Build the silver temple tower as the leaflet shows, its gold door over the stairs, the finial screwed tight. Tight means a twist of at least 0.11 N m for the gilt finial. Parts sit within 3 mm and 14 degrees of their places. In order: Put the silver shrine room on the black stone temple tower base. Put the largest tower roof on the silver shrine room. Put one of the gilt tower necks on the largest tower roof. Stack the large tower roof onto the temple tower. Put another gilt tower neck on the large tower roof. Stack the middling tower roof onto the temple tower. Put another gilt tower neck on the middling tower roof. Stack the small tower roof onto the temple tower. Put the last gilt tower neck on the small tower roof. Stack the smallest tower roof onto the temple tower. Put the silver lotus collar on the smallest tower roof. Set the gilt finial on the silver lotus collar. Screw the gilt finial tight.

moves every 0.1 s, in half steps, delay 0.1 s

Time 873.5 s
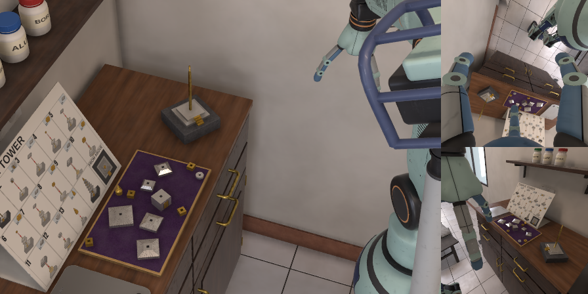C547 R576786569500600500457500410142t500418647i571541647m429541647e596702486

hold
B501498500
B505492500
B510485500
B515478500
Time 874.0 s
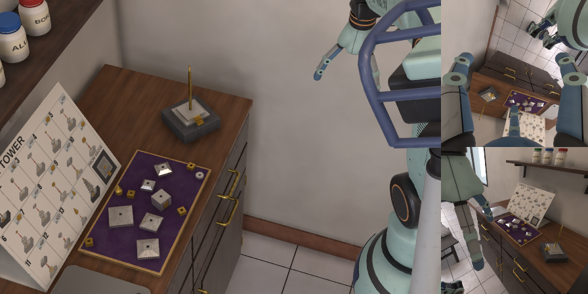C547 R576785571500600500457500410142t500418647i571541647m429541647e596702488

B519472500
B521469500
B521468500
B520469500
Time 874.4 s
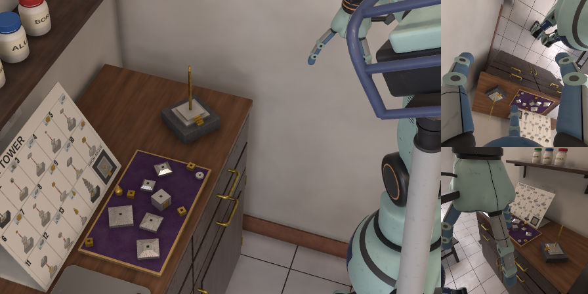C547 R574786587500600500457500410142t500418647i571541647m429541647e594702501

B518472500
B515477500
B512482500
B507489500
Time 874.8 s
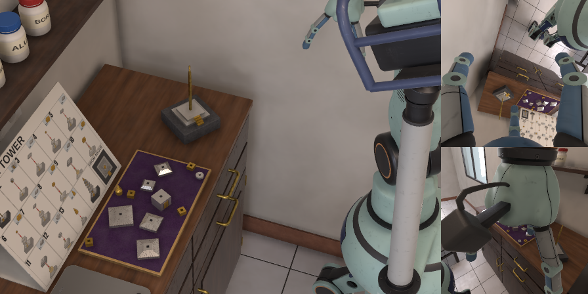C547 R572786601500600500457500410142t500418647i571541647m429541647e592702516

hold
hold
hold
hold
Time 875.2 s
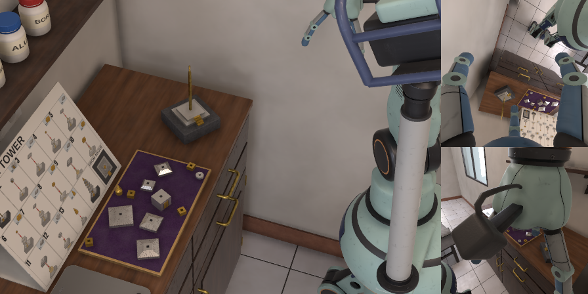C547 R572786602500600500457500410142t500418647i571541647m429541647e591702520

hold
hold
hold
R494504494t500502500i498499500m502499500
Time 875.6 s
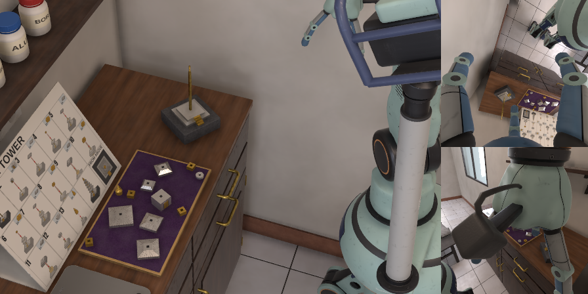C547 R572786602500600500457500410142t500418647i571541647m429541647e591702519

R482512490500502500500t500512500i490494500m510494500
R466520481500504500500i490494500m510494500
R451530470500504500500t500510499i491495499m509495499
R434538461500506500500t500507499i491495499m509495499
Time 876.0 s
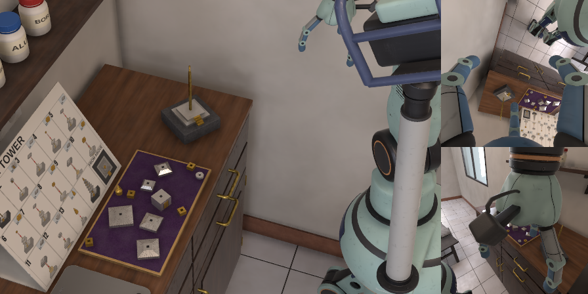C547 R566789599500600500456500410125t500429647i561535647m439535647e592701519

R422546455499508502500t500506500i490495500m510495500
R418548454499506502500t500506500i489494500m511494500
R418550454499506502500t500506500i489494500m511494500
R417550451499508502500t500507500i490494500m510494500
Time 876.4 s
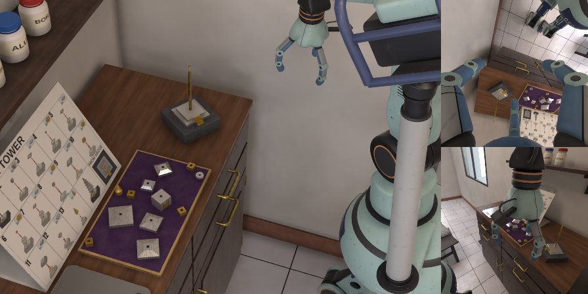C547 R549799589501600500451501413102t500437646i550529647m450529647e591702520

R417548451499508502500t500508500i490494500m510494500
R417550451499508502500t500508500i490494500m510494500
R418550454499508502500t500509500i490494500m510494500
R416550453499508502500t500509500i490494500m510494500
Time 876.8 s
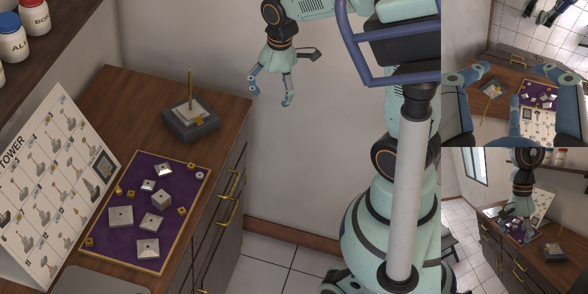C547 R530810578501600500446501416078t500447646i538522647m462522647e586703526

R416548453499508502500t500511500i496497500m504497500
R416548453499508502500t500512500i496497500m504497500
R416550453499508502500t500512500
R414550453499508504500t500501500i495498499m505498499
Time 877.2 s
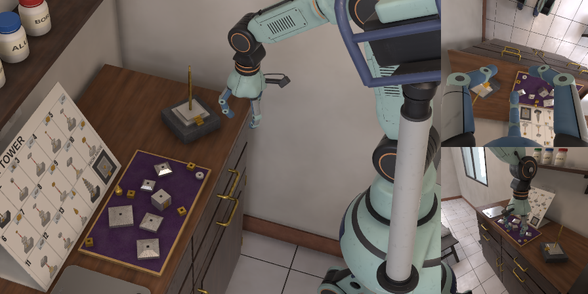C547 R512821568501600501441501419058t500460647i531517647m469518647e574706531

R416550453499506504500t500504499i491495498m509495498
R416550453499506502500t500502500i498499500m502499500
R416548453499508502500t500508499i495497499m505497499
R414550453499508502500t500502500i504502501m496502501
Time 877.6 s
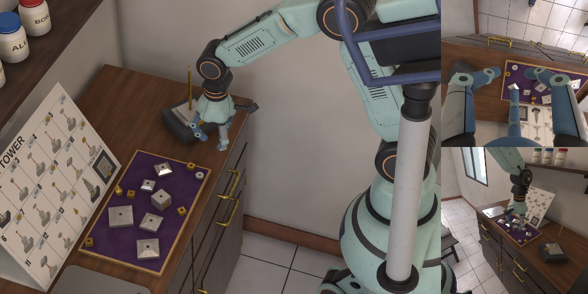C547 R493832557501600501437501422046t500465646i525514646m475515646e559713534

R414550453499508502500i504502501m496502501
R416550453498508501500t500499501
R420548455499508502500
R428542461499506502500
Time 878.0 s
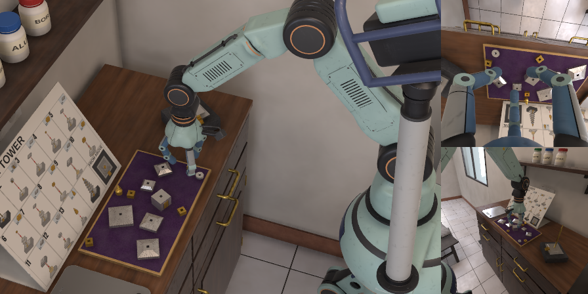C547 R475843547501600500432501426050t500467646i528516647m472516647e543723533

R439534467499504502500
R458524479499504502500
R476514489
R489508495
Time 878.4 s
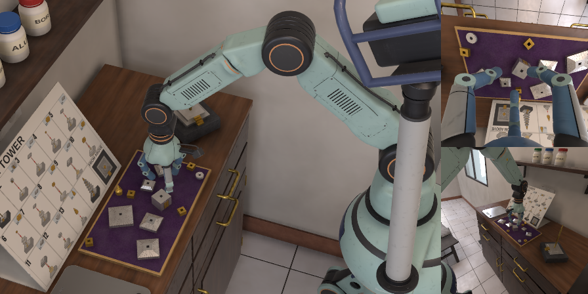C547 R464850540501600500430501429050t500467647i529516647m471516647e533733530

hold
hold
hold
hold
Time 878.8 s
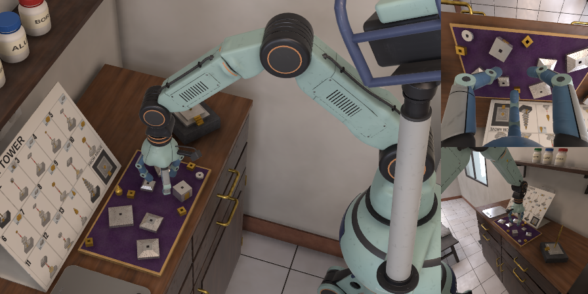C547 R463850540500600500430500429050t500467647i529516647m471516647e531734530

R506500502
R513500504500502500500
R521500506500504500500
R525498508500504500500
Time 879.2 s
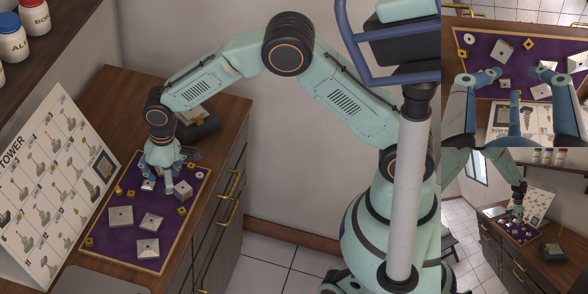C547 R465850540500600500429500429050t500467647i529516647m471516647e532733530

R524500505
R516500503500502500500
R508500502
hold
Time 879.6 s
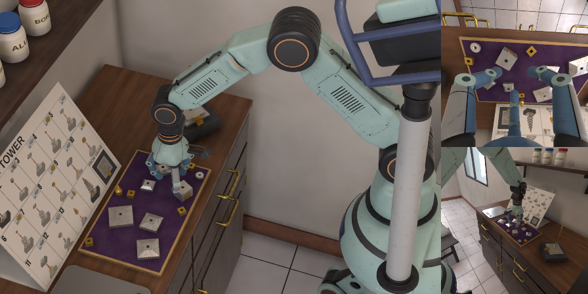C547 R469850541500600500428500431050t500467647i529516647m471516647e535730531

R500500500
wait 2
R505500504
R514500509500502500500
R525500514500504500500
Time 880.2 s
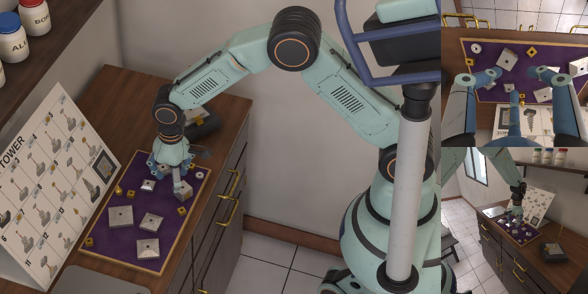C547 R470850542500600500428500431050t500467647i529516647m471516647e535730531

R532500518500504500500
R526500516500504500500
R520500510
R509500505
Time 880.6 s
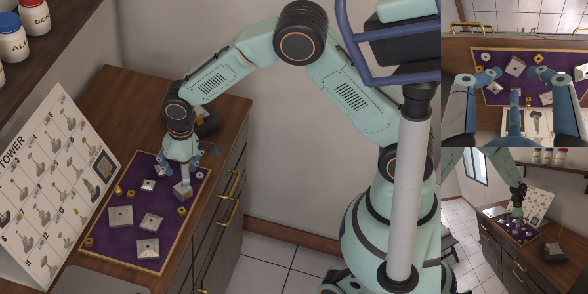C547 R475850545500600500426500433050t500467647i529516647m471516647e538727533

hold
hold
hold
hold
R500508500500502500500
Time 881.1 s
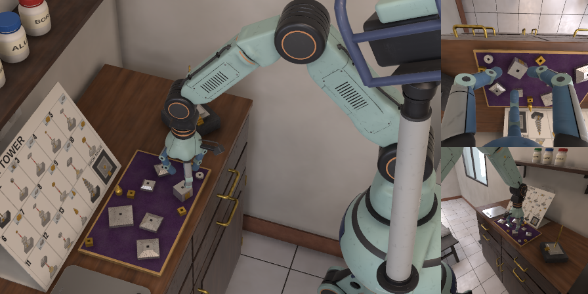C547 R476850546500600500426500433050t500467647i529516647m471516647e539727533

R500516500
R499530502
R499542502
R500540500
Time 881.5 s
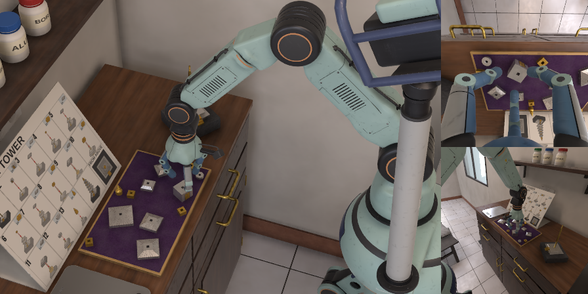C547 R477855546500600500425500434050t500467647i529516647m471516647e537729533

R500534500
R500524500
R500518500
hold
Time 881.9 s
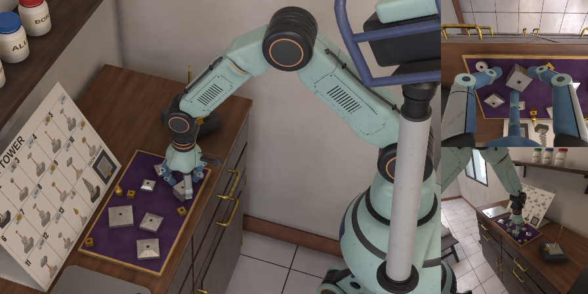C547 R476862546500600500425500434050t500467647i529516647m471516647e533733534

R500502500
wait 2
Rt500505500i495498500m505498500
hold
Rt500506500i495498500m505497500
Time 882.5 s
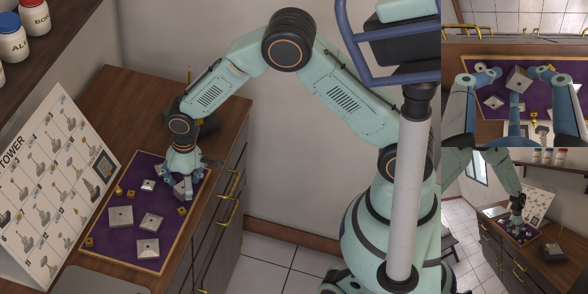C547 R477863546500600500425500434049t500468647i528516647m472516647e533733534

Rt500505500i495497500m505497500
Rt500505500i500499500m500499500
Rt500505500
Rt500505500i500501499m500501499
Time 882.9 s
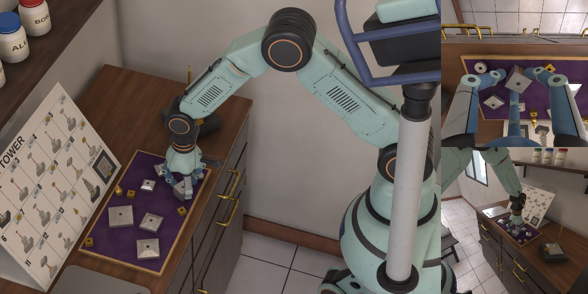C547 R476863546500600500425500434038t500475647i525514647m475514647e533733534

Rt500505500
Rt500505500
Rt500505500
Rt500505500
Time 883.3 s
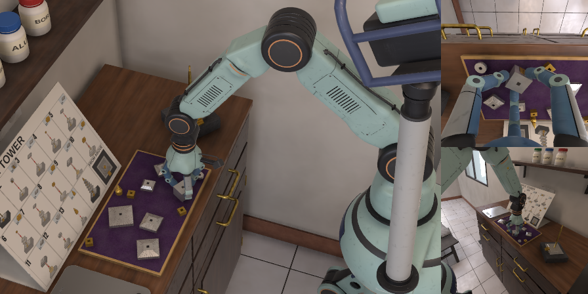C547 R477863546500600500425500434035t500481647i525515647m475514647e533733534

Rt500505500
Rt500502499i498499499m502499499
Rt500504497i492495497m508495497
Rt500507495i487492495m513492495
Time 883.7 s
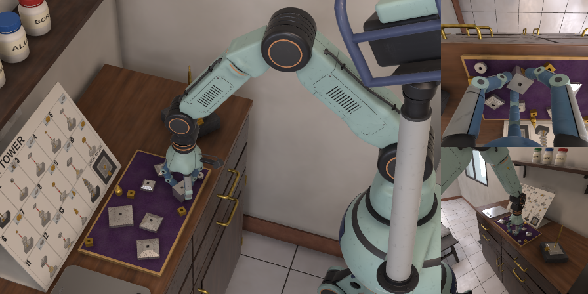C547 R477863546500600500425500434032t500486647i525515646m475515646e533733534

Rt500509495i486492494m514492494
Ri486494495m514494495
hold
hold
R500496500
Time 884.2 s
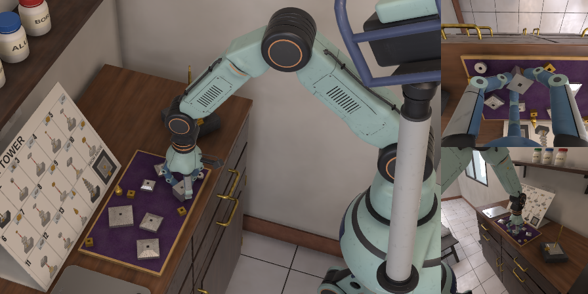C547 R476863546500600500425500434028t500487645i524513646m477513646e533733534

R500492500
R500484500
R501474502
R501456509
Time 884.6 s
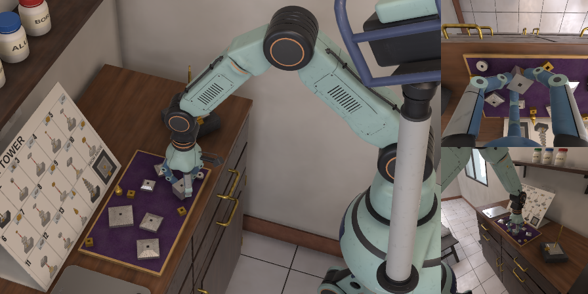C547 R476860546500600500425500434028t500487645i524513646m477513646e534732534

R500436519
R503424537500502500500
R505418554t500507497m514495495
R502414561500504500500
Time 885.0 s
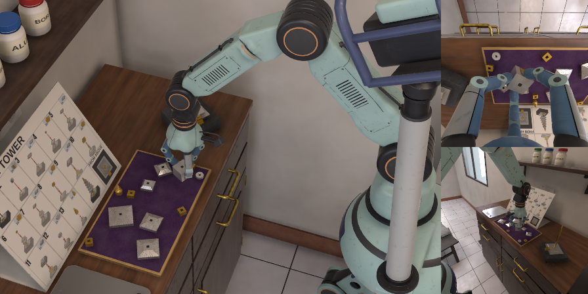C547 R477846552500600500424500434028t500487645i524513646m477513646e540726535

R502414563
R504416564501504498500
R504416564
R504416562500502500500i485495494
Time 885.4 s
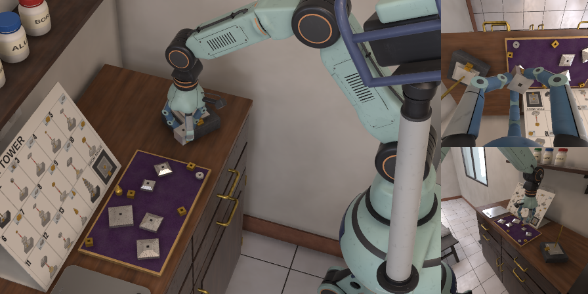C547 R478826566500600500423500437028t500487645i524513646m477513646e548721538

R504416562500504500500
R503414566
R502420570501504498500
R501432578
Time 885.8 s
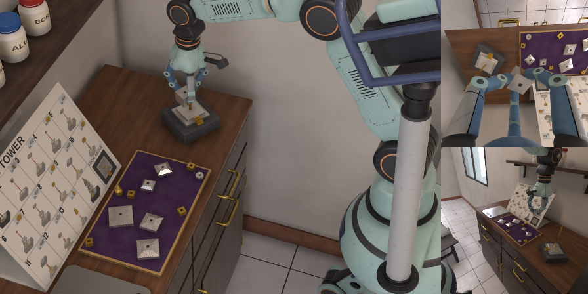C547 R478807581500600500421499438028t500488645i523514646m477513646e553719541

R503444587500502500500
R504462595500504500500t500506497m515495494
R506478598
R503492587502502501500
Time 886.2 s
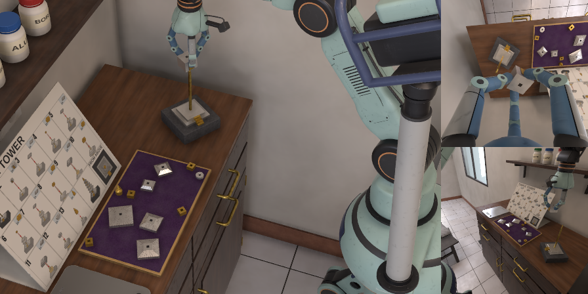C547 R479796600500600499420500440028t500488645i523514646m477513646e551723549

R502500574502502501500
R501504551
R501504530
R500502513
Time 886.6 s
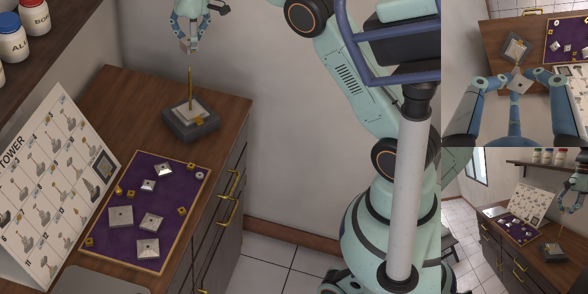C547 R480796615500600500419500441028t500488645i523514646m477513646e548730558

hold
hold
Rt500505498i485495494m516495494
hold
R500498500500502500500
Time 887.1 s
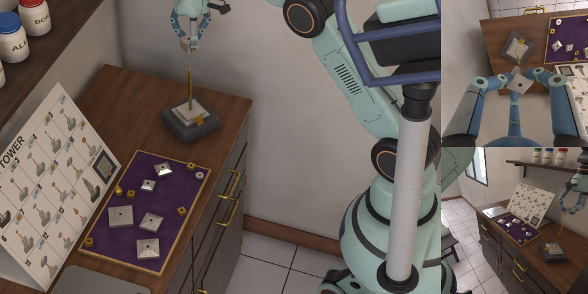C547 R480797616500600500419500441028t500488645i523514646m477513646e547731559

hold
hold
hold
R500510500
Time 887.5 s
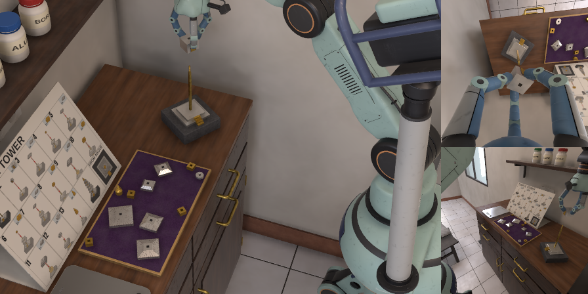C547 R480796616500600500419500442028t500487645i523514646m477513646e547731559

R501524498499500502500t500505498i484495494
R501540496496500505500
R501550496496500507500
R502548499
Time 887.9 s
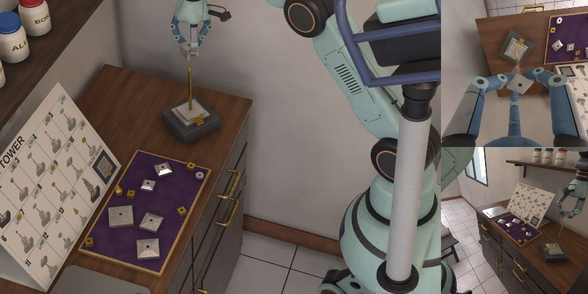C547 R480803615497600498419497442028t500487646i523514646m477513646e548731559

R502540499499500502500
R500532500
R500526500
R500524500t500504498
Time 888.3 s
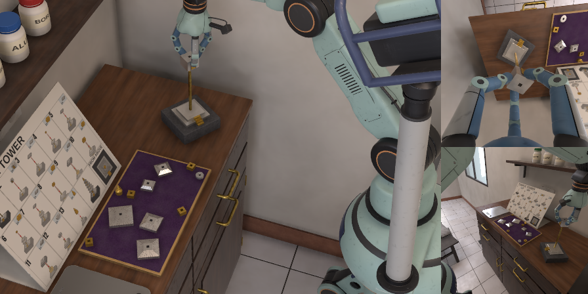C547 R480812615496600498419495442028t500487646i523514646m477513646e548731560

R500524500
R500524500
R500524500
R500526500
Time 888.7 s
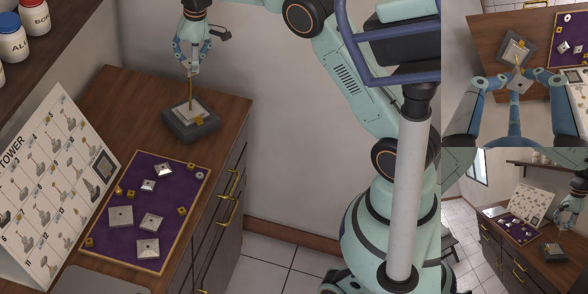C547 R480817615496600498419495442028t500487646i523514646m477513646e547732560

R500532500m517496493
R500542500
R500550500
R500542500i485496494m516496494
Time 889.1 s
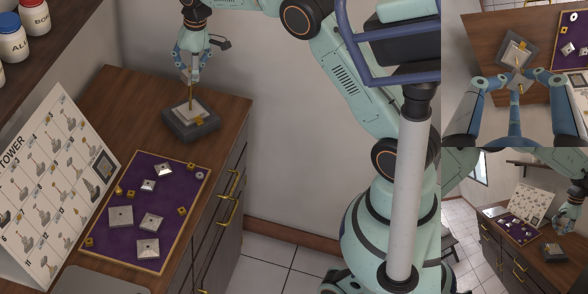C547 R480825615496600498419495442028t500487646i523514646m477514646e546734561

R500530500
R500514500
Ri484496494
hold
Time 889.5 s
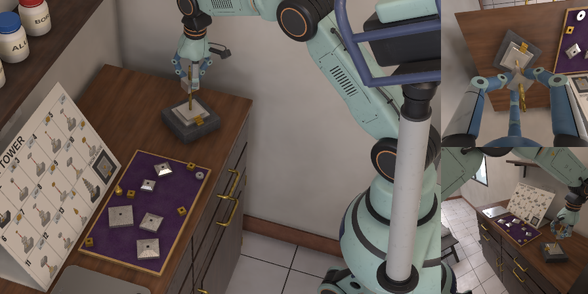C547 R480831615496600498419495442028t500487646i523514646m477514646e544736562

hold
Rt500496499
Ri490497497m510497497
Rt500496499
Rt500494500i490498497m510498497
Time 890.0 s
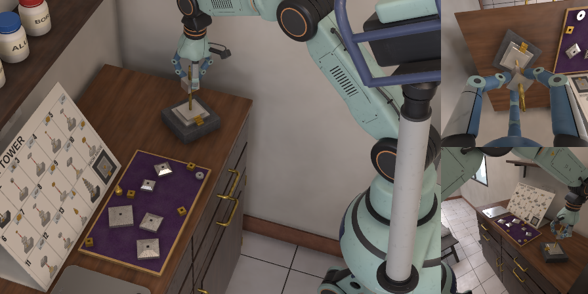C547 R480831615496600498419495442031t500484645i524513646m477513646e544736562

Rt500496501
hold
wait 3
R500504500497500503500
R502508501496500507500
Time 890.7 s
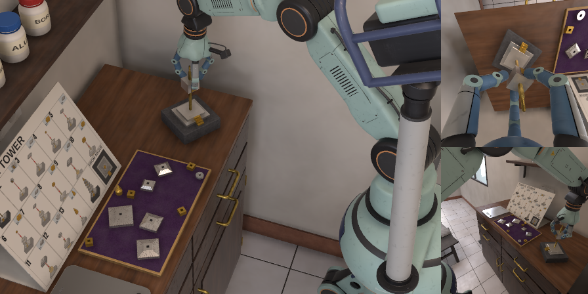C547 R480831615496600498419495442034t500480645i524513646m477513646e545736562

R501516502492500512500
R502524501487500517500
R502532501483500522500
R503532503482500524500
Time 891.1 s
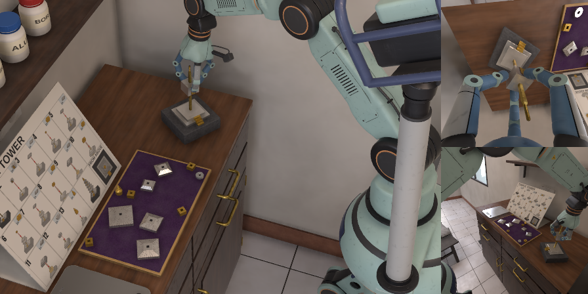C547 R480834615487599491420485443034t500480645i524513646m477513646e546737565

R503530503485500523500
R501530502488500519500
R501534502
R500542500497500503500
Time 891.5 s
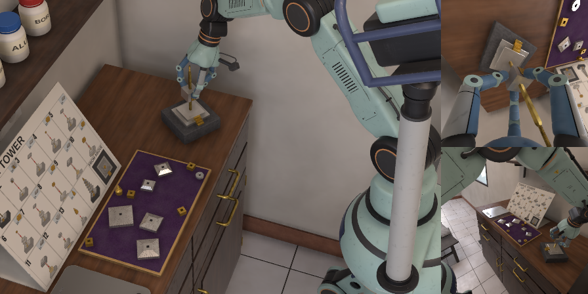C547 R480841615472594480424466445033t500480645i524513646m477513646e548739570

R500542500
R500540500
R500528500
R500518500
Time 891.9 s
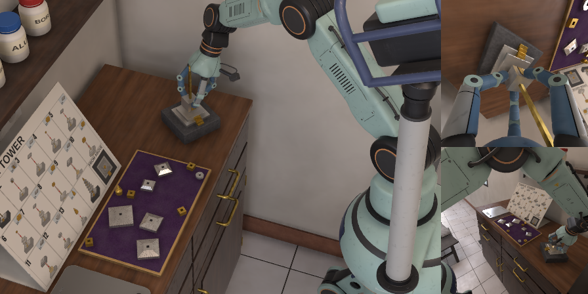C547 R480850615471593479424464446033t500480645i524513646m477513646e547743572

hold
R500502500
hold
hold
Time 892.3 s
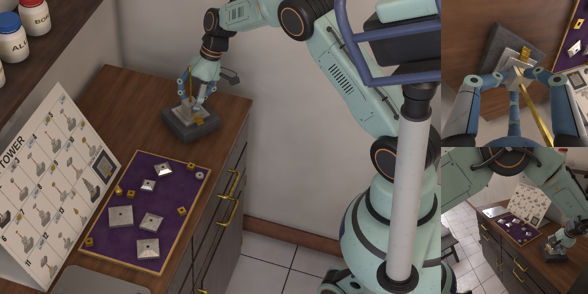C547 R480853615470593479424464446033t500480645i524513646m477513646e546744573

Ri495499499m505499499
Ri499500500m501500500
Rt500498500i502501500m498501500
Rt500495500i503502500m497502500
Rt500488501i507505500m493505500
Rt500489501i507505500m493505500
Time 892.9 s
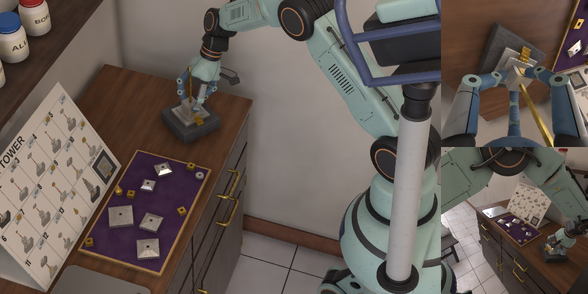C547 R480853615470593479424464446039t500476646i527514646m474514646e546744573

Rt500492501i503502500m497502500
hold
Rt500498500i498500500
Rm501500500
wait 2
R500490500t500488500i511506500m490506500
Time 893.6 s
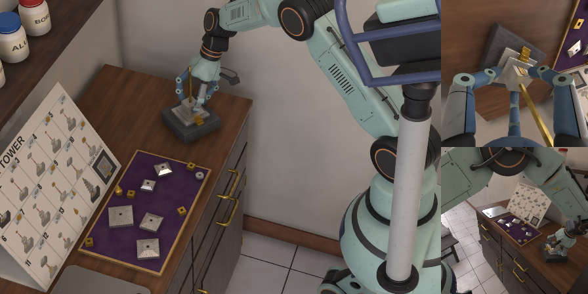C547 R480853615470593479424464446053t500466647i530518646m470517646e546744573

R500478500t500487500m489506500
R500456500
R500436500
R500416500
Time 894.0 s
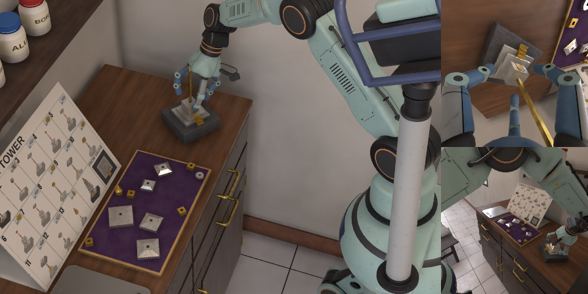C547 R480847615470593479424464446075t500454647i539523646m461522646e548742572

R501404498
R501396498
R500394500
R497396495
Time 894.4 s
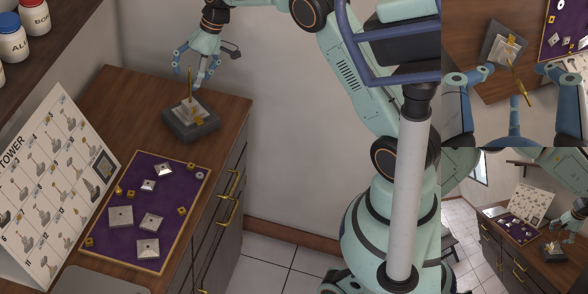C547 R480826615470593480424464446078t500453647i541523646m459523646e552733567

R494404486500502500500
R485438466501514498500
R476478449501528496500
R471498439502534494500
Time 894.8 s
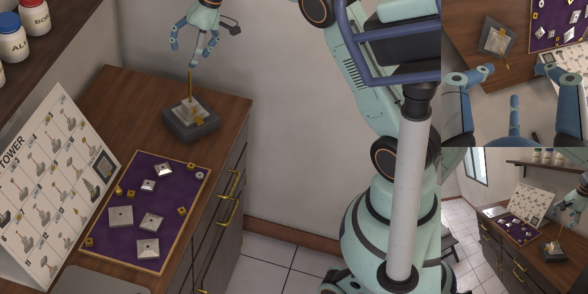C547 R479807611470594481421465449078t500453647i541523646m459523646e555726561

R471508437502536492500
R471516437502536494500
R472518441502534494500
R472522441502536494500
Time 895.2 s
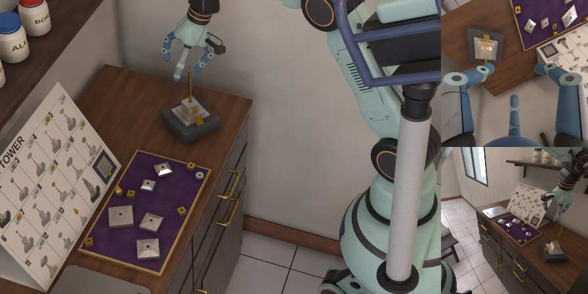C547 R472808598470595491409469472078t500453647i541523646m459523646e555721551

R471526443502536494500
R473530444500536494500
R473532446500536494500
R474534448500536494500
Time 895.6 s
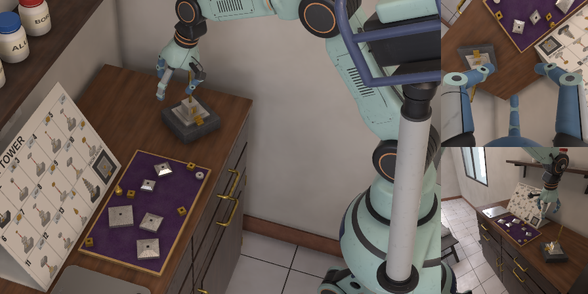C547 R466814585474597500403474498078t500453647i541523646m459523646e552720544

R475536446498536493500
R475536446498534493500
R474534448498534493500
R474534448497536495500
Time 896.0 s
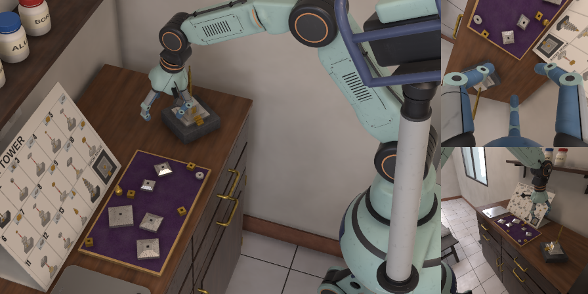C547 R460822573480598505405479524078t500453647i541523646m459523646e546723540

R474536448497536495500
R475536446497536495500
R474534448497536495500
R474536448495536494500
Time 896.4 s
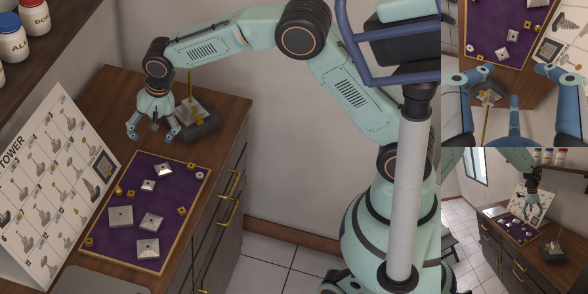C547 R455830562486599508415484550078t500453647i541523646m459523646e539728536

R474536448495536496500
R474536448495536496500
R472536448495536496500
R474536448495534496500
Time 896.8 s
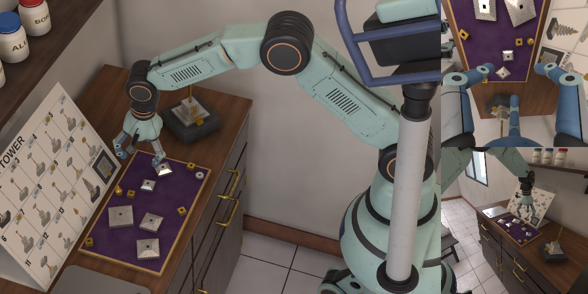C547 R449838550492599508431489572078t500453647i541523646m459523646e531735532

R474536448495534496500
R474536448494536498500
R474536448494536498500
R474534448494536498500
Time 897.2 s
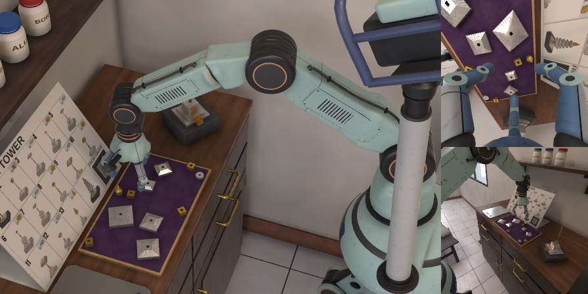C547 R444846538497600506453494588078t500453647i541523646m459523646e523744528

R473534450494534498500
R479530458494528500500
R483524466494524500500
R489516476496516501500
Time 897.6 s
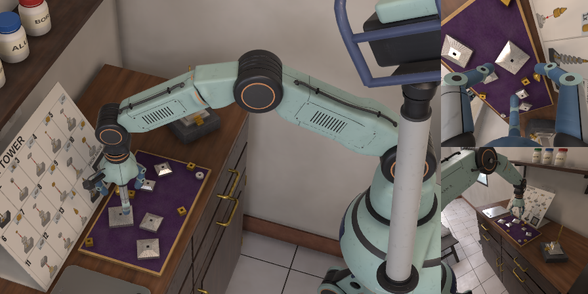C547 R438853528500600502477498597078t500453647i541523646m459523646e518753524

R492512485498510499500
R496504493
hold
hold
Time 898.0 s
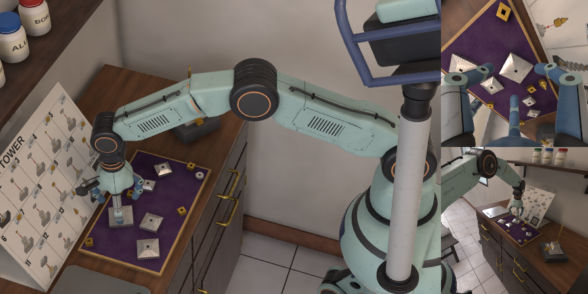C547 R436856524501600500486500599078t500453647i541523646m459523646e516757522

hold
hold
R501506498
R501514496
R502524492
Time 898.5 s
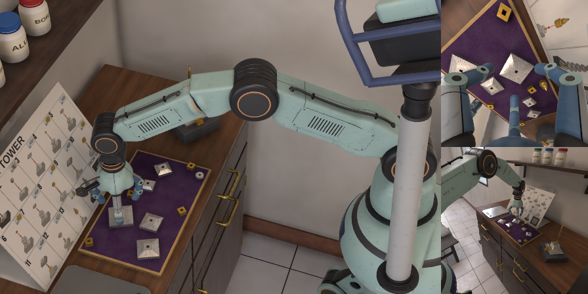C547 R437857523500600500485500599078t500453647i541523646m459523646e516757522

R503532490
R502534494
R501528498
R500522500
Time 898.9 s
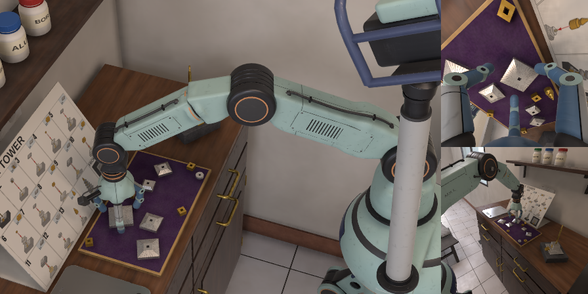C547 R437863522500600500485500599078t500453647i541523646m459523646e515760521

R500514500
R500508500
hold
hold
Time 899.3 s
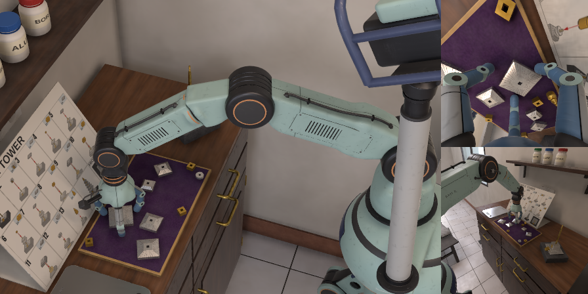C547 R437866522500600500485500599078t500453647i541523646m459523646e514761521

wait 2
Rt500505500i496497500m504498500
hold
Rt500505500i496498500m504498500
Rt500505500i496498500m504498500
Rt500505500i496498500m504498500
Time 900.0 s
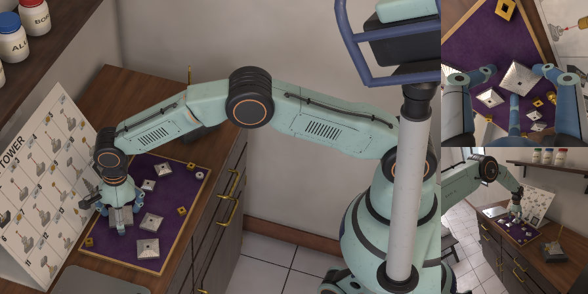C547 R437866522500600500485500599069t500458647i537521646m463521646e514761521

Rt500505500i496498500m504498500
Rt500505500i500501500m500500501
Rt500505500i501501500m499500500
Rt500505500
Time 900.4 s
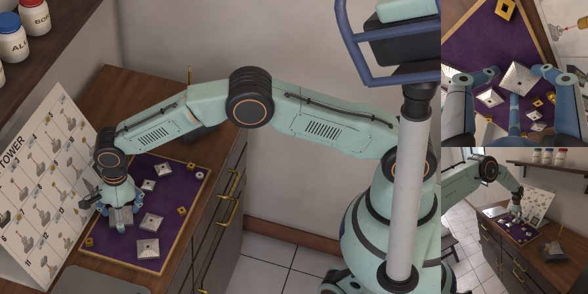C547 R437866522500600500485500599063t500464647i536520646m464520647e514761521

Rt500505500
Rt500505500
Rt500505500
Rt500505500
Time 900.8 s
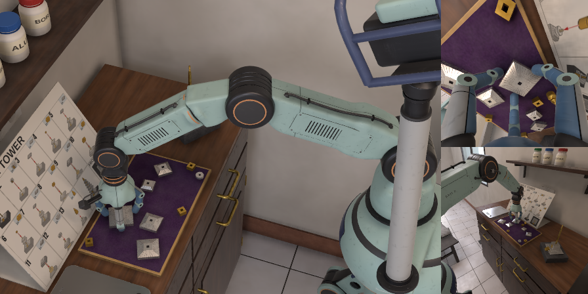C547 R437866522500600500485500599059t500470647i536521646m464520647e514761521

Rt500505500
Rt500505500
Rt500505500
Rt500501500i499499500m502500500
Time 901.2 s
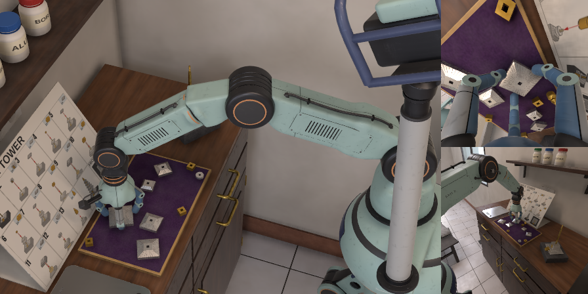C547 R437866522500600500485500599056t500476647i536521646m464520647e514761521

Rt500504498i493496499m507496499
Ri492495499m508496499
Rt500505498i492495498m508495498
Ri493497499m507497499
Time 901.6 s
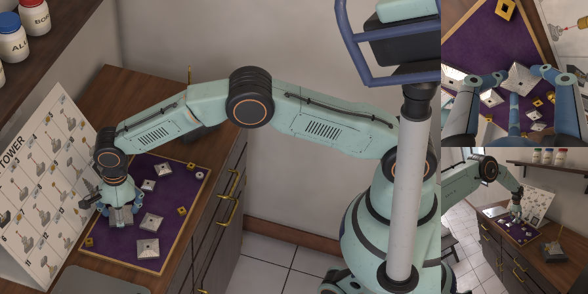C547 R437866522500600500485500599048t500480645i533518646m467518646e514761521

Rt500504500i493497499m508497499
Rt500503499i492497498m509496498
Rt500503499i491496498m510496498
R501500498t500503498i489495497m511495497
R501490498t500504498i488495497m512494497
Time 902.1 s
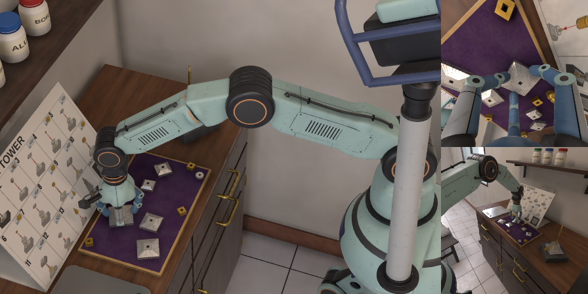C547 R437866522500600500485500599044t500483645i533517646m467517646e514761521

R500480500t500505498i487494497m513494497
R502466507500496500500i486494496m514494496
R508452515500492500500
R514448529500484500500t500506497
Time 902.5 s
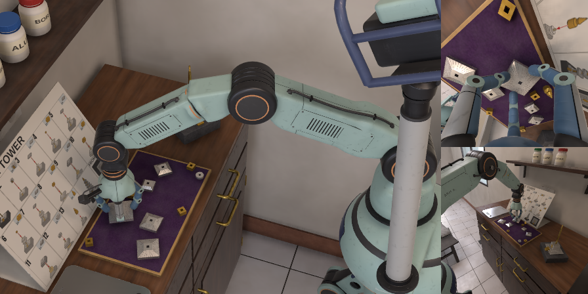C547 R437860523500600500483500599044t500483645i533516646m467516646e515759522

R520452544500472500500
R525456554500464500500
R527458556500462500500
R527460556500464500500
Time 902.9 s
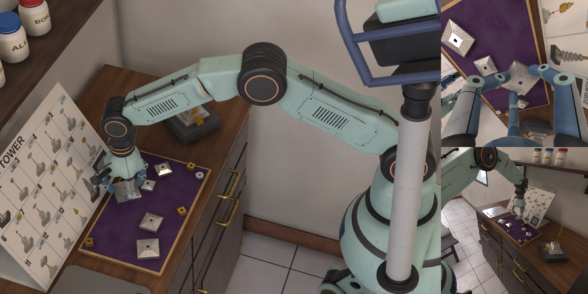C547 R442850533499600500462500592043t500484644i533516646m467516646e520749526

R525460554501464498500
R525460556501462498500
R527460556501462498500
R527458556500462500500
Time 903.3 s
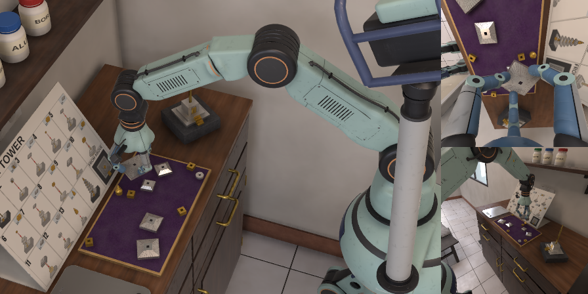C547 R448841545500600500437500578043t500484644i533516646m467516646e526742531

R527460554500464500500
R525460554501464498500
R525460554501464498500
R525460556500462500500
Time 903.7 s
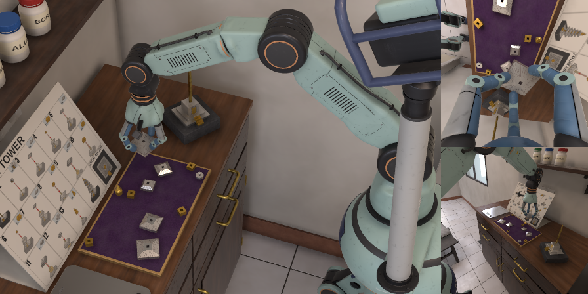C547 R454832557500600500418500557043t500484644i533516646m467516646e531736536

R525460556500462500500
R527460556501464498500
R527460556501464498500
R525462554500464500500
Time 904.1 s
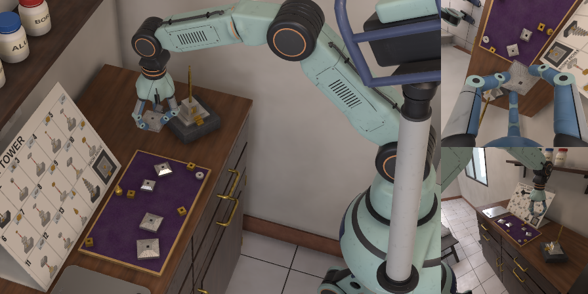C547 R459823570500600500405500532043t500484644i533516646m467516646e537732541

R525460556500462500500
R527464556500462500500
R526468558500464500500
R527470561502464501500
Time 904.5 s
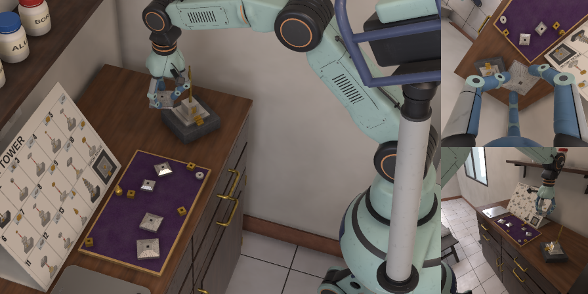C547 R465815582500600499400500503043t500484644i533516646m467516646e541729545

R529476561502464501500
R531482562501464498500
R528486565501462498500
R528492565500462500500
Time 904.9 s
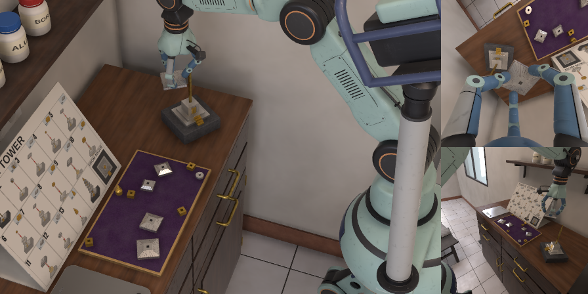C547 R472810596500600500403500475043t500484644i533516646m467516646e544729550

R530496566500464500500
R530500559502466501500
R524504551502472501500
R516504536501480498500
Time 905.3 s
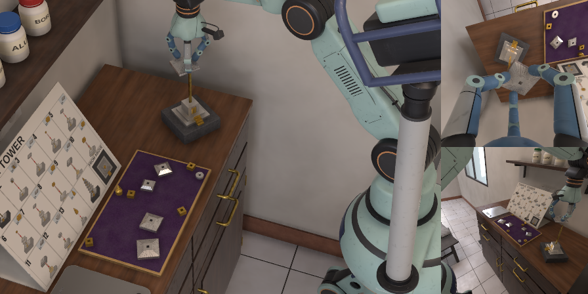C547 R478809610500600500413500450043t500484644i533516646m467516646e546730556

R509504524501486498500
R506502514502492501500
hold
hold
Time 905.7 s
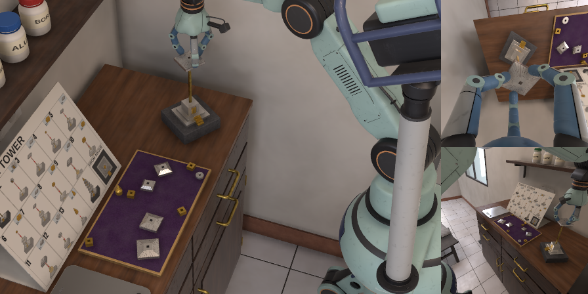C547 R480810615500600500418500442043t500484644i533516646m467516646e547732559

hold
hold
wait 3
R500506500498498501500
R502514501496498505500
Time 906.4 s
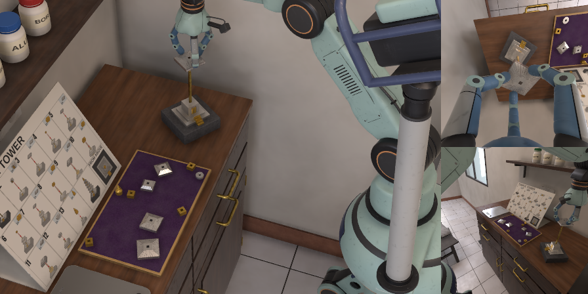C547 R480810615500600500418500442043t500484644i533516646m467516646e547732559

R501520502
R502522501
R500524500
R498524499
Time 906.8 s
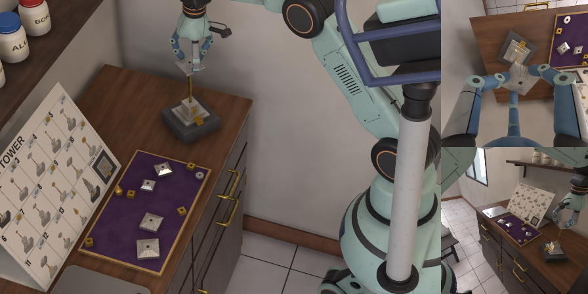C547 R481815615498600499419498442043t500484644i533516646m467516646e547732560

R500524500
R500524500
R500530500
R500540500
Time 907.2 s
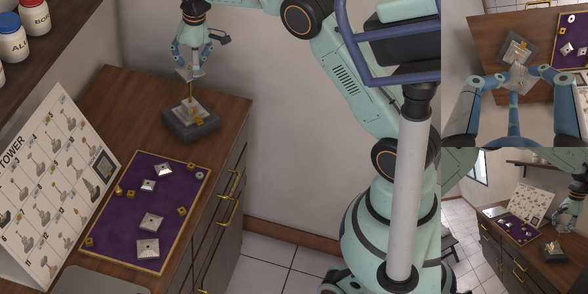C547 R480820615498600499419498442043t500484644i533516646m467516646e546733561

R500548500
R500550500
R500540500
R500526500
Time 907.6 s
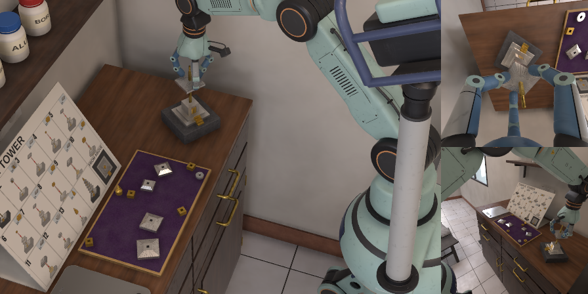C547 R480831615498600499419498442043t500484644i533516646m467516646e544736562

R500512500
hold
hold
Rt500495499
Rt500496498i490496497m510496497
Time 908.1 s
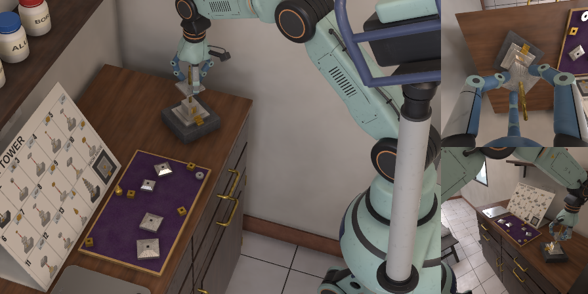C547 R480833615498600499419498442043t500484644i533516646m467516646e544737563

Rt500496499
Rt500493501i490498498
Rt500491502
hold
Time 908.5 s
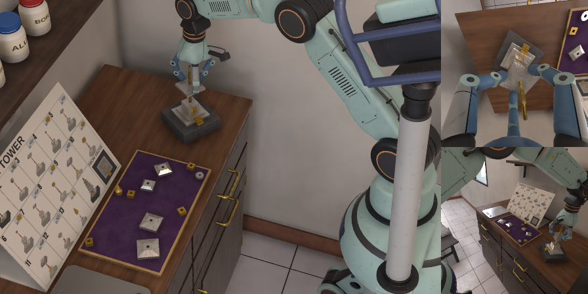C547 R480833615498600499419498442048t500477643i533515646m467515646e544737563

hold
hold
hold
R502502501497500503500
R502506501496500507500
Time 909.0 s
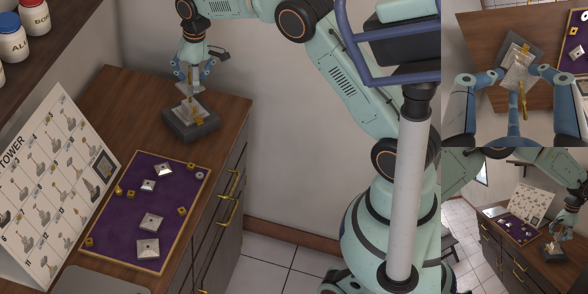C547 R480833615498600499419498442051t500471645i533516646m467515646e544737563

R503512503493500510500
R504520501489500515500
R504528501485498521500
R505530504482498524500
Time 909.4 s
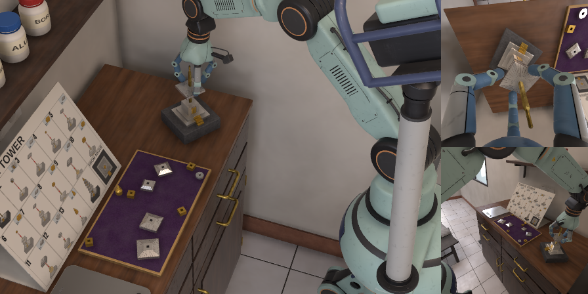C547 R481836615490599493419488442051t500471645i533516646m467515646e545737565

R503526503482500524500
R503524503486502519500
R501530502492500512500
R500534500
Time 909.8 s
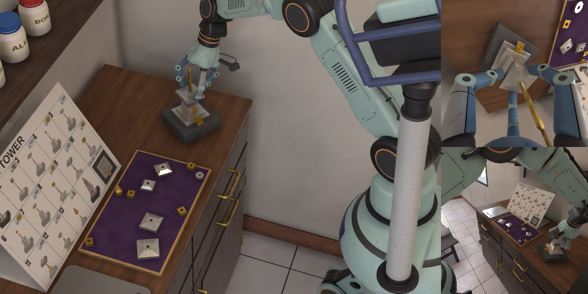C547 R481842615474595481423468445051t500471645i533515646m467514646e548739570

R500528500
R500518500
R500508500
R500502500
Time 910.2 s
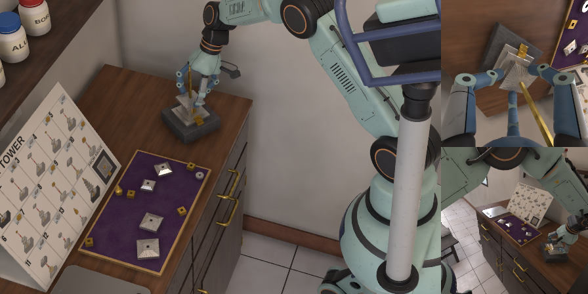C547 R481848615472594480424466445051t500471645i533515646m467514646e547742572

hold
hold
Ri495499499m505499499
Ri501500500m499500500
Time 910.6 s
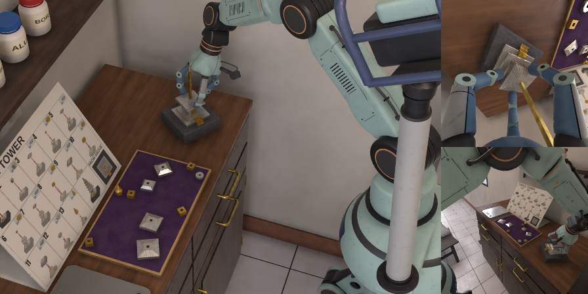C547 R481848615472594480424466445051t500471645i533515646m467514646e547742572

Rt500498500i502501500m498501500
Rt500495500i504502500m496502500
Rt500487501i509507500m491506500
Rt500484501i510508500m492508500
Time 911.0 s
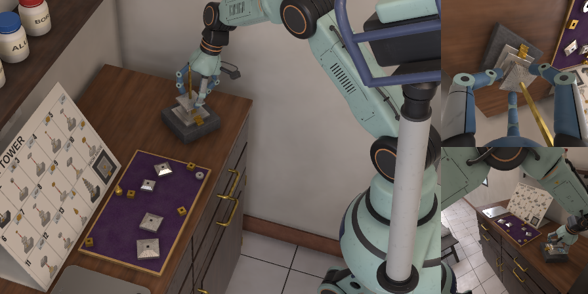C547 R481848615472594480424466445057t500468645i535516646m465515646e547742572

Rt500487501i506506500
Rt500493501m498505501
Rt500497501i500502500
hold
hold
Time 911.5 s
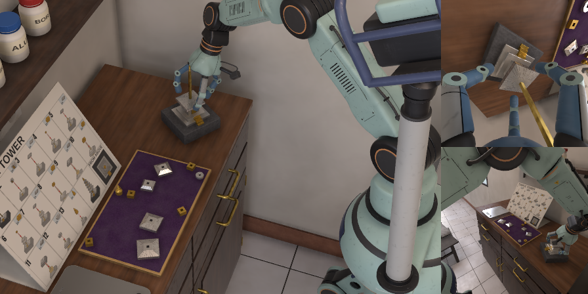C547 R481848615472594480424466445080t500452647i542524646m458524647e547742572

hold
R500490500t500512500i490494500m510494500
R500478500m511494500
R500456500t500512500i490494500m511494500
R501436498t500512500i490494500m511494500
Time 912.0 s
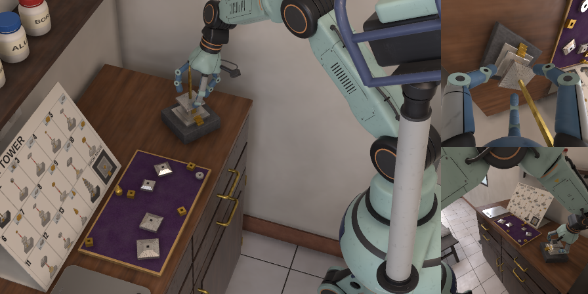C547 R481846615472594480424466445065t500461647i536520646m465520647e548741571

R501416498t500512500i490494500m511494500
R502402501t500511500i490494500m510494500
R502396501t500506500i496498500m505497500
R499398496t500503500i496498500m504498500
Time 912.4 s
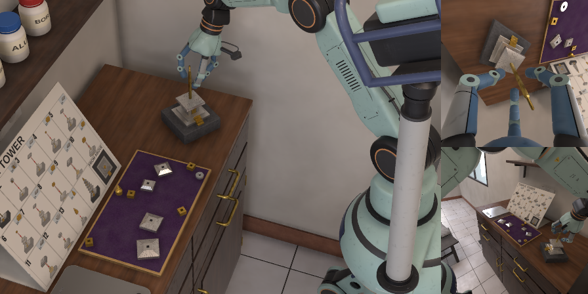C547 R481828615472594481424466445038t500474647i525514647m477513647e552733567

R488410478498502499500t500503499i497499499m504498498
R476430457498504499500t500506497i492496497m508495496
R464468434500506500500t500500499i498499500m501500500
R455502415498508499500t500498501m498501501
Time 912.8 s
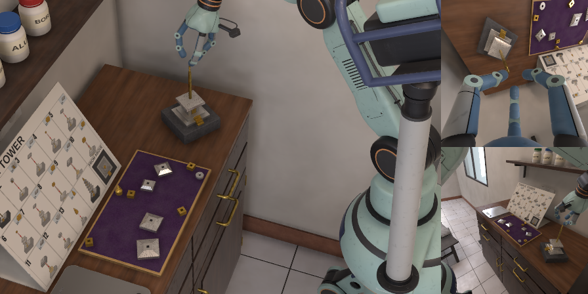C547 R478808611471594481423465446026t500479646i520512646m482510645e555727561

R451522408498510501500
R452530410499510502500
R454536413499510502500
R453540415498510501500
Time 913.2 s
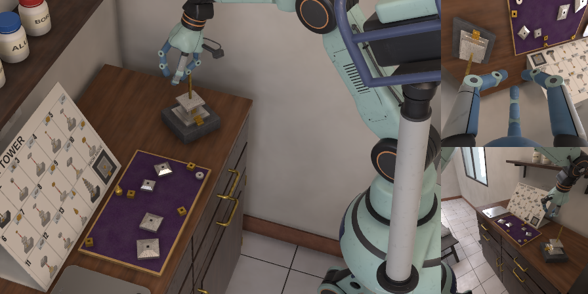C547 R468811591470594482420465452028t500478647i519511646m481511646e552723552

R455544415498510501500
R455546415499510502500
R456546418499510504500
R456548418499510504500
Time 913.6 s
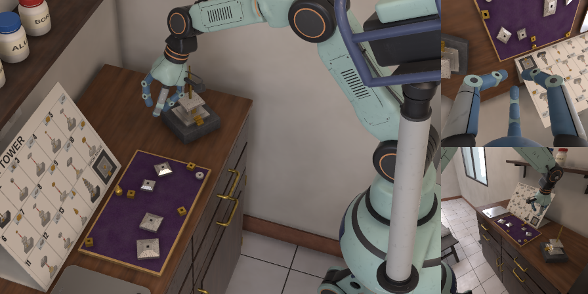C547 R457821572468593484416464459029t500477647i519511646m481511646e547724545

R454548417499510502500
R455546415499510502500
R454546417499510502500
R455546415499510502500
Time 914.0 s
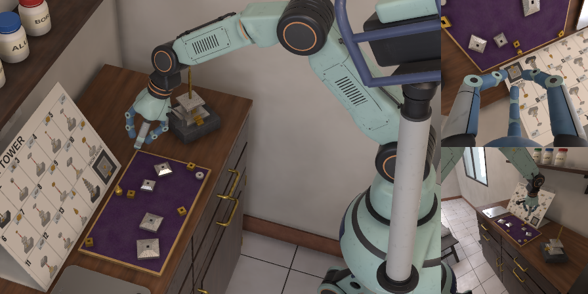C547 R447831554465593486414463466029t500477647i519511646m481511646e540727539

R454546417499510502500
R454546417499510504500
R455548415499510504500
R457546416499510502500
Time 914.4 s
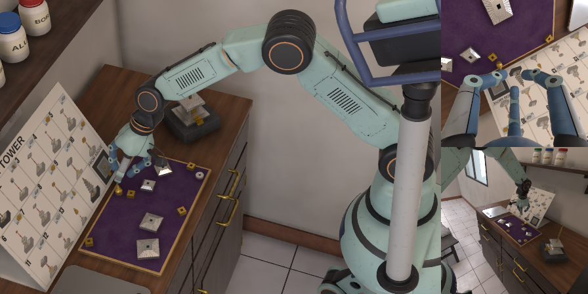C547 R437842535463592489412461473029t500477647i519511646m481511646e532734531

R456546418499510502500
R456544420499510502500
R461538429499508502500
R469532443499506504500
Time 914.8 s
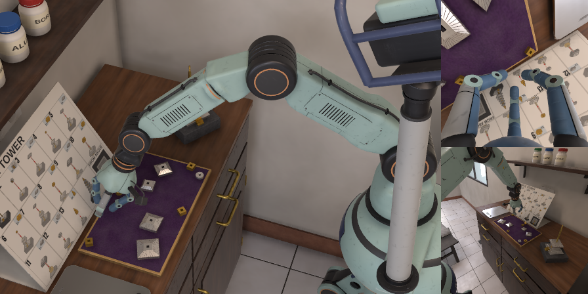C547 R427852516462592492410461480029t500477647i519511646m481511646e523744522

R478522462499504502500
R488512478499502502500
R495506490
hold
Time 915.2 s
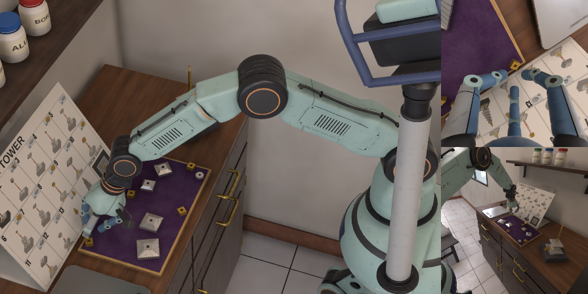C547 R422857507460592493410460483029t500477647i519511646m481511646e519750517

hold
R500500500
Rt500504501
Rt500505501
Rt500505501
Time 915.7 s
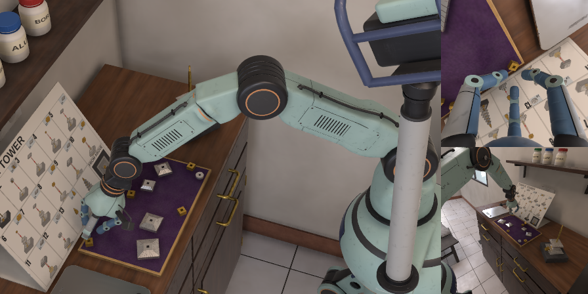C547 R422858507460591492410459483027t500479647i519511646m481511646e519750517

Rt500505500
Rt500507499
Rt500507499
Rt500508498
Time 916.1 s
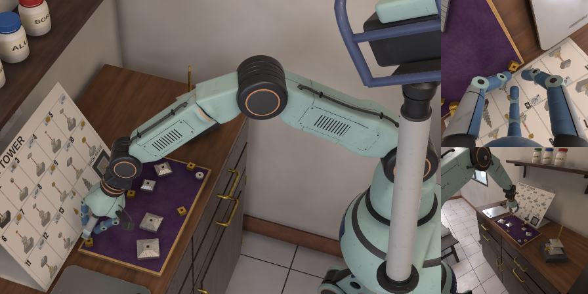C547 R422858507460591492410459483022t500487647i519511646m481511646e519750517

hold
Rt500504499
hold
hold
R501506498
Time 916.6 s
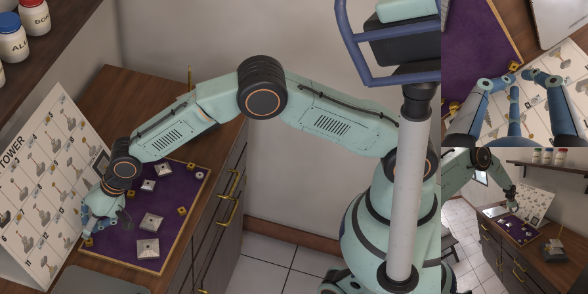C547 R422858507460591492410459483018t500494646i519511646m481511646e519750517

R502512494
R504522493
R505532491
R502532494
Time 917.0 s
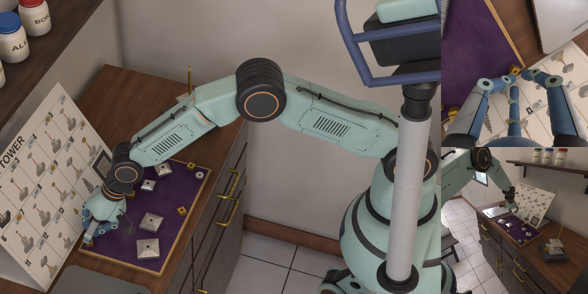C547 R422861506460591492410459483017t500494646i519511646m481511646e518751516

R501526498
R500520500
R500514500
R500508500
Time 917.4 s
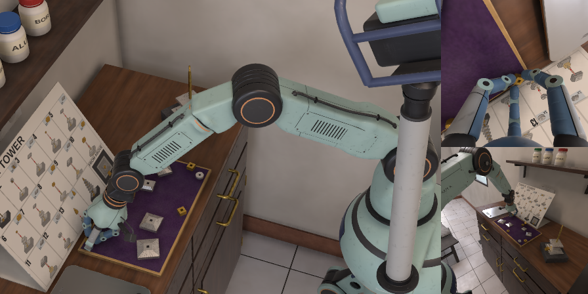C547 R423867505460591492410459483017t500494645i519511646m481511646e517755516

Rt500498500
Rt500496501
Rt500494502
Rt500494504i496498501m504498501
Rt500502501
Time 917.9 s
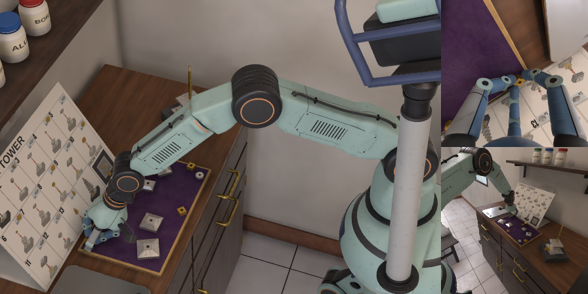C547 R422867505460591492410459483017t500495644i519511646m481511646e516755516

Rt500504500
Rt500505498i497498500m504498500
Ri497498500m504498500
Rt500500499i497497500
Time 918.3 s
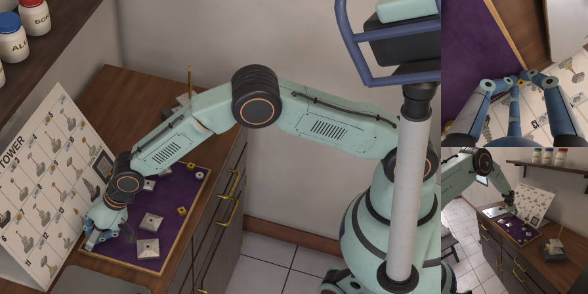C547 R423867505460591492410459483010t500499644i516509648m484509648e516755516

Rt500498499m504498500
Rt500496500i497498500m504498500
Ri496498500m504498500
Rt500500501m505498499
Rt500502500i495498499
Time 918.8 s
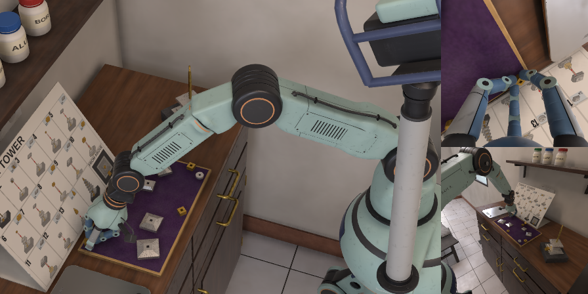C547 R423867505460591492410459483010t500495644i516508649m485508649e516755516

hold
hold
R500494500
R501480502
R505458510500498500500i495499499m505499499
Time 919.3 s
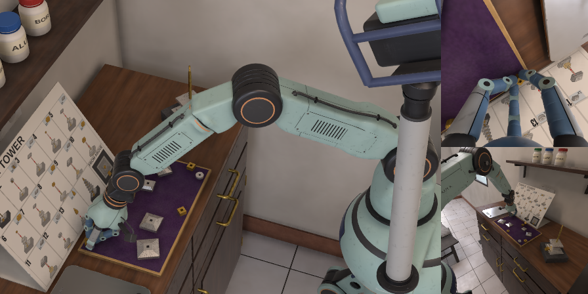C547 R423866505460591492410459483008t500497644i516508649m485507649e517755516

R513442525500496500500
R527440550500494500500
R539444572501492498500
R545448585499490498500
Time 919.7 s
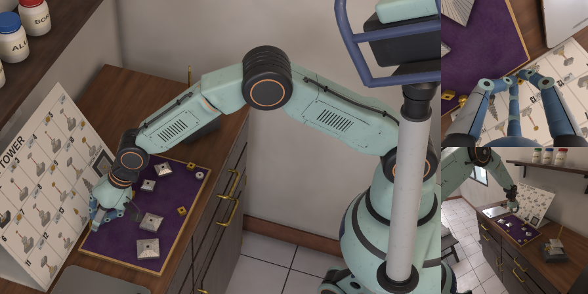C547 R427854513460591491411459480008t500497644i516508650m485507650e521746519

R546450587498490499500
R546452587500490500500
R545452585501490498500
R545450587501490498500
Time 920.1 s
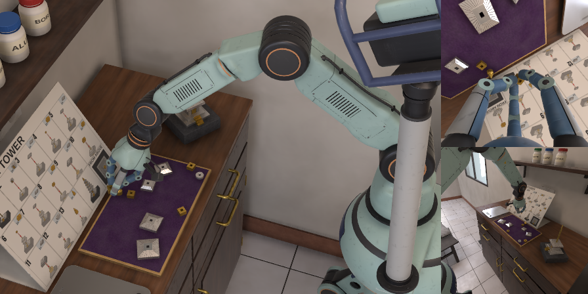C547 R437843532461591488413459473008t500497644i516508650m485507650e531735529

R545450587500490500500
R545450587500490500500
R545450587501490498500
R545452587501490498500
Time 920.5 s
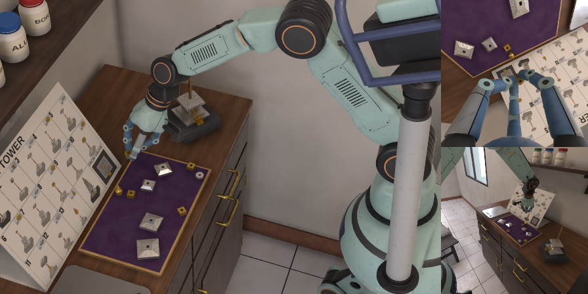C547 R447832551462591485415459466008t500497644i516508650m485507650e540727537

R545450587501490498500
R545450587500490500500
R545452585500490500500
R545452587501490498500
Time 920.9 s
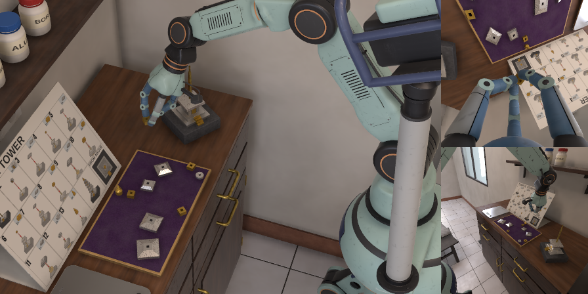C547 R457820571463591482418459460008t500497644i516508650m485507650e548723544

R544456589501490498500
R547464592500490500500
R547474592500490500500
R549484594501490498500
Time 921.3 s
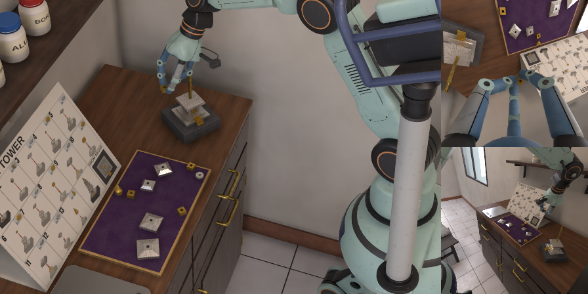C547 R468811591465591479422459454008t500497644i516508650m485507650e553722551

R547492592502490499500
R541500584502492501500
R533504569500494500500
R523504547
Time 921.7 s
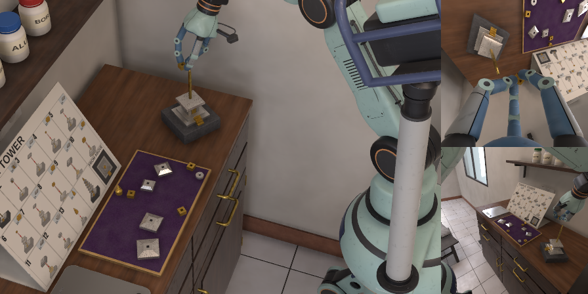C547 R478810610466591477425459448008t500497644i516508650m485507650e555726561

R515504527500498500500
R507502511
hold
hold
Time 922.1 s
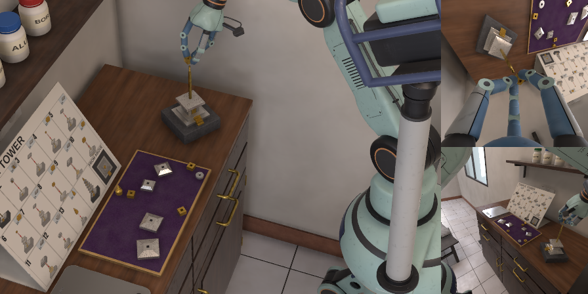C547 R481811615467591476426459447008t500497644i516508650m485507650e556729565

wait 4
R501508502501498498500
R501516502
R501522502501500498500
R502522501
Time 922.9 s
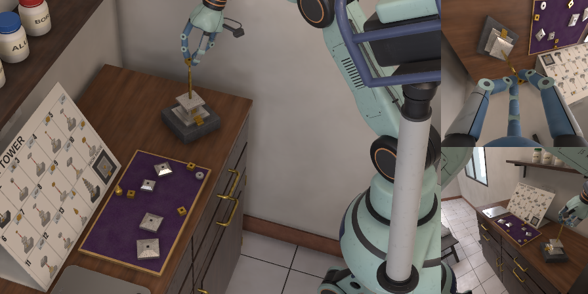C547 R481812615468592476426460446008t500497644i516508650m485507650e555730566

R500524500
R500522500
R500522500
R500524500
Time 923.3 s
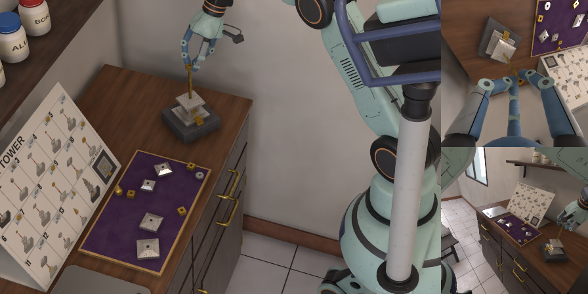C547 R481818615468592476425460446008t500497644i516508650m485507650e554731566

R500532500
R500538500
R500546500
R500554500
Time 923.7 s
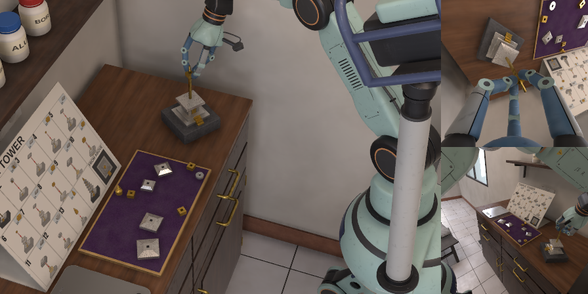C547 R481824615468592476425460446008t500497644i515508650m485507650e553733568

R500558500
R500556500
R500550500
R500542500
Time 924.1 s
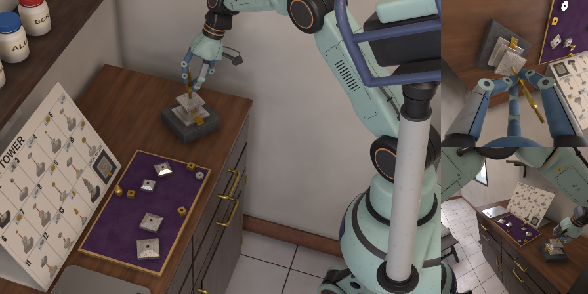C547 R481837615468592476425460446008t500497644i516508650m485507650e550738571

R500530500
R500516500
R500508500
hold
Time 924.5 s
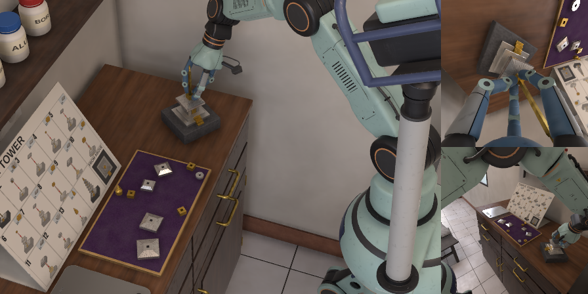C547 R481844615468592476425460446008t500497644i516508650m485507650e549741572

hold
Rt500495503i502501500m498501500
Ri504502500m496502500
Ri504503500m496503500
Rt500498501i503502500m497502500
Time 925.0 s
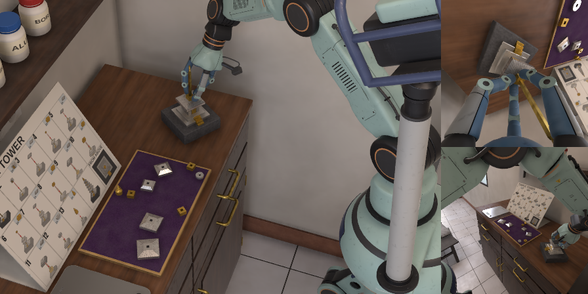C547 R481844615468592476425460446014t500493646i518509650m483508650e549741572

Ri501502499m498502499
Ri502502499m498502499
Ri502502499m498502499
hold
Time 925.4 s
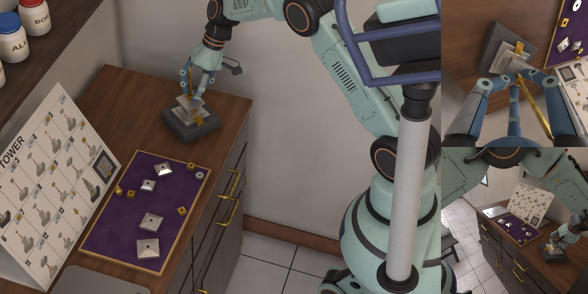C547 R481844615468592476425460446019t500492647i520511649m480511649e549741572

Ri500501499m499501499
Rm500500499
Ri499500499m501500499
Ri499499499m501500499
Rt500489500i497498499m503498499
Rt500478501i508504499m492504499
Rt500468500i517510499m483510499
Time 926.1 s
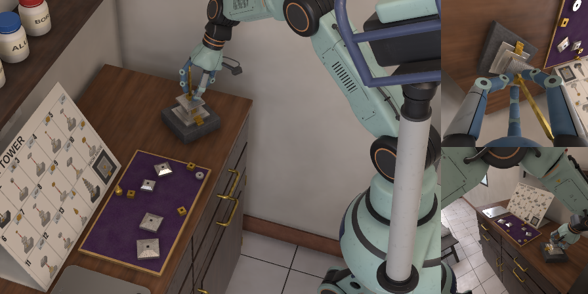C547 R481844615468592476425460446022t500487647i519511647m481511647e549741572

Rt500465500i525515500m478513501
Rt500462499i533519500m471517501
Rt500460499i536520500m464521500
Rt500471500i528516499m470518499
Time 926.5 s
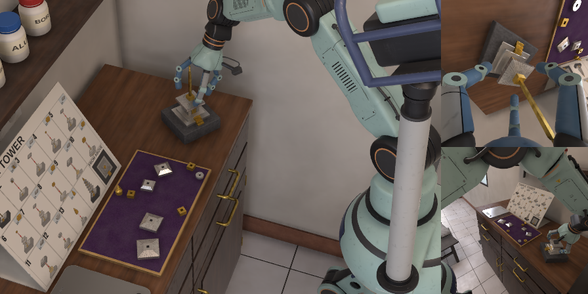C547 R481844615468592476425460446095t500442647i549528648m454526649e549741572

Rt500483499
Rt500495500m493504498
Rt500497499
hold
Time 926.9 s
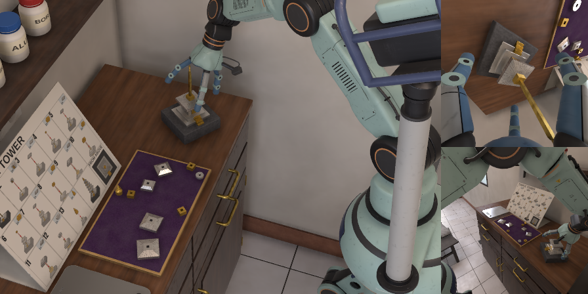C547 R481844615468592476425460446142t500419647i571541647m430541647e549741572

R500498500t500505500i495497500m505497500
R500490500t500513500i490494500m510494500
R500478500i490494500m510494500
R500456500t500509499i491495499m509495499
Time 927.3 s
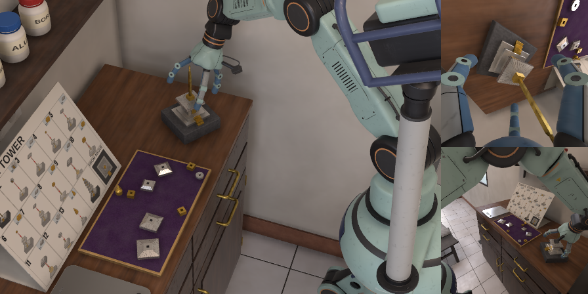C547 R481842615468592476425460446130t500427647i563536647m437537647e549740572

R500436500t500506500i491495500m509495500
R501414498t500505500i491495500m510494500
R500400500t500505500i490494500m510494500
R500394500t500507500i490494500m510494500
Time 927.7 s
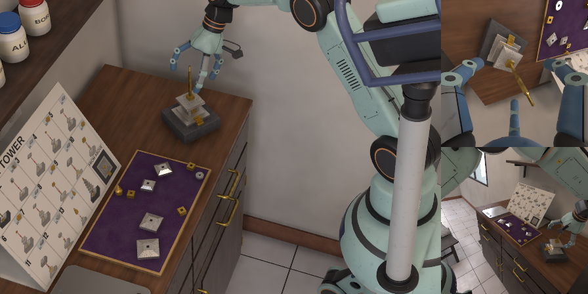C547 R481827615468592477425460446107t500435647i553530647m448530647e552735569

R500400492t500508500i490494500m510494500
R493426460501504496500t500508500i490494500m510494500
R483458426504508495500t500508500i496498500m504498500
R479490406504510493500t500508500i496498500m504498500
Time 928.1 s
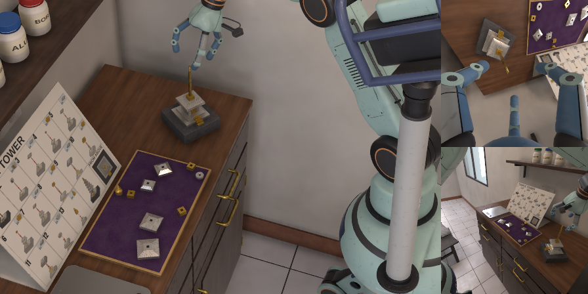C547 R480808610469593478424462448083t500445647i541523647m460523647e556727562

R479514397505510491500t500509500i497499500
R479528397505512491500t500499500
R480534402505512491500t500502500i492495499m507496499
R479542404505512491500t500504500i499499500m501499500
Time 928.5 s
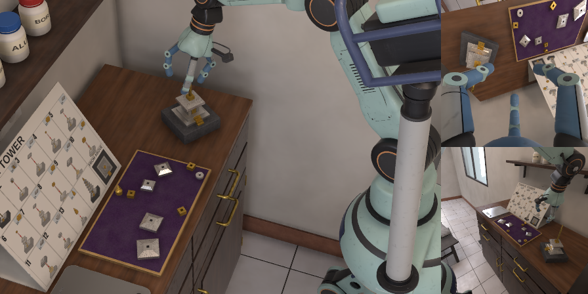C547 R475811588473595485417469453075t500451647i538522647m462522647e557719549

R479548404505512491500i496497499m504498499
R481548406502512492500i503502500m498501500
R481548406502512492500t500502500m498501500
R480548408503512490500
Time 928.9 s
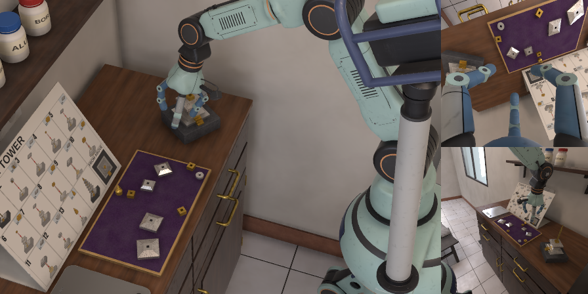C547 R471822567478597490411476461068t500456647i535520646m465520646e554718540

R481548406503512490500
R480548408503512490500
R480548408503512490500
R478550408503514490500
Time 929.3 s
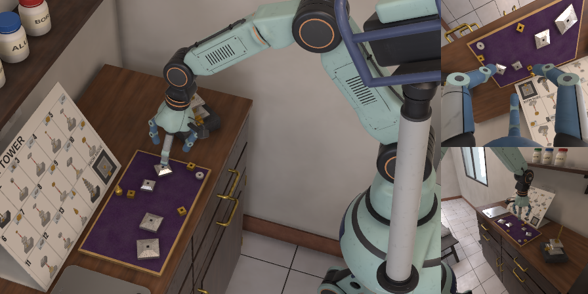C547 R466833546485599495406484469070t500457647i537522646m463521646e547720533

R478550408503514490500
R481550406502512492500
R481548406502512492500
R480546408501512490500
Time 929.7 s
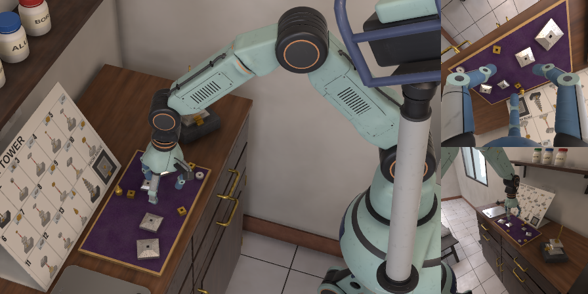C547 R462844525492600498403491478070t500457647i537522646m463521646e538726525

R481548413501512490500
R482542423500510492500
R486534437499508496500
R491522455499506498500
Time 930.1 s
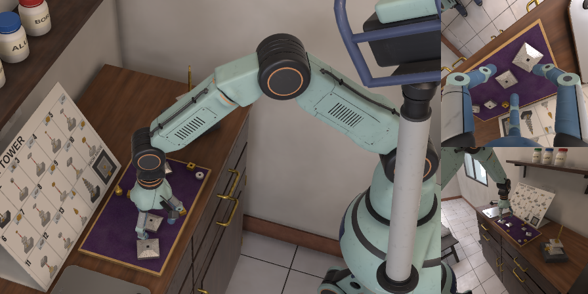C547 R458853507499600500401499486070t500457647i537522646m463521646e529736516

R495512475501504498500
R497506489
hold
R500500500
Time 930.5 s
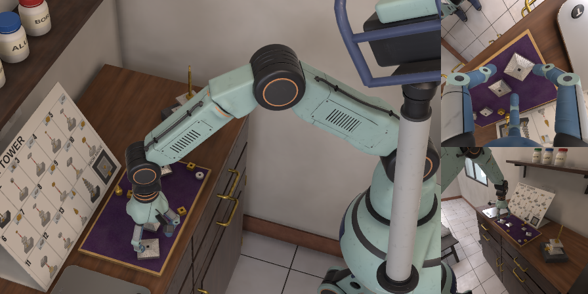C547 R457856502500600501401500489070t500457647i537522646m463521646e526740512

hold
hold
R501506498
R501512496
R502524492
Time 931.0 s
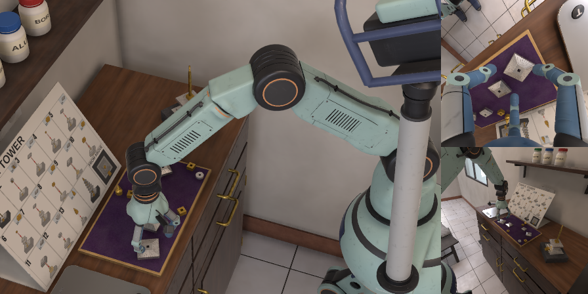C547 R457857502500600500401500489070t500457647i537522646m463521646e526740512

R502532492
R502532494
R501526498
R500520500
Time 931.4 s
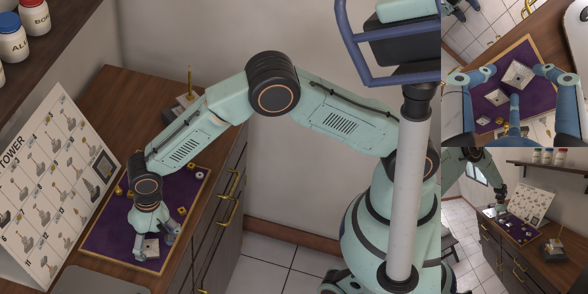C547 R458863500500600500401500489070t500457647i537522646m463521646e524743511

R500514500
R500508500
hold
hold
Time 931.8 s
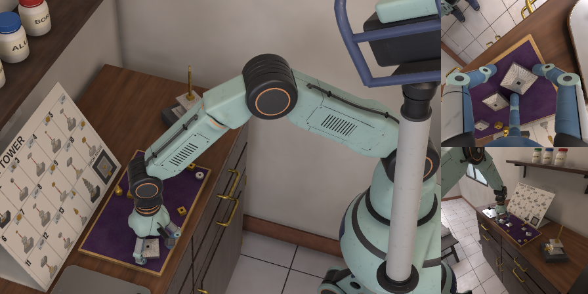C547 R458866500500600500401500489070t500457647i537522646m463521646e522745511

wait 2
Rt500505500i496497500m504498500
hold
Rt500505500m504498500
Rt500505500i496498500m504498500
Rt500505500i496498500m504498500
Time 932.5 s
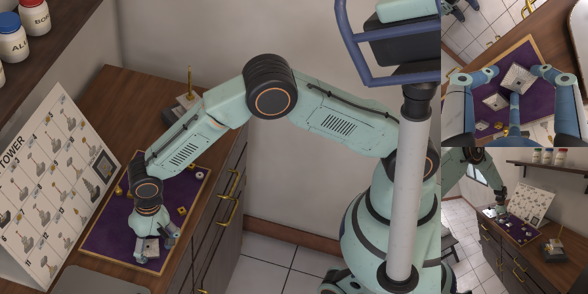C547 R458866500500600500401500489061t500462647i534519646m467519646e522745511

Rt500505500i496498500m504498500
Rt500505500i500501500m499500500
R500502500t500505500i500501500m499500500
Rt500505500
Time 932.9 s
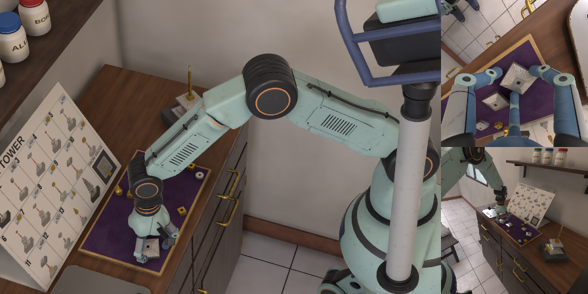C547 R458866500500600500401500488055t500468647i532518647m468518647e522745511

Rt500505500
Rt500505500
Rt500505500
Rt500505500
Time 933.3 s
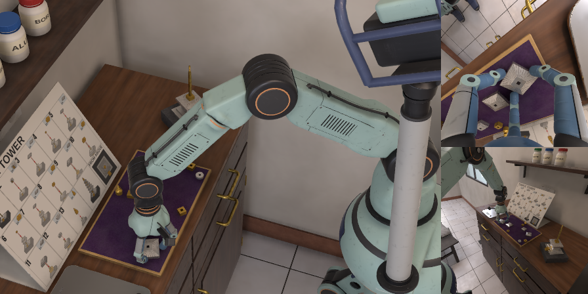C547 R458866500500600500401500488051t500475647i532519647m467519647e522745511

Rt500505500
Rt500502499i496498499m504498499
Rt500504498i492494498m509495498
hold
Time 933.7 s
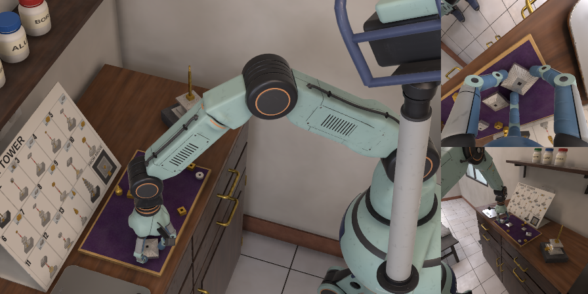C547 R458866500500600500401500488048t500478647i532519646m468518646e522745511

Rt500505498i492496498m509496498
Rm507498499
Rt500504499i493498499m507498499
Rt500503499i492497498m508497498
R500502500t500503499i491496498m509496498
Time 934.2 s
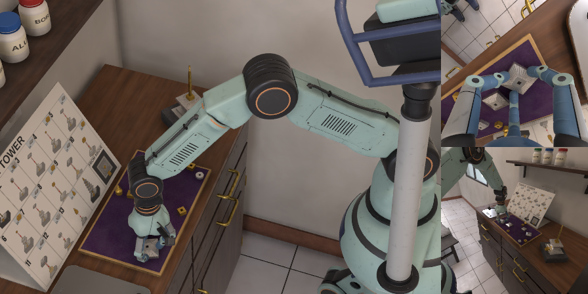C547 R458866500500600500401500489040t500483645i529515646m470516646e522745511

R500498500t500504498i490496497m510496497
R500492500i489495497m511495497
R500482500t500504499
R502468507
R505452516500498500500
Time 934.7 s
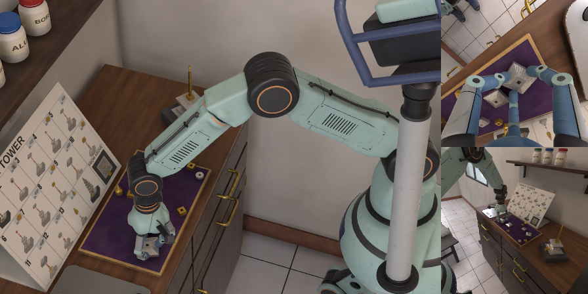C547 R458863500500600500401500488039t500484645i529514646m470515646e523744511

R509444538500496500500t500504498
R514446565498492499500
R515448582498488499500
R517450589501488498500t500502499i491497498m509497498
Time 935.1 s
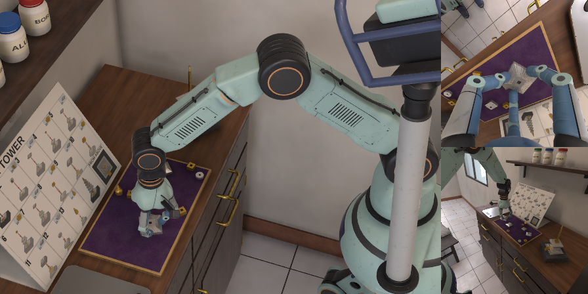C547 R460851511500600499401500484038t500484645i529514646m470515646e529736516

R519450589502488499500i490497497m510497497
R519450589500488500500t500503498i489496496m511496496
R517450589500488500500t500504498i487495496m513495496
R517450589502488499500
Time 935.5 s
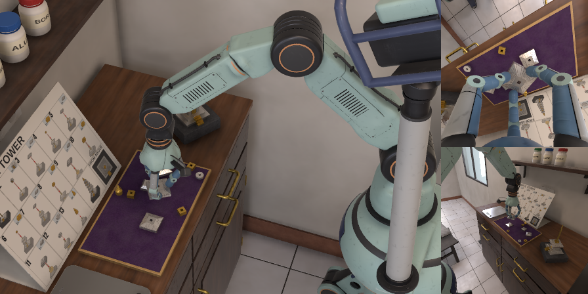C547 R464840531500600499403499475038t500484644i529514646m470514646e536729525

R517450589502488499500t500505498
R517450589500490500500
R517452589500490500500
R517450589501488498500
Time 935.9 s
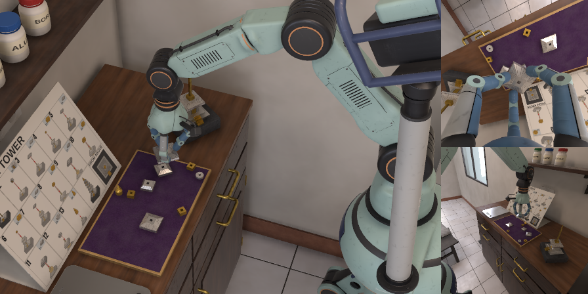C547 R468829551500600499406499466038t500484644i529514646m470514646e542724532

R517450589501488498500
R517450589502488501500
R518452591502488501500
R518456591501488498500
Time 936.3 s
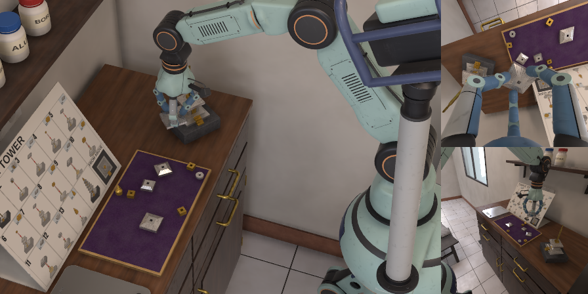C547 R471818571499600500410499457038t500484645i529514646m470514646e546722539

R517464595501488498500
R518472598502488501500
R520480598502488501500
R520488598500488500500
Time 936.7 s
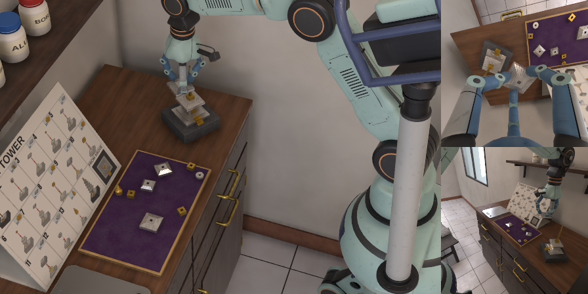C547 R476810592500600500414500449038t500484644i529514646m470514646e548724547

R516496591500490500500
R513502575502492501500
R510504555502494499500
R508504536t500503498i489497496m511496496
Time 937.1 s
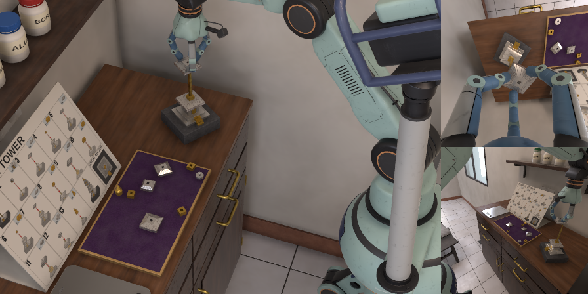C547 R479810611500600500418500443038t500484644i529514646m470514646e547730556

R502502520500498500500t500502499i491498497m509497497
hold
R500502500502500501500
hold
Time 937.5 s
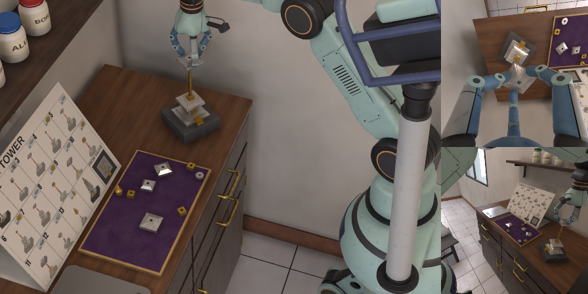C547 R480810615500600500419500442038t500484644i529514646m470514646e546733560

hold
hold
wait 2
R500508500499498502500
R500516500
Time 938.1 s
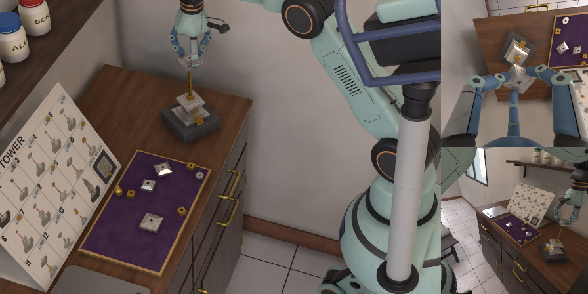C547 R480811614500600500419500442038t500484644i529514646m470514646e546732559

R500522500
R498524499499500502500
R500524500
R500522500
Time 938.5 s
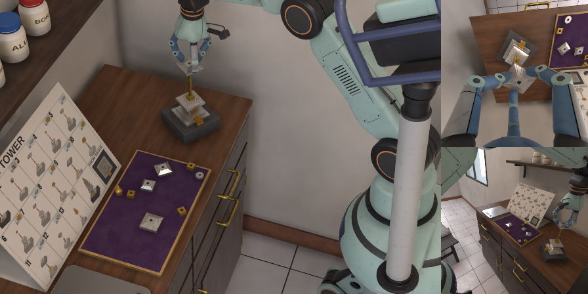C547 R480816614499600500419499441038t500484644i529514646m470514646e546733560

R500524500
R500526500
R500536500
R500548500
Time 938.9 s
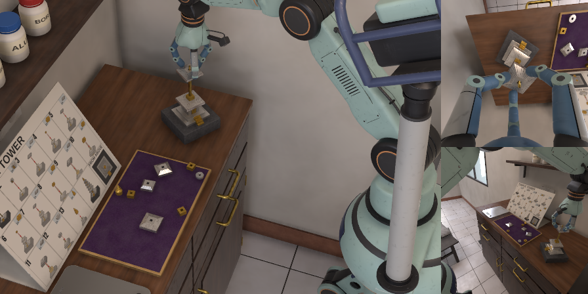C547 R480821614498600500419499441038t500484644i529514646m470514646e545734560

R500556500
R500558500
R500552500i490498497m510497497
R500544500i491498497
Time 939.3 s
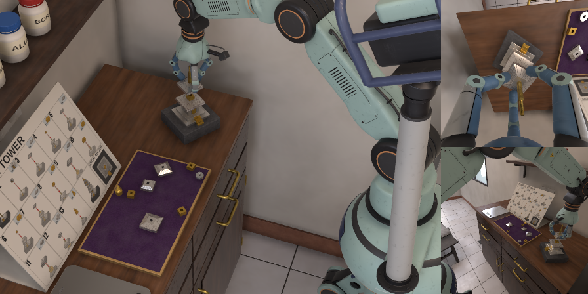C547 R480834614499600500419499441038t500484644i529514646m470514646e543737562

R500530500
R500520500
R500508500
Ri491498498
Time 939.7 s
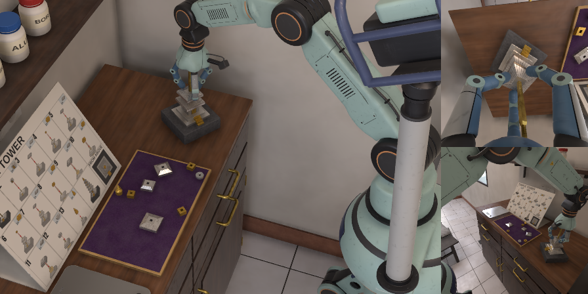C547 R480840614499600500419499441038t500484644i529514646m470514646e542740563

hold
hold
Rt500498501i493499499m507499499
Rt500482506i505506503m495506503
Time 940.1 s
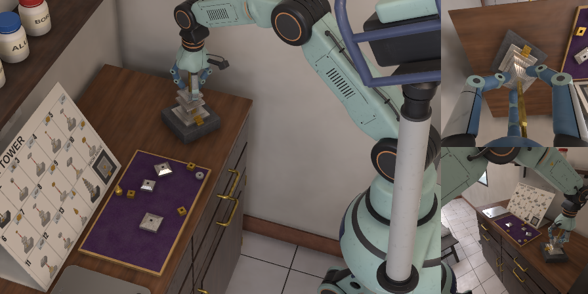C547 R480840614498600500419499441038t500484644i529514646m470514646e542740563

Rt500461509i521515505m481514505
Rt500445503i536523502m465522502
Rt500457497i533520498m464521497
Rt500472494i522513496
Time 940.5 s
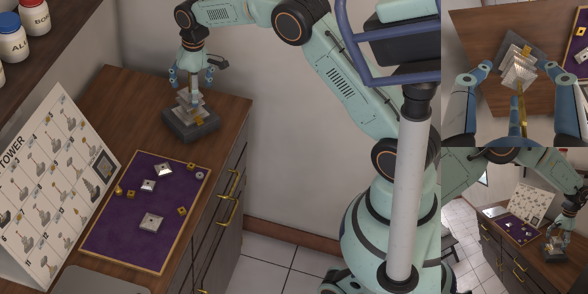C547 R480840614498600500419499441108t500438652i554531651m447531651e542740563

Rt500489496i512507496
Rt500493498
Rt500498499i503502499
Rt500498500m499501500
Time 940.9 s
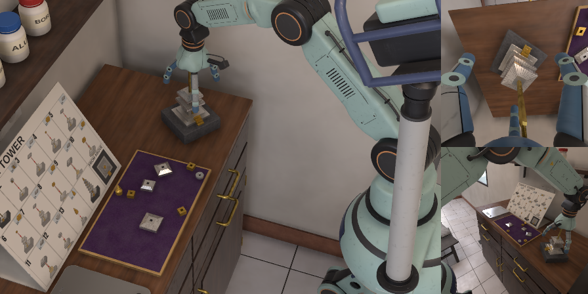C547 R480840614498600500419499441142t500419647i570540647m430540646e542740563

Rt500499500
R500494500t500512500i489494500m511494500
R500484500t500512500
R500466500t500510500i490495500m510494500
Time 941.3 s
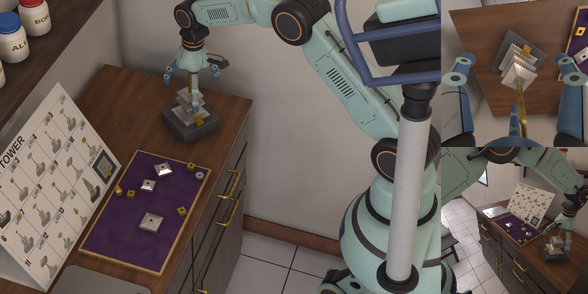C547 R480839614498600500419499441134t500425648i565538647m435537647e542740563

R500446500t500506499i491495499m509495499
R500424500t500506500i490494500m510494500
R500406500t500505500i490494500m510494500
R502402488t500506500i490494500m511494500
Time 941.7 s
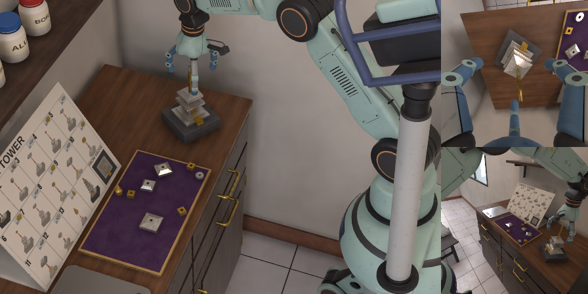C547 R480825614498600500419499441109t500435647i553531647m447530646e544736561

R499410470t500507500i490494500m511494500
R496438444499502498500t500508500i490494500m511494500
R495484415t500509500i490494497m510494496
R494518398500504500500t500509500i490494493m510494491
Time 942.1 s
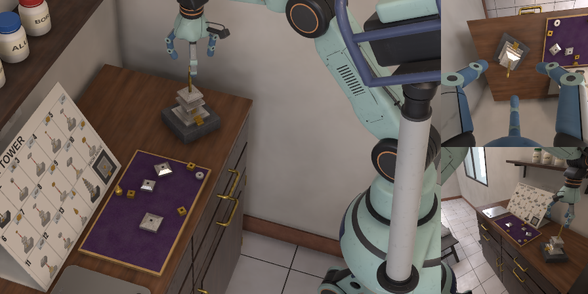C547 R479809605499600500419499442085t500443647i542524647m460523646e548728555

R492534397500504500500t500509500i490494489m511493487
R494544404t500508500i489494489m510494490
R494556410498504499500t500511493i490494492m510495494
R493564412t500512489i491495496m508496498
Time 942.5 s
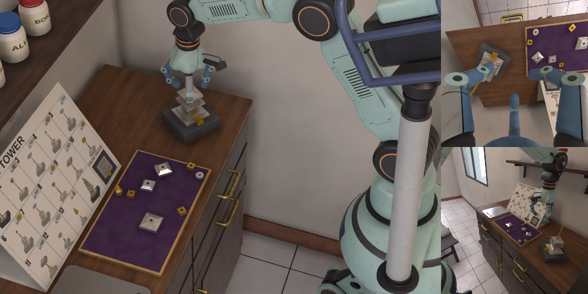C547 R478817583499600500417499444057t500454647i528516635m473515634e550722545

R493568414500504500500t500512488
R494568417500504500500t500512492i496498500m503498500
R496566417498504499500t500509495
R494566417t500507498
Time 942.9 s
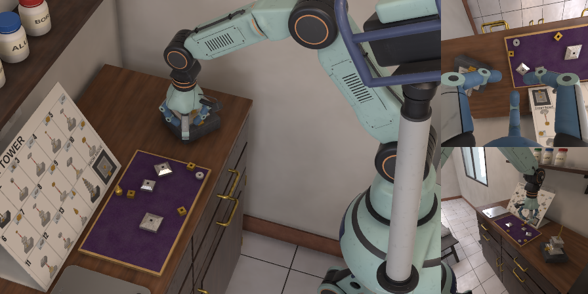C547 R476832564500600500416500446036t500470634i521512633m480512633e547722539

R494568417500502500500t500505499
R494568417500504500500t500495502i497498499m503498499
R494568417t500502500i500499500m500499500
R494560425500504500500m499500500
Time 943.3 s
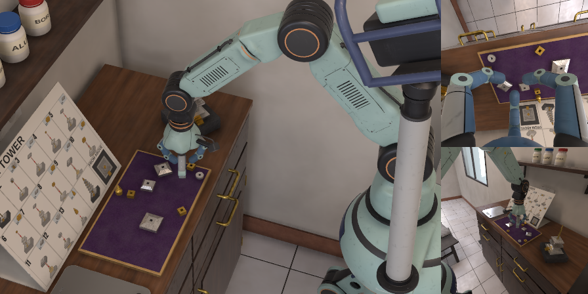C547 R475847545500600500414500449031t500473634i519511632m481511632e540726533

R496550436i501501500m499501500
R498540451498502501500
R497526468
R498512485
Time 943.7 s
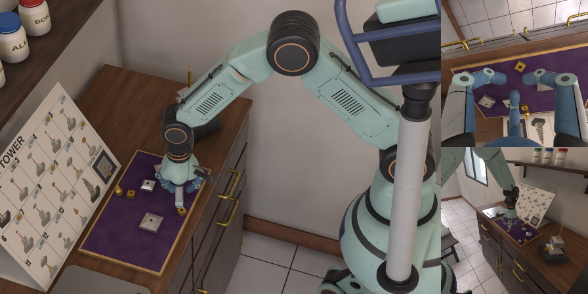C547 R474858532500600500413500450030t500477633i520512632m480511632e534730528

R500504494500500500500
hold
hold
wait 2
R501506498
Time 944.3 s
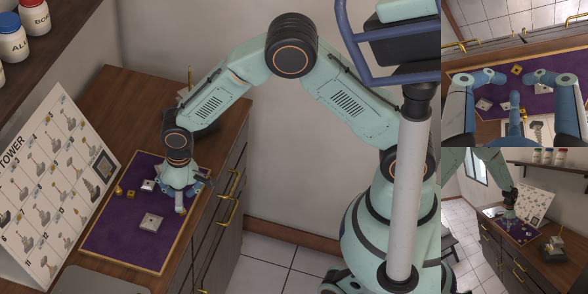C547 R474859531500600500413500450030t500477633i520512632m480512632e533731527

R499512496
R500524494
R502532492
R502532494
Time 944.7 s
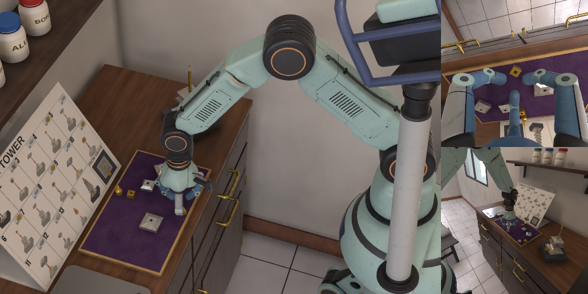C547 R474862530500600500413500450030t500477633i520512632m480512632e532733527

R501526498
R500520500
R500514500
R500508500
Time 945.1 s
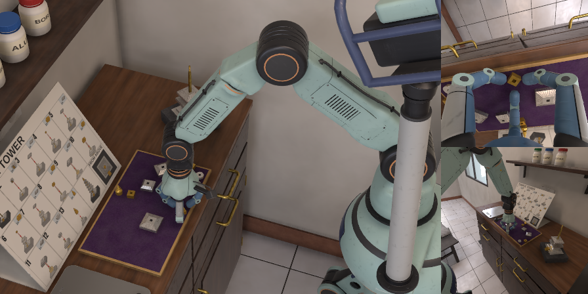C547 R474868529500600500413500450030t500477633i520512632m480512632e529736527

hold
hold
hold
Rt500505500i496497500m504497500
hold
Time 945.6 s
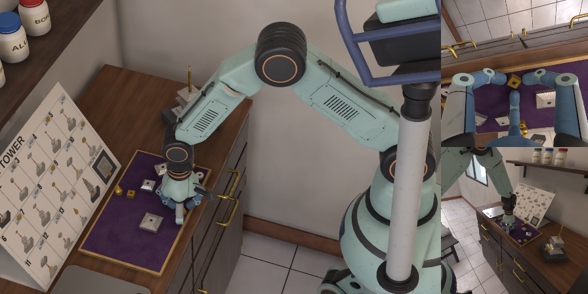C547 R474869529500600500413500450030t500477633i520512632m480512632e528737527

Ri496497500
Rt500504500i496498500m504498500
Ri496498500m504498500
Rt500504500i496498500m504498500
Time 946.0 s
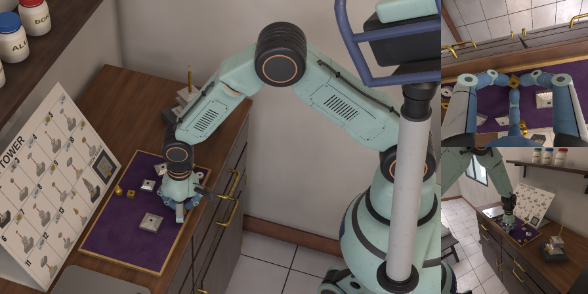C547 R474869529500600500413500450019t500483633i515508633m485508633e528737527

Rt500500499i499499499m501500499
Rt500501498i496498497m504498497
Rt500502497i495497496m505497496
Rt500502499i495498497
R500496500
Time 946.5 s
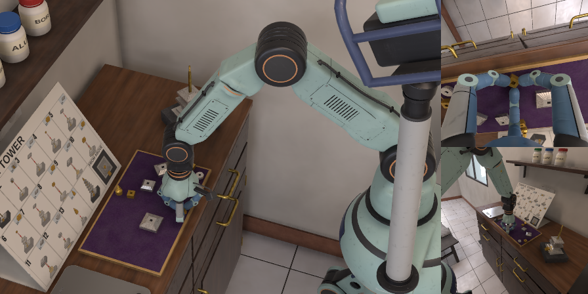C547 R474869529500600500413500450017t500483632i514507632m486508632e529737527

R500488500t500503499i494498497m506497497
R501470502t500504498i493497496m506497496
R501452509m507497495
R501438525t500504497
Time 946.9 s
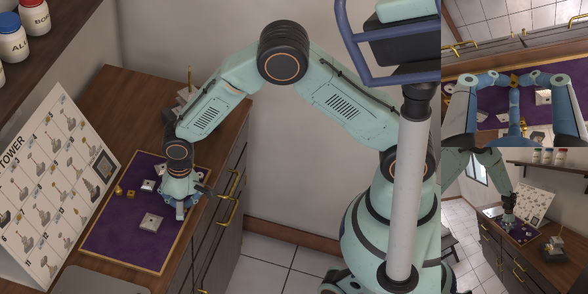C547 R474865530500600500413500450017t500483632i514507632m486508632e530735527

R501434551i492497495
R502432568500498500500m507496496
R502432574500496500500
R502430576
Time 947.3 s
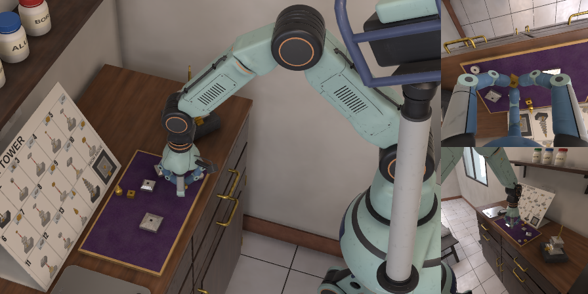C547 R475851539500600500414500450017t500483632i514507632m486508632e538727530

R504432576501496498500
R502432576
R502434576501498498500
R501432578500496500500
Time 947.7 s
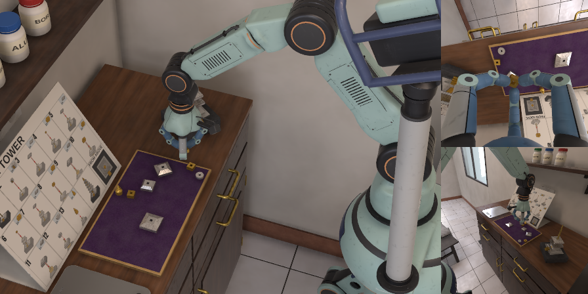C547 R475836556500600500415500447017t500483632i514507632m486508632e545723536

R504434576
R504436576501498498500
R501440580502496499500
R501448586
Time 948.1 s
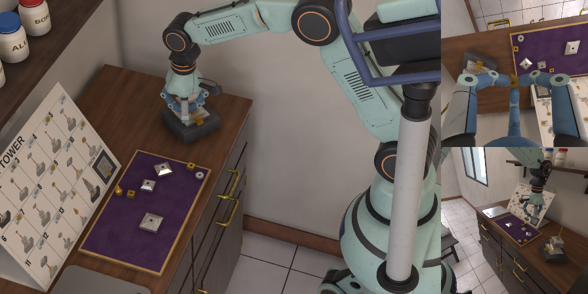C547 R476821574500600499416500446017t500483632i514508632m486508632e549721541

R503456593500498500500
R504470595500496500500
R502482597
R502492590502498501500
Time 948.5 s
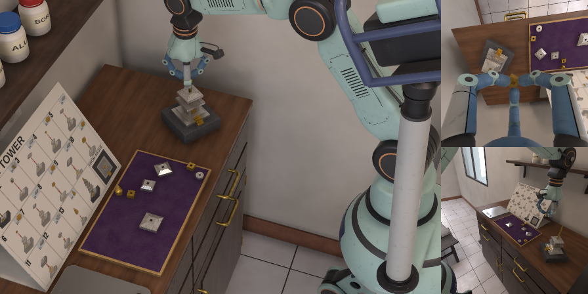C547 R477811594500600499418500443017t500483632i514508632m486508632e548725549

R501500578
R501504557500498500500
R502504536
R500504519
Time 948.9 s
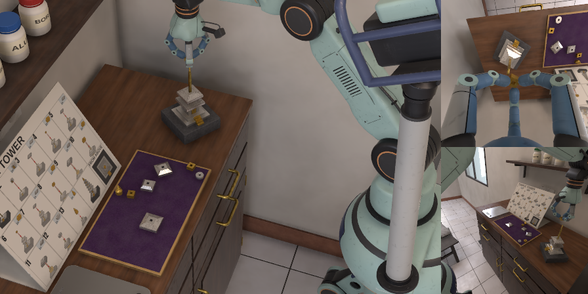C547 R477810611500600499419500442017t500483632i514508632m486508632e545732558

R500502506502500501500
R500500500
hold
hold
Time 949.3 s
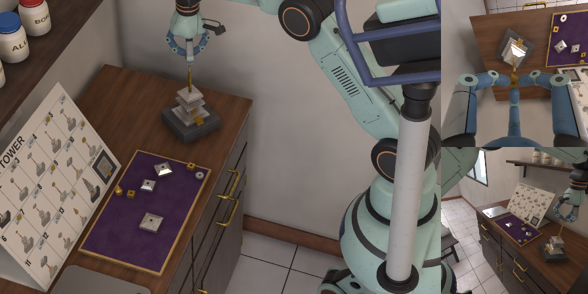C547 R477811613500600500419500442017t500483632i514508632m486508632e545733559

hold
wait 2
R500508500
R500516500500498500500
R500522500
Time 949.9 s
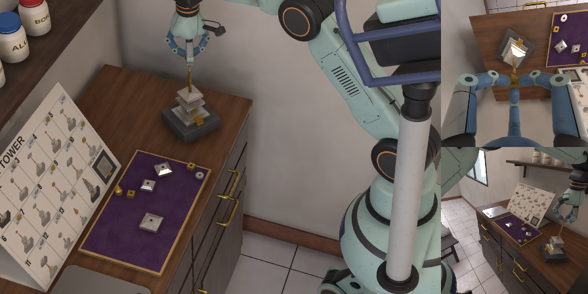C547 R477812613500600500419500441017t500483632i514508632m486508632e545733559

R498526499500498500500
R500526500t500503499m507496495
R500524500
R500524500
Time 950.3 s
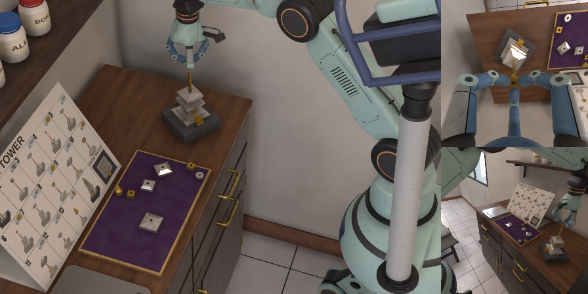C547 R477817613500600500420500440017t500483632i514508632m486508632e544735560

R500524500
R500522500
R500522500
R500530500
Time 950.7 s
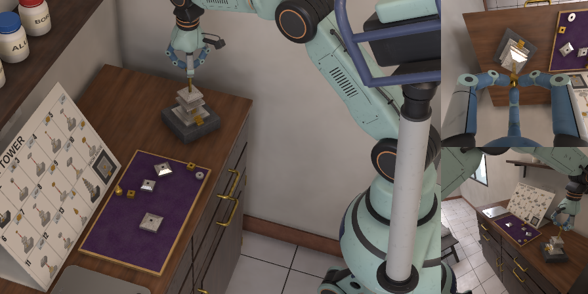C547 R477822613500600500420500440017t500483633i514507632m486507632e543736560

R499542502
R499552502
R499554502
R499546502
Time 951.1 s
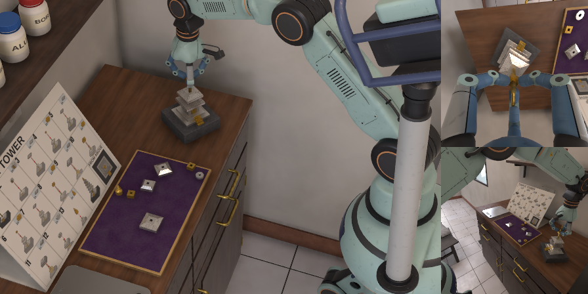C547 R477832613500600500420500440016t500483633i514507632m486507632e542738561

R499540502
R502526501
R499516502t500504497
R499510502
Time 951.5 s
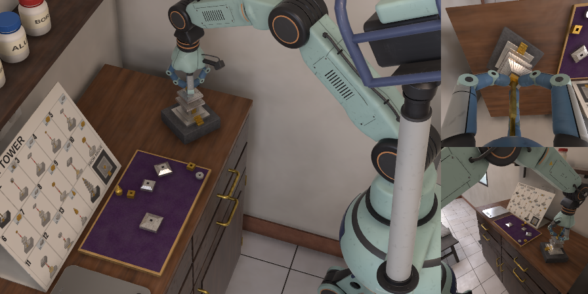C547 R477839613500600500420500440016t500483633i514508632m486507632e540741563

hold
hold
Rt500503499i494498497m505497497
Rt500501500i498499499m502499499
Rt500499500i501500500m499501500
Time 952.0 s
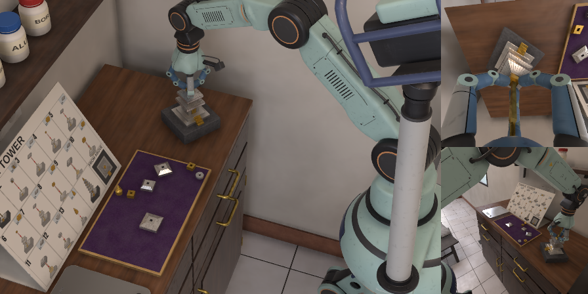C547 R477840613500600500420500440017t500483632i514508632m486508632e540741563

Rt500496500i503502500m497502500
Rt500494500i505503500m495503500
Rt500494500i507504500m494503500
Ri505503500m495503500
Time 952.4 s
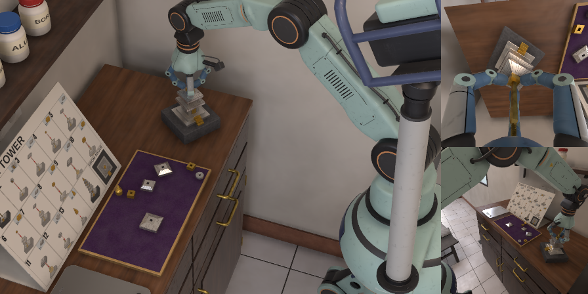C547 R477840613500600500420500440025t500479632i518510632m483510632e540742563

Ri502502500
hold
hold
hold
R500490500t500494500i505503500m495503500
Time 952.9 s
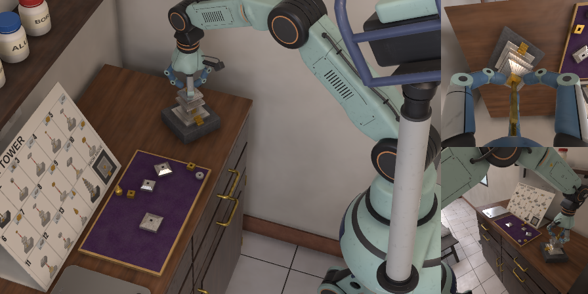C547 R477840613500600500420500440032t500476632i521512632m479512632e540742563

R500478500t500490505i512507508m488507508
R500456500t500487507
R500436500i508504506
R500416500m497502501
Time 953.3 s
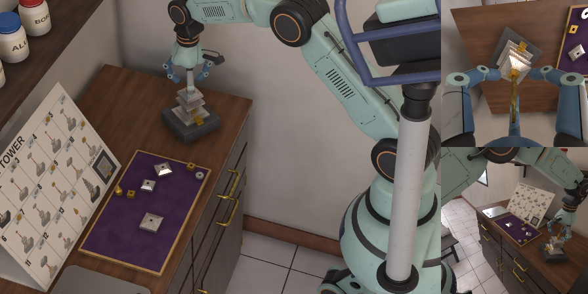C547 R477833613500600500420500440056t500465638i531518639m468518639e541740562

R501406496499500498500t500498502
R498404485499498498500t500499501
R493418469500496500500
R486456437500490500500t500500499
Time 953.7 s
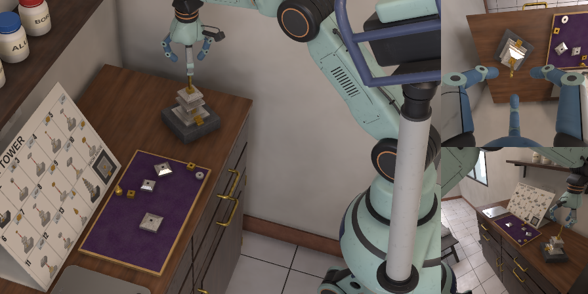C547 R477813611500600500420500440060t500462640i533519640m467519639e544734559

R479494410500486500500
R476520401500484500500
R475532403498484499500
R478544408498484499500
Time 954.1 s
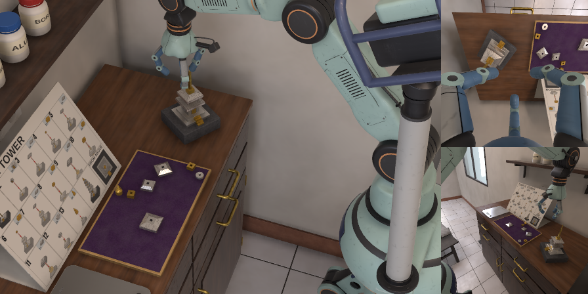C547 R472812591500600500427500432060t500462639i533519640m467519639e545727550

R479550412500484500500
R481556413500484500500
R480558414498484499500
R480560416498484501500
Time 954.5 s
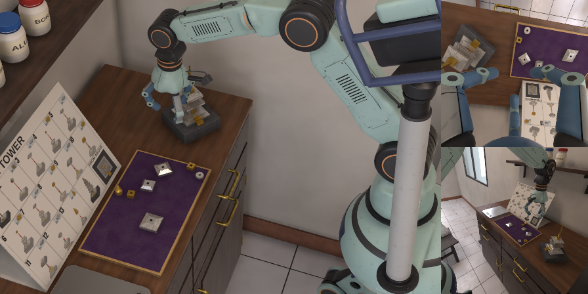C547 R468824572501600500436501423060t500462639i533519640m467519639e543726542

R480560416499484502500
R480558414500484500500
R480558416500482500500
R480558416499484502500
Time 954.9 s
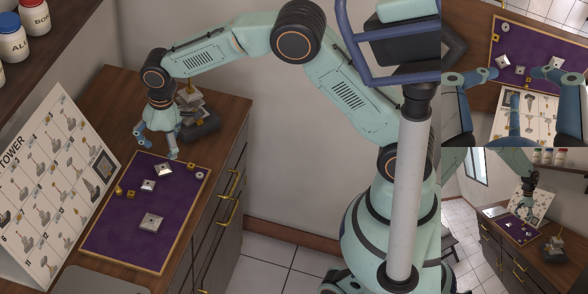C547 R463837553501600500446501416060t500462639i533519640m467519639e537729536

R480560414499484502500
R481558417500484500500
R480558421498484499500
R483550432498486501500
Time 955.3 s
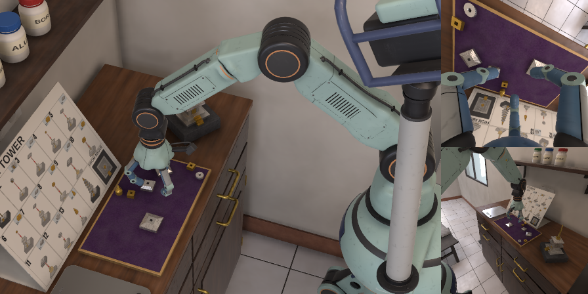C547 R458850534501600501457501410060t500462639i533519640m467519639e530735528

R488540444499490502500
R491526460499492502500
R495514475
R497508491
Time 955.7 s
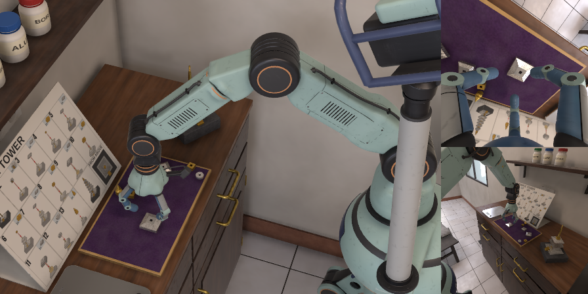C547 R456858523500600500464500407060t500462639i533519640m467519639e525740523

R499504498500500500500
R500500500
hold
hold
hold
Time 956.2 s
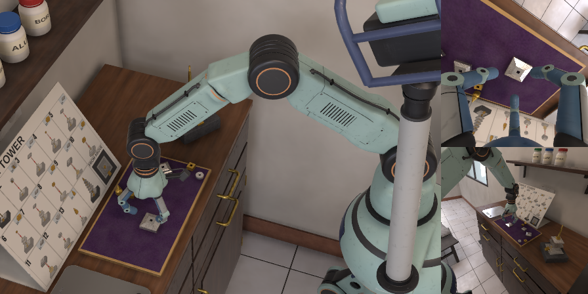C547 R456858522500600500464500407060t500462639i533519640m467519639e525741522

R501506498
R501512496500498500500
R502524492500496500500
R503532490
R502532494
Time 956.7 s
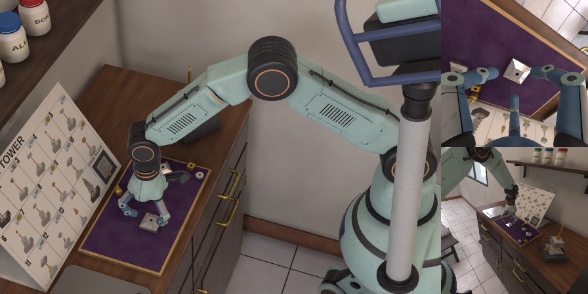C547 R456861521500600500466500406060t500462639i533519640m467519639e524743522

R499526498
R500520500
R500514500
R500508500
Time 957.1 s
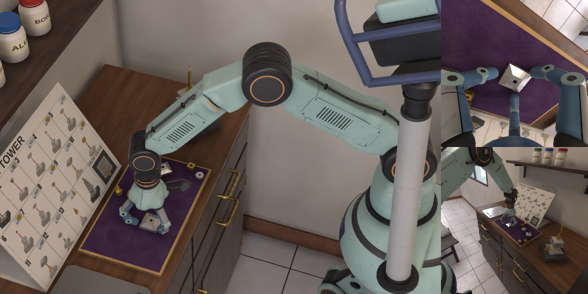C547 R456867520500600500466500406060t500462639i533519640m467519639e522746521

hold
hold
R500502500t500502498i496498494m505497494
R500506500t500505495
R500506500t500505495i496498494m505497494
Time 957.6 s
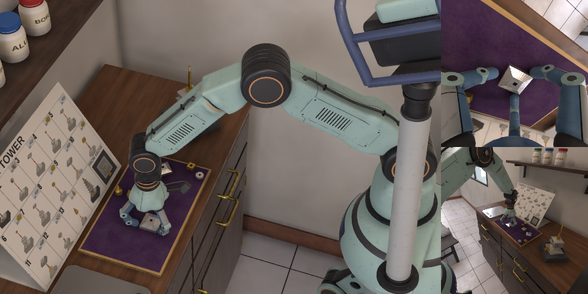C547 R456868520500600500466500406058t500462639i532518639m468518638e521746521

R500506500i496498497m504498497
Rt500501498i500500501m500500501
Rt500501498m500501501
Rt500502499i500501501
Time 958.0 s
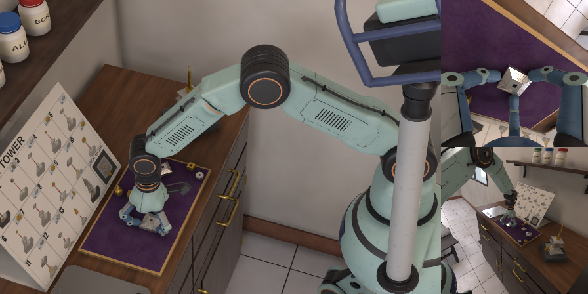C547 R456869520500600500466500406050t500467634i529516634m471516633e521747521

Rt500503499
Rt500504500
hold
hold
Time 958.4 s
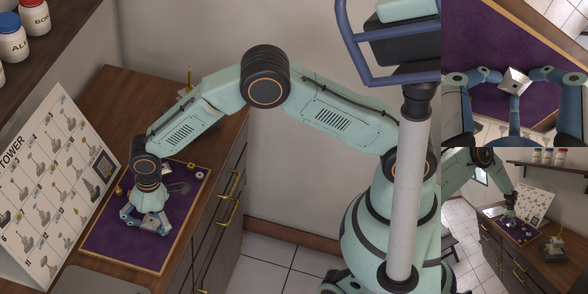C547 R456869520500600500466500406049t500470632i530517635m471516634e521747522

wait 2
Rt500496501i498499499m502499499
Rt500499500i495497498m505497498
Ri494497498m506497498
Rt500502499
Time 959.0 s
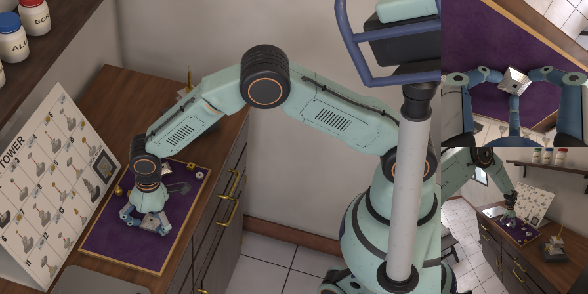C547 R456870520500600500466500406048t500470633i529516634m472516633e521747521

Ri493498498
Rt500502499i493497497m507497497
Rt500503499i492497497m508497497
Ri491497497
R500496500
R500492500t500502500m509497497
R500484500
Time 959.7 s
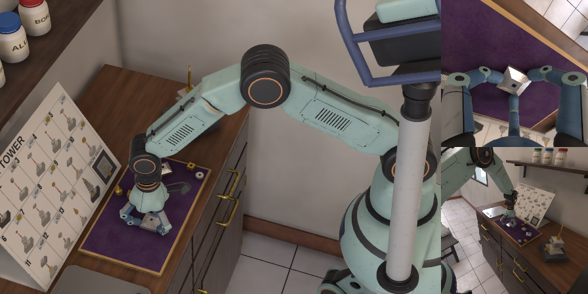C547 R456869520500600500466500406046t500471632i529515634m471515633e521747521

R499474502
R502458513500502500500
R506442529500504500500
R513436552500510500500
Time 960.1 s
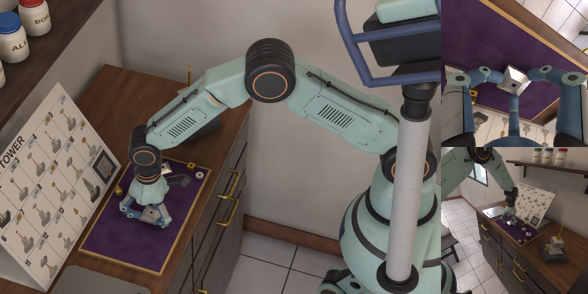C547 R456862522500600500465500406046t500471633i529515634m472515634e523743522

R520440573500514500500
R520438584501516498500
R518438585501518498500
R518438585500518500500
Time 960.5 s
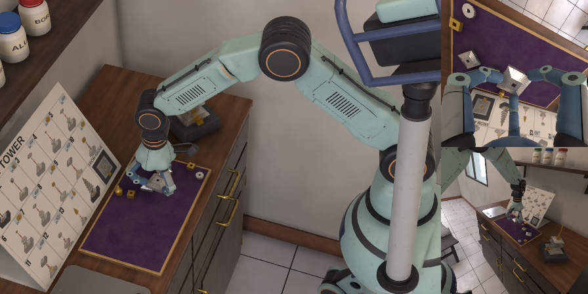C547 R460848538500600500455500411046t500471633i529515634m472515634e530735528

R520438586500518500500i491498497
R522438586501518498500
R520440586501516498500
R519440583500516500500
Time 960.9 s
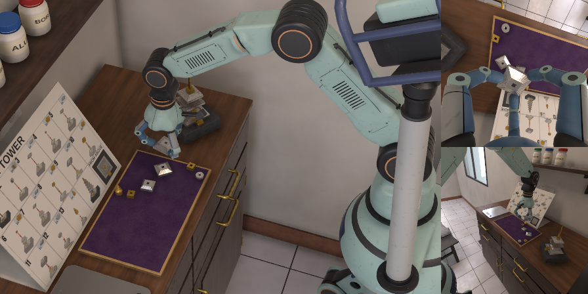C547 R465834558500600500443500418046t500471633i529515634m472515634e538729536

R518440585500518500500
R520442586501518498500
R521446590501516498500
R522456592500516500500
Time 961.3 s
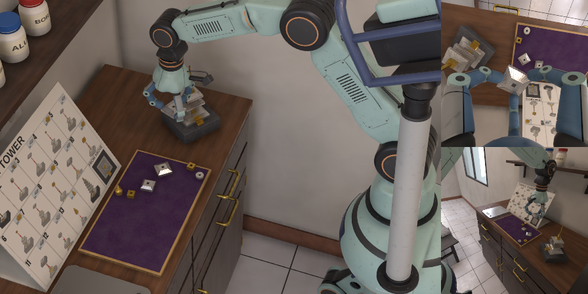C547 R469821577500600499433500426046t500471633i529515634m472515634e543726542

R523466597502518501500
R522478599502516499500
R520488598501516498500
R517498587500514500500m510498496
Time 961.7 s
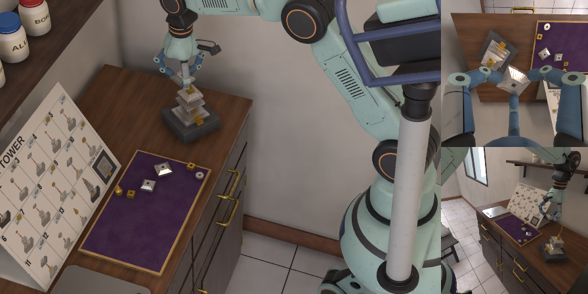C547 R474814598500600500424500435046t500471633i529515634m472515634e545728551

R516502570502512501500
R513502548502508501500
R506502529500504500500i490499497
R502502513500502500500
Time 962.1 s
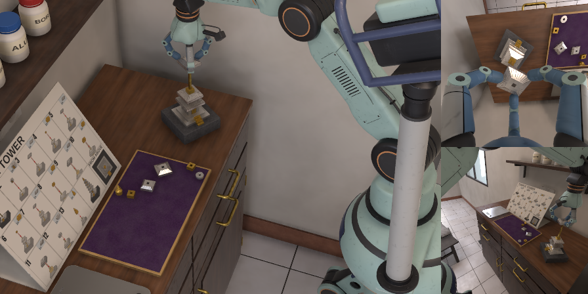C547 R477814612500600499419500441046t500471633i529515634m472515634e545733559

hold
hold
hold
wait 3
R500502500503500497500
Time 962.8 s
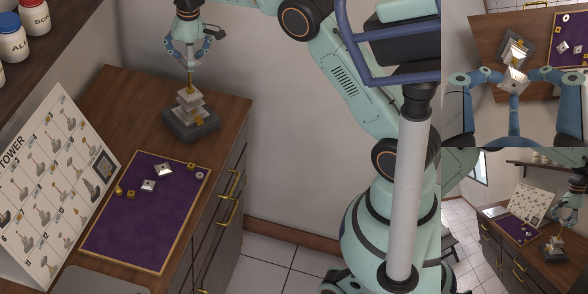C547 R478815613500600500419500442046t500471633i529515634m472515634e545734560

R500508500504500495500
R498514499504500495500
R500518500
R500520500
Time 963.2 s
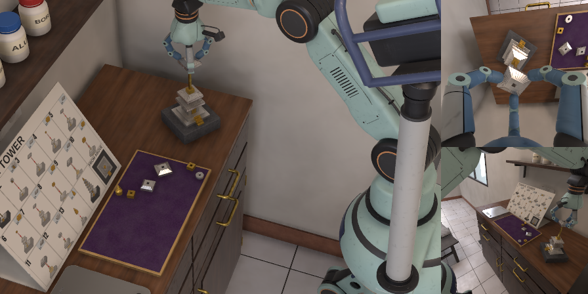C547 R478816613503600502419503442046t500471633i529515634m472515634e543735559

R500522500
R500522500
R500522500
R500526500
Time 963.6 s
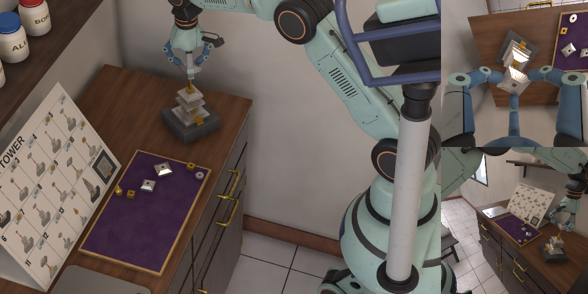C547 R478821613503600502419504442046t500471633i529515634m472515634e543736560

R500530500
R500540500i490498496
R500548500
R500548500t500501500
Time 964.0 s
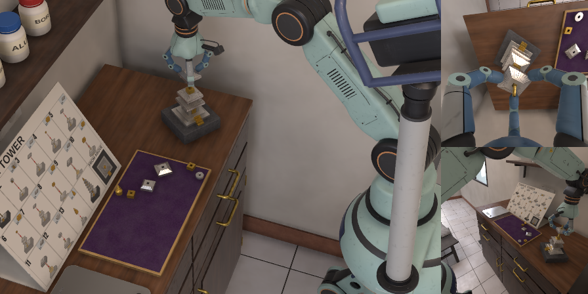C547 R478828613503600502419504442046t500472633i529516634m472515634e541738561

R500540500
R500528500m510498496
R500516500
R500508500
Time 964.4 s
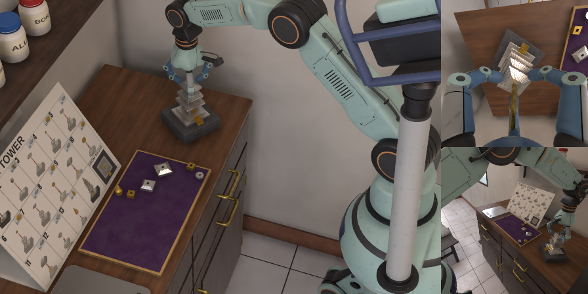C547 R478837613503600502419504442046t500472633i529515634m472515634e540741562

hold
Rm510499496
hold
Ri492499497m508499497
Rt500500499i497499499m503500499
Rt500499500i501500501m499500501
Rt500496500i503502504m497502504
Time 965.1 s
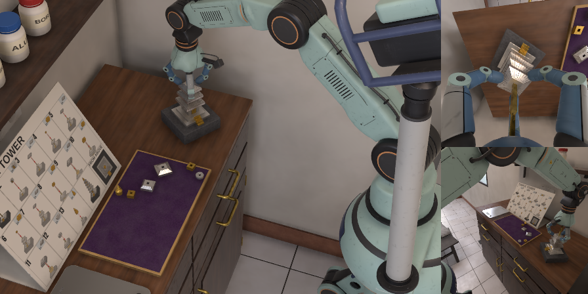C547 R478838613503600502419504442046t500472633i529516634m472515634e540741562

Rt500494502i505503507m495503507
Rt500492507i508505511m492505511
Rt500492508i504503506m496503506
Ri499501499m500501500
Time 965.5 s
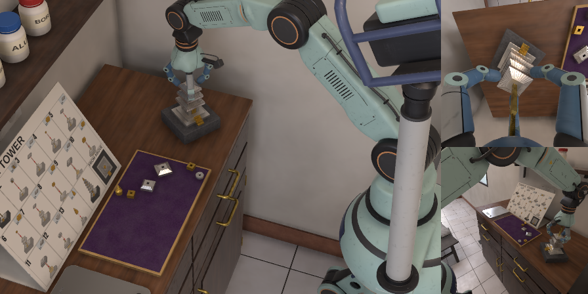C547 R478838613503600502419504442059t500466635i535519642m466518641e540741562

Rt500498502
hold
hold
hold
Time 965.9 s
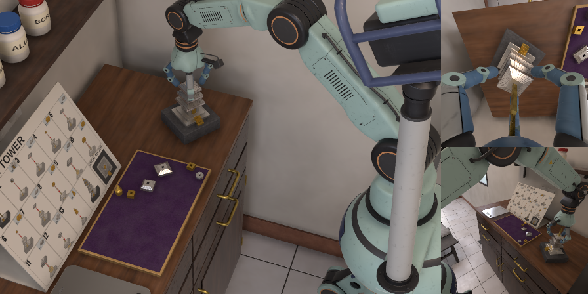C547 R478838613503600502419504442062t500461641i534519641m466519641e540741562

R500490500t500502498i495497493m505497493
R500478500t500510494i490494492m510494492
R500458500t500511492i490494493m510495493
R500438500t500509494i491495497m509495497
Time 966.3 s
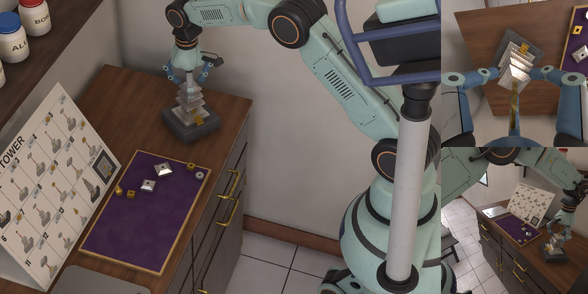C547 R478836613503600502419504442052t500464639i529517636m471516636e540740562

R500418500
R499408498t500502499
R493408483501504498500t500503500
R482424463500508500500t500494502i498499499m502499499
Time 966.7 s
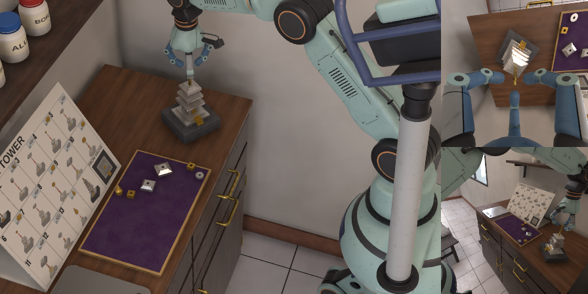C547 R477819613503600502419504442033t500473633i520512633m480512633e543735559

R467464438498514499500t500503500i499500500m500501500
R456502420498522499500i500500501m499500500
R451530414500526500500i501500500m499500500
R453540415499526502500
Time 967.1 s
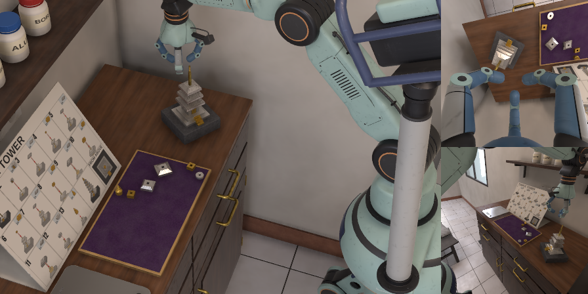C547 R471810600503600502413504451031t500475633i519512633m480512632e542733553

R459552423498524501500
R460562427499524502500
R461568429499526502500
R462568432499526502500
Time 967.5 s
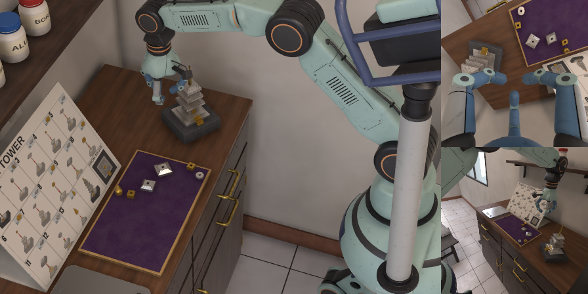C547 R461821583503600501405503469030t500477633i520511632m480511632e536735547

R462570432499524504500
R462570432499524504500
R464568434499524502500
R464570434499524502500
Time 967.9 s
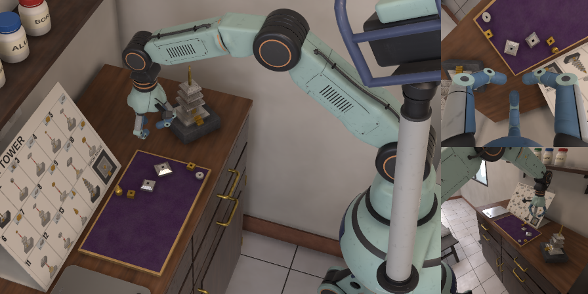C547 R453836567502600500401502488030t500477633i520511632m480511632e529741542

R464570433499526502500
R464566434499524502500
R469556444499520504500
R476548455499516502500
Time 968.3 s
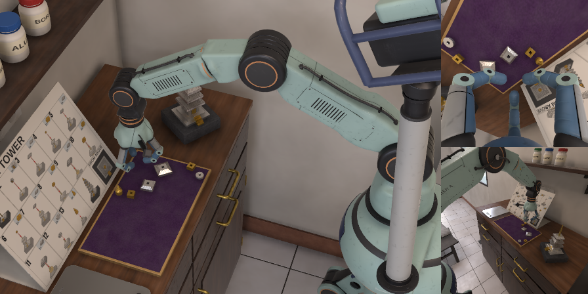C547 R445852553501600500400501507030t500477633i520511632m480511632e521751536

R484532470499512502500
R489520482499506502500
R495508490
hold
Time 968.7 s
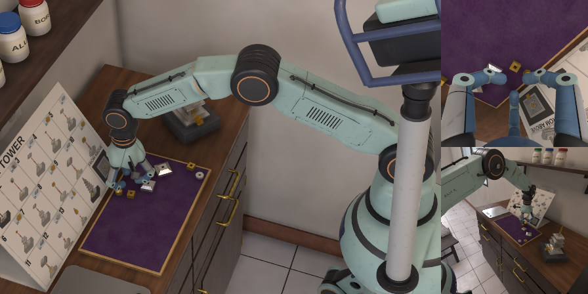C547 R440859545500600500401500516030t500477633i520511632m480511632e517757533

hold
R501500502500502500500
hold
hold
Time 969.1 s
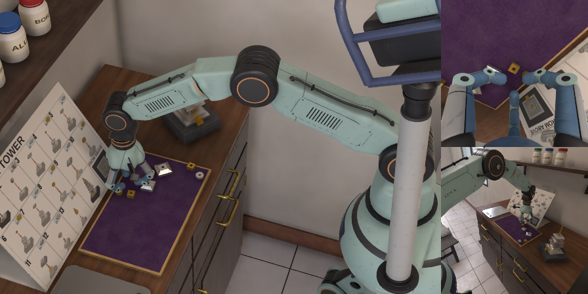C547 R440860545500600500401500517030t500477633i520511632m480511632e517757533

hold
R501506498
R501514496
R502524492
R502532492
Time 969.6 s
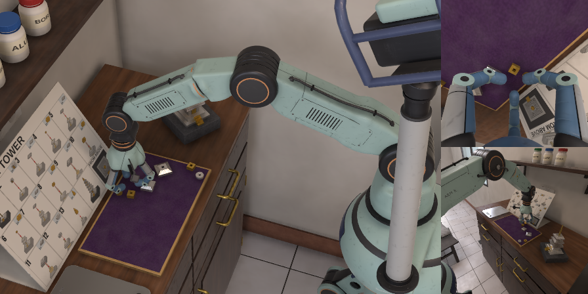C547 R441861545500600500401500517030t500477633i520511632m480511632e517757533

R502532494
R501528498
R500522500
R500514500
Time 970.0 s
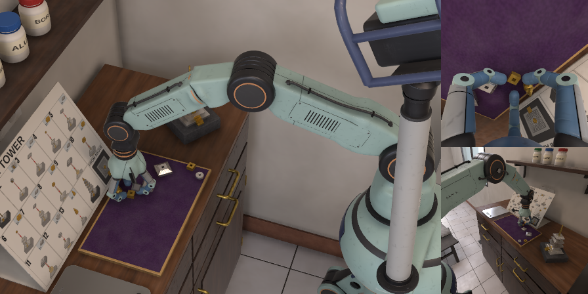C547 R441868543500600500401500517030t500477633i520511632m480511632e516760532

R500506500
hold
hold
Rt500504500i496498500m504498500
hold
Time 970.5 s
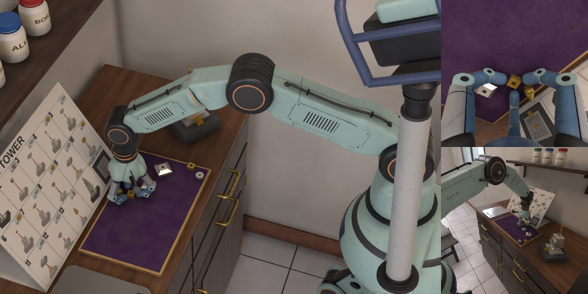C547 R441870543500600500401500517030t500477633i520511632m480511632e515762533

Rt500504500i496498500m504498500
Rt500504500i496498500m504498500
Ri496498500m504498500
Rt500504500i496498500m504498500
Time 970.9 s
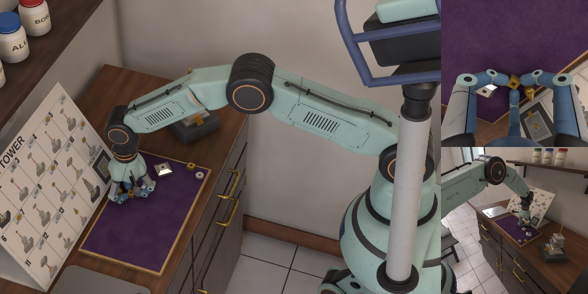C547 R441870543500600500401500517021t500482633i516509632m484509632e515762533

R500502500t500500499i498499499m502499499
Rt500502497i496498496m504498496
Rt500504496i493496494m507496494
Ri493496495m507496495
R500498500i494497497
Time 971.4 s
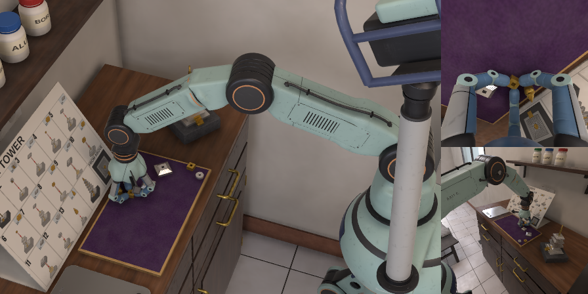C547 R441870543500600500401500517018t500483632i515508632m485508632e515762533

R500488500m506497497
R502476501
R504456507500502500500
R509438517500506500500
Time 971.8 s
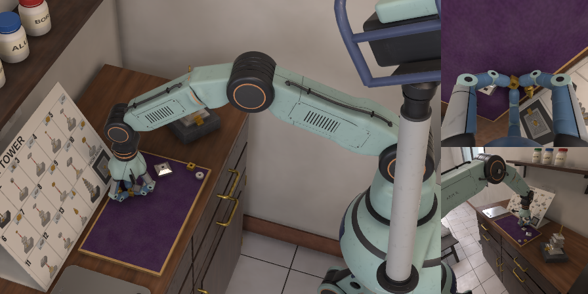C547 R441867543500600500401500517017t500483631i515508632m485508632e516760532

R520428537500514500500
R531426557500520500500
R536424567500524500500
R537424570501526498500
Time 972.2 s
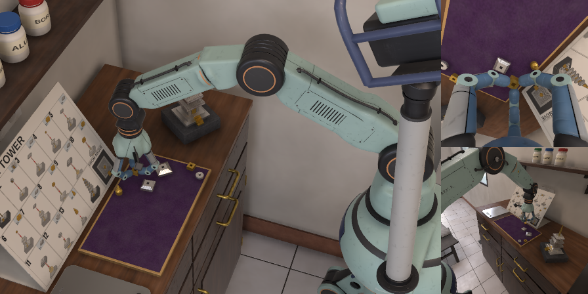C547 R445852551500600500404500526017t500483631i515508632m485508632e522749536

R535424569501526498500
R535424569500524500500
R537424570500524500500
R537426570501524498500
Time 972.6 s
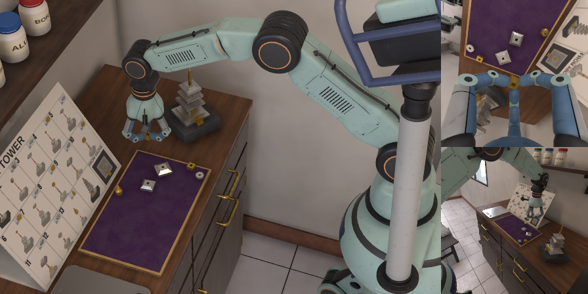C547 R453835567499600500410499544017t500483631i514508632m485508632e531739541

R535428569501526498500
R537430572501526498500
R541440577501524498500
R545452585500524500500
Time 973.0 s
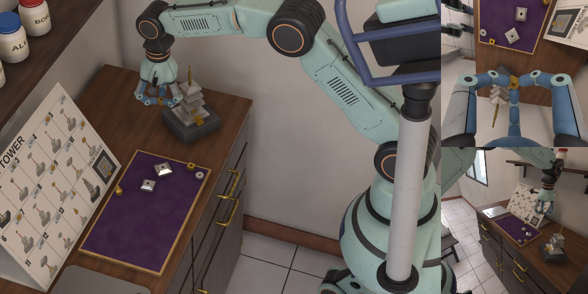C547 R461819583500600500421500561017t500483631i514508632m485508632e538733547

R546468589500524500500
R545480591501524498500
R541494579501522498500t500503499i494497496
R535502565500518500500
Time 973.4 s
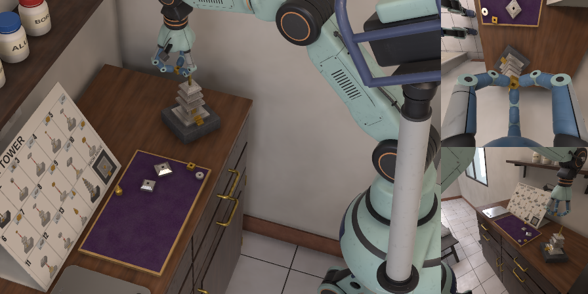C547 R472811602500600500433500575017t500483631i514508632m485508632e543732554

R523504547500512500500
R513502527502506501500
R505502512502504499500
hold
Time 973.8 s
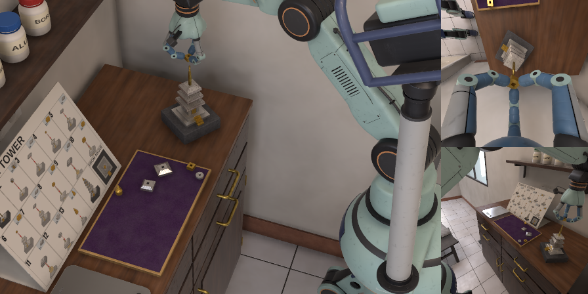C547 R477812613500600500441500581017t500483632i514508632m485508632e545734559

R500500500500500500500
hold
hold
hold
hold
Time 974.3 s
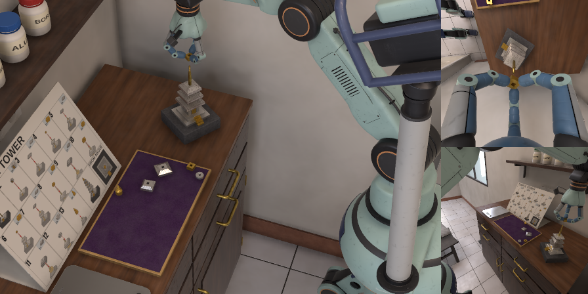C547 R478812614500600500442500581017t500483632i514508632m485508632e545734559

R500508500500498500500
R500516500500494500500
R500524500499494502500
R502526499499494502500
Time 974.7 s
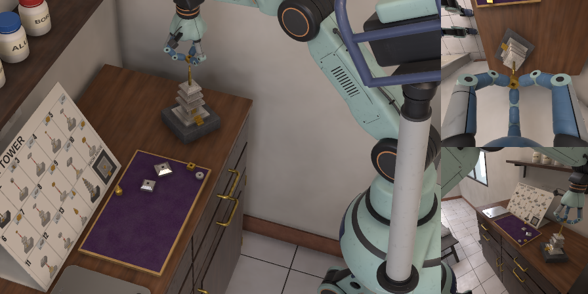C547 R477814614500600500440500580017t500483632i514508632m485508632e545734560

R502526501
R500524500
R500524500
R500522500
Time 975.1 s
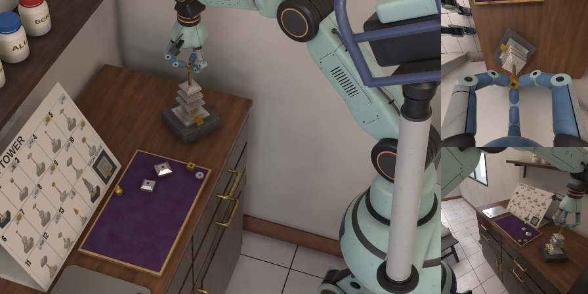C547 R478820613499600500438500578017t500483632i514508632m485508632e544735560

R500520500
R500524500
R500532500
R500540500
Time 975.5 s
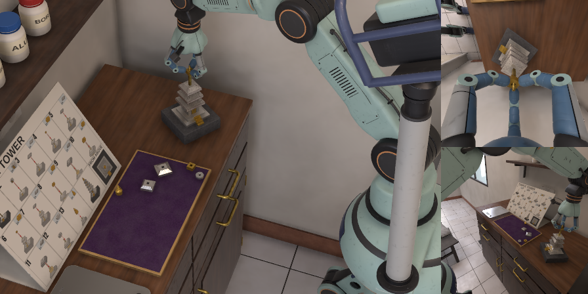C547 R478825613499600500438500578017t500483632i515508632m485508632e543736561

R500540500
R500538500
R500526500
R500516500
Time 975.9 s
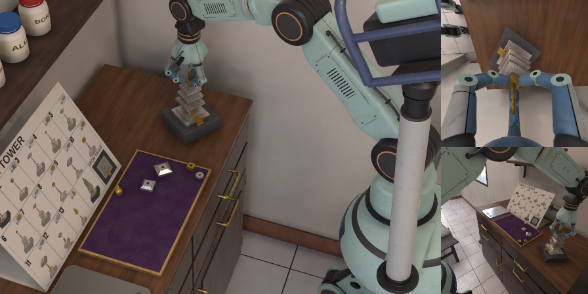C547 R478834613499600500438500578017t500483632i514508632m485508632e542739562

R500508500
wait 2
Rt500502499i497498498m504499498
Rt500500501i499500500m501500500
Rt500498500i502501500m498501500
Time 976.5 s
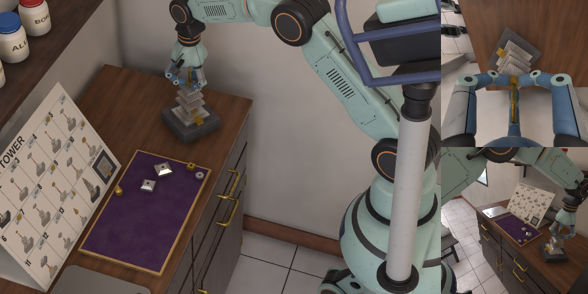C547 R478835613499600500438500578017t500483632i515508632m485508632e541739562

Rt500495500i504502500m496502500
Rt500494500i505503500m494503500
Rt500495500i505503500m495503500
hold
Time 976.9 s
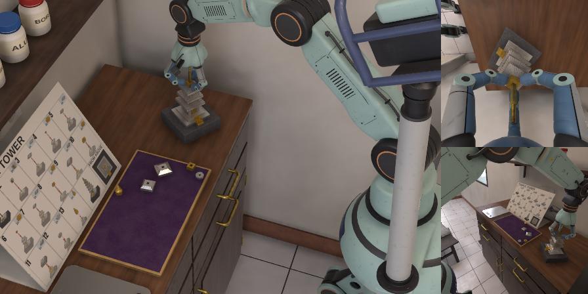C547 R478835613499600500438500578026t500478632i518510632m482510632e541739562

hold
Ri500501501m500501501
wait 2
R500490500t500491502i509505503m491505503
R500478500
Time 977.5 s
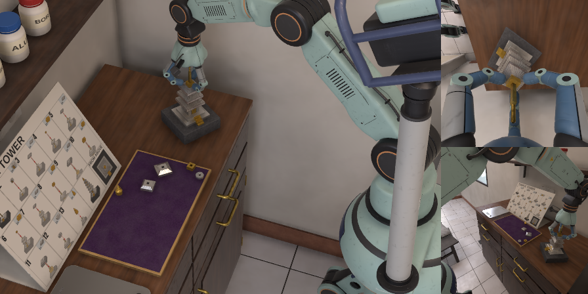C547 R478835613499600500438500578033t500476632i521512633m479512633e541739562

R502458501t500492502
R502438501
R500418500
R498408493
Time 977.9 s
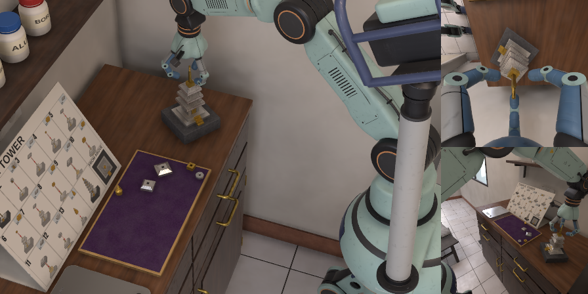C547 R478826614499600500438499578051t500466635i529517635m471517636e543736561

R488422469500502500500
R478452441500506500500
R470488420499508498500
R467522410499510498500
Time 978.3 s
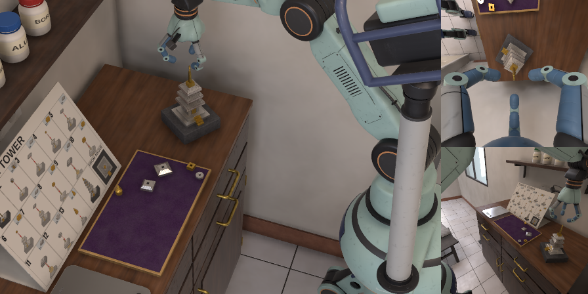C547 R475810607499600500440499580052t500466635i530517635m470517636e545731556

R467550417500512500500
R472566427500512500500
R478580437500512500500
R480588448499510502500
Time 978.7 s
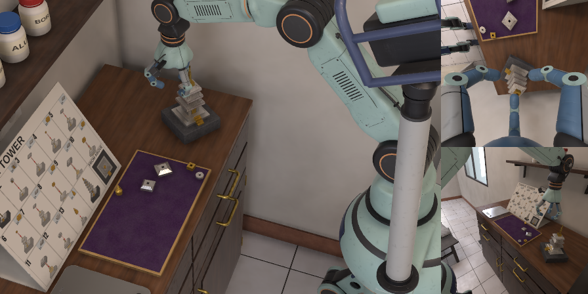C547 R468819589500600500447500585052t500466635i530517635m470517636e542730548

R483592453498510501500
R482590455498512499500
R483592453500512500500
R484588455500510500500
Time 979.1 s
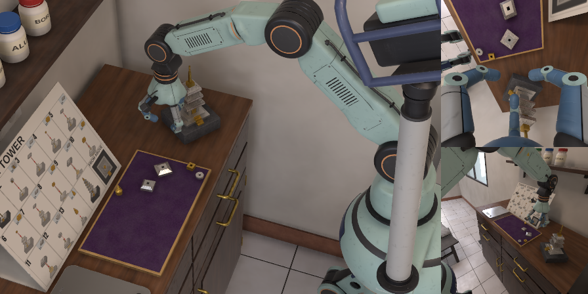C547 R464839578500600500454500589052t500466635i530517635m470517636e535736546

R485576460500508500500
R488560469499508502500
R492542479499506502500
R495526488
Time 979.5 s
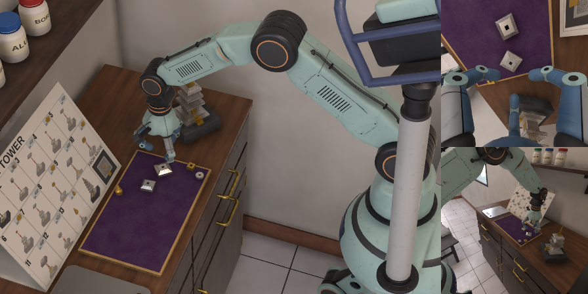C547 R461856569500600500461500592052t500466635i530517635m470517636e529743544

R497510495
hold
hold
R500500500
hold
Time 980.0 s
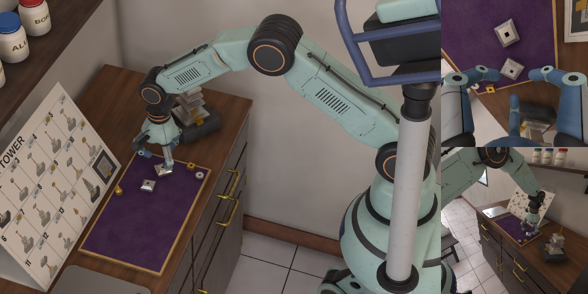C547 R460859567500600500462500592052t500466635i530517635m470517636e527745544

hold
R501506498
R501514496
R502524494
R502532492500502500500
R502534494
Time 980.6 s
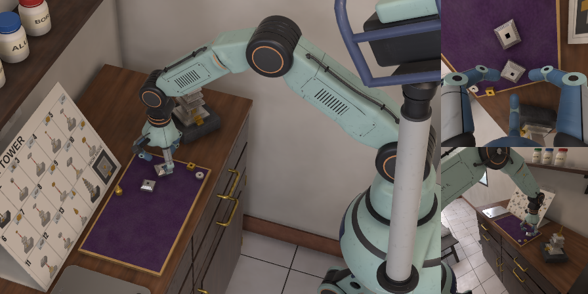C547 R461862566500600500462500592052t500466635i530517635m470517636e526746544

R501530498
R500522500
R502514501
R500508500
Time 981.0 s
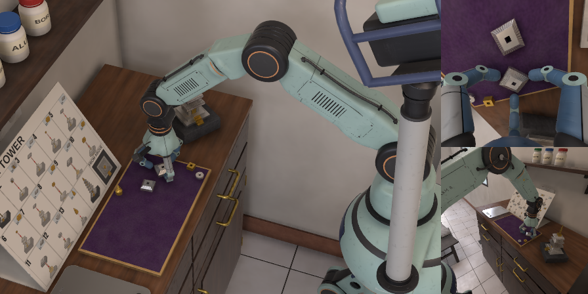C547 R461869566500600500463500593052t500466635i530517635m470517636e524749544

hold
hold
Rt500506498i496498497m505498497
hold
hold
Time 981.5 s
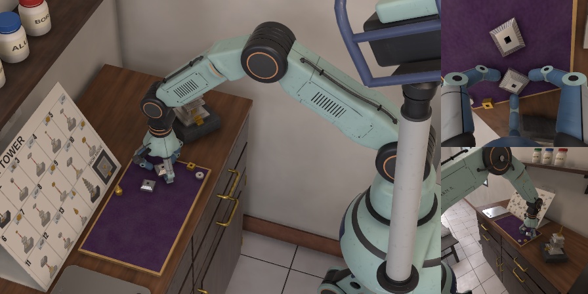C547 R461870566500600500463500593051t500467634i529517635m471517635e524750544

Rt500501499i497498499m503498499
Ri495497500m505497500
Ri499500500m501500500
Rt500497501i498500499m502500499
Rt500499500i496498497m505498497
Rt500502499i493496496m507496496
Rt500504499i491496496m508496496
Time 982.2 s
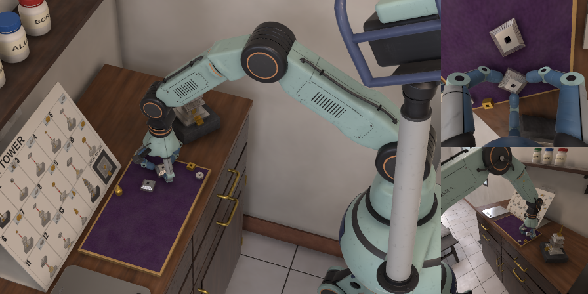C547 R461870566500600500463500593043t500470633i526514633m475514633e524750544

hold
hold
R500498500t500502499m509497496
R500492500
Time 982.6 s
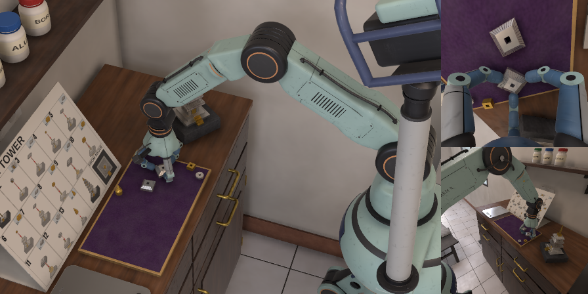C547 R461870566500600500463500593041t500471633i526513632m475513632e524750544

R502480501
R503462503
R504446507500498500500m509498496
R507428519500496500500
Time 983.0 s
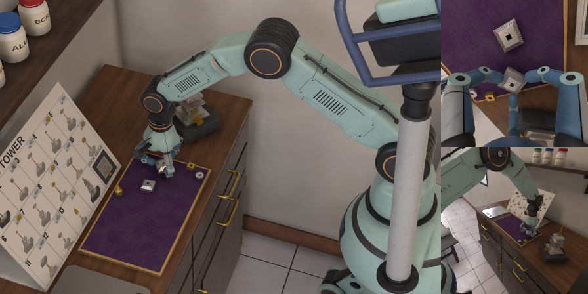C547 R461863566500600500462500593041t500471632i526513632m475512632e526747544

R511416533500494500500
R514410542500492500500
R516412545501490498500
R516412545501490498500
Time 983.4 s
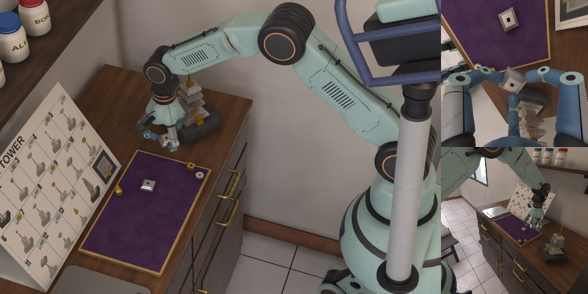C547 R464845574499600500457500590041t500471632i526513632m475513632e533738545

R516414545500492500500
R517414547500492500500
R519416554501490498500i491498496
R522430565501490498500
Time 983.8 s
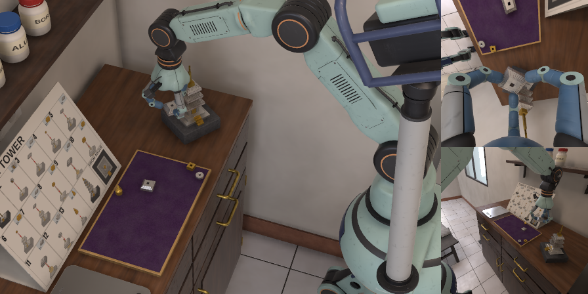C547 R467826584499600500451500587041t500471632i526513632m475513632e540731547

R523446574500492500500
R527462582500492500500
R529478584501492498500
R525492577501492498500m510499496
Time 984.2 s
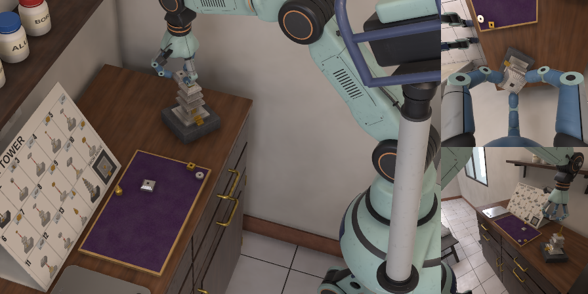C547 R473815601499600500445500584041t500471632i526513632m475513632e544730552

R521502561500494500500
R515504540500496500500
R509502526
hold
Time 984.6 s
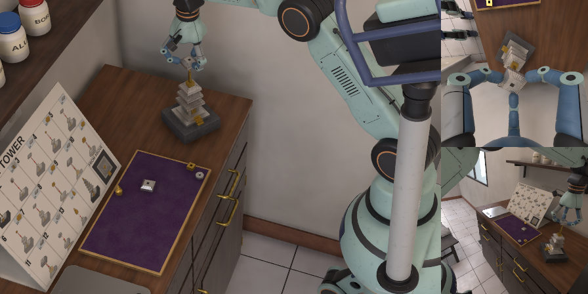C547 R477814613500600499442500581041t500472632i526513632m475513632e545734559

hold
R500500500
hold
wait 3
R500504500499500498500
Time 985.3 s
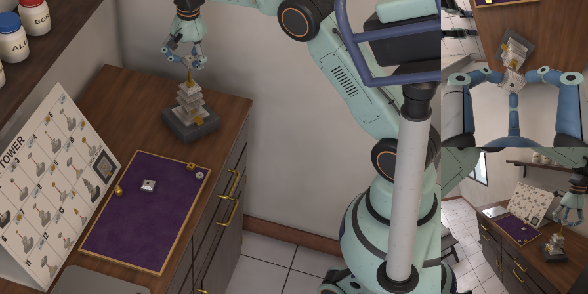C547 R478815614500600500442500581041t500472632i526513632m475513632e545734560

R499506502495500496500
R499512504493500496500t500501500
R499516504495500496500i490499496
R499520502497500497500
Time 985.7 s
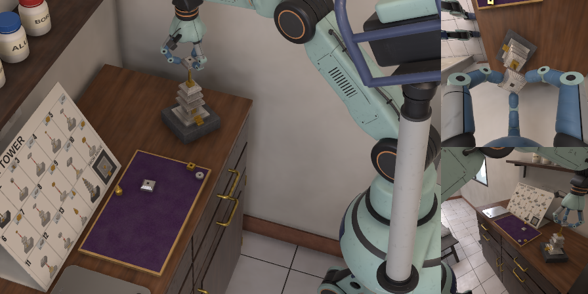C547 R478817614503600496442505581041t500472632i526513632m475513632e543737562

R500522500
R500524500
R499528502
R499526502
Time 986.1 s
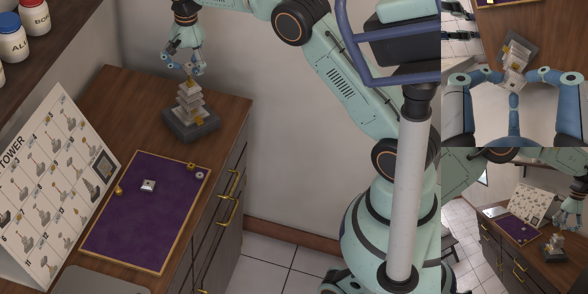C547 R478822614504600495442506581041t500472632i526513632m475513632e542740563

R500528500
R501536502
R501540502
R501530502
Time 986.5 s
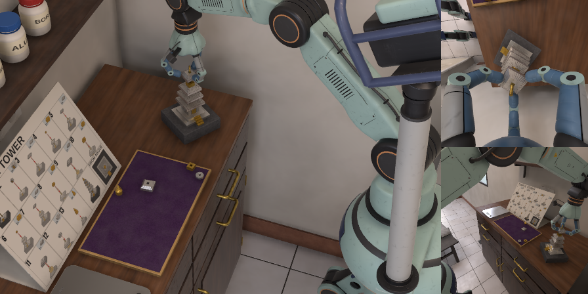C547 R477828614504600495442506581041t500472632i526513633m475513632e541741564

R502518501
R499508502
R499504502
Rm510500496
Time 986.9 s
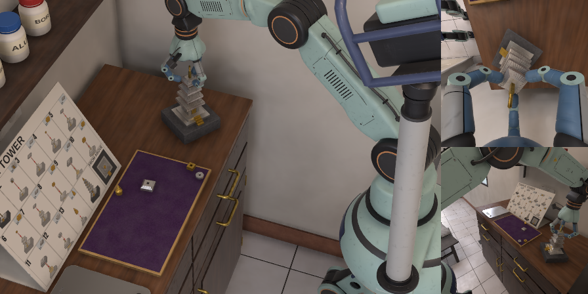C547 R478832614504600495442506581041t500472632i526513633m475512632e540743564

hold
Ri492499497m507499497
Rt500501500i497500499m503500499
Rt500499500i501501500m499501500
Rt500496500i503502501m497502500
Rt500494503i505503504m495503503
Ri505504505m494504504
Ri502503503m496503504
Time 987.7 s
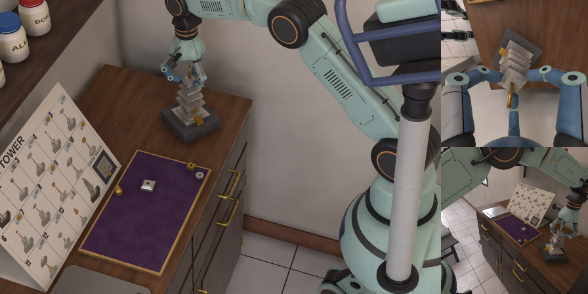C547 R478832614504600495442506581047t500468633i529514634m473514633e540743564

Rm498502502
hold
Rm500501500
hold
Rt500499501
hold
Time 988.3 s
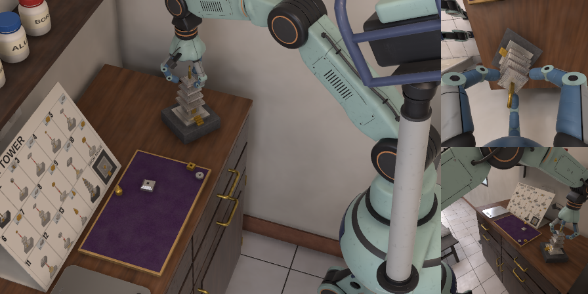C547 R478832614504600495442506581054t500465636i531517637m469518637e540743564

R500498500t500502499i495498496m505497496
R500490500t500512496i489495495m511494496
R500478500i490495497
R500456500t500500499i499499499m501499499
R500434500t500495500i497498500m503498500
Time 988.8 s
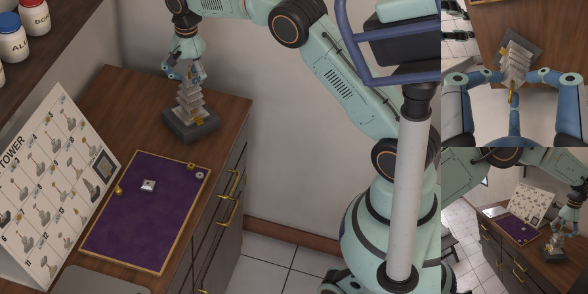C547 R478829614504600495442506581036t500474633i523514633m477513633e540742564

R502414494t500495502i499499499m501499499
R502408486500502500500t500498502i495497498m505497498
R502438459500514500500t500502499i498499500m502499500
R505476430500530500500t500503498
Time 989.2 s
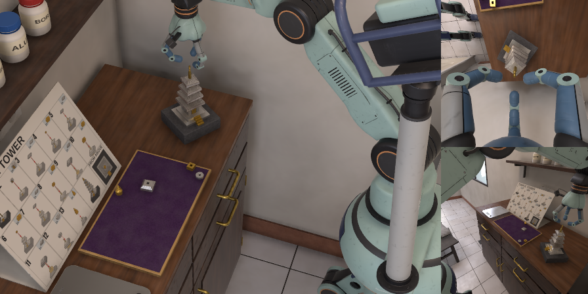C547 R478812613503600496442505582036t500469635i521512632m479512632e543736561

R506508420500536500500t500507498
R505526422502536501500t500504499i498499499m502499499
R503542430502536501500t500504500i501500500m500501500
R502554438502538501500t500502500i501500500
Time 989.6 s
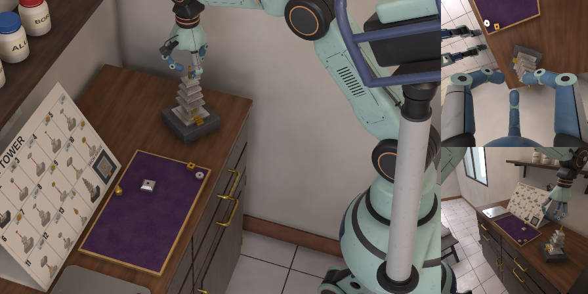C547 R479812597502600496464504593031t500475633i520511633m481511633e548727551

R503566449500538500500
R502570459500536500500m499500500
R502574465502536501500
R502576467502536501500
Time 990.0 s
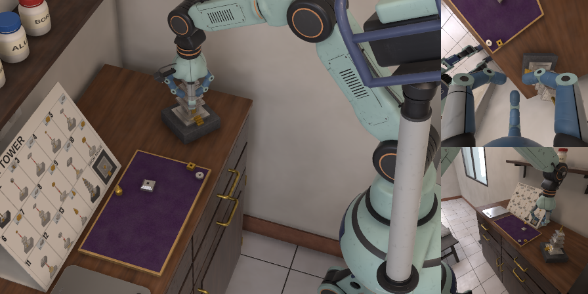C547 R479826585501600497492503600030t500477633i520511633m481512633e547725547

R502578465502538501500
R500576466502536501500
R502574467502536501500
R502574467502536501500
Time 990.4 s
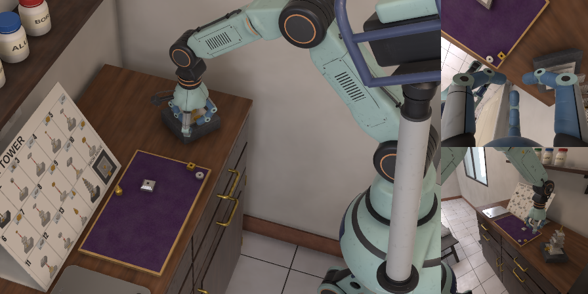C547 R479842578500600499520501598030t500477633i520511633m480511632e543728546

R502564471502532501500
R501554477502526501500
R500536485500516500500
R501522490500510500500
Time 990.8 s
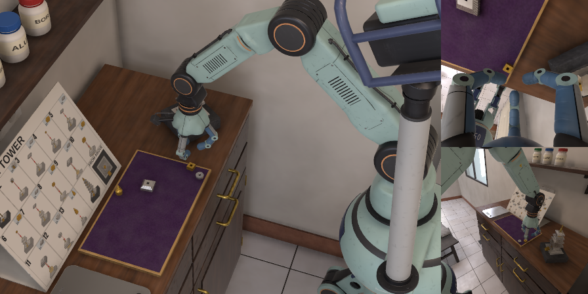C547 R480857571500600500544500590030t500477633i520511633m480511632e537733546

hold
R501502498
hold
hold
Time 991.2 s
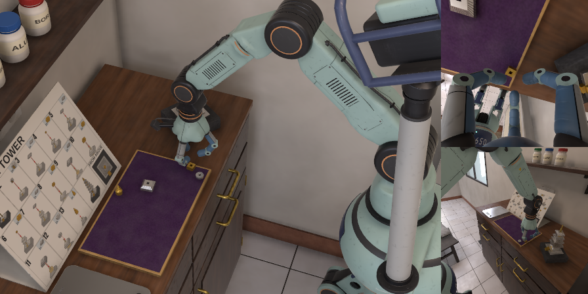C547 R480860570500600500548500588030t500477633i520511633m480511632e536734545

hold
R500506500
R499514496
R500524494
R502532492500498500500
R501532496
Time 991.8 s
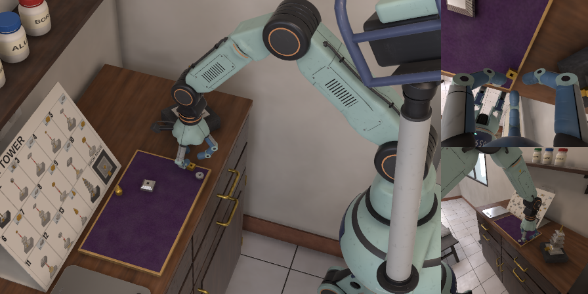C547 R480863569500600500548500588030t500477633i520511633m480511632e535736546

R501526498
R500520500
R500514500
R500508500
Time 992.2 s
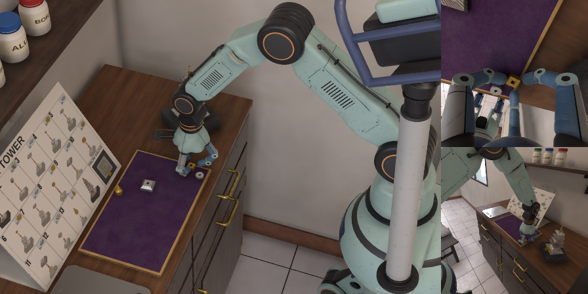C547 R480869568500600500547500588030t500477633i520511633m480511632e532739546

hold
hold
Rt500505500i496498500m504498500
hold
Rt500505500i496498500m504498500
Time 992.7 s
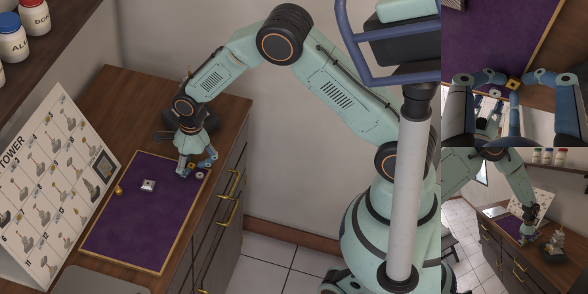C547 R480870568500600500547500588029t500478633i520511633m481511632e532740547

Rt500504500i496498500m504498500
Rt500503500i496498500m504498500
Rt500499500i499500500m500499500
Rt500500499i497499498m503498498
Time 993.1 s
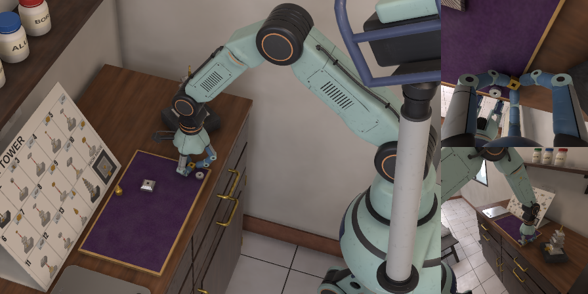C547 R480870568500600500547500588019t500483633i516509633m485509633e532740547

Rt500503497i494497496m505497496
R500500500t500505497i493496495m507496495
R500490500
R500476500m507497496
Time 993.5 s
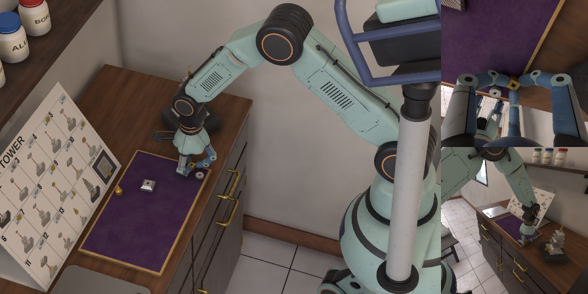C547 R480870568500600500547500588017t500483632i515508632m485508632e532740547

R499454504500502500500
R499434510500504500500
R501416523500510500500
R499404537500516500500
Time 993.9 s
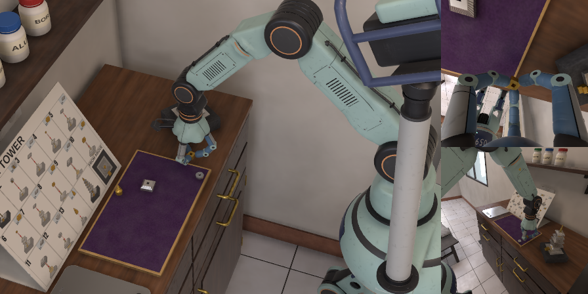C547 R480858570500600500549500587017t500483632i515508632m485508632e536734545

R499400544499520498500
R497400543499520498500
R497398543500520500500
R499402546500520500500
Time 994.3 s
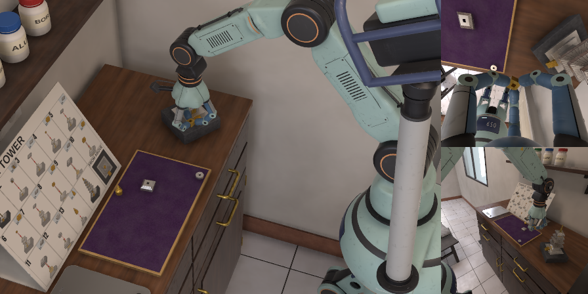C547 R479835580500600500561500579017t500483632i515508632m485508632e544726545

R500406556501520498500
R497416566501520498500
R496436582500520500500
R497458593500518500500
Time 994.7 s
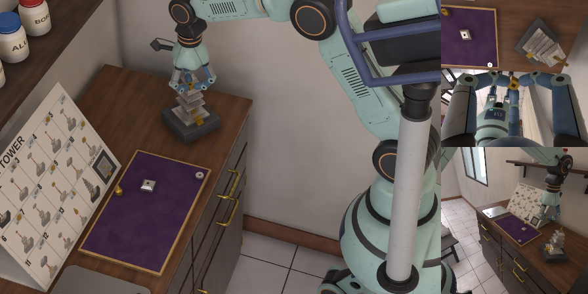C547 R479815593500600500573500569017t500483632i515508632m485508632e549723547

R496478589501516498500
R496494574501514498500
R497502551500510500500
R498504533
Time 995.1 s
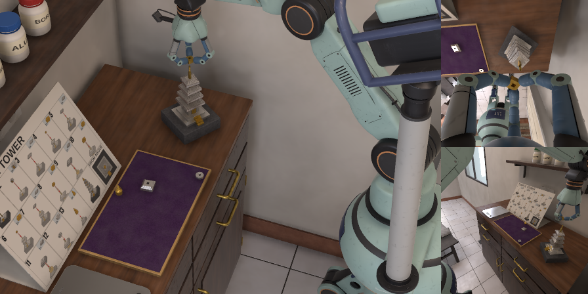C547 R479811611501600499580500559017t500483632i515508632m485508632e546731557

R500502515502502501500
hold
hold
hold
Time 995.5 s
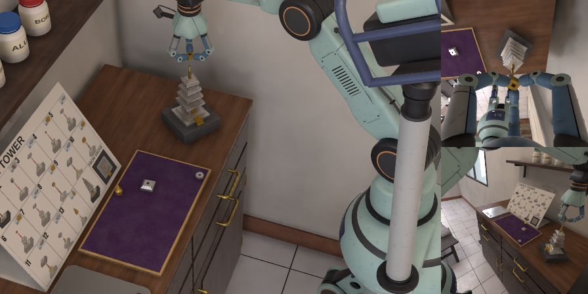C547 R478812614500600500581500558017t500483632i515508632m485508632e545733559

hold
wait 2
R500508500
R498518499500498500500
R498524499
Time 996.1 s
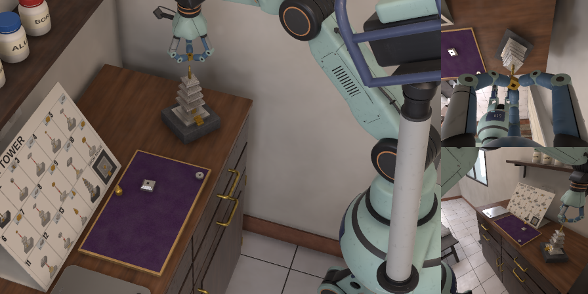C547 R478813614500600500581500558017t500483632i515508632m485508632e545733559

R501526498
R500526500
R500524500
R500524500
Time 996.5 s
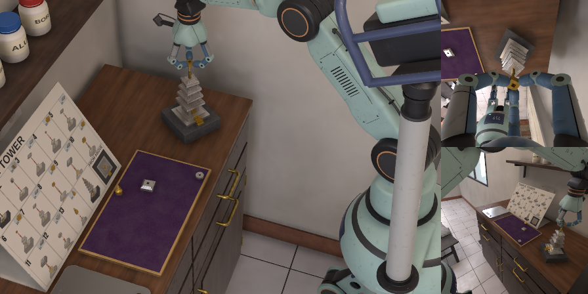C547 R478818614500600500581500559017t500483632i515508632m485508632e544734560

R500522500
R500522500
R500522500
R500526500
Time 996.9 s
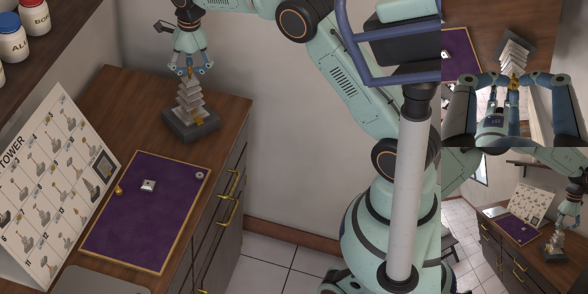C547 R478824614500600500581500559017t500483632i515508632m485508632e544736561

R500528500
R500522500
R500516500
hold
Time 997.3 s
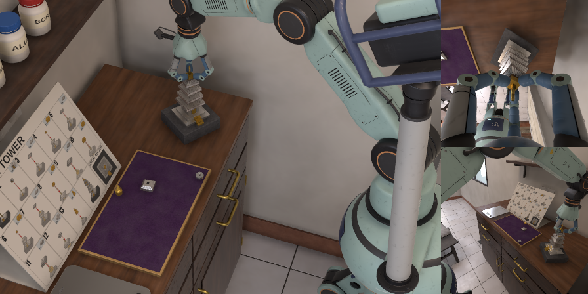C547 R478829613500600500581500559017t500483632i515508632m485508632e543737561

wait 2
Rt500502499i497498498m504499498
Rt500499500i499500500m501500500
Rt500498500i502501500m498501500
Rt500496500i503502500m496502500
Rt500494500i505503500m495503500
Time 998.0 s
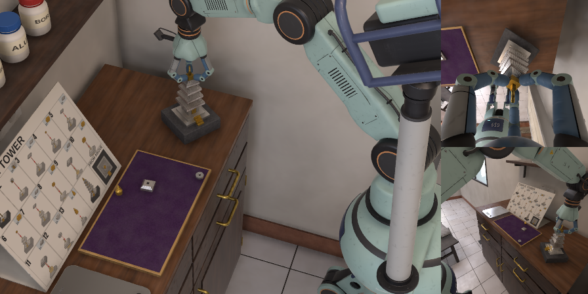C547 R478829613500600500581500559020t500482632i516508632m484508632e543737561

Ri505503500m495503500
Rt500497501i503502501m497502501
hold
hold
Ri500501500
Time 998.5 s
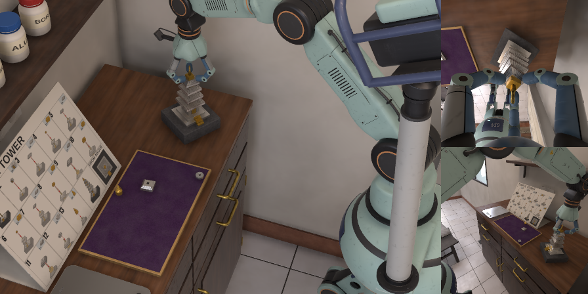C547 R478829613500600500581500559032t500476633i521512633m479512633e542737561

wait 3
R500490500t500493500i506503500m494504500
R500476500
R500454500i505503500
R499434498500498500500
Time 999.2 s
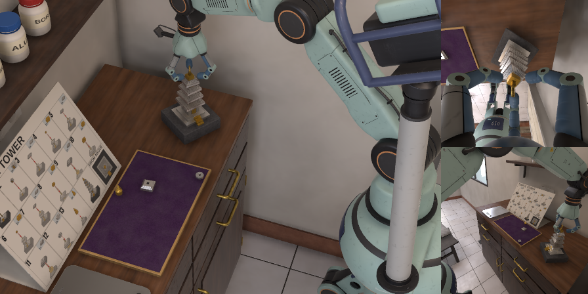C547 R478826613500600500581500559043t500470633i525514633m474515633e543737561

R494420486500496500500
R487422469500494500500
R474458440500486500500
R463500416500478500500
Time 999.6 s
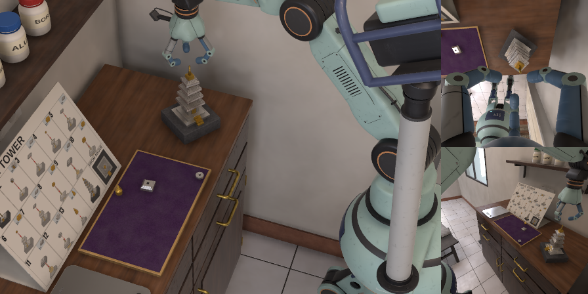C547 R476809608499600500578500562046t500469633i527516633m473515633e545732557

R458530406500474500500
R460548411500474500500
R464562418498474499500
R468572427498474499500
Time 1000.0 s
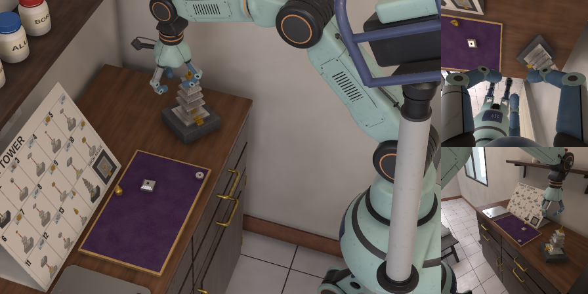C547 R467817588500600501565499576046t500469633i527516633m473515633e542730549

R470578432500474500500
R470582434499474502500
R470582434499474502500
R472580435500474500500
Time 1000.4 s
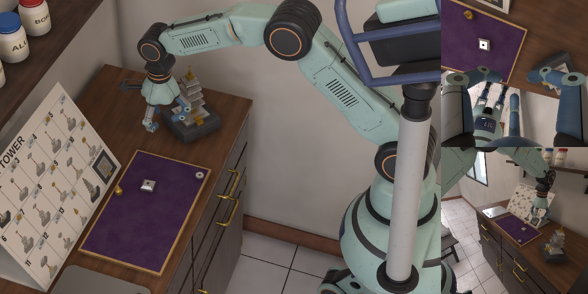C547 R460835573500600500548500588046t500469633i527516633m473515633e536734544

R472582435500474500500
R471580437499474502500
R475568444499478502500
R481556454498482499500
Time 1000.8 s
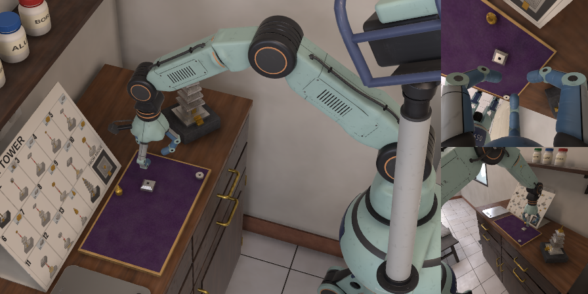C547 R454852559500600501530499595046t500469633i527516633m473515633e527742540

R487540469498486499500
R491524481499492502500
R497510491
hold
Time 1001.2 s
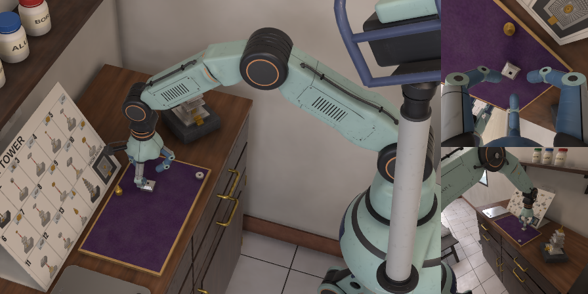C547 R451860553500600500521500598046t500469633i527516633m473515633e523748537

hold
hold
hold
R501506498
R501512496
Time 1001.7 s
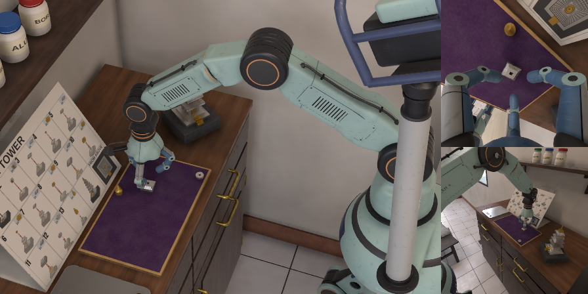C547 R452860553500600500521500598046t500469633i527516633m473515633e523748537

R502524494
R502532492500502500500
R502532494
R501526498
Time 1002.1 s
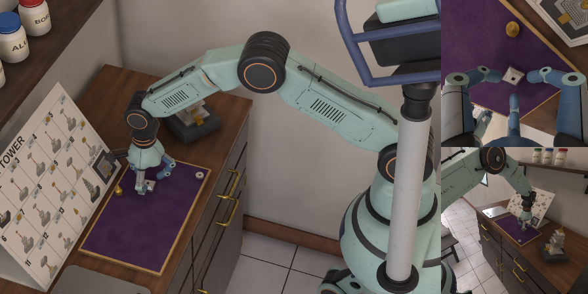C547 R452866551500600500522500597046t500469633i527516633m473515633e521750537

R500522500
R500516500
hold
R500502500
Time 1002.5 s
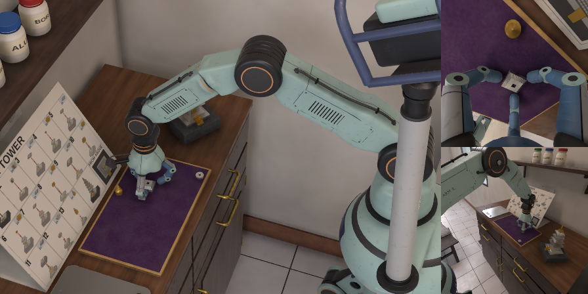C547 R452870551500600500522500597046t500469633i527516633m473515633e520753537

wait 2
Rt500504500i496497500m505497500
hold
Rt500503500i496497500
Rt500505500i495498500m505497500
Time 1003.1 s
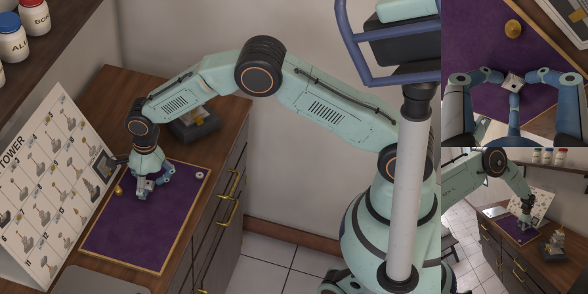C547 R452870551500600500522500597038t500472633i524513633m477513633e520753537

Rt500505500i495498500m505497500
Ri500501500m500500499
Rt500499499i498499498m503499498
Rt500501498i495497497m506497497
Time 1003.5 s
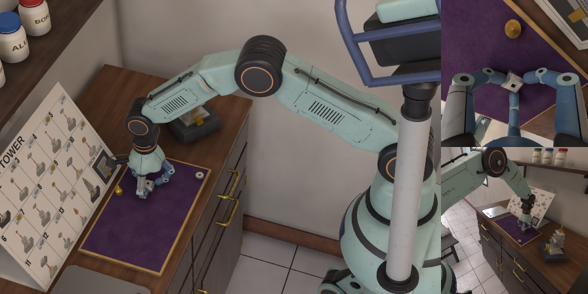C547 R452870551500600500522500597034t500476633i523513633m478512633e520753537

Rt500503498i491495496m509496496
Rt500504498i490496496m509496496
R500498500
R500492500i490496495
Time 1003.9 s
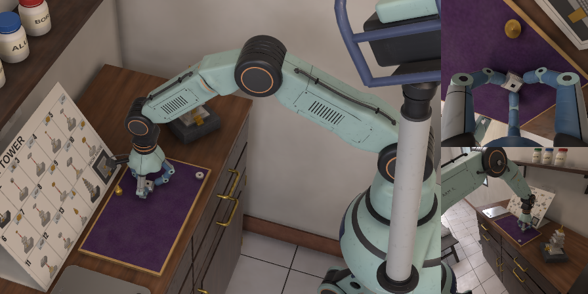C547 R452870551500600500522500597033t500476632i522512633m478511633e520753537

R500480500
R501462504
R505446510500502500500
R512434529500510500500
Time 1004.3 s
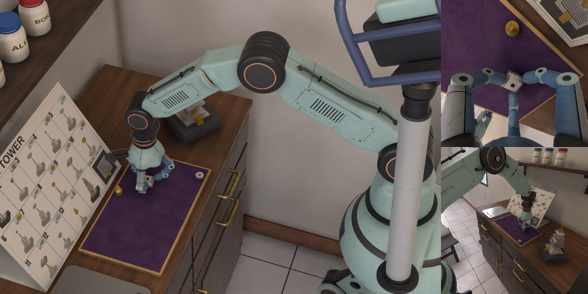C547 R452864552500600500523500597033t500476632i522512633m478511633e521750537

R519426546501520498500
R523424555501524498500
R526426558500524500500
R526424560500524500500m510498495
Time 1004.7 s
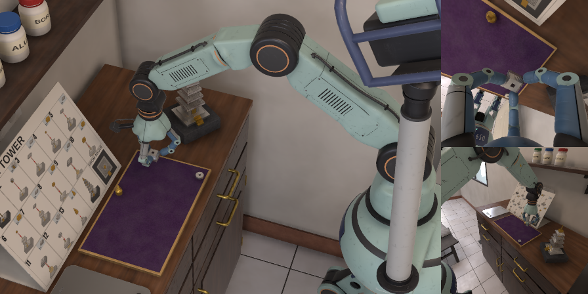C547 R456848562500600500536500593033t500476632i522512633m478511633e528741540

R526422560500524500500
R525424562501524498500
R525426562499524498500
R526430565498524499500
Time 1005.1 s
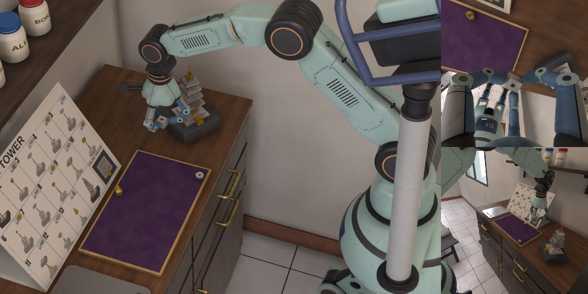C547 R462831575500600500553500585033t500476632i522512633m478511633e536734544

R528436567500524500500
R532446574502524499500
R534456581501524498500
R534472586501524498500
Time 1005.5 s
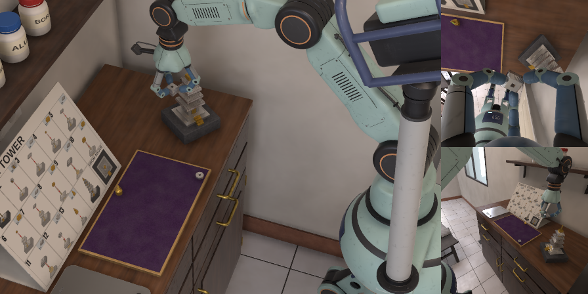C547 R469817591500600500568500573033t500476632i522512633m478511633e542730549

R534486586500522500500
R530496574500518500500
R524502560500516500500
R517504539501510498500
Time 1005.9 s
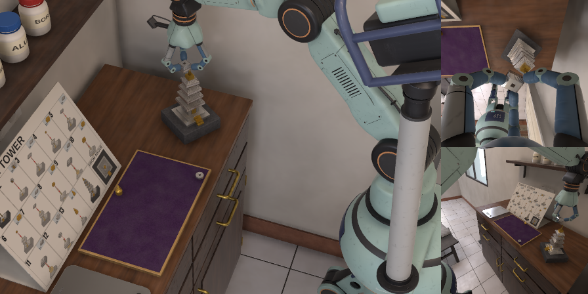C547 R476814609500600499579501562033t500476632i522512633m478511633e544732557

R509502524502506499500
R503502511t500503499i490497494m511499495
R501502502
hold
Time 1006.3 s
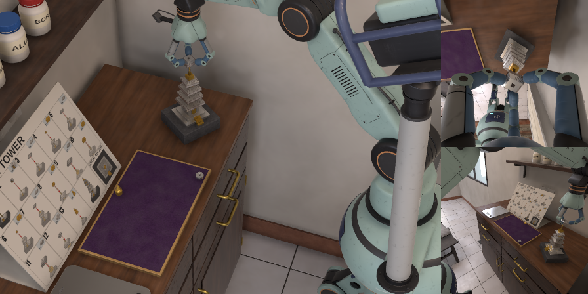C547 R478815613500600500581500558033t500476632i522512633m478511633e545734560

Rt500502499
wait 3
R502502501498502501500i489497494
R502508501497504503500
R502514501497504503500
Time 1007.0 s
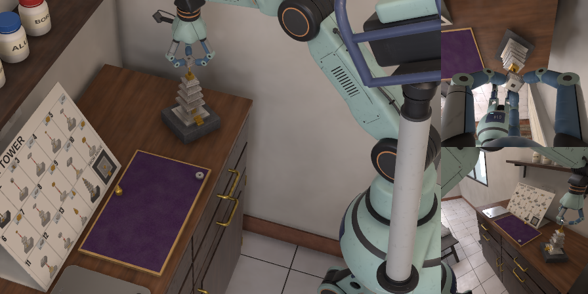C547 R478815613500600499582500558033t500476632i523512633m479512633e545734560

R502518501496502501500
R502520501498502501500
R500522500
R500520500
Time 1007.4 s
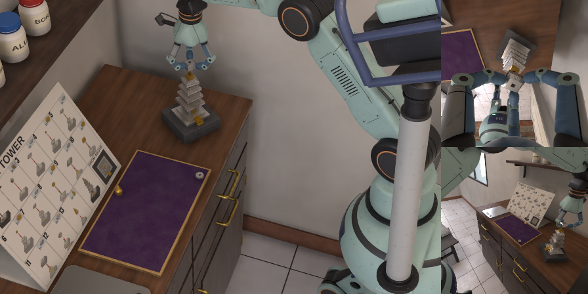C547 R478819614498600497583503556033t500476632i523512633m478511633e545735561

R500520500
R500520500
R500520500t500501500
R500516500
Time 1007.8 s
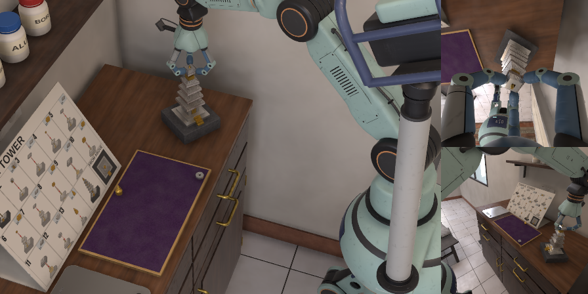C547 R478823614498600497583503556033t500476632i523512633m478511633e544736561

R500512500
hold
R502504501
hold
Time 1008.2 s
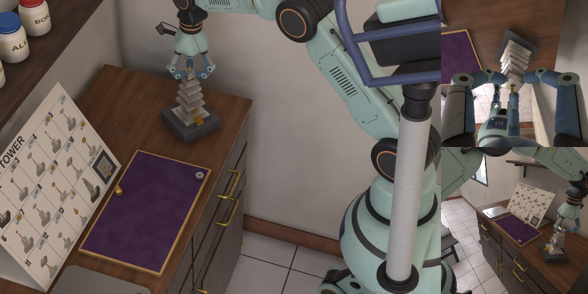C547 R478826613498600497583503556033t500476632i523512633m478511633e544736562

hold
Rt500501500i494499498m505499498
Rt500501500i499500500m501500500
Rt500498500i502501500m498501500
Rt500495500i504502500m496502500
R500502500t500492501i506504501m493505500
Rt500492501i505505501
Rt500496500i502503500m497503500
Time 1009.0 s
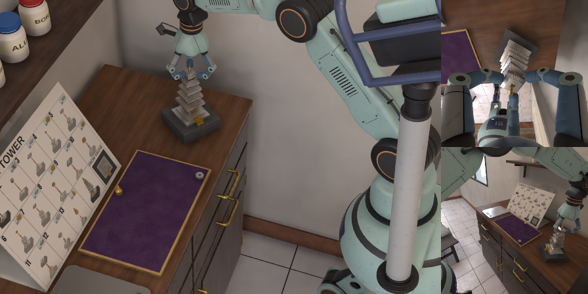C547 R479826614498600497583503556041t500471632i526513633m475513633e544736562

R500500500t500499500
Rt500501500
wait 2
R500490500t500504500i496498500m504498500
R500476500
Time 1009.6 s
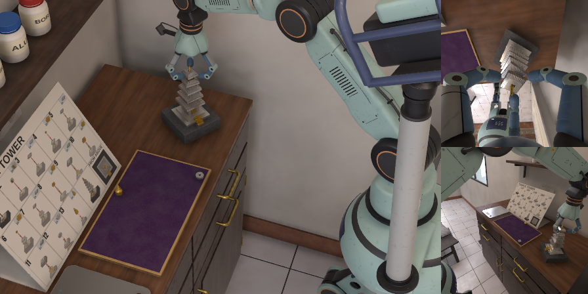C547 R479826613498600497583503556048t500468633i528516633m472516633e544736562

R500454500
R501434496500498500500i495497500m505497500
R504432472500494500500t500503499i499499499m501499499
R507442444500492500500t500505499i496498498m504498498
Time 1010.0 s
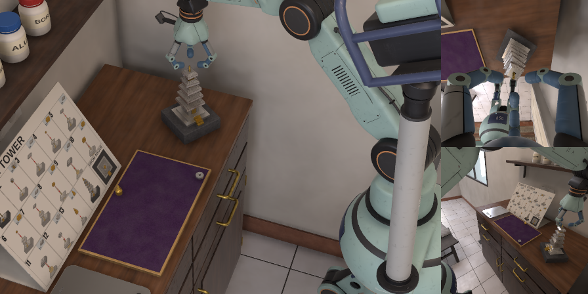C547 R479815613498600497582503557038t500472633i523513633m477513633e546734560

R512478420501486498500t500504500i498499500m502499500
R514516406501480498500t500500499i497498499m503499499
R512546407501480498500t500502499i495497498m505497498
R511564416501480498500t500499500i499499500m501499500
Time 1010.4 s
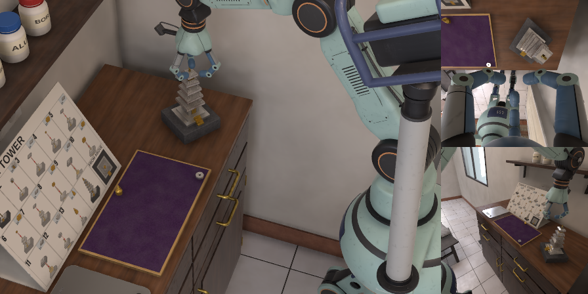C547 R481813594499600498575502566032t500475632i520512632m480512632e551724550

R509580430500478500500t500502500i498499499m503498499
R509590438500478500500t500500501i502501502m498501502
R507592444500478500500
R506594445500478500500
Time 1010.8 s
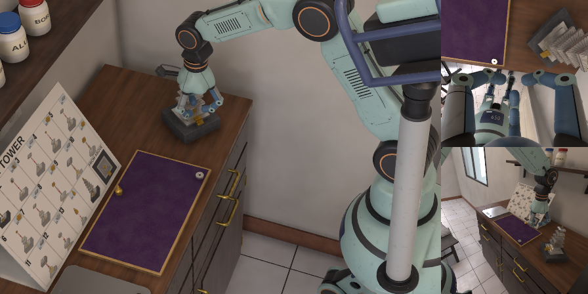C547 R483831579500600499563501578028t500476632i519511632m481511632e550722544

R508594446500480500500
R508592446502480501500
R506580452502482501500
R505564462500486500500
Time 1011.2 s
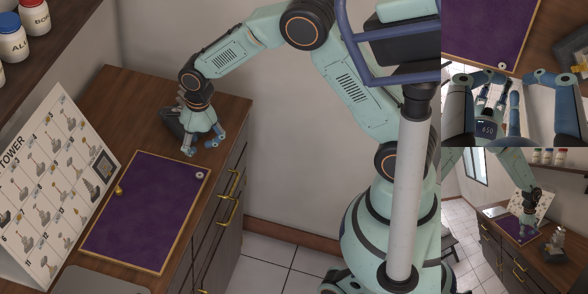C547 R485851567500600500550500587030t500476632i520511633m480511633e543726543

R504544474500490500500
R503528484500494500500
R502512492
hold
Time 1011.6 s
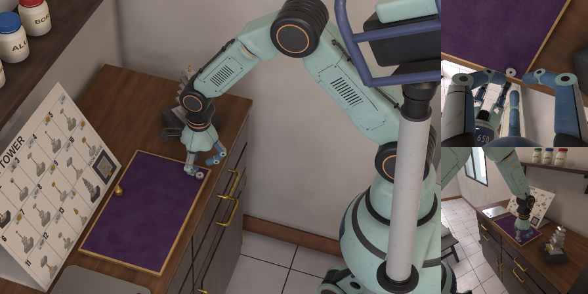C547 R485860562500600500544500590030t500476632i520511633m480511633e538730542

hold
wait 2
R499506498
R499514496
R502524494500498500500
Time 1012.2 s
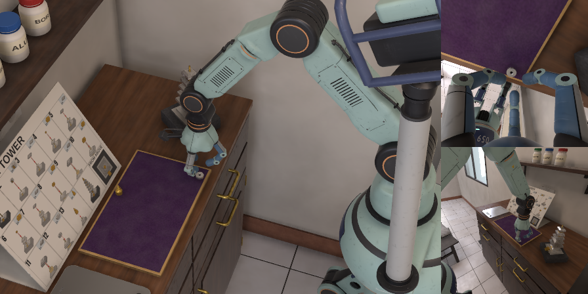C547 R485861561500600500544500590030t500476632i520511633m480511633e538730542

R502532494
R501532496
R501526498
R500520500
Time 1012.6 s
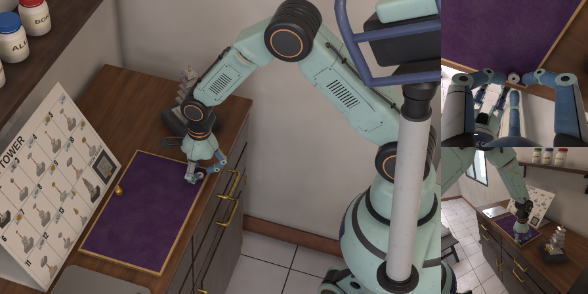C547 R486867560501600500543500590030t500476632i520511633m480511633e535734542

R500516500
hold
hold
hold
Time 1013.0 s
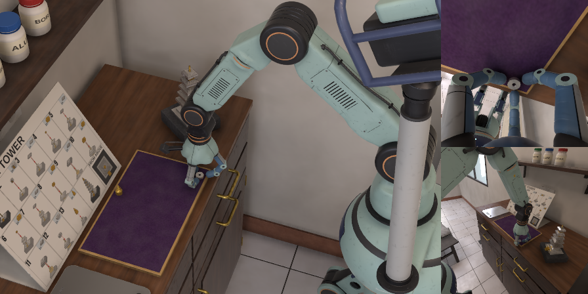C547 R486870560500600500543500590030t500476632i520511633m480511633e534736543

hold
Rt500506500i495497500m504497500
hold
Rm505497500
Rt500504500i495497500m505498500
Ri495497500m505498500
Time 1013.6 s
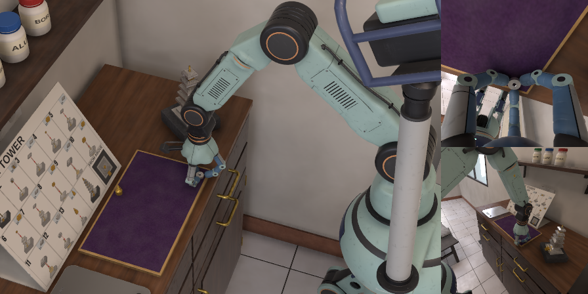C547 R486870560500600500543500590021t500482632i516509633m484509633e534736543

Rt500498500i500500499m505498500
Rt500500499i497498498m502499498
Rt500503498i495497496m505497496
Rt500505497i493496495m505497495
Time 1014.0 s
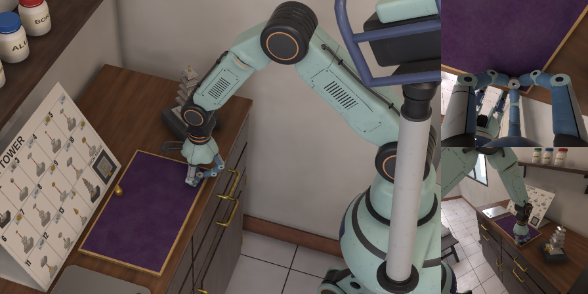C547 R486870560500600500543500590018t500481633i515508633m487508633e534736543

Rt500504498i495497497m503498498
R500494500m503498498
R500484500
R499468502
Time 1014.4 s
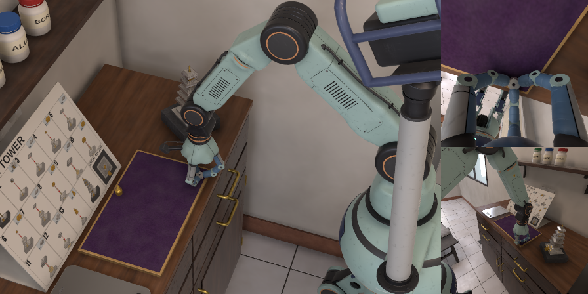C547 R486870560500600500543500590016t500482632i514508632m487507632e534735543

R500450506500496500500
R499436516500486500500
R496430526500474500500
R494432532500466500500
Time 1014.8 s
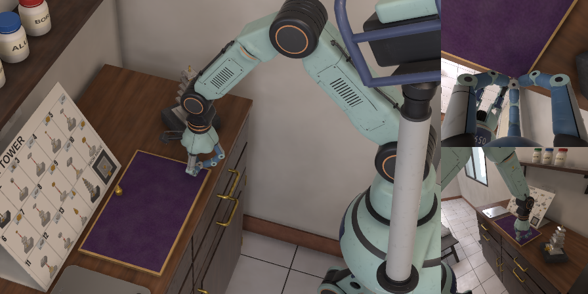C547 R485859562500600500539500592016t500482632i514508632m487507632e539730542

R495432536500462500500i495496497m504498498
R495430538500462500500t500505497i494495496m505498497
R495430538501462498500m505497497
R495430538501464498500
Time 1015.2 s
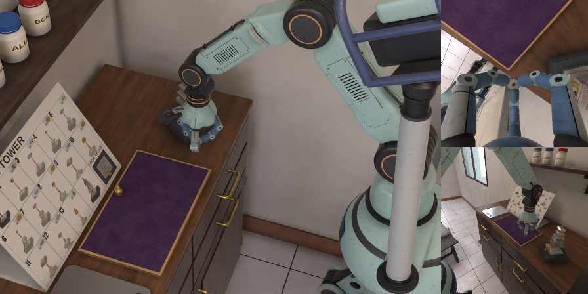C547 R484844570499600500512500599016t500482632i513507632m487507632e546724542

R493432538500464500500
R492434539500462500500
R493434542501462498500
R492436546501462498500
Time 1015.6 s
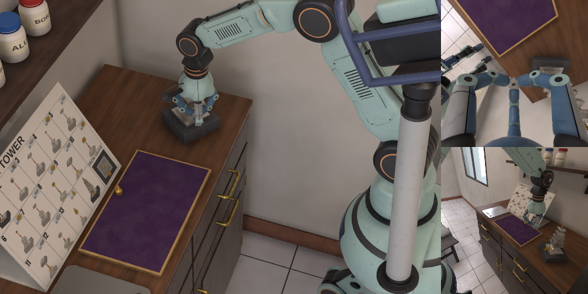C547 R483829578499600500483500599015t500482632i513507632m487507632e550721543

R492442552500464500500
R490452560500464500500
R490462568500462500500
R489474572500462500500
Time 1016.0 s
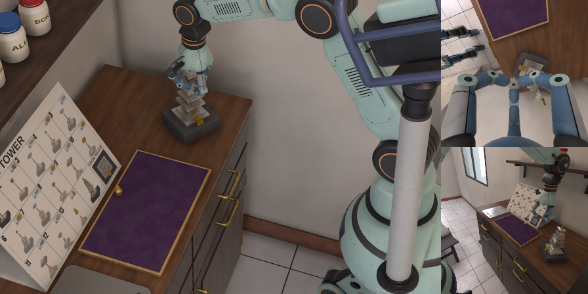C547 R481815590500600500456500590015t500482632i513507632m487507632e551722546

R488486574500464500500
R489496572500466500500
R490502562500472500500
R492504546502478501500
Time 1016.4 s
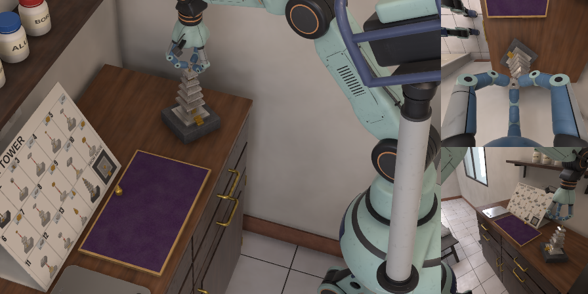C547 R479812606500600499433501574015t500482632i513507632m487507632e547729555

R495504530502486501500
R498502514502492501500
R498500506t500505497i495494496
hold
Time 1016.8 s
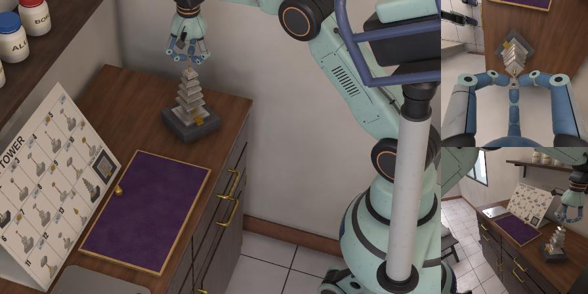C547 R478812613500600500424500565015t500482632i513507632m487507632e545733559

hold
hold
hold
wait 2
R500506500
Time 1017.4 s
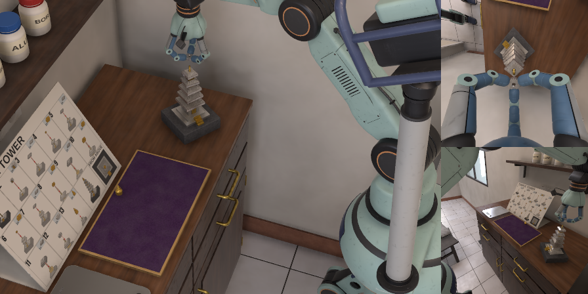C547 R478812613500600500424500565015t500482632i514507632m487507632e545733559

R500514500
R500522500
R500524500
R500524500
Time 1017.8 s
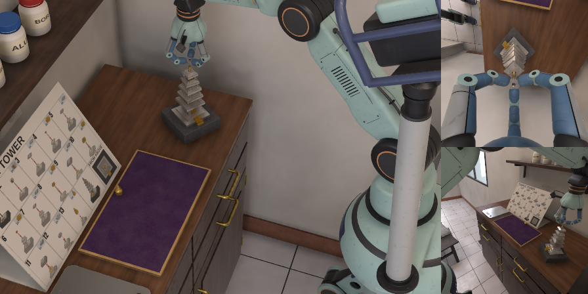C547 R478816613500600500424500565015t500482632i514507632m487507632e545734560

R500524500t500506496i494495496m503497498
R500522500
R500520500
R500516500
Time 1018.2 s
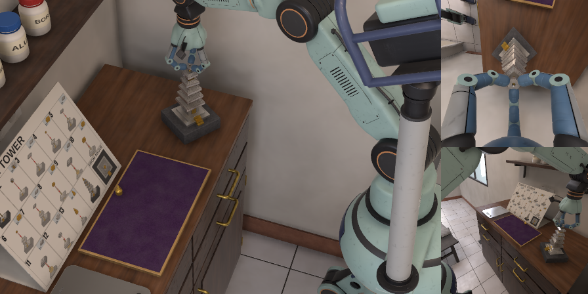C547 R478821613500600500424500565015t500483632i514507632m487506632e544735560

R500512500
R500508500
hold
hold
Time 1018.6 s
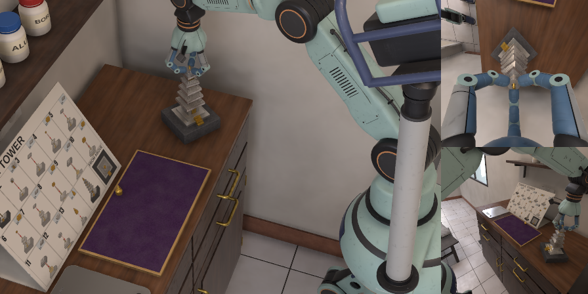C547 R478823613500600500424500565015t500483631i514507632m487506632e543736560

Rt500504498i496496497m503498498
Rt500501499i498499499m501499499
Rt500499500i501500500m499500500
Rt500497500i503501500m497501500
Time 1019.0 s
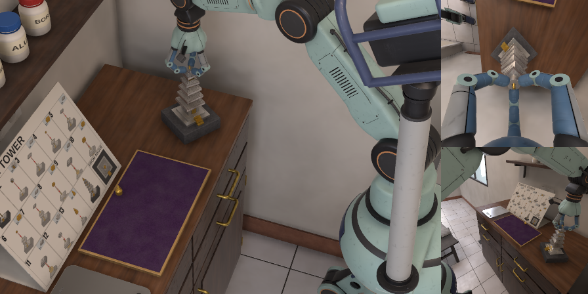C547 R478823613500600500424500565016t500482632i514508632m487507632e543736560

Rt500495500i505502500m496502500
Rt500492501i508504500m492505500
Rt500495501i506504500m494505500
Rt500498500i503503500
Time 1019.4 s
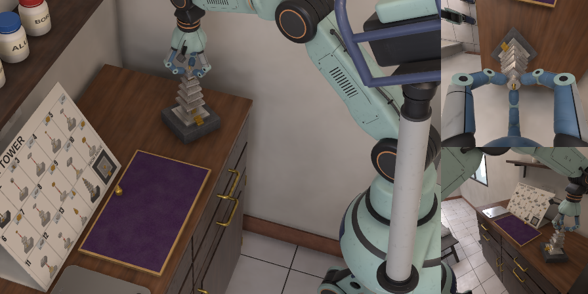C547 R478823613500600500424500565029t500476632i520510632m481510632e543736560

Rt500501500
hold
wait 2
R500490500t500502500i498499500m501499500
R500476500t500504499i496497498m504498498
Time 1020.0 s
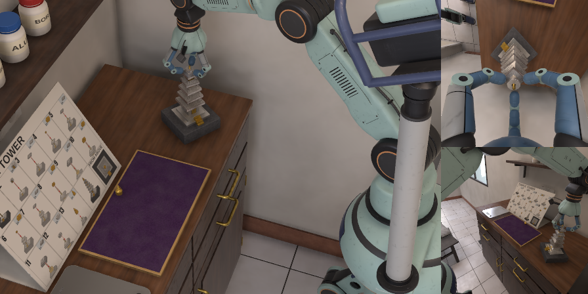C547 R478823613500600500424500565033t500476632i521512633m478512632e543736560

R500454500t500501500i499499500m501499500
R499440498t500502499i497498498m504498499
R489444482498490499500t500499500i499500500m500500501
R479458466499478498500t500502499i496498499m503498499
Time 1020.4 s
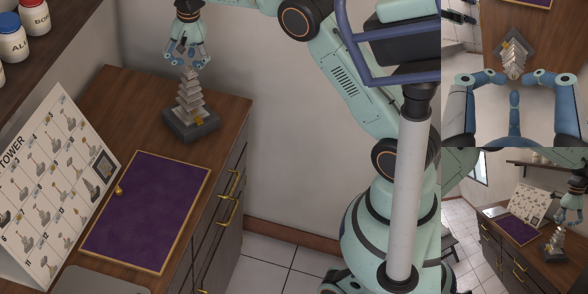C547 R478814613499600500424499565028t500478632i519511632m481511632e545734559

R473480458501468498500t500499501i501501501m499500501
R469498457500464500500t500500501
R469510457500464500500t500499501m499501501
R471514458500464500500
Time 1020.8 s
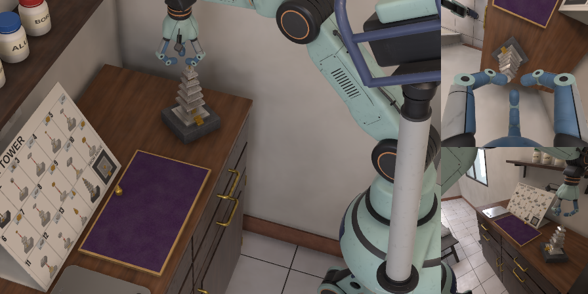C547 R472809605500600500412500547026t500478632i518510632m482510632e543733555

R473516458500462500500
R472516460500462500500
R474520461499464502500
R474524461499464502500
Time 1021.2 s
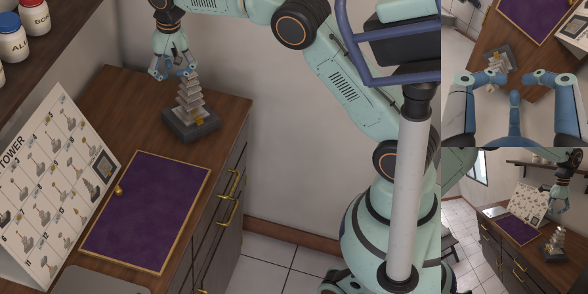C547 R466812596500600500402500520028t500478633i519511632m481511632e540734552

R476526463500464500500
R476530463500464500500
R477532466498464499500
R477532466498462499500
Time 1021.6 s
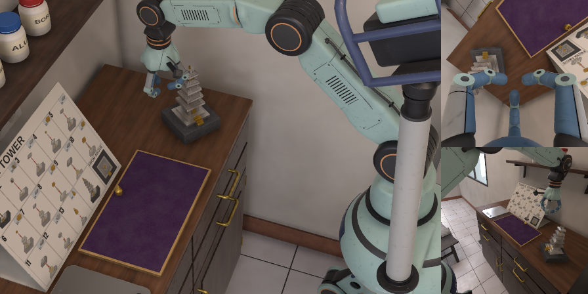C547 R460818587500600500400500493028t500478633i519511632m481511632e537735549

R476534468500462500500
R476536468500464500500
R478534468499464502500
R479534466499464502500
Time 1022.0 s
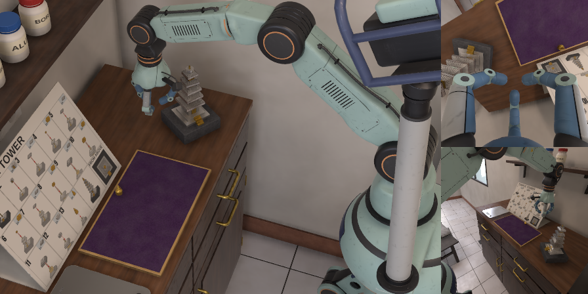C547 R455826580501600500407501464028t500478633i519511632m481511632e532739547

R479534466500464500500
R476532468500464500500
R476534468500464500500
R478534468500464500500
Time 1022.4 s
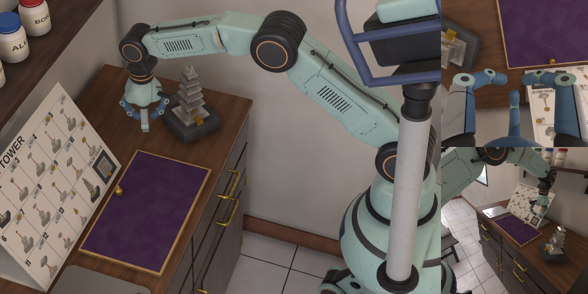C547 R450833572500600500420500440028t500478633i519511632m481511632e528743544

R479534466500464500500
R476534468499462502500
R476536468499462502500
R478534468500464500500
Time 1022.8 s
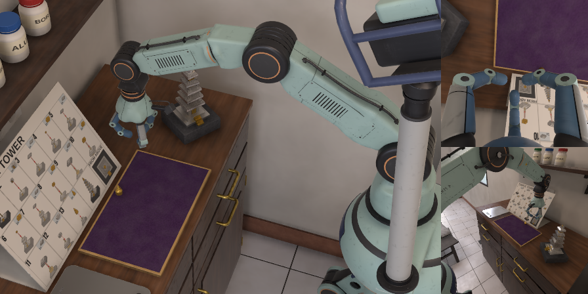C547 R445841565500600500440500420028t500478633i519511632m481511632e524748541

R479534466500464500500
R477534466499464502500
R476534468499464502500
R478534468500464500500
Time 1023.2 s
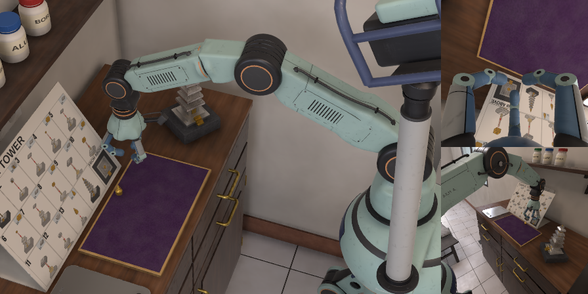C547 R440848558500600500465500406028t500478633i519511632m481511632e520755539

R478534468500464500500
R478534468500464500500
R482530471499468502500
R484524476499476502500
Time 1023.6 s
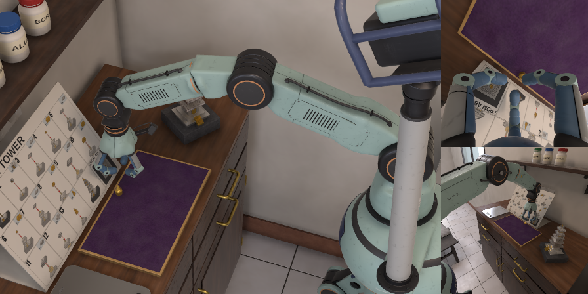C547 R435856551501600500492500400028t500478633i519511632m481511632e515762535

R488514484500484500500
R494510492500490500500
R497504497
R501500498500498500500
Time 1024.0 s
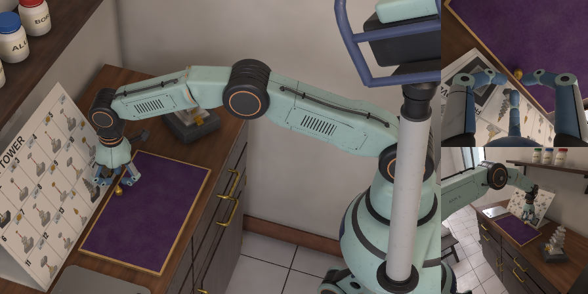C547 R433860547500600500507500400028t500478633i519511632m481511632e514767534

R500500500
hold
hold
hold
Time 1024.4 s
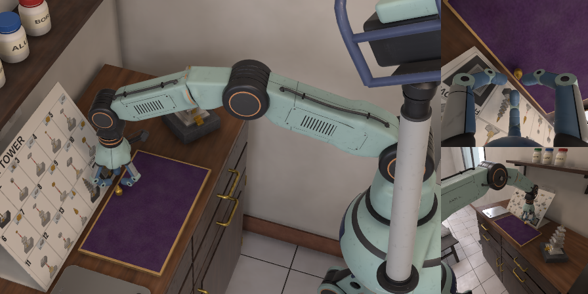C547 R433860547500600500507500400028t500478633i519511632m481511632e513767533

R501506498
R502512494
R503524490
R503532490
R502534494
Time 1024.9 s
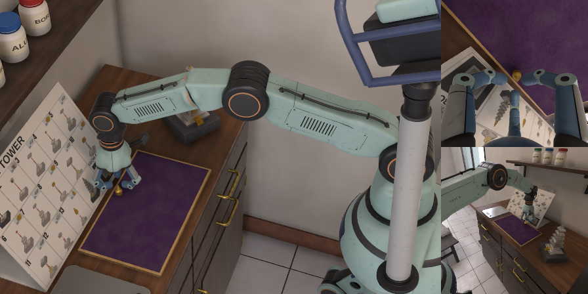C547 R433863546500600500507500400028t500478633i519511632m481511632e513768533

R501528498
R500520500
R500514500
R500508500
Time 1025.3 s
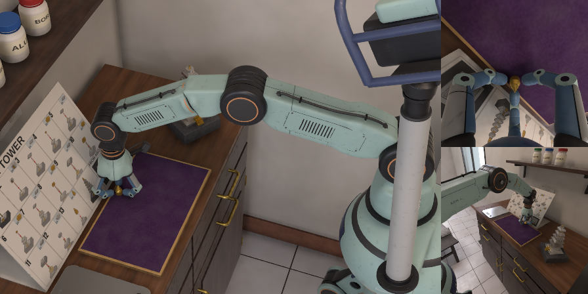C547 R433869545500600500507500400028t500478633i519511632m481511632e512771533

hold
hold
Rt500505500i496498500m504498500
hold
Rt500505500m504498500
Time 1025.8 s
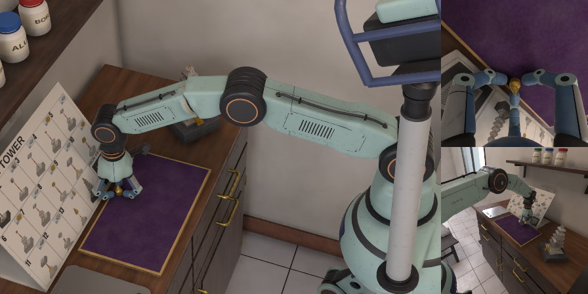C547 R433870545500600500507500400026t500479633i518511632m482511632e512771533

Rt500504500i496498500m504497500
Rt500504500i496498500m504497500
Rt500504500i496498500m504497500
Rt500500499i499499499m501499499
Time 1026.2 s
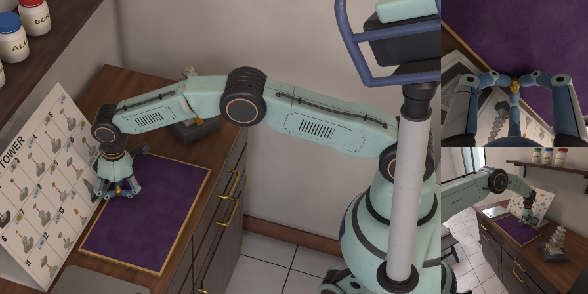C547 R433870545500600500507500400015t500485633i514508633m487508633e512771533

Rt500501498i497498497m504498497
Rt500503496i494496495m507496494
Rt500505497
Rm506497496
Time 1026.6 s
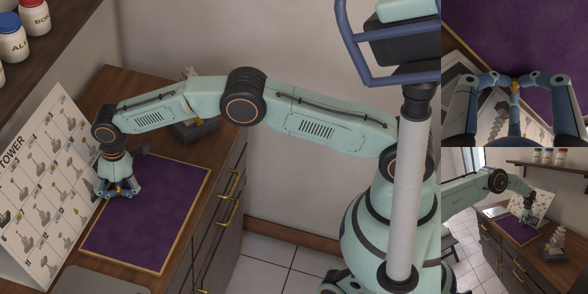C547 R433870545500600500507500400013t500485632i513508631m488507632e512771533

R500492500t500504498
R502480501
R503460505
R509446513500498500500
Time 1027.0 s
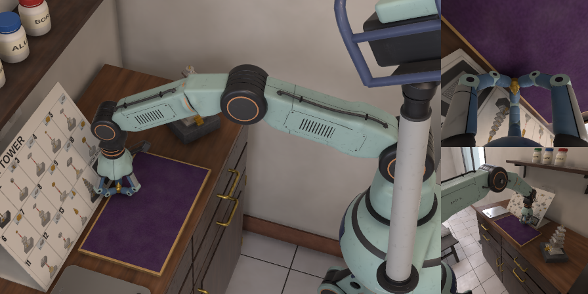C547 R434867545500600500507500400013t500485632i513508631m488507631e512770533

R520434529500492500500
R532430547500488500500
R539430558500486500500
R541430563500484500500
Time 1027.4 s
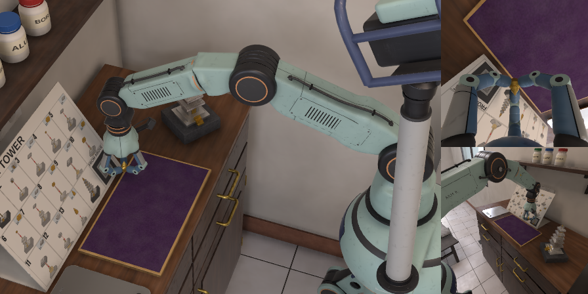C547 R439853553500600500514500401013t500485632i513508631m488507631e517758536

R542430561500484500500
R540432560501484498500
R541432563501484498500
R540432562501484498500
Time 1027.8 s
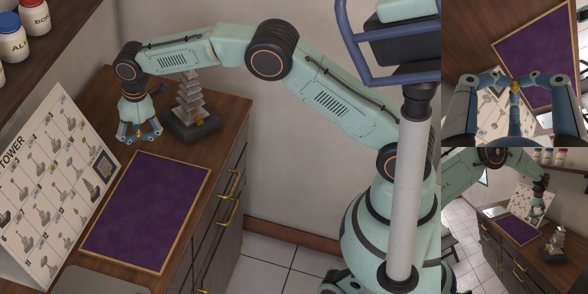C547 R448837567500600500526500403013t500485632i513508631m488507631e526746541

R540432562501484498500
R541432563500484500500
R543436563500484500500m504496497
R545442566501484498500
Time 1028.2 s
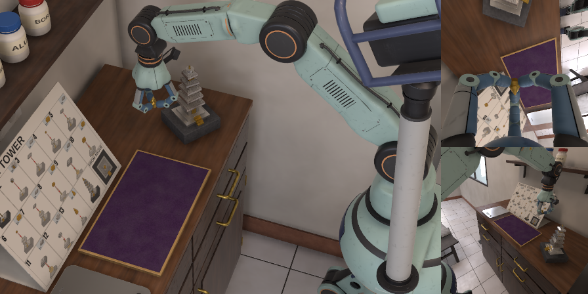C547 R457822581499600500538500407013t500485632i513508631m488507631e534737546

R547452573501486498500
R549464578501486498500
R551476580500484500500
R549486578500484500500
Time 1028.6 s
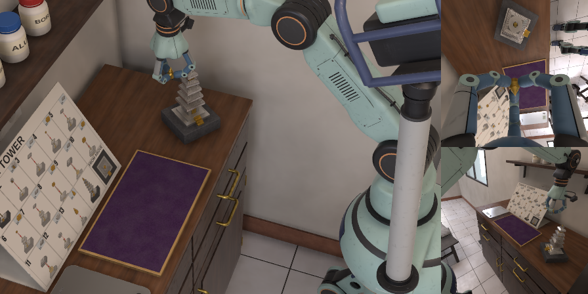C547 R468812597500600500548500412013t500485632i513508631m488506631e540733552

R544496568501488498500
R536504555501490498500
R524504539
R514502523502496501500
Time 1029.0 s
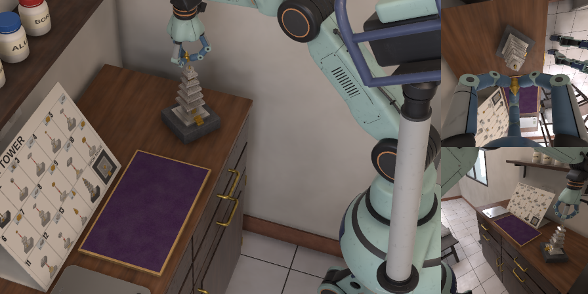C547 R477812611500600499556499417013t500485632i513508631m488506631e544733558

R506502508
hold
R500500500
hold
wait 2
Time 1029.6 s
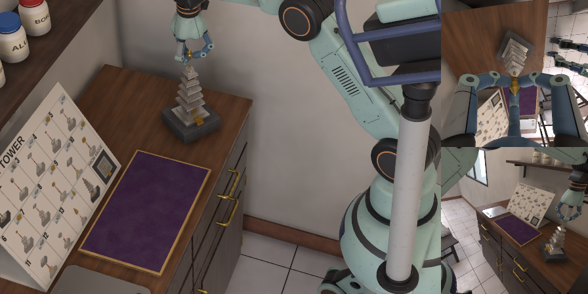C547 R478812613500600500557500418013t500485632i513508631m488506631e545733559

hold
R500506500
R500514500
R502520501
R502522501
R500520500
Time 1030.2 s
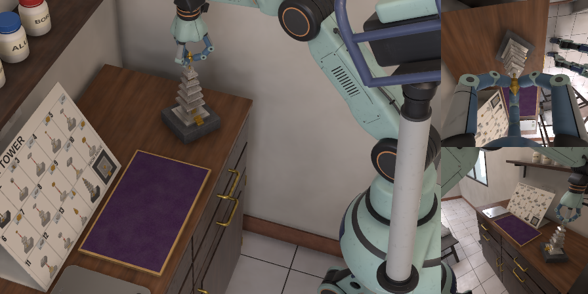C547 R478815613500600500557500418013t500485632i513508631m488506631e545734559

R500518500
R500516500
R500514500
hold
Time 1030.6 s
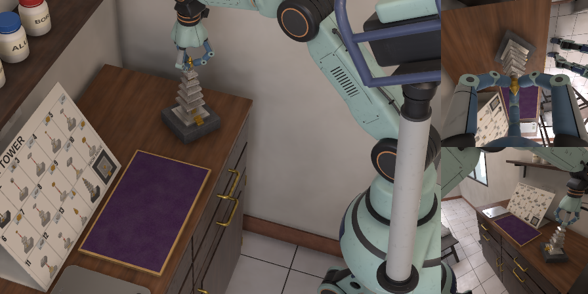C547 R478819613500600500557500418013t500485632i513508631m488506631e544734560

hold
hold
hold
Ri495496497m505498498
hold
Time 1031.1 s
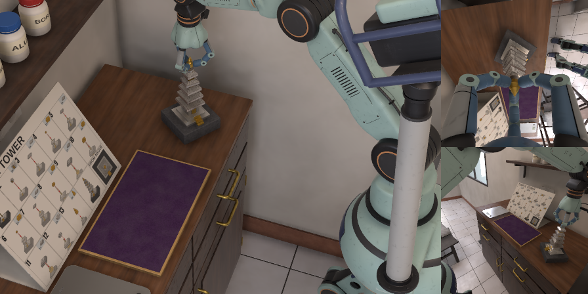C547 R478819613500600500557500418013t500485631i513508631m487506631e544734560

hold
R499504502501500498500
R500502500504500495500
R500500500506500494500
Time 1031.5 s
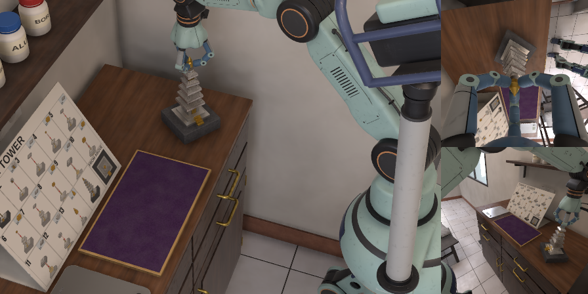C547 R478819613501600501557500418013t500485631i513507631m488507631e544735560

R500498500509500492500
R500502500
R500508500
R502510501
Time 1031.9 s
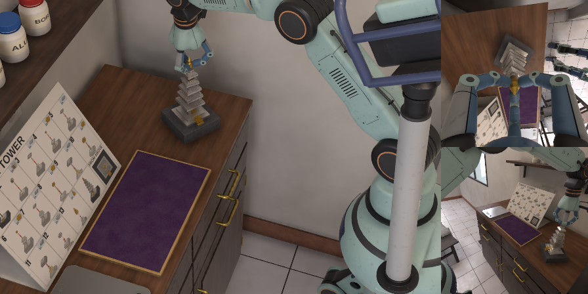C547 R478819613505600505557502418013t500485632i513507631m488507631e543735559

R502508501
hold
R501504502501500498500
hold
hold
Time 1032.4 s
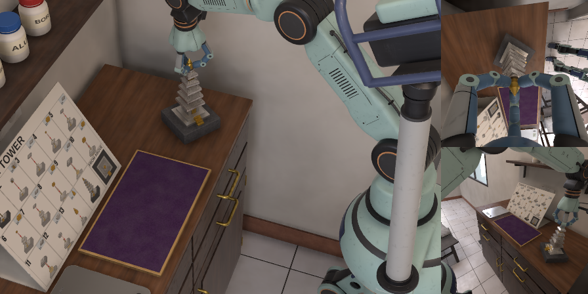C547 R478820613505600506557502418013t500485631i513507631m488507631e542735559

hold
Rt500502499i497498498m502498499
Rt500499500i499500500m501500500
Rt500498500i502501500m498501500
Rt500496500i504502500m497502500
hold
Ri502501500
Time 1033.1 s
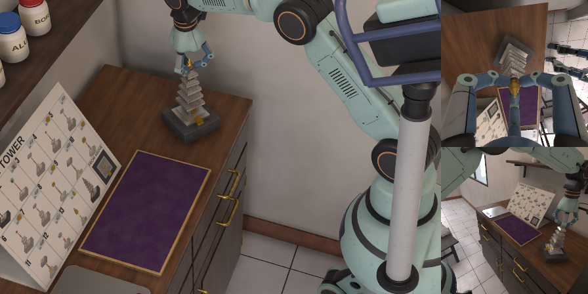C547 R478821613505600506557502418019t500482632i515509631m485508631e542736559

hold
Rm499501500
R500498500499500502500t500499501i501500501m498501501
Ri501501501
R500496500497500503500t500499501
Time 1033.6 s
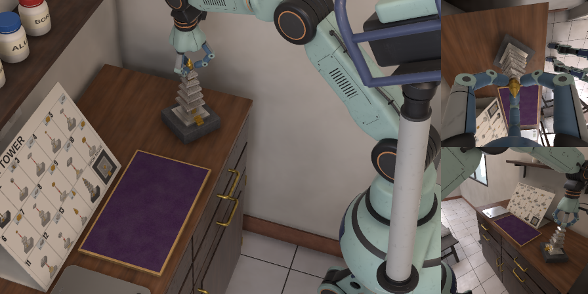C547 R478821613505600505557502418022t500480632i517509632m483510632e543735559

R500496500492500506500
R500496500492500506500
R500496500494500505500
R498498499497500503500
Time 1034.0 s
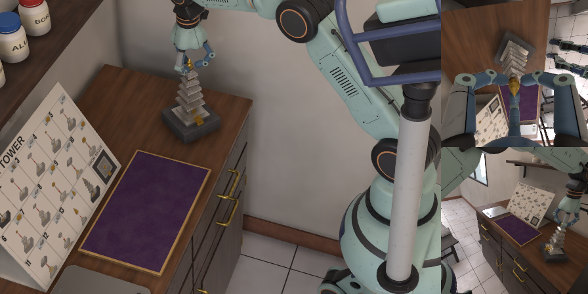C547 R478820613501600501557500418024t500480633i517510632m483510632e544735560

hold
R500500500
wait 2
Rt500505500i496498500m504498500
hold
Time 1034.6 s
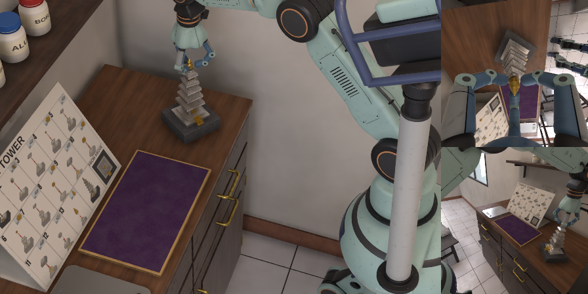C547 R478819613500600500557500418024t500480633i517510632m483510632e544735560

Rt500505500i496498500
Rt500504500i496497500m504498500
Rt500499500i499499500m499500500
Rt500501498i498499498m502499498
Rt500503497i495497496m505497496
Ri496497497m505497497
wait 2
R500500500500522500500i496498498
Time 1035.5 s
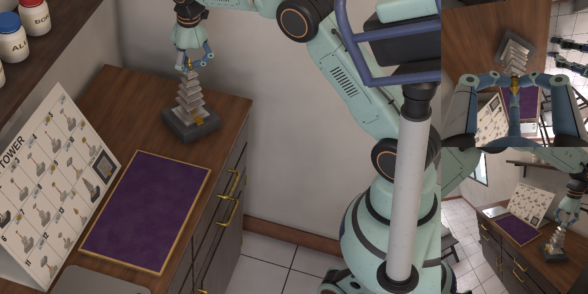C547 R478820613500600500557500418014t500485632i513507632m487508632e544735560

R500500500500550500500
R500500500500576500500
R500500500500598500500i495498497
R500500500500606500500t500504498m505496497
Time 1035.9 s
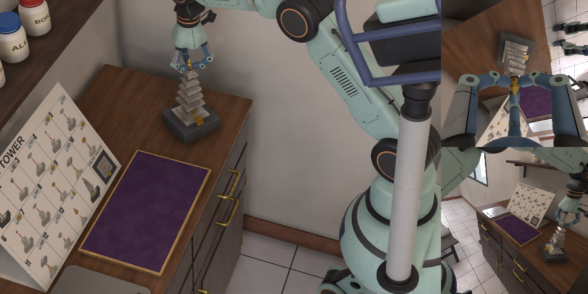C547 R478820613500600500525500403014t500485632i513507632m487508632e544735560

R500500500500608500500i494497496
R500500500500608500500i493497496m506496497
R500500500500608500500
R500500500500606500500
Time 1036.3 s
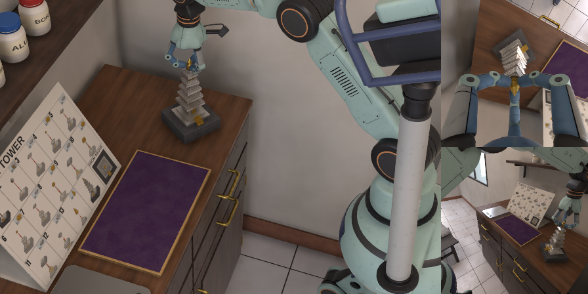C547 R478820613500600500446500416013t500485632i513507632m487507632e544735560

R500500500500608500500
R500500500500608500500
R500500500500606500500
R500502500500608500500
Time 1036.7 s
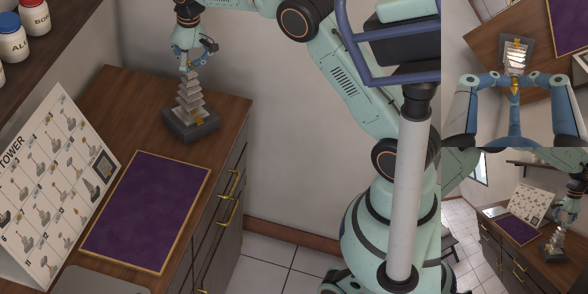C547 R478820613500600500402500482013t500485632i513507632m487507632e544735560

R500502500500608500500
R500500500500608500500
R500500500500608500500
R500500500499610502500
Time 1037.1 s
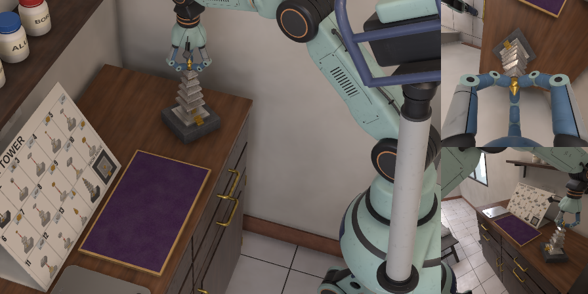C547 R478820613500600500420500560013t500485632i513507632m487507632e544735560

R500500500499608502500
R500502500500608500500
R500502500500608500500
R500500500500610500500
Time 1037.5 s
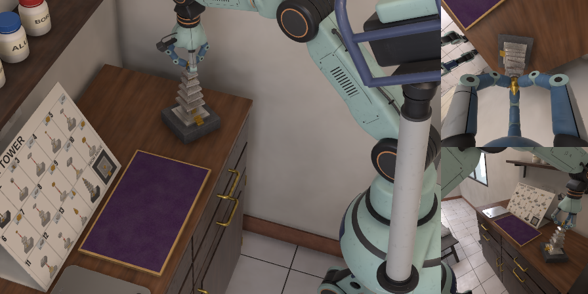C547 R478820613500600500490500599013t500485632i513507632m487507632e544735560

R500500500500608500500
R500502500500610500500
R500502500500608500500
R500500500500606500500m505495496
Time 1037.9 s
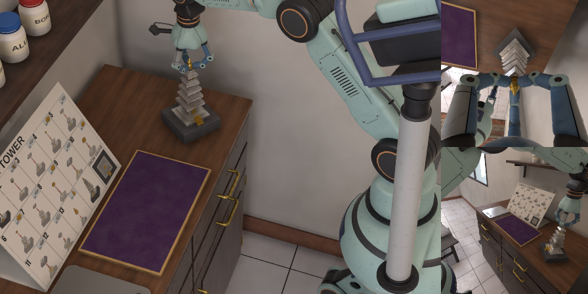C547 R478820613500600500567500574013t500485632i513507632m487507632e544735560

R500500500500608500500
R500502500500608500500
R500502500500604500500
R500500500500586500500
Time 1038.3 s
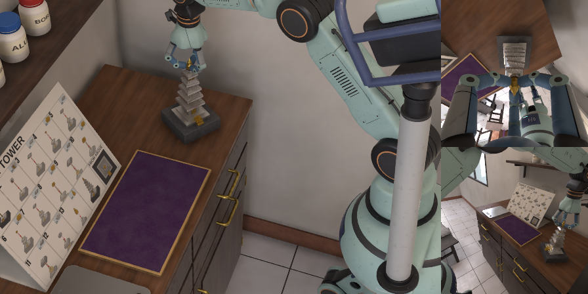C547 R478820613500600500600500502013t500485632i513507632m487507632e544735560

R500500500500560500500
R500500500500532500500
hold
R500502500500502500500
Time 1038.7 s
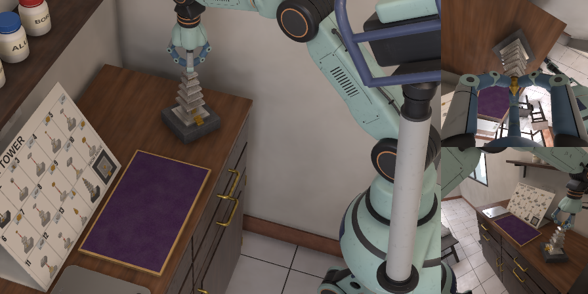C547 R478820613500600500589500455013t500485632i513507632m487506632e544735560

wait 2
Rt500503498i496498497m504498497
Rt500501499i498499499m502499499
Rt500499500i501501500m499500500
Rt500497500i503502500m497501500
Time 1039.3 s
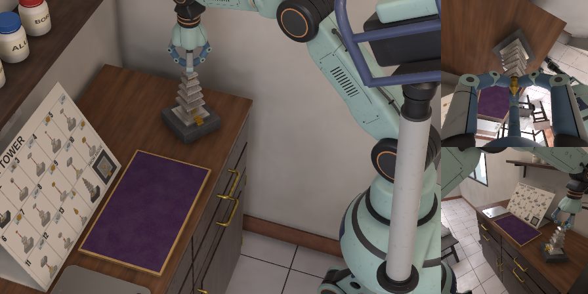C547 R478820613500600500589500454014t500485632i513507632m487507632e544735560

Rt500496500i503502500m496502500
R499500502
Ri502501500
Ri502501501m499501501
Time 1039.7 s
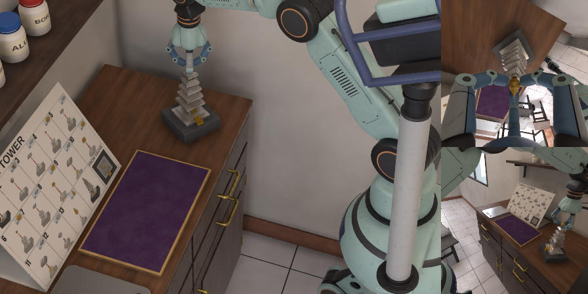C547 R478820613500600500589500454022t500481632i516509632m483509632e544735560

R500500500500496500500t500499501
R500500500500478500500m500501501
R500500500500456500500
R500500500500428500500m500501500
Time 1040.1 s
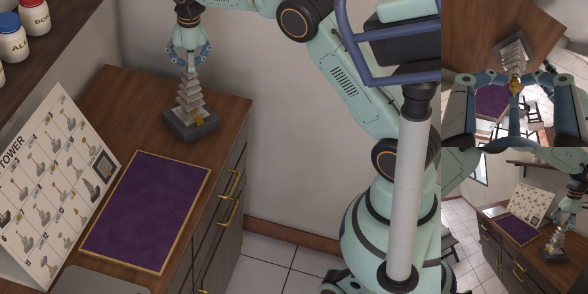C547 R478820613500600500594500465024t500480633i517510632m482510633e544735560

R500500500500408500500
R500500500500400500500
R500500500500398500500
R501500498500398500500
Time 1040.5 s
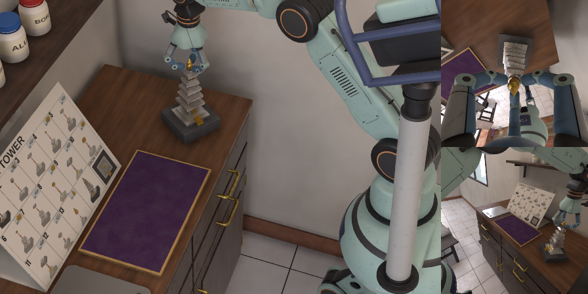C547 R478820613500600500594500533024t500480633i517510632m483510633e544735560

R501500498500398500500
R500500500500396500500
R499500502500398500500
R500500500500398500500
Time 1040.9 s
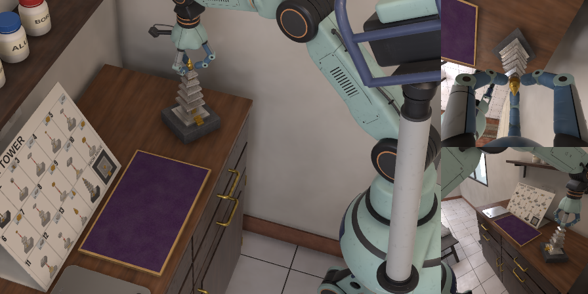C547 R478820613500600500543500590024t500480633i517510632m483510633e544735560

R500500500500398500500
R500500500500396500500
R500500500500396500500
R500500500500398500500
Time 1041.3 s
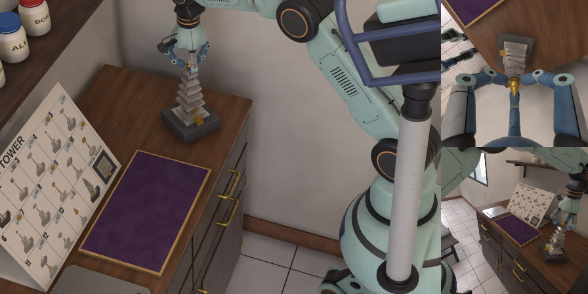C547 R478820613500600500467500595024t500480633i517510632m483510633e544735560

R500500500498398499500
R500500500498398499500
R500500500500398500500
R500500500500398500500
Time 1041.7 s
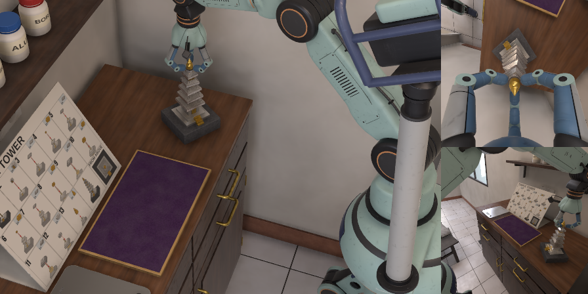C547 R478820613500600500410500544024t500480633i517510632m483510633e544735560

R500500500500398500500
R500500500500396500500
R500500500500398500500
R500500500500398500500
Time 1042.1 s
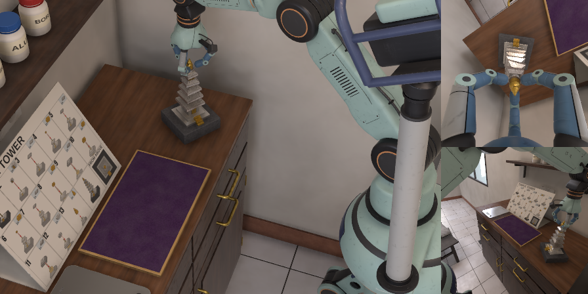C547 R478820613500600500405500467024t500480633i517510632m483510633e544735560

R500500500500400500500
R500500500500398500500
R500500500500396500500
R500500500500398500500
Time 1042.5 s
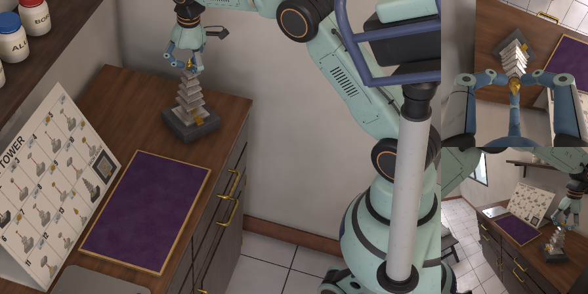C547 R478820613500600500455500410024t500480633i517510632m483510633e544735560

R500500500500398500500
R500500500500398500500
R500500500500402500500
R500500500500420500500
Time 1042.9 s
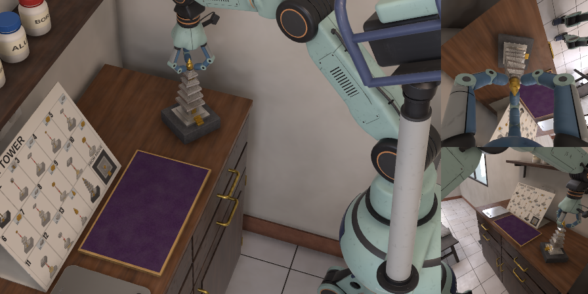C547 R478820613500600500531500405024t500480633i517510632m483510633e544735560

R500500500500442500500
R500500500500470500500
hold
hold
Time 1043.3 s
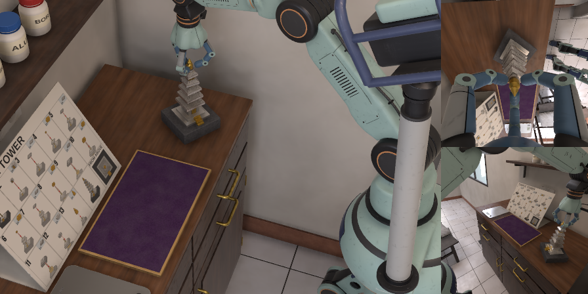C547 R478820613500600500563500422024t500480633i517510632m483510633e544735560

Rt500506500i496498500m504497500
hold
Ri496498500m504497500
Rt500504500i496497500m504498500
Rt500499499i496497500m501500500
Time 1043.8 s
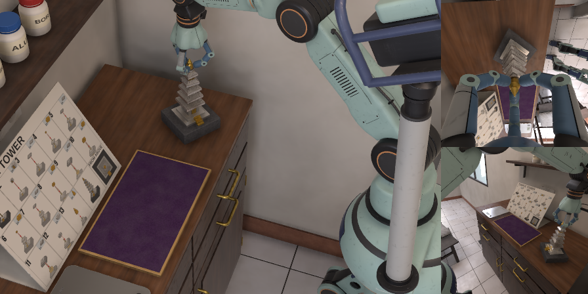C547 R478820613500600500563500422016t500485633i514508633m486508633e544735560

Rt500501499i499499499m502499499
Rt500503497i496498496m505497496
Rt500505497i495498496m506497496
R498500499500502500500
R500498500500520500500t500503498i496498497
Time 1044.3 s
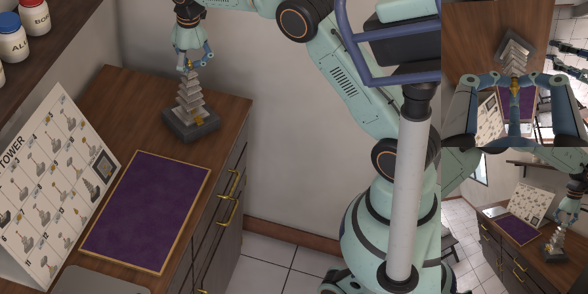C547 R478820613500600500562500422013t500486632i513507632m487507632e544735560

R500498500500544500500
R500498500502572501500
R500498500502592501500i495498497m505496497
R500498500500600500500t500503498i494498496m505495496
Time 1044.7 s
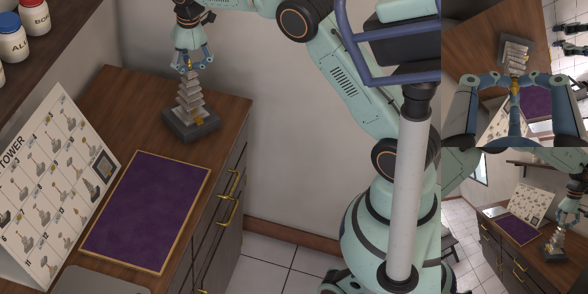C547 R478820613500600500525500403013t500486632i513507632m487508632e544735560

R500500500500602500500t500504498i493497496m506495496
R500500500500602500500
R500498500500602500500
R500498500500602500500
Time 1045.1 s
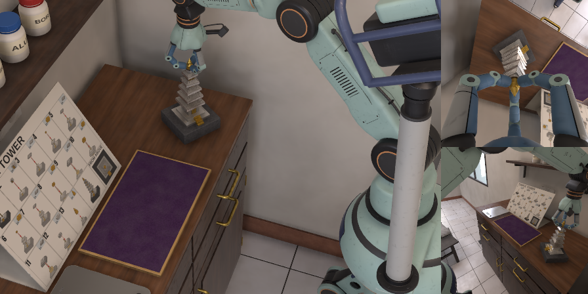C547 R478820613500600500450500413013t500486632i513507632m487507632e544735560

R500498500500604500500t500504497
R500498500500604500500
R500498500500604500500
R500498500500600500500
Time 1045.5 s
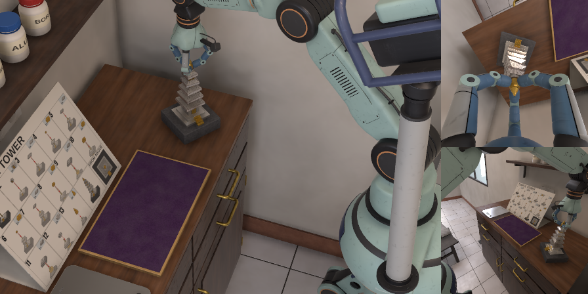C547 R478820613500600500403500474013t500486632i513507632m487507632e544735560

R500498500500600500500
R500498500500602500500
R500498500500604500500
R500498500500602500500
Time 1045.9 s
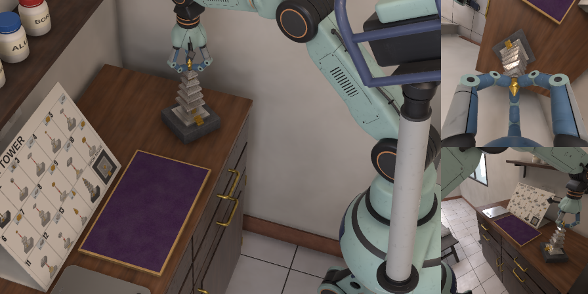C547 R478820613500600500413500549013t500485632i513506632m487507632e544735560

R500498500500602500500
R500498500500602500500
R500498500500604500500
R500498500502602501500
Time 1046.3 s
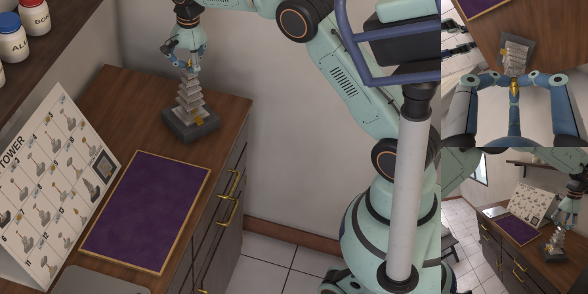C547 R478820613500600500473500596013t500485632i513506632m487507632e544735560

R500498500502602501500
R500498500500602500500i493499496m506495495
R500498500500602500500
R500498500500602500500
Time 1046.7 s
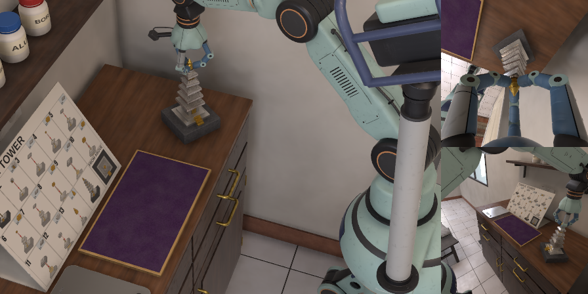C547 R478820613500600500549500587013t500485632i512507632m487507632e544735560

R500498500500604500500
R500498500500602500500
R500498500500602500500
R500498500500604500500
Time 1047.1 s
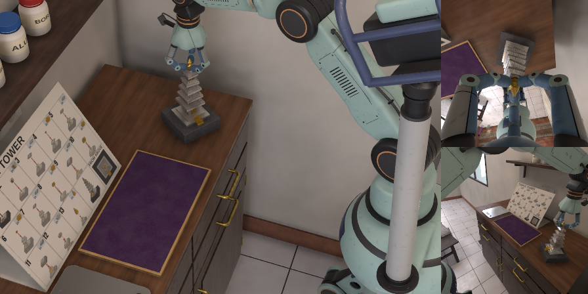C547 R478820613500600500596500528013t500486632i512507632m487507632e544735560

R500498500500598500500
R500498500502582501500
R500498500502558501500
R500498500500530500500
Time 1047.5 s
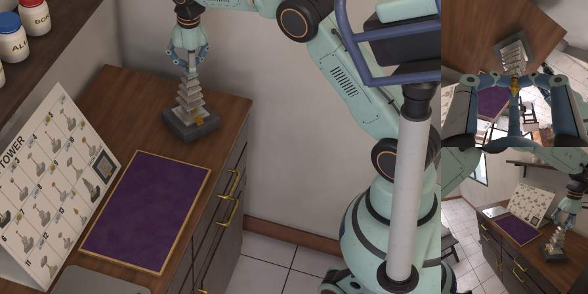C547 R478820613500600500592500462013t500486632i512507632m487507632e544735560

Rt500503499i495497497m506496496
Rt500502499i496498497m505497496
hold
Ri497499498m504498497
Rt500501499i499499499m501499499
Rt500499500i501500500m499500500
Rt500497500i502502500m497501500
Rt500495500i504503500m496502500
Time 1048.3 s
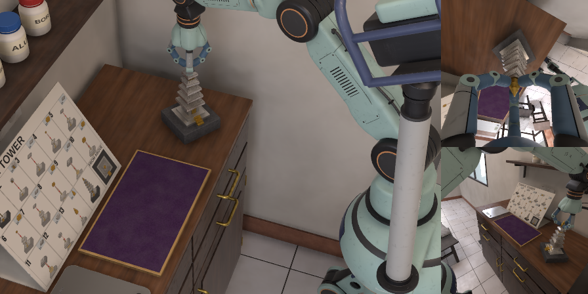C547 R478820613500600500589500455015t500485633i513507632m486507633e544735560

hold
hold
hold
R500500500500498500500m500501500
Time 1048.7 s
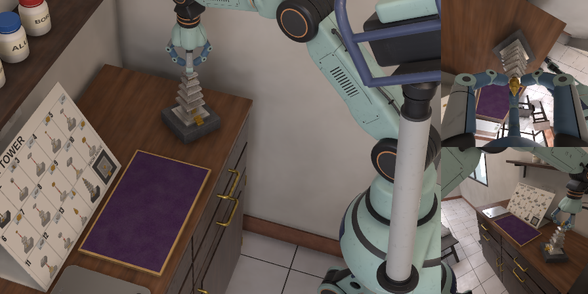C547 R478820613500600500589500455024t500480633i517510632m482509633e544735560

R500500500500478500500
R500500500500456500500
R500500500500430500500
R500500500500408500500
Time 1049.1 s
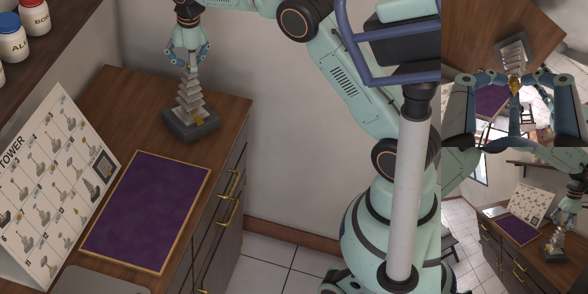C547 R478820613500600500597500477024t500480633i517510632m482510633e544735560

R500500500500398500500
R500500500500398500500
R500500500500400500500
R500500500500398500500
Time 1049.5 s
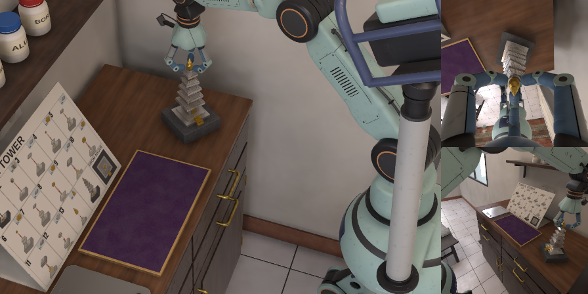C547 R478820613500600500586500551024t500480633i517510632m482510633e544735560

R500500500500398500500
R500500500500396500500
R500500500500398500500
R500500500500398500500
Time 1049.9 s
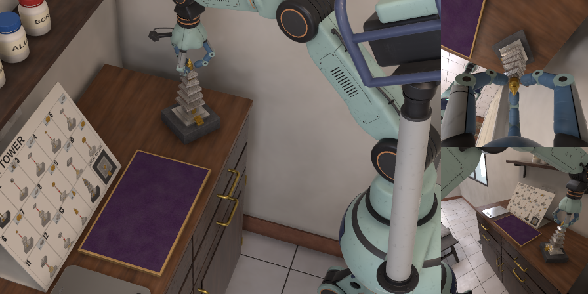C547 R478820613500600500525500597024t500480633i517510632m482510633e544735560

R500500500500398500500
R500500500500398500500
R500500500500398500500
R500500500500400500500
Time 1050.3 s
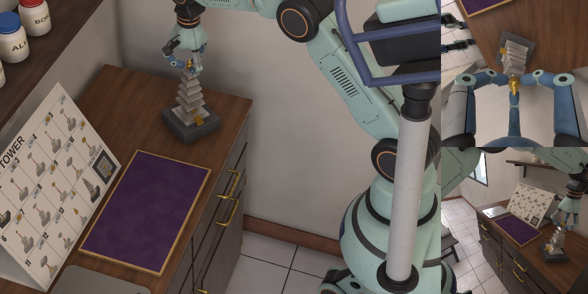C547 R478820613500600500449500586024t500480633i517510632m482510633e544735560

R500500500500398500500
R500500500500398500500
R500500500501398498500
R500500500501398498500
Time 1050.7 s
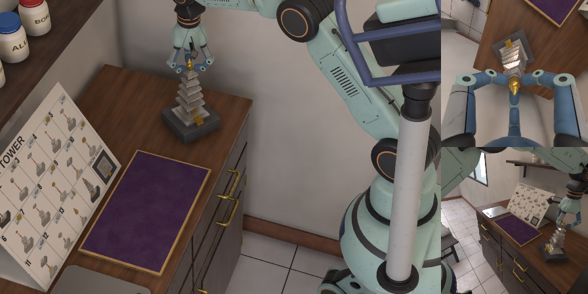C547 R478820613500600500403500526024t500480633i517510632m482510633e544735560

R500500500500398500500
R500500500500398500500
R500500500500398500500
R500500500500396500500
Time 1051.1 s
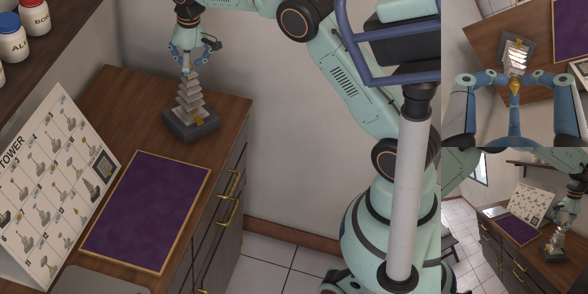C547 R478820613500600500413500450024t500480633i517510632m482510633e544735560

R500500500500398500500
R500500500500398500500
R500500500500400500500
R500500500500398500500
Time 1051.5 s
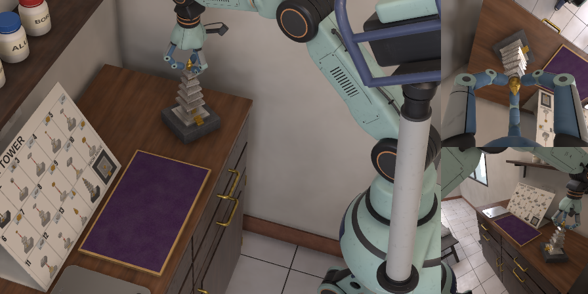C547 R478820613500600500473500404024t500480633i517510632m482510633e544735560

R500500500500398500500
R500500500500402500500
R500500500500420500500
R500500500500442500500
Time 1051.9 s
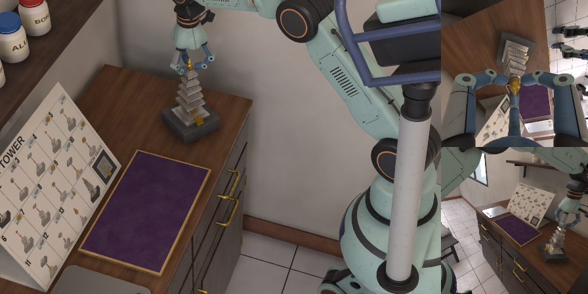C547 R478820613500600500546500411024t500480633i517510632m482510633e544735560

R500500500500470500500
R500500500500490500500
hold
hold
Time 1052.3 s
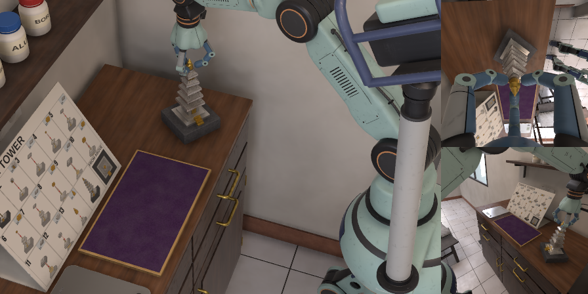C547 R478820613500600500563500422024t500480633i517510632m482510633e544735560

Rt500505500i496497500m505498500
hold
Rt500505500m505498500
Rt500504500i496498500m505497500
Rt500501500i499500500m500500499
Rt500501498i497499498m503498497
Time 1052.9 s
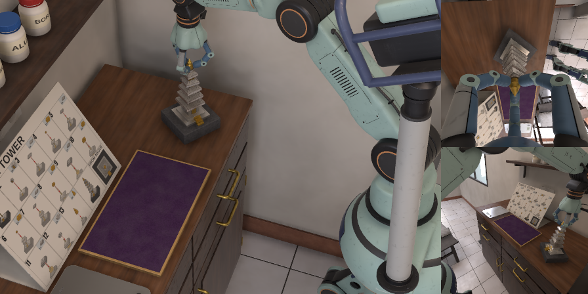C547 R478820613500600500563500422015t500485633i514508633m487508634e544735560

R500500500t500503497i495497496m506496495
Rt500504496i493496494m508495494
R500498500500504500500t500504497i493496495m507495495
R500498500500522500500m507496496
R500498500500544500500i494497496
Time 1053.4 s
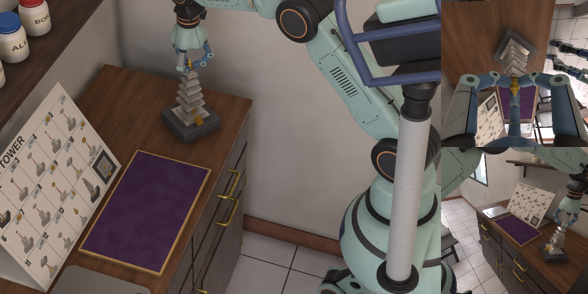C547 R478820613500600500562500421013t500486632i513507632m487508632e544735560

R500498500502572501500
R500498500502592501500
R500498500500600500500
R500498500500602500500
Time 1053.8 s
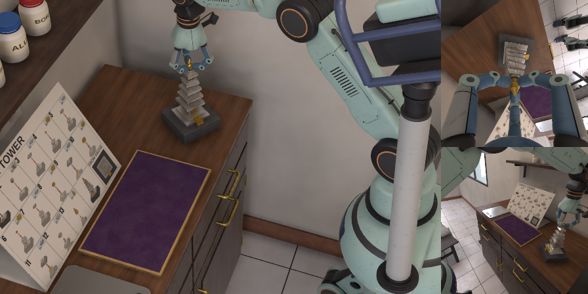C547 R478820613500600500516500401013t500485632i513507632m488508632e544735560

R500498500500604500500
R500498500500604500500
R500498500500604500500
R500498500500602500500
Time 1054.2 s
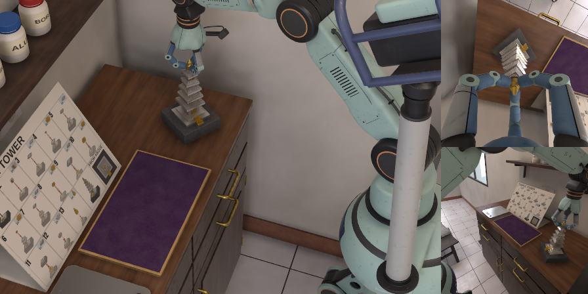C547 R478820613500600500441500419013t500485632i513507632m488508632e544735560

R500498500500600500500
R500498500500602500500
R500498500500602500500t500504498m505495496
R500498500500604500500
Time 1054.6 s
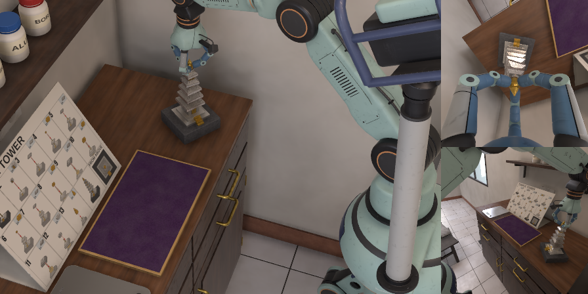C547 R478820613500600500401500483013t500485632i513507632m488508632e544735560

R500498500499602502500
R500498500499602502500
R500498500500602500500
R500498500500602500500
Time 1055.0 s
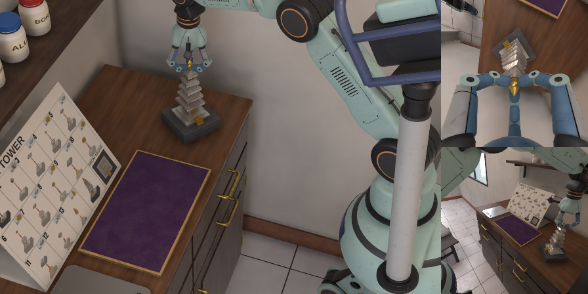C547 R478820613500600500418500558013t500485632i513507632m488507632e544735560

R500498500500602500500
R500498500500604500500
R500498500500602500500
R500498500500602500500
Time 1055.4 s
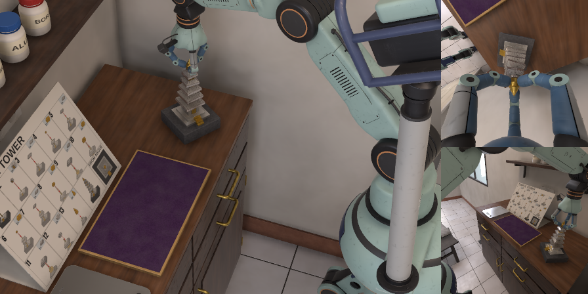C547 R478820613500600500483500599013t500485632i513507632m488507632e544735560

R500498500500604500500
R500498500500602500500
R500498500500602500500
R500498500500602500500
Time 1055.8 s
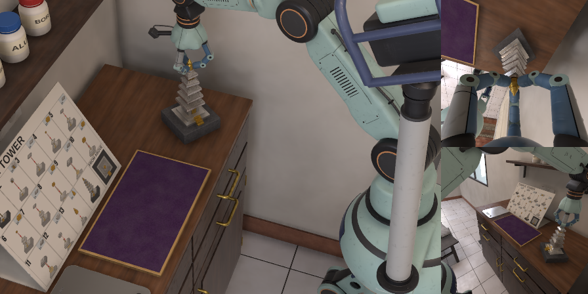C547 R478820613500600500557500582013t500485632i513507632m487507632e544735560

R500498500500602500500
R500498500502602501500
R500498500502602501500
R498498499500598500500
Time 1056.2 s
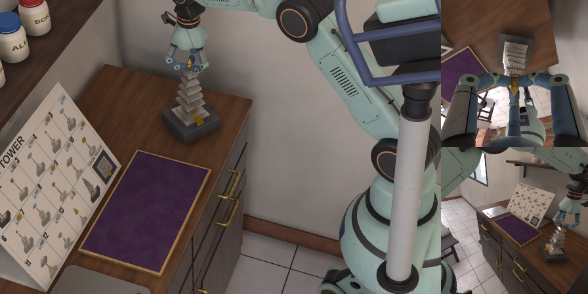C547 R478820613500600500599500517013t500485632i513507632m487507632e544735560

R500498500500580500500
R500498500500556500500
R500498500500530500500
hold
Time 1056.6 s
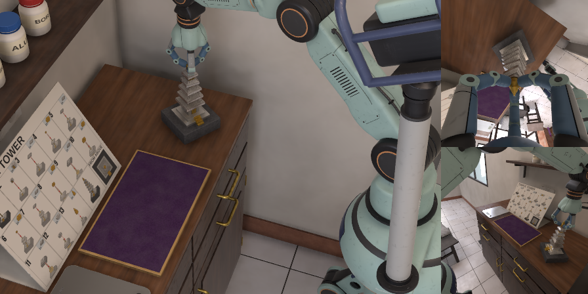C547 R478820613500600500591500458013t500485632i513507632m487507632e544735560

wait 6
Rt500502498i497499498m503497498
Rt500501500i499500500m501500500
Rt500498500i502501500m498501500
R500498500t500496500i504502500m496502500
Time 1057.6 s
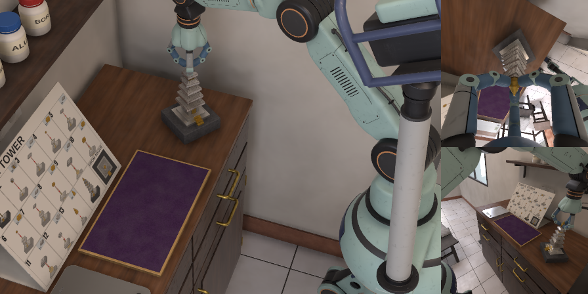C547 R478820613500600500589500454015t500485633i514507632m487508633e544735560

Rt500496499
Rt500497500
Ri501501500m498501500
hold
R500500500500490500500t500499500
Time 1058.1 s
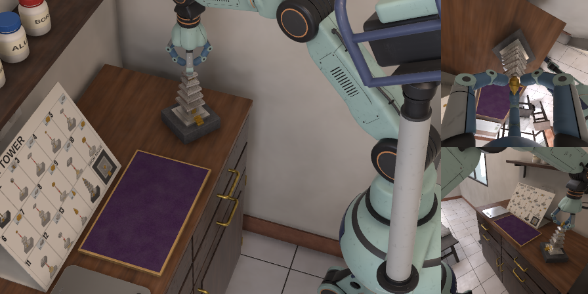C547 R478820613500600500589500454023t500480632i517509632m483510633e544735560

R500500500500468500500
R500500500500442500500
R500500500500418500500
R500500500500404500500
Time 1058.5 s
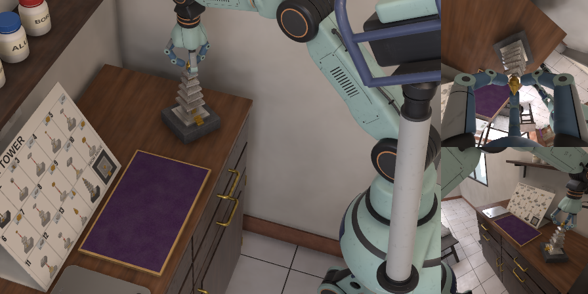C547 R478820613500600500597500477024t500479632i517510632m482510633e544735560

R500500500500398500500
R500500500500398500500
R500500500500398500500
R500500500500396500500
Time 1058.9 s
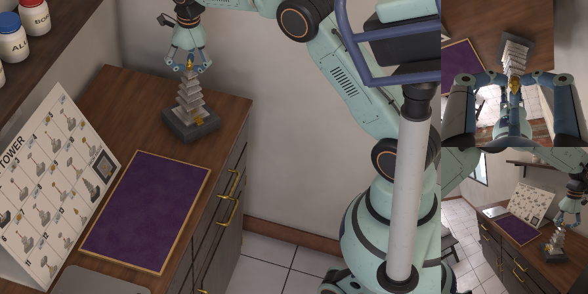C547 R478820613500600500587500550024t500479632i517510632m482510633e544735560

R500500500500398500500
R500500500500400500500
R500500500500398500500
R500500500500398500500
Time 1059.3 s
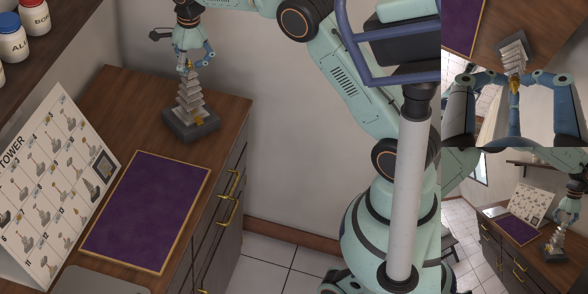C547 R478820613500600500525500597024t500479632i517510632m482510633e544735560

R500500500500398500500
R500500500500398500500
R500500500500398500500
R499500502500398500500
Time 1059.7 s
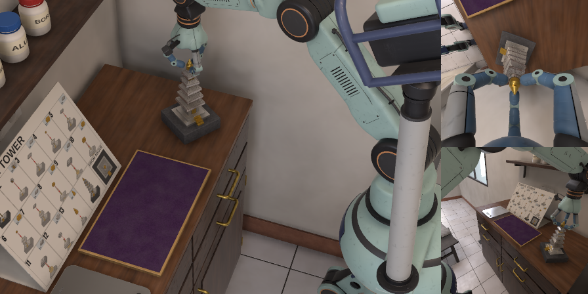C547 R478820613500600500450500587024t500479632i517510632m482510633e544734560

R499500502501398498500
R500500500501396498500
R501500498500398500500
R500500500500400500500
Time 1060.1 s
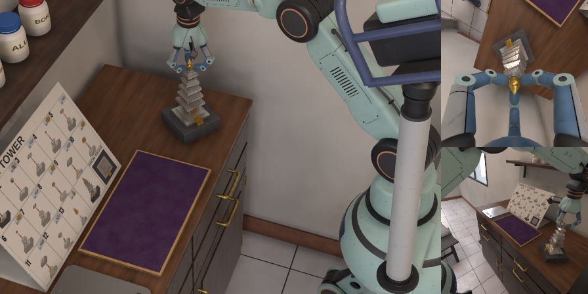C547 R478820613500600500403500525024t500479632i517510632m482510633e544735560

R500500500500400500500
R500500500500398500500
R500500500500398500500
R500500500500398500500
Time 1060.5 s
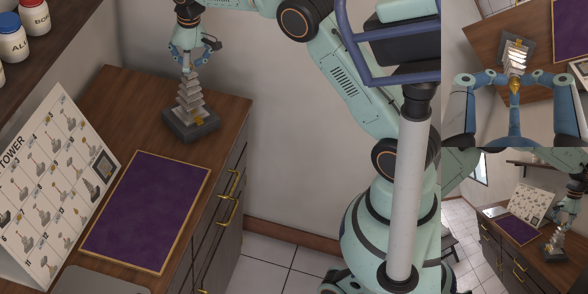C547 R478820613500600500413500451024t500479632i517510632m482510633e544735560

R500500500500396500500
R500500500500398500500
R500500500500398500500
R500500500500398500500
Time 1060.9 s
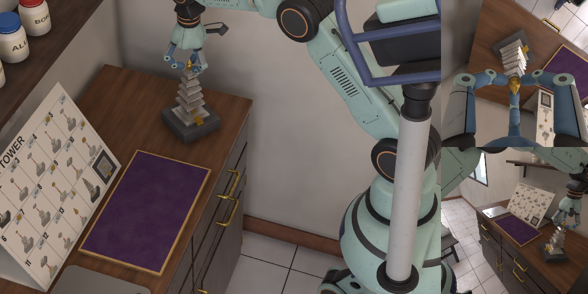C547 R478820613500600500473500404024t500479632i517510632m482510633e544735560

R500500500500398500500
R500500500502410501500
R500500500502430501500
R500498500500456500500
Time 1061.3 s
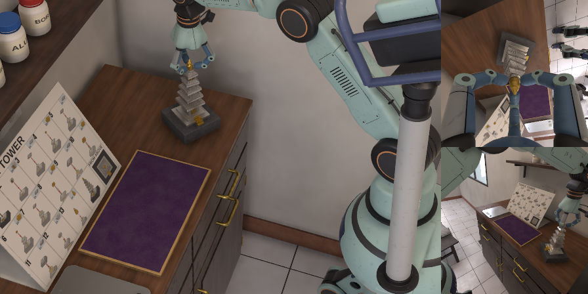C547 R478820613500600500546500411024t500479632i517510632m482510633e544735560

R500500500500480500500
R500500500500496500500
hold
hold
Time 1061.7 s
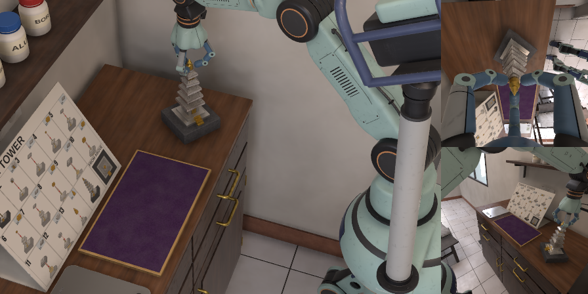C547 R478820613500600500563500422024t500479632i517510632m482510633e544735560

hold
hold
R500502500
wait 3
Rt500505500i496498500m504498500
hold
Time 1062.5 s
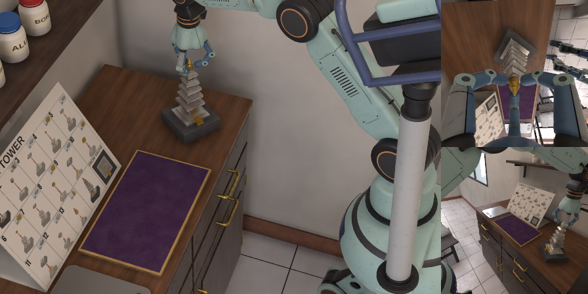C547 R478820613500600500563500422024t500479632i517510632m482510633e544735560

Rt500505500m504498500
Rt500504500i496498500m504497500
Rt500499500i500500501m504497500
Rt500500499i498499499m502499498
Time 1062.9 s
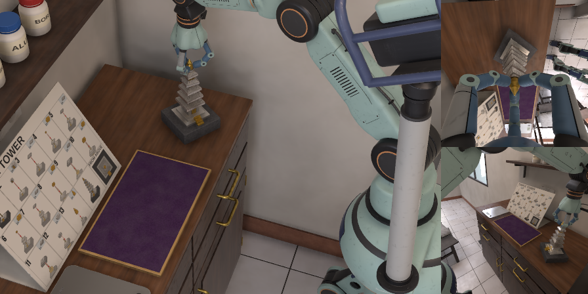C547 R478820613500600500563500422015t500485633i514508633m486508634e544735560

Rt500502498i495497497m505498496
Ri495497496
R500500500500512500500t500502499i497499498m502499498
R500500500500532500500i497498498m503498498
R500500500500558500500t500502499i496498498
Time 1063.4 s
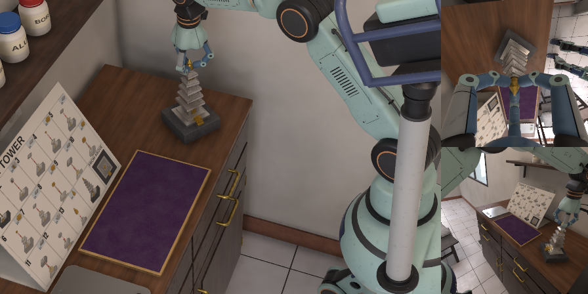C547 R478820613500600500557500418014t500484632i513507632m487508632e544735560

R500500500500582500500i496498497m504497497
R500500500500596500500t500503498i495498497
R500500500500602500500i494498496m505497496
R500500500500604500500t500504498i494497496m506496496
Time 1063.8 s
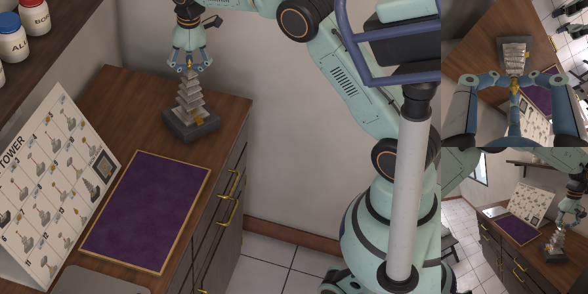C547 R478820613500600500497500400014t500485632i513507632m487508632e544735560

R500500500500602500500
R500498500500600500500
R500498500500602500500
R500500500500602500500
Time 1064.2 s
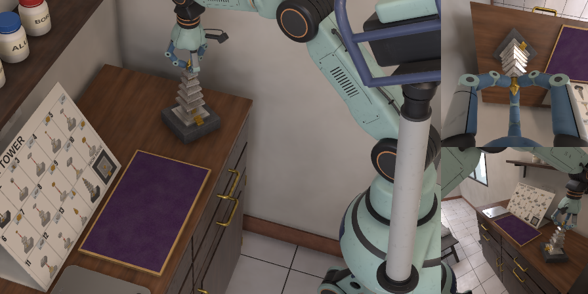C547 R478820613500600500427500431013t500485632i513506632m487508632e544735560

R500500500500604500500
R500498500500604500500
R500498500500604500500
R500500500499602502500
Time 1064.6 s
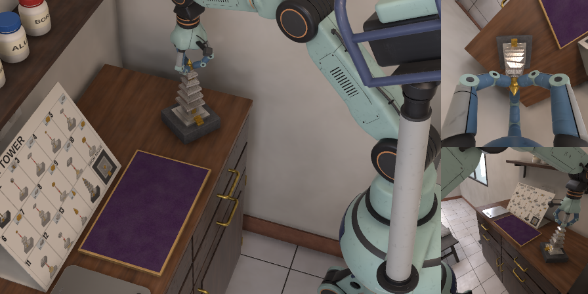C547 R478820613500600500400500503013t500485632i513506632m487508632e544735560

R500500500499602502500
R500498500500602500500
R500498500500602500500
R500500500500604500500
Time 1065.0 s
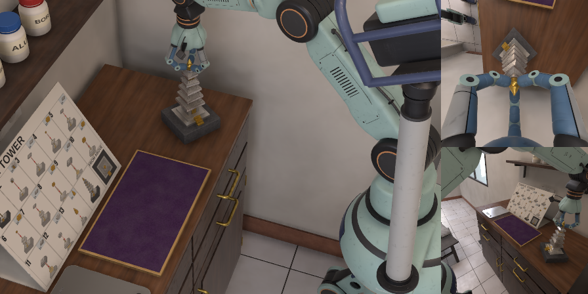C547 R478820613500600500431500573013t500485632i513506632m487508632e544735560

R500500500500602500500
R500498500500602500500i493499496m505495496
R500498500500602500500
R500498500500602500500
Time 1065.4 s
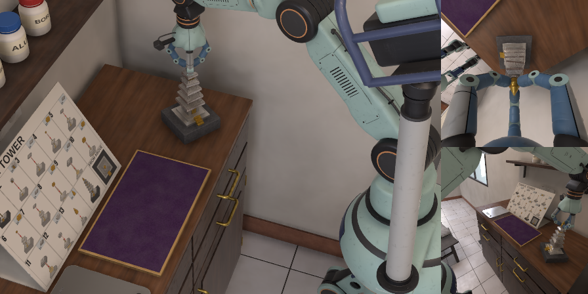C547 R478820613500600500503500600013t500485632i513507632m487507632e544735560

R500500500500600500500
R500500500500602500500
R500498500500602500500
R500498500502602501500
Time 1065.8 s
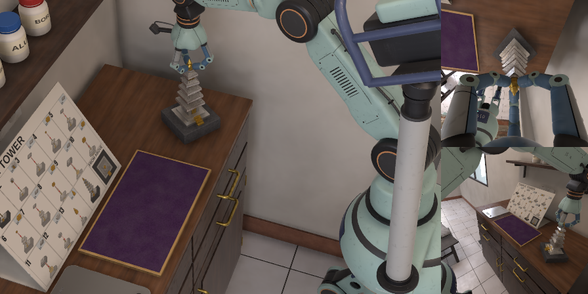C547 R478820613500600500572500569013t500485632i512507631m487507632e544735560

R500498500502602501500
R500498500500602500500
R500500500500604500500t500504497i495497496m506496496
R500500500500590500500
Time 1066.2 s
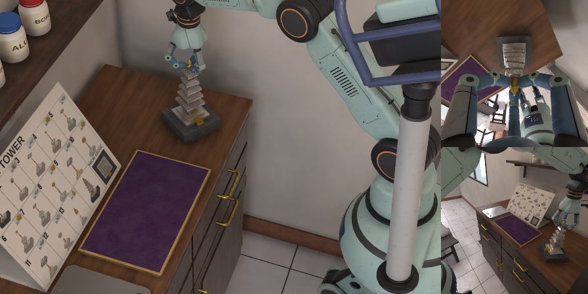C547 R478820613500600500600500498013t500485632i512507631m487507632e544735560

R500498500500570500500
R500498500500544500500
R500498500500518500500
hold
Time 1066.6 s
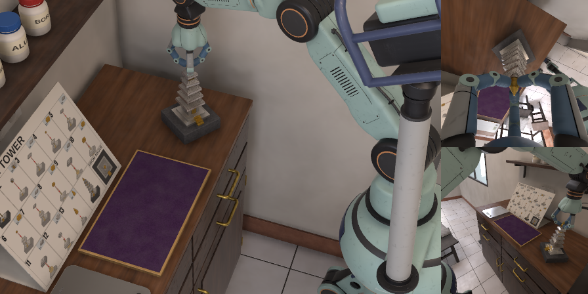C547 R478820613500600500589500455013t500485631i513506631m487507632e544735560

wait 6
Rt500502499i497499498m503498498
Rt500501500i499500500m501500500
Rt500498500i502501500m498501500
R500498500t500496500i503502500m496502500
hold
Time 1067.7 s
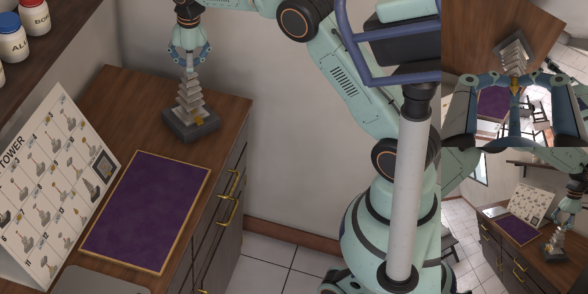C547 R478820613500600500589500455016t500484632i514507632m486509633e544735560

Ri502501500
Rt500498500i502501500
hold
R500500500500488500500t500499501i501501501
R500500500500466500500i501501501
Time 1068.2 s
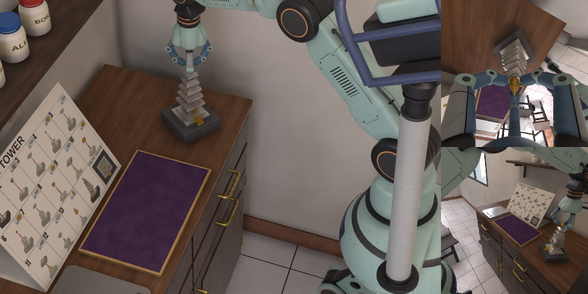C547 R478820613500600500589500454023t500480632i517509632m483510632e544735560

R500500500500438500500m499500500
R500500500500412500500
R500500500500398500500
R500500500500392500500
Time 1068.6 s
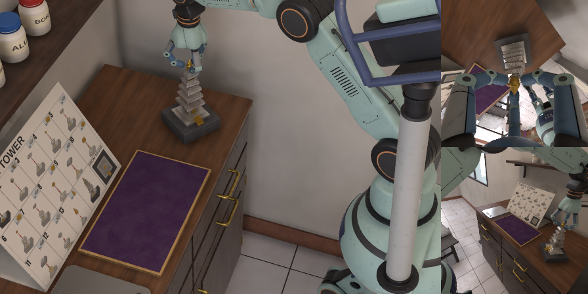C547 R478820613500600500600500497024t500480633i518510632m482510632e544735560

R500500500500392500500
R500500500500392500500
R500500500500392500500
R500500500500392500500
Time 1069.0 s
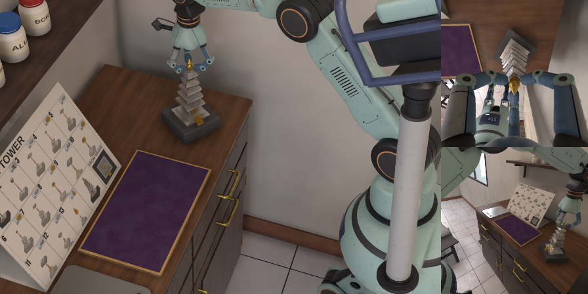C547 R478820613500600500570500572024t500480633i518510632m482510633e544735560

R500500500500390500500
R500500500500392500500
R500500500500392500500
R500500500500394500500
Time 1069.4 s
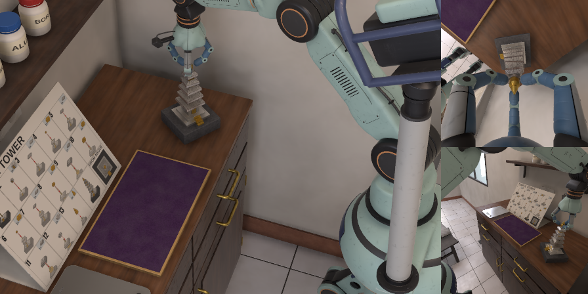C547 R478820613500600500494500600024t500480633i518510632m482510633e544735560

R500500500500392500500
R500500500500390500500
R500500500500392500500
R500500500500394500500
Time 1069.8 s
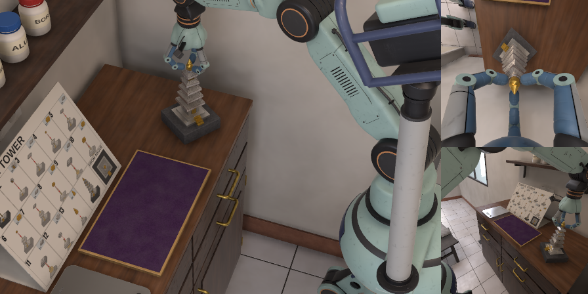C547 R478820613500600500422500563024t500480633i518510632m482510633e544735560

R500500500501392498500
R500500500501390498500
R500500500500392500500
R500500500500392500500
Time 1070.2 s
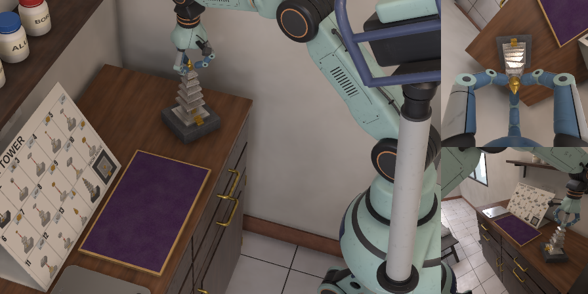C547 R478820613500600500401500486024t500480633i518510632m482510633e544735560

R500500500500392500500
R500500500500392500500
R500500500500392500500
R500500500500394500500
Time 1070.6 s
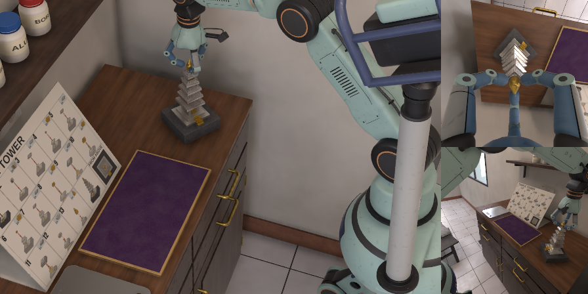C547 R478820613500600500444500417024t500480633i518510632m482510633e544735560

R500500500500392500500
R500500500500392500500
R500500500500404500500
R500500500500426500500
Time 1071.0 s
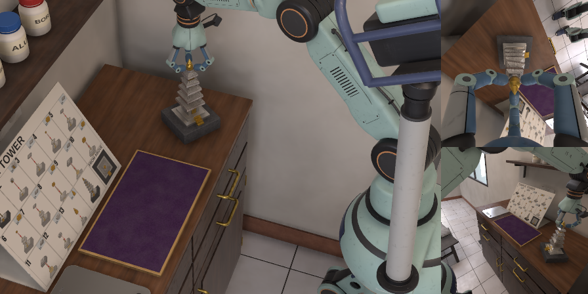C547 R478820613500600500522500402024t500480633i518510632m482510633e544735560

R500500500500454500500
R500500500500480500500
hold
hold
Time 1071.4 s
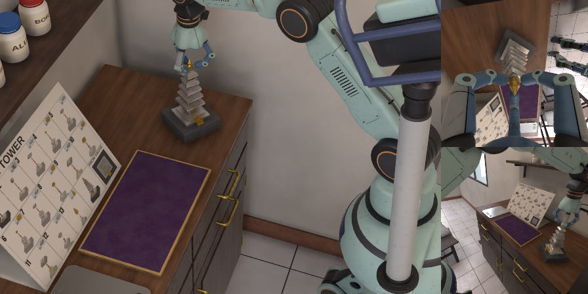C547 R478820613500600500557500418024t500480633i518510632m482510633e544735560

Rt500505500i496498500m504498500
hold
Rt500505500i495498500m504498500
Rt500504500i495498500m505498500
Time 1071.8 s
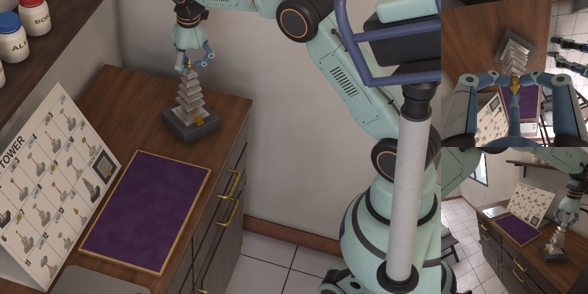C547 R478820613500600500557500418017t500484633i515508633m485508633e544735560

Rt500499500i496498500m504498500
Rt500501498i497498498m503498498
Rt500505496i493495494m507496494
Rt500510493i488493490m512493490
R500500500500504500500i487493490m512493490
R500500500500524500500i488493491
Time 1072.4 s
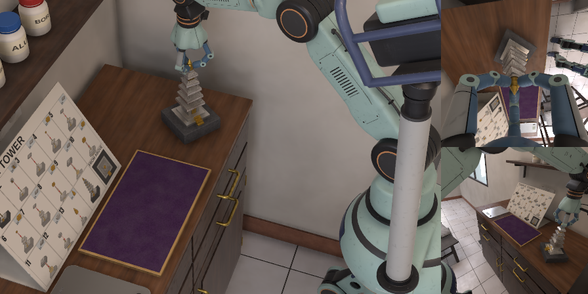C547 R478820613500600500557500418013t500486632i512507632m487507632e544735560

R500498500500546500500t500508495m511494492
R500498500500574500500
R500500500500598500500
R500500500500606500500
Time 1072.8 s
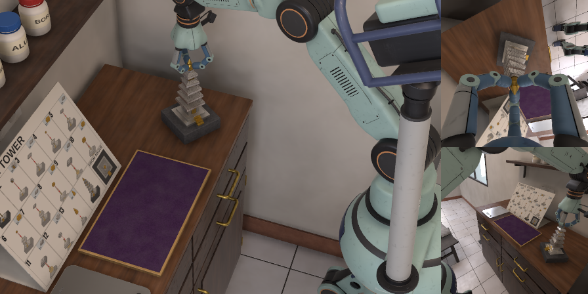C547 R478820613500600500525500403012t500486632i513506632m488507632e544735560

R500498500500608500500
R500498500500608500500
R500500500500608500500
R500500500500608500500i487495491m510492492
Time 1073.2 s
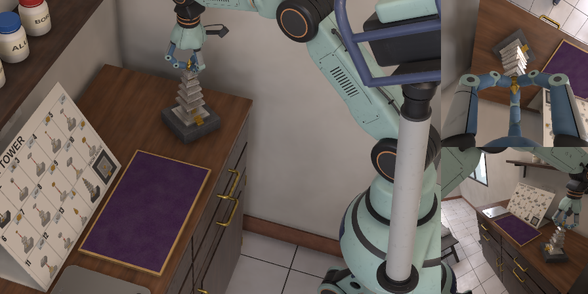C547 R478820613500600500446500416012t500486632i513505632m488508632e544735560

R500498500500608500500
R500498500500608500500
R500498500500608500500
R500498500500608500500i486496491m509491492
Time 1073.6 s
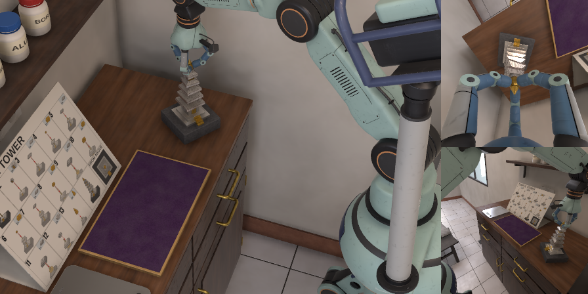C547 R478820613500600500402500482012t500486632i513505632m488508632e544735560

R500498500500608500500
R500498500500608500500
R500498500500608500500
R500498500500610500500
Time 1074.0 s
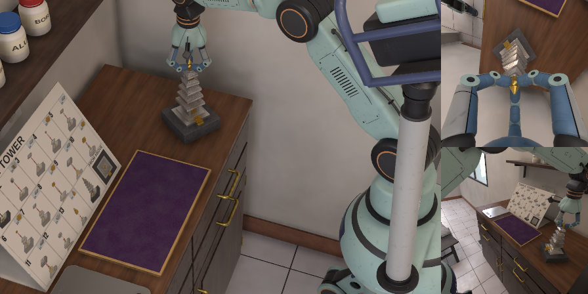C547 R478820613500600500420500560012t500486632i513505632m488508632e544735560

R500498500499608502500
R500498500499610502500
R500498500500610500500i485497490m509490491
R500498500500608500500
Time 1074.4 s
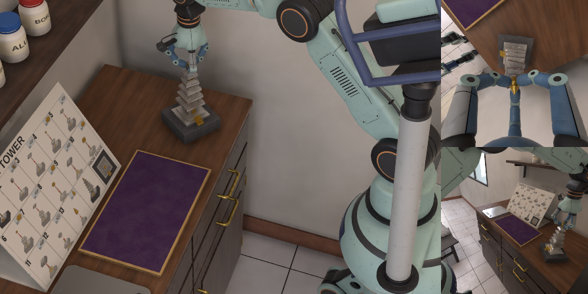C547 R478820613500600500490500600012t500486632i513505632m488508632e544735560

R500498500500610500500
R500498500500610500500
R500498500500608500500i485498490m509488491
R500498500500608500500
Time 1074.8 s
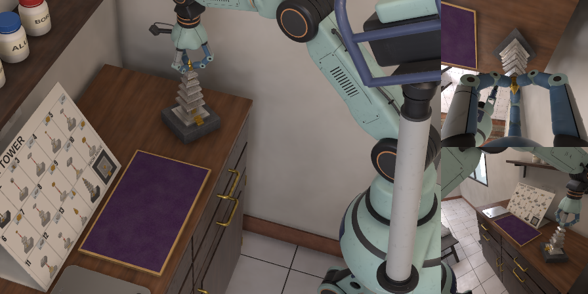C547 R478820613500600500567500574012t500486632i513505632m488508632e544735560

R500498500500610500500
R500500500501610498500i484499490m508487491
R500500500501604498500
R500500500500586500500
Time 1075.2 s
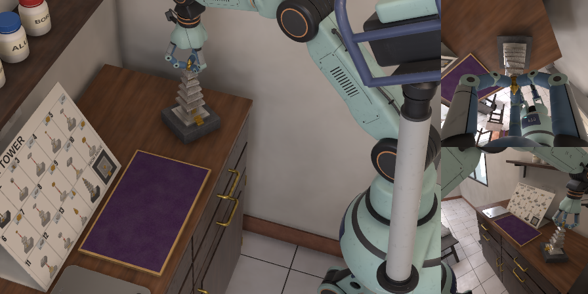C547 R478820613500600500600500502012t500486632i513505632m488508632e544735560

R500500500500562500500
R500500500500534500500
R498500499500512500500i484500490m508486490
hold
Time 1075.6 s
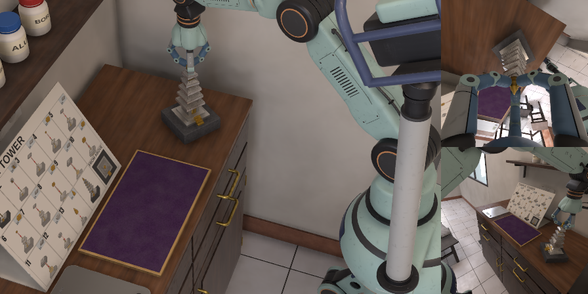C547 R478820613500600500590500456012t500486632i513505632m488509632e544735560

hold
Rt500504498i492499496m505494496
Rt500501500i500499500m501500500
Rt500498500i502501500m498501500
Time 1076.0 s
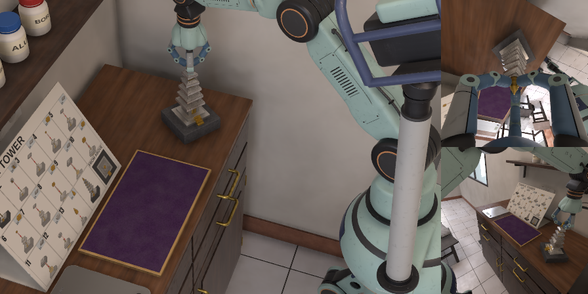C547 R478820613500600500589500455012t500486632i513505632m488509632e544735560

Rt500495500i504502500m496502500
Rt500490500i507506500m491503500
Rt500492500i508507500m491503500
Ri505505500m494501500
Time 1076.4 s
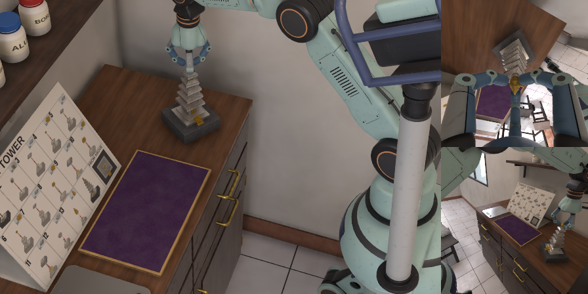C547 R478820613500600500589500454025t500479632i518508632m483512632e544735560

Rt500499500i501502500m498500500
hold
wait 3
R500492500t500491502i510507505m490506505
R500480500t500488508i514509510m486508510
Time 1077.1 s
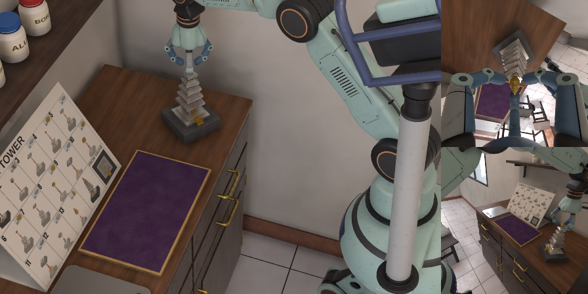C547 R478820613500600500589500454032t500476632i521511632m479512632e544735560

R502462501t500486510
R502446499t500491507
R504432489500498500500t500494503m498501501
R505428478500492500500t500498500
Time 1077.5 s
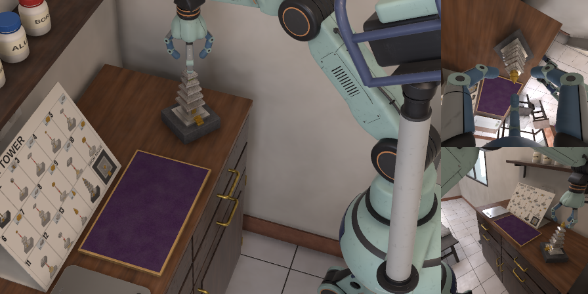C547 R478812613500600500589500454062t500461642i534520642m466520642e545733559

R509448463500480500500t500499500
R513474452500470500500t500501499
R514488446499468498500
R515492444498466499500
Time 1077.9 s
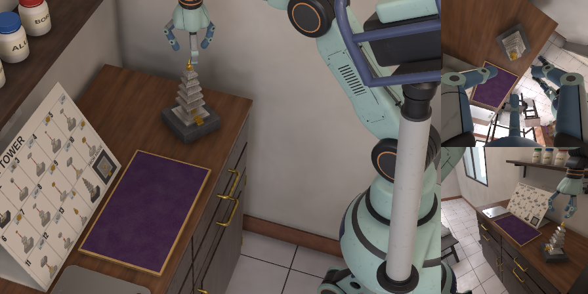C547 R480801606499600500594501467064t500460642i534520642m466520642e550726553

R515494444500466500500
R514492448500468500500
R512492455498472499500
R509494465498478499500
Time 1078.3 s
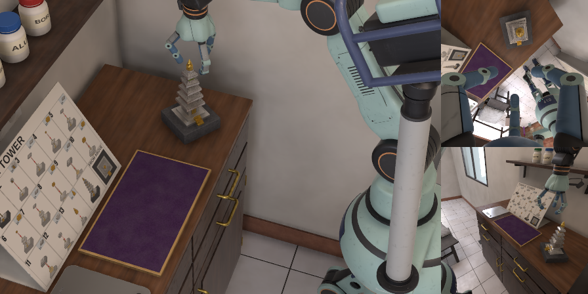C547 R483799593500600500600500492063t500461642i534520642m466520642e555719546

R505498476500486500500t500499500
R503498484500492500500
hold
R501500498
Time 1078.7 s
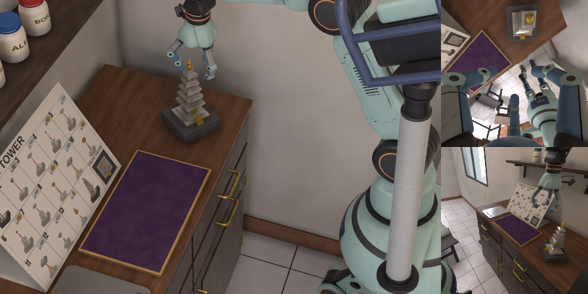C547 R484798587500600500600500504064t500460642i534520642m466520642e557716542

hold
hold
hold
hold
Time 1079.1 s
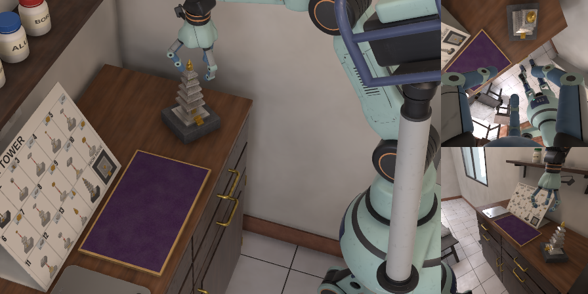C547 R484798587500600500600500504064t500460642i534520642m466520642e557716542

hold
hold
hold
hold
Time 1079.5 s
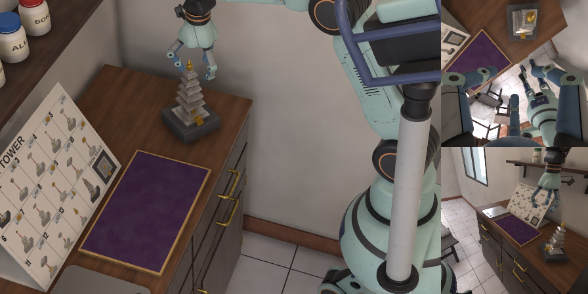C547 R484798587500600500600500504064t500460642i534520642m466520642e557716542

done
